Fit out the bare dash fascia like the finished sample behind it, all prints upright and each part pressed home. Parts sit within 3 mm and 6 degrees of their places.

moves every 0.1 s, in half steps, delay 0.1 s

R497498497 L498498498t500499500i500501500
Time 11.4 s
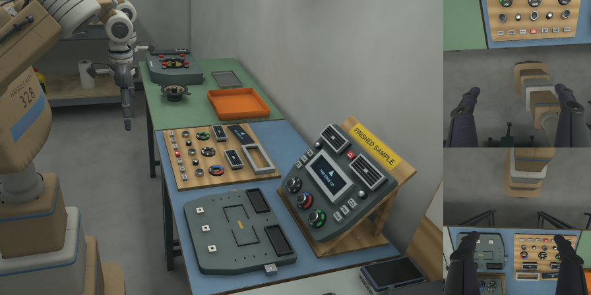C533 R440617472500600500474500597126t500426646i500574647e431535419 L428624536500600500526500403126t500575646i500426647e389539571

R498498490 L498498498500496500500t500488500i500512500
R499498480 L498496498500488500500
R505498458 L497496497500478498500t500489500i500511500e499496496
R510498434 L497498497500468498500t500493500i500511500e496490493
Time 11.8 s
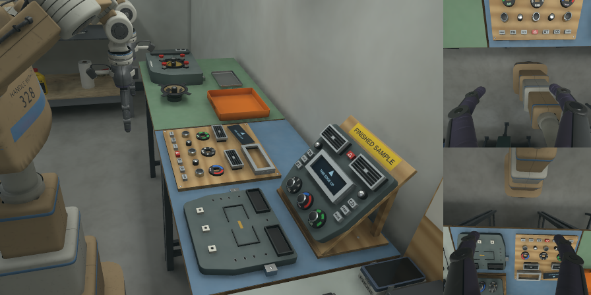C533 R440617470500600500474500597126t500426646i500574647e431535417 L428624536500600500532500405110t500563646i500437647e389539571

R512496417 L497496497500464500500t500494500i500511500
R514498409e500490420 L497496497500462500500t500495500i500511500
R513498411e491486424 L497496497500460500500t500495500i500510500
R509498422e491492434 L498498498500460500500t500493500i500504500
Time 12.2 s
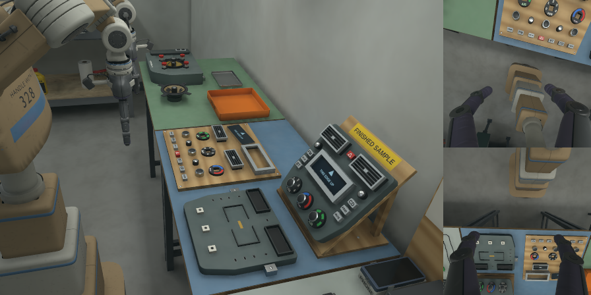C533 R443617453500600500474500597126t500426646i500574647e433534402 L428624536500600500556500417090t500556646i500449647e388538571

R505498441 L498498500500468500500t500492500i500504500
R504498462 L498498500500476500500t500502500
R502498481 L498496500500486500500t500490500i500524497
Lt500498500i500501500
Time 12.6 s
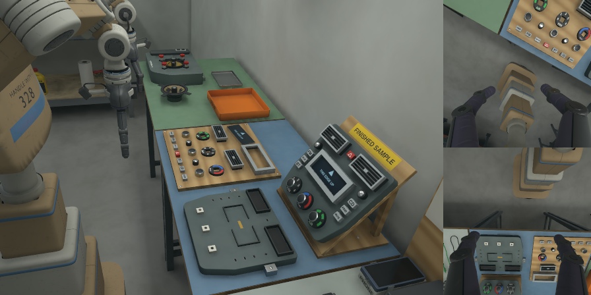C533 R445617442500600500474500597126t500426646i500574647e432533390 L428624536500600500572500431080t500551647i500455647e389539571

Lt500496499i500496500
hold
hold
hold
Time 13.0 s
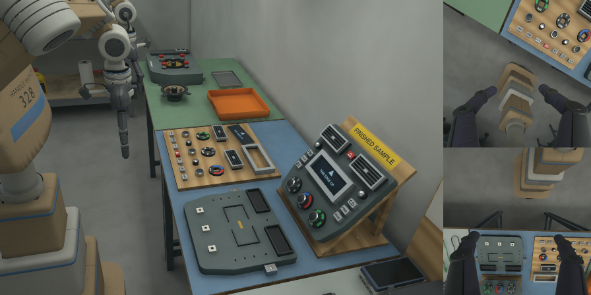C533 R445617442500600500474500597126t500426646i500574647e432533390 L428624536500600500573500431074t500546646i500455647e389539571

R498496498 L496498499
R496494499 L494496499
hold
hold
R498498498 L498498498
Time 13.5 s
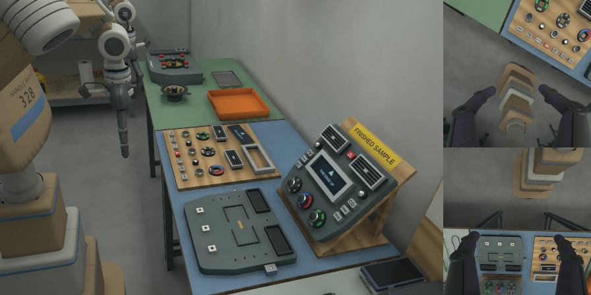C533 R445617441500600500474500597126t500426646i500574647e431533389 L428623536500600500573500431075t500546646i500455647e388539572

hold
R498496498 L498496498
R496488499e512506499 L498488498e506502501
R496474499e522506499 L496474499e512496506
R498462500e527496500 L498460498e512486508
R498450500e523486501 L498448500e512478506
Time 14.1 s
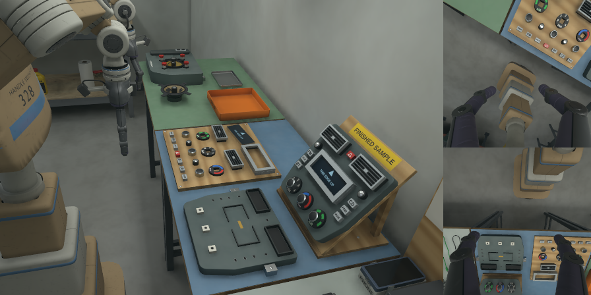C533 R445614441500600500474500597126t500426646i500574647e433533389 L428621536500600500573500431075t500546646i500455647e389538572

R496442499e517480502 L498444500e511474504
R496448499e513476503 L496450499e511472502
R498454498e507468505 L496454499e510470500
R498456500e503462503 L498454498e508470500
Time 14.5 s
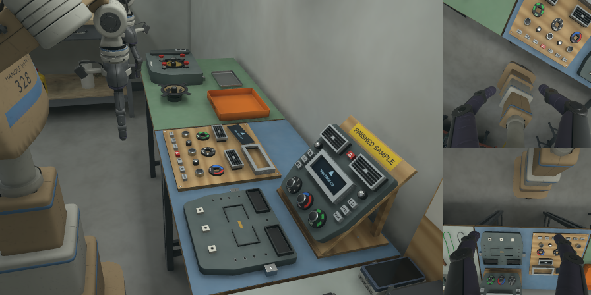C533 R445604441500600500474500597126t500426646i500574647e437529389 L428610536500600500573500431075t500546646i500455647e391533574

R498456500e501460504 L498456498e508468498
R496460499e503462503 L496460501e506466499
R496460499e502460502 L496460499e503462497
R496464501e504462501 L498464498e506462499
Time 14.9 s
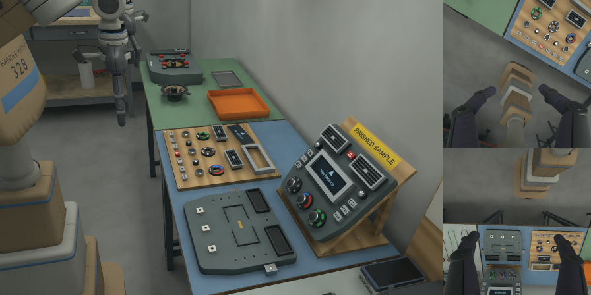C533 R445595441500600500474500597126t500426646i500574647e437520389 L428601536500600500573500431075t500546646i500455647e391525574

R498476498e505474503 L498476498e506474499
R498492498
hold
hold
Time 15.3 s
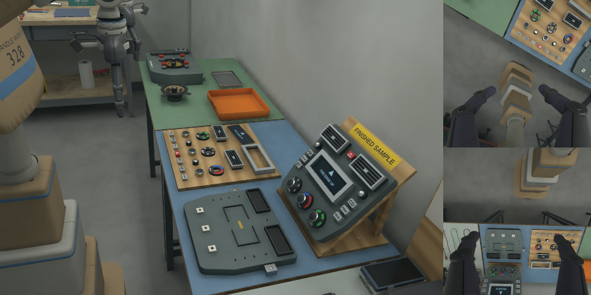C533 R445590441500600500474500597126t500426646i500574647e438515389 L428597536500600500573500431075t500546646i500455647e392520574

hold
hold
B501500498
B504498492
B510495483
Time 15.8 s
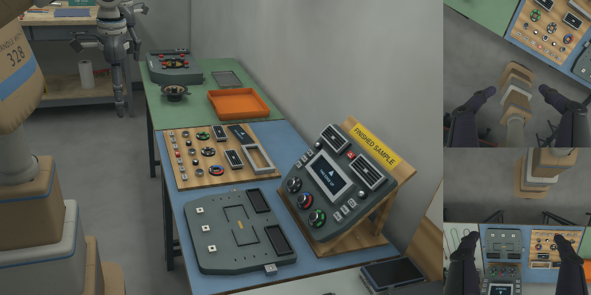C533 R445590441500600500474500597126t500426646i500574647e438515389 L428597536500600500573500431075t500546646i500455647e392520574

B515493474
B520490464
B525488455
B529486448
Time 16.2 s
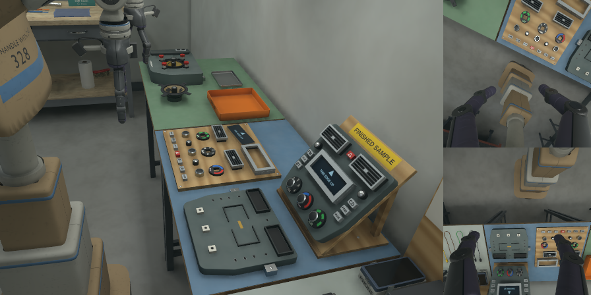C533 R449590434500600500481500598126t500426646i500574647e438515382 L440597529500600500567500426075t500546646i500455647e407520569

B533483440
B536481435
B538480431
B540479427
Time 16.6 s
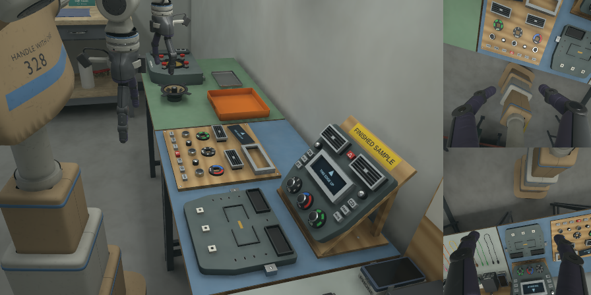C533 R457590414500600500498500600126t500426646i500574647e437515365 L464597510500600500554500416075t500546646i500455647e438520555

B541478425
B542478424
B541478426
B541478426
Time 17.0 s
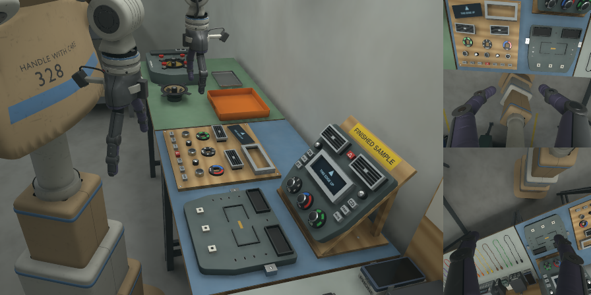C533 R462590387500600500520500598126t500426646i500574647e432515344 L490597479500600500534500406075t500546646i500455647e474520530

B538480431
B536481434
B533483439
B529485447
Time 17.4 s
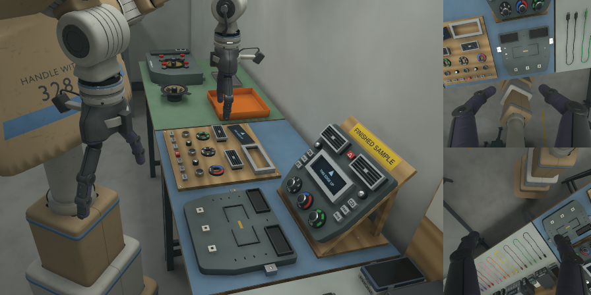C533 R461590361500600500540500592126t500426646i500574647e422515325 L507597445500600500513500401075t500546646i500455647e503520498

B526487453
B521490463
B516493472
B511495481
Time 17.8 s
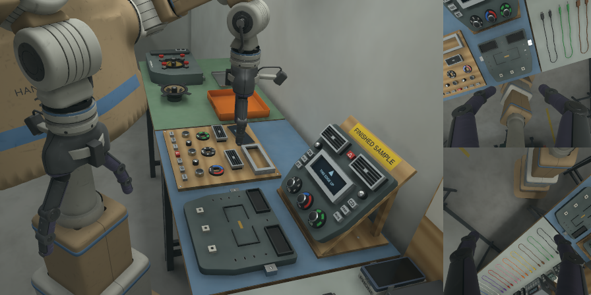C533 R458590344500600500553500585126t500426646i500574647e414515314 L515597421500600500499500400075t500546646i500455647e518520474

B505497491
hold
hold
hold
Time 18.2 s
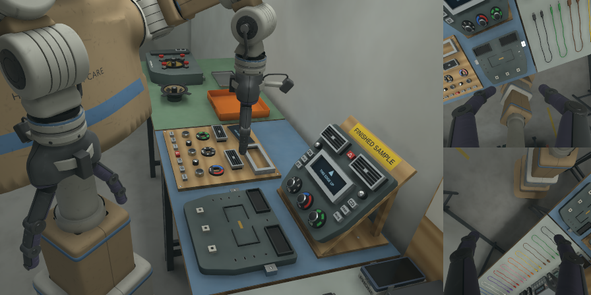C533 R456590340500600500556500583126t500426646i500574647e412515311 L516597414500600500496500400075t500546646i500455647e522520467

hold
hold
hold
hold
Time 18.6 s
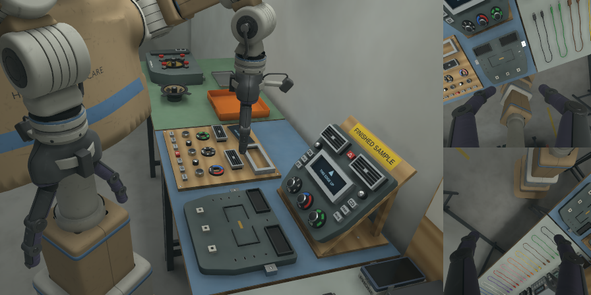C533 R456590340500600500556500583126t500426646i500574647e412515311 L516597415500600500496500400075t500546646i500455647e522520467

hold
hold
hold
hold
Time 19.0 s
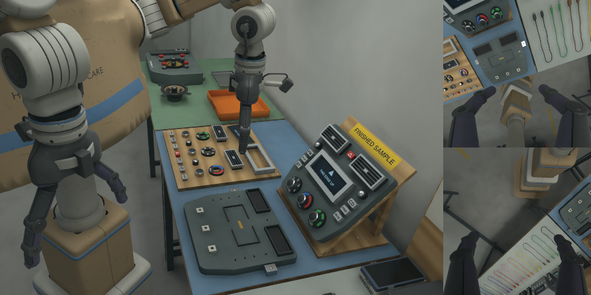C533 R456590340500600500556500583126t500426646i500574647e412515311 L516597415500600500496500400075t500546646i500455647e522520467

L496504501498498502500
L494514501497496507500
L495528503494492512500
L493542504491486516500
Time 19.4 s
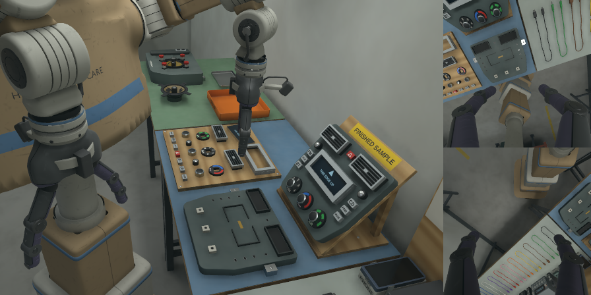C533 R456590340500600500556500583126t500426646i500574647e412515311 L516599415497600499498499400075t500546646i500455647e522521468

L489554507490480521500
L486564509489476525500
L482576512488468529500
L478586519489460533500
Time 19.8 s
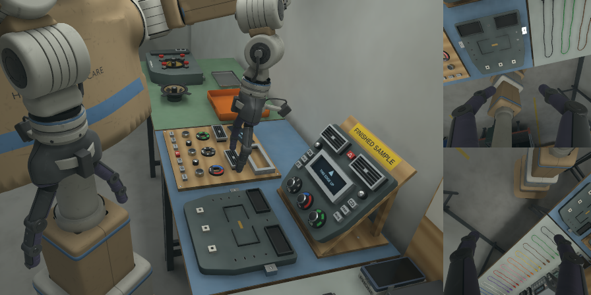C533 R456590340500600500556500583126t500426646i500574647e412515311 L513612416481598490515493401075t500546646i500455647e528532474

L476588528490454535500
L473592537492446537500
L474598547494440536500
L473598562500434535500
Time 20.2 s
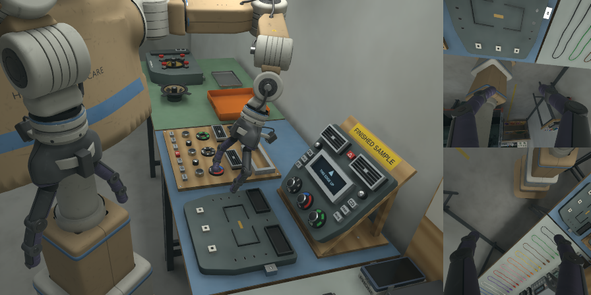C533 R456590340500600500556500583126t500426646i500574647e412515311 L508632421463589474551496414075t500546646i500455647e531551490

L473596578506428534500e458576612
L472592594511424530500e444562615
L474588611516422527500e435536613
L475578625521424522500e431510604
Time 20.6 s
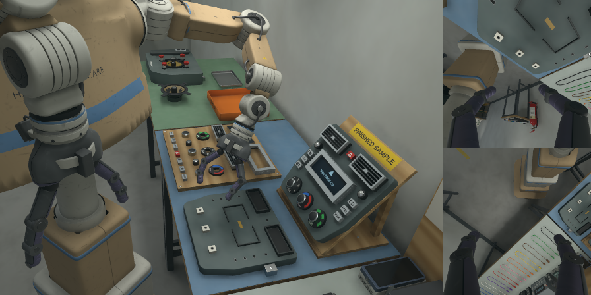C533 R456590340500600500556500583126t500426646i500574647e412515311 L503652438461582457586516452075t500546646i500455647e522567513

L473568642527424519500
L474554656532424513500
L474538664535430510500
L476520663536438506500
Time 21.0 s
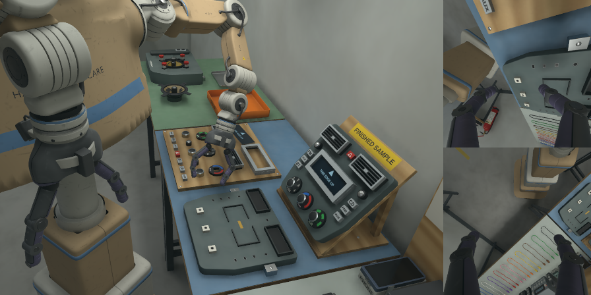C533 R456590340500600500556500583126t500426646i500574647e412515311 L498666469476587457594531509075t500546646i500455647e507565534

Re502500502 L478504663537442502500e452426540
L482490654536450498500e465420524
L485478641536458494500e476426510
L490470627533464492500e482430502
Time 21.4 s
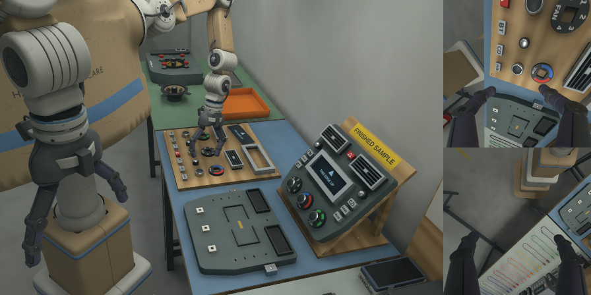C533 R456590340500600500556500583126t500426646i500574647e412515311 L495667504489596474581523554075t500546646i500455647e497550543

L491464613529470493500e488436494
L495464594525474494500e492446492
L496468571521482493500e499458488
L498472556517486494500e502466489
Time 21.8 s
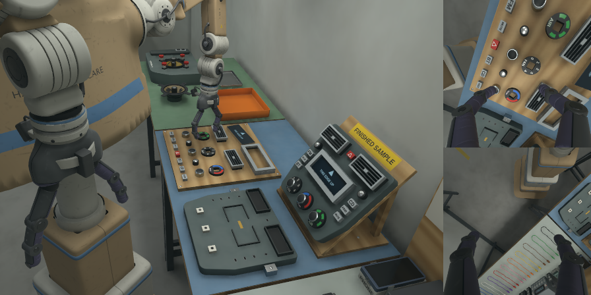C533 R456590340500600500556500583126t500426646i500574647e412515311 L494660527498600493568507573075t500546646i500455647e494536542

L497480533512492497500e504480491
L498488517
hold
hold
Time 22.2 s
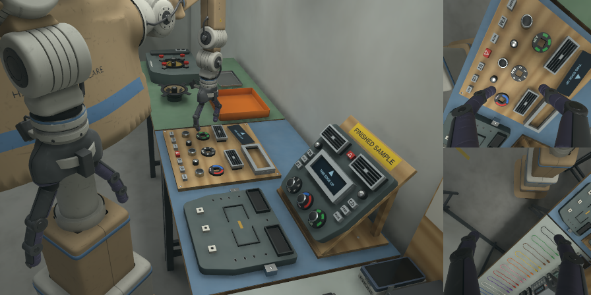C533 R456590340500600500556500583126t500426646i500574647e412515311 L494657533500600500564500577075t500546646i500455647e494531540

hold
hold
hold
L495496497
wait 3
L498510500500500498500t500496500i500505500
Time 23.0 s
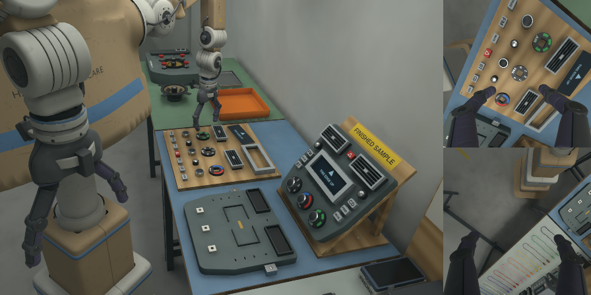C533 R456590340500600500556500583126t500426646i500574647e412515311 L494657533499600500564500577075t500546646i500455647e494531540

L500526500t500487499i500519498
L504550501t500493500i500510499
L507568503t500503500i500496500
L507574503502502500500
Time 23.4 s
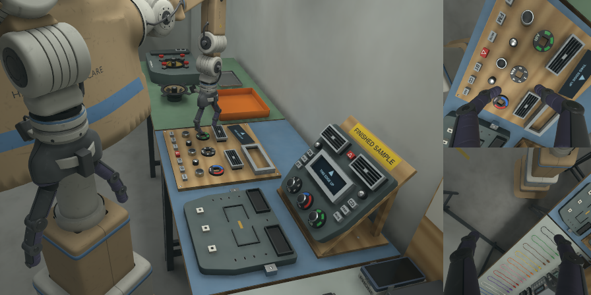C533 R456590340500600500556500583126t500426646i500574647e412515311 L495663533500600500564500577053t500537645i500467646e496537542

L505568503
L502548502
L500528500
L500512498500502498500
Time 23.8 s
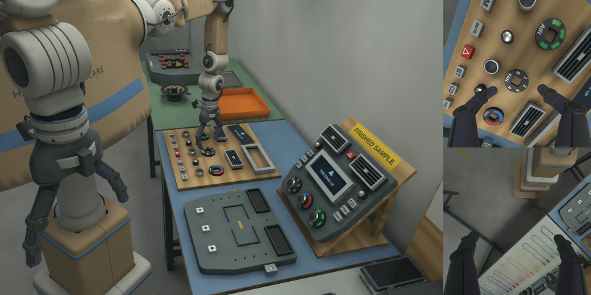C533 R457590340500600500556500583126t500426646i500574647e412515311 L497678534500600500565500576070t500544646i500457647e498551542

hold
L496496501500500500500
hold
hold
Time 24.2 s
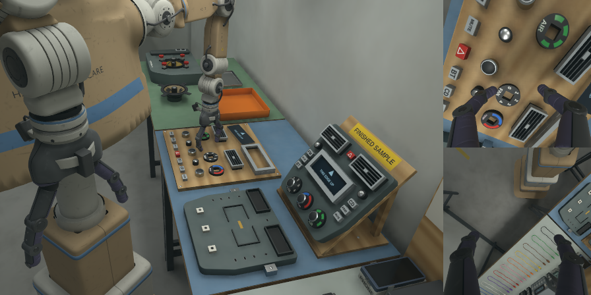C533 R456590340500600500556500583126t500426646i500574647e412515311 L497679534500600500566500576071t500544646i500457646e498553542

L498498498
L500498492500496500500t500495500i500507500
L506496480500490500500t500480498i500528495
L514496462500484500500t500491500i500513499
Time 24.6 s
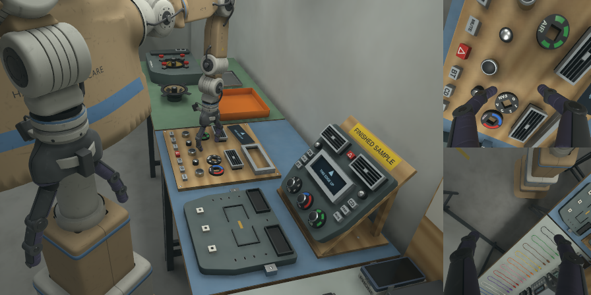C533 R456590340500600500556500583126t500426646i500574647e412515311 L497680533500600500565500576069t500543646i500458647e498553542

L520496444500482500500t500503501i500495501
L520496444500482500500t500510501
L515496460500482500500i500489501
L507496476500486500500
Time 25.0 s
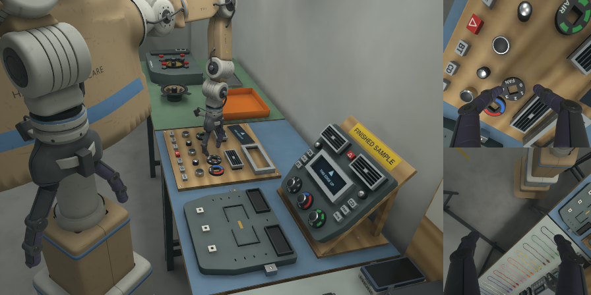C533 R456590340500600500556500583126t500426646i500574647e412515311 L501679524500600500555500584057t500538646i500465647e499555541

L500496490
hold
hold
hold
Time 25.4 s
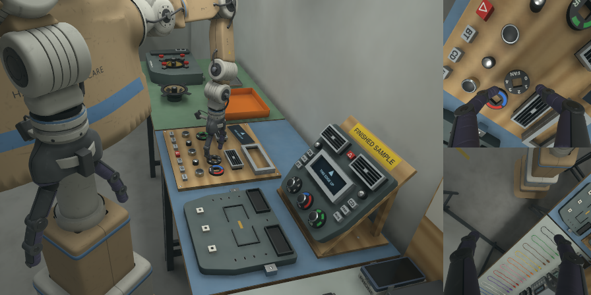C533 R456590340500600500556500583126t500426646i500574647e412515311 L502679520500600500550500587064t500540646i500460647e500556541

L498504500
L498512500
L496518501
L496522499
L496522499
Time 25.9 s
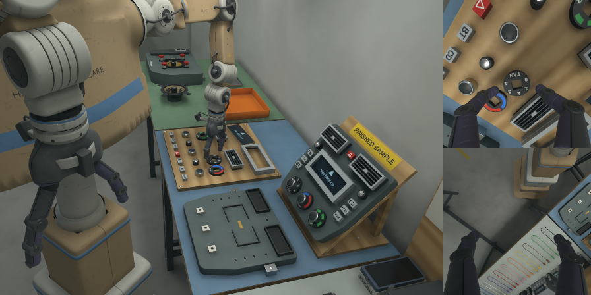C533 R456590340500600500556500583126t500426646i500574647e412515311 L502682521500600500550500587064t500540646i500460647e500558541

L498518500
L498512500
L496506501
L496504501
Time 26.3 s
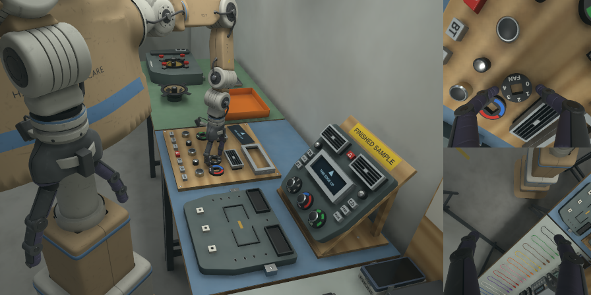C533 R456590340500600500556500583126t500426646i500574647e412515311 L502686520500600500550500587063t500540646i500461646e500562540

hold
hold
L496500501t500495500i500505501
L496498501
Lt500495500
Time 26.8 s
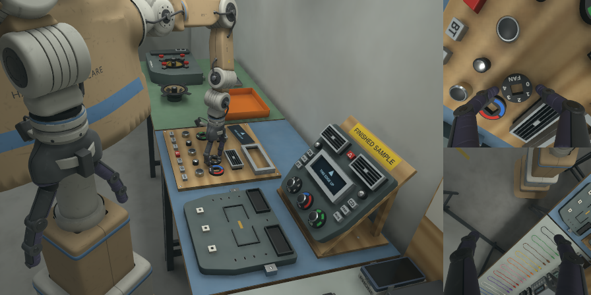C533 R456590340500600500556500583126t500426646i500574647e412515311 L502686521500600499550501587063t500540646i500461646e500563540

L496498501t500495500i500505500
Lt500495500i500505500
Lt500495500i500501500
L498498500t500495500i500499500
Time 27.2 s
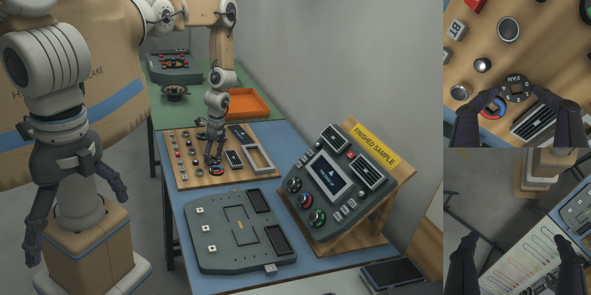C533 R456590340500600500556500583126t500426646i500574647e412515311 L502686520500600499550501587053t500532646i500463646e500562540

L498496500t500498500i500505500
L497482497502496500500t500494498i500514498
L495466487502490500500t500489497i500522496
L492454455500484498500t500487496i500521495
L486454421500478498500t500485496i500521495
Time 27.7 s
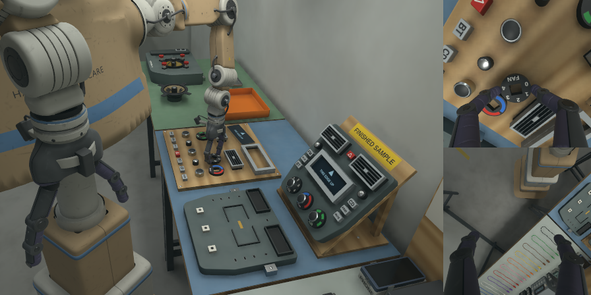C533 R457590340500600500556500583126t500426646i500574647e412515311 L502683520500600500547500588049t500531646i500465646e500560540

L484468401500474500500
L483484391500474502500
L483494387500474502500
L485498389500474500500
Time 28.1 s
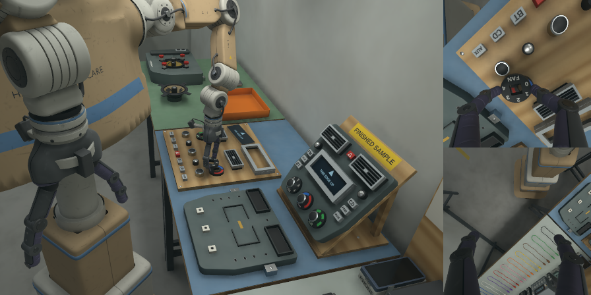C533 R456590340500600500556500583126t500426646i500574647e412515311 L500676500500600500530500595048t500531646i500466646e502564538

L485498387500474500500e537590428
L483498387500474500500e541588409
L482498385500476500500e541582390
L483500387500474500500e540566376
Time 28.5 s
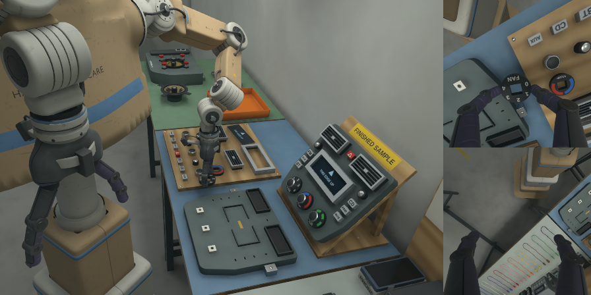C533 R456590340500600500556500583126t500426646i500574647e412515311 L497676477500600500512500599048t500531646i500466646e509582524

L482502395502474500500e542540369
L484506409502474500500e536516377
L490510437502480500500e525502412
L494510462500486500500e513498448
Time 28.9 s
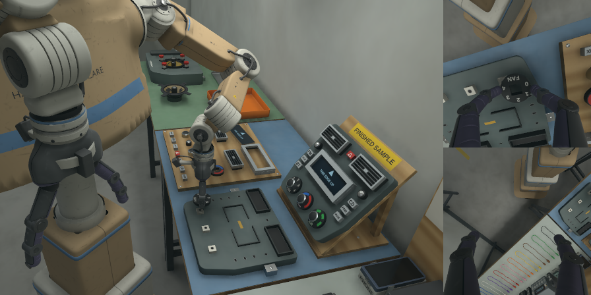C533 R456590340500600500556500583126t500426646i500574647e412515311 L494678454500600500494500600048t500531646i500466646e518592498

L495506485e507498476
L495502497
hold
hold
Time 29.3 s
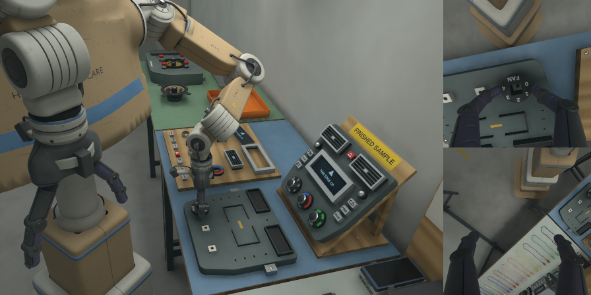C533 R456590340500600500556500583126t500426646i500574647e412515311 L493679449500600500488500599048t500531646i500466646e519592491

hold
hold
L498496502
hold
hold
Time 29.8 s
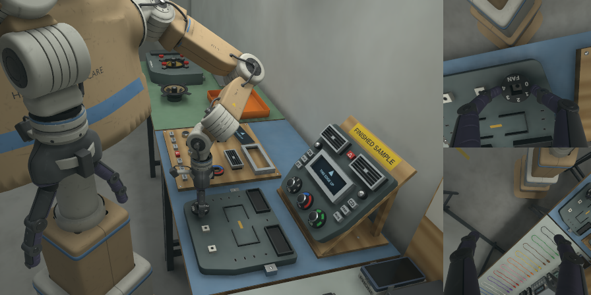C533 R456590340500600500556500583126t500426646i500574647e412515311 L493679449500600500488500599048t500531646i500466646e519592492

hold
L498500502
L497502505e504494501
L497504505e506492499
Le505492497
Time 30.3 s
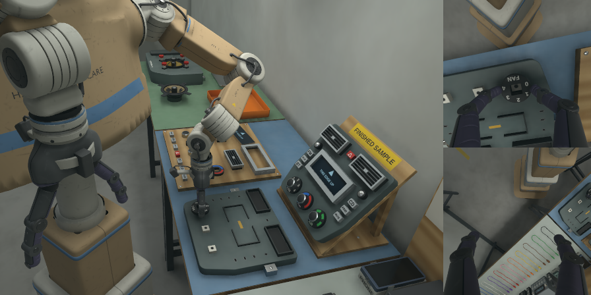C533 R456590340500600500556500583126t500426646i500574647e412515311 L493680450500600500488500599048t500531646i500466646e520592492

L498506500
L498508500
L498510500
L496508501
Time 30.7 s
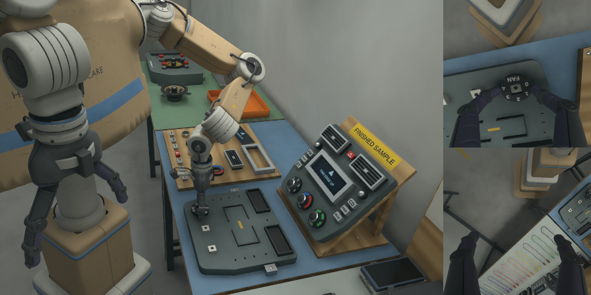C533 R456590340500600500556500583126t500426646i500574647e412515311 L493682450500600500488500599048t500531646i500466646e520591492

L498504500
L498500500
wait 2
Lt500493498i500510498
Lt500501500i500501500
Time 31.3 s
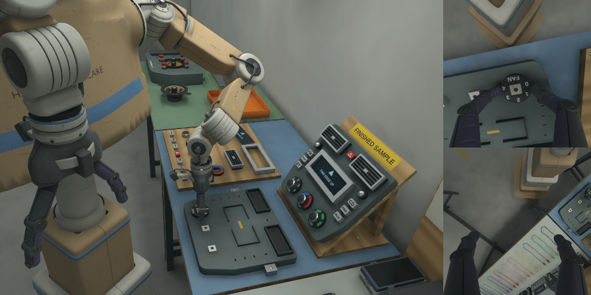C533 R456590340500600500556500583126t500426646i500574647e412515311 L493683450500600500488500599049t500531646i500466646e519592492

Lt500502500i500498500
Lt500504500i500496500
Lt500508500i500493500
Lt500508500i500493500
Lt500505500i500493500
L498496500
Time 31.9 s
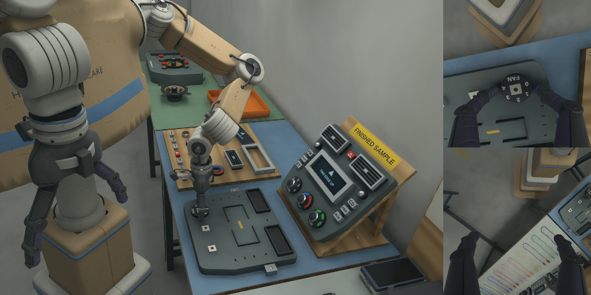C533 R456590340500600500556500583126t500426646i500574647e412515311 L493683450500600500488500599062t500539646i500460646e519592492

Li500496501
Li500501500
L498490500i500504500
L498478502
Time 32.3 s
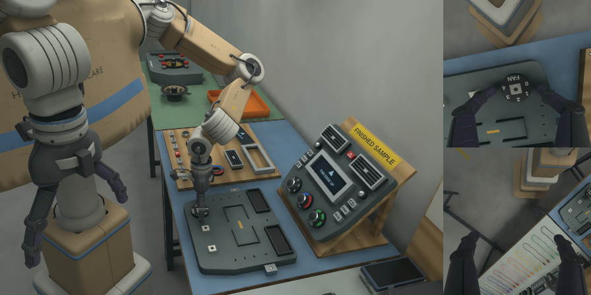C533 R456590340500600500556500583126t500426646i500574647e412515311 L493683450500600500488500599069t500541646i500456647e519592492

L497470523
L495470559
L495476587
L495486604
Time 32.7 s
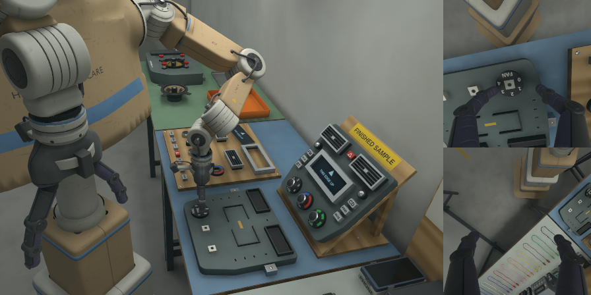C533 R456590340500600500556500583126t500426646i500574647e412515311 L493678455500600500488500599065t500541646i500460646e520589497

L496494608
L493498606
L494498608
L495498604
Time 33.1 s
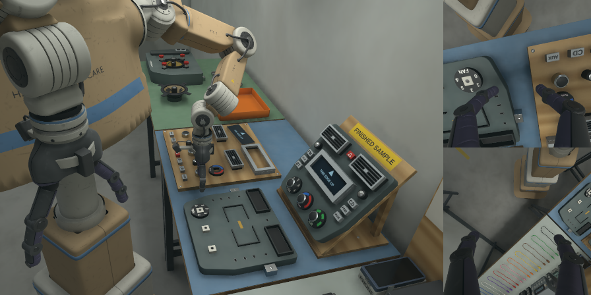C533 R456590340500600500556500583126t500426646i500574647e412515311 L492676478500600500488500599065t500541646i500460646e513579521

L496496608
L495496606
L495496604
L495498604
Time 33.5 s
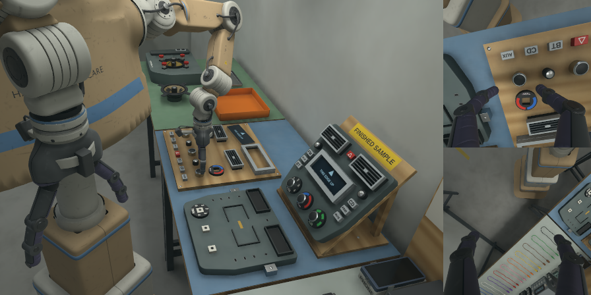C533 R456590340500600500556500583126t500426646i500574647e412515311 L492676500500600501488499599065t500541646i500460646e503564538

L495498604
L495496606
L495496604
L495496606e482480510
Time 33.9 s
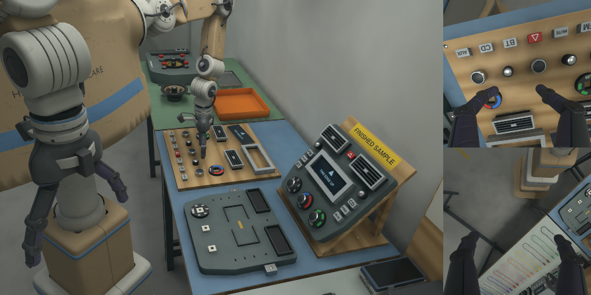C533 R456590340500600500556500583126t500426646i500574647e412515311 L491676523500600500488500599065t500541646i500460646e497553543

L494498602
L495498604
L492500600
L494504592
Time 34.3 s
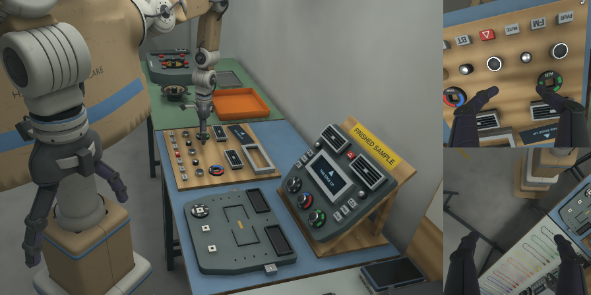C533 R456590340500600500556500583126t500426646i500574647e412515311 L490676545500600500488500599065t500541646i500460646e494550544

L496508571
L496512546
L497510523
hold
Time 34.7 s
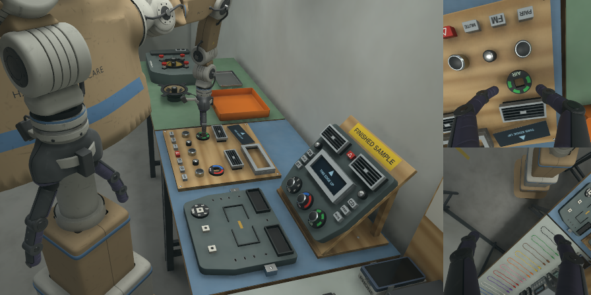C533 R456590340500600500556500583126t500426646i500574647e412515311 L490679561500600500488500599065t500541646i500460646e495555544

hold
hold
hold
hold
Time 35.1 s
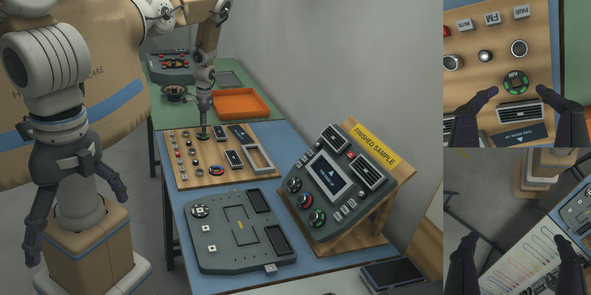C533 R456590340500600500556500583126t500426646i500574647e412515311 L490679562500600500488500599065t500541646i500460646e496556544

L498498498
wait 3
L497502497500502500500
L499510496500504500500
L499516496500504500500
L498520498
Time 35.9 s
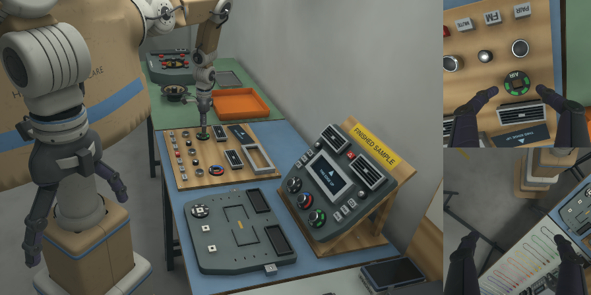C533 R456590340500600500556500583126t500426646i500574647e412515311 L490681561500600500489500599065t500541646i500460646e496557543

L496520499
L496516501
L496510501
L496506499
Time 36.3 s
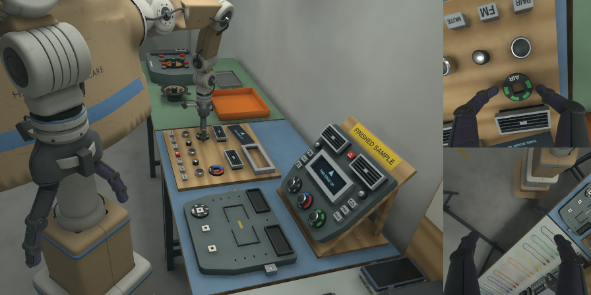C533 R456590340500600500556500583126t500426646i500574647e412515311 L490685561500600500490500600065t500541646i500460646e497562542

L498502500
L498500500
hold
Li500501501
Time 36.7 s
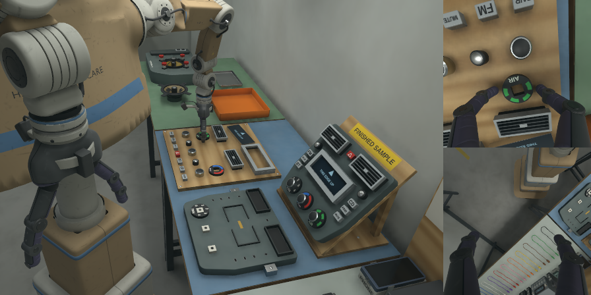C533 R456590340500600500556500583126t500426646i500574647e412515311 L490686561500600500490500600065t500541646i500460646e497564542

Lt500495501i500505501
L498498500t500495500
L498496502t500495500
Lt500495500i500501500
Lt500495500i500499500
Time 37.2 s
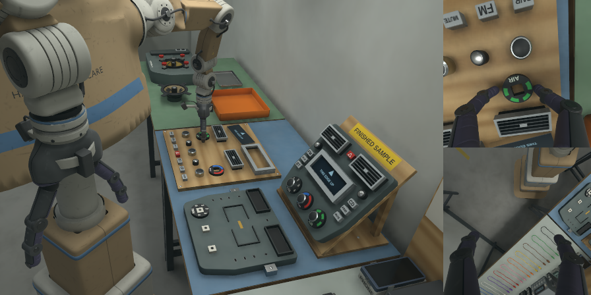C533 R456590340500600500556500583126t500426646i500574647e412515311 L490686561500600500490500600058t500536646i500462647e497563542

Lt500495500
Lt500495500i500499500
Lt500495500
L498494498t500499500i500501500
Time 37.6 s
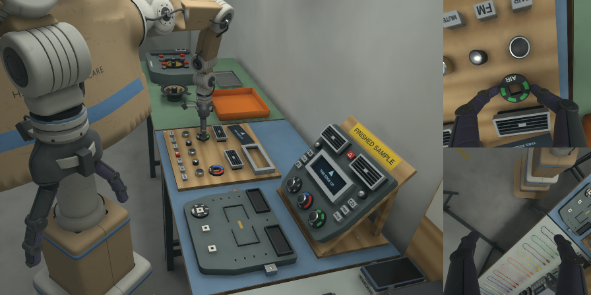C533 R456590340500600500556500583126t500426646i500574647e412515311 L490686562500600500490500600053t500530646i500461647e497563542

L499482496t500496499i500510499
L499468488t500491498i500519497
L501458459500502500500t500487496i500523495
Re502500502 L503454430i500520496e493438506
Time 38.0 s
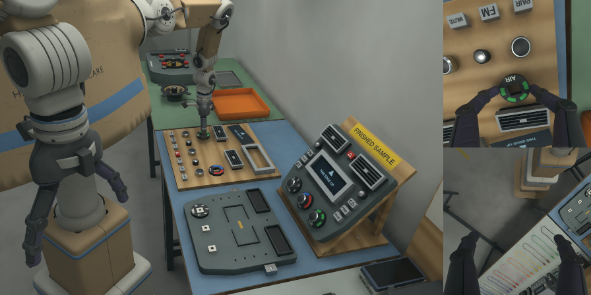C533 R456590340500600500556500583126t500426646i500574647e412515311 L490683561500600500490500600050t500529646i500463647e497559543

L504466409t500485496i500521496
L505480396500502500500
L508492391
L506496390498502500500
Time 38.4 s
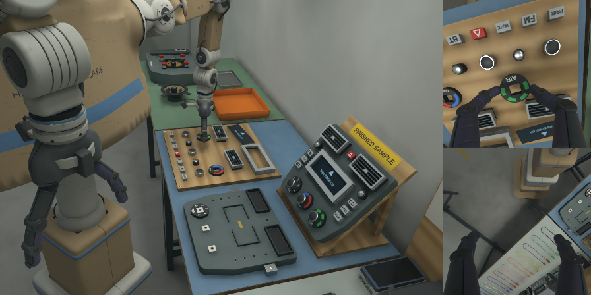C533 R456590340500600500556500583126t500426646i500574647e412515311 L492676543500600501491499600048t500529646i500464646e495549544

L506498392498502500500
L506498392
L506498392500502500500
L506498390
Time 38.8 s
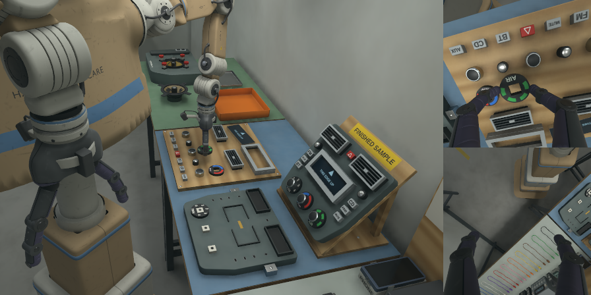C533 R456590340500600500556500583126t500426646i500574647e412515311 L494676520500600500493500600048t500528646i500464646e498554542

L506498390
L507498394500502500500
L507498394
L506498392500502500500e549574427
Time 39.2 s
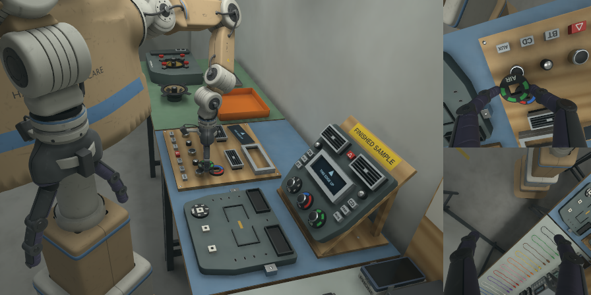C533 R456590340500600500556500583126t500426646i500574647e412515311 L496676496500600500494500600048t500528646i500464646e504566537

L507496394500502500500
L507496394
L504498392
L504498392500502500500
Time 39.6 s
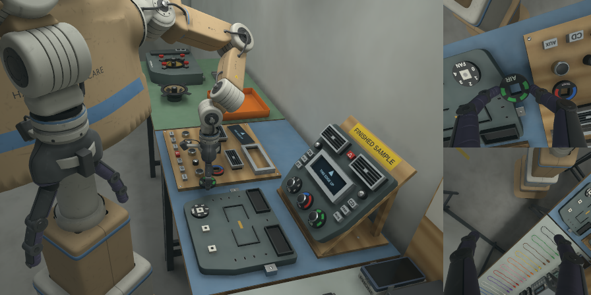C533 R457590340500600500556500583126t500426646i500574647e412515311 L498676473500600499496501600048t500528646i500464646e514581520

L505498394e536522379
L504498392e540498368
L508496390502502500500e533486365
L506496392e520482372
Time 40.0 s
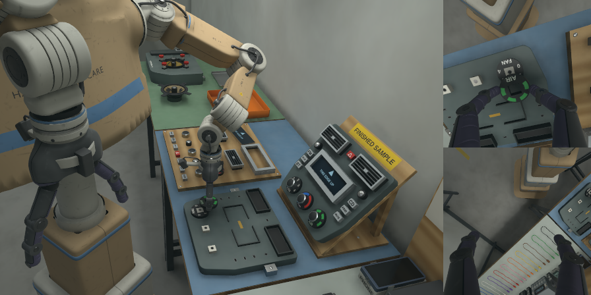C533 R456590340500600500556500583126t500426646i500574647e412515311 L500676450500600499497501600048t500528646i500464646e522587495

L506496392500502500500e506484384
L505498394e493492397
L504502401498502500500e483498407
L505506415
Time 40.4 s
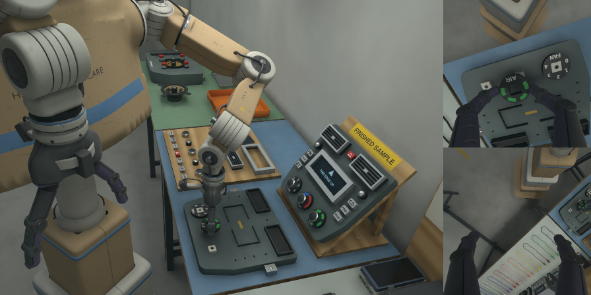C533 R456590340500600500556500583126t500426646i500574647e412515311 L502676427500600500498500600048t500528646i500464646e524584469

L503508442
L501510469500502498500
L499508488
hold
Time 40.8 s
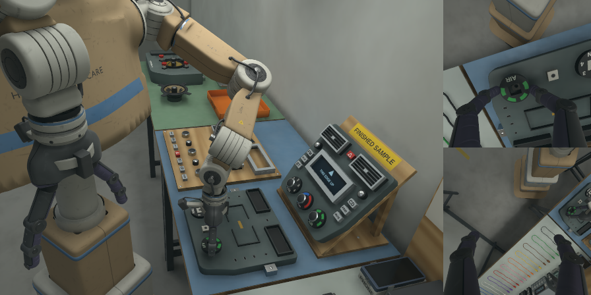C533 R456590340500600500556500583126t500426646i500574647e412515311 L503678413500600500499500600048t500528646i500464646e520585457

hold
hold
hold
hold
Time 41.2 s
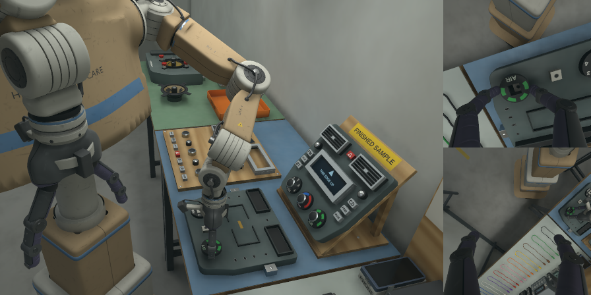C533 R456590340500600500556500583126t500426646i500574647e412515311 L503679413500600500499500600048t500528646i500464646e520585457

L499496504
hold
hold
L498498502
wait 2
L499500506500498500500
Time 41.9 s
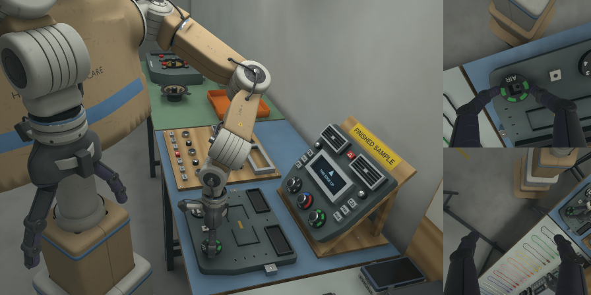C533 R456590340500600500556500583126t500426646i500574647e412515311 L503679413500600500499500600048t500528646i500464646e520585457

L501502512
L500504510500498500500
L499506504
L498508500
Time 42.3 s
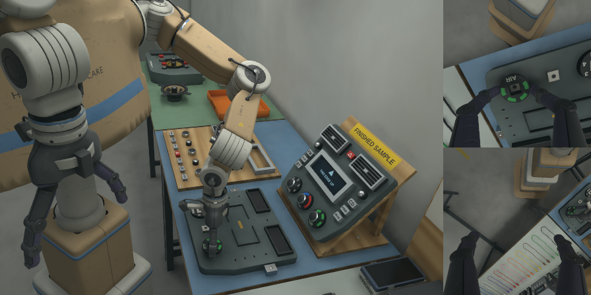C533 R456590340500600500556500583126t500426646i500574647e412515311 L503680414500600500498500600048t500528646i500464646e520585459

L500508500
L498508502
L498508502
L498504502
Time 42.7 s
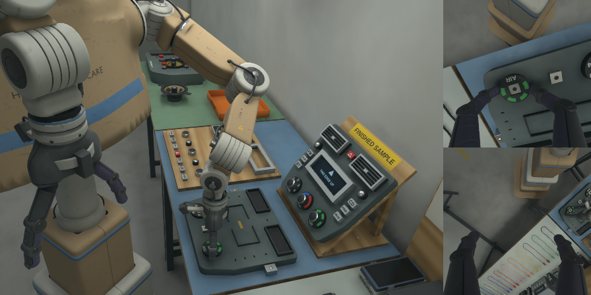C533 R456590340500600500556500583126t500426646i500574647e412515311 L503682414500600500498500600048t500528646i500464646e519587458

L498500502
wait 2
Lt500493498i500511498
Lt500501500i500501500
Lt500502500i500498500
Lt500504500i500496500
Lt500511500i500493500
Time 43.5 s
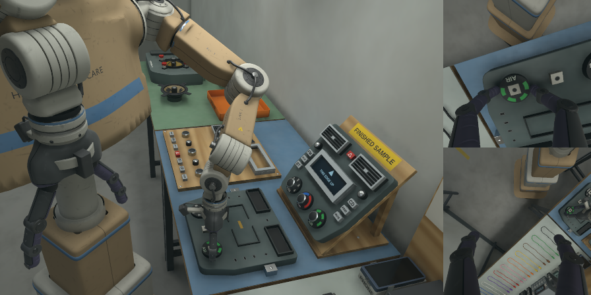C533 R456590340500600500556500583126t500426646i500574647e412515311 L503683414500600500498500600052t500530646i500462647e519587458

Lt500511500i500493500
Lt500507500i500493500
hold
L498496500i500497500
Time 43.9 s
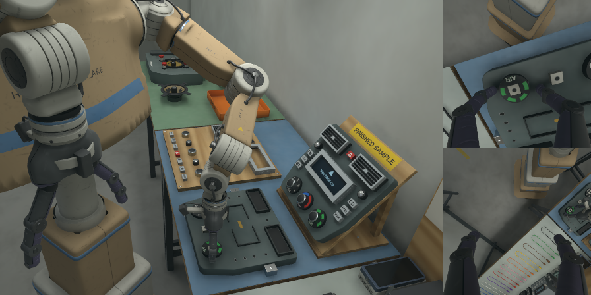C533 R456590340500600500556500583126t500426646i500574647e412515311 L503683414500600500498500600069t500541646i500456646e519587458

hold
L498488502t500499500i500501500
L499476504500504500500i500506500
L499470525498506500500i500507500
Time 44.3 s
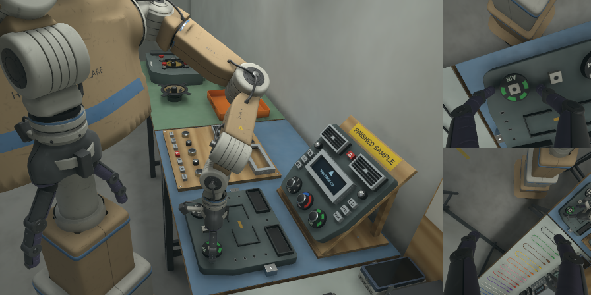C533 R456590340500600500556500583126t500426646i500574647e412515311 L503681415500600500498500600070t500541646i500454646e519587459

L500470562500510500500
L500478590500512500500
L499488605500512500500
L500494611500512502500
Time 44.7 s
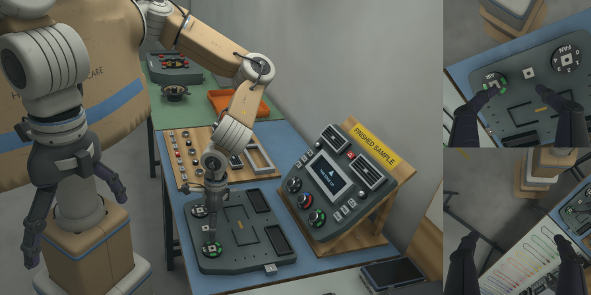C533 R456590340500600500556500583126t500426646i500574647e412515311 L504676428500600499506501600064t500540646i500460646e523584469

L500496611500512502500e510480598
L500498607502512500500
L500498607502512500500
L500498609500512500500
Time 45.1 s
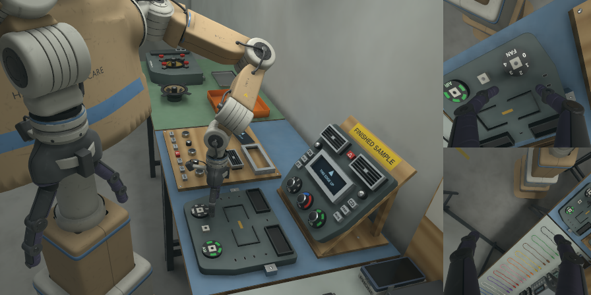C533 R456590340500600500556500583126t500426646i500574647e412515311 L504676451500600500515500599064t500540646i500460646e525581490

L500500609500512500500
L500498607500512500500
L498498609500512500500
L500498607500512500500
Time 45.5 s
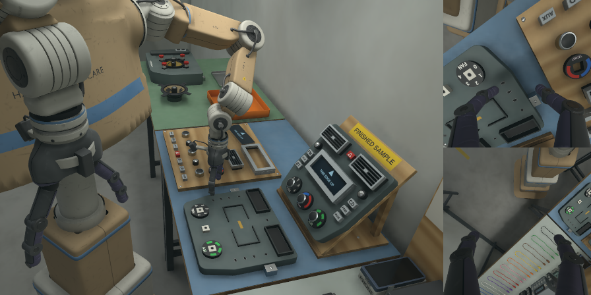C533 R456590340500600500556500583126t500426646i500574647e412515311 L504676474500600500523500597064t500540646i500460646e519575514

L499498605500514500500
L500500598500514500500
L498504593500512500500
L499508576502510500500
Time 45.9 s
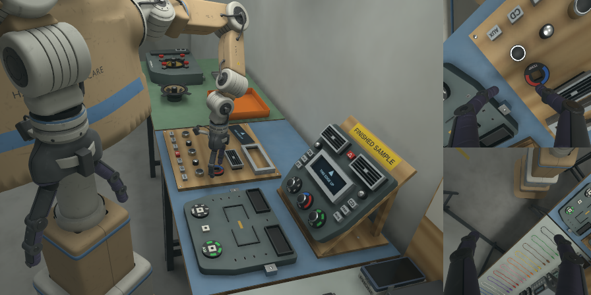C533 R456590340500600500556500583126t500426646i500574647e412515311 L504677496499600500532501595064t500540646i500460646e508566533

L498512546500508500500
L499510521500506500500
L497502507
hold
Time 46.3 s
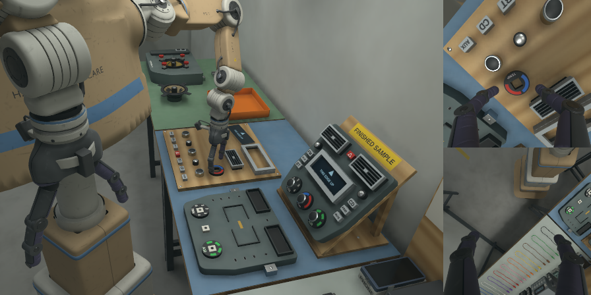C533 R456590340500600500556500583126t500426646i500574647e412515311 L505680505499600500537501593064t500540646i500460646e504563537

hold
L498498498
L498500498500500498500
L499506496502502498500
L499512496
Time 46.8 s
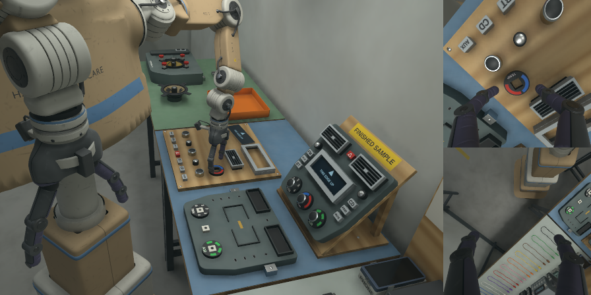C533 R456590340500600500556500583126t500426646i500574647e412515311 L505680505500600500537500593064t500540646i500460646e504563537

L500518498
L498520500
L496520501
L496514499
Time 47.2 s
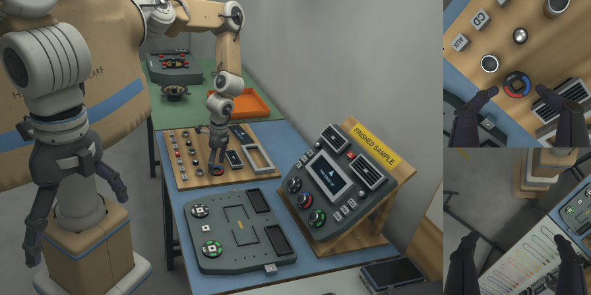C533 R456590340500600500556500583126t500426646i500574647e412515311 L505684505500600500538499592064t500540646i500460646e506566535

L498508500
hold
L498500500
hold
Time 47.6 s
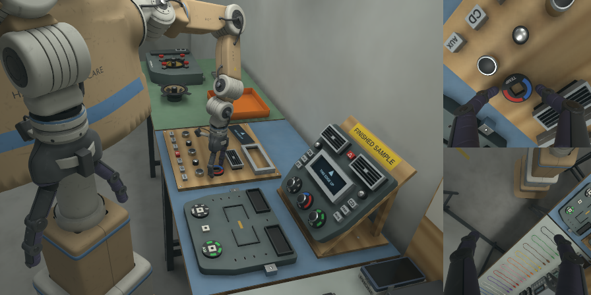C533 R456590340500600500556500583126t500426646i500574647e412515311 L505686505500600500538500592064t500540646i500460646e506567534

Li500500501
L498500500
Lt500495500i500505501
L498498500
Lt500495500
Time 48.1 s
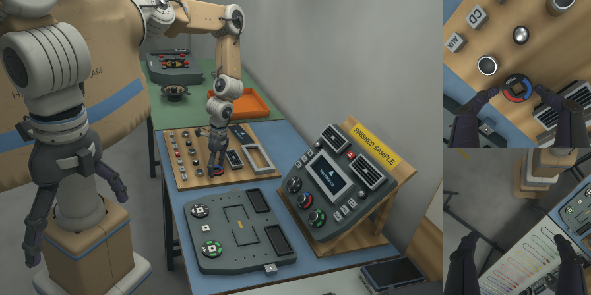C533 R456590340500600500556500583126t500426646i500574647e412515311 L505686504500600500538500592060t500538646i500461646e506567534

Lt500495500i500505500
Lt500495500i500505500
Lt500495500i500501500
Lt500495500
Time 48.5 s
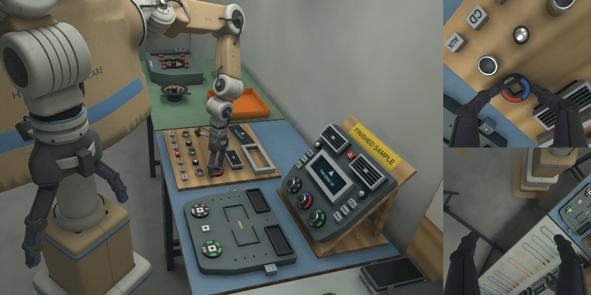C533 R456590340500600500556500583126t500426646i500574647e412515311 L505686504500600500538500592053t500532646i500462647e506567534

Lt500499500i500502500
L498490498t500495499i500511499
L497474495t500491497i500519497
L495458470500498498500t500487496i500522495
L491452434500496500500
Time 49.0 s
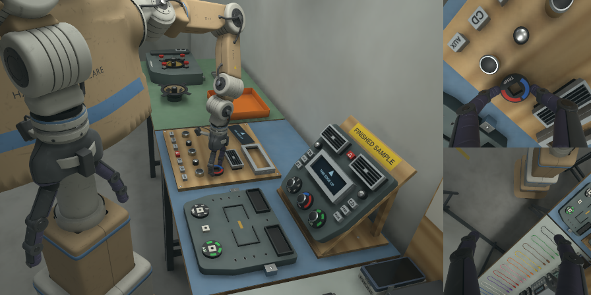C533 R457590340500600500556500583126t500426646i500574647e412515311 L505684504500600500538500593050t500530646i500464647e506566535

L489460406500494500500t500485496i500521495e538518459
L488476392500494500500e556534430
L488488384500494500500
L488496382500494500500
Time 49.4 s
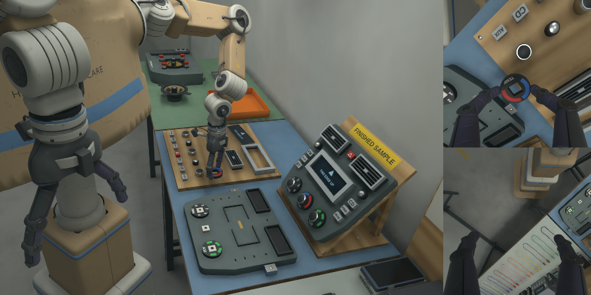C533 R456590340500600500556500583126t500426646i500574647e412515311 L503676487501600500535500594049t500530646i500465646e512569528

L486498386500494500500
L486498386500494500500
L485498387502494500500
L486498384500492500500
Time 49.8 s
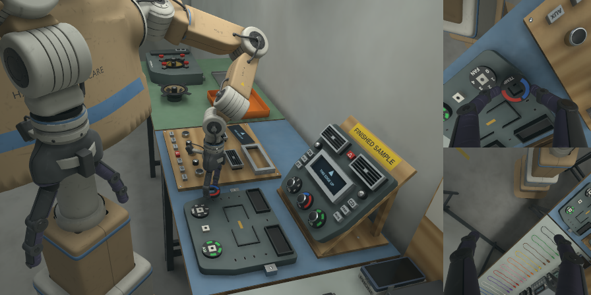C533 R457590340500600500556500583126t500426646i500574647e412515311 L501676462501600500531500595049t500530646i500465646e523579504

L487500388500492500500
L487504396500494500500e500514389
L489506414500496500500
L492510448500496500500
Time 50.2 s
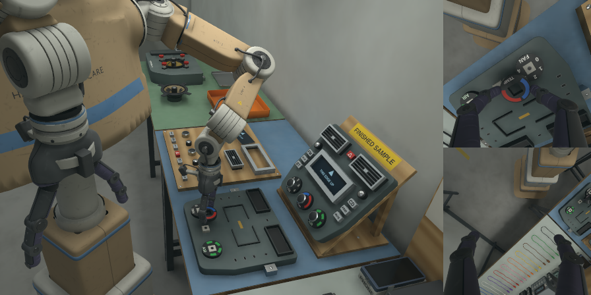C533 R456590340500600500556500583126t500426646i500574647e412515311 L499677438501600500526500597049t500530646i500465646e525584478

L496510474
hold
hold
hold
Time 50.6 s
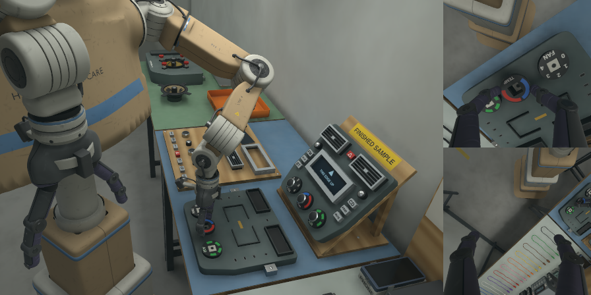C533 R456590340500600500556500583126t500426646i500574647e412515311 L498679431500600501524499597049t500530646i500465646e523586471

hold
L497500507498502500500
L498502511
L500504508
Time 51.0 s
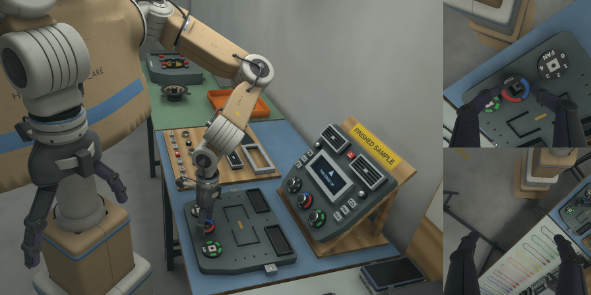C533 R456590340500600500556500583126t500426646i500574647e412515311 L498679431500600500525500597049t500530646i500465646e523586472

L499504504
L498506500
L498508500
L498508500
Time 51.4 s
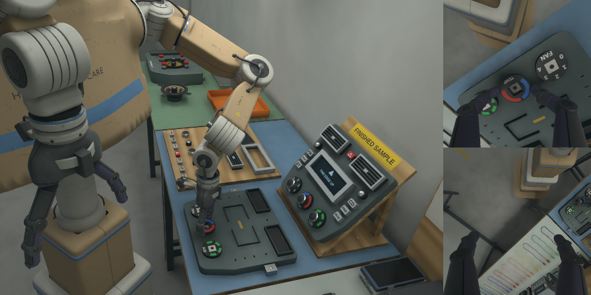C533 R456590340500600500556500583126t500426646i500574647e412515311 L499681432500600500525500597049t500530646i500465646e523586473

L498508500
hold
L498500502
hold
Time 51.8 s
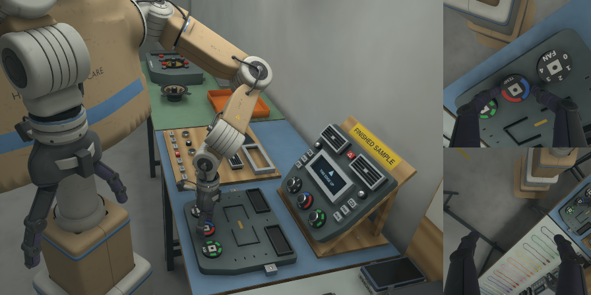C533 R456590340500600500556500583126t500426646i500574647e412515311 L499683432500600500525500597049t500530646i500465646e522587473

hold
Lt500489497i500516497
Lt500496499i500505499
Lt500501500i500499500
L498496500t500503500i500497500
Lt500505500i500496500
Lt500510500i500495500
Lt500508500i500497500
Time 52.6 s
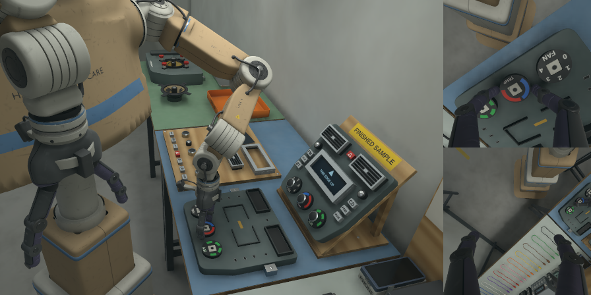C533 R456590340500600500556500583126t500426646i500574647e412515311 L499683432500600500525500597055t500533646i500461646e523587473

Lt500504500i500501500
hold
hold
L498494502500502500500
L498482502500506500500
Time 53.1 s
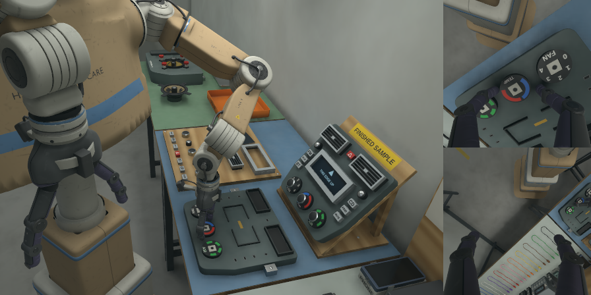C533 R456590340500600500556500583126t500426646i500574647e412515311 L499683432500600500525500597063t500540646i500460646e523587473

L498468511500510500500
L500460543500516500500
L504462579500520500500
L505474605500524500500
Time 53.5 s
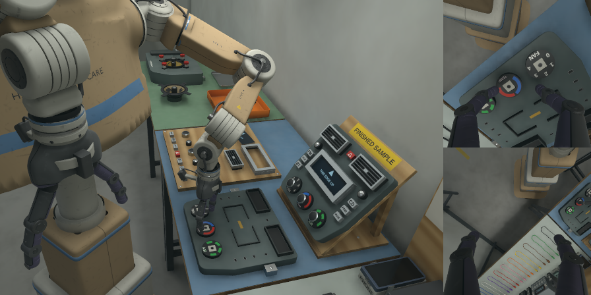C533 R456590340500600500556500583126t500426646i500574647e412515311 L499676438500600499534501594063t500540646i500461646e524584477

L505488614502524500500
L504496616502524500500e489470613
L505498614500524500500
L505498614500524500500
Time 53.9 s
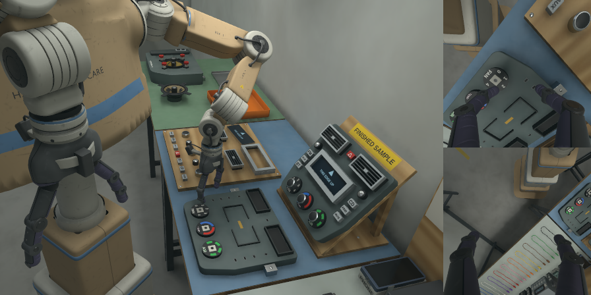C533 R456590340500600500556500583126t500426646i500574647e412515311 L500674462500600500550500586063t500540646i500461646e524578500

L503498614500524500500
L506498616500526500500
L506498616500526500500
L505498614500524500500
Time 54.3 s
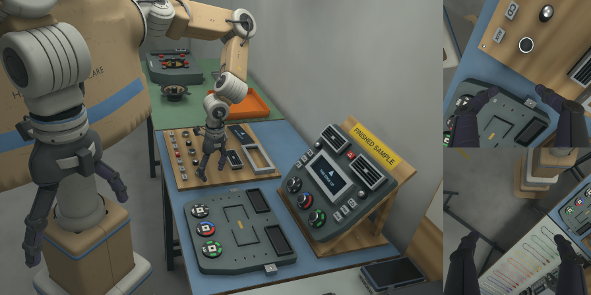C533 R456590340500600500556500583126t500426646i500574647e412515311 L502674486500600499565501576063t500540646i500461646e514570526

L504496616502526498500
L503496614502526498500
L505498612500524500500
L505498612500524500500
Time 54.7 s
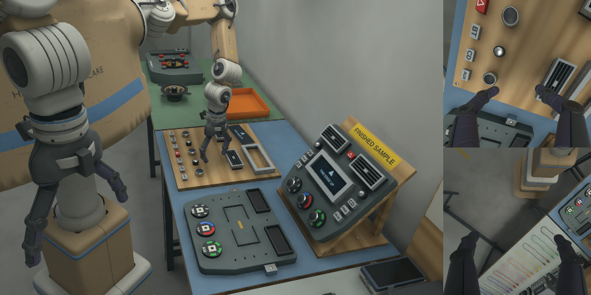C533 R456590340500600500556500583126t500426646i500574647e412515311 L503675511500600500577500564063t500540646i500461646e500558541

L505496612500526500500
L503496614500526500500e466476520
L505498612500524498500
L505498612500524498500
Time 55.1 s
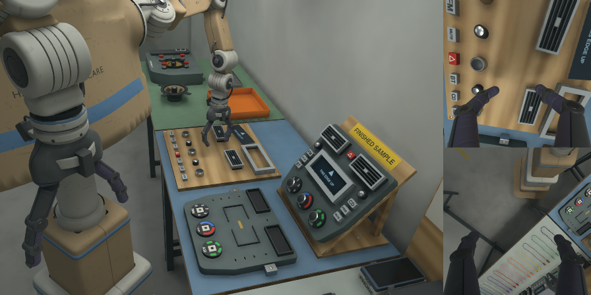C533 R456590340500600500556500583126t500426646i500574647e412515311 L505675535500600499587501549063t500540646i500461646e492551546

L503498612502524500500
L504502608502524500500
L504506591502524498500
L501508567502520498500e526524488
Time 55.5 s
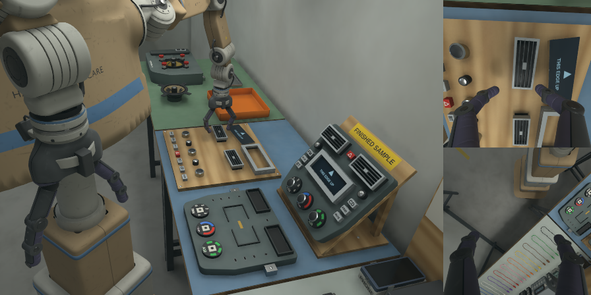C533 R456590340500600500556500583126t500426646i500574647e412515311 L506675558500600499595500532063t500540646i500461646e491551546

L501510539502514500500e526524488
L497506515e515518493
L497502503e508510498
L498498498500500498500
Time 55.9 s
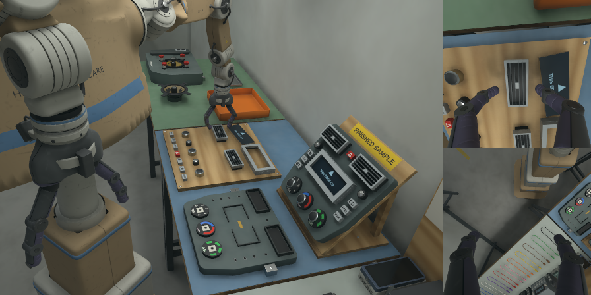C533 R457590340500600500556500583126t500426646i500574647e412515311 L507678566500600500597500524063t500540646i500461646e495555544

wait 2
L498496498
hold
L498500498
L499506496
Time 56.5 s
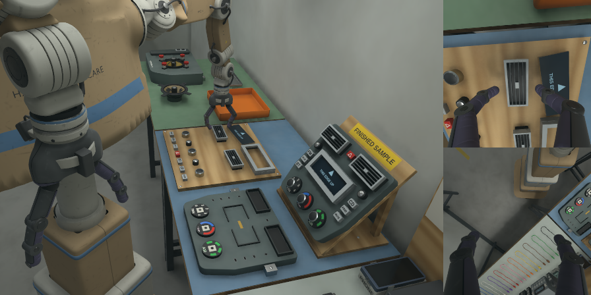C533 R456590340500600500556500583126t500426646i500574647e412515311 L507678565500600500597500524063t500540646i500461646e495555544

L499510496
L498514498
L498518498
L496516501
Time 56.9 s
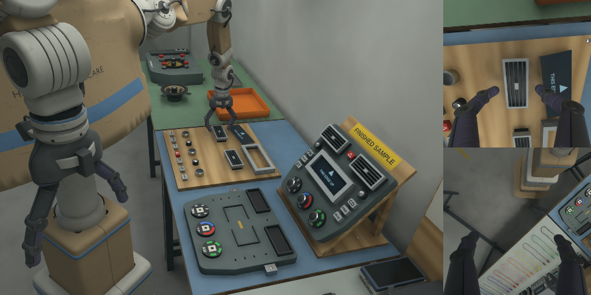C533 R456590340500600500556500583126t500426646i500574647e412515311 L507680565500600499597500524063t500540646i500461646e497558543

L498512500
L498506498
L496502499502500502500
hold
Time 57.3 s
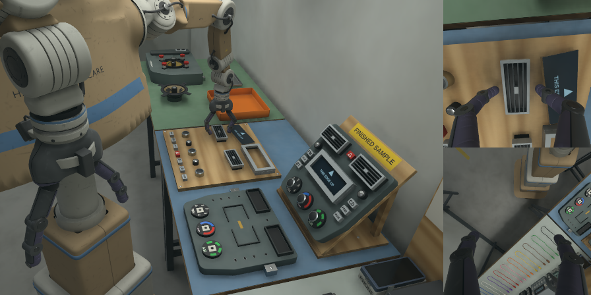C533 R456590340500600500556500583126t500426646i500574647e412515311 L507684565500600499597500524063t500540646i500461646e498562541

L498498498500500500500
hold
hold
Lt500495500i500505500
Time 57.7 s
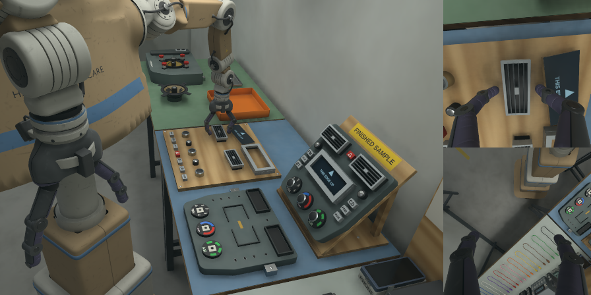C533 R456590340500600500556500583126t500426646i500574647e412515311 L507684565500600500597500524063t500540646i500461646e498562541

hold
Lt500495500i500505500
Lt500495500i500505500
Lt500495500i500505500
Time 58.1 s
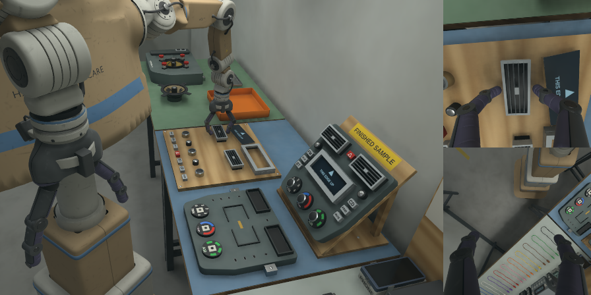C533 R456590340500600500556500583126t500426646i500574647e412515311 L507684565500600500597500524053t500535646i500465646e498562541

L498496500t500495500i500505500
Lt500495500i500505500
Lt500495500i500505500
Lt500491498i500513497
Lt500473490i500539483
Lt500459477i500557462
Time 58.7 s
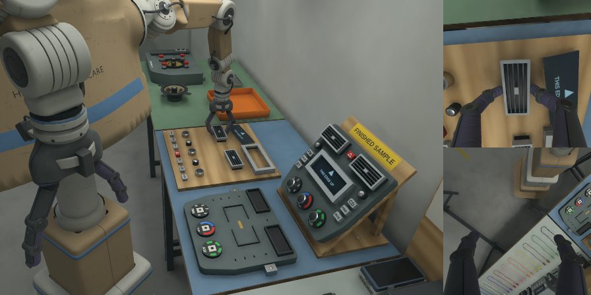C533 R456590340500600500556500583126t500426646i500574647e412515311 L507684565500600500597500524041t500528646i500471647e498562541

Lt500455472i500560455
Lt500455473i500561455
hold
L497488497
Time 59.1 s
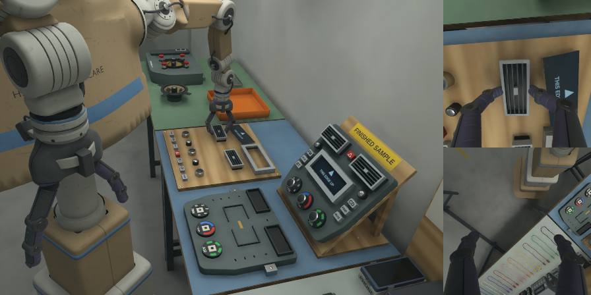C533 R456590340500600500556500583126t500426646i500574647e412515311 L507684565500600500597500524038t500526645i500471646e498562541

L499472494i500561454
L503458477500498500500
L514448445
L523454419
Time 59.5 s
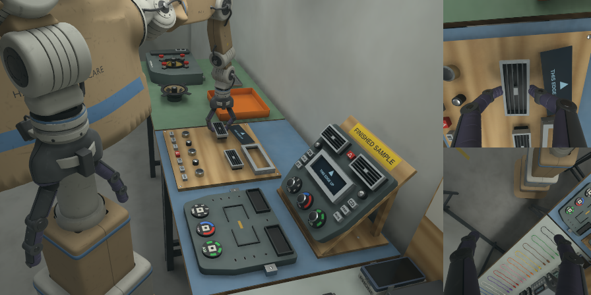C533 R456590340500600500556500583126t500426646i500574647e412515311 L508678561500600500597500525038t500526645i500471646e496556543

L527472402500500500500
L531488394
L533494392
L531496394
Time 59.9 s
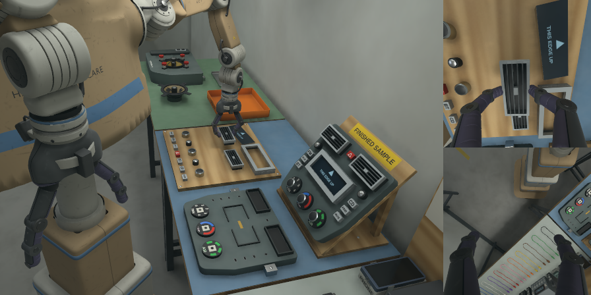C533 R456590340500600500556500583126t500426646i500574647e412515311 L514673541500600501597500525038t500526645i500471646e493550545

L529498393500498500500
L529498393
L529498391
L529498393
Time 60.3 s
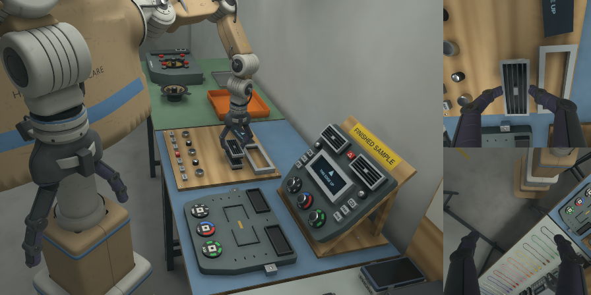C533 R456590340500600500556500583126t500426646i500574647e412515311 L522673518500600501597500526038t500526645i500471646e499556541

L531498394498498500500
L532496390
L529496395
L531498392
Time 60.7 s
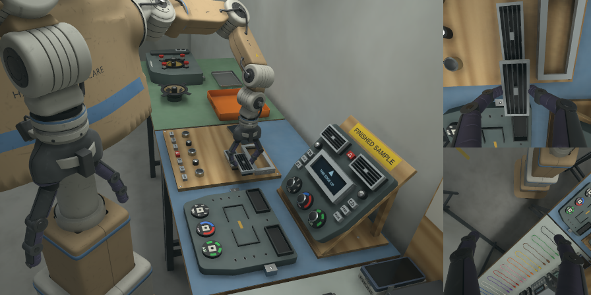C533 R456590340500600500556500583126t500426646i500574647e412515311 L529673495500600500596500526038t500526645i500471646e509565533

L529498393
L528500397
L527504404500498500500
L520508424
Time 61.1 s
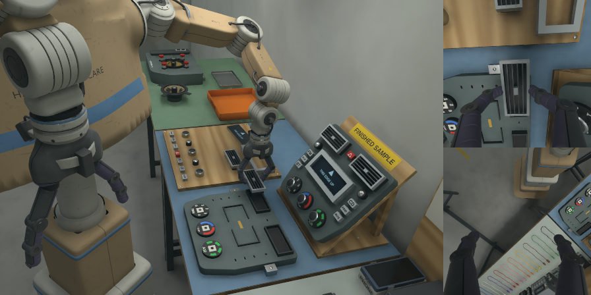C533 R456590340500600500556500583126t500426646i500574647e412515311 L536674473499600500596501527038t500526645i500471646e518573517

L512510452
L505508476
L498502492500500498500
hold
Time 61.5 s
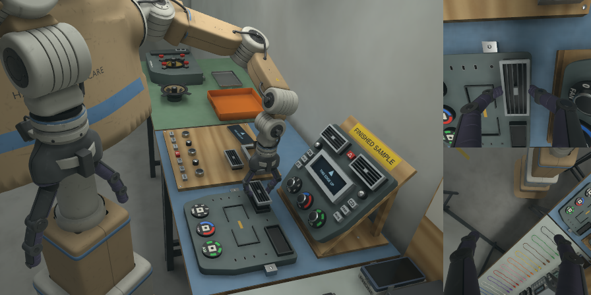C533 R456590340500600500556500583126t500426646i500574647e412515311 L539676464499600500596501527038t500526645i500471646e522578507

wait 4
L498496498
hold
hold
L496496499
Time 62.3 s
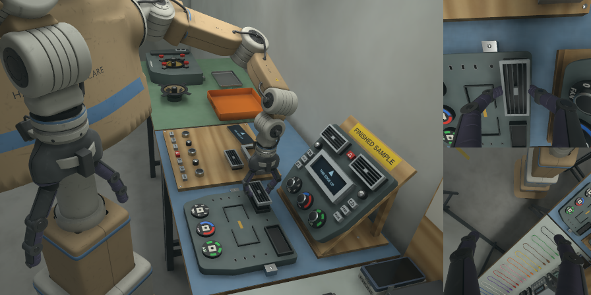C533 R456590340500600500556500583126t500426646i500574647e412515311 L538676464500600500596500527038t500526645i500471646e522578507

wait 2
L498498500
L498502500
L496504501
L496506501
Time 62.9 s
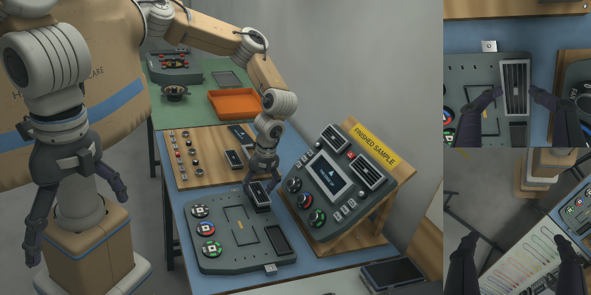C533 R456590340500600500556500583126t500426646i500574647e412515311 L538677464500600500596500527038t500526645i500471646e522578507

L498506498
L498508498
L496508499
L496506501
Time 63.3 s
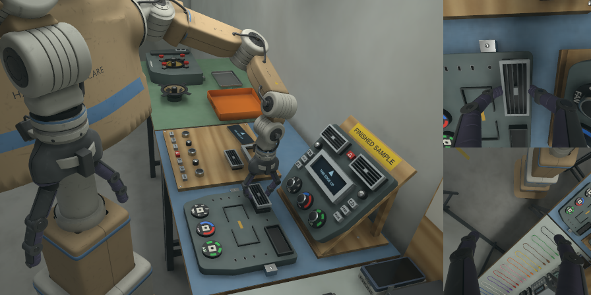C533 R456590340500600500556500583126t500426646i500574647e412515311 L538679464500600500596500527038t500526645i500471646e522579506

hold
hold
L498498498502500500500
hold
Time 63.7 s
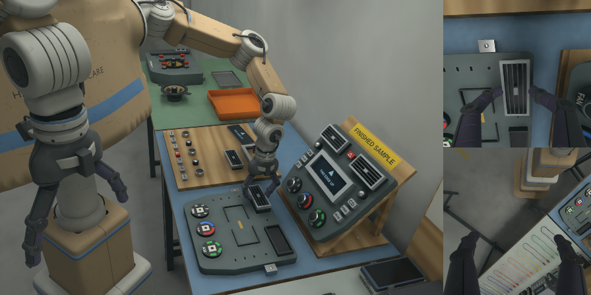C533 R456590340500600500556500583126t500426646i500574647e412515311 L538680464500600500596500527038t500526645i500471646e522580506

hold
L496506501
L496514501
L496518501
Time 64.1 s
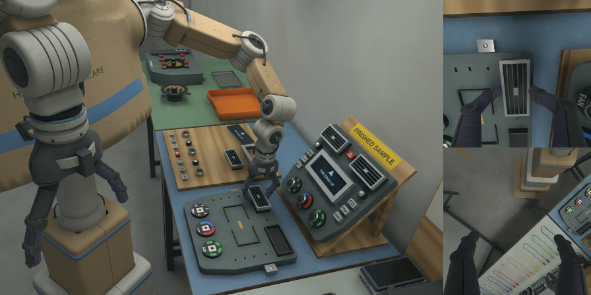C533 R456590340500600500556500583126t500426646i500574647e412515311 L538681464500600500596500527038t500526645i500471645e522580505

L496524501t500457475i500561455
L496524501t500456474i500561457
hold
L496510499
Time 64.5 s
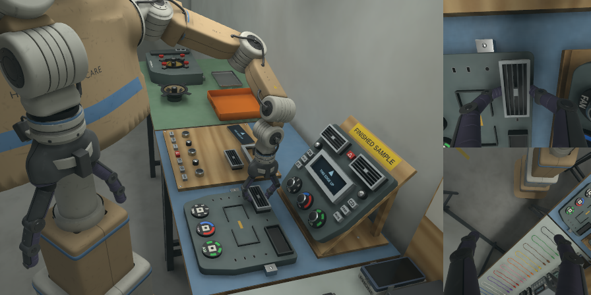C533 R456590340500600500556500583126t500426646i500574647e412515311 L539682464500600500596500527038t500525644i500471644e522581504

L496500501
L496492501
L496488499
L496488499
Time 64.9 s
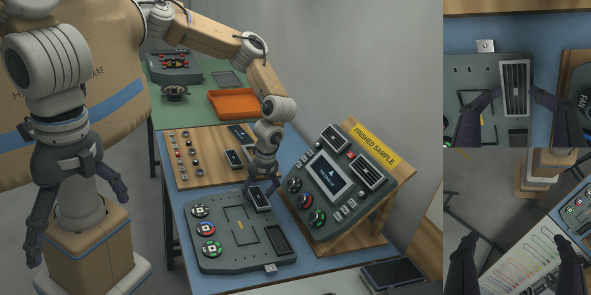C533 R457590340500600500556500583126t500426646i500574647e412515311 L539681464499600500596500527038t500526644i500471645e522581505

L496488499
hold
hold
L496490499t500465483i500551472
L496492499t500487496i500520495
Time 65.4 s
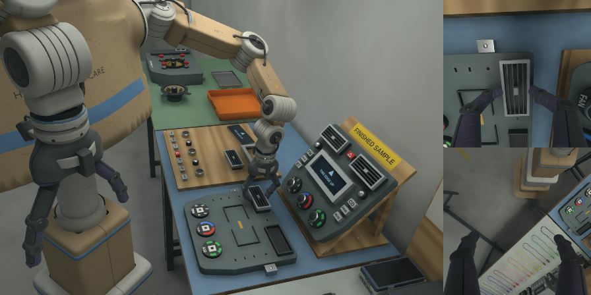C533 R457590340500600500556500583126t500426646i500574647e412515311 L538681464500600500596500527039t500526644i500471645e522580505

Lt500501500i500499500
Lt500503500i500497500
Lt500504500i500495500
L498492500t500507500i500494500
L498478500t500507501i500496501
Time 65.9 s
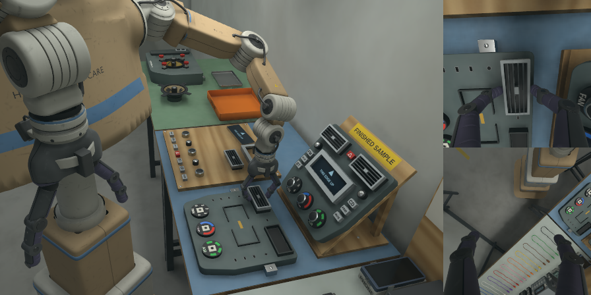C533 R456590340500600500556500583126t500426646i500574647e412515311 L538681464500600500596500527046t500530645i500468646e522580505

L495466507t500505501
L485464540
L473472578
L463482601500498500500
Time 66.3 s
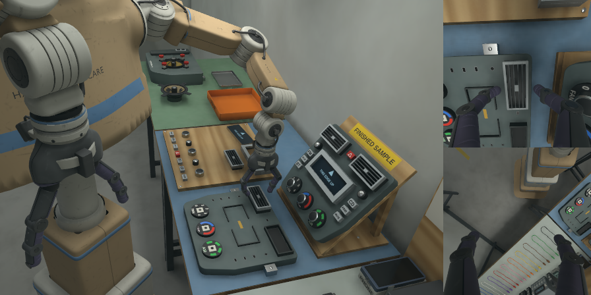C533 R457590340500600500556500583126t500426646i500574647e412515311 L537675467500600500596500527057t500537646i500464646e521577510

L462492605
L462496605
L462496605
L464496603
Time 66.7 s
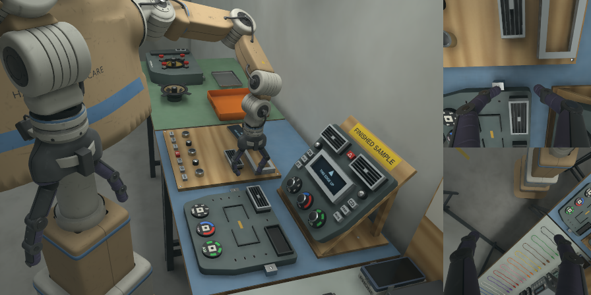C533 R456590341500600500556500583126t500426646i500574647e412515311 L530673489500600500596500528057t500537646i500464646e512569527

L464498605500498500500
L465504598
L469508589
L477512561
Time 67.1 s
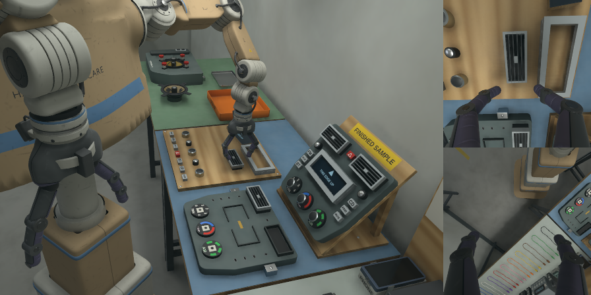C533 R456590340500600500556500583126t500426646i500574647e412515311 L523674511500600500596500529057t500537646i500464646e503560538

L485514534
L493508514
hold
hold
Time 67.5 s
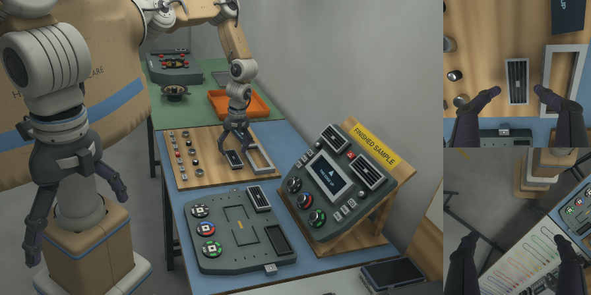C533 R456590340500600500556500583126t500426646i500574647e412515311 L520677520500600500596500529057t500537646i500464646e501558540

hold
L498504498
L500512498
L500518498
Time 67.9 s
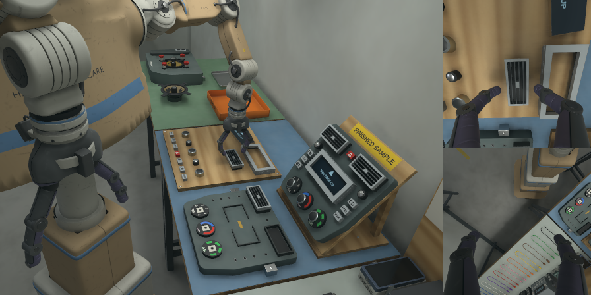C533 R456590340500600500556500583126t500426646i500574647e412515311 L520678520500600500596500529057t500537646i500464646e501558540

L498518500
L496518501500500498500
L498516500
L498510498
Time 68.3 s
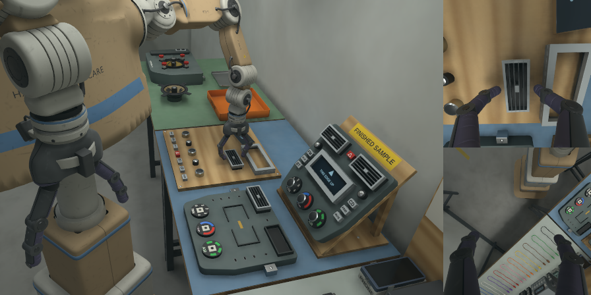C533 R456590340500600500556500583126t500426646i500574647e412515311 L520682520500600500596500529057t500537646i500464646e502562538

L498504498
hold
L498498498
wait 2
Lt500495500i500505500
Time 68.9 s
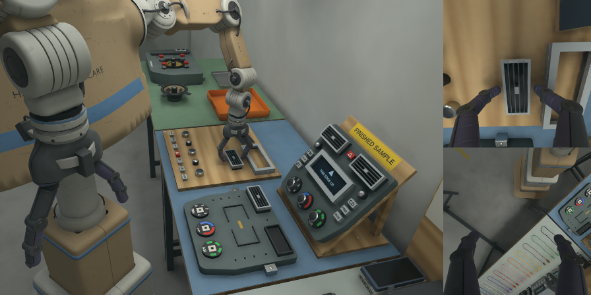C533 R456590340500600500556500583126t500426646i500574647e412515311 L520684520500600500596500529057t500537646i500464646e503563538

L496498501
Lt500495500i500505500
Lt500495500i500505500
Lt500495500i500505500
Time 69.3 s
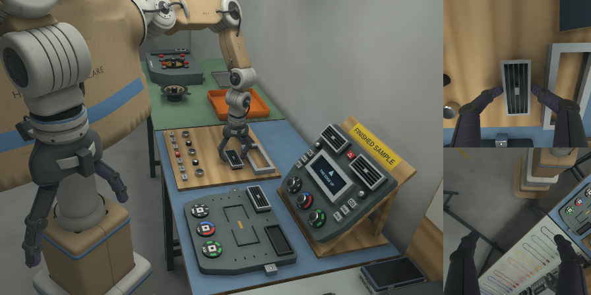C533 R456590340500600500556500583126t500426646i500574647e412515311 L520684520501600500596500529047t500532646i500469647e503563538

Lt500495500i500505500
Lt500492498i500513497
Lt500473490i500539483
Lt500458478i500557462
Lt500455473i500560455
Lt500454473i500560454
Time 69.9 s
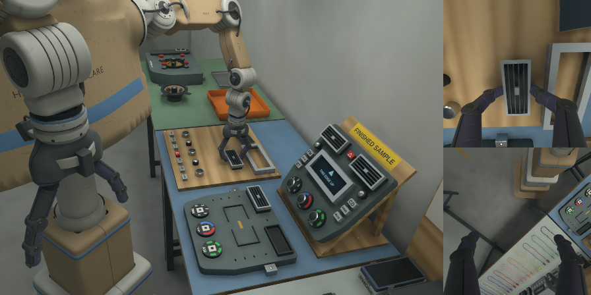C533 R456590340500600500556500583126t500426646i500574647e412515311 L520684520500600500596500529039t500528645i500472646e503563538

Li500561454
L498494500t500456474
L498480498
L500464492
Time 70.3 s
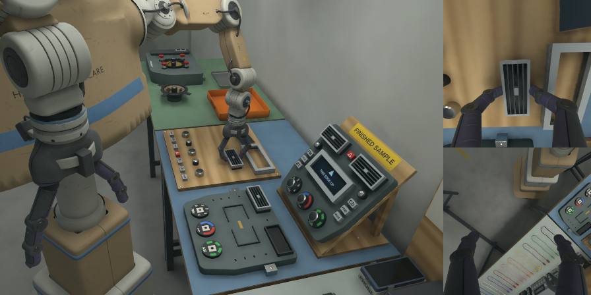C533 R456590340500600500556500583126t500426646i500574647e412515311 L520684520500600500596500529038t500526645i500472646e503563538

L507448470
L513440442
L520452417
L525472404
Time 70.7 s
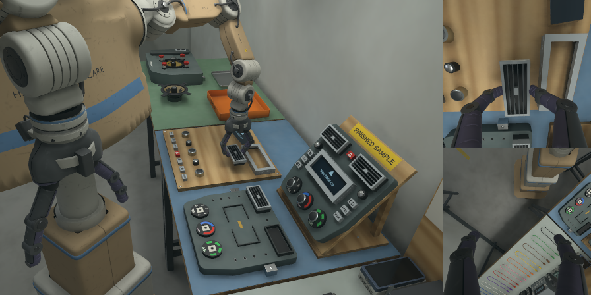C533 R456590340500600500556500583126t500426646i500574647e412515311 L522674514501600500596499529038t500526645i500472646e502559539

L529488395
L530496397e552540441
L529496395
L530494397500502500500
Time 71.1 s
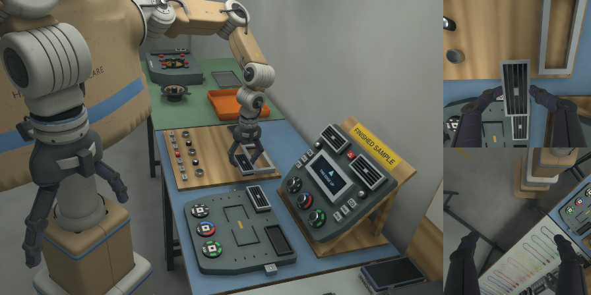C533 R457590340500600500556500583126t500426646i500574647e412515311 L528671492500600500596500529038t500526645i500472646e510566530

L528498395
L529496393
L527496393
L526496398
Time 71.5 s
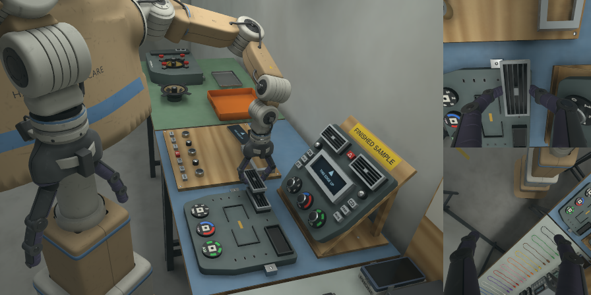C533 R456590340500600500556500583126t500426646i500574647e412515311 L536671470500600500596500528038t500526645i500472646e520574514

L528496395
L529498395
L529498395
L528500397
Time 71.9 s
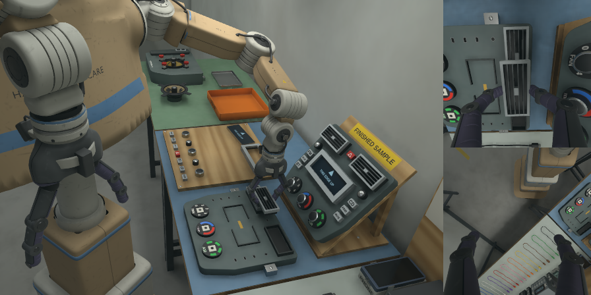C533 R456590340500600500556500583126t500426646i500574647e412515311 L542671448500600500596500528038t500526645i500472646e526578493

L525506404500502498500
L520512417
L514516444
L506518474
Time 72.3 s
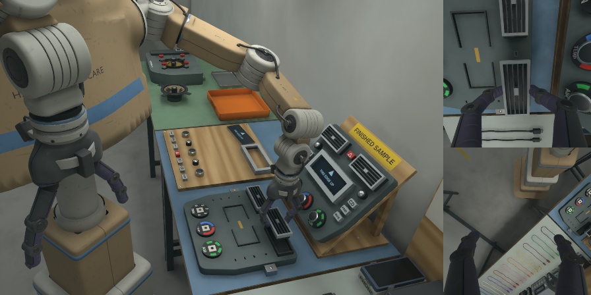C533 R456590340500600500556500583126t500426646i500574647e412515311 L548673427500600500596500527038t500526645i500472646e525579469

L500512492
L498502500
hold
hold
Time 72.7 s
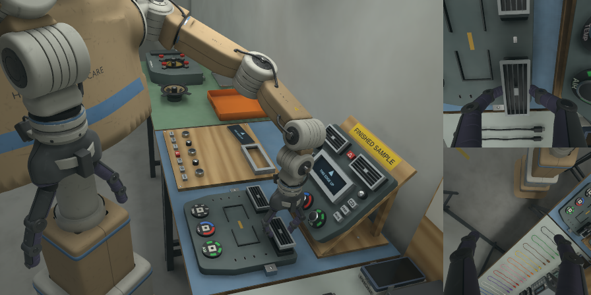C533 R456590340500600500556500583126t500426646i500574647e412515311 L550676423500600500596500527038t500526645i500472646e523581463

hold
hold
hold
L495496503
hold
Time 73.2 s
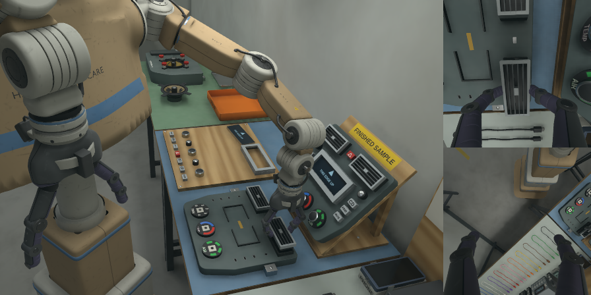C533 R456590340500600500556500583126t500426646i500574647e412515311 L550676423500600500596500527038t500526645i500472646e524581463

L497496503
hold
hold
L497498503
L497502503
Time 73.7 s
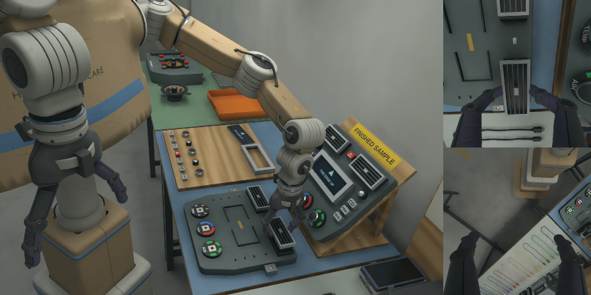C533 R456590340500600500556500583126t500426646i500574647e412515311 L550676424500600500596500527038t500526645i500472646e524581464

L497506503500500502500
L496506501
L497506503
L496506501
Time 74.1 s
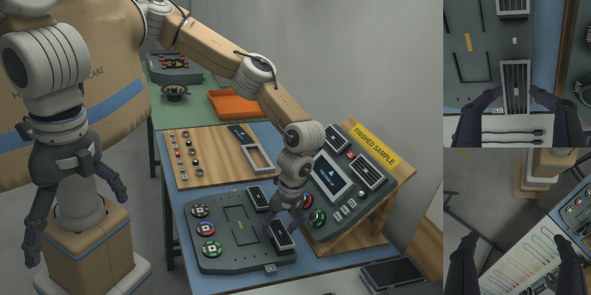C533 R456590340500600500556500583126t500426646i500574647e412515311 L550678424499600500596501527038t500526645i500472646e523582462

L496506501
L496506501
L497502503500500498500
hold
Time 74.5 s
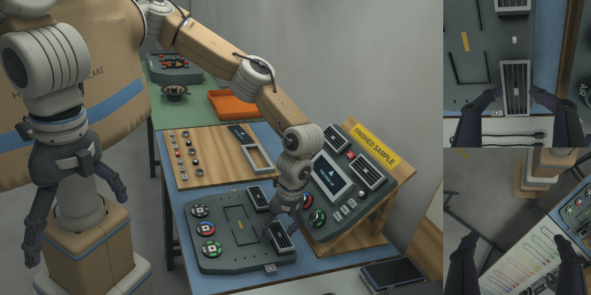C533 R456590340500600500556500583126t500426646i500574647e412515311 L550680424499600500596501527038t500526645i500472646e522583461

hold
hold
L497506503
L497516503
L497518503
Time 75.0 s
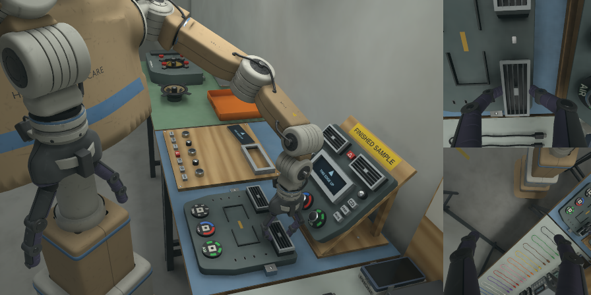C533 R456590340500600500556500583126t500426646i500574647e412515311 L550681424500600500596500527038t500526645i500471646e522583461

L495524503t500457476i500561454
L494526501t500457474i500561455
L494522501
L494512501t500457475i500561458
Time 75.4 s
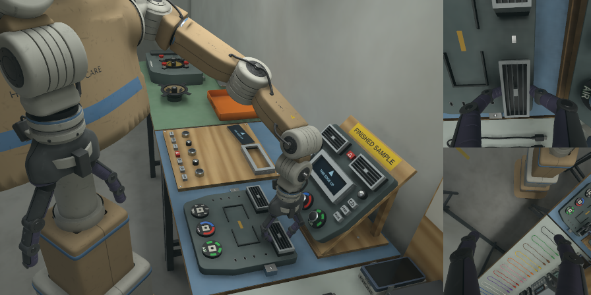C533 R456590340500600500556500583126t500426646i500574647e412515311 L550682424500600500596500527038t500525644i500471644e521584459

L494500501
L494492501
L494486501
hold
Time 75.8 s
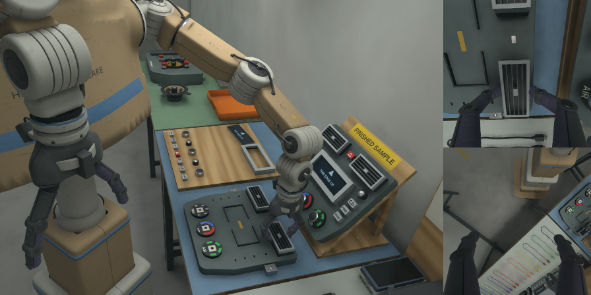C533 R457590340500600500556500583126t500426646i500574647e412515311 L550682424500600500596500527038t500525644i500470644e521584460

L494488501
hold
hold
Lt500465483i500551472
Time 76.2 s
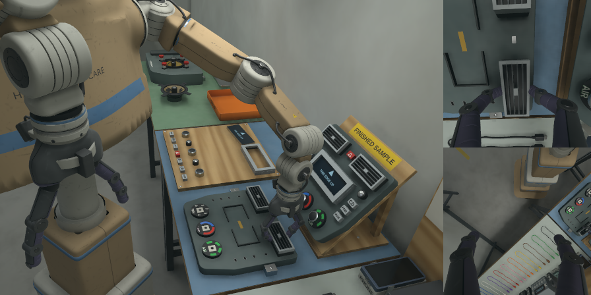C533 R457590340500600500556500583126t500426646i500574647e412515311 L550681424500600500596500527038t500526644i500471645e522583462

Lt500487496i500520495
Lt500501500i500499500
Lt500503500i500497500
Lt500504500i500495500
Lt500512500i500489500
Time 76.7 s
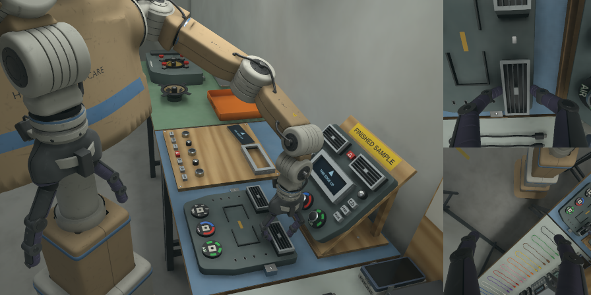C533 R456590340500600500556500583126t500426646i500574647e412515311 L550680424500600500596500527045t500529645i500468645e522583462

Lt500513501i500491501
Lt500509501i500494501
Lt500503501
hold
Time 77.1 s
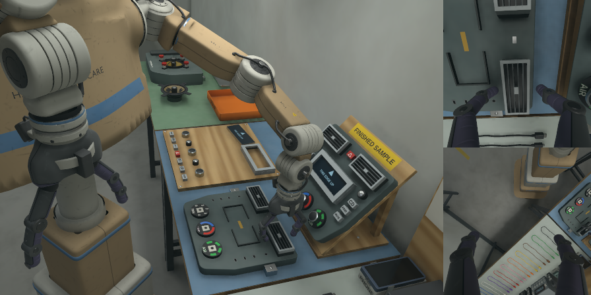C533 R456590340500600500556500583126t500426646i500574647e412515311 L550680424500600500596500527067t500542646i500459647e522583462

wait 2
L497480503t500488500i500512500
L492464508
L469464536t500488500i500512500
L447470565t500488500i500512500
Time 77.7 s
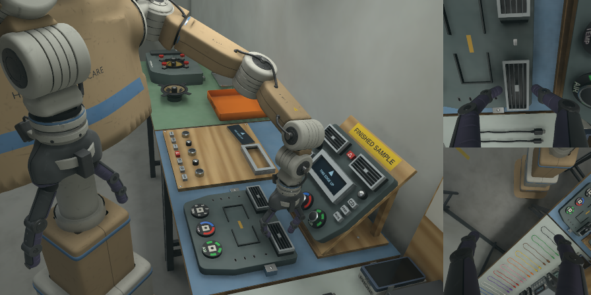C533 R456590340500600500556500583126t500426646i500574647e412515311 L549676425500600500596500527047t500531646i500468647e524581464

L433482585t500495499i500507499
L428492590t500480493i500529489e502494598
L426496591t500496499i500505499e493496596
L427496586t500481493i500526489e485498587
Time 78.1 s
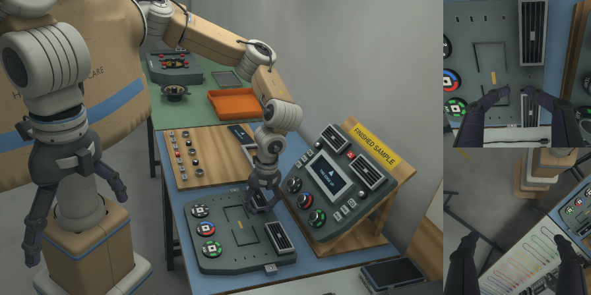C533 R456590340500600500556500583126t500426646i500574647e412515311 L535673443501600500596499527012t500516643i500487642e526581487

L428498588t500506504i500490505e480494584
L428498588t500507503
L428498590
L426498591
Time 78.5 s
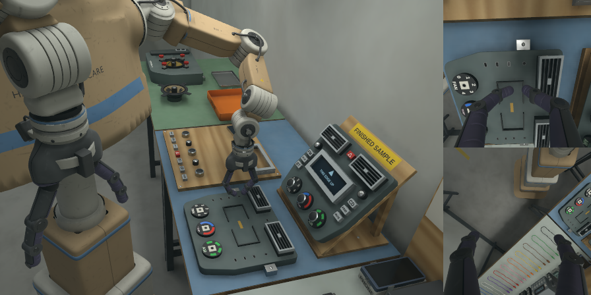C533 R456590340500600500556500583126t500426646i500574647e412515311 L520673461501600500596499527018t500518645i500484646e521579507

L428498588
L428498588
L428498588
L429496586
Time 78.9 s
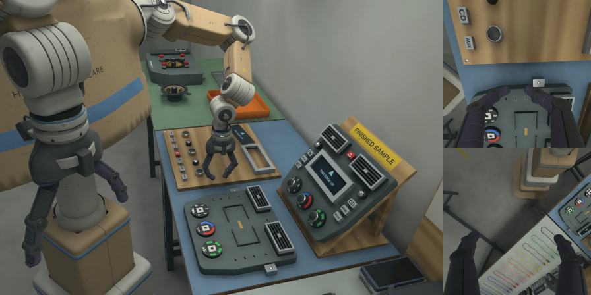C533 R456590340500600500556500583126t500426646i500574647e412515311 L505673480500600500596500527024t500520646i500480646e513574524

L427498586
L428498588
L428498590
L428496588
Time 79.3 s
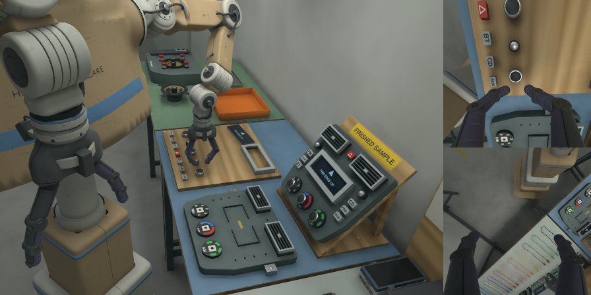C533 R456590340500600500556500583126t500426646i500574647e412515311 L490673499500600500596500527024t500520646i500480647e503565537

L429498586
L430500588
L437508582
L445514572
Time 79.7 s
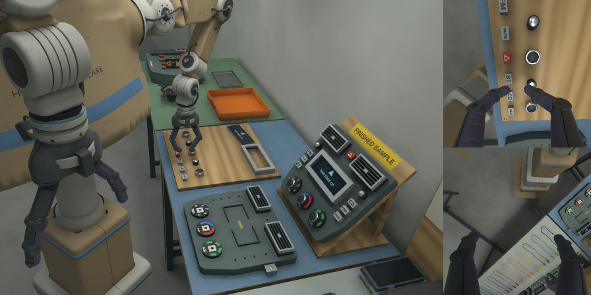C533 R456590340500600500556500583126t500426646i500574647e412515311 L475674518499600500596501527024t500520646i500480647e497556542

L462520548
L479520523
L489512507
hold
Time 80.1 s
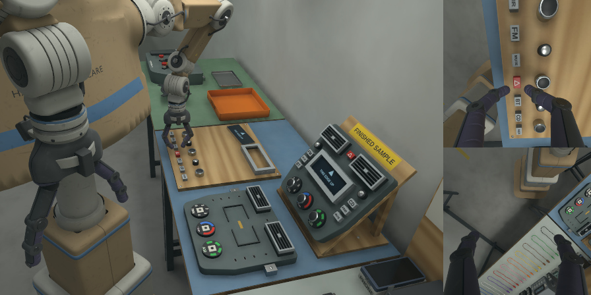C533 R456590340500600500556500583126t500426646i500574647e412515311 L468678527500600500596500527024t500520646i500480647e497561543

hold
L498498498
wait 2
L498498498
L499500496
hold
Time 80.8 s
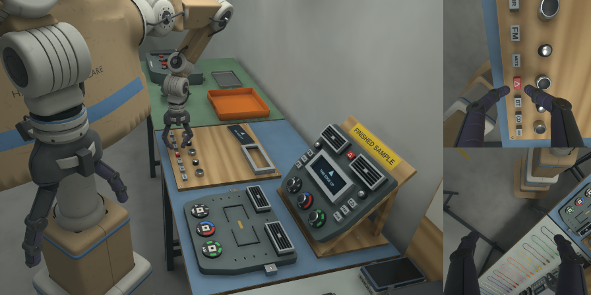C533 R456590340500600500556500583126t500426646i500574647e412515311 L468678527500600500596500527024t500520646i500480647e496562543

hold
hold
L496502501
L496508501
L498516500
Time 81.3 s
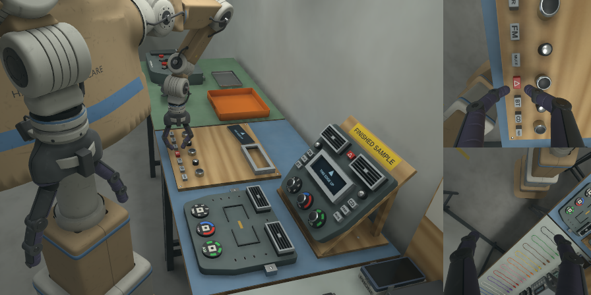C533 R456590340500600500556500583126t500426646i500574647e412515311 L468679526500600500596500527024t500520646i500480647e497562542

L498520500
L498520498
L496516501
L496510501502500500500
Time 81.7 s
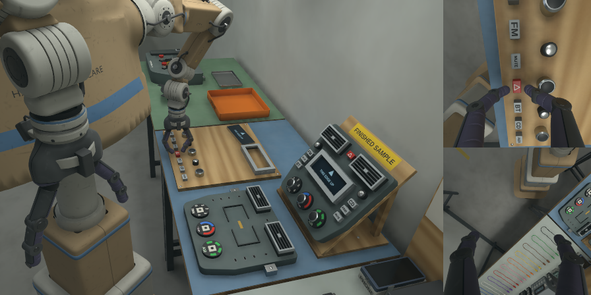C533 R456590340500600500556500583126t500426646i500574647e412515311 L468683526500600500596500527024t500520646i500480647e497566542

L496504501
L498500498
hold
hold
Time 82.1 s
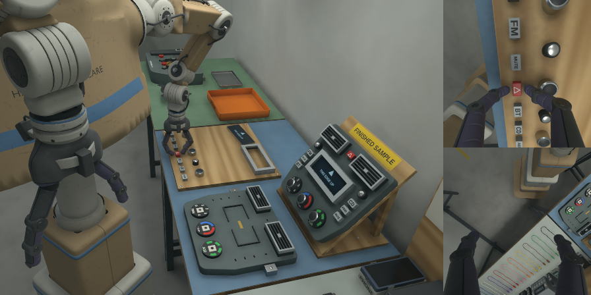C533 R456590340500600500556500583126t500426646i500574647e412515311 L468685527500600500596500527024t500520646i500480647e497568541

hold
Lt500496500i500505500
L498498500
Lt500496500i500505500
Lt500496500i500505500
Lt500496500i500505500
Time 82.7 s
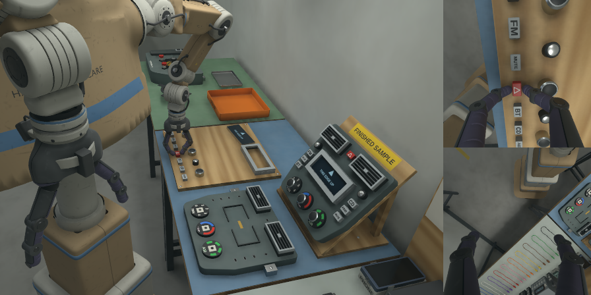C533 R456590340500600500556500583126t500426646i500574647e412515311 L468685527500600500596500527016t500517646i500484647e497568541

Lt500500501i500501500
Lt500483492i500526487
Lt500467479i500546466
Lt500458467i500554447
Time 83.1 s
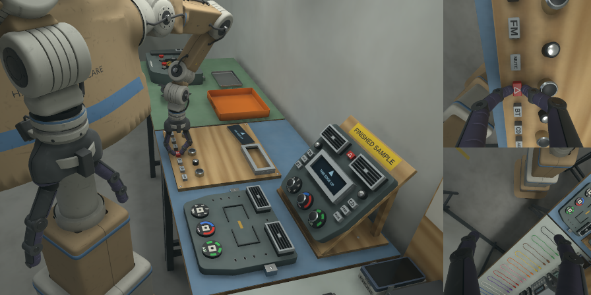C533 R456590340500600500556500583126t500426646i500574647e412515311 L468685527500600500596500527010t500514646i500487646e497568541

hold
L496498499t500460470i500554447
Lt500461471
L498490498
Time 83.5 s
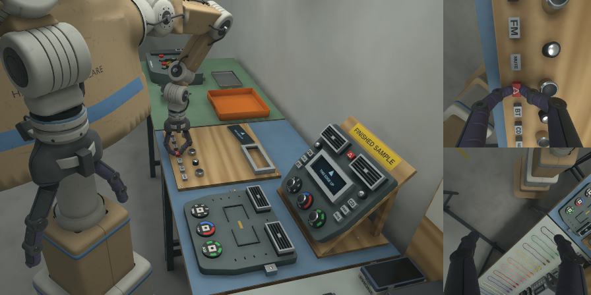C533 R456590340500600500556500583126t500426646i500574647e412515311 L468686526500600500596500527008t500512644i500487646e497568541

L498474498
L508454488
L524436470
L545442447
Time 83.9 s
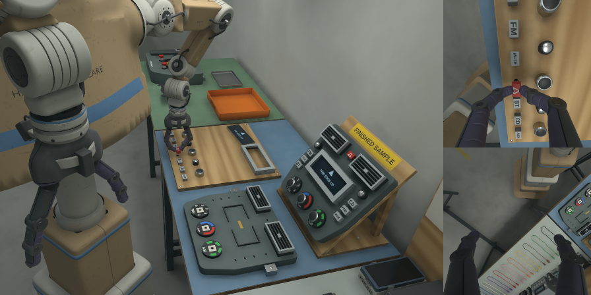C533 R456590340500600500556500583126t500426646i500574647e412515311 L470679525500600501596500527008t500512644i500487646e497564542

L560462429
L568484421
L574494418
L570498421
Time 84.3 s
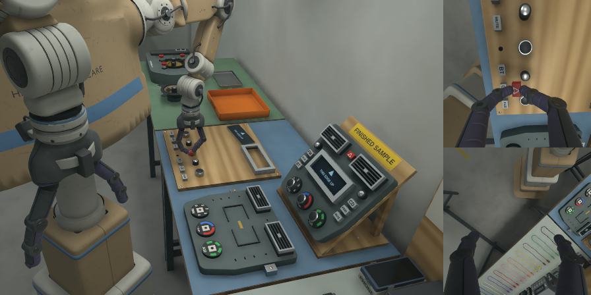C533 R456590340500600500556500583126t500426646i500574647e412515311 L483672510500600500596500527008t500512644i500487646e498556542

L570498419500502502500
L570496421
L572496418e548552448
L568498421502500500500e552546439
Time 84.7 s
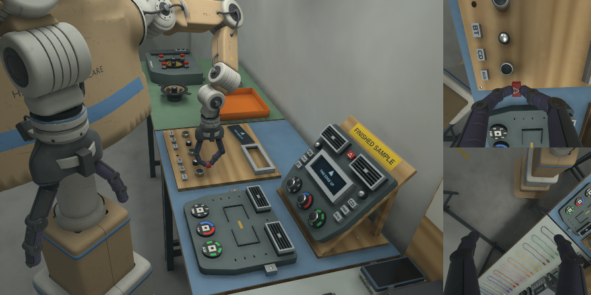C533 R456590340500600500556500583126t500426646i500574647e412515311 L499672492500600500596501527008t500512644i500487646e504565536

L570498421
L572498418
L571498416
L571498416
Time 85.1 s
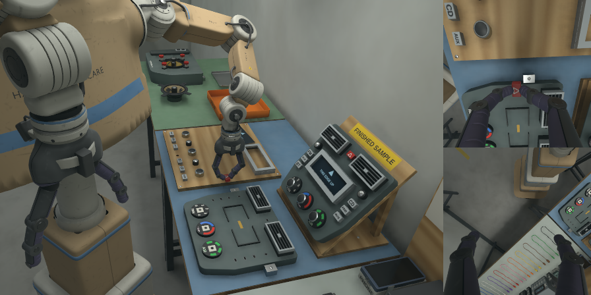C533 R457590340500600500556500583126t500426646i500574647e412515311 L515673475500600500596500527008t500512644i500487646e514574523

L570496419
L570498419t500462472i500555446
L570500419
L568506421
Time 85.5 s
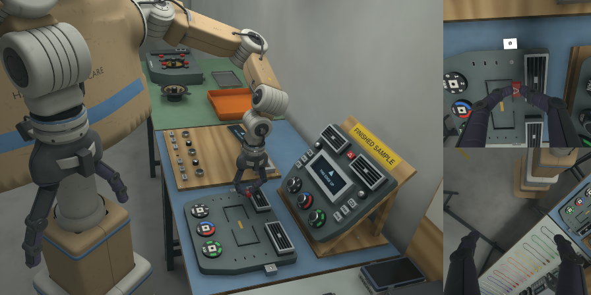C533 R456590340500600500556500583126t500426646i500574647e412515311 L531673457499600500596501527008t500512644i500487646e522579506

L562518429
L544526449
L522528472
L506520492
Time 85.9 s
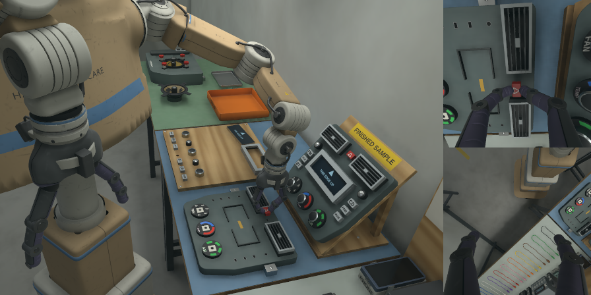C533 R457590340500600500556500583126t500426646i500574647e412515311 L543677444499600501596501526008t500512644i500487646e525582489

L500508500
hold
hold
hold
L496500501500502498500
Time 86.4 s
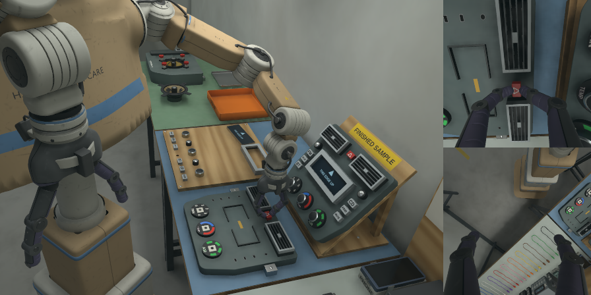C533 R456590340500600500556500583126t500426646i500574647e412515311 L544680444500600501596500526008t500512644i500487646e524584486

L497502503498504498500
L498504502
L498504500
L496504501
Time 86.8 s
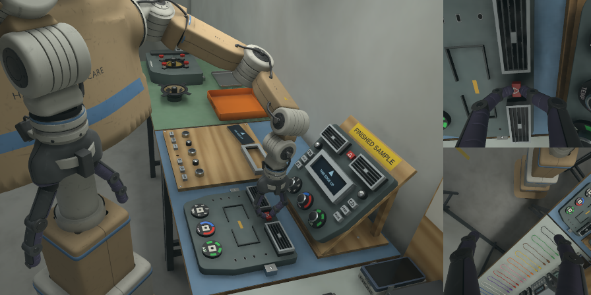C533 R456590340500600500556500583126t500426646i500574647e412515311 L544681444500600499597500525008t500512644i500487646e524584487

L496502501
L498502500
L498502500
hold
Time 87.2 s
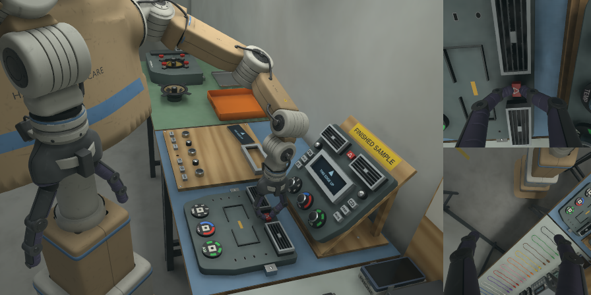C533 R456590340500600500556500583126t500426646i500574647e412515311 L544682444500600500597500525008t500512644i500487646e524585487

hold
L496506499
L496512499i500555445
L496514501
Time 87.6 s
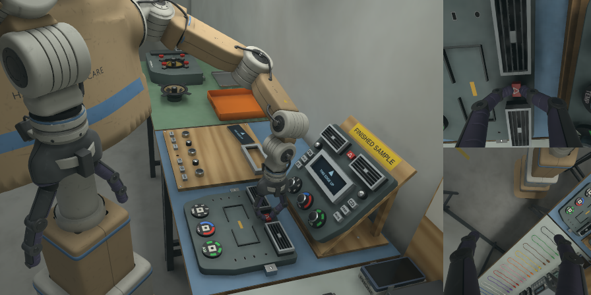C533 R456590340500600500556500583126t500426646i500574647e412515311 L544683444500600499597500525008t500512644i500487646e524585486

L496516501
L496516501t500461470i500554448
hold
L496508499
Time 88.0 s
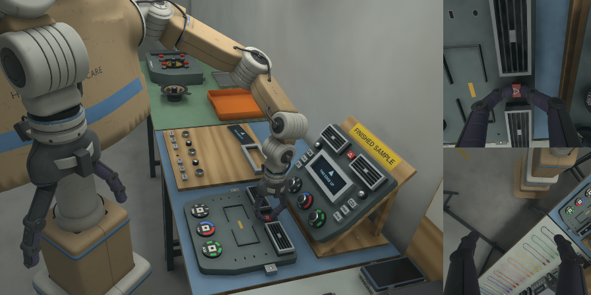C533 R456590340500600500556500583126t500426646i500574647e412515311 L544683444500600499597500525008t500512644i500487645e524586486

L496502499
L496496499
L496492499
L496492499
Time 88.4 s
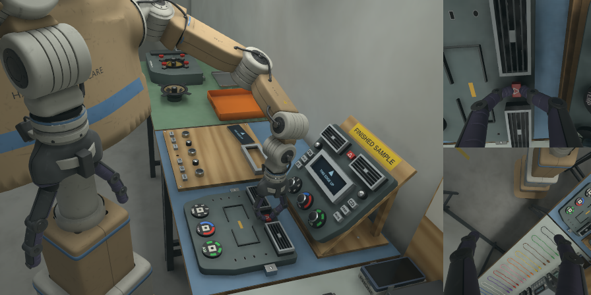C533 R457590340500600500556500583126t500426646i500574647e412515311 L544683444500600500597500525008t500512644i500487645e524585486

hold
hold
L496494499t500478488i500535480
L496496499t500499500i500501500
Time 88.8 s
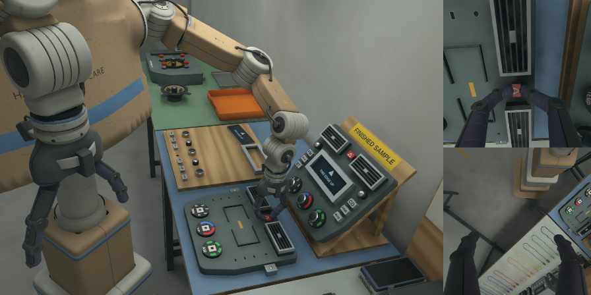C533 R457590340500600500556500583126t500426646i500574647e412515311 L544683444500600499597500525008t500512644i500487645e524585486

Lt500502500i500498500
Lt500503500i500496500
Lt500510500i500489500
L496494501t500516500i500485500
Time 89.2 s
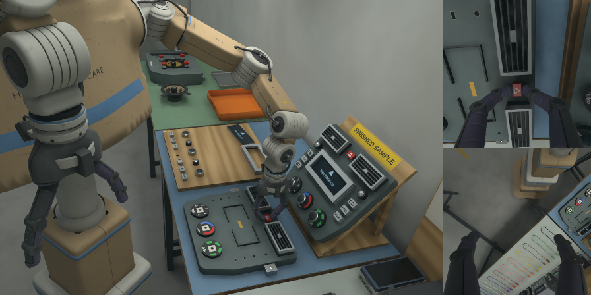C533 R456590340500600500556500583126t500426646i500574647e412515311 L544683444500600499597500525015t500516645i500485646e524585486

L497478503t500512501i500488501
L494460508i500494501
L476450532e507470541
L456448559
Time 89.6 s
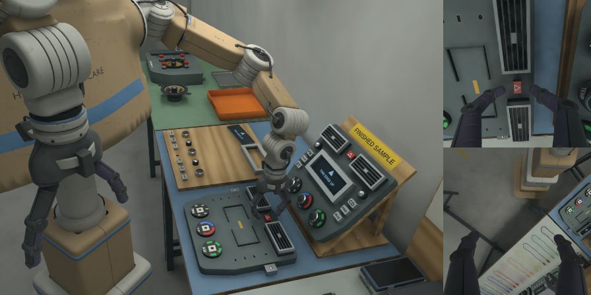C533 R456590340500600500556500583126t500426646i500574647e412515311 L543679444500600499597500525042t500530645i500471647e524584488

L440464581
L433484591500498502500
L429494596
L431498592
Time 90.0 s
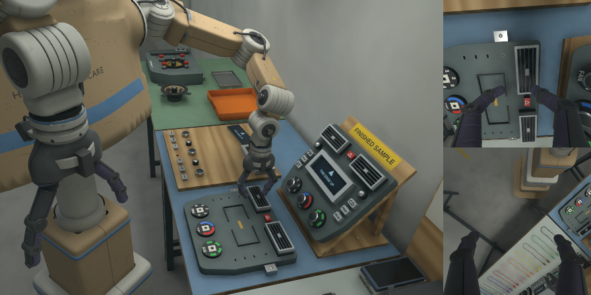C533 R456590340500600500556500583126t500426646i500574647e412515311 L532672460501600499597499525043t500530646i500471647e522578507

L431498594
L433498591
L431498594
L429498594
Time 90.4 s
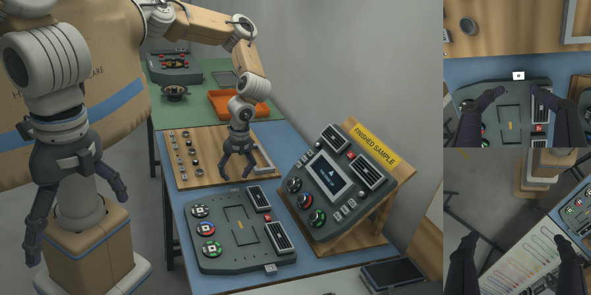C533 R456590340500600500556500583126t500426646i500574647e412515311 L518672479500600500597500526042t500530646i500471647e513572525

L433498591500498500500
L431498594
L431498594
L429498594
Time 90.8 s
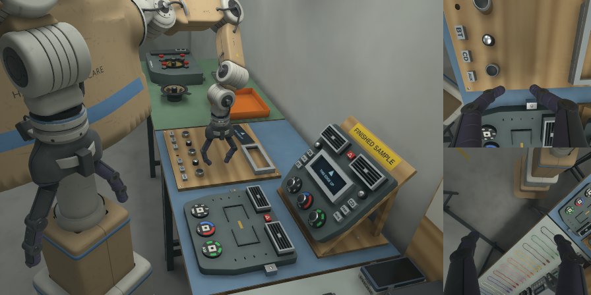C533 R456590340500600500556500583126t500426646i500574647e412515311 L504672499500600500596500526042t500530646i500471647e503561538

L431498594
L434500589
L439512584
L447522574
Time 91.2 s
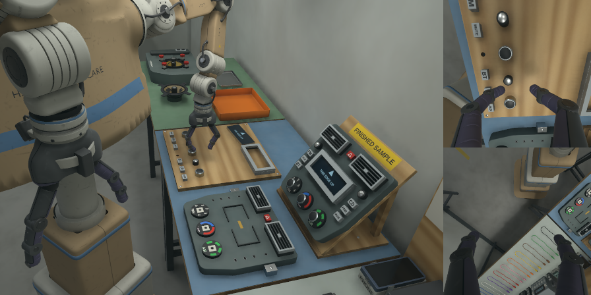C533 R456590340500600500556500583126t500426646i500574647e412515311 L489673519500600500596500526042t500530646i500471647e496551543

L465528547
L482526520
L493516506
hold
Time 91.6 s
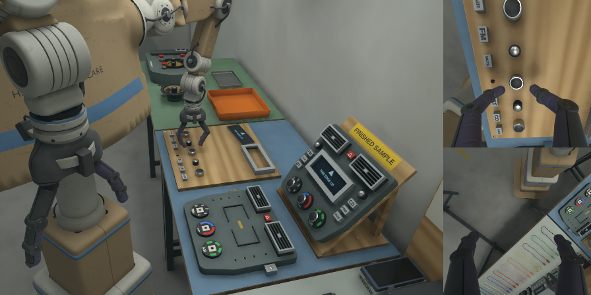C533 R456590340500600500556500583126t500426646i500574647e412515311 L482678530500600499596500526042t500530646i500471647e497555543

hold
hold
L497504497500498500500
L497510495
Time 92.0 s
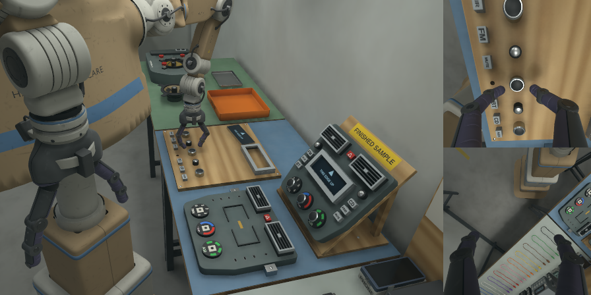C533 R456590340500600500556500583126t500426646i500574647e412515311 L481679531500600500596500527042t500530646i500471647e497556543

L499514496502498500500
L498516498
L498516498
L496514501
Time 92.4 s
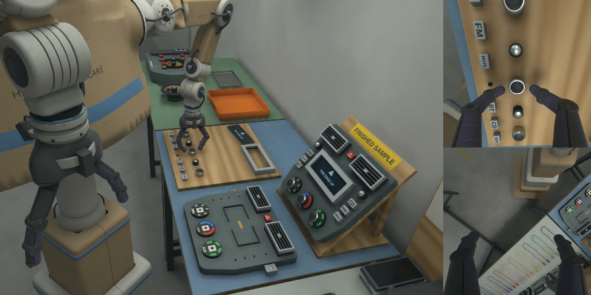C533 R456590340500600500556500583126t500426646i500574647e412515311 L481683530500600500596500528042t500530646i500471647e497559542

L498510500
L498506500
hold
hold
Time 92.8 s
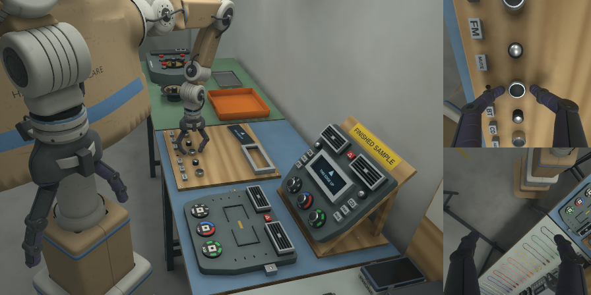C533 R456590340500600500556500583126t500426646i500574647e412515311 L481685530500600500596500528042t500530646i500471647e498562542

hold
Lt500496501i500506500
hold
L496496501t500495500i500506500
Lt500494500i500506500
Lt500494500i500506500
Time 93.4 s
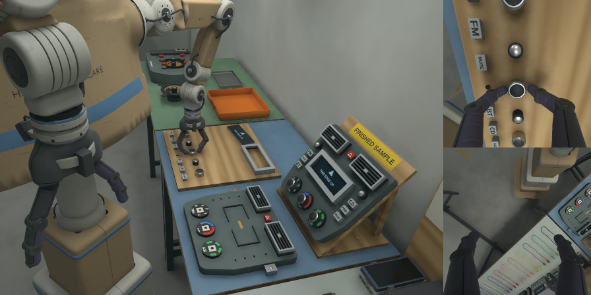C533 R456590340500600500556500583126t500426646i500574647e412515311 L481685530500600500596500528033t500526646i500476647e498562542

Lt500499500i500502500
Lt500482493i500527488
Lt500466481i500548468
Lt500455469i500557449
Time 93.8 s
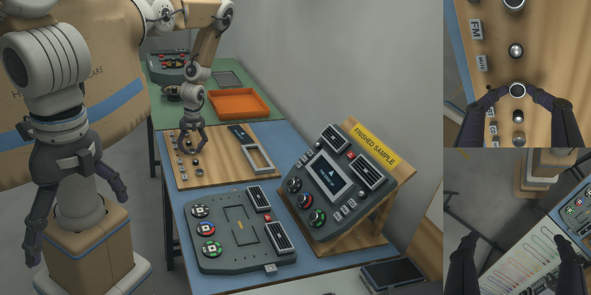C533 R456590340500600500556500583126t500426646i500574647e412515311 L481685530500600500596500528027t500523646i500479647e498562542

Lt500457471i500556451
Lt500457471i500557450
Lt500458472i500558450
hold
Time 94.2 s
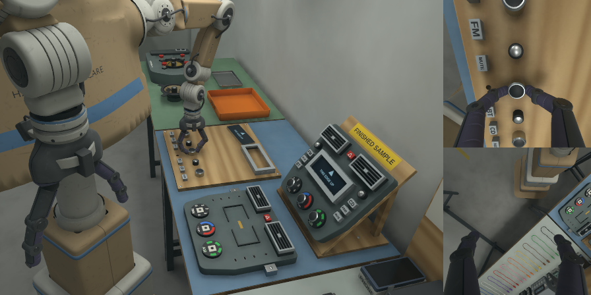C533 R456590340500600500556500583126t500426646i500574647e412515311 L481685530500600500596500528024t500520645i500479646e498562542

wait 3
L498488498
L498472498
L500456482
L505446450
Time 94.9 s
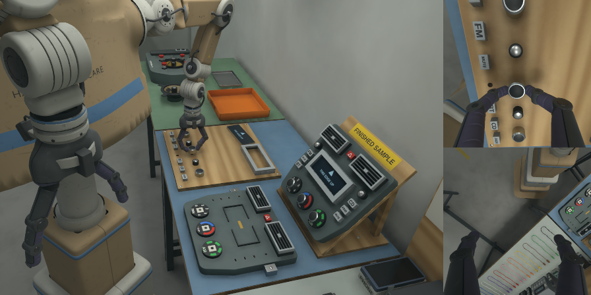C533 R456590340500600500556500583126t500426646i500574647e412515311 L481682530500600501596500528024t500520645i500479646e498559542

L509450420
L512468399
L514486390
L513494386
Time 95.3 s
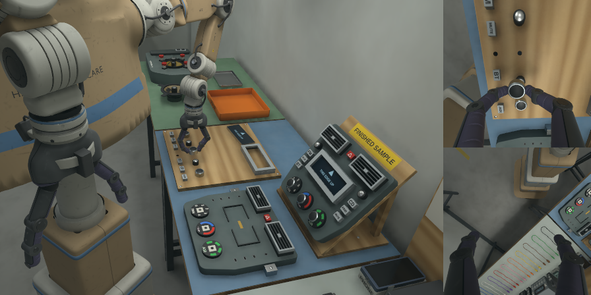C533 R456590340500600500556500583126t500426646i500574647e412515311 L484674512500600500596500528024t500520645i500479646e498555542

L513498386
L514498388e557582436
L514498390e566584411
L516498392500500500500e564576391
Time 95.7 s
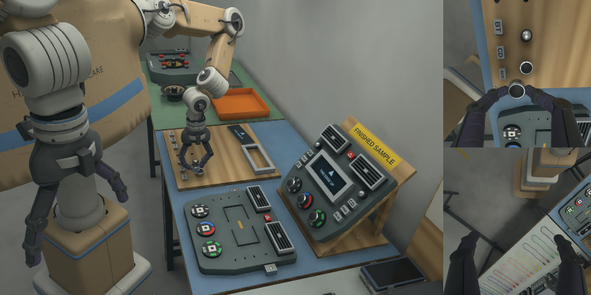C533 R456590340500600500556500583126t500426646i500574647e412515311 L488673488501600500596500528024t500520645i500479646e506570534

L514500390
L514498388
L511500395e547526364
L510504401e540504370
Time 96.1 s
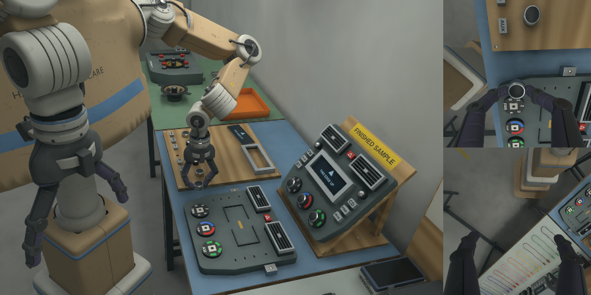C533 R457590340500600500556500583126t500426646i500574647e412515311 L492673464500600499596500528024t500520645i500479646e518584510

L509508422502498500500e524500398
L505512450
L501510475
L498504492
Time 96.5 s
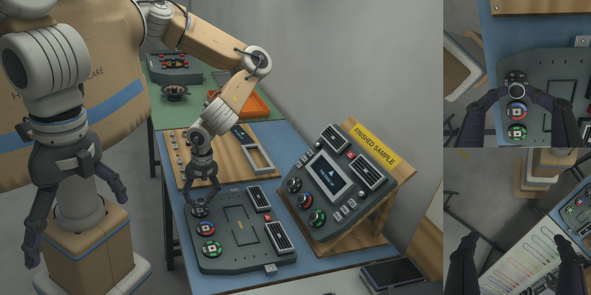C533 R456590340500600500556500583126t500426646i500574647e412515311 L494676449500600500596500529024t500520645i500479646e523585489

hold
hold
hold
hold
hold
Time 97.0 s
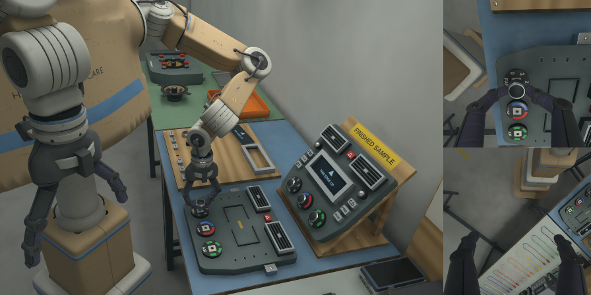C533 R456590340500600500556500583126t500426646i500574647e412515311 L494676449500600500596500529024t500520645i500479646e523586488

L497498503
hold
hold
L498496500
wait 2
L497500503500502500500
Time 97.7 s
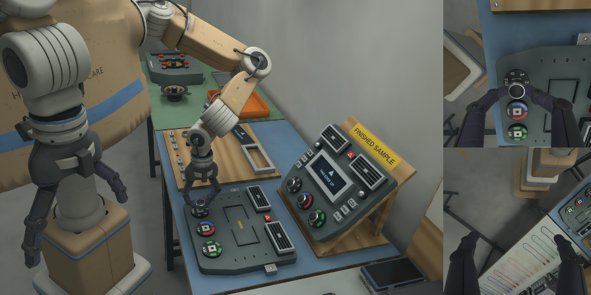C533 R456590340500600500556500583126t500426646i500574647e412515311 L494676449500600500596500529024t500520645i500479646e523586488

L497502503
L497504503
L498504500t500459473i500558449
L498504500
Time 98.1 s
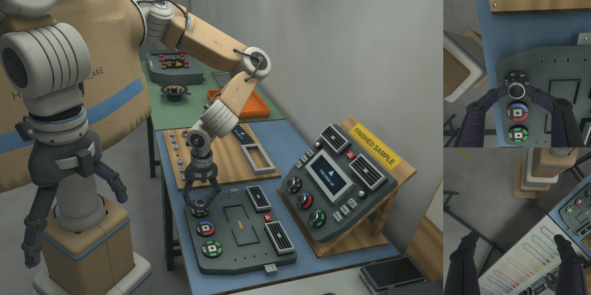C533 R456590340500600500556500583126t500426646i500574647e412515311 L494677449500600500596500528024t500520645i500479646e523586489

L498504500
L496506501
L496504501
L498502500
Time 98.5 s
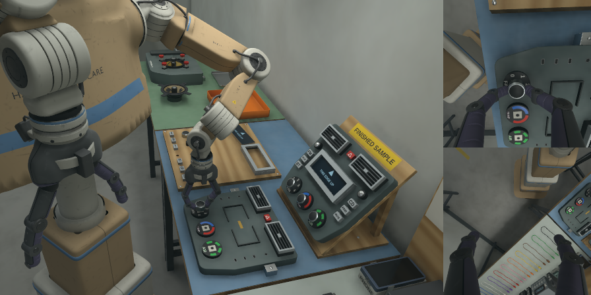C533 R456590340500600500556500583126t500426646i500574647e412515311 L493679449500600500596500528024t500520645i500479646e523587489

hold
hold
L498506500
L498514502
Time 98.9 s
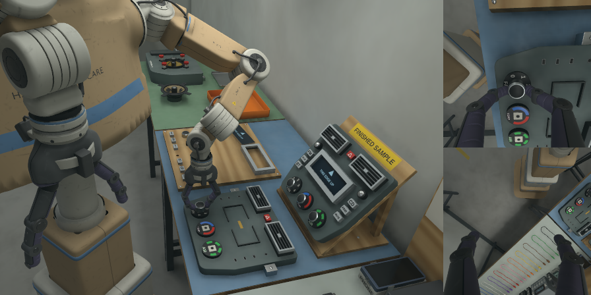C533 R456590340500600500556500583126t500426646i500574647e412515311 L493679449500600500596500528024t500520645i500479646e522587489

L498516502
L498518502
L498518502t500459473i500558452
hold
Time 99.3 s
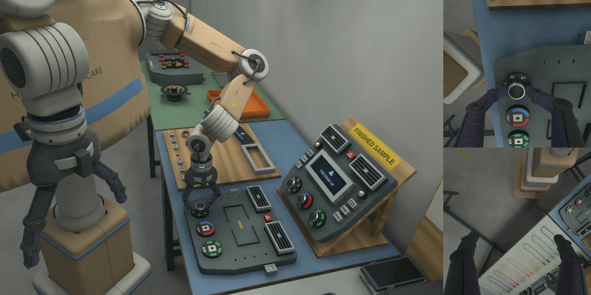C533 R456590340500600500556500583126t500426646i500574647e412515311 L494681449500600500596500528024t500520644i500479645e522588489

L498508500
L497500503
L496494501
L498490500
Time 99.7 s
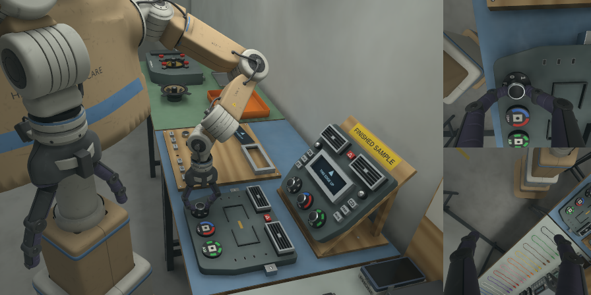C533 R456590340500600500556500583126t500426646i500574647e412515311 L494680449500600500596500528024t500519644i500479645e522588489

hold
hold
hold
hold
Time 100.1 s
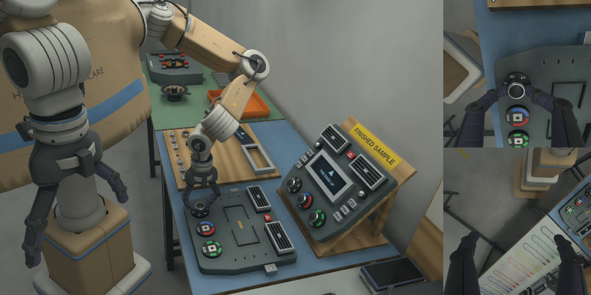C533 R456590340500600500556500583126t500426646i500574647e412515311 L494680449500600500596500528024t500520644i500479645e522588489

L498494500t500467482i500549468
Lt500488495i500520493
L498496500t500501500i500499500
L498496500t500503500i500497500
Lt500504500i500496500
L498494500t500507500i500493500
L498482500t500507501
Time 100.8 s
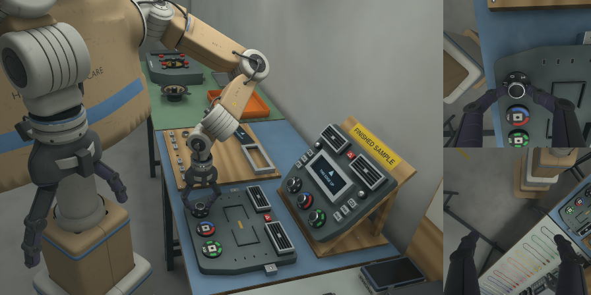C533 R456590340500600500556500583126t500426646i500574647e412515311 L494680449500600500596500528032t500523645i500475646e522588489

L497470507
L495466534t500502501i500499500
L492468563
L493478588
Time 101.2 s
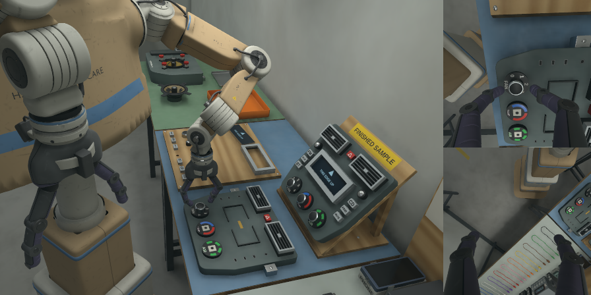C533 R456590340500600500556500583126t500426646i500574647e412515311 L493675452500600500596500528044t500530646i500470646e523585492

L492490598
L492496602
L492498602500502500500
L490500601
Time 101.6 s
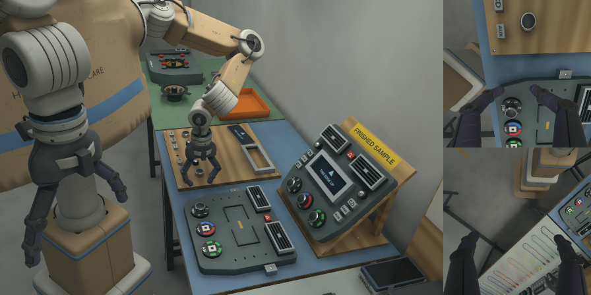C533 R456590340500600500556500583126t500426646i500574647e412515311 L492672472500600500596500528044t500530646i500470646e518579513

L492504598
L492512590
L494520573
L496522546
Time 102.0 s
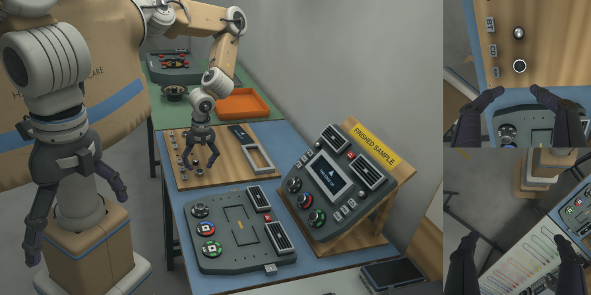C533 R456590340500600500556500583126t500426646i500574647e412515311 L491674492500600500596500527044t500530646i500470646e506568534

L499518521
L497510507
hold
hold
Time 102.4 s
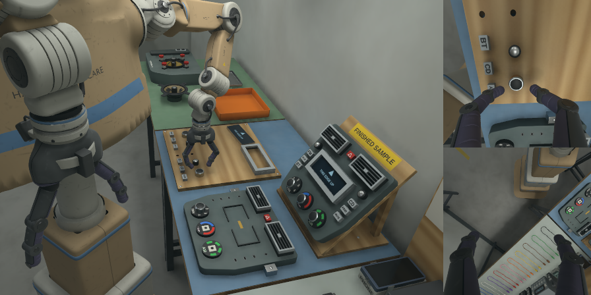C533 R457590340500600500556500583126t500426646i500574647e412515311 L491679499500600500596500527044t500530646i500470646e504566537

hold
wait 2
L497498497
hold
hold
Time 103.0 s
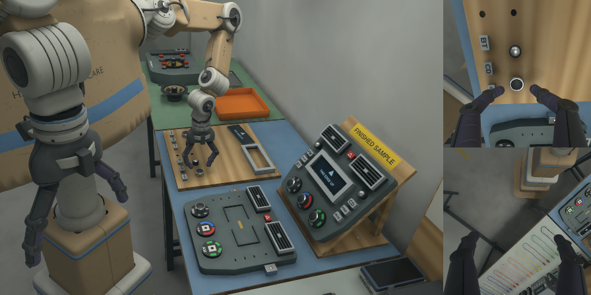C533 R456590340500600500556500583126t500426646i500574647e412515311 L490679499500600500596500527044t500530646i500470646e504566537

L498496498
hold
hold
L496504501
L496510501
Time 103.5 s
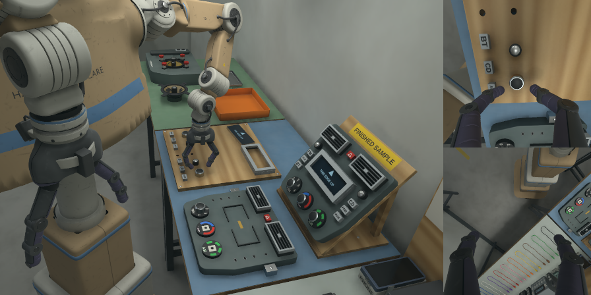C533 R456590340500600500556500583126t500426646i500574647e412515311 L490679499500600500596500527044t500530646i500470646e504566537

L496516501
L496520501
L496518501
L498516500
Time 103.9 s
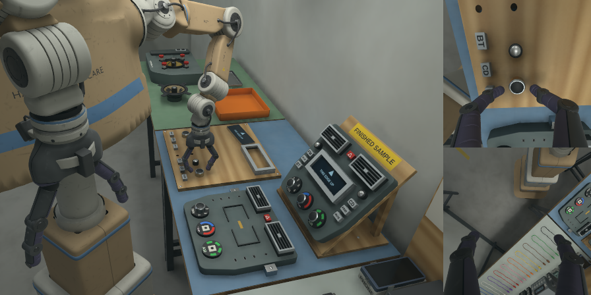C533 R456590340500600500556500583126t500426646i500574647e412515311 L490683499500600500596500527044t500530646i500470646e505569535

L498510498
L498506498
hold
hold
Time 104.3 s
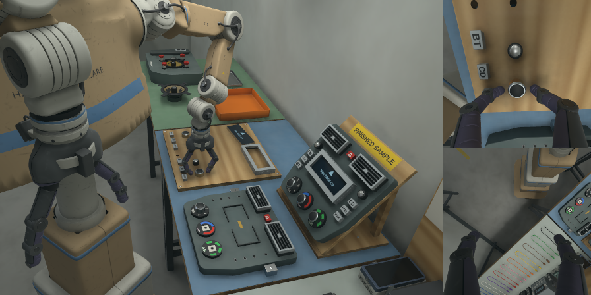C533 R456590340500600500556500583126t500426646i500574647e412515311 L490685499500600500596500527044t500530646i500470646e505571534

hold
L496498501t500496500i500504500
hold
Lt500496500i500504500
Lt500496500i500504500
Lt500496500i500504500
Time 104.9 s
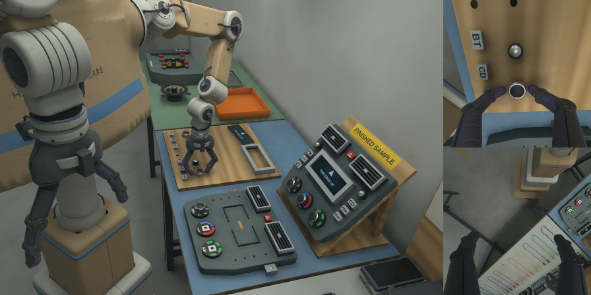C533 R456590340500600500556500583126t500426646i500574647e412515311 L490685499500600500596500527036t500526646i500474646e505571534

Lt500496500i500504500
Lt500496500i500504500
Lt500492498i500511497
Lt500475489i500536482
Lt500461476i500553461
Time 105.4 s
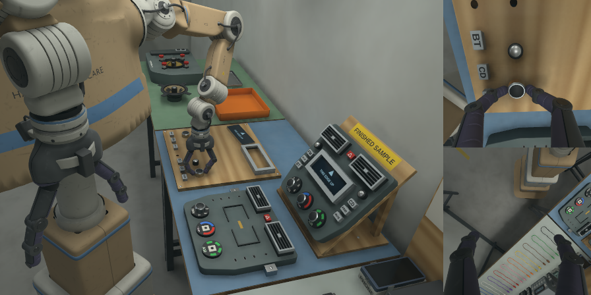C533 R456590340500600500556500583126t500426646i500574647e412515311 L490685499500600500596500527028t500522646i500478646e505571534

Lt500457471i500556453
Li500557453
L498488500
L498474500
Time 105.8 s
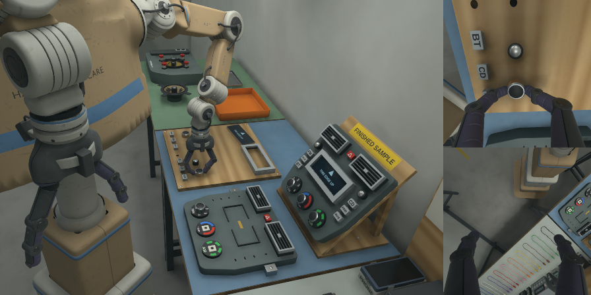C533 R456590340500600500556500583126t500426646i500574647e412515311 L490685499500600500596500527024t500519644i500478645e505571534

L498454490
L500434473
L501432451
L505446423e544520451
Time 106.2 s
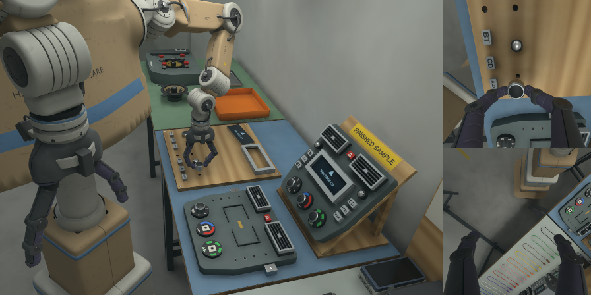C533 R456590340500600500556500583126t500426646i500574647e412515311 L490675495500600499596500527024t500519644i500478645e504566536

L509468406e565546416
L515486396
L511496393
L509498395
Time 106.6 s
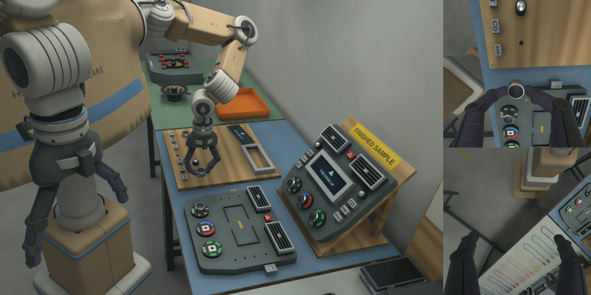C533 R457590340500600500556500583126t500426646i500574647e412515311 L493669476500600499596500527024t500519644i500478645e515574522

L509498393e546524367
L509496393e539504366
L510498397e529488373
L509500395e514490382
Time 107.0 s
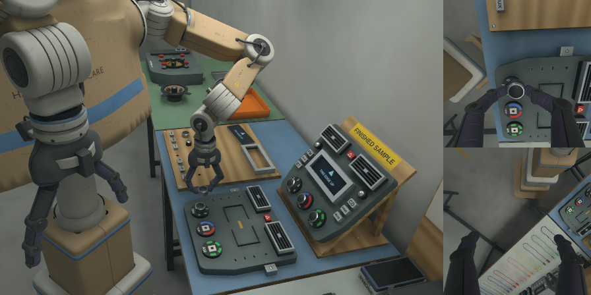C533 R456590340500600500556500583126t500426646i500574647e412515311 L496669453500600500596500527024t500519644i500478645e525579495

L509508404
L506520417
L503526440
L501526469
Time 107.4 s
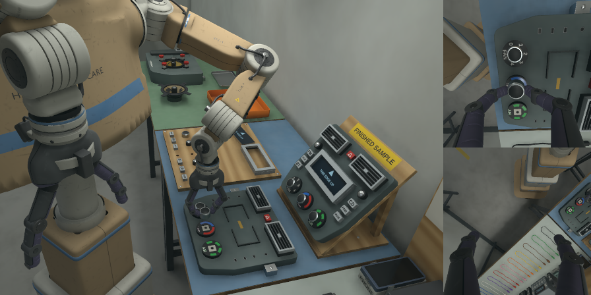C533 R456590340500600500556500583126t500426646i500574647e412515311 L498673434500600501596500527024t500519644i500478645e526580474

L502518489
L500508500
hold
hold
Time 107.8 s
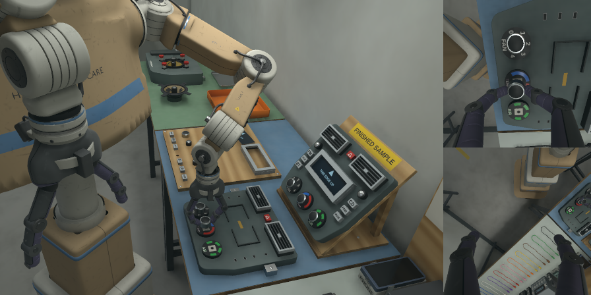C533 R456590340500600500556500583126t500426646i500574647e412515311 L498676431500600500596500527024t500519644i500478645e525582470

hold
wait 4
L499500504
L501502504t500460474i500557452
L501504504
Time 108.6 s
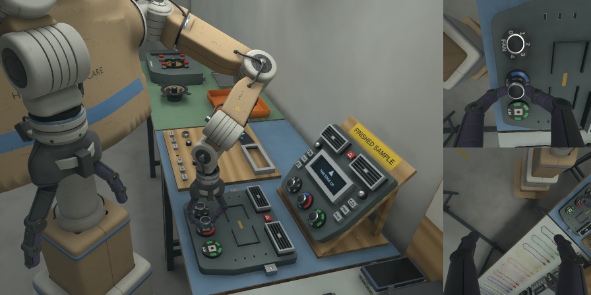C533 R456590340500600500556500583126t500426646i500574647e412515311 L498677431500600500596500527024t500519644i500478645e525582471

L500504502
L498504500
L498506500
L498506500
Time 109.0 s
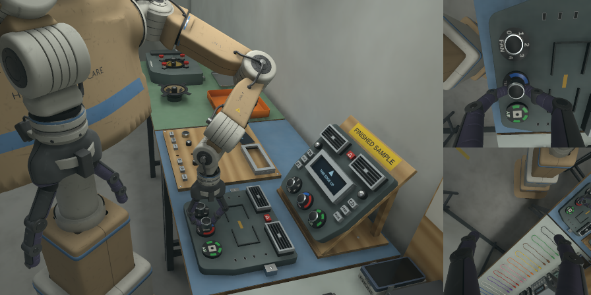C533 R456590340500600500556500583126t500426646i500574647e412515311 L499678432500600500596500527024t500519644i500478645e524583471

L498504502
hold
hold
L498498502
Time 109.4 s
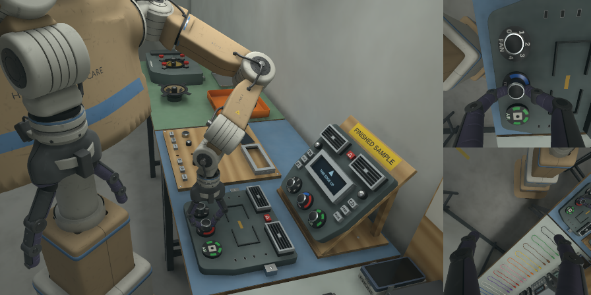C533 R456590340500600500556500583126t500426646i500574647e412515311 L499679431500600500596500527024t500519644i500478645e524584471

hold
L498500502
L498506502
L498514502
L498514502
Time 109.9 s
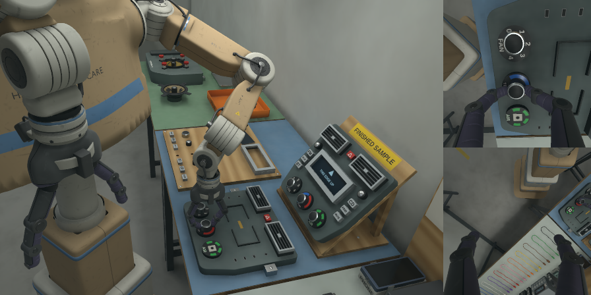C533 R456590340500600500556500583126t500426646i500574647e412515311 L499680431500600500596500527024t500519644i500478645e524584471

L498518502
L498518502t500459472i500557454
hold
L497508503
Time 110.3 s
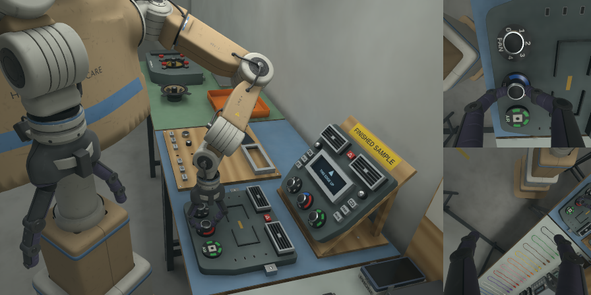C533 R456590340500600500556500583126t500426646i500574647e412515311 L499681431500600500596500527024t500519644i500478644e523585471

L497500505
L497494503
L497490503
hold
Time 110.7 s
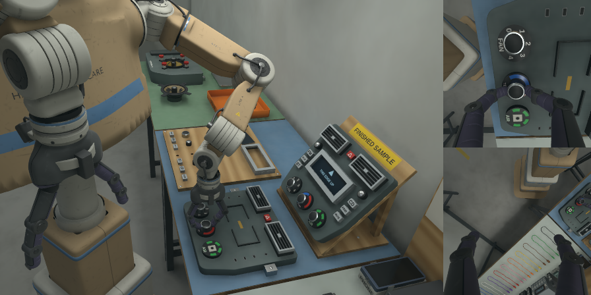C533 R457590340500600500556500583126t500426646i500574647e412515311 L499680431500600500596500527024t500519644i500478645e524585471

hold
L498494502t500467482i500548470
Lt500488496i500519494
L498496502t500501500i500499500
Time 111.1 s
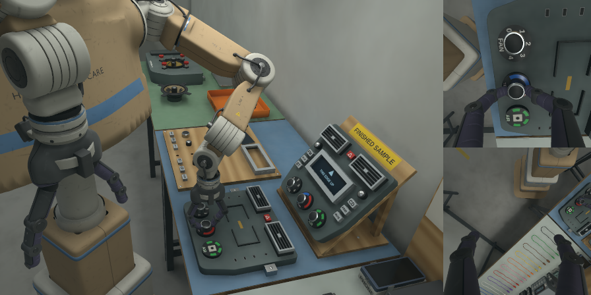C533 R456590340500600500556500583126t500426646i500574647e412515311 L499680431500600500596500527025t500519644i500478645e524585471

L498496502t500503500i500497500
L498496502t500504500i500496500
L498492502t500507500i500495500
L498478500t500507501i500495501
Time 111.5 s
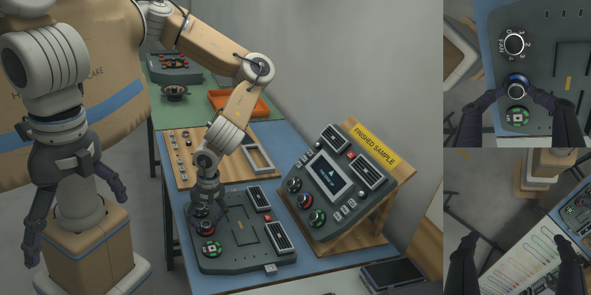C533 R456590340500600500556500583126t500426646i500574647e412515311 L499680432500600500596500527033t500524645i500474646e524584472

L497464507
L489464541
L481472580
L479482605e507484585
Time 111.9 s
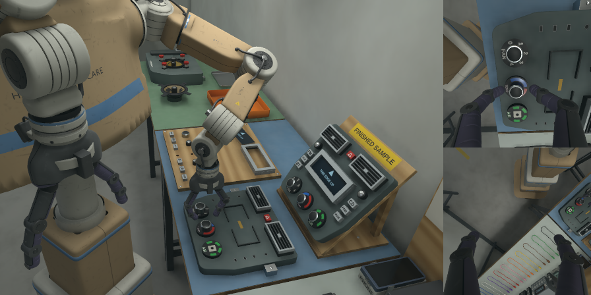C533 R456590340500600500556500583126t500426646i500574647e412515311 L498674437500600500596500527043t500530645i500470647e525582475

L477492614
L477496614
L476498612
L476498612
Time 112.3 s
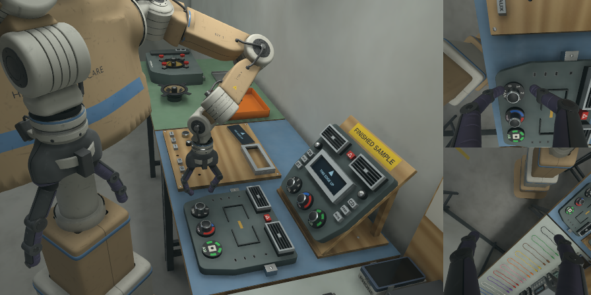C533 R456590340500600500556500583126t500426646i500574647e412515311 L493672461500600500596500527043t500530646i500470647e525579495

L474498612
L474498612
L474498612
L476498612500500500500
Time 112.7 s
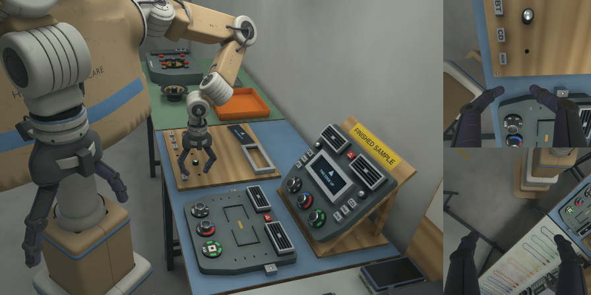C533 R456590340500600500556500583126t500426646i500574647e412515311 L488672485500600500596500527043t500530646i500470647e514573523

L477496614
L477496614
L476496612
L478496612
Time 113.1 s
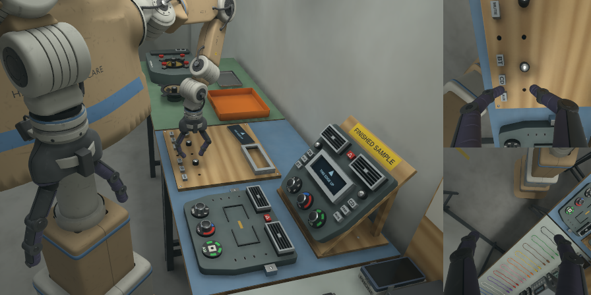C533 R456590340500600500556500583126t500426646i500574647e412515311 L483672509499600501596501528043t500530646i500470647e499559542

L478496612
L477498608e489470505
L475498608e503484497
L476498612e513498493
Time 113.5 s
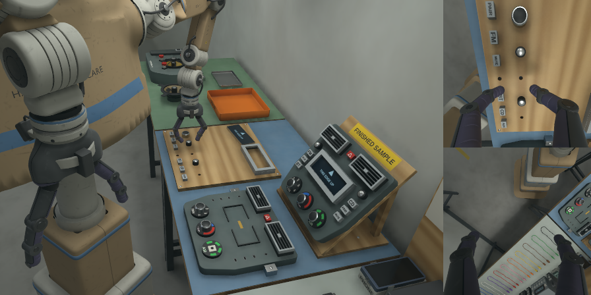C533 R456590340500600500556500583126t500426646i500574647e412515311 L478672533499600500596501527043t500530646i500470647e492549545

L477500608e515520493
L478510601e515540495
L481518586e507556496
L485524561
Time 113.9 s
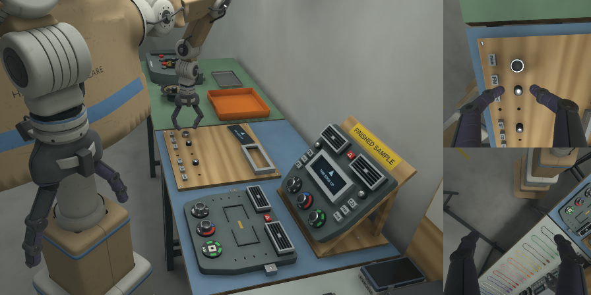C533 R456590340500600500556500583126t500426646i500574647e412515311 L474674556499600499596501527043t500530646i500470647e495552544

L491524531
L494514510
hold
hold
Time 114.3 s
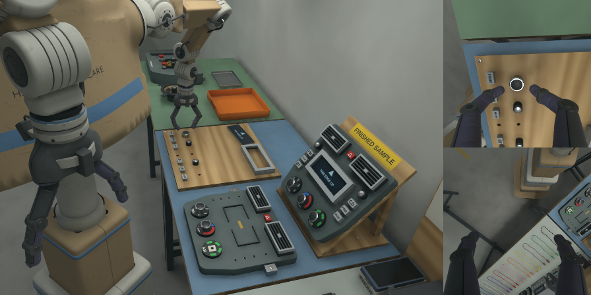C533 R456590340500600500556500583126t500426646i500574647e412515311 L473678562499600499596501527043t500530646i500470647e495561544

hold
L498504498
L499512496502502498500
L497518497
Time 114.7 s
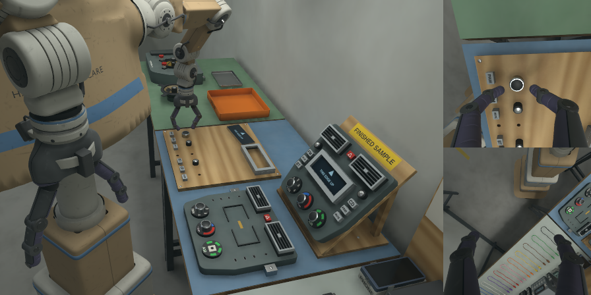C533 R456590340500600500556500583126t500426646i500574647e412515311 L473679562500600500596500527043t500530646i500470647e495561544

L498520498
L498520498
L498516498
L498510498
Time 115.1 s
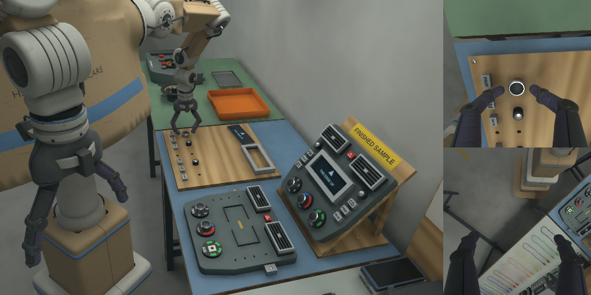C533 R456590340500600500556500583126t500426646i500574647e412515311 L473684561500600500596499526043t500530646i500470647e495566543

L498504500
L498502500
hold
hold
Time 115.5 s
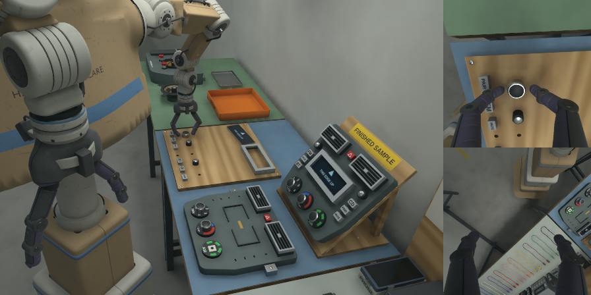C533 R456590340500600500556500583126t500426646i500574647e412515311 L473685561500600500596499527043t500530646i500470647e494568543

hold
hold
hold
L498496498
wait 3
Lt500496501i500505500
L496498501
Lt500496500i500505500
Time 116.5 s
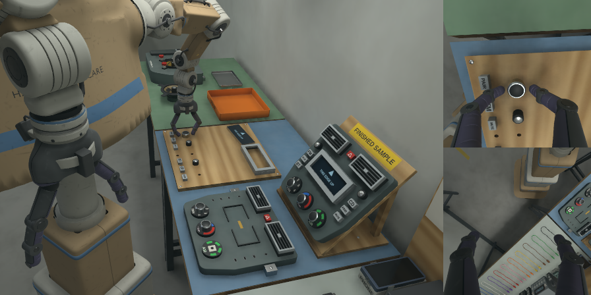C533 R456590340500600500556500583126t500426646i500574647e412515311 L473685561500600500596499527039t500528646i500472647e494568543

Lt500494500i500505500
Lt500494500i500505500
Lt500495500i500505500
Lt500492497i500512496
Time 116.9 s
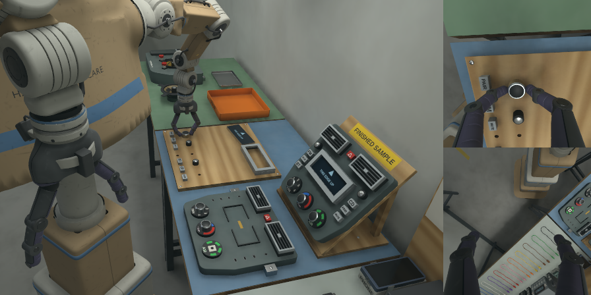C533 R456590340500600500556500583126t500426646i500574647e412515311 L473685562500600500596499527030t500522647i500476647e494568543

Lt500474488i500538481
Lt500460475i500554459
L498494498t500457470i500557451
L498480498t500457470i500558451
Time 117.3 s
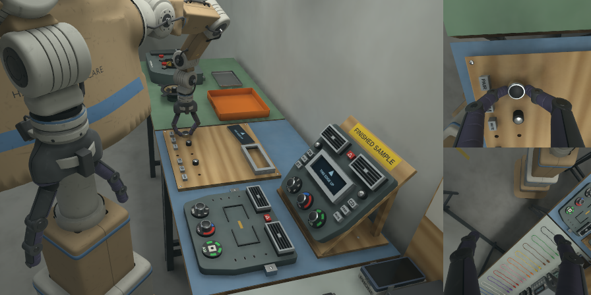C533 R456590340500600500556500583126t500426646i500574647e412515311 L473685561500600500596499527025t500520645i500478646e494568543

L499460496t500458471
L501436477t500459472
L505424452
L513440421
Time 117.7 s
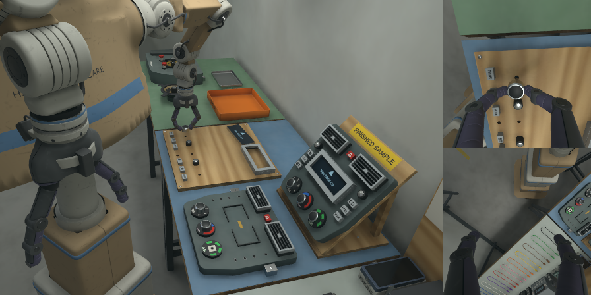C533 R456590340500600500556500583126t500426646i500574647e412515311 L473676558501600501596499527024t500519644i500478646e495559544

L518464399
L520484391
L520494389
L519498387
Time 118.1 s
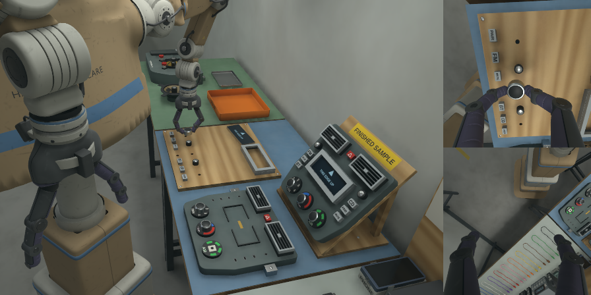C533 R456590340500600500556500583126t500426646i500574647e412515311 L478669537501600501596499527024t500519644i500478646e495546543

L518500387
L518500389
L519498385498500502500
L519498387
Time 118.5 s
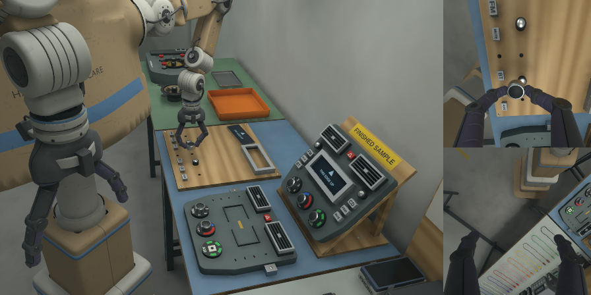C533 R456590340500600500556500583126t500426646i500574647e412515311 L482670513500600500596499527024t500519644i500478646e497551543

L518498389
L518498389
L520498391
L521498393
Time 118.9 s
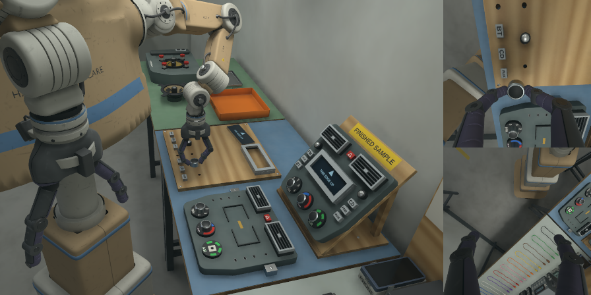C533 R456590340500600500556500583126t500426646i500574647e412515311 L487669488500600499596500526024t500519644i500478646e504568536

L520500391e563584373
L518500387502500500500e567552353
L518498389e563520352
L518498389e552498357
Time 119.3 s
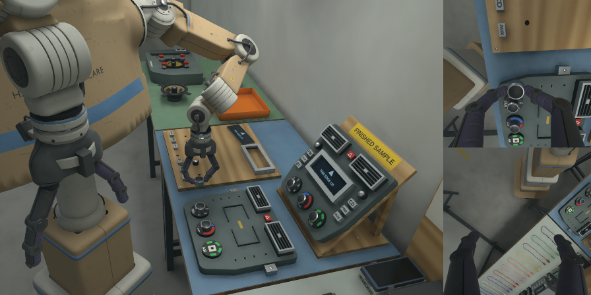C533 R457590340500600500556500583126t500426646i500574647e412515311 L492670465500600499597500526024t500519644i500478646e516585512

L518498389e539482364
L519496387e530468368
L519498387e519460375
L519498387e507456379
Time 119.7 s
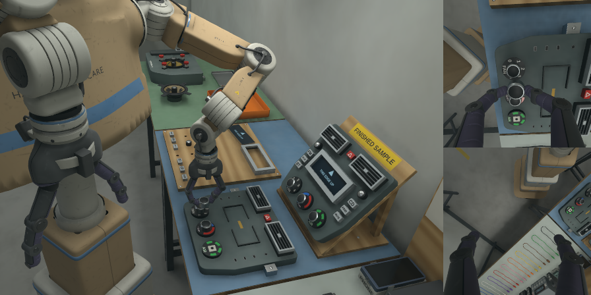C533 R456590340500600500556500583126t500426646i500574647e412515311 L497670441500600500596500526024t500519644i500478646e525582483

L520500391e494464393
L518512399
L515522414
L508528445t500460473i500558450
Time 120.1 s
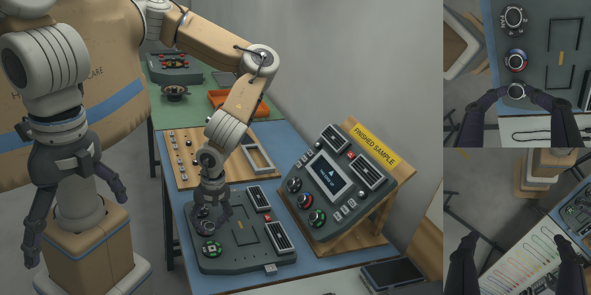C533 R456590340500600500556500583126t500426646i500574647e412515311 L502672418500600501596500526024t500519644i500478646e525576460

L504526474
L501516496
hold
hold
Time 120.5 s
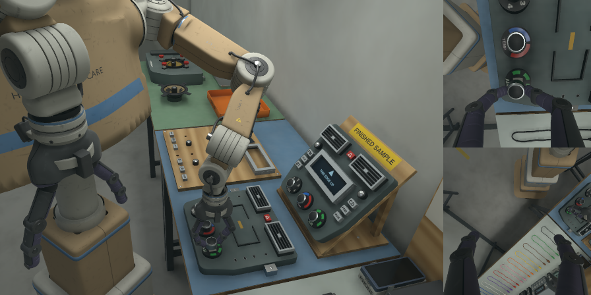C533 R456590340500600500556500583126t500426646i500574647e412515311 L503677412500600500597500526024t500519644i500478646e521579454

L497498503
hold
hold
L499498504
hold
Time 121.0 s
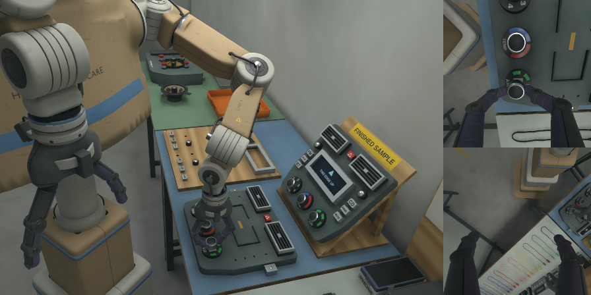C533 R456590340500600500556500583126t500426646i500574647e412515311 L503677412500600500597500526024t500519644i500478646e521579454

hold
hold
L501500504
L504502507
L504502507
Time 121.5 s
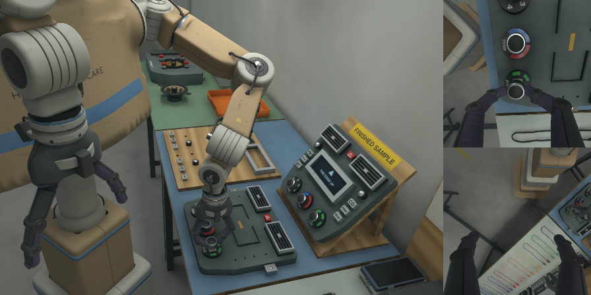C533 R456590340500600500556500583126t500426646i500574647e412515311 L503677413500600500596500526024t500519644i500478646e521579455

L501502504
L498504502
L496504501
L498504500
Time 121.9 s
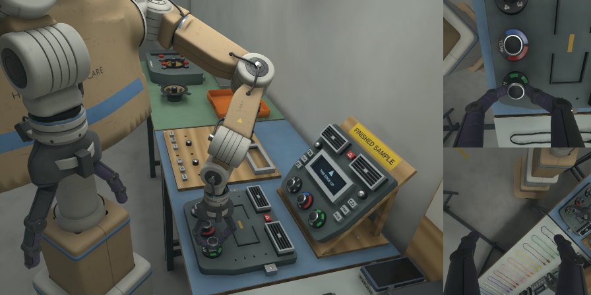C533 R456590340500600500556500583126t500426646i500574647e412515311 L504678414500600500597500526024t500519644i500478646e521580456

L498504502
hold
hold
L498498502
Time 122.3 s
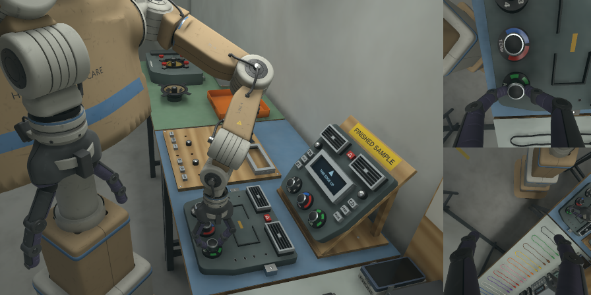C533 R456590340500600500556500583126t500426646i500574647e412515311 L504679414500600500596500526024t500519644i500478646e521580455

hold
L498500502
L498506502
L498512502
L498516502
L499520504
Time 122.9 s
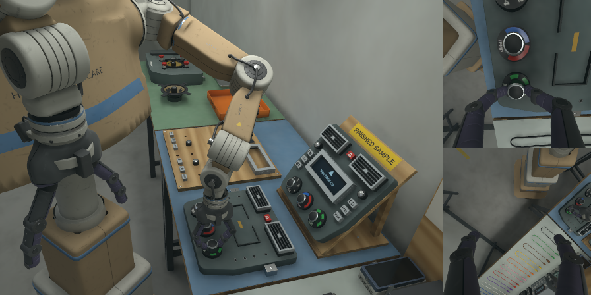C533 R456590340500600500556500583126t500426646i500574647e412515311 L504680413500600500597500526024t500519644i500478645e521581455

L499520504t500459472i500558453
hold
L497508503
L497500503
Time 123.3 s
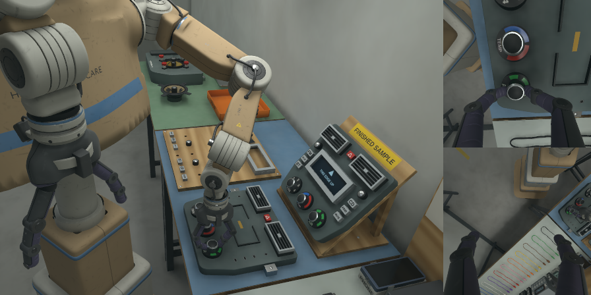C533 R456590340500600500556500583126t500426646i500574647e412515311 L504681413500600500597500526024t500518643i500477644e521581455

L497496503
L497492503
L497490503
hold
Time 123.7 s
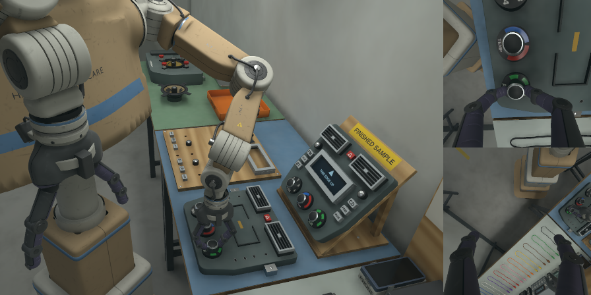C533 R457590340500600500556500583126t500426646i500574647e412515311 L504681413500600500597500526024t500518644i500478645e521581455

hold
L498494502t500477489i500536483
L498496502t500499500i500501500
Lt500502500i500498500
Lt500503500i500497500
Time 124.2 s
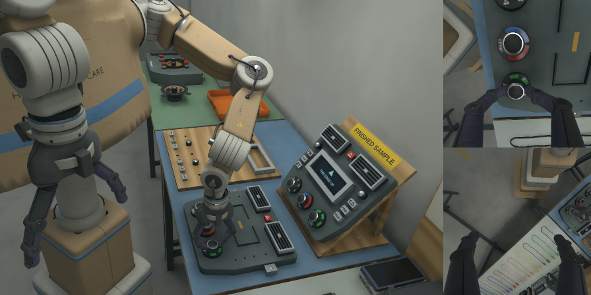C533 R456590340500600500556500583126t500426646i500574647e412515311 L504680413500600500597500526026t500520644i500477646e521581455

L498496502t500507500i500495500
L498494502t500509501i500494501
L498482502t500507501i500496501
L497470507
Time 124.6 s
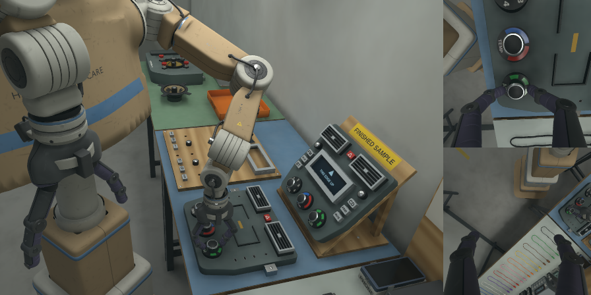C533 R456590340500600500556500583126t500426646i500574647e412515311 L504680414500600500596500526039t500527645i500472646e521581456

L493464530500494500500
L487466560500486500500
L484476584500476500500
L483488598500468500500e519494574
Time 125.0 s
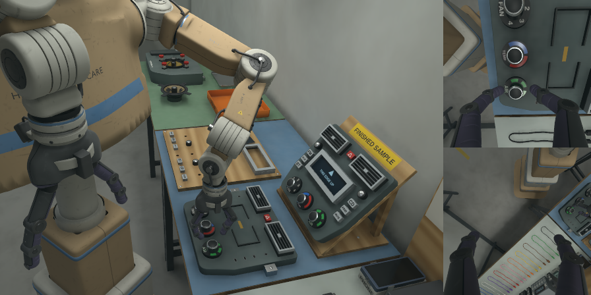C533 R456590340500600500556500583126t500426646i500574647e412515311 L503674420500600500595500531044t500530645i500470647e524578461

L482496601500464502500e514496579
L480498601500464502500e507502585
L480498601502464500500
L480498601502464500500
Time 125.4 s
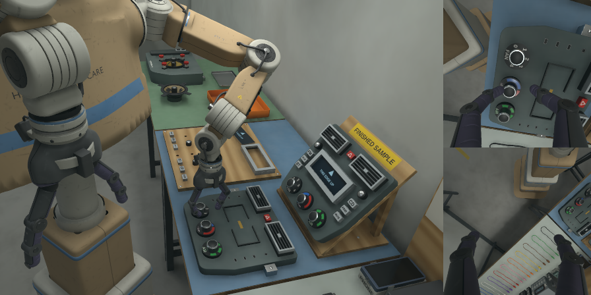C533 R456590340500600500556500583126t500426646i500574647e412515311 L499672441500600500585500553044t500530645i500470647e527578479

L480498601500464500500
L480498601500464500500
L481498599500464500500
L480498601500464500500
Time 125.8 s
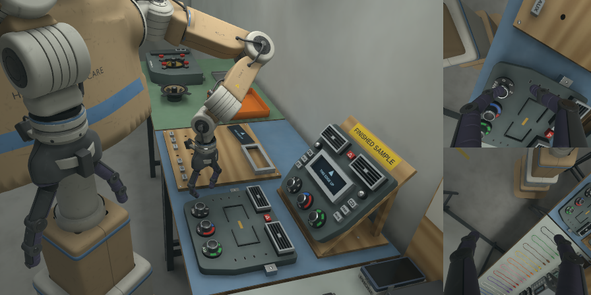C533 R456590340500600500556500583126t500426646i500574647e412515311 L495672462501600500568500574044t500530645i500470647e525577500

L481498599500466500500
L481498599500466500500
L480498601500464500500
L480498601500464500500
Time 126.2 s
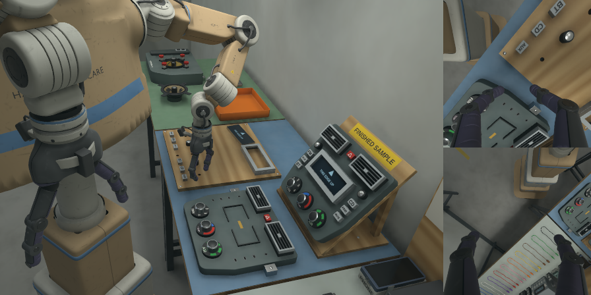C533 R456590340500600500556500583126t500426646i500574647e412515311 L492672483500600500546500589044t500530645i500470647e514572525

L481500597500464500500
L482502594500464500500
L484512584500466500500
L485520571500466498500
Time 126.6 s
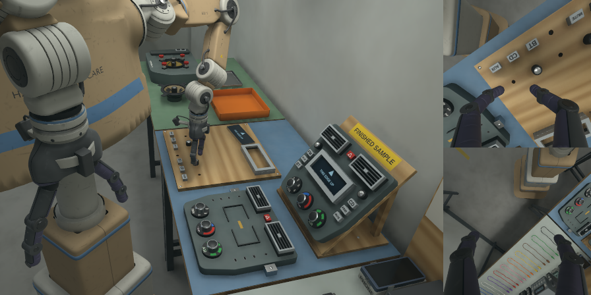C533 R456590340500600500556500583126t500426646i500574647e412515311 L488673504500600501520499598044t500530645i500470647e500560541

L490522547500472498500
L495518522500482498500
L497510505500490500500
hold
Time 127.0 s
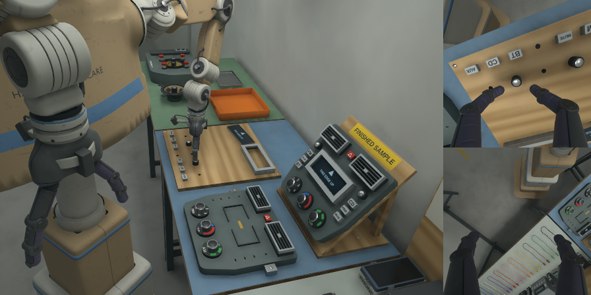C533 R456590340500600500556500583126t500426646i500574647e412515311 L486678515500600501501499600044t500530645i500470647e498558542

hold
hold
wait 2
L497498497
hold
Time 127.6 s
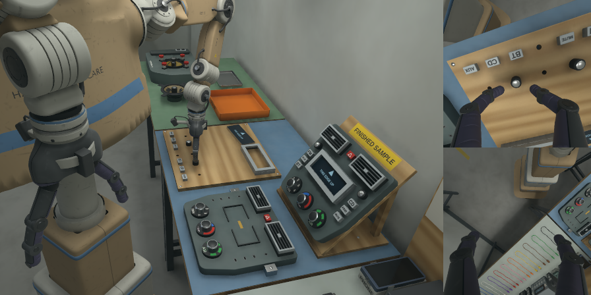C533 R456590340500600500556500583126t500426646i500574647e412515311 L486678515500600501499499600044t500530645i500470647e498559542

hold
hold
L496504499
L496512499498500498500
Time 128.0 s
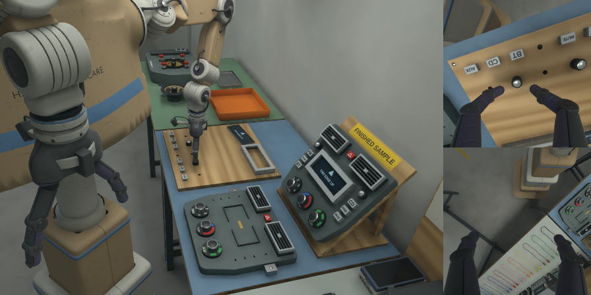C533 R456590340500600500556500583126t500426646i500574647e412515311 L486678515500600501499499600044t500530645i500470647e498559542

L496518499
L496520499
L498520498
L498516500
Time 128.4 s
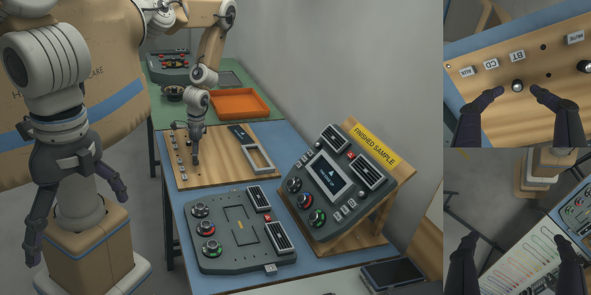C533 R456590340500600500556500583126t500426646i500574647e412515311 L486683514500600499499501600044t500530645i500470647e500562540

L498510500
L498506498
hold
L496498501
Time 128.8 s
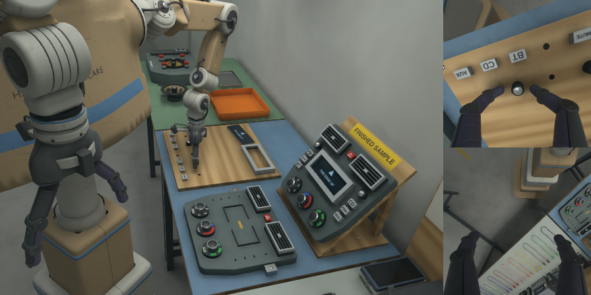C533 R456590340500600500556500583126t500426646i500574647e412515311 L486686514500600500499500600044t500530645i500470647e501565539

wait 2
L498496500t500496501i500505500
hold
Lt500496500i500505500
Lt500495500i500505500
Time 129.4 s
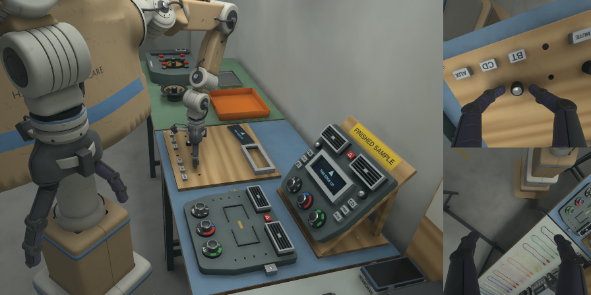C533 R456590340500600500556500583126t500426646i500574647e412515311 L486685515500600500499500600038t500527646i500473647e501565539

Lt500494500i500505500
Li500505500
Lt500495500i500505500
Lt500495500i500505500
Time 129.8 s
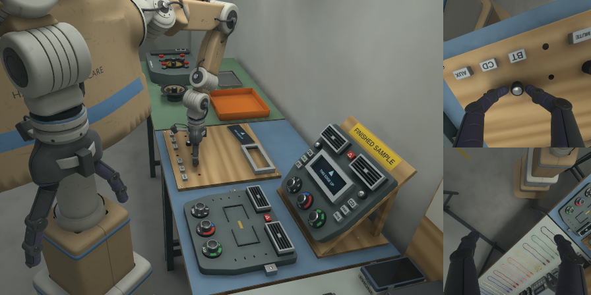C533 R456590340500600500556500583126t500426646i500574647e412515311 L486685515500600500499500600026t500521646i500478647e501565539

Lt500495500i500505500
Lt500499500i500501500
Lt500482492i500526488
L498494500t500466479i500547467
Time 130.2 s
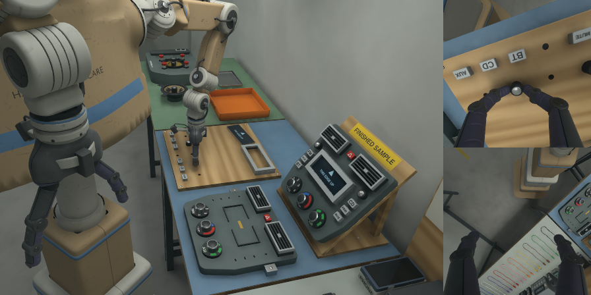C533 R456590340500600500556500583126t500426646i500574647e412515311 L486685515500600500499500600020t500518647i500481647e501565539

L498480500t500457467i500556448
L503466493t500459469i500555450
L521458466i500556449
L544458441t500461471
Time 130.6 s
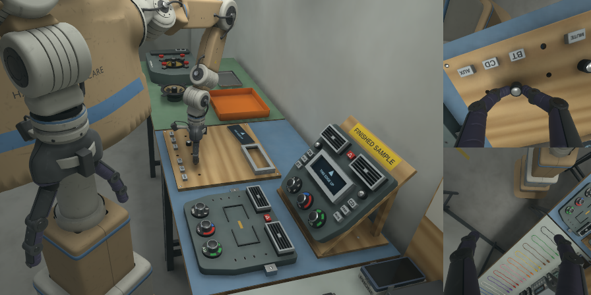C533 R456590340500600500556500583126t500426646i500574647e412515311 L486682514500600500499500600015t500514644i500483646e500562540

L559470425t500461472
L567484415
L570494412
L570496412
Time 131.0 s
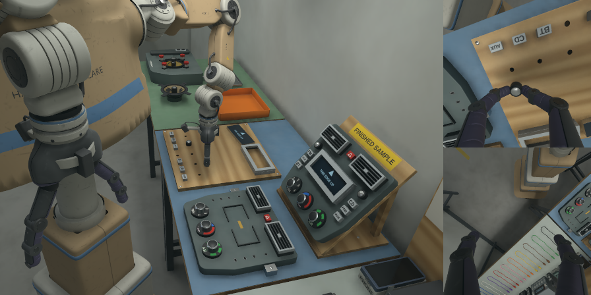C533 R456590340500600500556500583126t500426646i500574647e412515311 L498676500501600499499501600015t500514644i500482646e504563537

L568496413
L568498413
L561502418
L557506426
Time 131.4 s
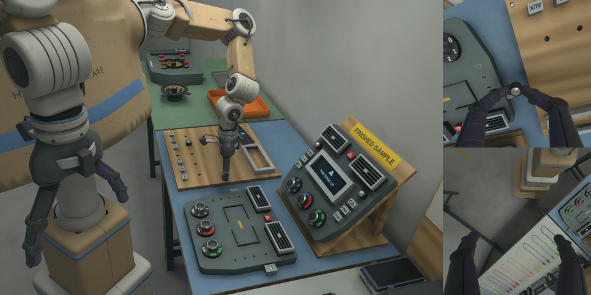C533 R457590340500600500556500583126t500426646i500574647e412515311 L514676481500600499499501600015t500514644i500482646e515571524

L539510448500500500500
L522510470
L506506488
hold
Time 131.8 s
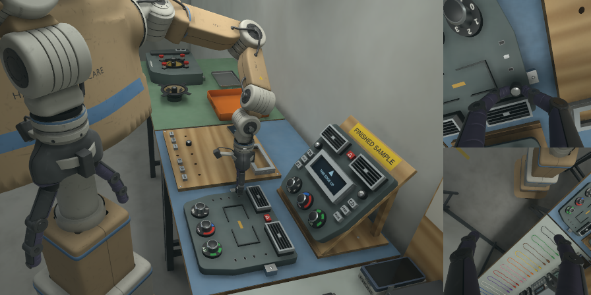C533 R457590340500600500556500583126t500426646i500574647e412515311 L523678469500600500499500600015t500514644i500482646e520575513

hold
hold
L498500502
L499504504502500500500
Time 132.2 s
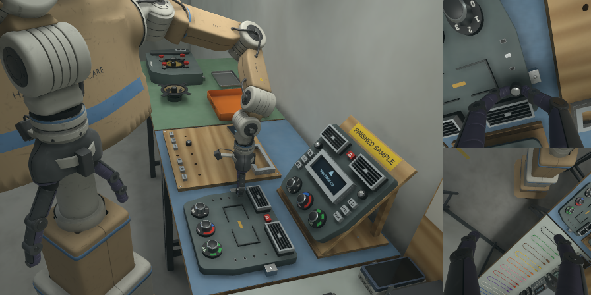C533 R456590340500600500556500583126t500426646i500574647e412515311 L523679469500600500499500600015t500514644i500482646e520575513

L498506502
L498506500
L498506498
L498506498
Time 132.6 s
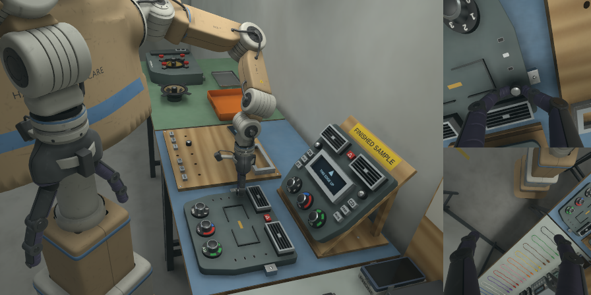C533 R456590340500600500556500583126t500426646i500574647e412515311 L524680470500600500499500600015t500514644i500482646e520576512

L496504501
L496504501
L498502500
hold
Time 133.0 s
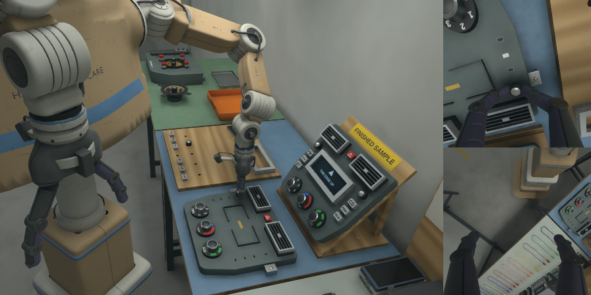C533 R456590340500600500556500583126t500426646i500574647e412515311 L524682469500600500499500600015t500514644i500482646e520577511

hold
L498506500t500461473i500556448
L498514500
L498518500
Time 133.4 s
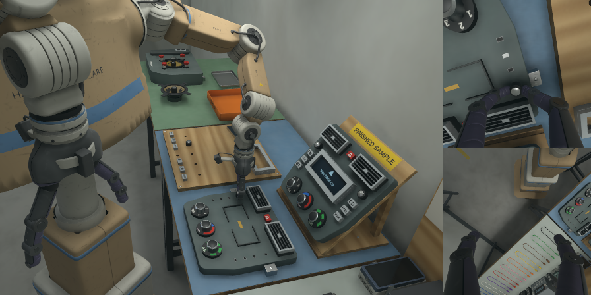C533 R456590340500600500556500583126t500426646i500574647e412515311 L524683470500600500499500600015t500514644i500483646e520577511

L498522500
L498520500t500460471i500555452
hold
L498512502
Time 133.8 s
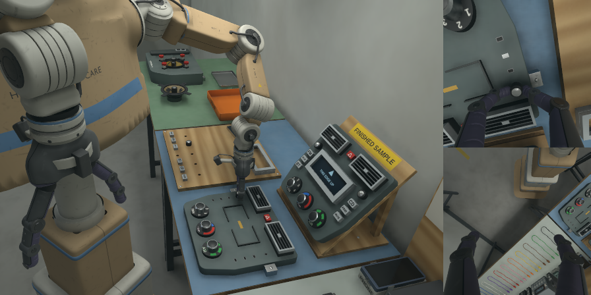C533 R456590340500600500556500583126t500426646i500574647e412515311 L524683469501600500499500600015t500515644i500484644e520578511

L498502502
L498496502
L498492502
L498490502
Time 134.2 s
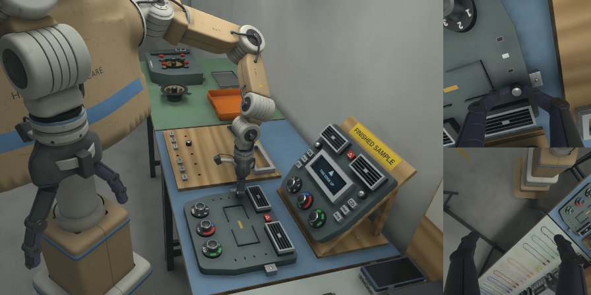C533 R457590340500600500556500583126t500426646i500574647e412515311 L524683469500600500499500600015t500515644i500484644e520578511

hold
hold
L498494500t500477488i500534481
L498496500t500500499i500501500
Lt500502500i500498500
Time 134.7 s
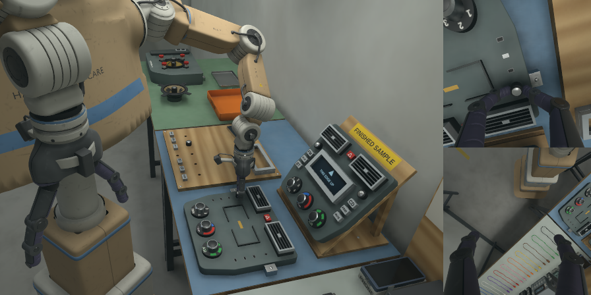C533 R456590340500600500556500583126t500426646i500574647e412515311 L524683469500600500499500600016t500516644i500483645e520578511

Lt500504500i500497500
L498496500t500506500i500496500
L498492500t500507501i500495501
L498478500i500495501
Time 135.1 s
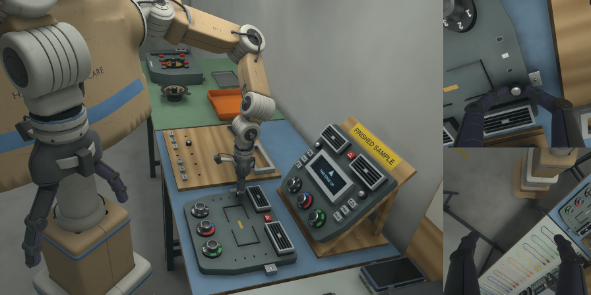C533 R456590340500600500556500583126t500426646i500574647e412515311 L524683470500600500499500600026t500521644i500479645e520578511

L495464503t500503501
L480458527
L463460555t500501501
L450472577
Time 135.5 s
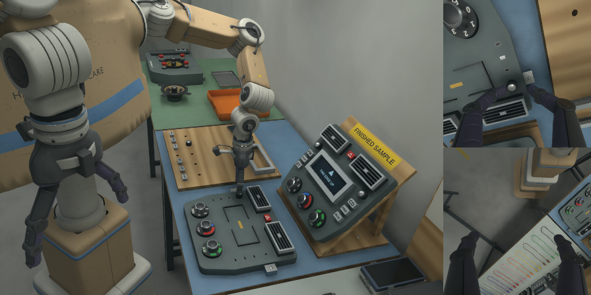C533 R457590340500600500556500583126t500426646i500574647e412515311 L521676474500600500499500600034t500525645i500475646e519574515

L444488587
L443496591
L441496593
L441496593
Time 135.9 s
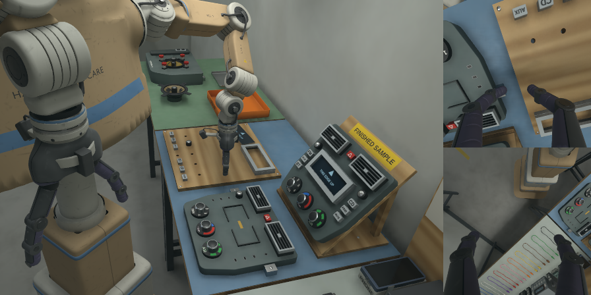C533 R456590340500600500556500583126t500426646i500574647e412515311 L510674492500600500499500600035t500526646i500475646e510567531

L439498594
L439498594
L441496593
L443496593e459458528
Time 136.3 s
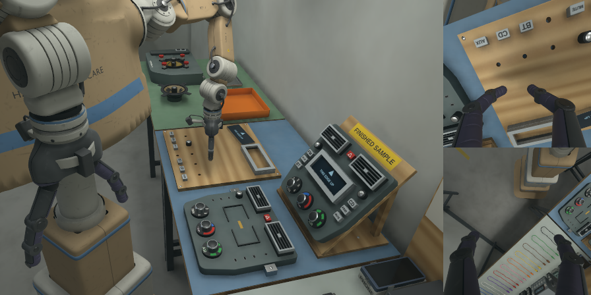C533 R456590340500600500556500583126t500426646i500574647e412515311 L498674512500600500499500600035t500526646i500474646e499557542

L443498593
L441498593
L441500591
L445508584e513506493
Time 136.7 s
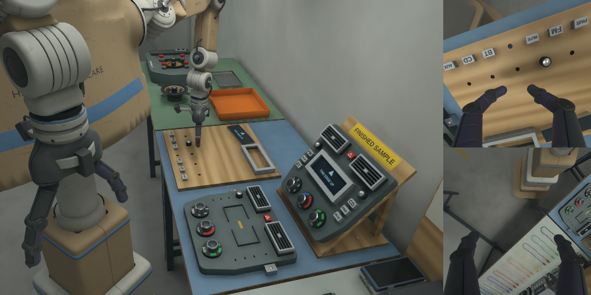C533 R456590340500600500556500583126t500426646i500574647e412515311 L486674532500600500499500600035t500526646i500474646e491549546

L453514574e526526486
L468520548e523536491
L484520522e515532495
L492512508
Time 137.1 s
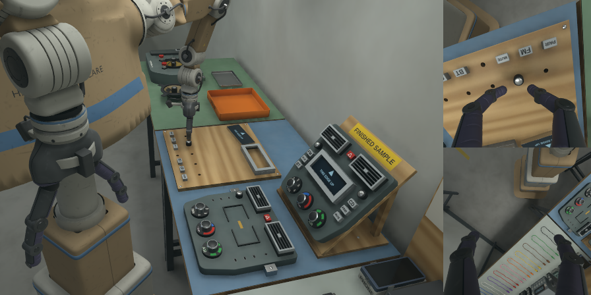C533 R456590340500600500556500583126t500426646i500574647e412515311 L478677545500600500499500600035t500526646i500474646e495553544

hold
hold
hold
L499504496
L499510496
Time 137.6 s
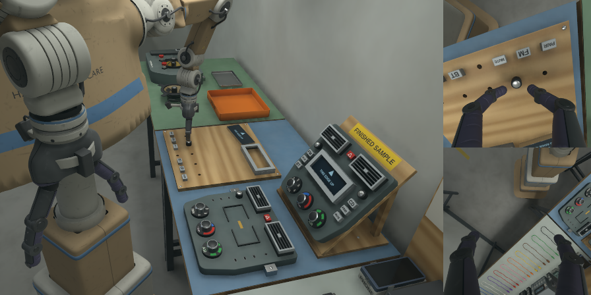C533 R456590340500600500556500583126t500426646i500574647e412515311 L477679546500600500499500600035t500526646i500474646e496556544

L497516497
L496520499
L498520500
L498516500
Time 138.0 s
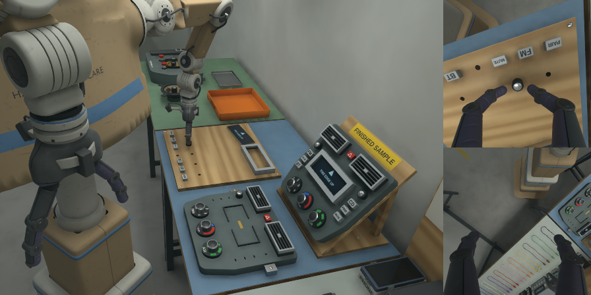C533 R456590340500600500556500583126t500426646i500574647e412515311 L477682546500600500499500600035t500526646i500474646e496560543

L496510499
L496504501
L498500500
hold
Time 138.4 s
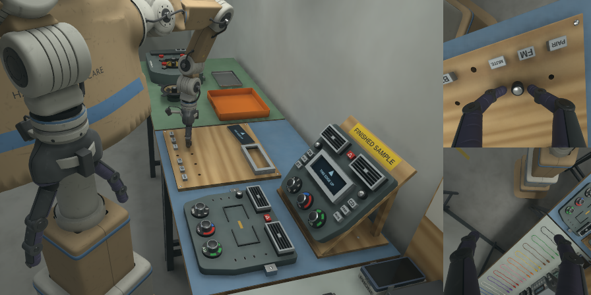C533 R456590340500600500556500583126t500426646i500574647e412515311 L477685546500600500499500600035t500526646i500474646e497563542

L498498498
hold
Lt500495500i500504500
hold
Lt500495500i500504500
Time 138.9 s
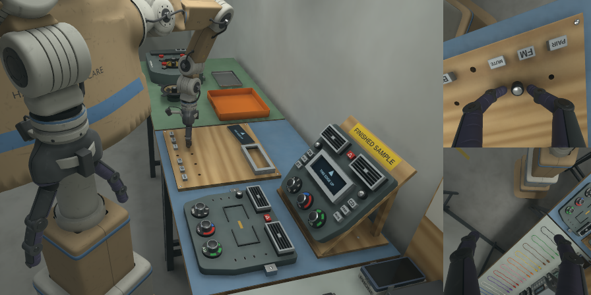C533 R456590340500600500556500583126t500426646i500574647e412515311 L477685546500600500499500600031t500523646i500476646e497563542

Lt500495500i500504500
Lt500495500i500504500
Lt500495500i500504500
Lt500497500i500501500
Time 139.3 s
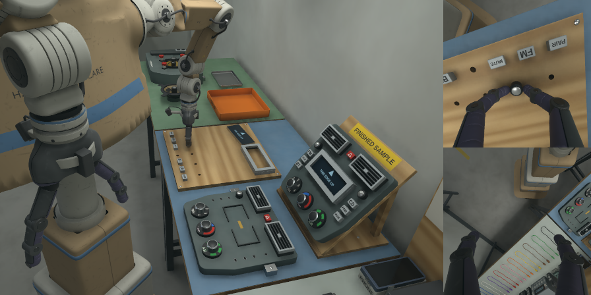C533 R456590340500600500556500583126t500426646i500574647e412515311 L477685546500600500499500600021t500518646i500480646e497563542

Lt500483492i500525489
Lt500468480i500546470
Lt500458468i500556450
hold
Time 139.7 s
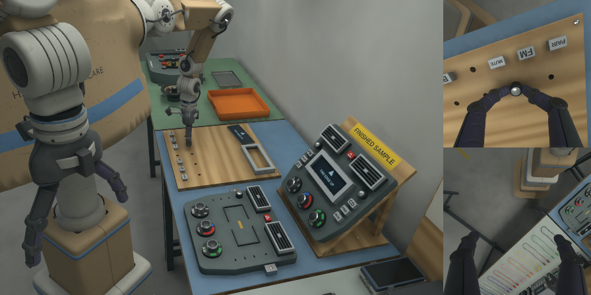C533 R456590340500600500556500583126t500426646i500574647e412515311 L477685546500600500499500600016t500514645i500482646e497563542

L498498498t500460470i500556450
L498496498t500461471
L498482498
L500466492
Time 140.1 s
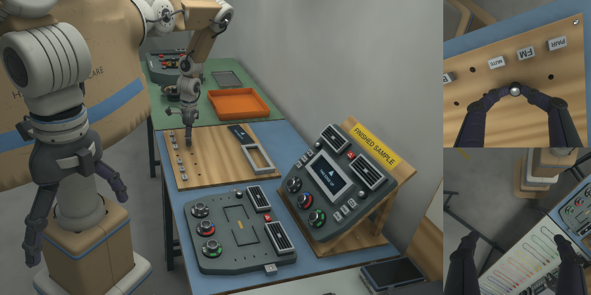C533 R456590340500600500556500583126t500426646i500574647e412515311 L477685546500600500499500600015t500513644i500481646e497563542

L513456466
L525456439
L536468416
L542482404
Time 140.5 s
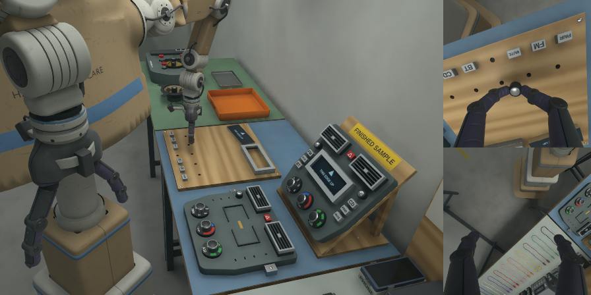C533 R456590340500600500556500583126t500426646i500574647e412515311 L481677537500600500499500600015t500513644i500481646e495554544

L542494404
L542498404
L543498402
L543498400
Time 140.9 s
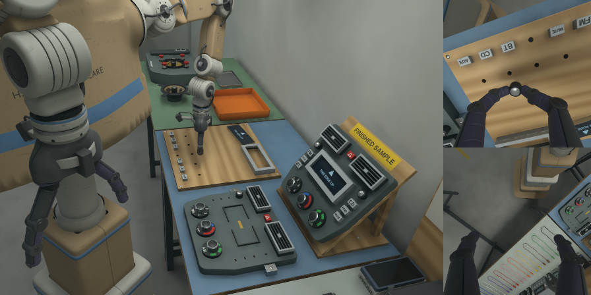C533 R456590340500600500556500583126t500426646i500574647e412515311 L491676516500600500499500600015t500513644i500481646e497554543

L543498402
L543496400
L541496402
L542498404t500462472i500556449
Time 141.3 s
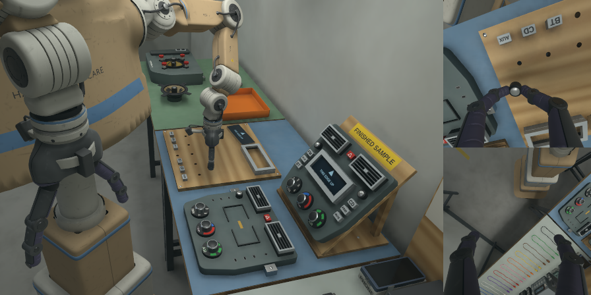C533 R456590340500600500556500583126t500426646i500574647e412515311 L501676495500600500499500600015t500513644i500481646e504565537

L541498402
L541498402
L541498402
L541498400
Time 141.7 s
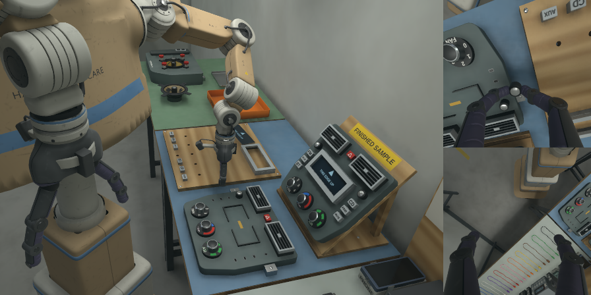C533 R456590340500600500556500583126t500426646i500574647e412515311 L511676474500600500499500600015t500513644i500481646e513577523

L541498402500500500500
L543496402
L542496404
L541496402
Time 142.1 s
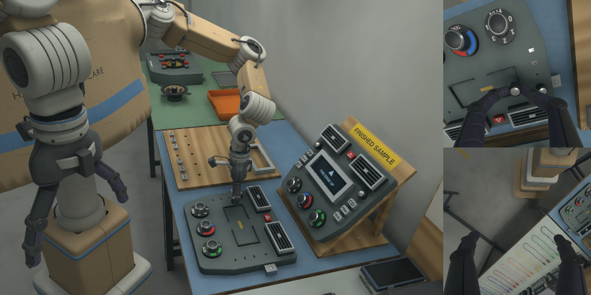C533 R456590340500600500556500583126t500426646i500574647e412515311 L521676453500600500499500600015t500513644i500481646e521584504

L541498402e516502398
L541498402e514486392
L541498402e508484390
L542498404
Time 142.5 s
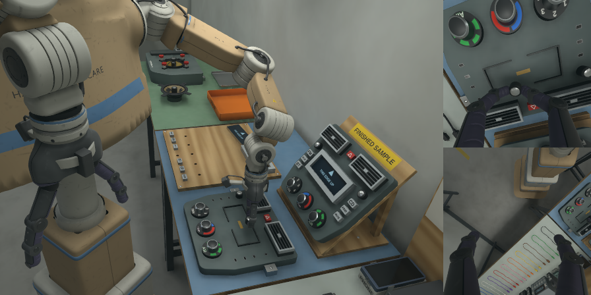C533 R456590340500600500556500583126t500426646i500574647e412515311 L530676432499600500499500600015t500513644i500481646e524584483

L540500413
L534504425
L523510448
L512512473
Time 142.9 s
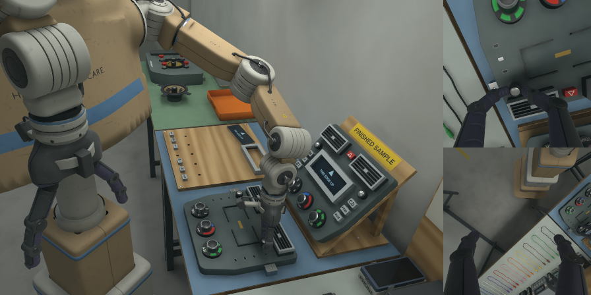C533 R456590340500600500556500583126t500426646i500574647e412515311 L538677414499600500499500600015t500513644i500481646e522582460

L506506490
hold
hold
hold
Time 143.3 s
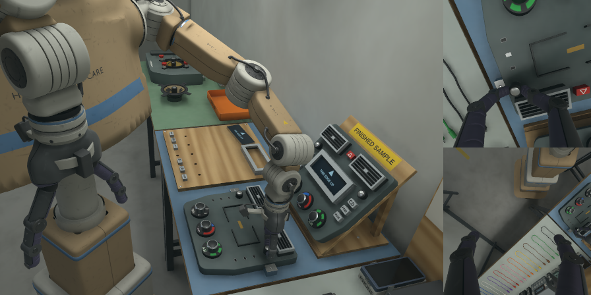C533 R456590340500600500556500583126t500426646i500574647e412515311 L540679411500600500499500600015t500513644i500481646e519583453

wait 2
L497496505t500462473i500556448
hold
L497496505
hold
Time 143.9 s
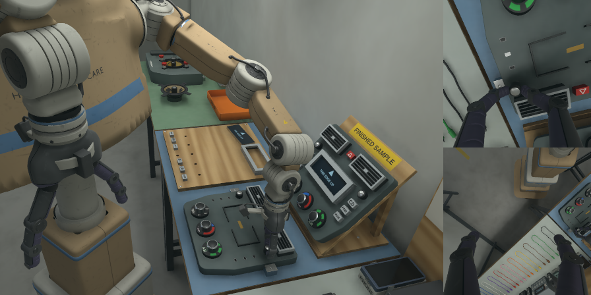C533 R456590340500600500556500583126t500426646i500574647e412515311 L540679412500600500499500600015t500513644i500481645e519583454

hold
hold
L495498505
L494500508
L493504506
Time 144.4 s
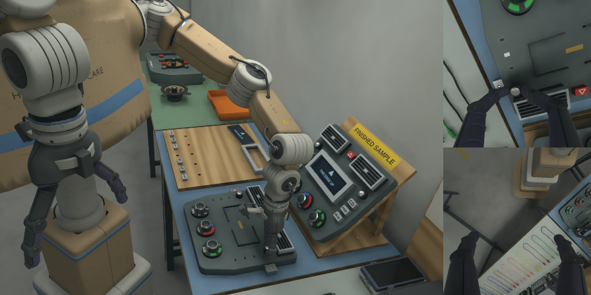C533 R456590340500600500556500583126t500426646i500574647e412515311 L540679412500600500499500600015t500513644i500481645e520583454

L495504503
L497506503
L497506503
L497504503
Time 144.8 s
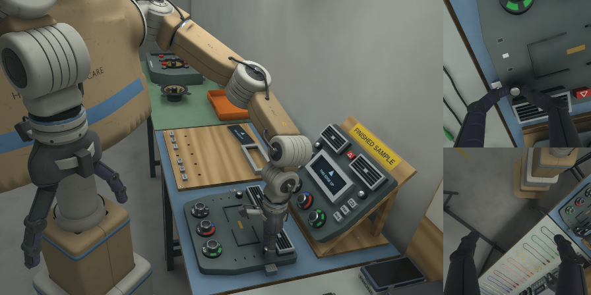C533 R456590340500600500556500583126t500426646i500574647e412515311 L540681412500600500499500600015t500513644i500481645e519584455

L497502503
L497500503
hold
L497498503
hold
L497498503
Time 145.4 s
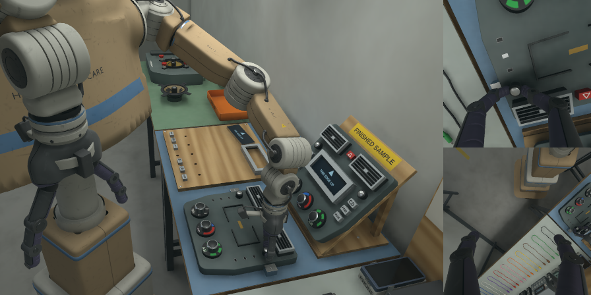C533 R456590340500600500556500583126t500426646i500574647e412515311 L540682412500600500499500600015t500513644i500481645e519585454

L497504503
L497512503
L497516503
L497518503
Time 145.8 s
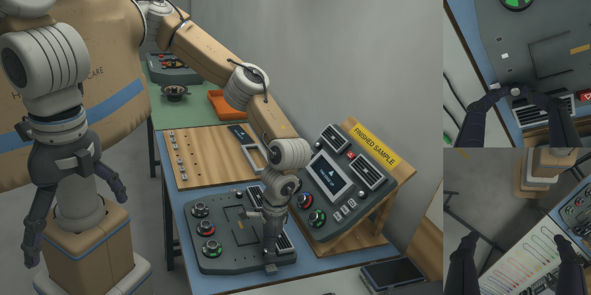C533 R456590340500600500556500583126t500426646i500574647e412515311 L540683412500600500499500600015t500513644i500482645e518585453

L495520503t500460470i500555453
hold
L495510505i500554455
L497500505
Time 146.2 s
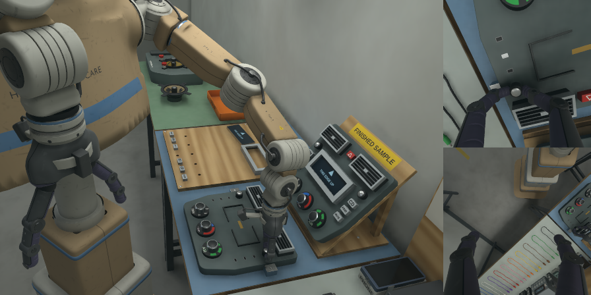C533 R456590340500600500556500583126t500426646i500574647e412515311 L540683412500600500499500600015t500514644i500483644e517585452

L497494505
L495488505
hold
hold
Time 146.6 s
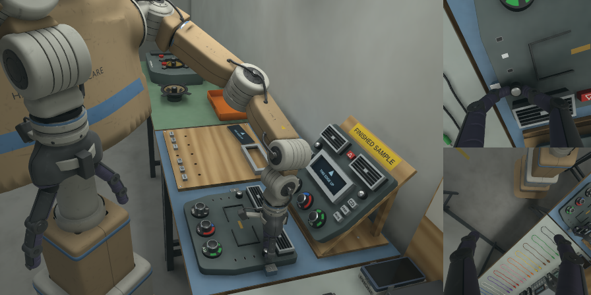C533 R457590340500600500556500583126t500426646i500574647e412515311 L540683412500600500499500600015t500514644i500483644e518585454

hold
hold
L497492503t500468480i500546468
L497494503t500488495i500519493
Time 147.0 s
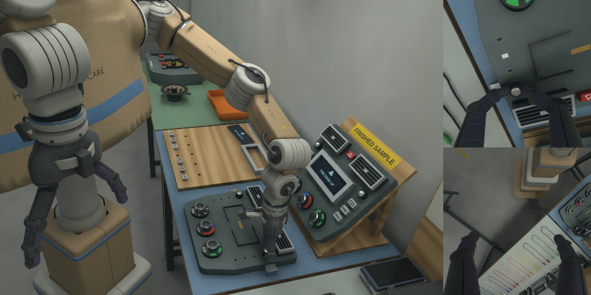C533 R456590340500600500556500583126t500426646i500574647e412515311 L540683412500600500499500600015t500514644i500483644e518585454

Lt500501500i500500501
Lt500503500i500497500
Lt500504500i500496500
L497492503
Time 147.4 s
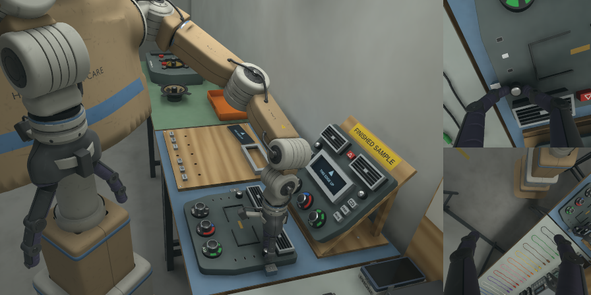C533 R456590340500600500556500583126t500426646i500574647e412515311 L540683412500600500499500600020t500517644i500480646e518585454

L497478503
L494464508t500503500
L476458528t500504501i500498501
L459458552500498500500t500505501
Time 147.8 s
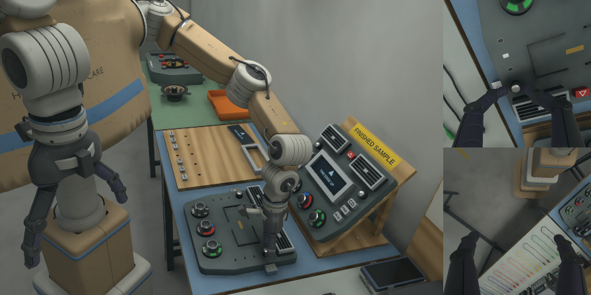C533 R456590340500600500556500583126t500426646i500574647e412515311 L539679413500600500499500600026t500520644i500478645e520583456

L445472574500494500500t500504501i500498501e524492589
L435488584500492502500e518492586
L430496588500492502500i500499500e512490581
L428498590500492502500i500499500e506490579
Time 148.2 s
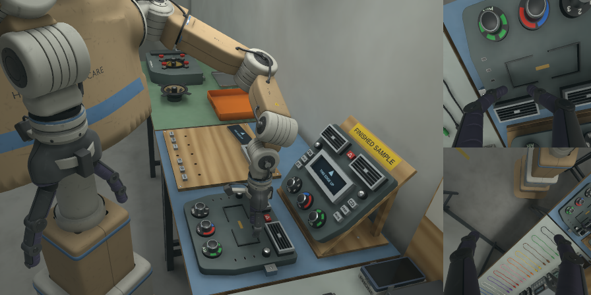C533 R456590340500600500556500583126t500426646i500574647e412515311 L529673426501600500496500600033t500525645i500476646e525582475

L430498588500492502500e498494574
L431498585500492502500
L430498588500492502500
L430498588500492502500
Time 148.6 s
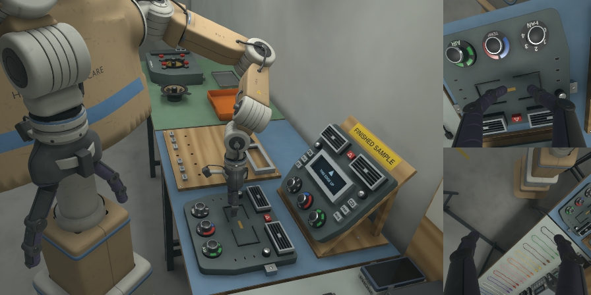C533 R456590340500600500556500583126t500426646i500574647e412515311 L515673445501600500490501599034t500525646i500475646e525581492

L432498587500492502500
L432498587500492502500
L431498585500492502500
L431498583502492500500
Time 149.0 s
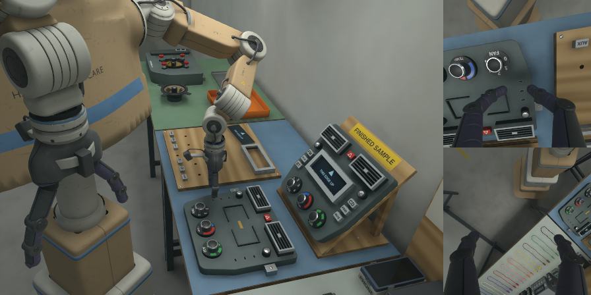C533 R456590340500600500556500583126t500426646i500574647e412515311 L500673464500600500484501599034t500525646i500475646e520581509

L431500585502492500500
L431502585500492500500
L438510578498492500500
L446516568500492500500
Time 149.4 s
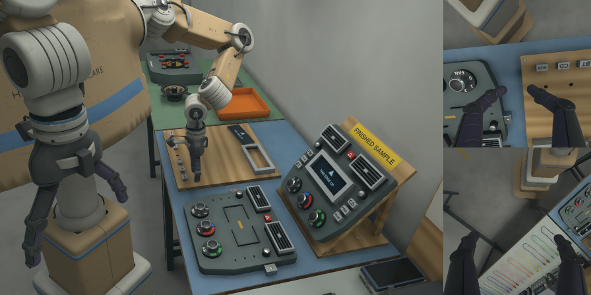C533 R456590340500600500556500583126t500426646i500574647e412515311 L486674482500600500478500597034t500525646i500475646e511578525

L464520547500494500500
L483520522
L494512508498498500500
hold
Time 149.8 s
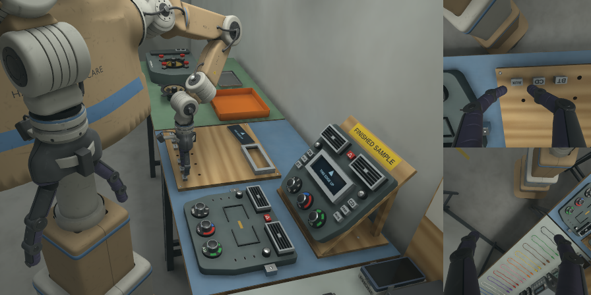C533 R456590340500600500556500583126t500426646i500574647e412515311 L478678492500600500474500596034t500525646i500475646e504575534

hold
hold
hold
hold
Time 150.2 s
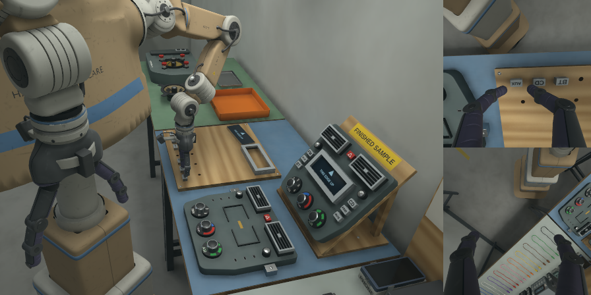C533 R456590340500600500556500583126t500426646i500574647e412515311 L478679492500600500473500596034t500525646i500475646e504574534

L497498497
hold
hold
hold
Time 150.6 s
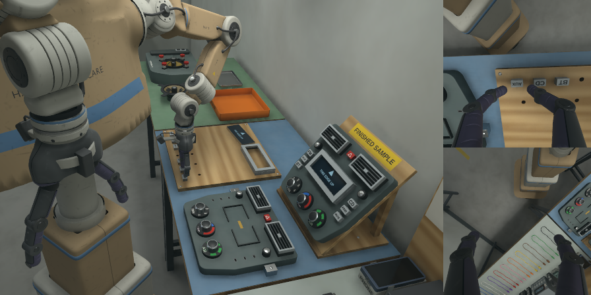C533 R456590340500600500556500583126t500426646i500574647e412515311 L478679492500600500473500596034t500525646i500475646e504575534

L498498498502500498500t500498500i500505499
Lt500490497i500516495
L498500498t500495499i500508498
L498502500500498500500t500502501i500496501
L498502500i500491503
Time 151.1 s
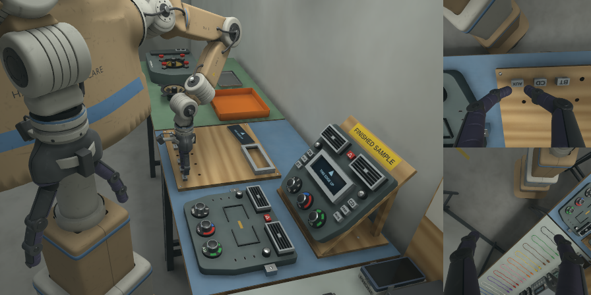C533 R456590340500600500556500583126t500426646i500574647e412515311 L478679492500600500473500596017t500519644i500485644e504575533

L498502500
hold
L496502499500498500500
L496504499
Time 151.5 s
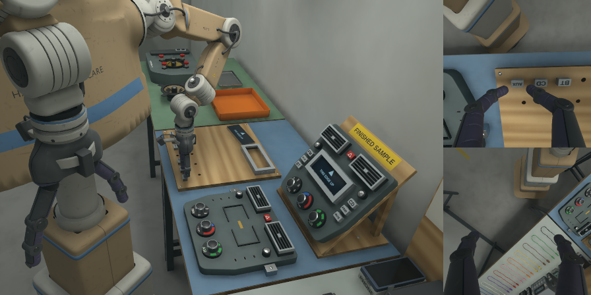C533 R456590340500600500556500583126t500426646i500574647e412515311 L478680492500600500472500596031t500524646i500477646e504576533

L498506500
L498510500
L496514501
L496516501
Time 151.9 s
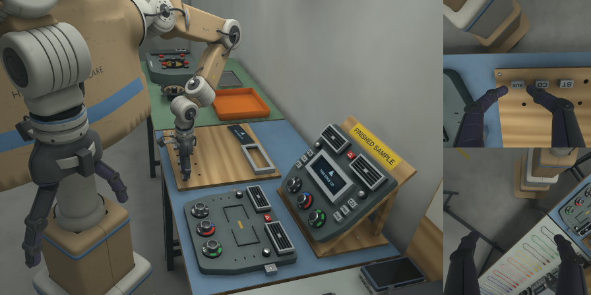C533 R456590340500600500556500583126t500426646i500574647e412515311 L478682492500600500471500596031t500524646i500477646e504577533

L498514500
L498510498
L498504498
L496500501
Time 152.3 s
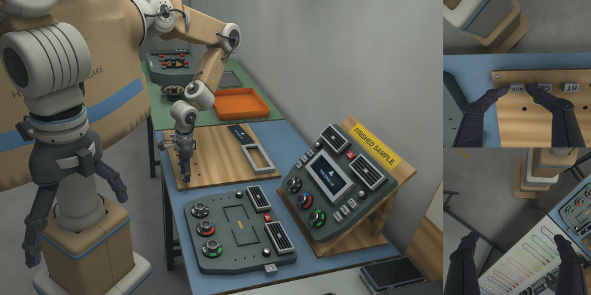C533 R456590340500600500556500583126t500426646i500574647e412515311 L478685492500600500471500596031t500524646i500477646e504579532

hold
hold
hold
Lt500495500i500505500
hold
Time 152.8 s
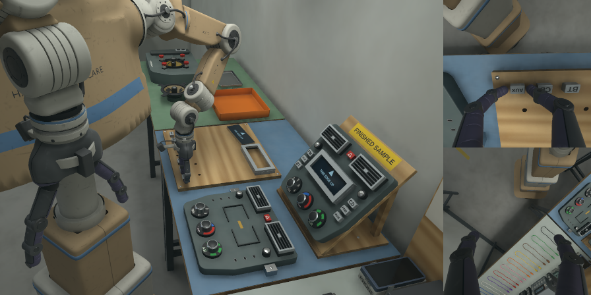C533 R456590340500600500556500583126t500426646i500574647e412515311 L478686492500600500471500596031t500524646i500477646e504580532

Lt500495500i500505500
Li500502500
Lt500483493i500525489
Lt500467481i500546469
Lt500457469i500556449
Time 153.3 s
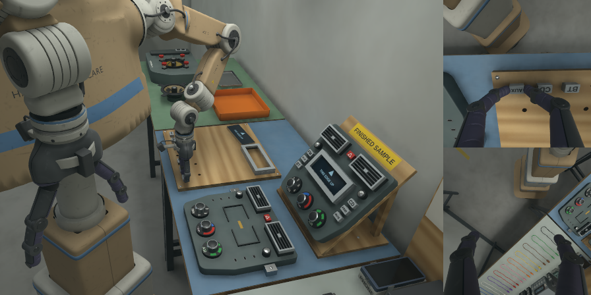C533 R456590340500600500556500583126t500426646i500574647e412515311 L478686492500600500471500596020t500518646i500481646e504580532

L498496500i500555451
L498484500t500459471i500556451
L501470496
L521460477
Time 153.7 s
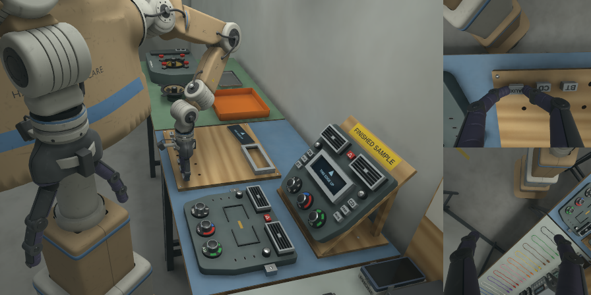C533 R456590340500600500556500583126t500426646i500574647e412515311 L478684492500600500471500596018t500516644i500481646e504579532

L544458457
L563470445
L574484436e548512442
L577492433
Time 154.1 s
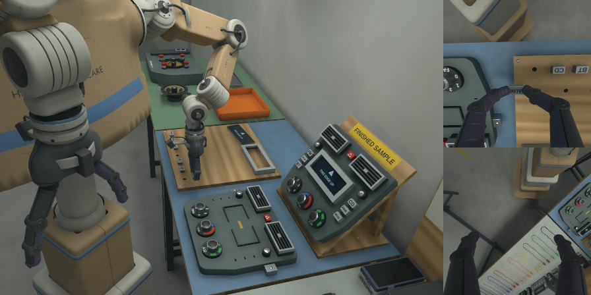C533 R456590340500600500556500583126t500426646i500574647e412515311 L489677482500600500471500596018t500516644i500481646e509577528

L573498434502502500500
L568502439
L559506446
L541510462
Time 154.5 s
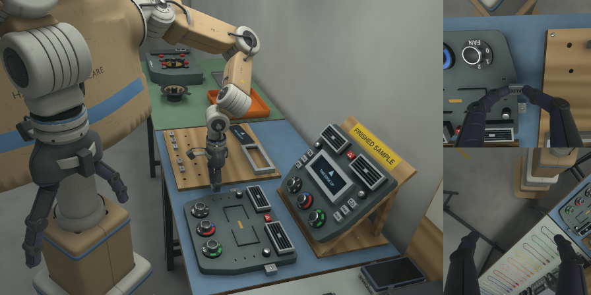C533 R456590340500600500556500583126t500426646i500574647e412515311 L505677469500600500472500596018t500516644i500481646e517580516

L520510479
L506506492
hold
hold
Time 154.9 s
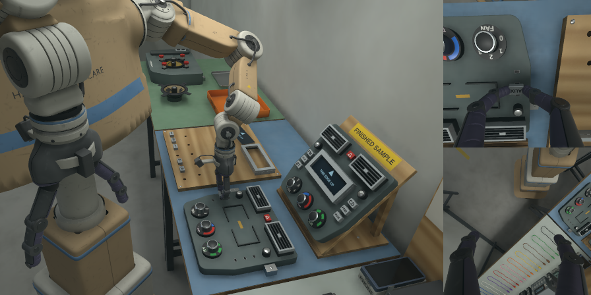C533 R456590340500600500556500583126t500426646i500574647e412515311 L509679465500600501472499596018t500516644i500481646e519582511

hold
L496500501
L496502501
L496504501498502498500
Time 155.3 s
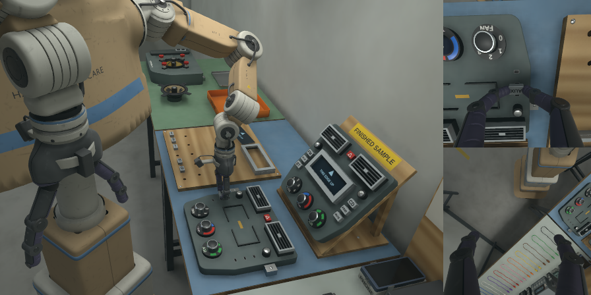C533 R456590340500600500556500583126t500426646i500574647e412515311 L509680465500600501472499596018t500516644i500481646e519582511

L496506501
L496506501500500500500
L498504500
L498504498
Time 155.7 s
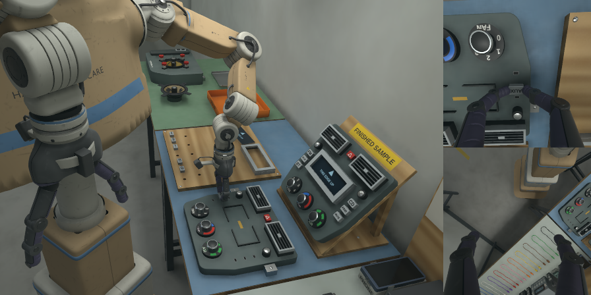C533 R456590340500600500556500583126t500426646i500574647e412515311 L509681465500600500473500596018t500516644i500481646e518583511

L498504498
hold
hold
hold
L498504500
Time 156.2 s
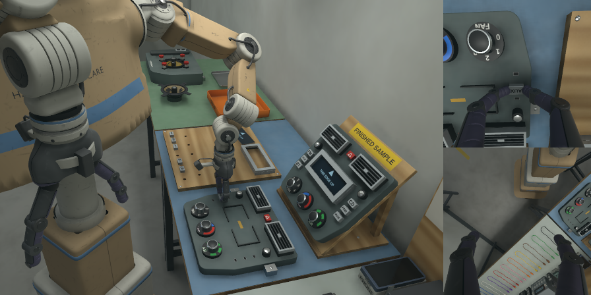C533 R456590340500600500556500583126t500426646i500574647e412515311 L509682465500600500473500596018t500516644i500481646e518583511

L498510500t500461473i500556450
L498512500
L498516500
L498516498
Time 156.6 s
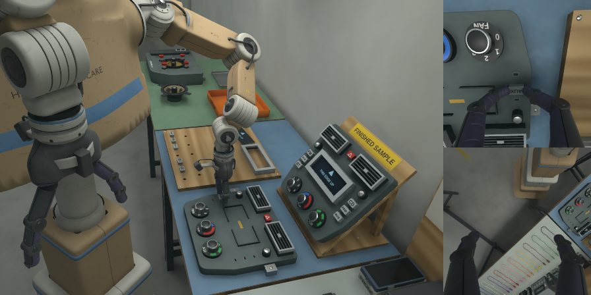C533 R456590340500600500556500583126t500426646i500574647e412515311 L509683465501600500473500596018t500516644i500482645e518584511

Lt500460472i500555453
L498508500
L498500500
L498496500
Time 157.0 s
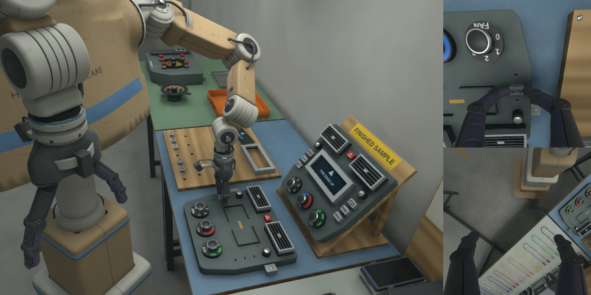C533 R456590340500600500556500583126t500426646i500574647e412515311 L509683465500600500473500596018t500517644i500482645e518584511

L498492500
hold
L498492500
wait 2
L498494500t500477489i500535482
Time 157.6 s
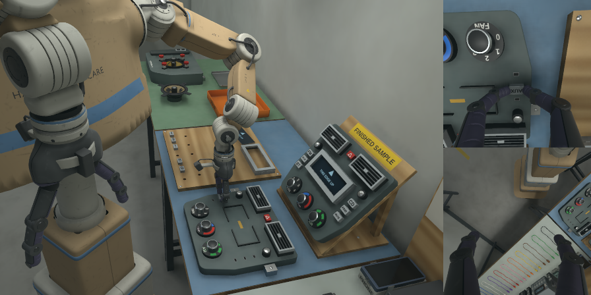C533 R456590340500600500556500583126t500426646i500574647e412515311 L509683465500600500473500596019t500517644i500482645e518584511

L498496500t500500499i500501500
Lt500502500i500498500
Lt500503500i500497500
hold
L498494498
L496482499
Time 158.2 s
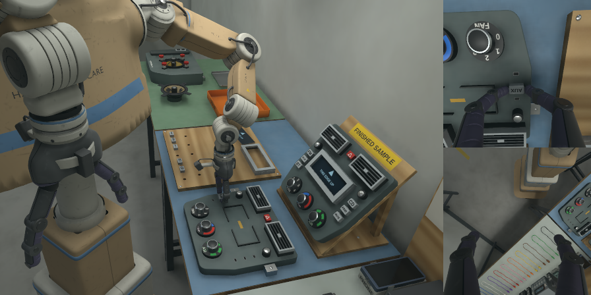C533 R456590340500600500556500583126t500426646i500574647e412515311 L509683465500600500473500596026t500520644i500478646e518583511

L493470504i500499500
L473468527t500502501i500498500
L452472550t500503501
L439482565t500504502i500498501
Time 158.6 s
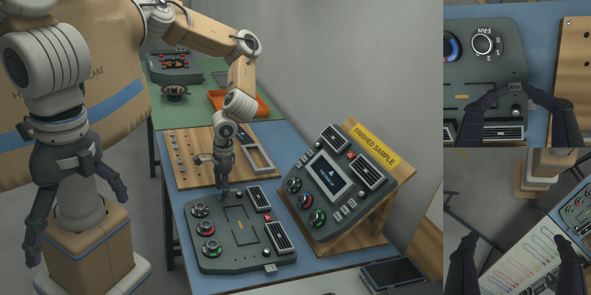C533 R457590340500600500556500583126t500426646i500574647e412515311 L507678467500600500473500596027t500521644i500477646e517581514

L432490573t500503501
L431496575
L431498575
L432500573
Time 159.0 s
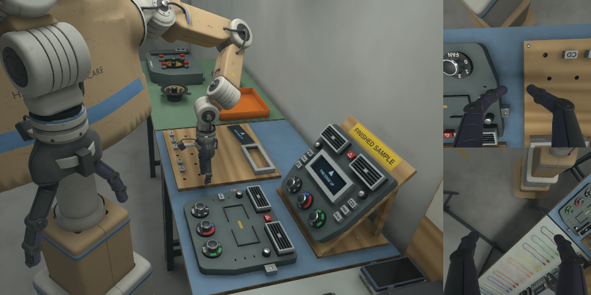C533 R456590340500600500556500583126t500426646i500574647e412515311 L493676483501600500473500596033t500525646i500475647e510576527

L432500571
L437502566
L447506557
L464510541
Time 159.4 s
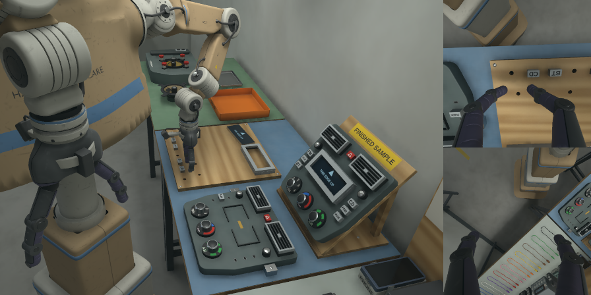C533 R456590340500600500556500583126t500426646i500574647e412515311 L480677497500600501473500596033t500525646i500475647e502569537

L480510521
L492506508
hold
hold
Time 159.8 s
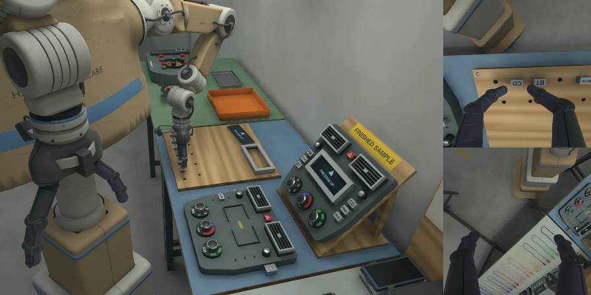C533 R456590340500600500556500583126t500426646i500574647e412515311 L475679504500600500473500596033t500525646i500475647e500568539

hold
L495504497500502500500
L495510495
L495516497
L498518498
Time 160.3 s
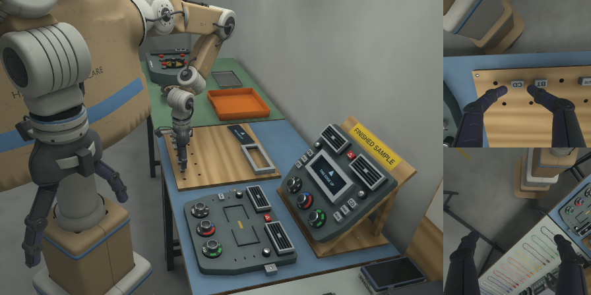C533 R456590340500600500556500583126t500426646i500574647e412515311 L474680503500600500473500596033t500525646i500475647e500570539

L498518500
L498516500
L496510501
L496504499e506506492
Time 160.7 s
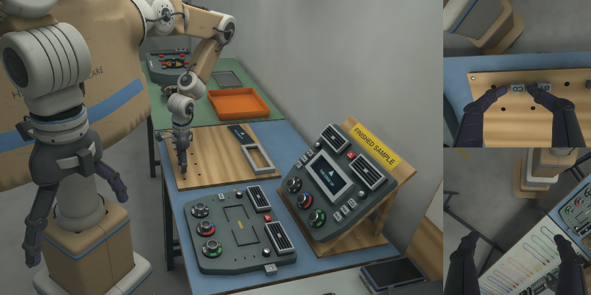C533 R456590340500600500556500583126t500426646i500574647e412515311 L475685503500600500473500596033t500525646i500475647e500573537

L498500498
hold
L496498501
hold
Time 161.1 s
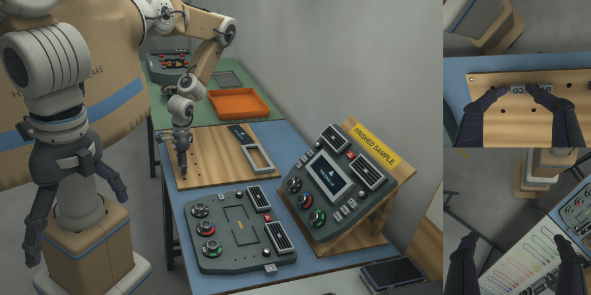C533 R456590340500600500556500583126t500426646i500574647e412515311 L475686503500600500473500596033t500525646i500475647e501574536

hold
L498496502t500495500i500505500
hold
Lt500495500i500505500
L496498501t500495500i500505500
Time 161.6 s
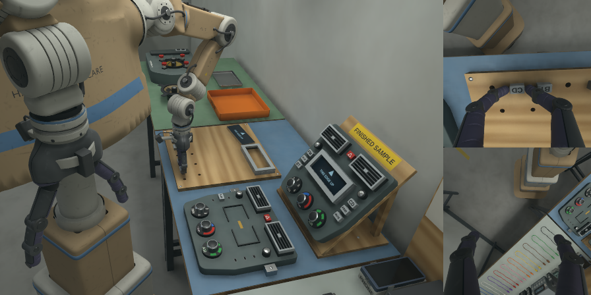C533 R456590340500600500556500583126t500426646i500574647e412515311 L475685503500600500473500596026t500521646i500479647e501574537

Lt500499500i500501500
Lt500483493i500526488
Lt500467481i500547468
L498494498t500457469i500556449
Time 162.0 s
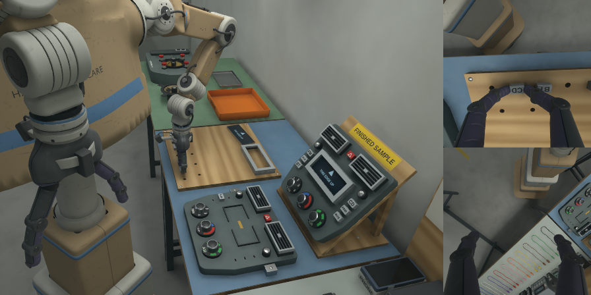C533 R456590340500600500556500583126t500426646i500574647e412515311 L474686504500600500473500596020t500518646i500482646e501574537

L498480498i500555451
L502466491t500459471i500556451
L518460461
L537460428t500460472
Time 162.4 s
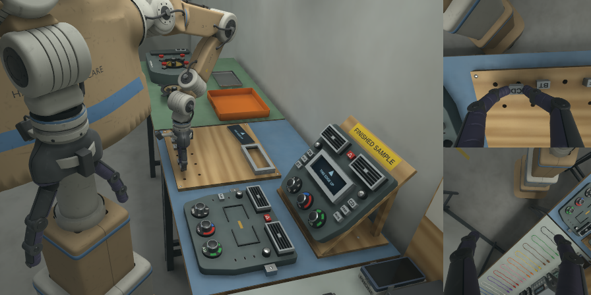C533 R456590340500600500556500583126t500426646i500574647e412515311 L475681502500600500473500596018t500516644i500482646e501571538

L549472409500500500500
L556486403
L560494402
L560496404e557542401
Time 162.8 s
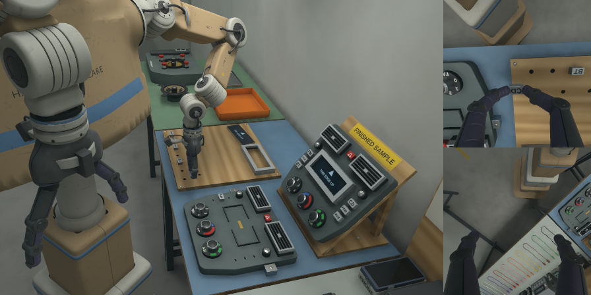C533 R457590340500600500556500583126t500426646i500574647e412515311 L486676483500600499474501596018t500516644i500482646e508576529

L557498401e554532395
L557498399
L556496401
L555496399
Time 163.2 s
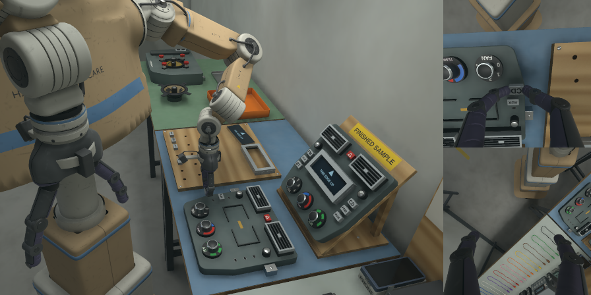C533 R456590340500600500556500583126t500426646i500574647e412515311 L499676462500600500473500596018t500516644i500482646e518583509

L554498402
L554498404
L557496401
L554496404
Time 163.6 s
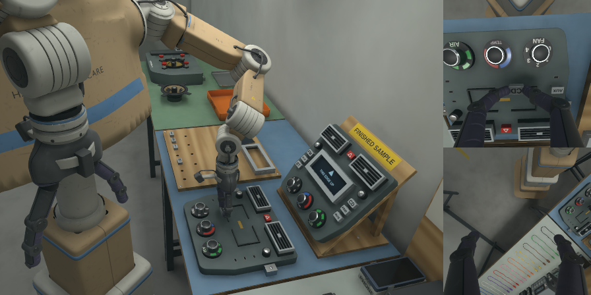C533 R456590340500600500556500583126t500426646i500574647e412515311 L512677441500600500473500596018t500516644i500482646e523585490

L556496401500498498500e503490405
L556498403
L553500408
L547504420
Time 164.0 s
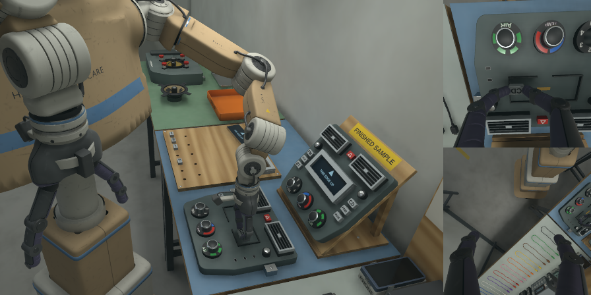C533 R456590340500600500556500583126t500426646i500574647e412515311 L524677420500600501473499596018t500516644i500482646e524584470

L534510443
L520512469
L508508490
hold
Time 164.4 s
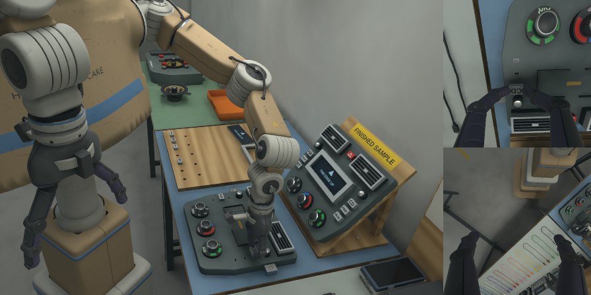C533 R456590340500600500556500583126t500426646i500574647e412515311 L531679409500600500473499596018t500516644i500482646e519584455

hold
hold
hold
hold
L497496505
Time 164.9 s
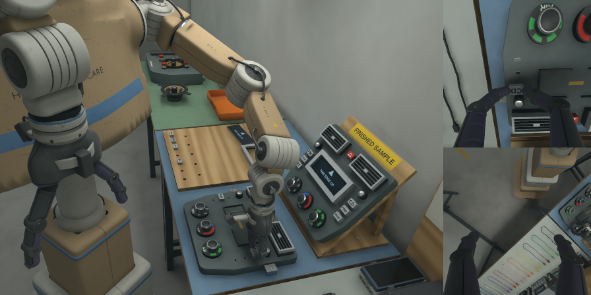C533 R456590340500600500556500583126t500426646i500574647e412515311 L531679409500600500473500596018t500516644i500482646e519584454

hold
hold
hold
L499500506
L500502508498502502500
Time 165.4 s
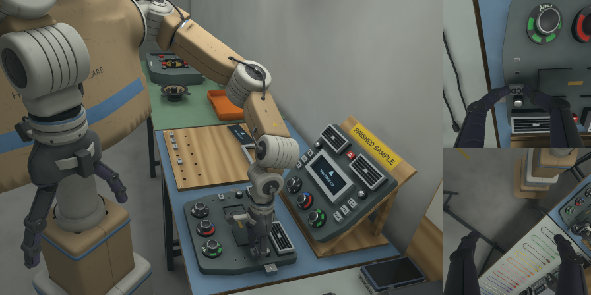C533 R456590340500600500556500583126t500426646i500574647e412515311 L531679409500600500473500596018t500516644i500482646e519584455

L499506506t500460473i500556450
L499506504
L498506500
L498504500
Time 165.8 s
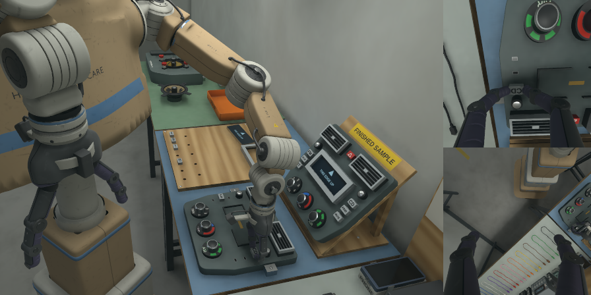C533 R456590340500600500556500583126t500426646i500574647e412515311 L531681410499600500473500596018t500516644i500482646e519585455

L497502503
L497502503
hold
hold
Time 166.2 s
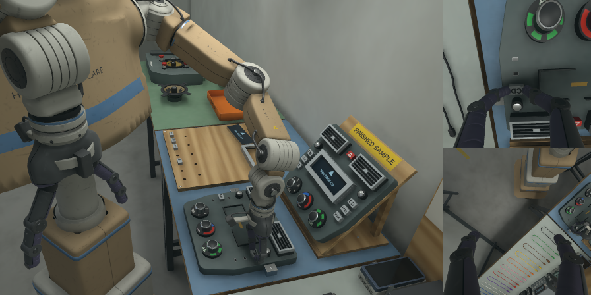C533 R456590340500600500556500583126t500426646i500574647e412515311 L531682410499600500473500596018t500516644i500482646e519585455

hold
L498504502
L498510502
L497512503
L497516503
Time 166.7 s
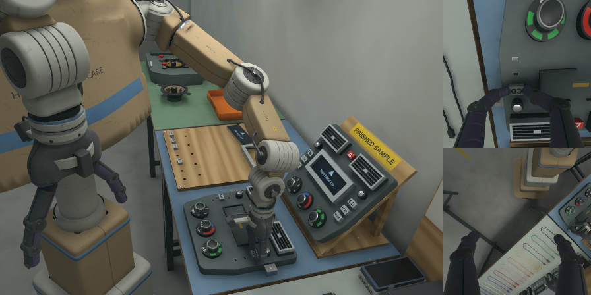C533 R456590340500600500556500583126t500426646i500574647e412515311 L531683410499600499473500596018t500517644i500482645e518586455

L497518503t500460471i500556452
hold
L497510505
L497500505
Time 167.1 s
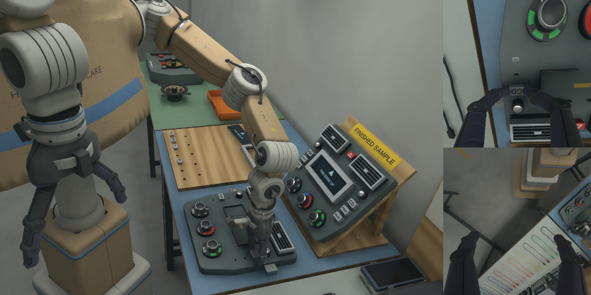C533 R456590340500600500556500583126t500426646i500574647e412515311 L531683410500600499473500596018t500517644i500482645e518586454

L497496505
L497492505
L497490505
hold
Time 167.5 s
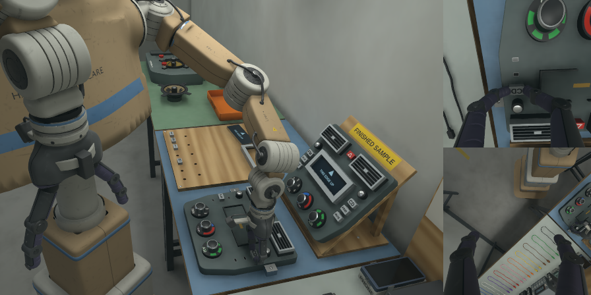C533 R457590340500600500556500583126t500426646i500574647e412515311 L531683410499600499474500596018t500517644i500482645e518586455

hold
L497494503t500468481i500547467
L497496503t500488495i500519493
Lt500501500i500499500
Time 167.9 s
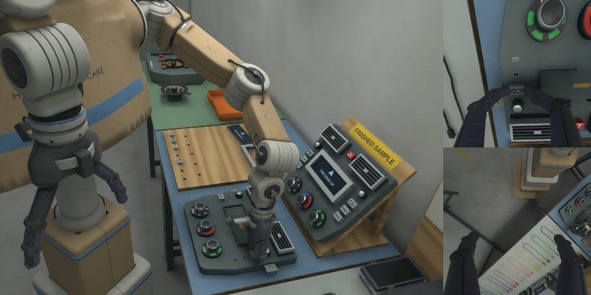C533 R456590340500600500556500583126t500426646i500574647e412515311 L531683410499600499473501596019t500517644i500482645e518586455

Lt500503500i500498500
Lt500503500i500498500
L498492502
L498478502t500501500
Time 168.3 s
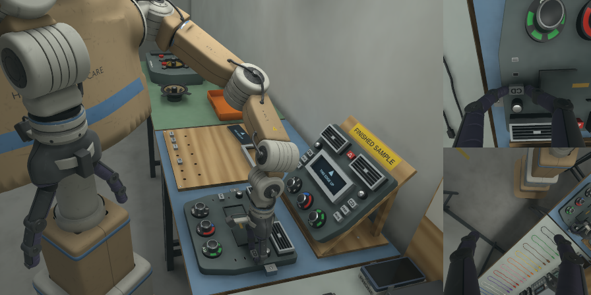C533 R456590340500600500556500583126t500426646i500574647e412515311 L531683410499600500473500596026t500521644i500478646e518586455

L494464510t500499500
L476462540t500500501i500499500
L459470573t500502501i500498500e528492580
L447482594t500504501
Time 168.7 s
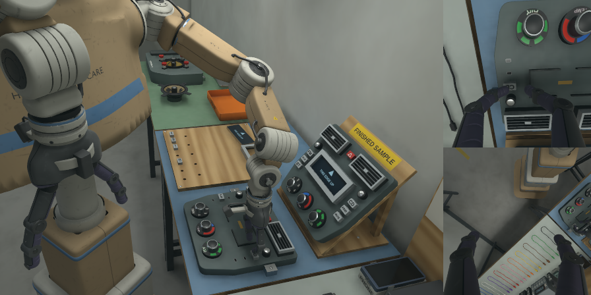C533 R456590340500600500556500583126t500426646i500574647e412515311 L528677415500600499473500596026t500521645i500478646e521584461

L443492601i500498501
L441496602t500503501i500498501
L441498602
L441498602
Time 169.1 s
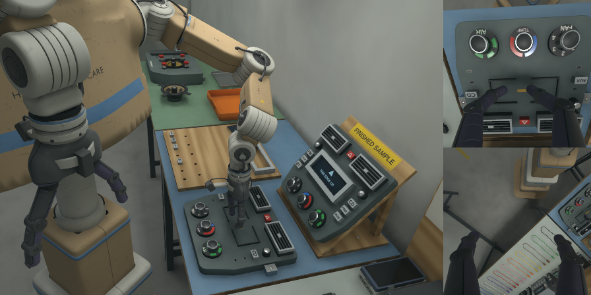C533 R456590340500600500556500583126t500426646i500574647e412515311 L517675436500600499473501596033t500525646i500475647e524584482

L441498600
L441498600502500500500
L443498599e479488581
L442498597e475482581
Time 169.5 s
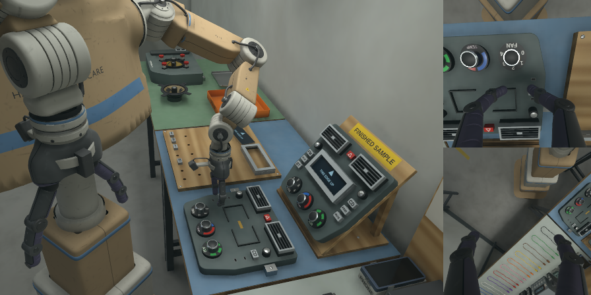C533 R456590340500600500556500583126t500426646i500574647e412515311 L504675457500600500473501596034t500525646i500475647e521584502

L442498597e468476585
L442498597
L441500600
L441500600
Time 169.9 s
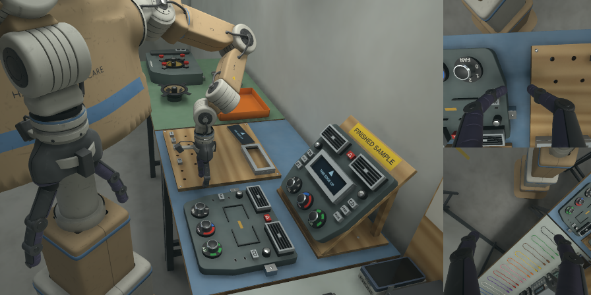C533 R456590340500600500556500583126t500426646i500574647e412515311 L492675478500600500473500596034t500525646i500475647e514579520

L442498597
L441498600
L444498597498500500500
L449502592
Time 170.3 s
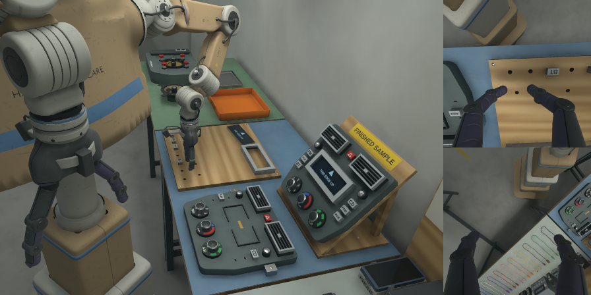C533 R456590340500600500556500583126t500426646i500574647e412515311 L480676500499600501473499596034t500525646i500475647e503568537

L455508582
L468512557
L480514531500500498500
L490510510
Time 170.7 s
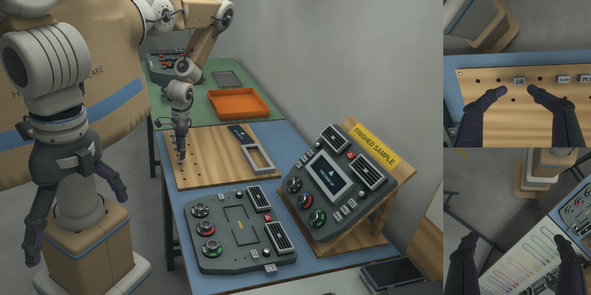C533 R456590340500600500556500583126t500426646i500574647e412515311 L472678515499600500473500596034t500525646i500475647e498562542

hold
L496498499
hold
hold
L498504498
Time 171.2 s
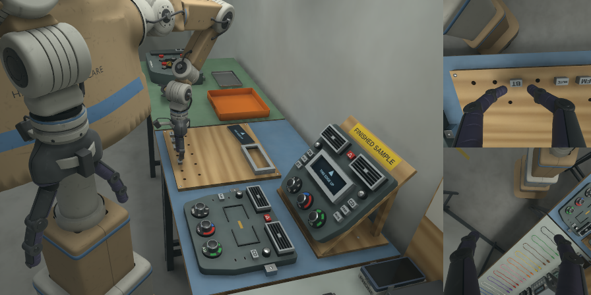C533 R456590340500600500556500583126t500426646i500574647e412515311 L471679515500600500473500596034t500525646i500475647e498564541

L497510497
L497516497
L497518497
L496518499
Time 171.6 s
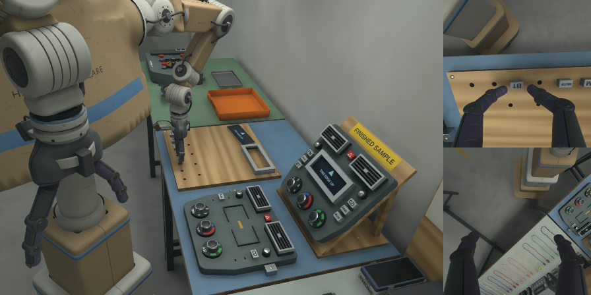C533 R456590340500600500556500583126t500426646i500574647e412515311 L471682515500600500473500596034t500525646i500475647e498566541

L496516501
L498510500
L498506498
hold
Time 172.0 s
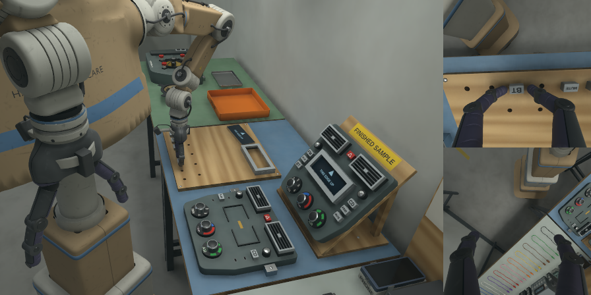C533 R456590340500600500556500583126t500426646i500574647e412515311 L471685515500600500473500596034t500525646i500475647e498570540

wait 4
L498496498
L497496497
hold
L498498498
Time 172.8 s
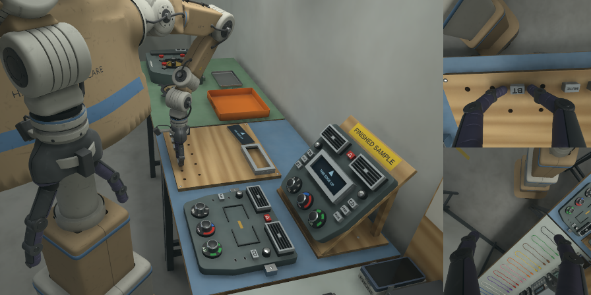C533 R456590340500600500556500583126t500426646i500574647e412515311 L471685515500600500473500596034t500525646i500475647e498570540

hold
Lt500495500i500505500
L498498500
L498498502t500495500i500505500
Lt500495500i500505500
Lt500495500i500505500
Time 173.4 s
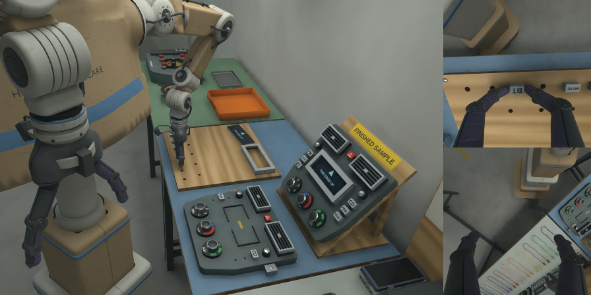C533 R456590340500600500556500583126t500426646i500574647e412515311 L471686515500600500473500596025t500521646i500479647e498570540

Lt500491497i500514495
Lt500474487i500538478
Lt500461473i500554456
L498496498t500458469i500556449
L498480498t500458469i500557449
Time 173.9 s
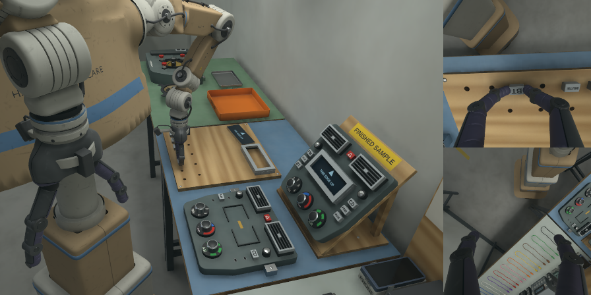C533 R456590340500600500556500583126t500426646i500574647e412515311 L471686515500600500473500596019t500517645i500482646e498570540

L502464491t500459471
L518458463
L536460432t500460472
L549472411
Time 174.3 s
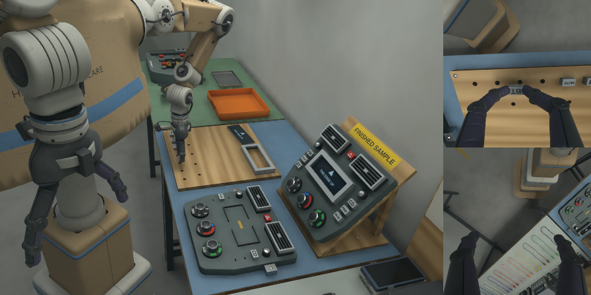C533 R456590340500600500556500583126t500426646i500574647e412515311 L473680512500600500473500596018t500516644i500481646e498566541

L556486403
L558494403500498500500e547552444
L558496403
L556498405
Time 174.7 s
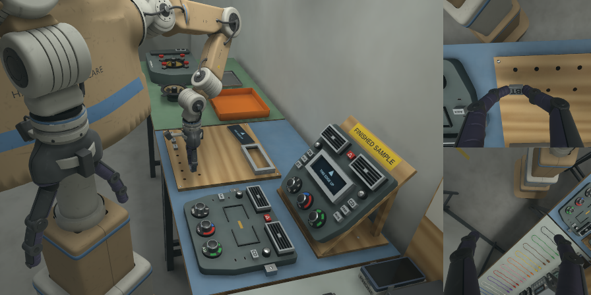C533 R457590340500600500556500583126t500426646i500574647e412515311 L485676492500600499472501596018t500516644i500481646e505571534

L556500403
L551502408
L545506420
L532510443
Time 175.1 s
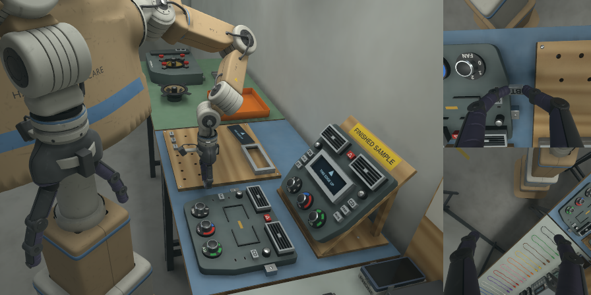C533 R457590340500600500556500583126t500426646i500574647e412515311 L498677472500600499472501596018t500516644i500481646e515581517

L515512468
L505508487
hold
hold
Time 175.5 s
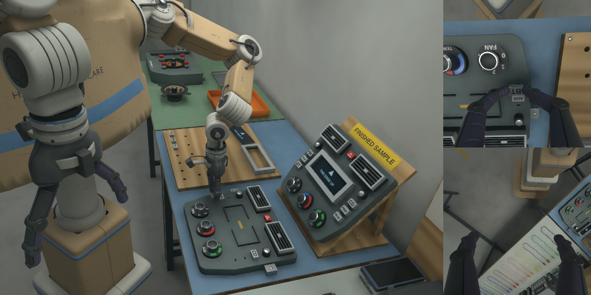C533 R456590340500600500556500583126t500426646i500574647e412515311 L503679463500600500472500596018t500516644i500481646e518584509

hold
L497500503
L495502503
L495506503
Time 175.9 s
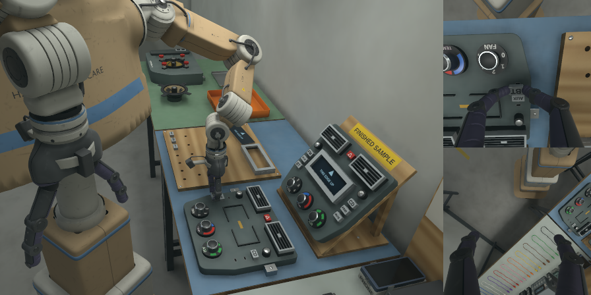C533 R456590340500600500556500583126t500426646i500574647e412515311 L503680463500600500472500596018t500516644i500481646e518584509

L496508501
L496506501
L498504500
L498504500
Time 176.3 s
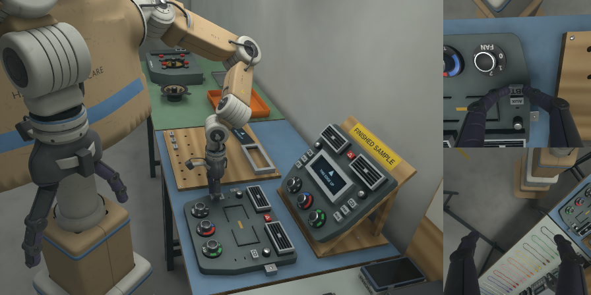C533 R456590340500600500556500583126t500426646i500574647e412515311 L503681464500600500472500596018t500516644i500481646e518585509

hold
L498500500
hold
hold
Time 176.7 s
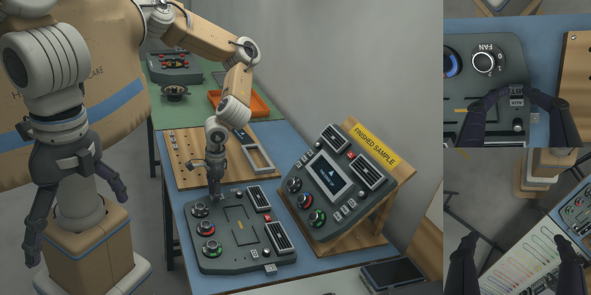C533 R456590340500600500556500583126t500426646i500574647e412515311 L503682464500600500472500596018t500516644i500481646e517586509

hold
L498504500
L498512500
L498514500
L498516500
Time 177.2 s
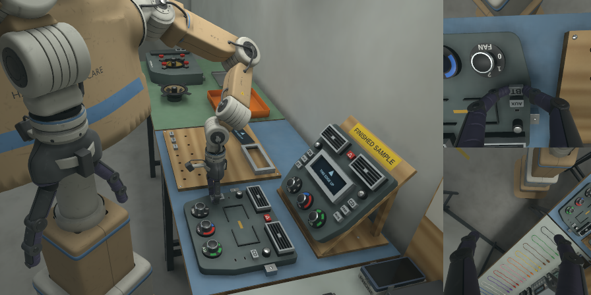C533 R456590340500600500556500583126t500426646i500574647e412515311 L503683464500600500472500596018t500516644i500481646e517586509

L498516500502500500500t500459471i500557451
hold
L498510500
L498502500
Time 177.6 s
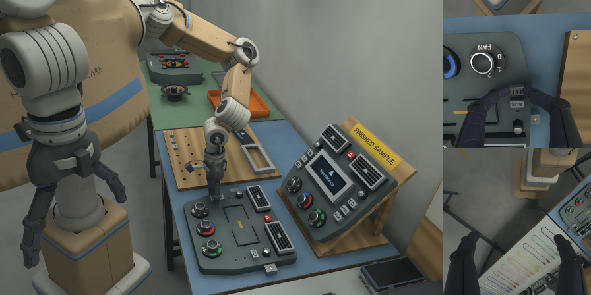C533 R456590340500600500556500583126t500426646i500574647e412515311 L502683464500600500473500596018t500516644i500482645e517586509

L498498500
L498494500
L498492500
hold
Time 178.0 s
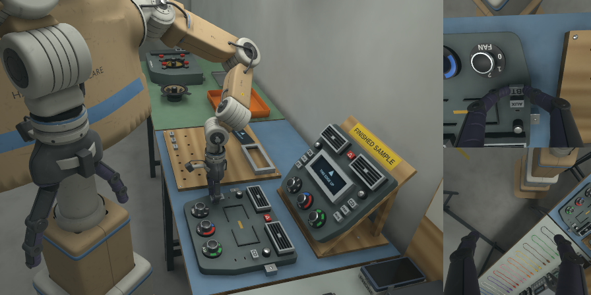C533 R457590340500600500556500583126t500426646i500574647e412515311 L503683464500600500473500596018t500517644i500482645e517586509

hold
L498496500t500476488i500536481
L498498500t500501500i500501500
Lt500502500i500498500
Lt500504500i500497500
Li500497500
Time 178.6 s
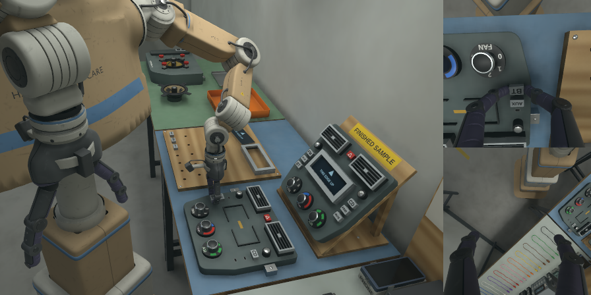C533 R456590340500600500556500583126t500426646i500574647e412515311 L503683464500600500472500596024t500519645i500479646e517586509

L498494500
L497478503
L492464508t500501500i500499500
L476466538t500502501i500499500
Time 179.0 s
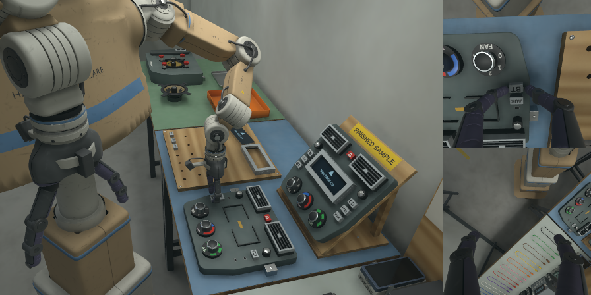C533 R456590340500600500556500583126t500426646i500574647e412515311 L503680464500600500473500596028t500522645i500477646e518585509

L461474572t500503501i500498500
L452484595
L447492600
L445496601t500501500
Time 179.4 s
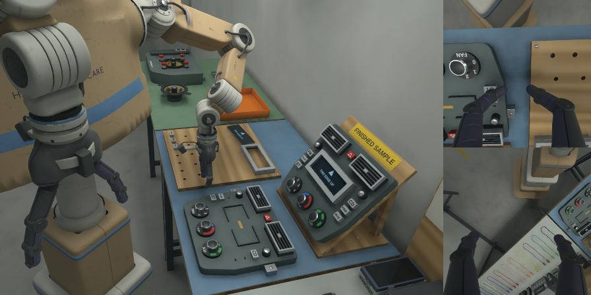C533 R456590340500600500556500583126t500426646i500574647e412515311 L494676480500600500472500596032t500524646i500475646e513579521

L446498598
L447498600
L448496598
L450496597
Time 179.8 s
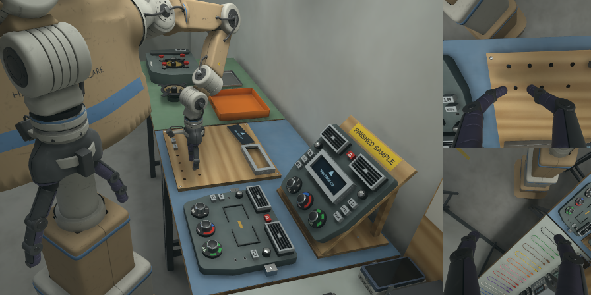C533 R456590340500600500556500583126t500426646i500574647e412515311 L483676501500600501472499596033t500525646i500475646e502567537

L452498597
L450498597
L450498597
L453502591
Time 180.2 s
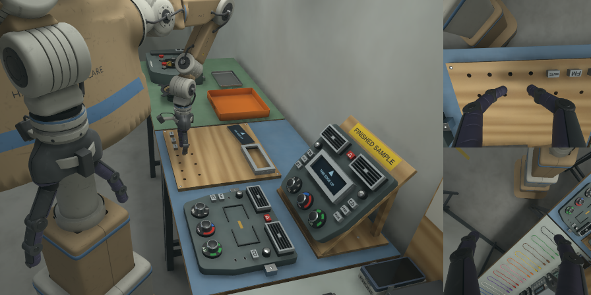C533 R456590340500600500556500583126t500426646i500574647e412515311 L473676522500600501472499596034t500525646i500475646e497558542

L458506579
L470510556
L481512533
L491508514
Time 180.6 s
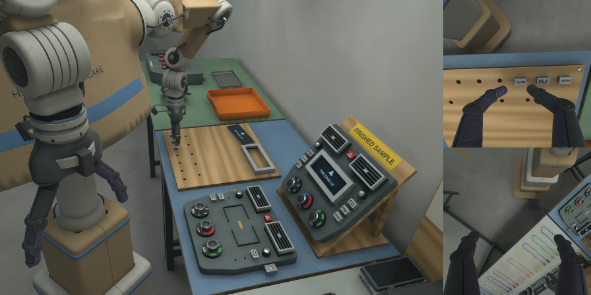C533 R456590340500600500556500583126t500426646i500574647e412515311 L465678537500600500472500596034t500525646i500475646e496561543

hold
L496498499
hold
hold
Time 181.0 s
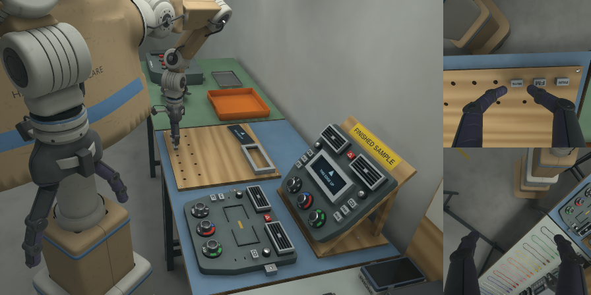C533 R456590340500600500556500583126t500426646i500574647e412515311 L465679538500600500472500596034t500525646i500475646e495563543

L498502498500502500500
L499510496500504500500
L499516496
L498520498
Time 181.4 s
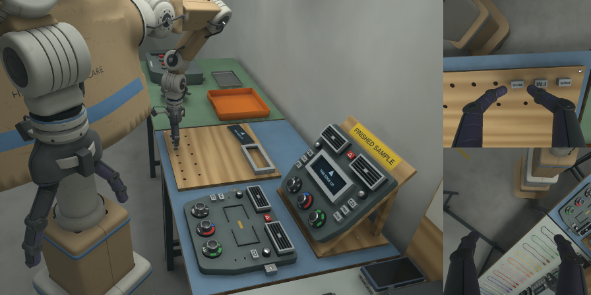C533 R456590340500600500556500583126t500426646i500574647e412515311 L465681538500600500474500597034t500525646i500475646e495564543

L498518498
L498516500
L498510498
L498506500
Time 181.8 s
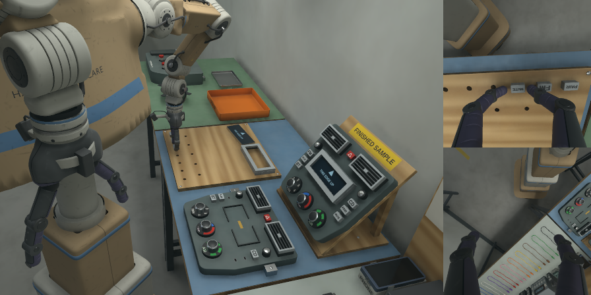C533 R456590340500600500556500583126t500426646i500574647e412515311 L465685538500600500474500597034t500525646i500475646e495568542

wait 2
L496498499
hold
Lt500496501i500504501
hold
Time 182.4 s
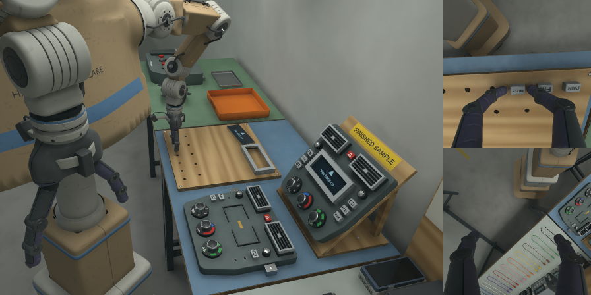C533 R456590340500600500556500583126t500426646i500574647e412515311 L465686538500600500474500597033t500525646i500475646e495569542

Lt500496500i500504500
Lt500494500i500506500
Lt500494500i500506500
Lt500499500i500501500
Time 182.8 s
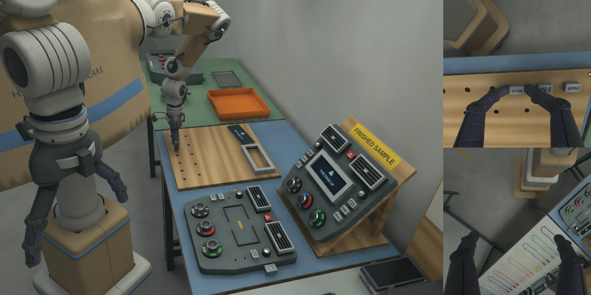C533 R456590340500600500556500583126t500426646i500574647e412515311 L465686538500600500474500597024t500520646i500480647e495569542

Lt500483492i500526488
L498498500t500466480i500547468
Lt500457468i500556448
Li500556450
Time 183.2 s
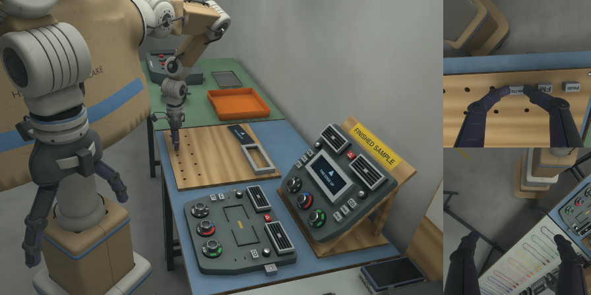C533 R456590340500600500556500583126t500426646i500574647e412515311 L465686538500600500474500597019t500517645i500482646e495569542

Lt500458470i500557450
Lt500460471i500557449
Lt500460472
hold
L498494498
L498482498
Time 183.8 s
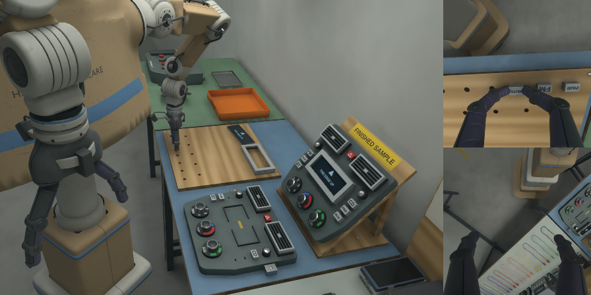C533 R456590340500600500556500583126t500426646i500574647e412515311 L465686538500600500474500597018t500516644i500481646e495569542

L499466494
L507446476
L516436451
L526450426
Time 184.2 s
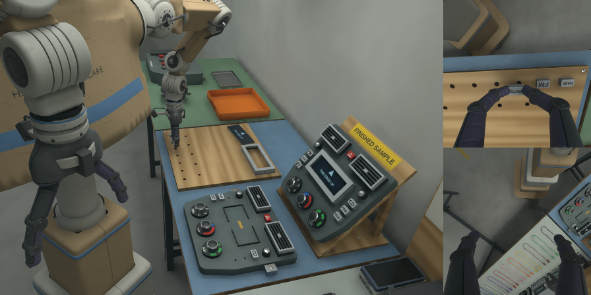C533 R456590340500600500556500583126t500426646i500574647e412515311 L466679536500600500474500597018t500516644i500481646e496562543

L533474410
L535490402
L538496397500498500500
L537498399
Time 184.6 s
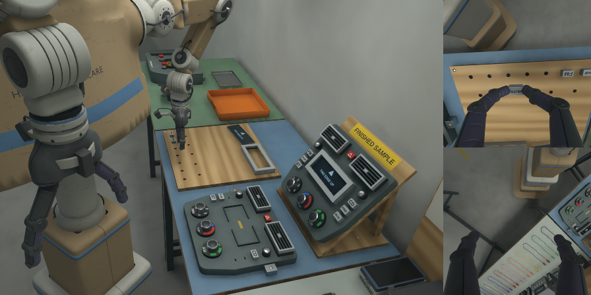C533 R456590340500600500556500583126t500426646i500574647e412515311 L473673518500600500474500597018t500516644i500481646e497556543

L537498399
L535498400
L536498404500500500500
L537498401e558578423
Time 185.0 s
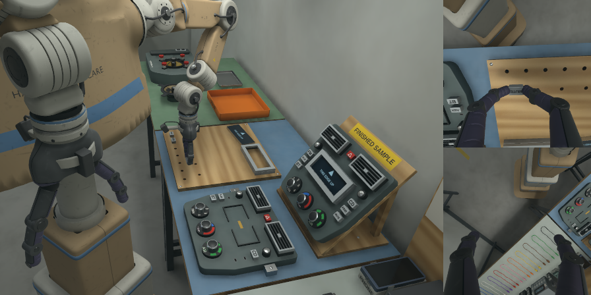C533 R456590340500600500556500583126t500426646i500574647e412515311 L481673496500600500473500596018t500516644i500481646e502566538

L538498405
L539498403
L536498404
L535498400e552526384
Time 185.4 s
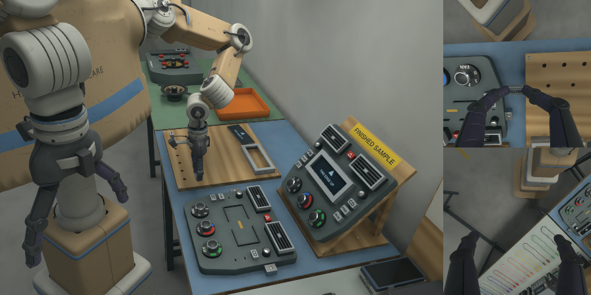C533 R457590340500600500556500583126t500426646i500574647e412515311 L490672475500600499473501596018t500516644i500481646e513581520

L535498402e551498382
L537498401e546482385
L537498399500498500500e534476390
L536498404e523478401
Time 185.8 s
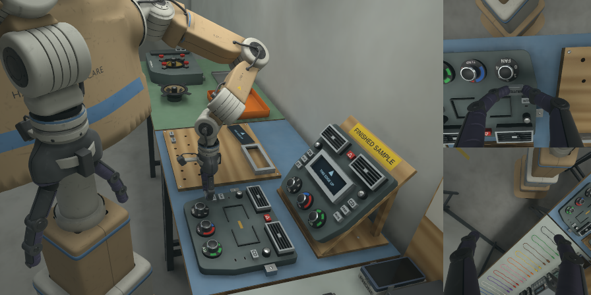C533 R456590340500600500556500583126t500426646i500574647e412515311 L499673454500600500473500596018t500516644i500481646e523583496

L538496403
L539496401
L537496399
L537500399
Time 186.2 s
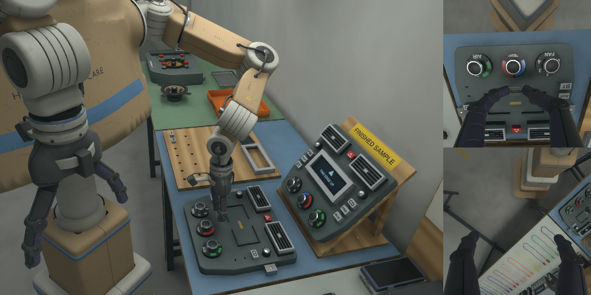C533 R456590340500600500556500583126t500426646i500574647e412515311 L508673433500600500472500596018t500516644i500481646e526580476

L537502401
L533514412
L529524428
L518528455
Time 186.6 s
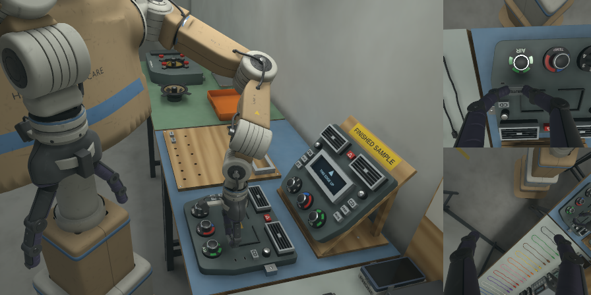C533 R456590340500600500556500583126t500426646i500574647e412515311 L516674412499600501472499596018t500516644i500481646e523580458

L507524484
L502514500t500460473i500557448
hold
hold
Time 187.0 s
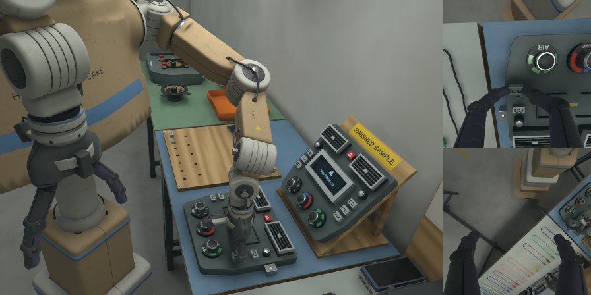C533 R456590340500600500556500583126t500426646i500574647e412515311 L518679405500600500472500596018t500516644i500481646e519582452

L498498502
hold
L497500507500498500500
L498502509500496500500
L500504508
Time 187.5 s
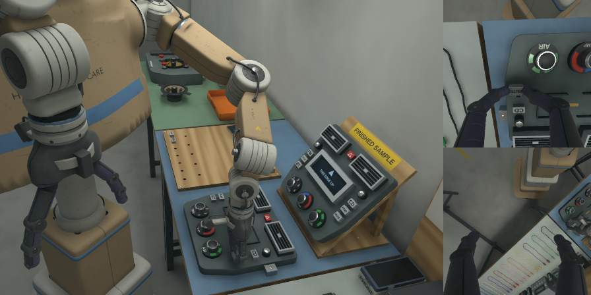C533 R456590340500600500556500583126t500426646i500574647e412515311 L518680406500600500472500596018t500516644i500481646e519583452

L499506504
L498508502
L498506502
L497504503
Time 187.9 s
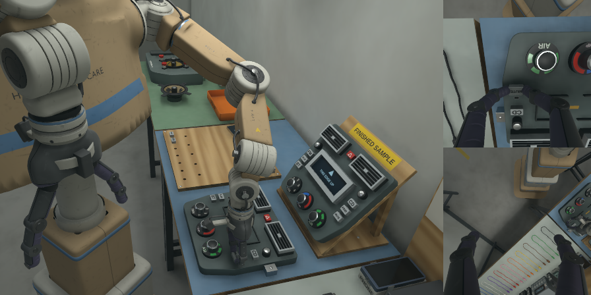C533 R456590340500600500556500583126t500426646i500574647e412515311 L519682406500600500471500596018t500516644i500481646e518584452

L497502503
L498500502
hold
hold
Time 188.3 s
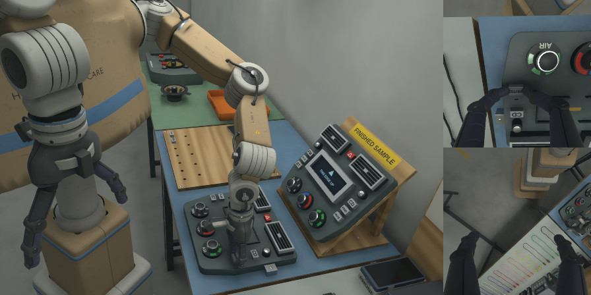C533 R456590340500600500556500583126t500426646i500574647e412515311 L519683406500600500471500596018t500516644i500481646e518584452

L498504502
L498512502
L498514502
L498516502
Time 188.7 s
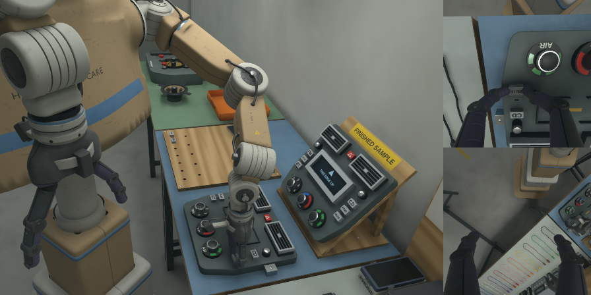C533 R456590340500600500556500583126t500426646i500574647e412515311 L519683406500600500471500596018t500516644i500481645e518585452

L498518502t500459471i500556452
hold
L497510505
L497504505
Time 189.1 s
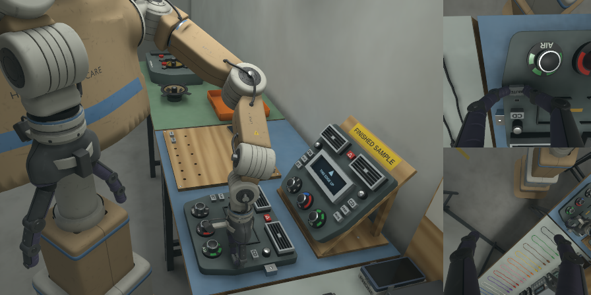C533 R456590340500600500556500583126t500426646i500574647e412515311 L519683406500600500471500596018t500517644i500482645e517585451

L497498505e501494496
L497494505
hold
L497494503
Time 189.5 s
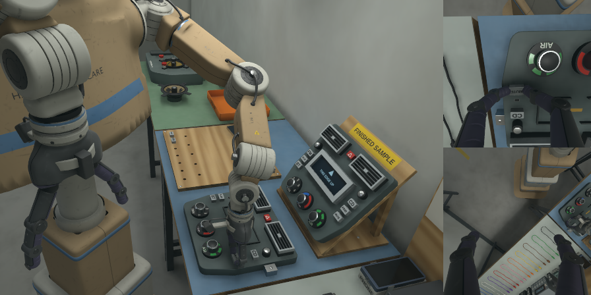C533 R456590340500600500556500583126t500426646i500574647e412515311 L519683406500600500471500596018t500517644i500482645e518584452

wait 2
L498496502t500467480i500548467
Lt500488495i500519493
L497498503t500501500i500499500
Lt500503500i500498500
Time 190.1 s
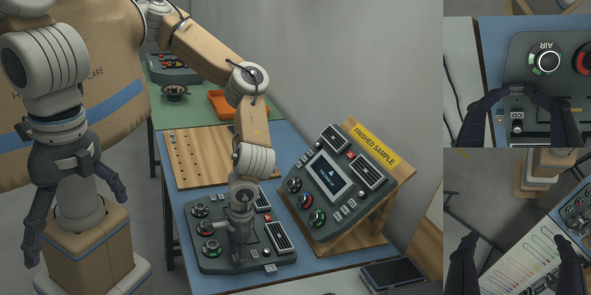C533 R456590340500600500556500583126t500426646i500574647e412515311 L519683406500600500471500596020t500518644i500481646e518584452

L498498502t500503500i500497500
L498494502
L499478504
L496462509
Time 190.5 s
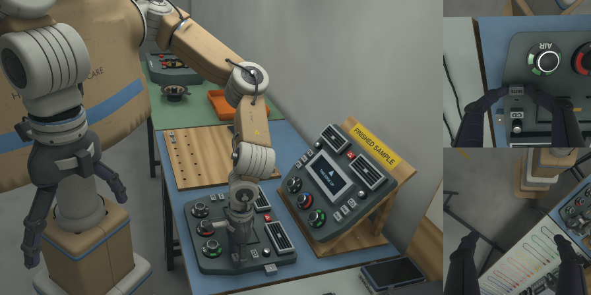C533 R456590340500600500556500583126t500426646i500574647e412515311 L518682406500600500471500596027t500521644i500478646e518584452

L482458539i500499500
L469460573t500502501
L462474595t500503501i500498500
L458488606t500504501
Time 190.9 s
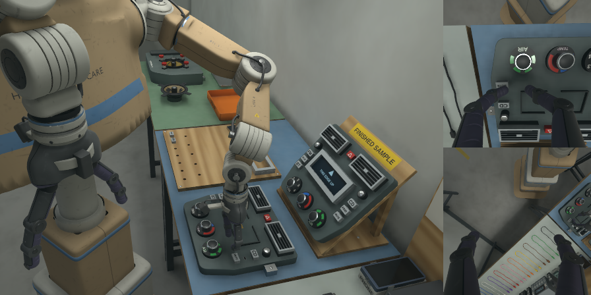C533 R456590340500600500556500583126t500426646i500574647e412515311 L514674416501600500471500596029t500522645i500477646e523581461

L457496608i500498501e513500585
L456498606e508496582
L456498606
L454498607
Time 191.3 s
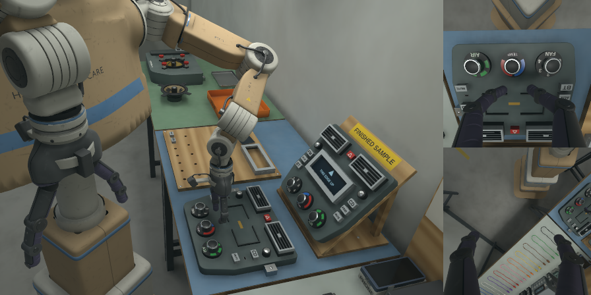C533 R456590340500600500556500583126t500426646i500574647e412515311 L506674439500600500471501596034t500525646i500475647e526580480

L456498604502502500500
L456498604
L456498604
L458498604
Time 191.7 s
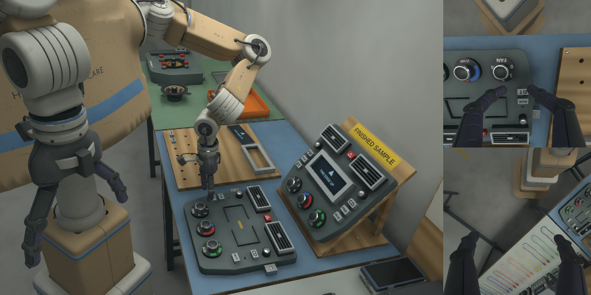C533 R456590340500600500556500583126t500426646i500574647e412515311 L496674461501600500472500596034t500525646i500475647e524581499

L458498602
L454498605
L454498605
L456498604
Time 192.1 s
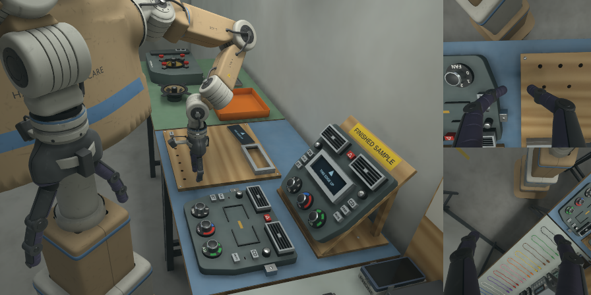C533 R456590340500600500556500583126t500426646i500574647e412515311 L487674483500600501471500596034t500525646i500475647e514576522

L456498606
L458498604
L458498604
L459496601
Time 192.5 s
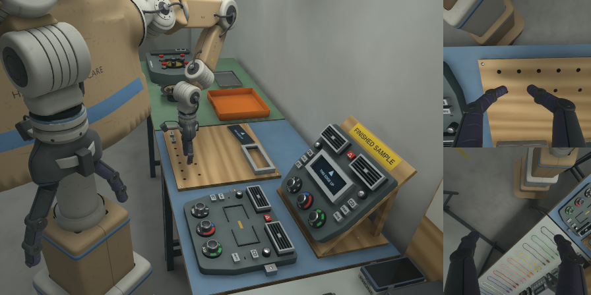C533 R456590340500600500556500583126t500426646i500574647e412515311 L478674506500600501471499596034t500525646i500475647e501563540

L459496601
L458498604
L458498602500502498500
L456500604
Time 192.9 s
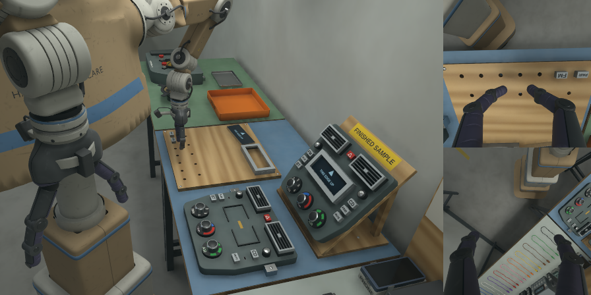C533 R456590340500600500556500583126t500426646i500574647e412515311 L470674528500600500472500596034t500525646i500475647e496556544

L460508595
L465514582500500500500
L476518555e494536499
L486520530e488526503
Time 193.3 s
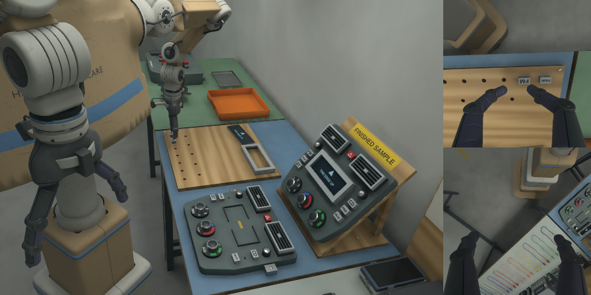C533 R456590340500600500556500583126t500426646i500574647e412515311 L462676547500600500473500596034t500525646i500475647e495561543

L492512512e492514502
hold
L498498498
hold
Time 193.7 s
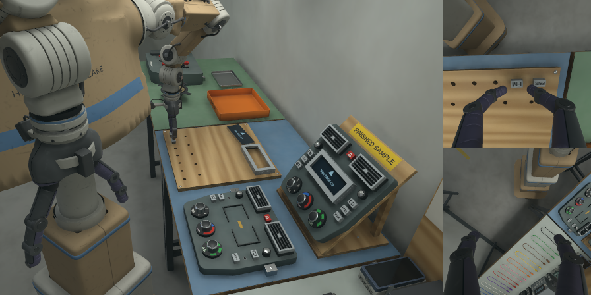C533 R456590340500600500556500583126t500426646i500574647e412515311 L461679550500600500472500596034t500525646i500475647e494565544

hold
L498504498
L500510498
L500516498
L498518498
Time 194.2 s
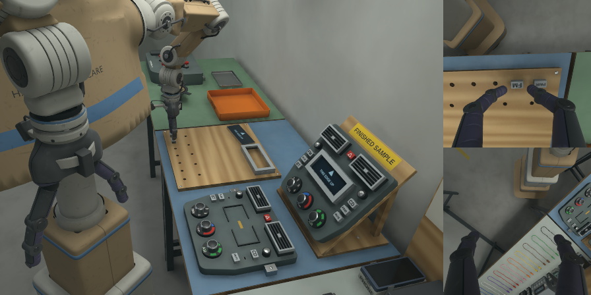C533 R456590340500600500556500583126t500426646i500574647e412515311 L461680549500600500472500596034t500525646i500475647e494566544

L498518500
L498516500
L498510500
L498506498
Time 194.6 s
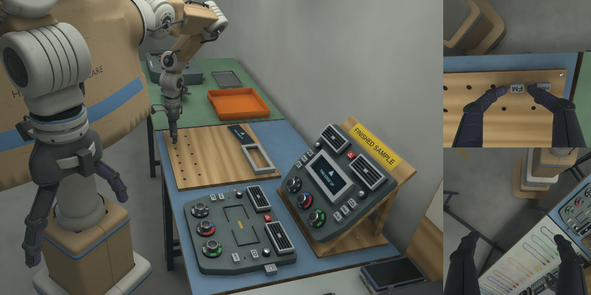C533 R456590340500600500556500583126t500426646i500574647e412515311 L462685550500600500472500596034t500525646i500475647e493570543

hold
hold
hold
Lt500496501i500506500
L496496501
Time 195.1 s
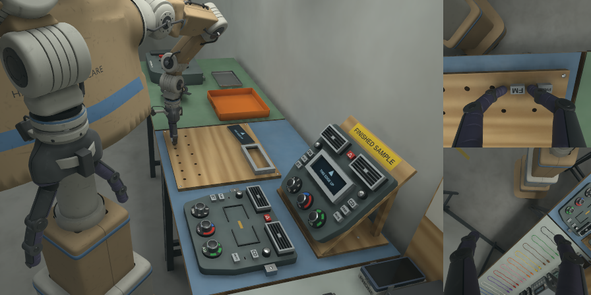C533 R456590340500600500556500583126t500426646i500574647e412515311 L462686549500600500472500596034t500525646i500475647e493571543

Lt500496500i500506500
Lt500494500i500506500
Lt500494500i500506500
Lt500491497i500513495
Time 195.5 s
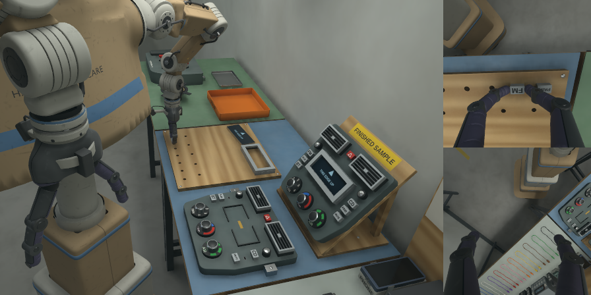C533 R456590340500600500556500583126t500426646i500574647e412515311 L461685550500600500472500596023t500520647i500481647e493571543

Lt500474487i500538478
Lt500461473i500554455
Lt500458469i500556448
Lt500458469i500557448
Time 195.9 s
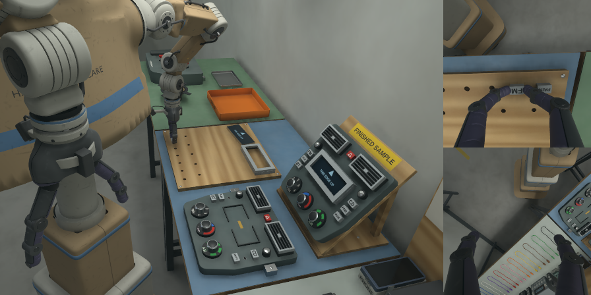C533 R456590340500600500556500583126t500426646i500574647e412515311 L461685550500600500472500596019t500517645i500482646e493570543

Lt500459471
hold
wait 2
L498490500
L498476498
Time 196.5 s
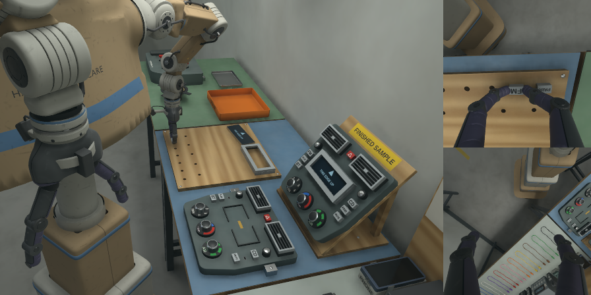C533 R456590340500600500556500583126t500426646i500574647e412515311 L461685550500600500472500596018t500516645i500481646e493571543

L507464484
L525456457
L542462431
L551476417
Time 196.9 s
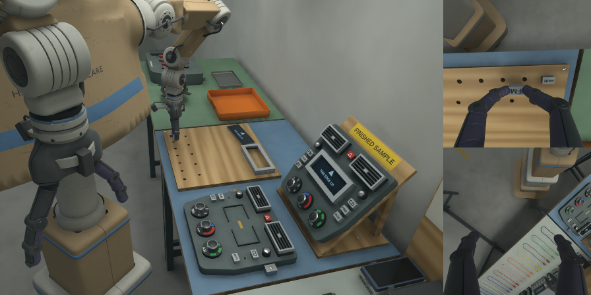C533 R456590340500600500556500583126t500426646i500574647e412515311 L465678544500600501472499596018t500516645i500481646e495563543

L552490414
L554496412
L554498412
L554498412
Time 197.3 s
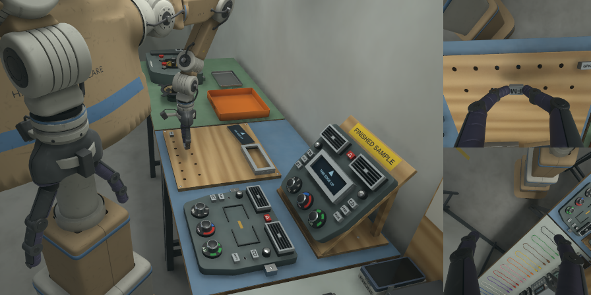C533 R456590340500600500556500583126t500426646i500574647e412515311 L477677525500600501472500596018t500516645i500481646e497556543

L553498410
L551498410
L552498412
L552498414
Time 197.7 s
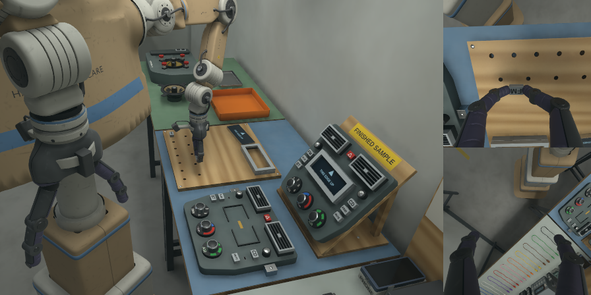C533 R456590340500600500556500583126t500426646i500574647e412515311 L489677506501600500472500596018t500516645i500481646e500560541

L554496412
L554496412
L552498414e542556441
L552500414e544550433
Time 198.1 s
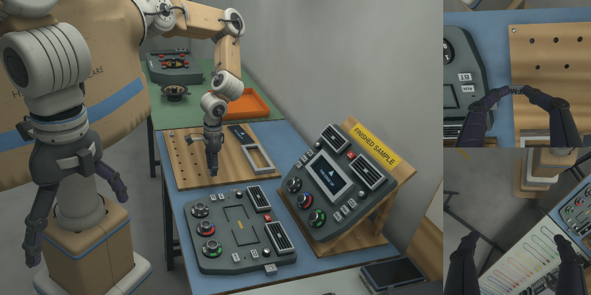C533 R456590340500600500556500583126t500426646i500574647e412515311 L502676487500600500472500596018t500516645i500481646e506571533

L551502417e541544429
L544504424
L535508439500500500500
L520510463
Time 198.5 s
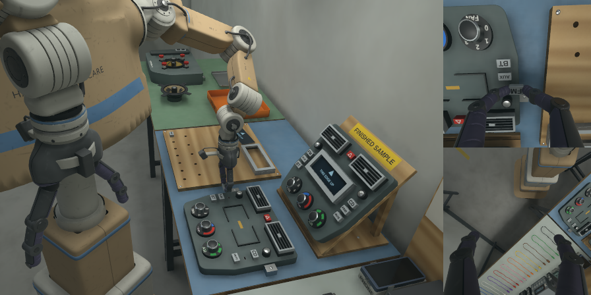C533 R457590340500600500556500583126t500426646i500574647e412515311 L513678470500600500472500596018t500516645i500481646e514581519

L508508482
L501504494
hold
hold
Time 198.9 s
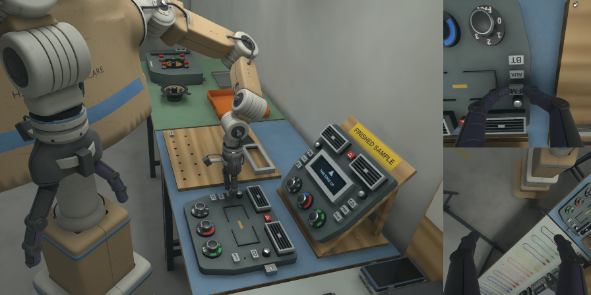C533 R456590340500600500556500583126t500426646i500574647e412515311 L515680467500600500472500596018t500516645i500481646e516584514

L498496500
L498498500t500460473i500558447
L498500502500498500500
L498502502
L498504500
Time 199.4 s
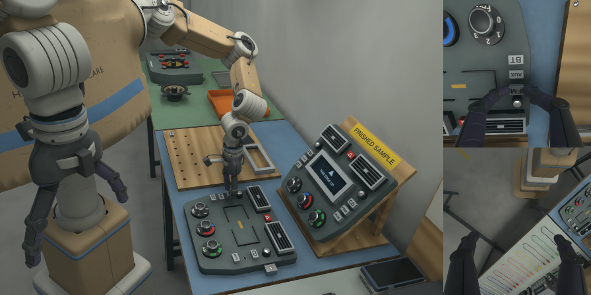C533 R456590340500600500556500583126t500426646i500574647e412515311 L515680467500600500472500596018t500516645i500482646e516584514

L498506500
L498504500
L496504499
L496504499
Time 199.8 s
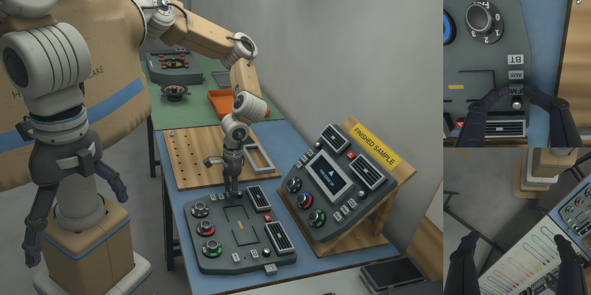C533 R456590340500600500556500583126t500426646i500574647e412515311 L515681467500600500472500596018t500516645i500482646e515584514

L498502500
hold
hold
L498504500
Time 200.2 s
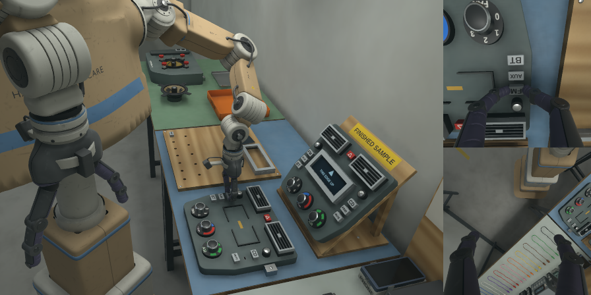C533 R456590340500600500556500583126t500426646i500574647e412515311 L515682467500600500472500596018t500516645i500481646e515585514

L498512500
L498514500
L498516500
L498516500t500459470i500557449
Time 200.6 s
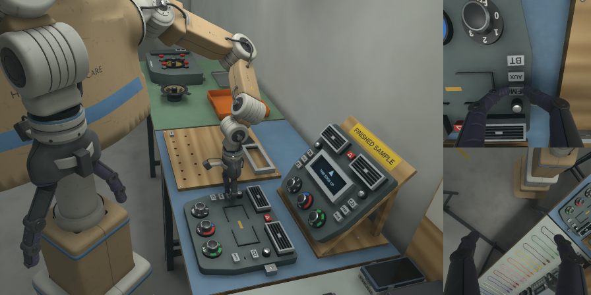C533 R456590340500600500556500583126t500426646i500574647e412515311 L515683467500600500472500596018t500516645i500482646e515585514

hold
L498508502
L498502502
L498496502
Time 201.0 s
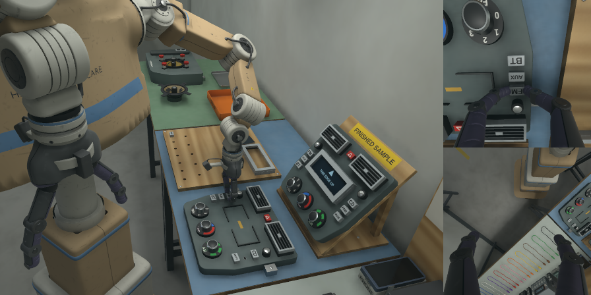C533 R456590340500600500556500583126t500426646i500574647e412515311 L515683467500600500472500596018t500517644i500483645e515585514

L498492502
L498492502
hold
hold
Lt500476489i500536481
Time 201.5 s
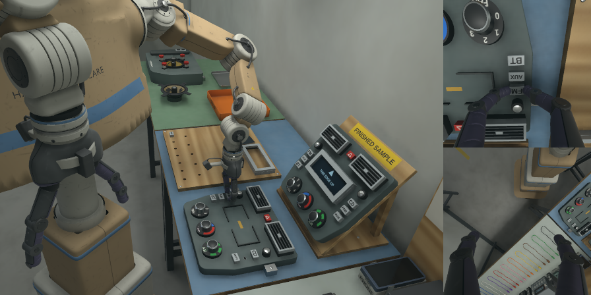C533 R456590340500600500556500583126t500426646i500574647e412515311 L515683467500600500472500596018t500517644i500483645e515585514

L498496502t500501500i500501500
Lt500502500i500499500
Lt500504500i500497500
L498496500
L498494500
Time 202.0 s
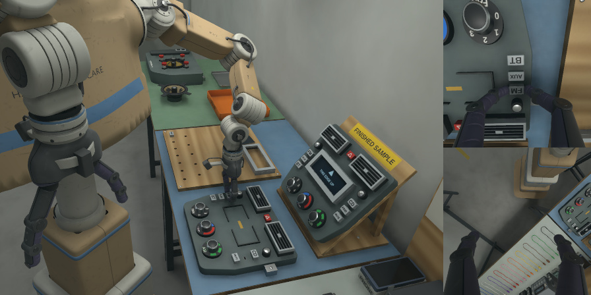C533 R456590340500600500556500583126t500426646i500574647e412515311 L515683467500600500472500596025t500520645i500479646e515585514

L498478498t500499499i500500499
L493462506t500499500
L473462537t500500501i500499499
L454472570t500502501i500497500
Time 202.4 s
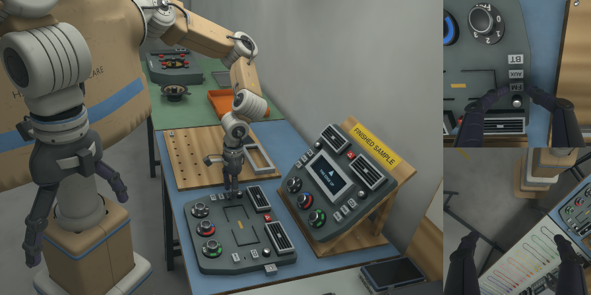C533 R457590340500600500556500583126t500426646i500574647e412515311 L515679468500600500471500596026t500521644i500478646e515583515

L441482591t500503501i500497501
L439492600t500503501
L440496598
L438498598t500502500
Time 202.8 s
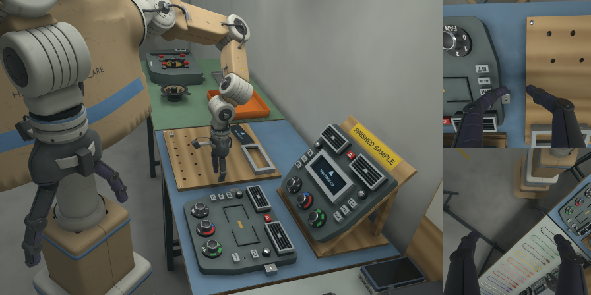C533 R456590340500600500556500583126t500426646i500574647e412515311 L504675485500600500471500596032t500524646i500476646e508574530

L438498596t500501500
L440498596
L438496598
L438496598
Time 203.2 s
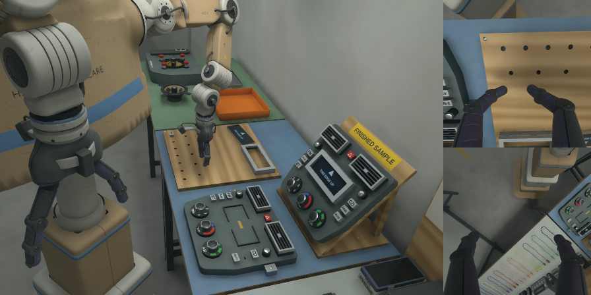C533 R456590340500600500556500583126t500426646i500574647e412515311 L491675506500600500472500596034t500525646i500475646e500560540

L440496598500502498500
L440498598
L442496595
L440496596
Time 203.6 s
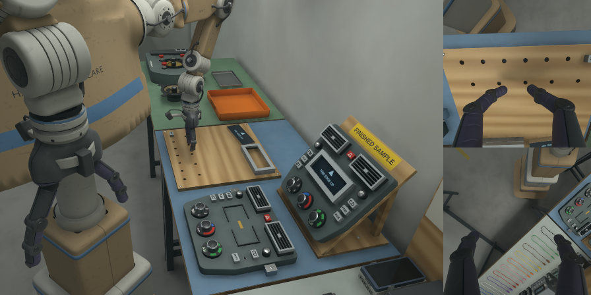C533 R456590340500600500556500583126t500426646i500574647e412515311 L479675527500600501472499596034t500525646i500475646e497553543

L440498598
L440500598
L443504591
L448508579
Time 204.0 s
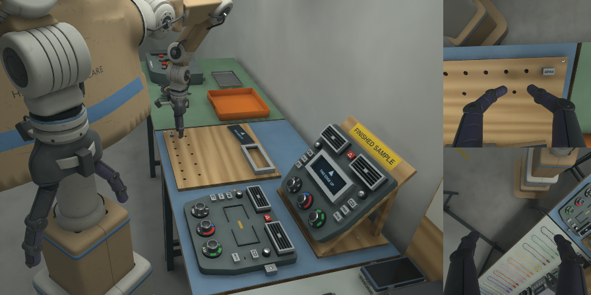C533 R456590340500600500556500583126t500426646i500574647e412515311 L466675548500600500472500596034t500525646i500475646e495558544

L463512555
L478514530
L491510512
hold
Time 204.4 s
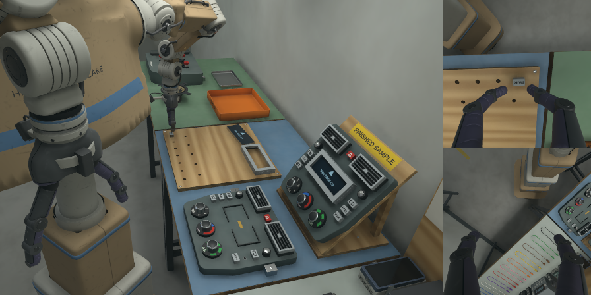C533 R456590340500600500556500583126t500426646i500574647e412515311 L458678561500600500472500596034t500525646i500475646e491568544

hold
hold
L498504498500504500500
L498512498500506500500
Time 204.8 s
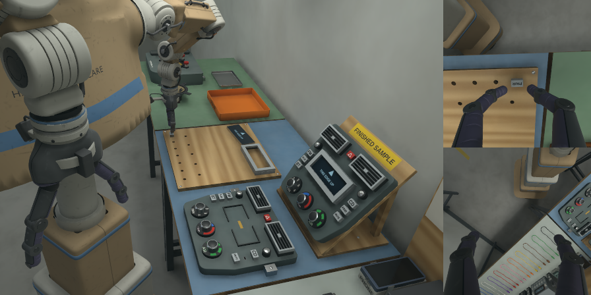C533 R456590340500600500556500583126t500426646i500574647e412515311 L458679561500600500472500596034t500525646i500475646e491568545

L498518498
L498520500
L498518500
L498516498
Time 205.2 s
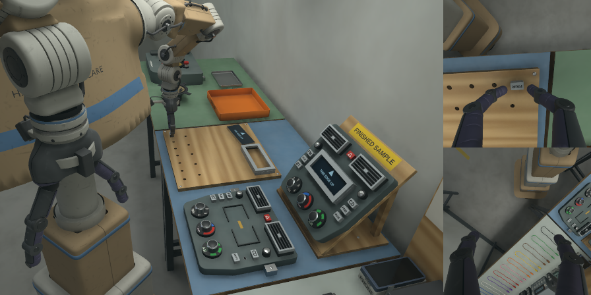C533 R456590340500600500556500583126t500426646i500574647e412515311 L458683561500600500475500597034t500525646i500475646e490571544

L498510498
L498506500
hold
L498498498
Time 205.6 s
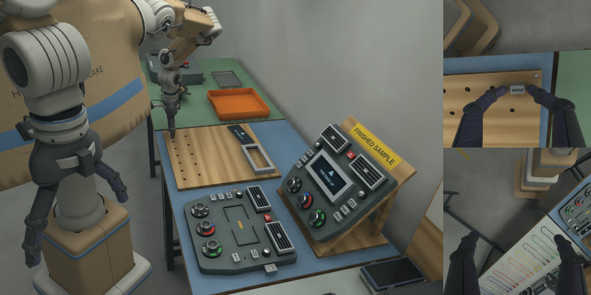C533 R456590340500600500556500583126t500426646i500574647e412515311 L458686561500600500475500597034t500525646i500475646e489574544

hold
hold
Lt500495500i500505500
hold
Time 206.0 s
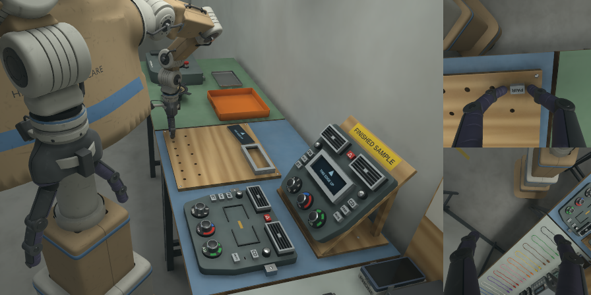C533 R456590340500600500556500583126t500426646i500574647e412515311 L458686561500600500475500597034t500525646i500475646e489574544

Lt500495500
Lt500495500i500505500
Lt500495500i500505500
Lt500492497i500513496
Lt500475487i500537479
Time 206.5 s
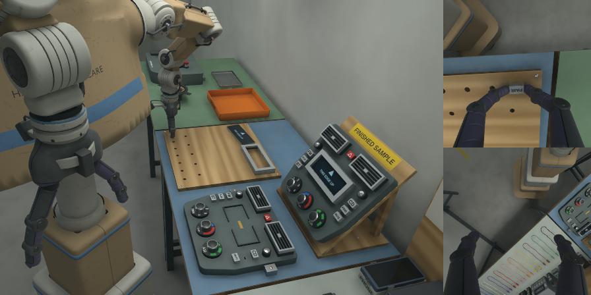C533 R456590340500600500556500583126t500426646i500574647e412515311 L458686561500600500475500597023t500519646i500480647e489574544

Lt500461474i500553457
Lt500459470i500556450
Lt500458470i500556450
L498494498t500459471
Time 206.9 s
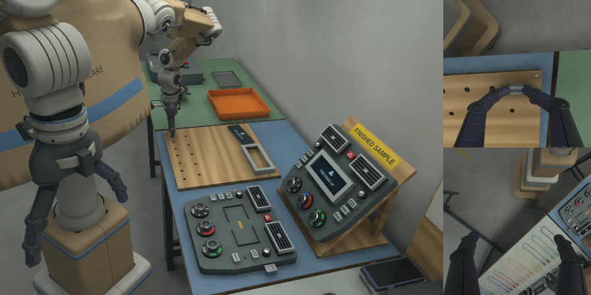C533 R456590340500600500556500583126t500426646i500574647e412515311 L458686561500600500475500597019t500516645i500481646e489574544

L498480498t500460472
L500464492
L512452464
L524448435
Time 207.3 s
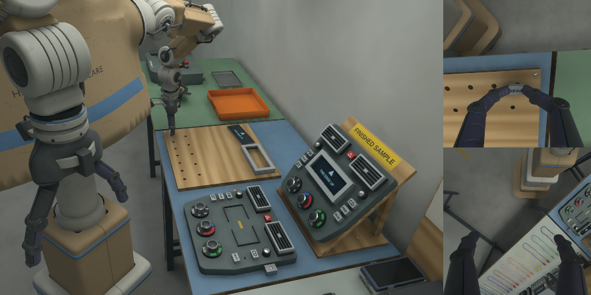C533 R456590340500600500556500583126t500426646i500574647e412515311 L459682561500600500475500597018t500516644i500481646e490571544

L535462412
L541480399
L542492396
L542496396
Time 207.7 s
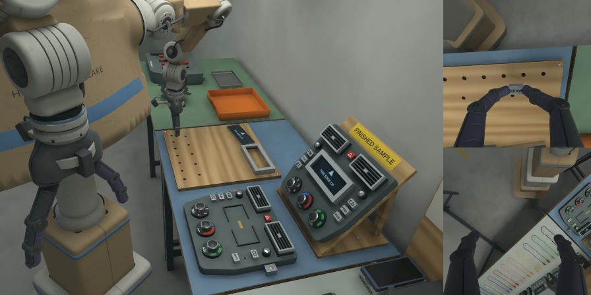C533 R456590340500600500556500583126t500426646i500574647e412515311 L466675543500600501475499597018t500516644i500481646e496558543

L542498396
L540498397
L541498392
L542498394
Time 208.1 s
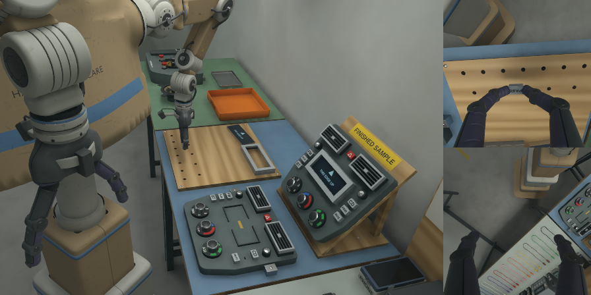C533 R456590340500600500556500583126t500426646i500574647e412515311 L476674521500600500475500597018t500516644i500481646e498556542

L540498397
L540498397500498502500
L539498399
L542498396500500500500e545580436
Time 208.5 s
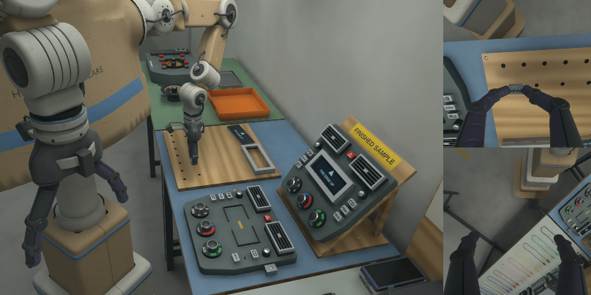C533 R456590340500600500556500583126t500426646i500574647e412515311 L485675499500600500474500597018t500516644i500481646e501565539

L541498400
L542498398
L541498399
L540498397e549542388
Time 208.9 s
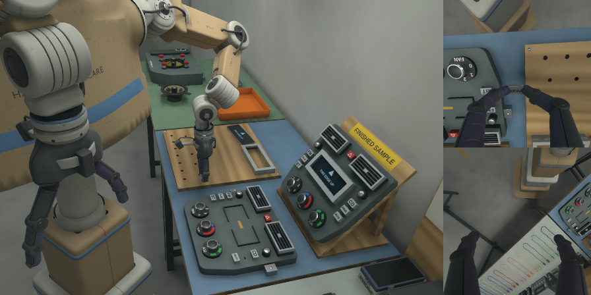C533 R457590340500600500556500583126t500426646i500574647e412515311 L495675476500600499474501597018t500516644i500481646e511581524

L538498397e550516386
L542498394e549496382
L542498396e543480384
L542496398i500557449e531480391
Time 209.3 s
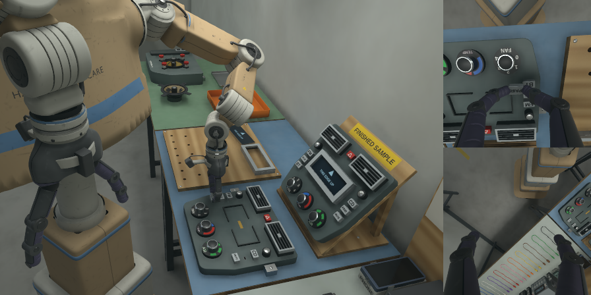C533 R456590340500600500556500583126t500426646i500574647e412515311 L504675454500600500474500597018t500516644i500481646e521585500

L542496398e514490398
L541498399500498500500e503498403
L540498397
L541500399
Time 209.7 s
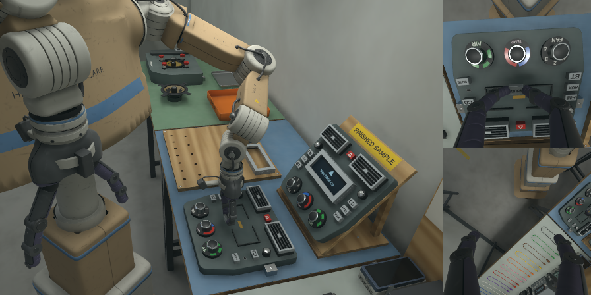C533 R456590340500600500556500583126t500426646i500574647e412515311 L514675432500600501474499596018t500516644i500481646e525583478

L538506405
L534512416
L524518443
L513518475
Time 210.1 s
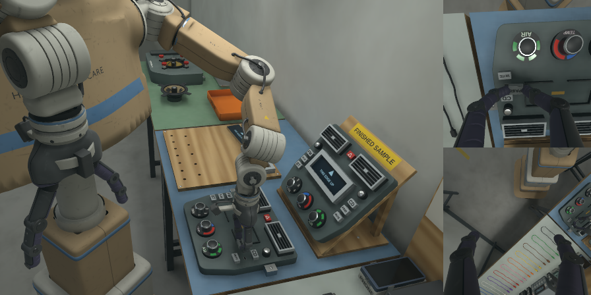C533 R456590340500600500556500583126t500426646i500574647e412515311 L523677411499600501474499596018t500516644i500481646e521583458

L505512493
hold
hold
hold
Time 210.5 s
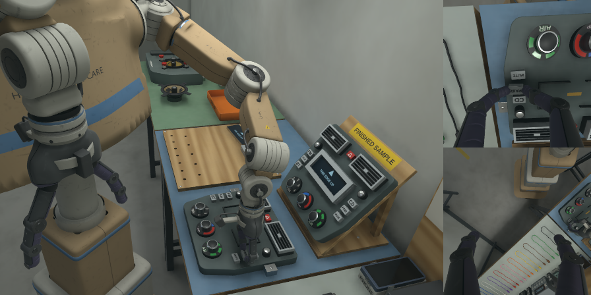C533 R456590340500600500556500583126t500426646i500574647e412515311 L525680407500600500474499596018t500516644i500481646e519584453

hold
hold
L497498505
hold
hold
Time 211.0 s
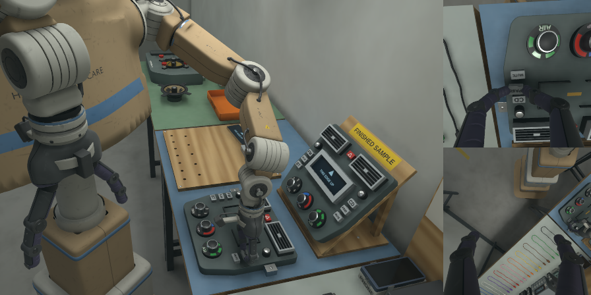C533 R456590340500600500556500583126t500426646i500574647e412515311 L525680407500600500474500596018t500516644i500481646e519584454

hold
L499500506
L502502508
L501502506
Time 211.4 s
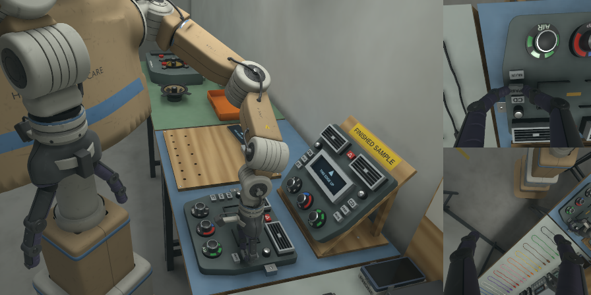C533 R456590340500600500556500583126t500426646i500574647e412515311 L525680408500600500474500596018t500516644i500481646e519584454

L499502504
L497504503
L497504503t500461473i500557448
L497504503
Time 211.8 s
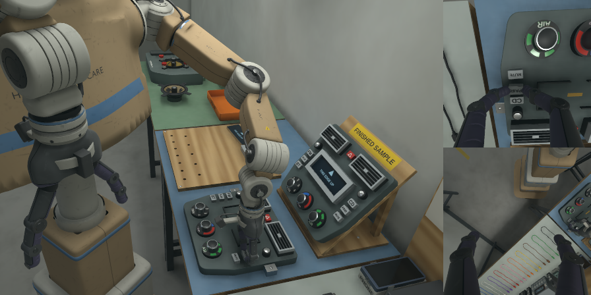C533 R456590340500600500556500583126t500426646i500574647e412515311 L525681408500600500473500596018t500516644i500481646e519585454

L498502502
L498500502
hold
hold
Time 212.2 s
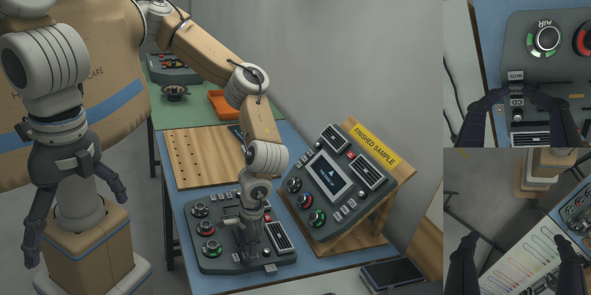C533 R456590340500600500556500583126t500426646i500574647e412515311 L525682408500600500474500596018t500516644i500481646e518585454

L498504502
L498510502
L498512502
L498514502
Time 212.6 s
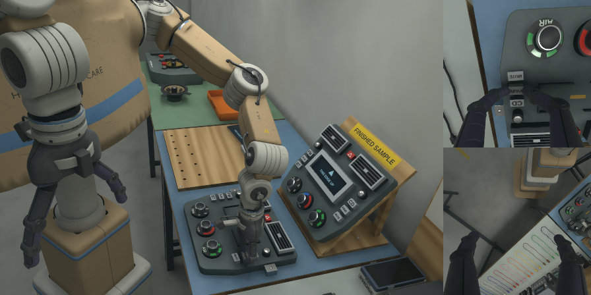C533 R456590340500600500556500583126t500426646i500574647e412515311 L525683408500600500474500596018t500516644i500481645e518585454

L498514502500498500500i500556450
Lt500459471i500556452
L499508504
L499500504
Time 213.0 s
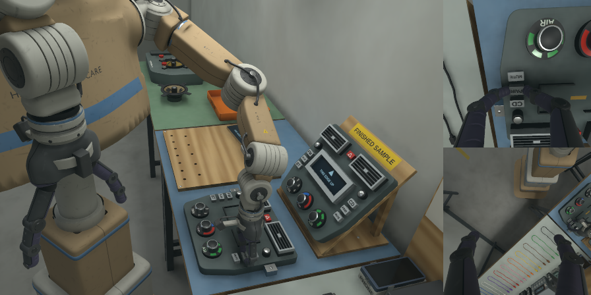C533 R456590340500600500556500583126t500426646i500574647e412515311 L525683408500600500473500596018t500517644i500482645e517586453

L499496504
L499492504
hold
L498492502
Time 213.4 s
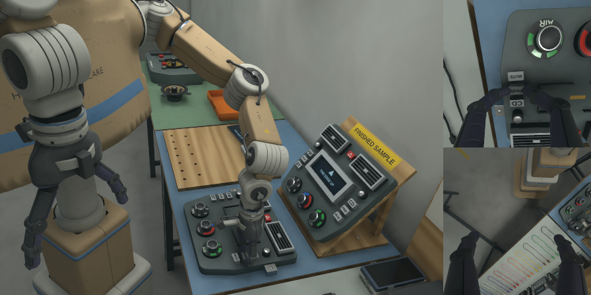C533 R456590340500600500556500583126t500426646i500574647e412515311 L525683408500600500473500596018t500516644i500482645e518586454

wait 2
L498494502t500467480i500548467
L498496502t500488495i500519493
Lt500501500i500499500
Lt500503500i500497500
Lt500503500i500497500
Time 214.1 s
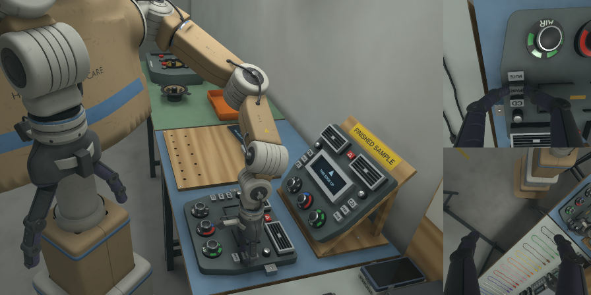C533 R456590340500600500556500583126t500426646i500574647e412515311 L525683408500600500473500596021t500518645i500481646e518586454

L498492502500502500500
L497478505500506500500
L497462513500510500500t500501500i500499500
L498458546500518500500t500503501i500498500
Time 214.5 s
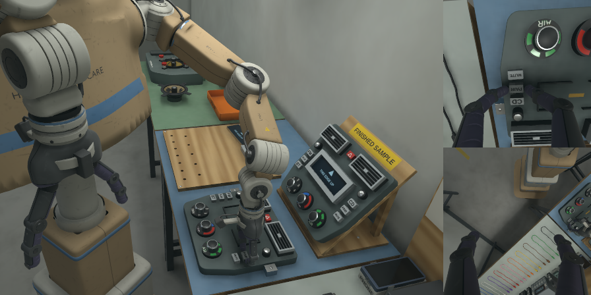C533 R456590340500600500556500583126t500426646i500574647e412515311 L525681408500600500475500597027t500521645i500478646e519585455

L501462584500524500500t500503501e537474582
L502476606500528500500t500503501e533476599
L499490615500528502500e521484602
L500496619500528502500i500499501e512484606
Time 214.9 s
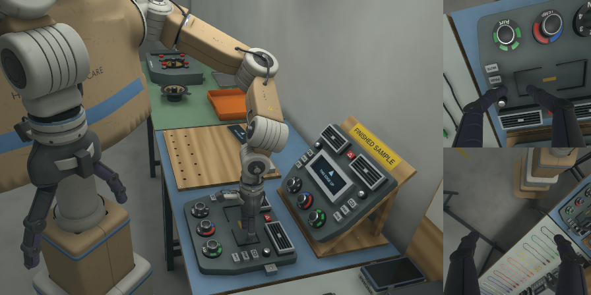C533 R456590340500600500556500583126t500426646i500574647e412515311 L526674423501600500491500600031t500524646i500476646e526580471

L500498617500528502500t500501500
L499498613500528500500
L499498613502526500500
L502498616502528500500
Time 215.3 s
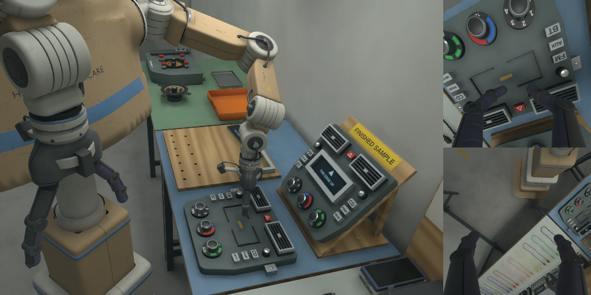C533 R456590340500600500556500583126t500426646i500574647e412515311 L526674447500600499511501599034t500525646i500475647e526576494

L501498615500528500500
L499498615500528502500
L500496617502528500500
L501496613500528500500
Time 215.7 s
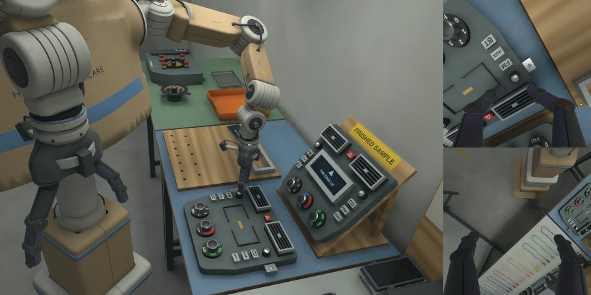C533 R456590340500600500556500583126t500426646i500574647e412515311 L526674473500600500531500595034t500525646i500475647e520571516

L501496613500528500500
L499498615500528500500
L499498615502528500500
L499496613502528500500
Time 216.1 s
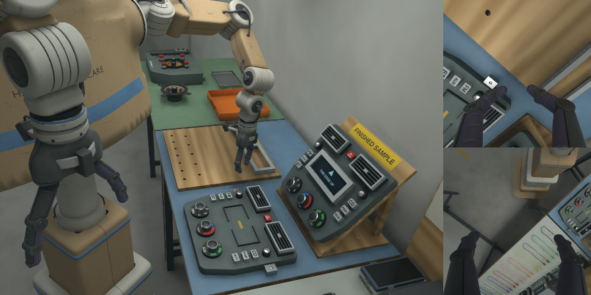C533 R456590340500600500556500583126t500426646i500574647e412515311 L527674497500600500550500587034t500525646i500475647e510564531

L501496613500528500500
L500496617500528500500
L499496615500528498500
L501496613500528498500
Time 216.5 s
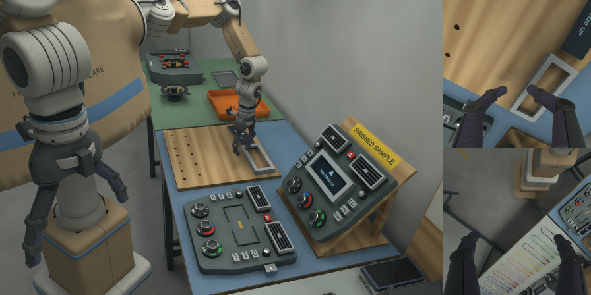C533 R456590340500600500556500583126t500426646i500574647e412515311 L527674522499600500566501575034t500525646i500475647e501558540

L499498615502528500500
L499498615502528500500
L500500611500528498500
L499504605500528498500
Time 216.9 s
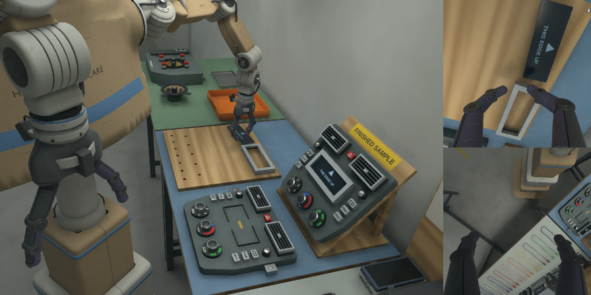C533 R456590340500600500556500583126t500426646i500574647e412515311 L528674546500600500580500560034t500525646i500475647e498556542

L499512595502526500500
L500518564502522500500
L499518533502516498500
L497510513
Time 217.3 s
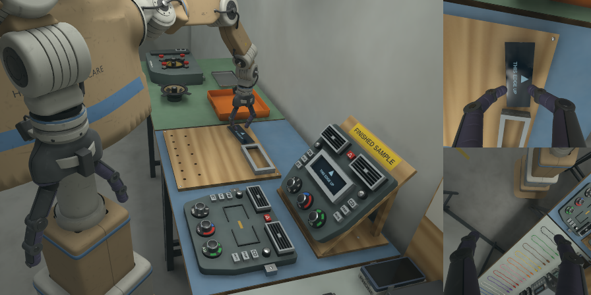C533 R456590340500600500556500583126t500426646i500574647e412515311 L528677565499600499590501543034t500525646i500475647e501562540

L497502503
hold
hold
L498496498500500500500
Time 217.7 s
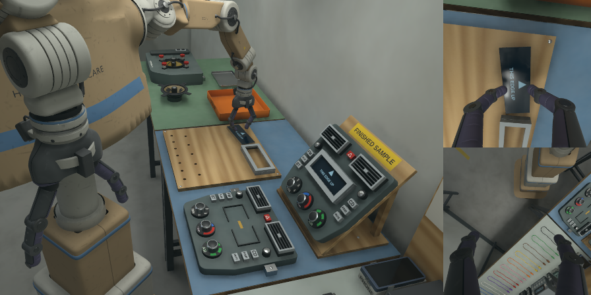C533 R456590340500600500556500583126t500426646i500574647e412515311 L528679567500600500591500540034t500525646i500475647e501564539

hold
Lt500512500i500488499
Lt500517500i500484499
L496498499
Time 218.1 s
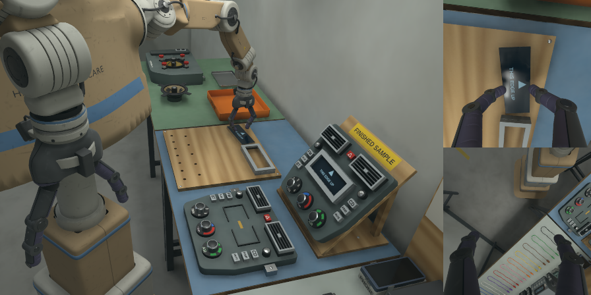C533 R456590340500600500556500583126t500426646i500574647e412515311 L529679567500600500592500540045t500531646i500470647e501564539

L496498499500500502500t500507500i500492500
L497500497
L499500496
L497500497
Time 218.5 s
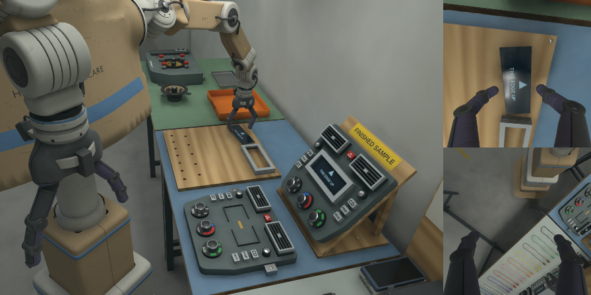C533 R456590340500600500556500583126t500426646i500574647e412515311 L528680567499600500592501540066t500542646i500459646e502565538

L495500497
L495500497
L498500498
L498500498
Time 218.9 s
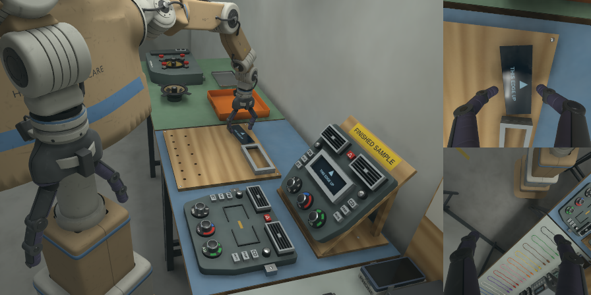C533 R456590340500600500556500583126t500426646i500574647e412515311 L528680566499600500591501540066t500542646i500459647e502565538

L498502498
L498506498
L498512498
L498514498
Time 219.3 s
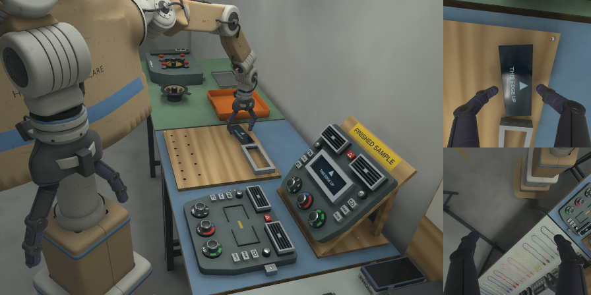C533 R456590340500600500556500583126t500426646i500574647e412515311 L528682566499600500592501540066t500542646i500459647e502567538

L498514498
L496510501
L498506498
L498502500
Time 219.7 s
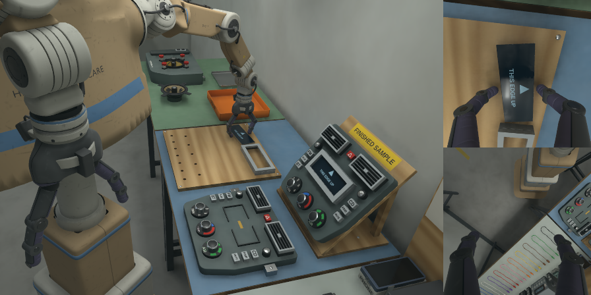C533 R456590340500600500556500583126t500426646i500574647e412515311 L528685566499600500591501540066t500542646i500459647e503571536

L498498498
hold
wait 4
L497496497
hold
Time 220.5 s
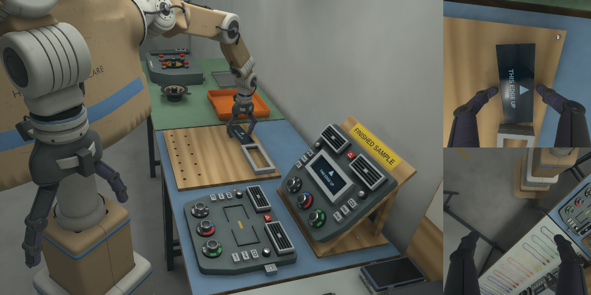C533 R456590340500600500556500583126t500426646i500574647e412515311 L528686566499600500591501540066t500542646i500459647e503572536

hold
hold
L496496501t500495500i500505500
L497496503
Lt500495500i500505500
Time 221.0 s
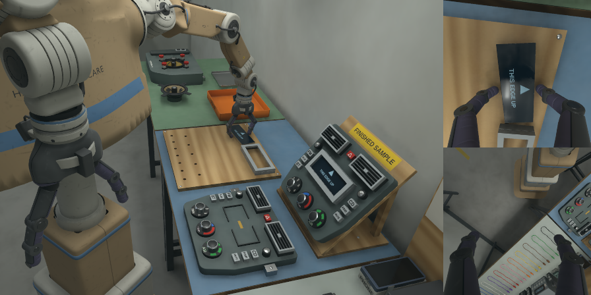C533 R456590340500600500556500583126t500426646i500574647e412515311 L528686566499600500591501540062t500540646i500461647e503571536

Lt500495500i500505500
Lt500495500i500505500
Lt500499500i500501500
Lt500493499i500512498
L498494498t500485496i500523494
L498480498500502498500t500479495i500531491
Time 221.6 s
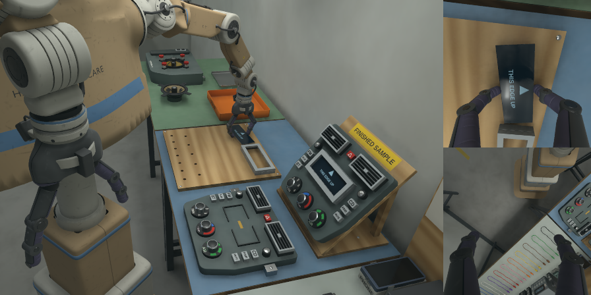C533 R456590340500600500556500583126t500426646i500574647e412515311 L528686566499600500591501540054t500535646i500465647e503571536

L496460493i500529491
L495442468t500479495i500531491
L494434436500502500500
L491448408500504502500
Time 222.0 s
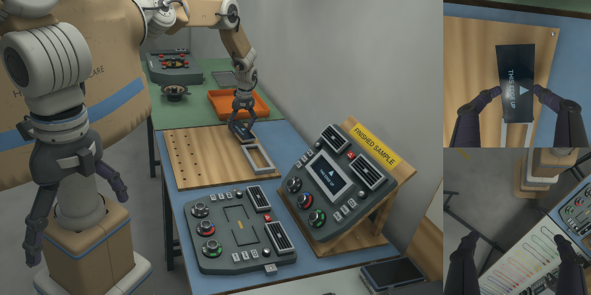C533 R456590340500600500556500583126t500426646i500574647e412515311 L528677562500600500592500540052t500534646i500466646e501562539

L492472393500504502500
L495488386498504500500
L494496382498504500500
L493498387
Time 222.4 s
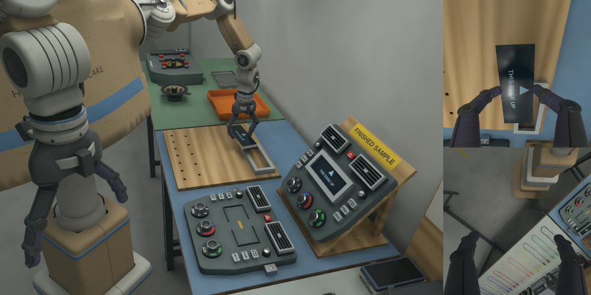C533 R456590340500600500556500583126t500426646i500574647e412515311 L527672539500600500593500537052t500534646i500466646e497554543

L493496387498502500500
L492496383498502500500
L492498385500504500500
L492498385
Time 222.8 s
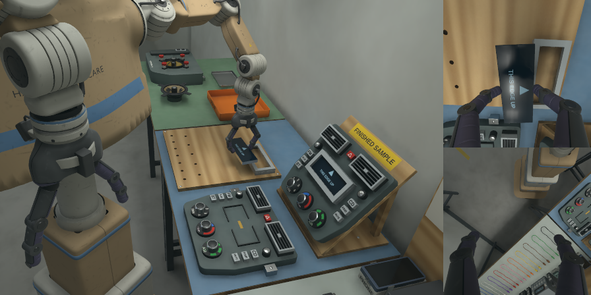C533 R456590340500600500556500583126t500426646i500574647e412515311 L526672515500600500594500535052t500534646i500466646e501557540

L492496385
L493496389498502502500
L493496387498504502500
L492496385500504500500e553536424
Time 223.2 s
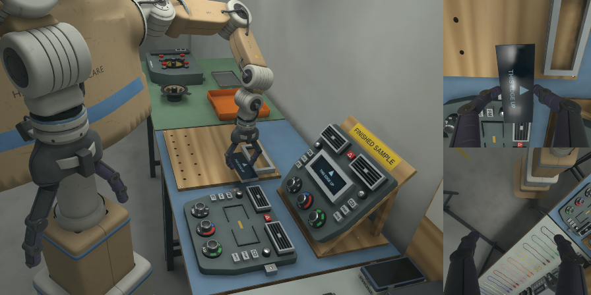C533 R456590340500600500556500583126t500426646i500574647e412515311 L526672490499600500594501533052t500534646i500466646e510565531

L493496387500504500500e552530414
L493496387500504500500
L491498387
L491498387500502500500
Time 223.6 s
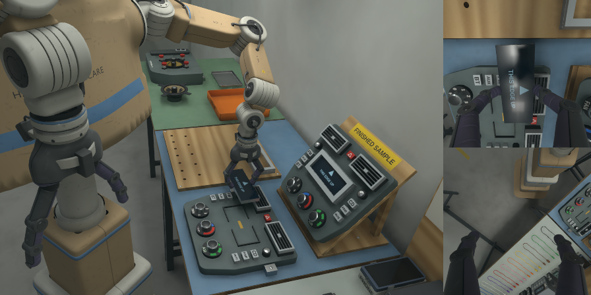C533 R457590340500600500556500583126t500426646i500574647e412515311 L525672466499600500595501530052t500534646i500466646e521572514

L491500389500504500500
L491512397
L492522410500502498500
L495528442500502498500
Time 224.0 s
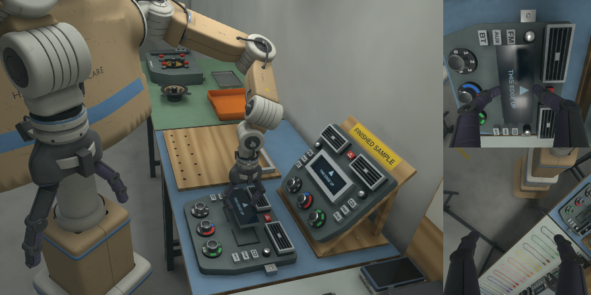C533 R456590340500600500556500583126t500426646i500574647e412515311 L523675443499600500596501528052t500534646i500466646e526579493

L496526472
L497514495498502500500
hold
hold
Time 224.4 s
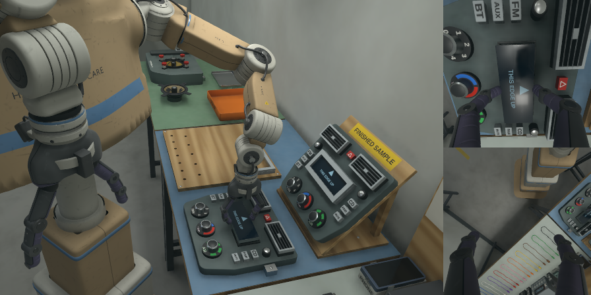C533 R456590340500600500556500583126t500426646i500574647e412515311 L523679438499600500596501527052t500534646i500466646e525583484

L498496500
L498498500
L500502500500500498500
L502506502
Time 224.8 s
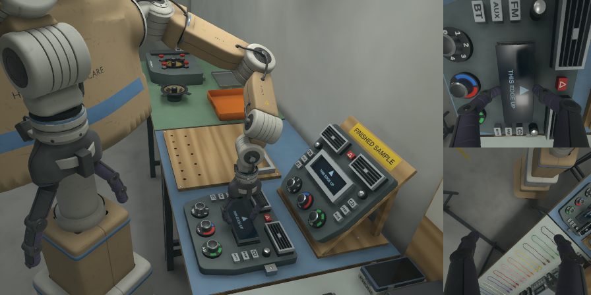C533 R456590340500600500556500583126t500426646i500574647e412515311 L523680438499600500596501527052t500534646i500466646e525583484

L503506503
L498504502
L496502501
L494500499
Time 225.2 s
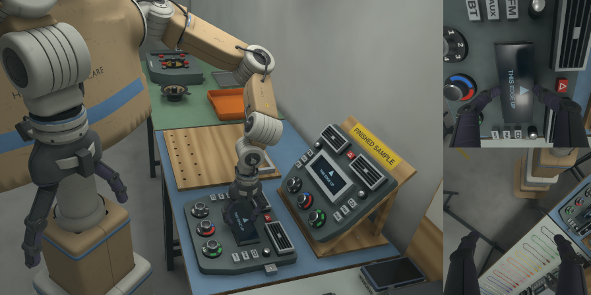C533 R456590340500600500556500583126t500426646i500574647e412515311 L524681438500600500596500527052t500534646i500466646e525583484

L494500499
L492500500
hold
L495500503
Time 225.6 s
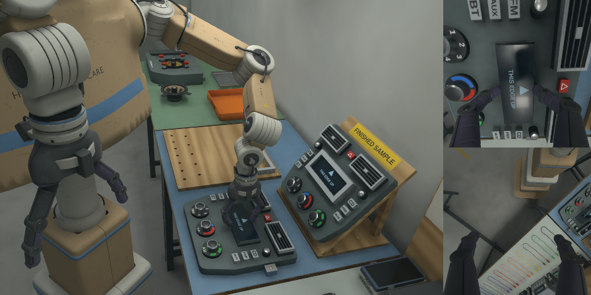C533 R456590340500600500556500583126t500426646i500574647e412515311 L523682438500600500596500527052t500535646i500466646e525584484

L497498503
L497498505
L498500502
L498502500
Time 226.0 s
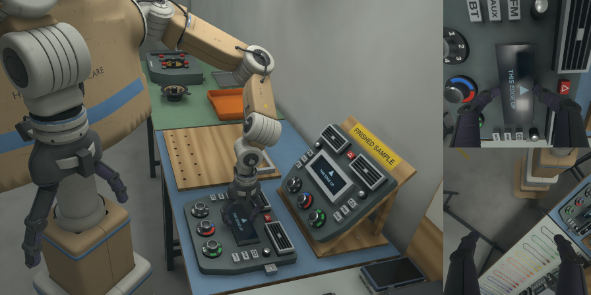C533 R456590340500600500556500583126t500426646i500574647e412515311 L523682438500600500596500527052t500534646i500466646e524584485

L500500498
L500500498
hold
hold
Lt500484496i500523494
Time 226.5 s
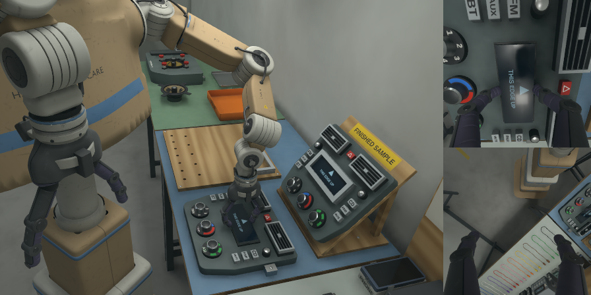C533 R456590340500600500556500583126t500426646i500574647e412515311 L523683438500600500596500527052t500534646i500466646e524584484

Lt500494499i500508499
L498498500t500501500i500499500
Lt500503500i500497500
Lt500505500i500496500
Lt500517500i500483500
Lt500515500i500485500
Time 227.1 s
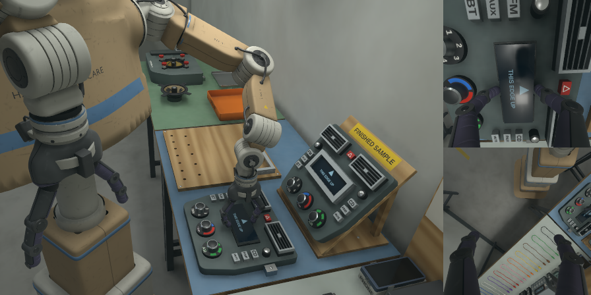C533 R456590340500600500556500583126t500426646i500574647e412515311 L523683438500600500596500527061t500539646i500462646e524584484

Lt500509500i500485500
Lt500502500i500493500
Li500499500
Li500502500
L498496500
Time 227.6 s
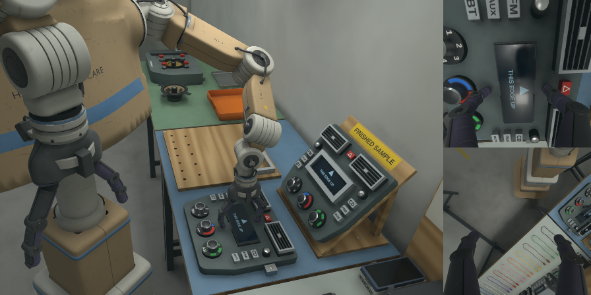C533 R456590340500600500556500583126t500426646i500574647e412515311 L523683438500600500596500527088t500552646i500447647e524584484

L498494500
L498482500
L499468506
L505456532
L510454563502498500500
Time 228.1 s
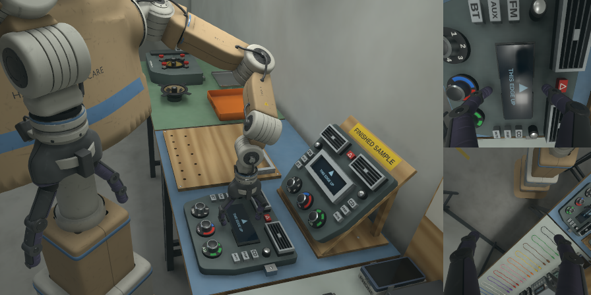C533 R456590340500600500556500583126t500426646i500574647e412515311 L524680438500600499596500527087t500552646i500448647e525583485

L516466587
L519482600500500500500
L520494606e483468588
L522496604
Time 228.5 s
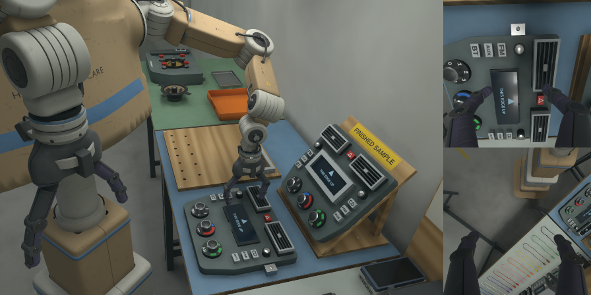C533 R456590340500600500556500583126t500426646i500574647e412515311 L527673455501600500596499528087t500552646i500448647e524576502

L522496606
L520498604
L522498604
L520496606
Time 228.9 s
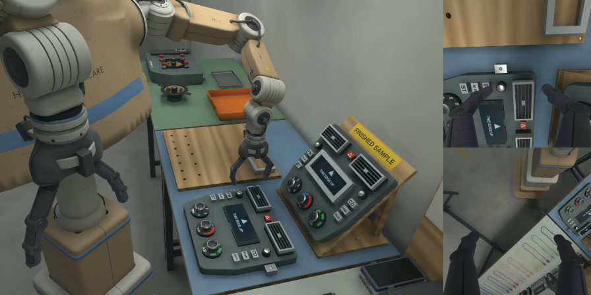C533 R456590340500600500556500583126t500426646i500574647e412515311 L532673478500600500596500528087t500552646i500448647e518570519

L520496606
L520496604
L519498602
L519500602
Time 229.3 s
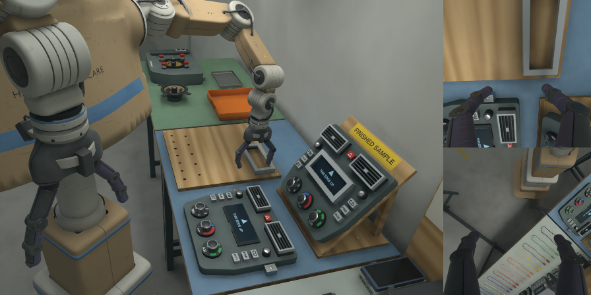C533 R456590340500600500556500583126t500426646i500574647e412515311 L537673500500600500596500528087t500552646i500448647e511565530

L519506594
L516512580
L510516555
L502518526
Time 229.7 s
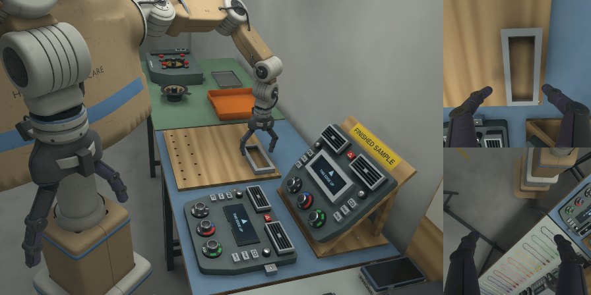C533 R456590340500600500556500583126t500426646i500574647e412515311 L541675520500600499596500528087t500552646i500448647e507563534

L498510509
hold
L498496498
hold
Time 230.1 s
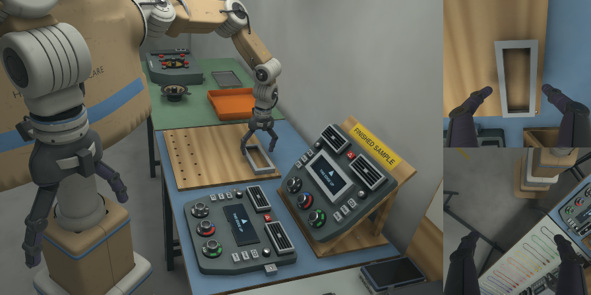C533 R456590340500600500556500583126t500426646i500574647e412515311 L542678524500600500596500528087t500552646i500448647e508564534

L498498498
L500504498
L500510498502502500500
L500516498
L498520498500500500500
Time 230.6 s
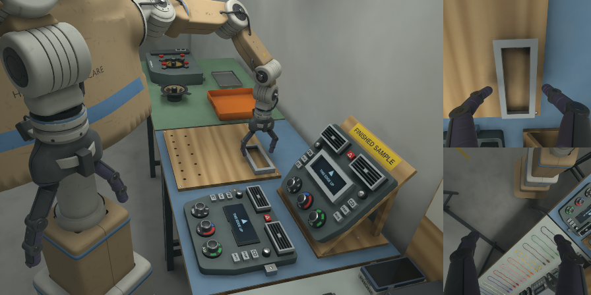C533 R456590340500600500556500583126t500426646i500574647e412515311 L542679524500600500596500527087t500552646i500448647e508565533

L496520499
L496514501
L496510501
L498504498
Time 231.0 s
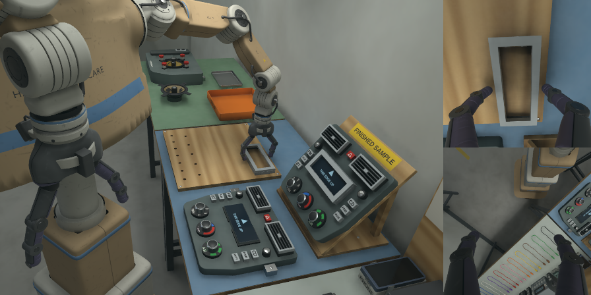C533 R456590340500600500556500583126t500426646i500574647e412515311 L542684524500600500596500527087t500552646i500448647e510569531

L498500498
hold
hold
L496496501t500496500i500505500
hold
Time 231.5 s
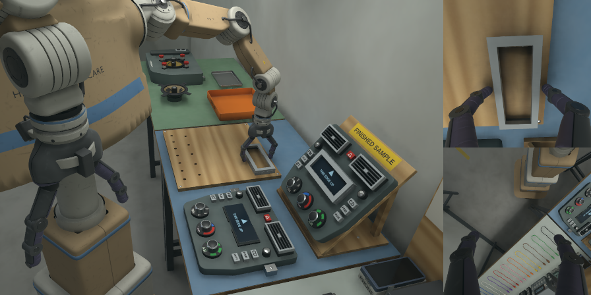C533 R456590340500600500556500583126t500426646i500574647e412515311 L542685524500600500596500527087t500552646i500449647e510569530

Li500505500
L498496500t500498500i500505500
Lt500498500i500505500
Lt500503500i500505500
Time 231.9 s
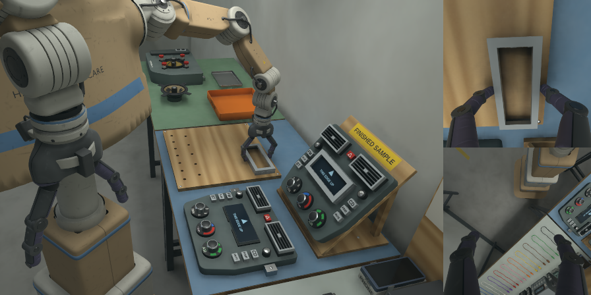C533 R456590340500600500556500583126t500426646i500574647e412515311 L542685524500600500596500527076t500547646i500455647e510569530

Li500505500
L496494499t500491500i500514499
L495480497t500467495i500542488
L496464493t500450484i500561469
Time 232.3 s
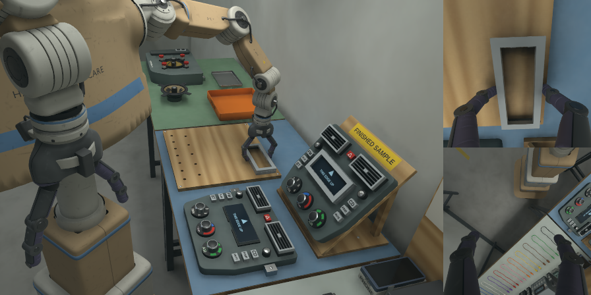C533 R456590340500600500556500583126t500426646i500574647e412515311 L542685524500600500596500527072t500548646i500460647e510569530

L491448469t500447480i500566461
L484440440t500447479i500567459
L479452417
L476472403
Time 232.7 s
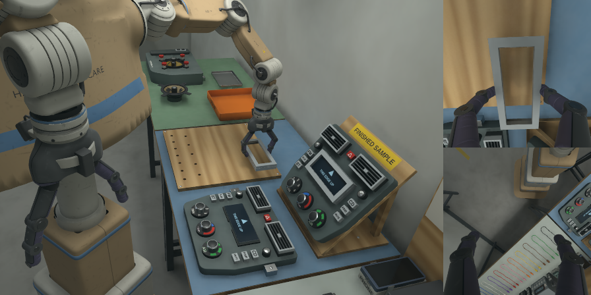C533 R456590340500600500556500583126t500426646i500574647e412515311 L541674515501600500596499527068t500544646i500460646e508563534

L475488397
L474496393e535520457
L473498391e539522448
L474496393e540522442
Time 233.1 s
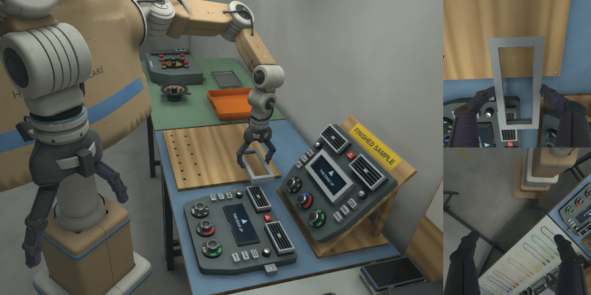C533 R457590340500600500556500583126t500426646i500574647e412515311 L536672493501600500596499527068t500544646i500460646e512565529

L472498396e537528436
L472498396
L472498396
L474496395
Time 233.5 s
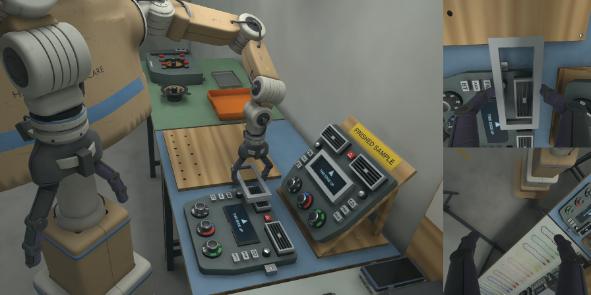C533 R456590340500600500556500583126t500426646i500574647e412515311 L531672471500600500596500527068t500544646i500460646e520571516

L474498393
L474500395
L476508403
L477514415
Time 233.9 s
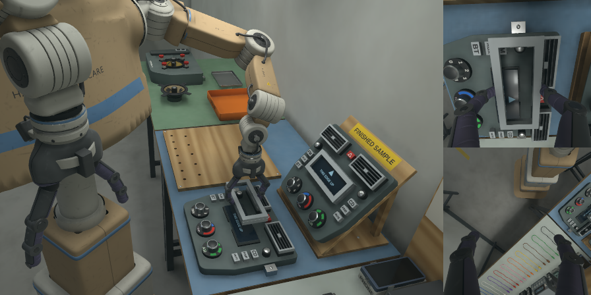C533 R456590340500600500556500583126t500426646i500574647e412515311 L526673448500600500596500527068t500544646i500460646e525577498

L483518444
L490518474
L496510493
hold
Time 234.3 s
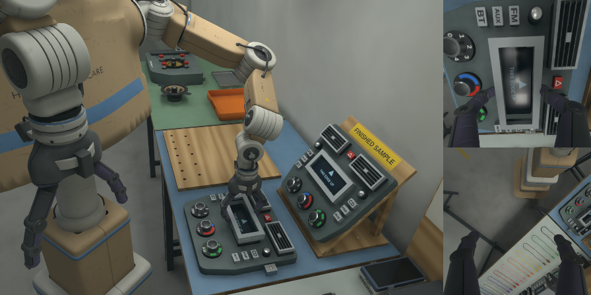C533 R456590340500600500556500583126t500426646i500574647e412515311 L523677438500600501596500527068t500544646i500460646e525582485

hold
hold
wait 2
L496500501
L495502503
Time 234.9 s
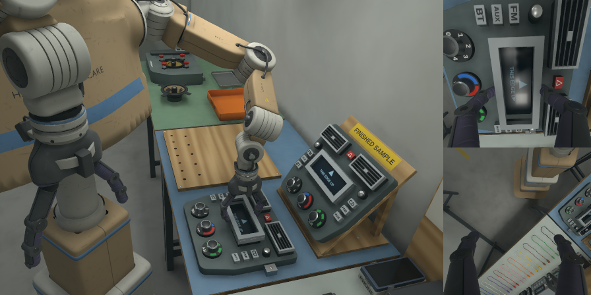C533 R456590340500600500556500583126t500426646i500574647e412515311 L523677438500600500596500527068t500544646i500460646e525582485

L495504503
L496504501e501500496
L496506501e503498493
L498506500
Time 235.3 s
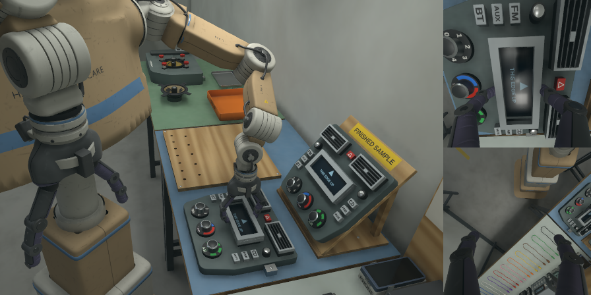C533 R456590340500600500556500583126t500426646i500574647e412515311 L523679438500600500596500527068t500544646i500460646e525582485

L498508500498500500500
L496508501
L497504503500500500500
hold
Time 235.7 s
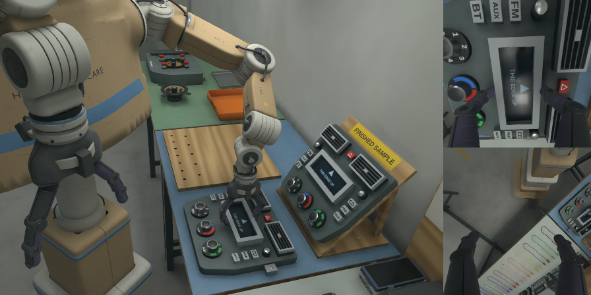C533 R456590340500600500556500583126t500426646i500574647e412515311 L523681438500600500596500527068t500544646i500460646e525583485

L498496500
hold
L498498500
L498508500
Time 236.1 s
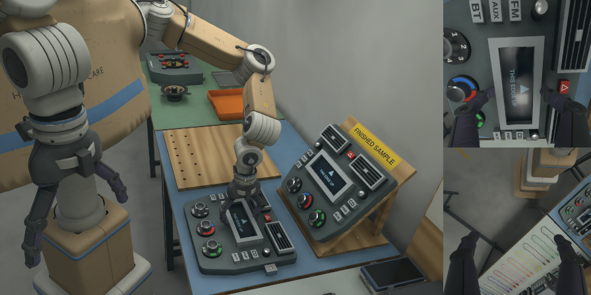C533 R456590340500600500556500583126t500426646i500574647e412515311 L523681438500600500596500527068t500544646i500460646e525583484

L498516500
L496520501
L496524501
L496526501i500567461
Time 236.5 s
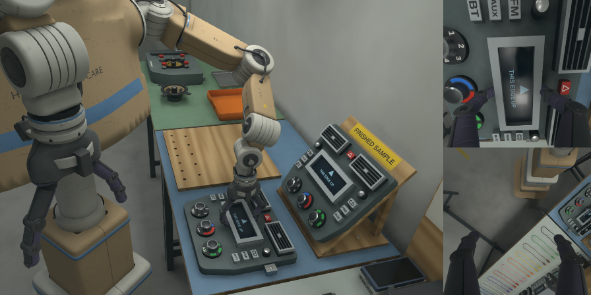C533 R456590340500600500556500583126t500426646i500574647e412515311 L523682438500600500596500527068t500544645i500459645e525584484

hold
L498512502i500566463
L498500502
L498492502
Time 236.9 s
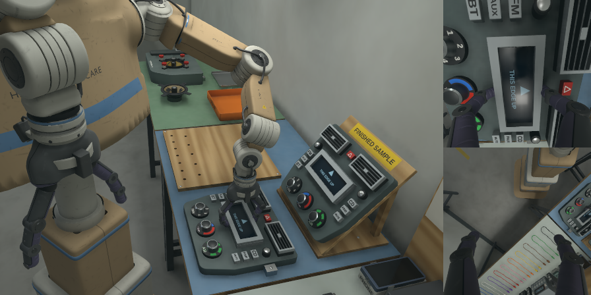C533 R456590340500600500556500583126t500426646i500574647e412515311 L523683438500600500596500527068t500544644i500460644e524584484

L498488500
L498488500
L498488500
hold
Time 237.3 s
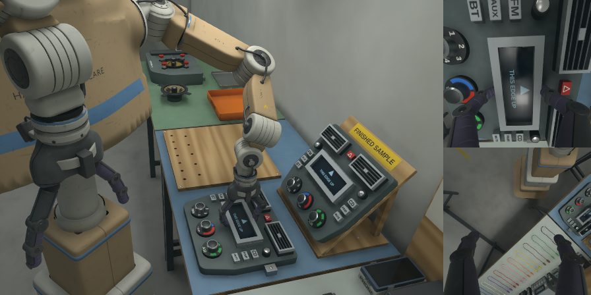C533 R457590340500600500556500583126t500426646i500574647e412515311 L523682438500600500596500527068t500544644i500459645e525584484

hold
L498490500t500459489i500556476
L498492500t500486499i500521497
Lt500501500i500499500
Lt500503500i500498500
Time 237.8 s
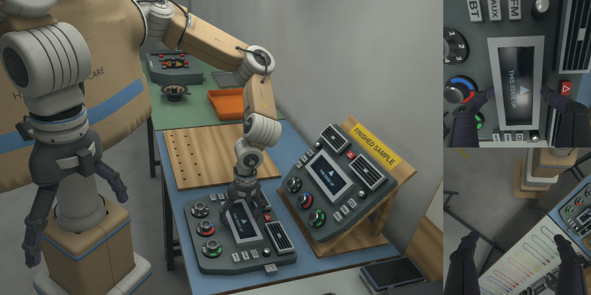C533 R456590340500600500556500583126t500426646i500574647e412515311 L523682438499600500596501527070t500545644i500458646e525584484

Lt500505500i500496500
L496492501t500509500i500491500
L496480501t500507501i500491501
L496462501t500502501i500494500
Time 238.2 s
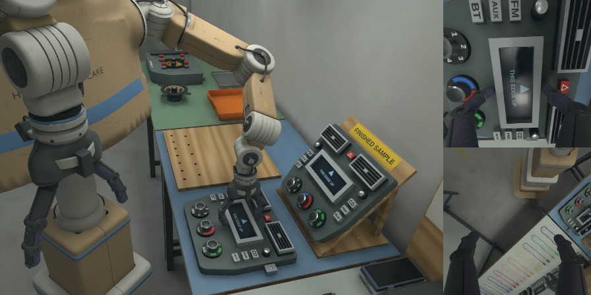C533 R456590340500600500556500583126t500426646i500574647e412515311 L523681438500600500596500527085t500552644i500451646e525583484

L493434506i500499500
L487412513t500498501e518446516
L472406531e520428524
L457410547e517420531
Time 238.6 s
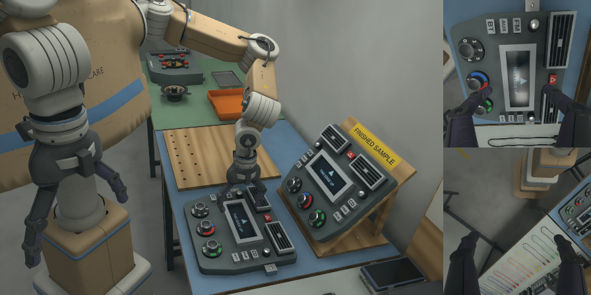C533 R456590340500600500556500583126t500426646i500574647e412515311 L521667440501600499596500527088t500553646i500448646e527577488

L451422554e511424528
L452436552i500500501e506430527
L462452539e504440518
L475470526
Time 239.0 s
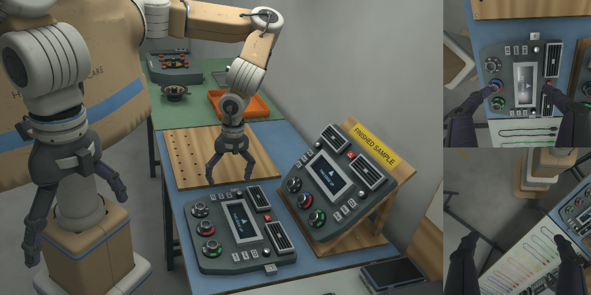C533 R456590340500600500556500583126t500426646i500574647e412515311 L512651451501600499596499527088t500552646i500448646e530561495

L488486511
hold
hold
hold
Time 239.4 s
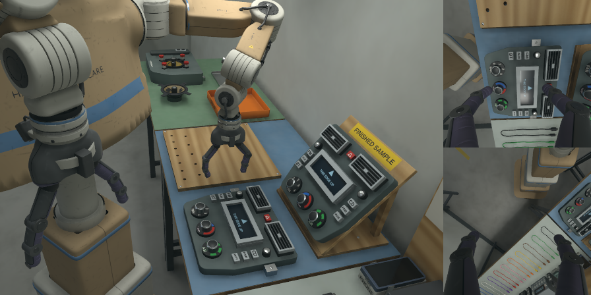C533 R456590340500600500556500583126t500426646i500574647e412515311 L511649453500600500596500527088t500552646i500448647e530556496

hold
hold
L496498501
hold
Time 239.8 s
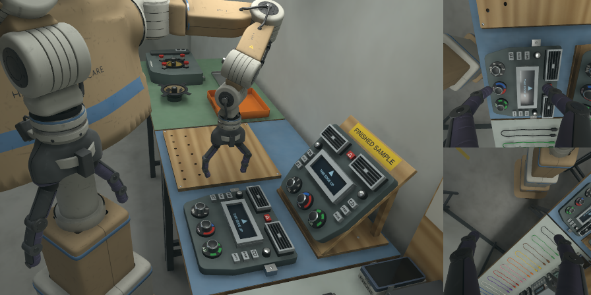C533 R456590340500600500556500583126t500426646i500574647e412515311 L510649453500600500596500527088t500552646i500448647e530556496

L496498501
hold
hold
hold
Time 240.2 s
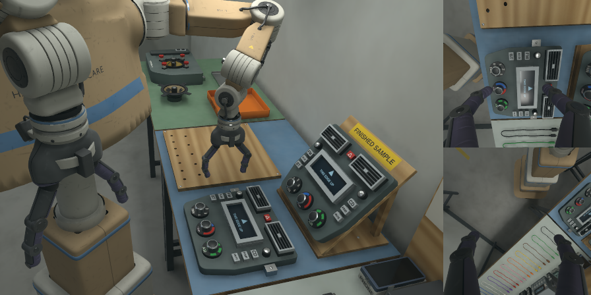C533 R456590340500600500556500583126t500426646i500574647e412515311 L510649453500600500596500527088t500552646i500448647e530556496

done
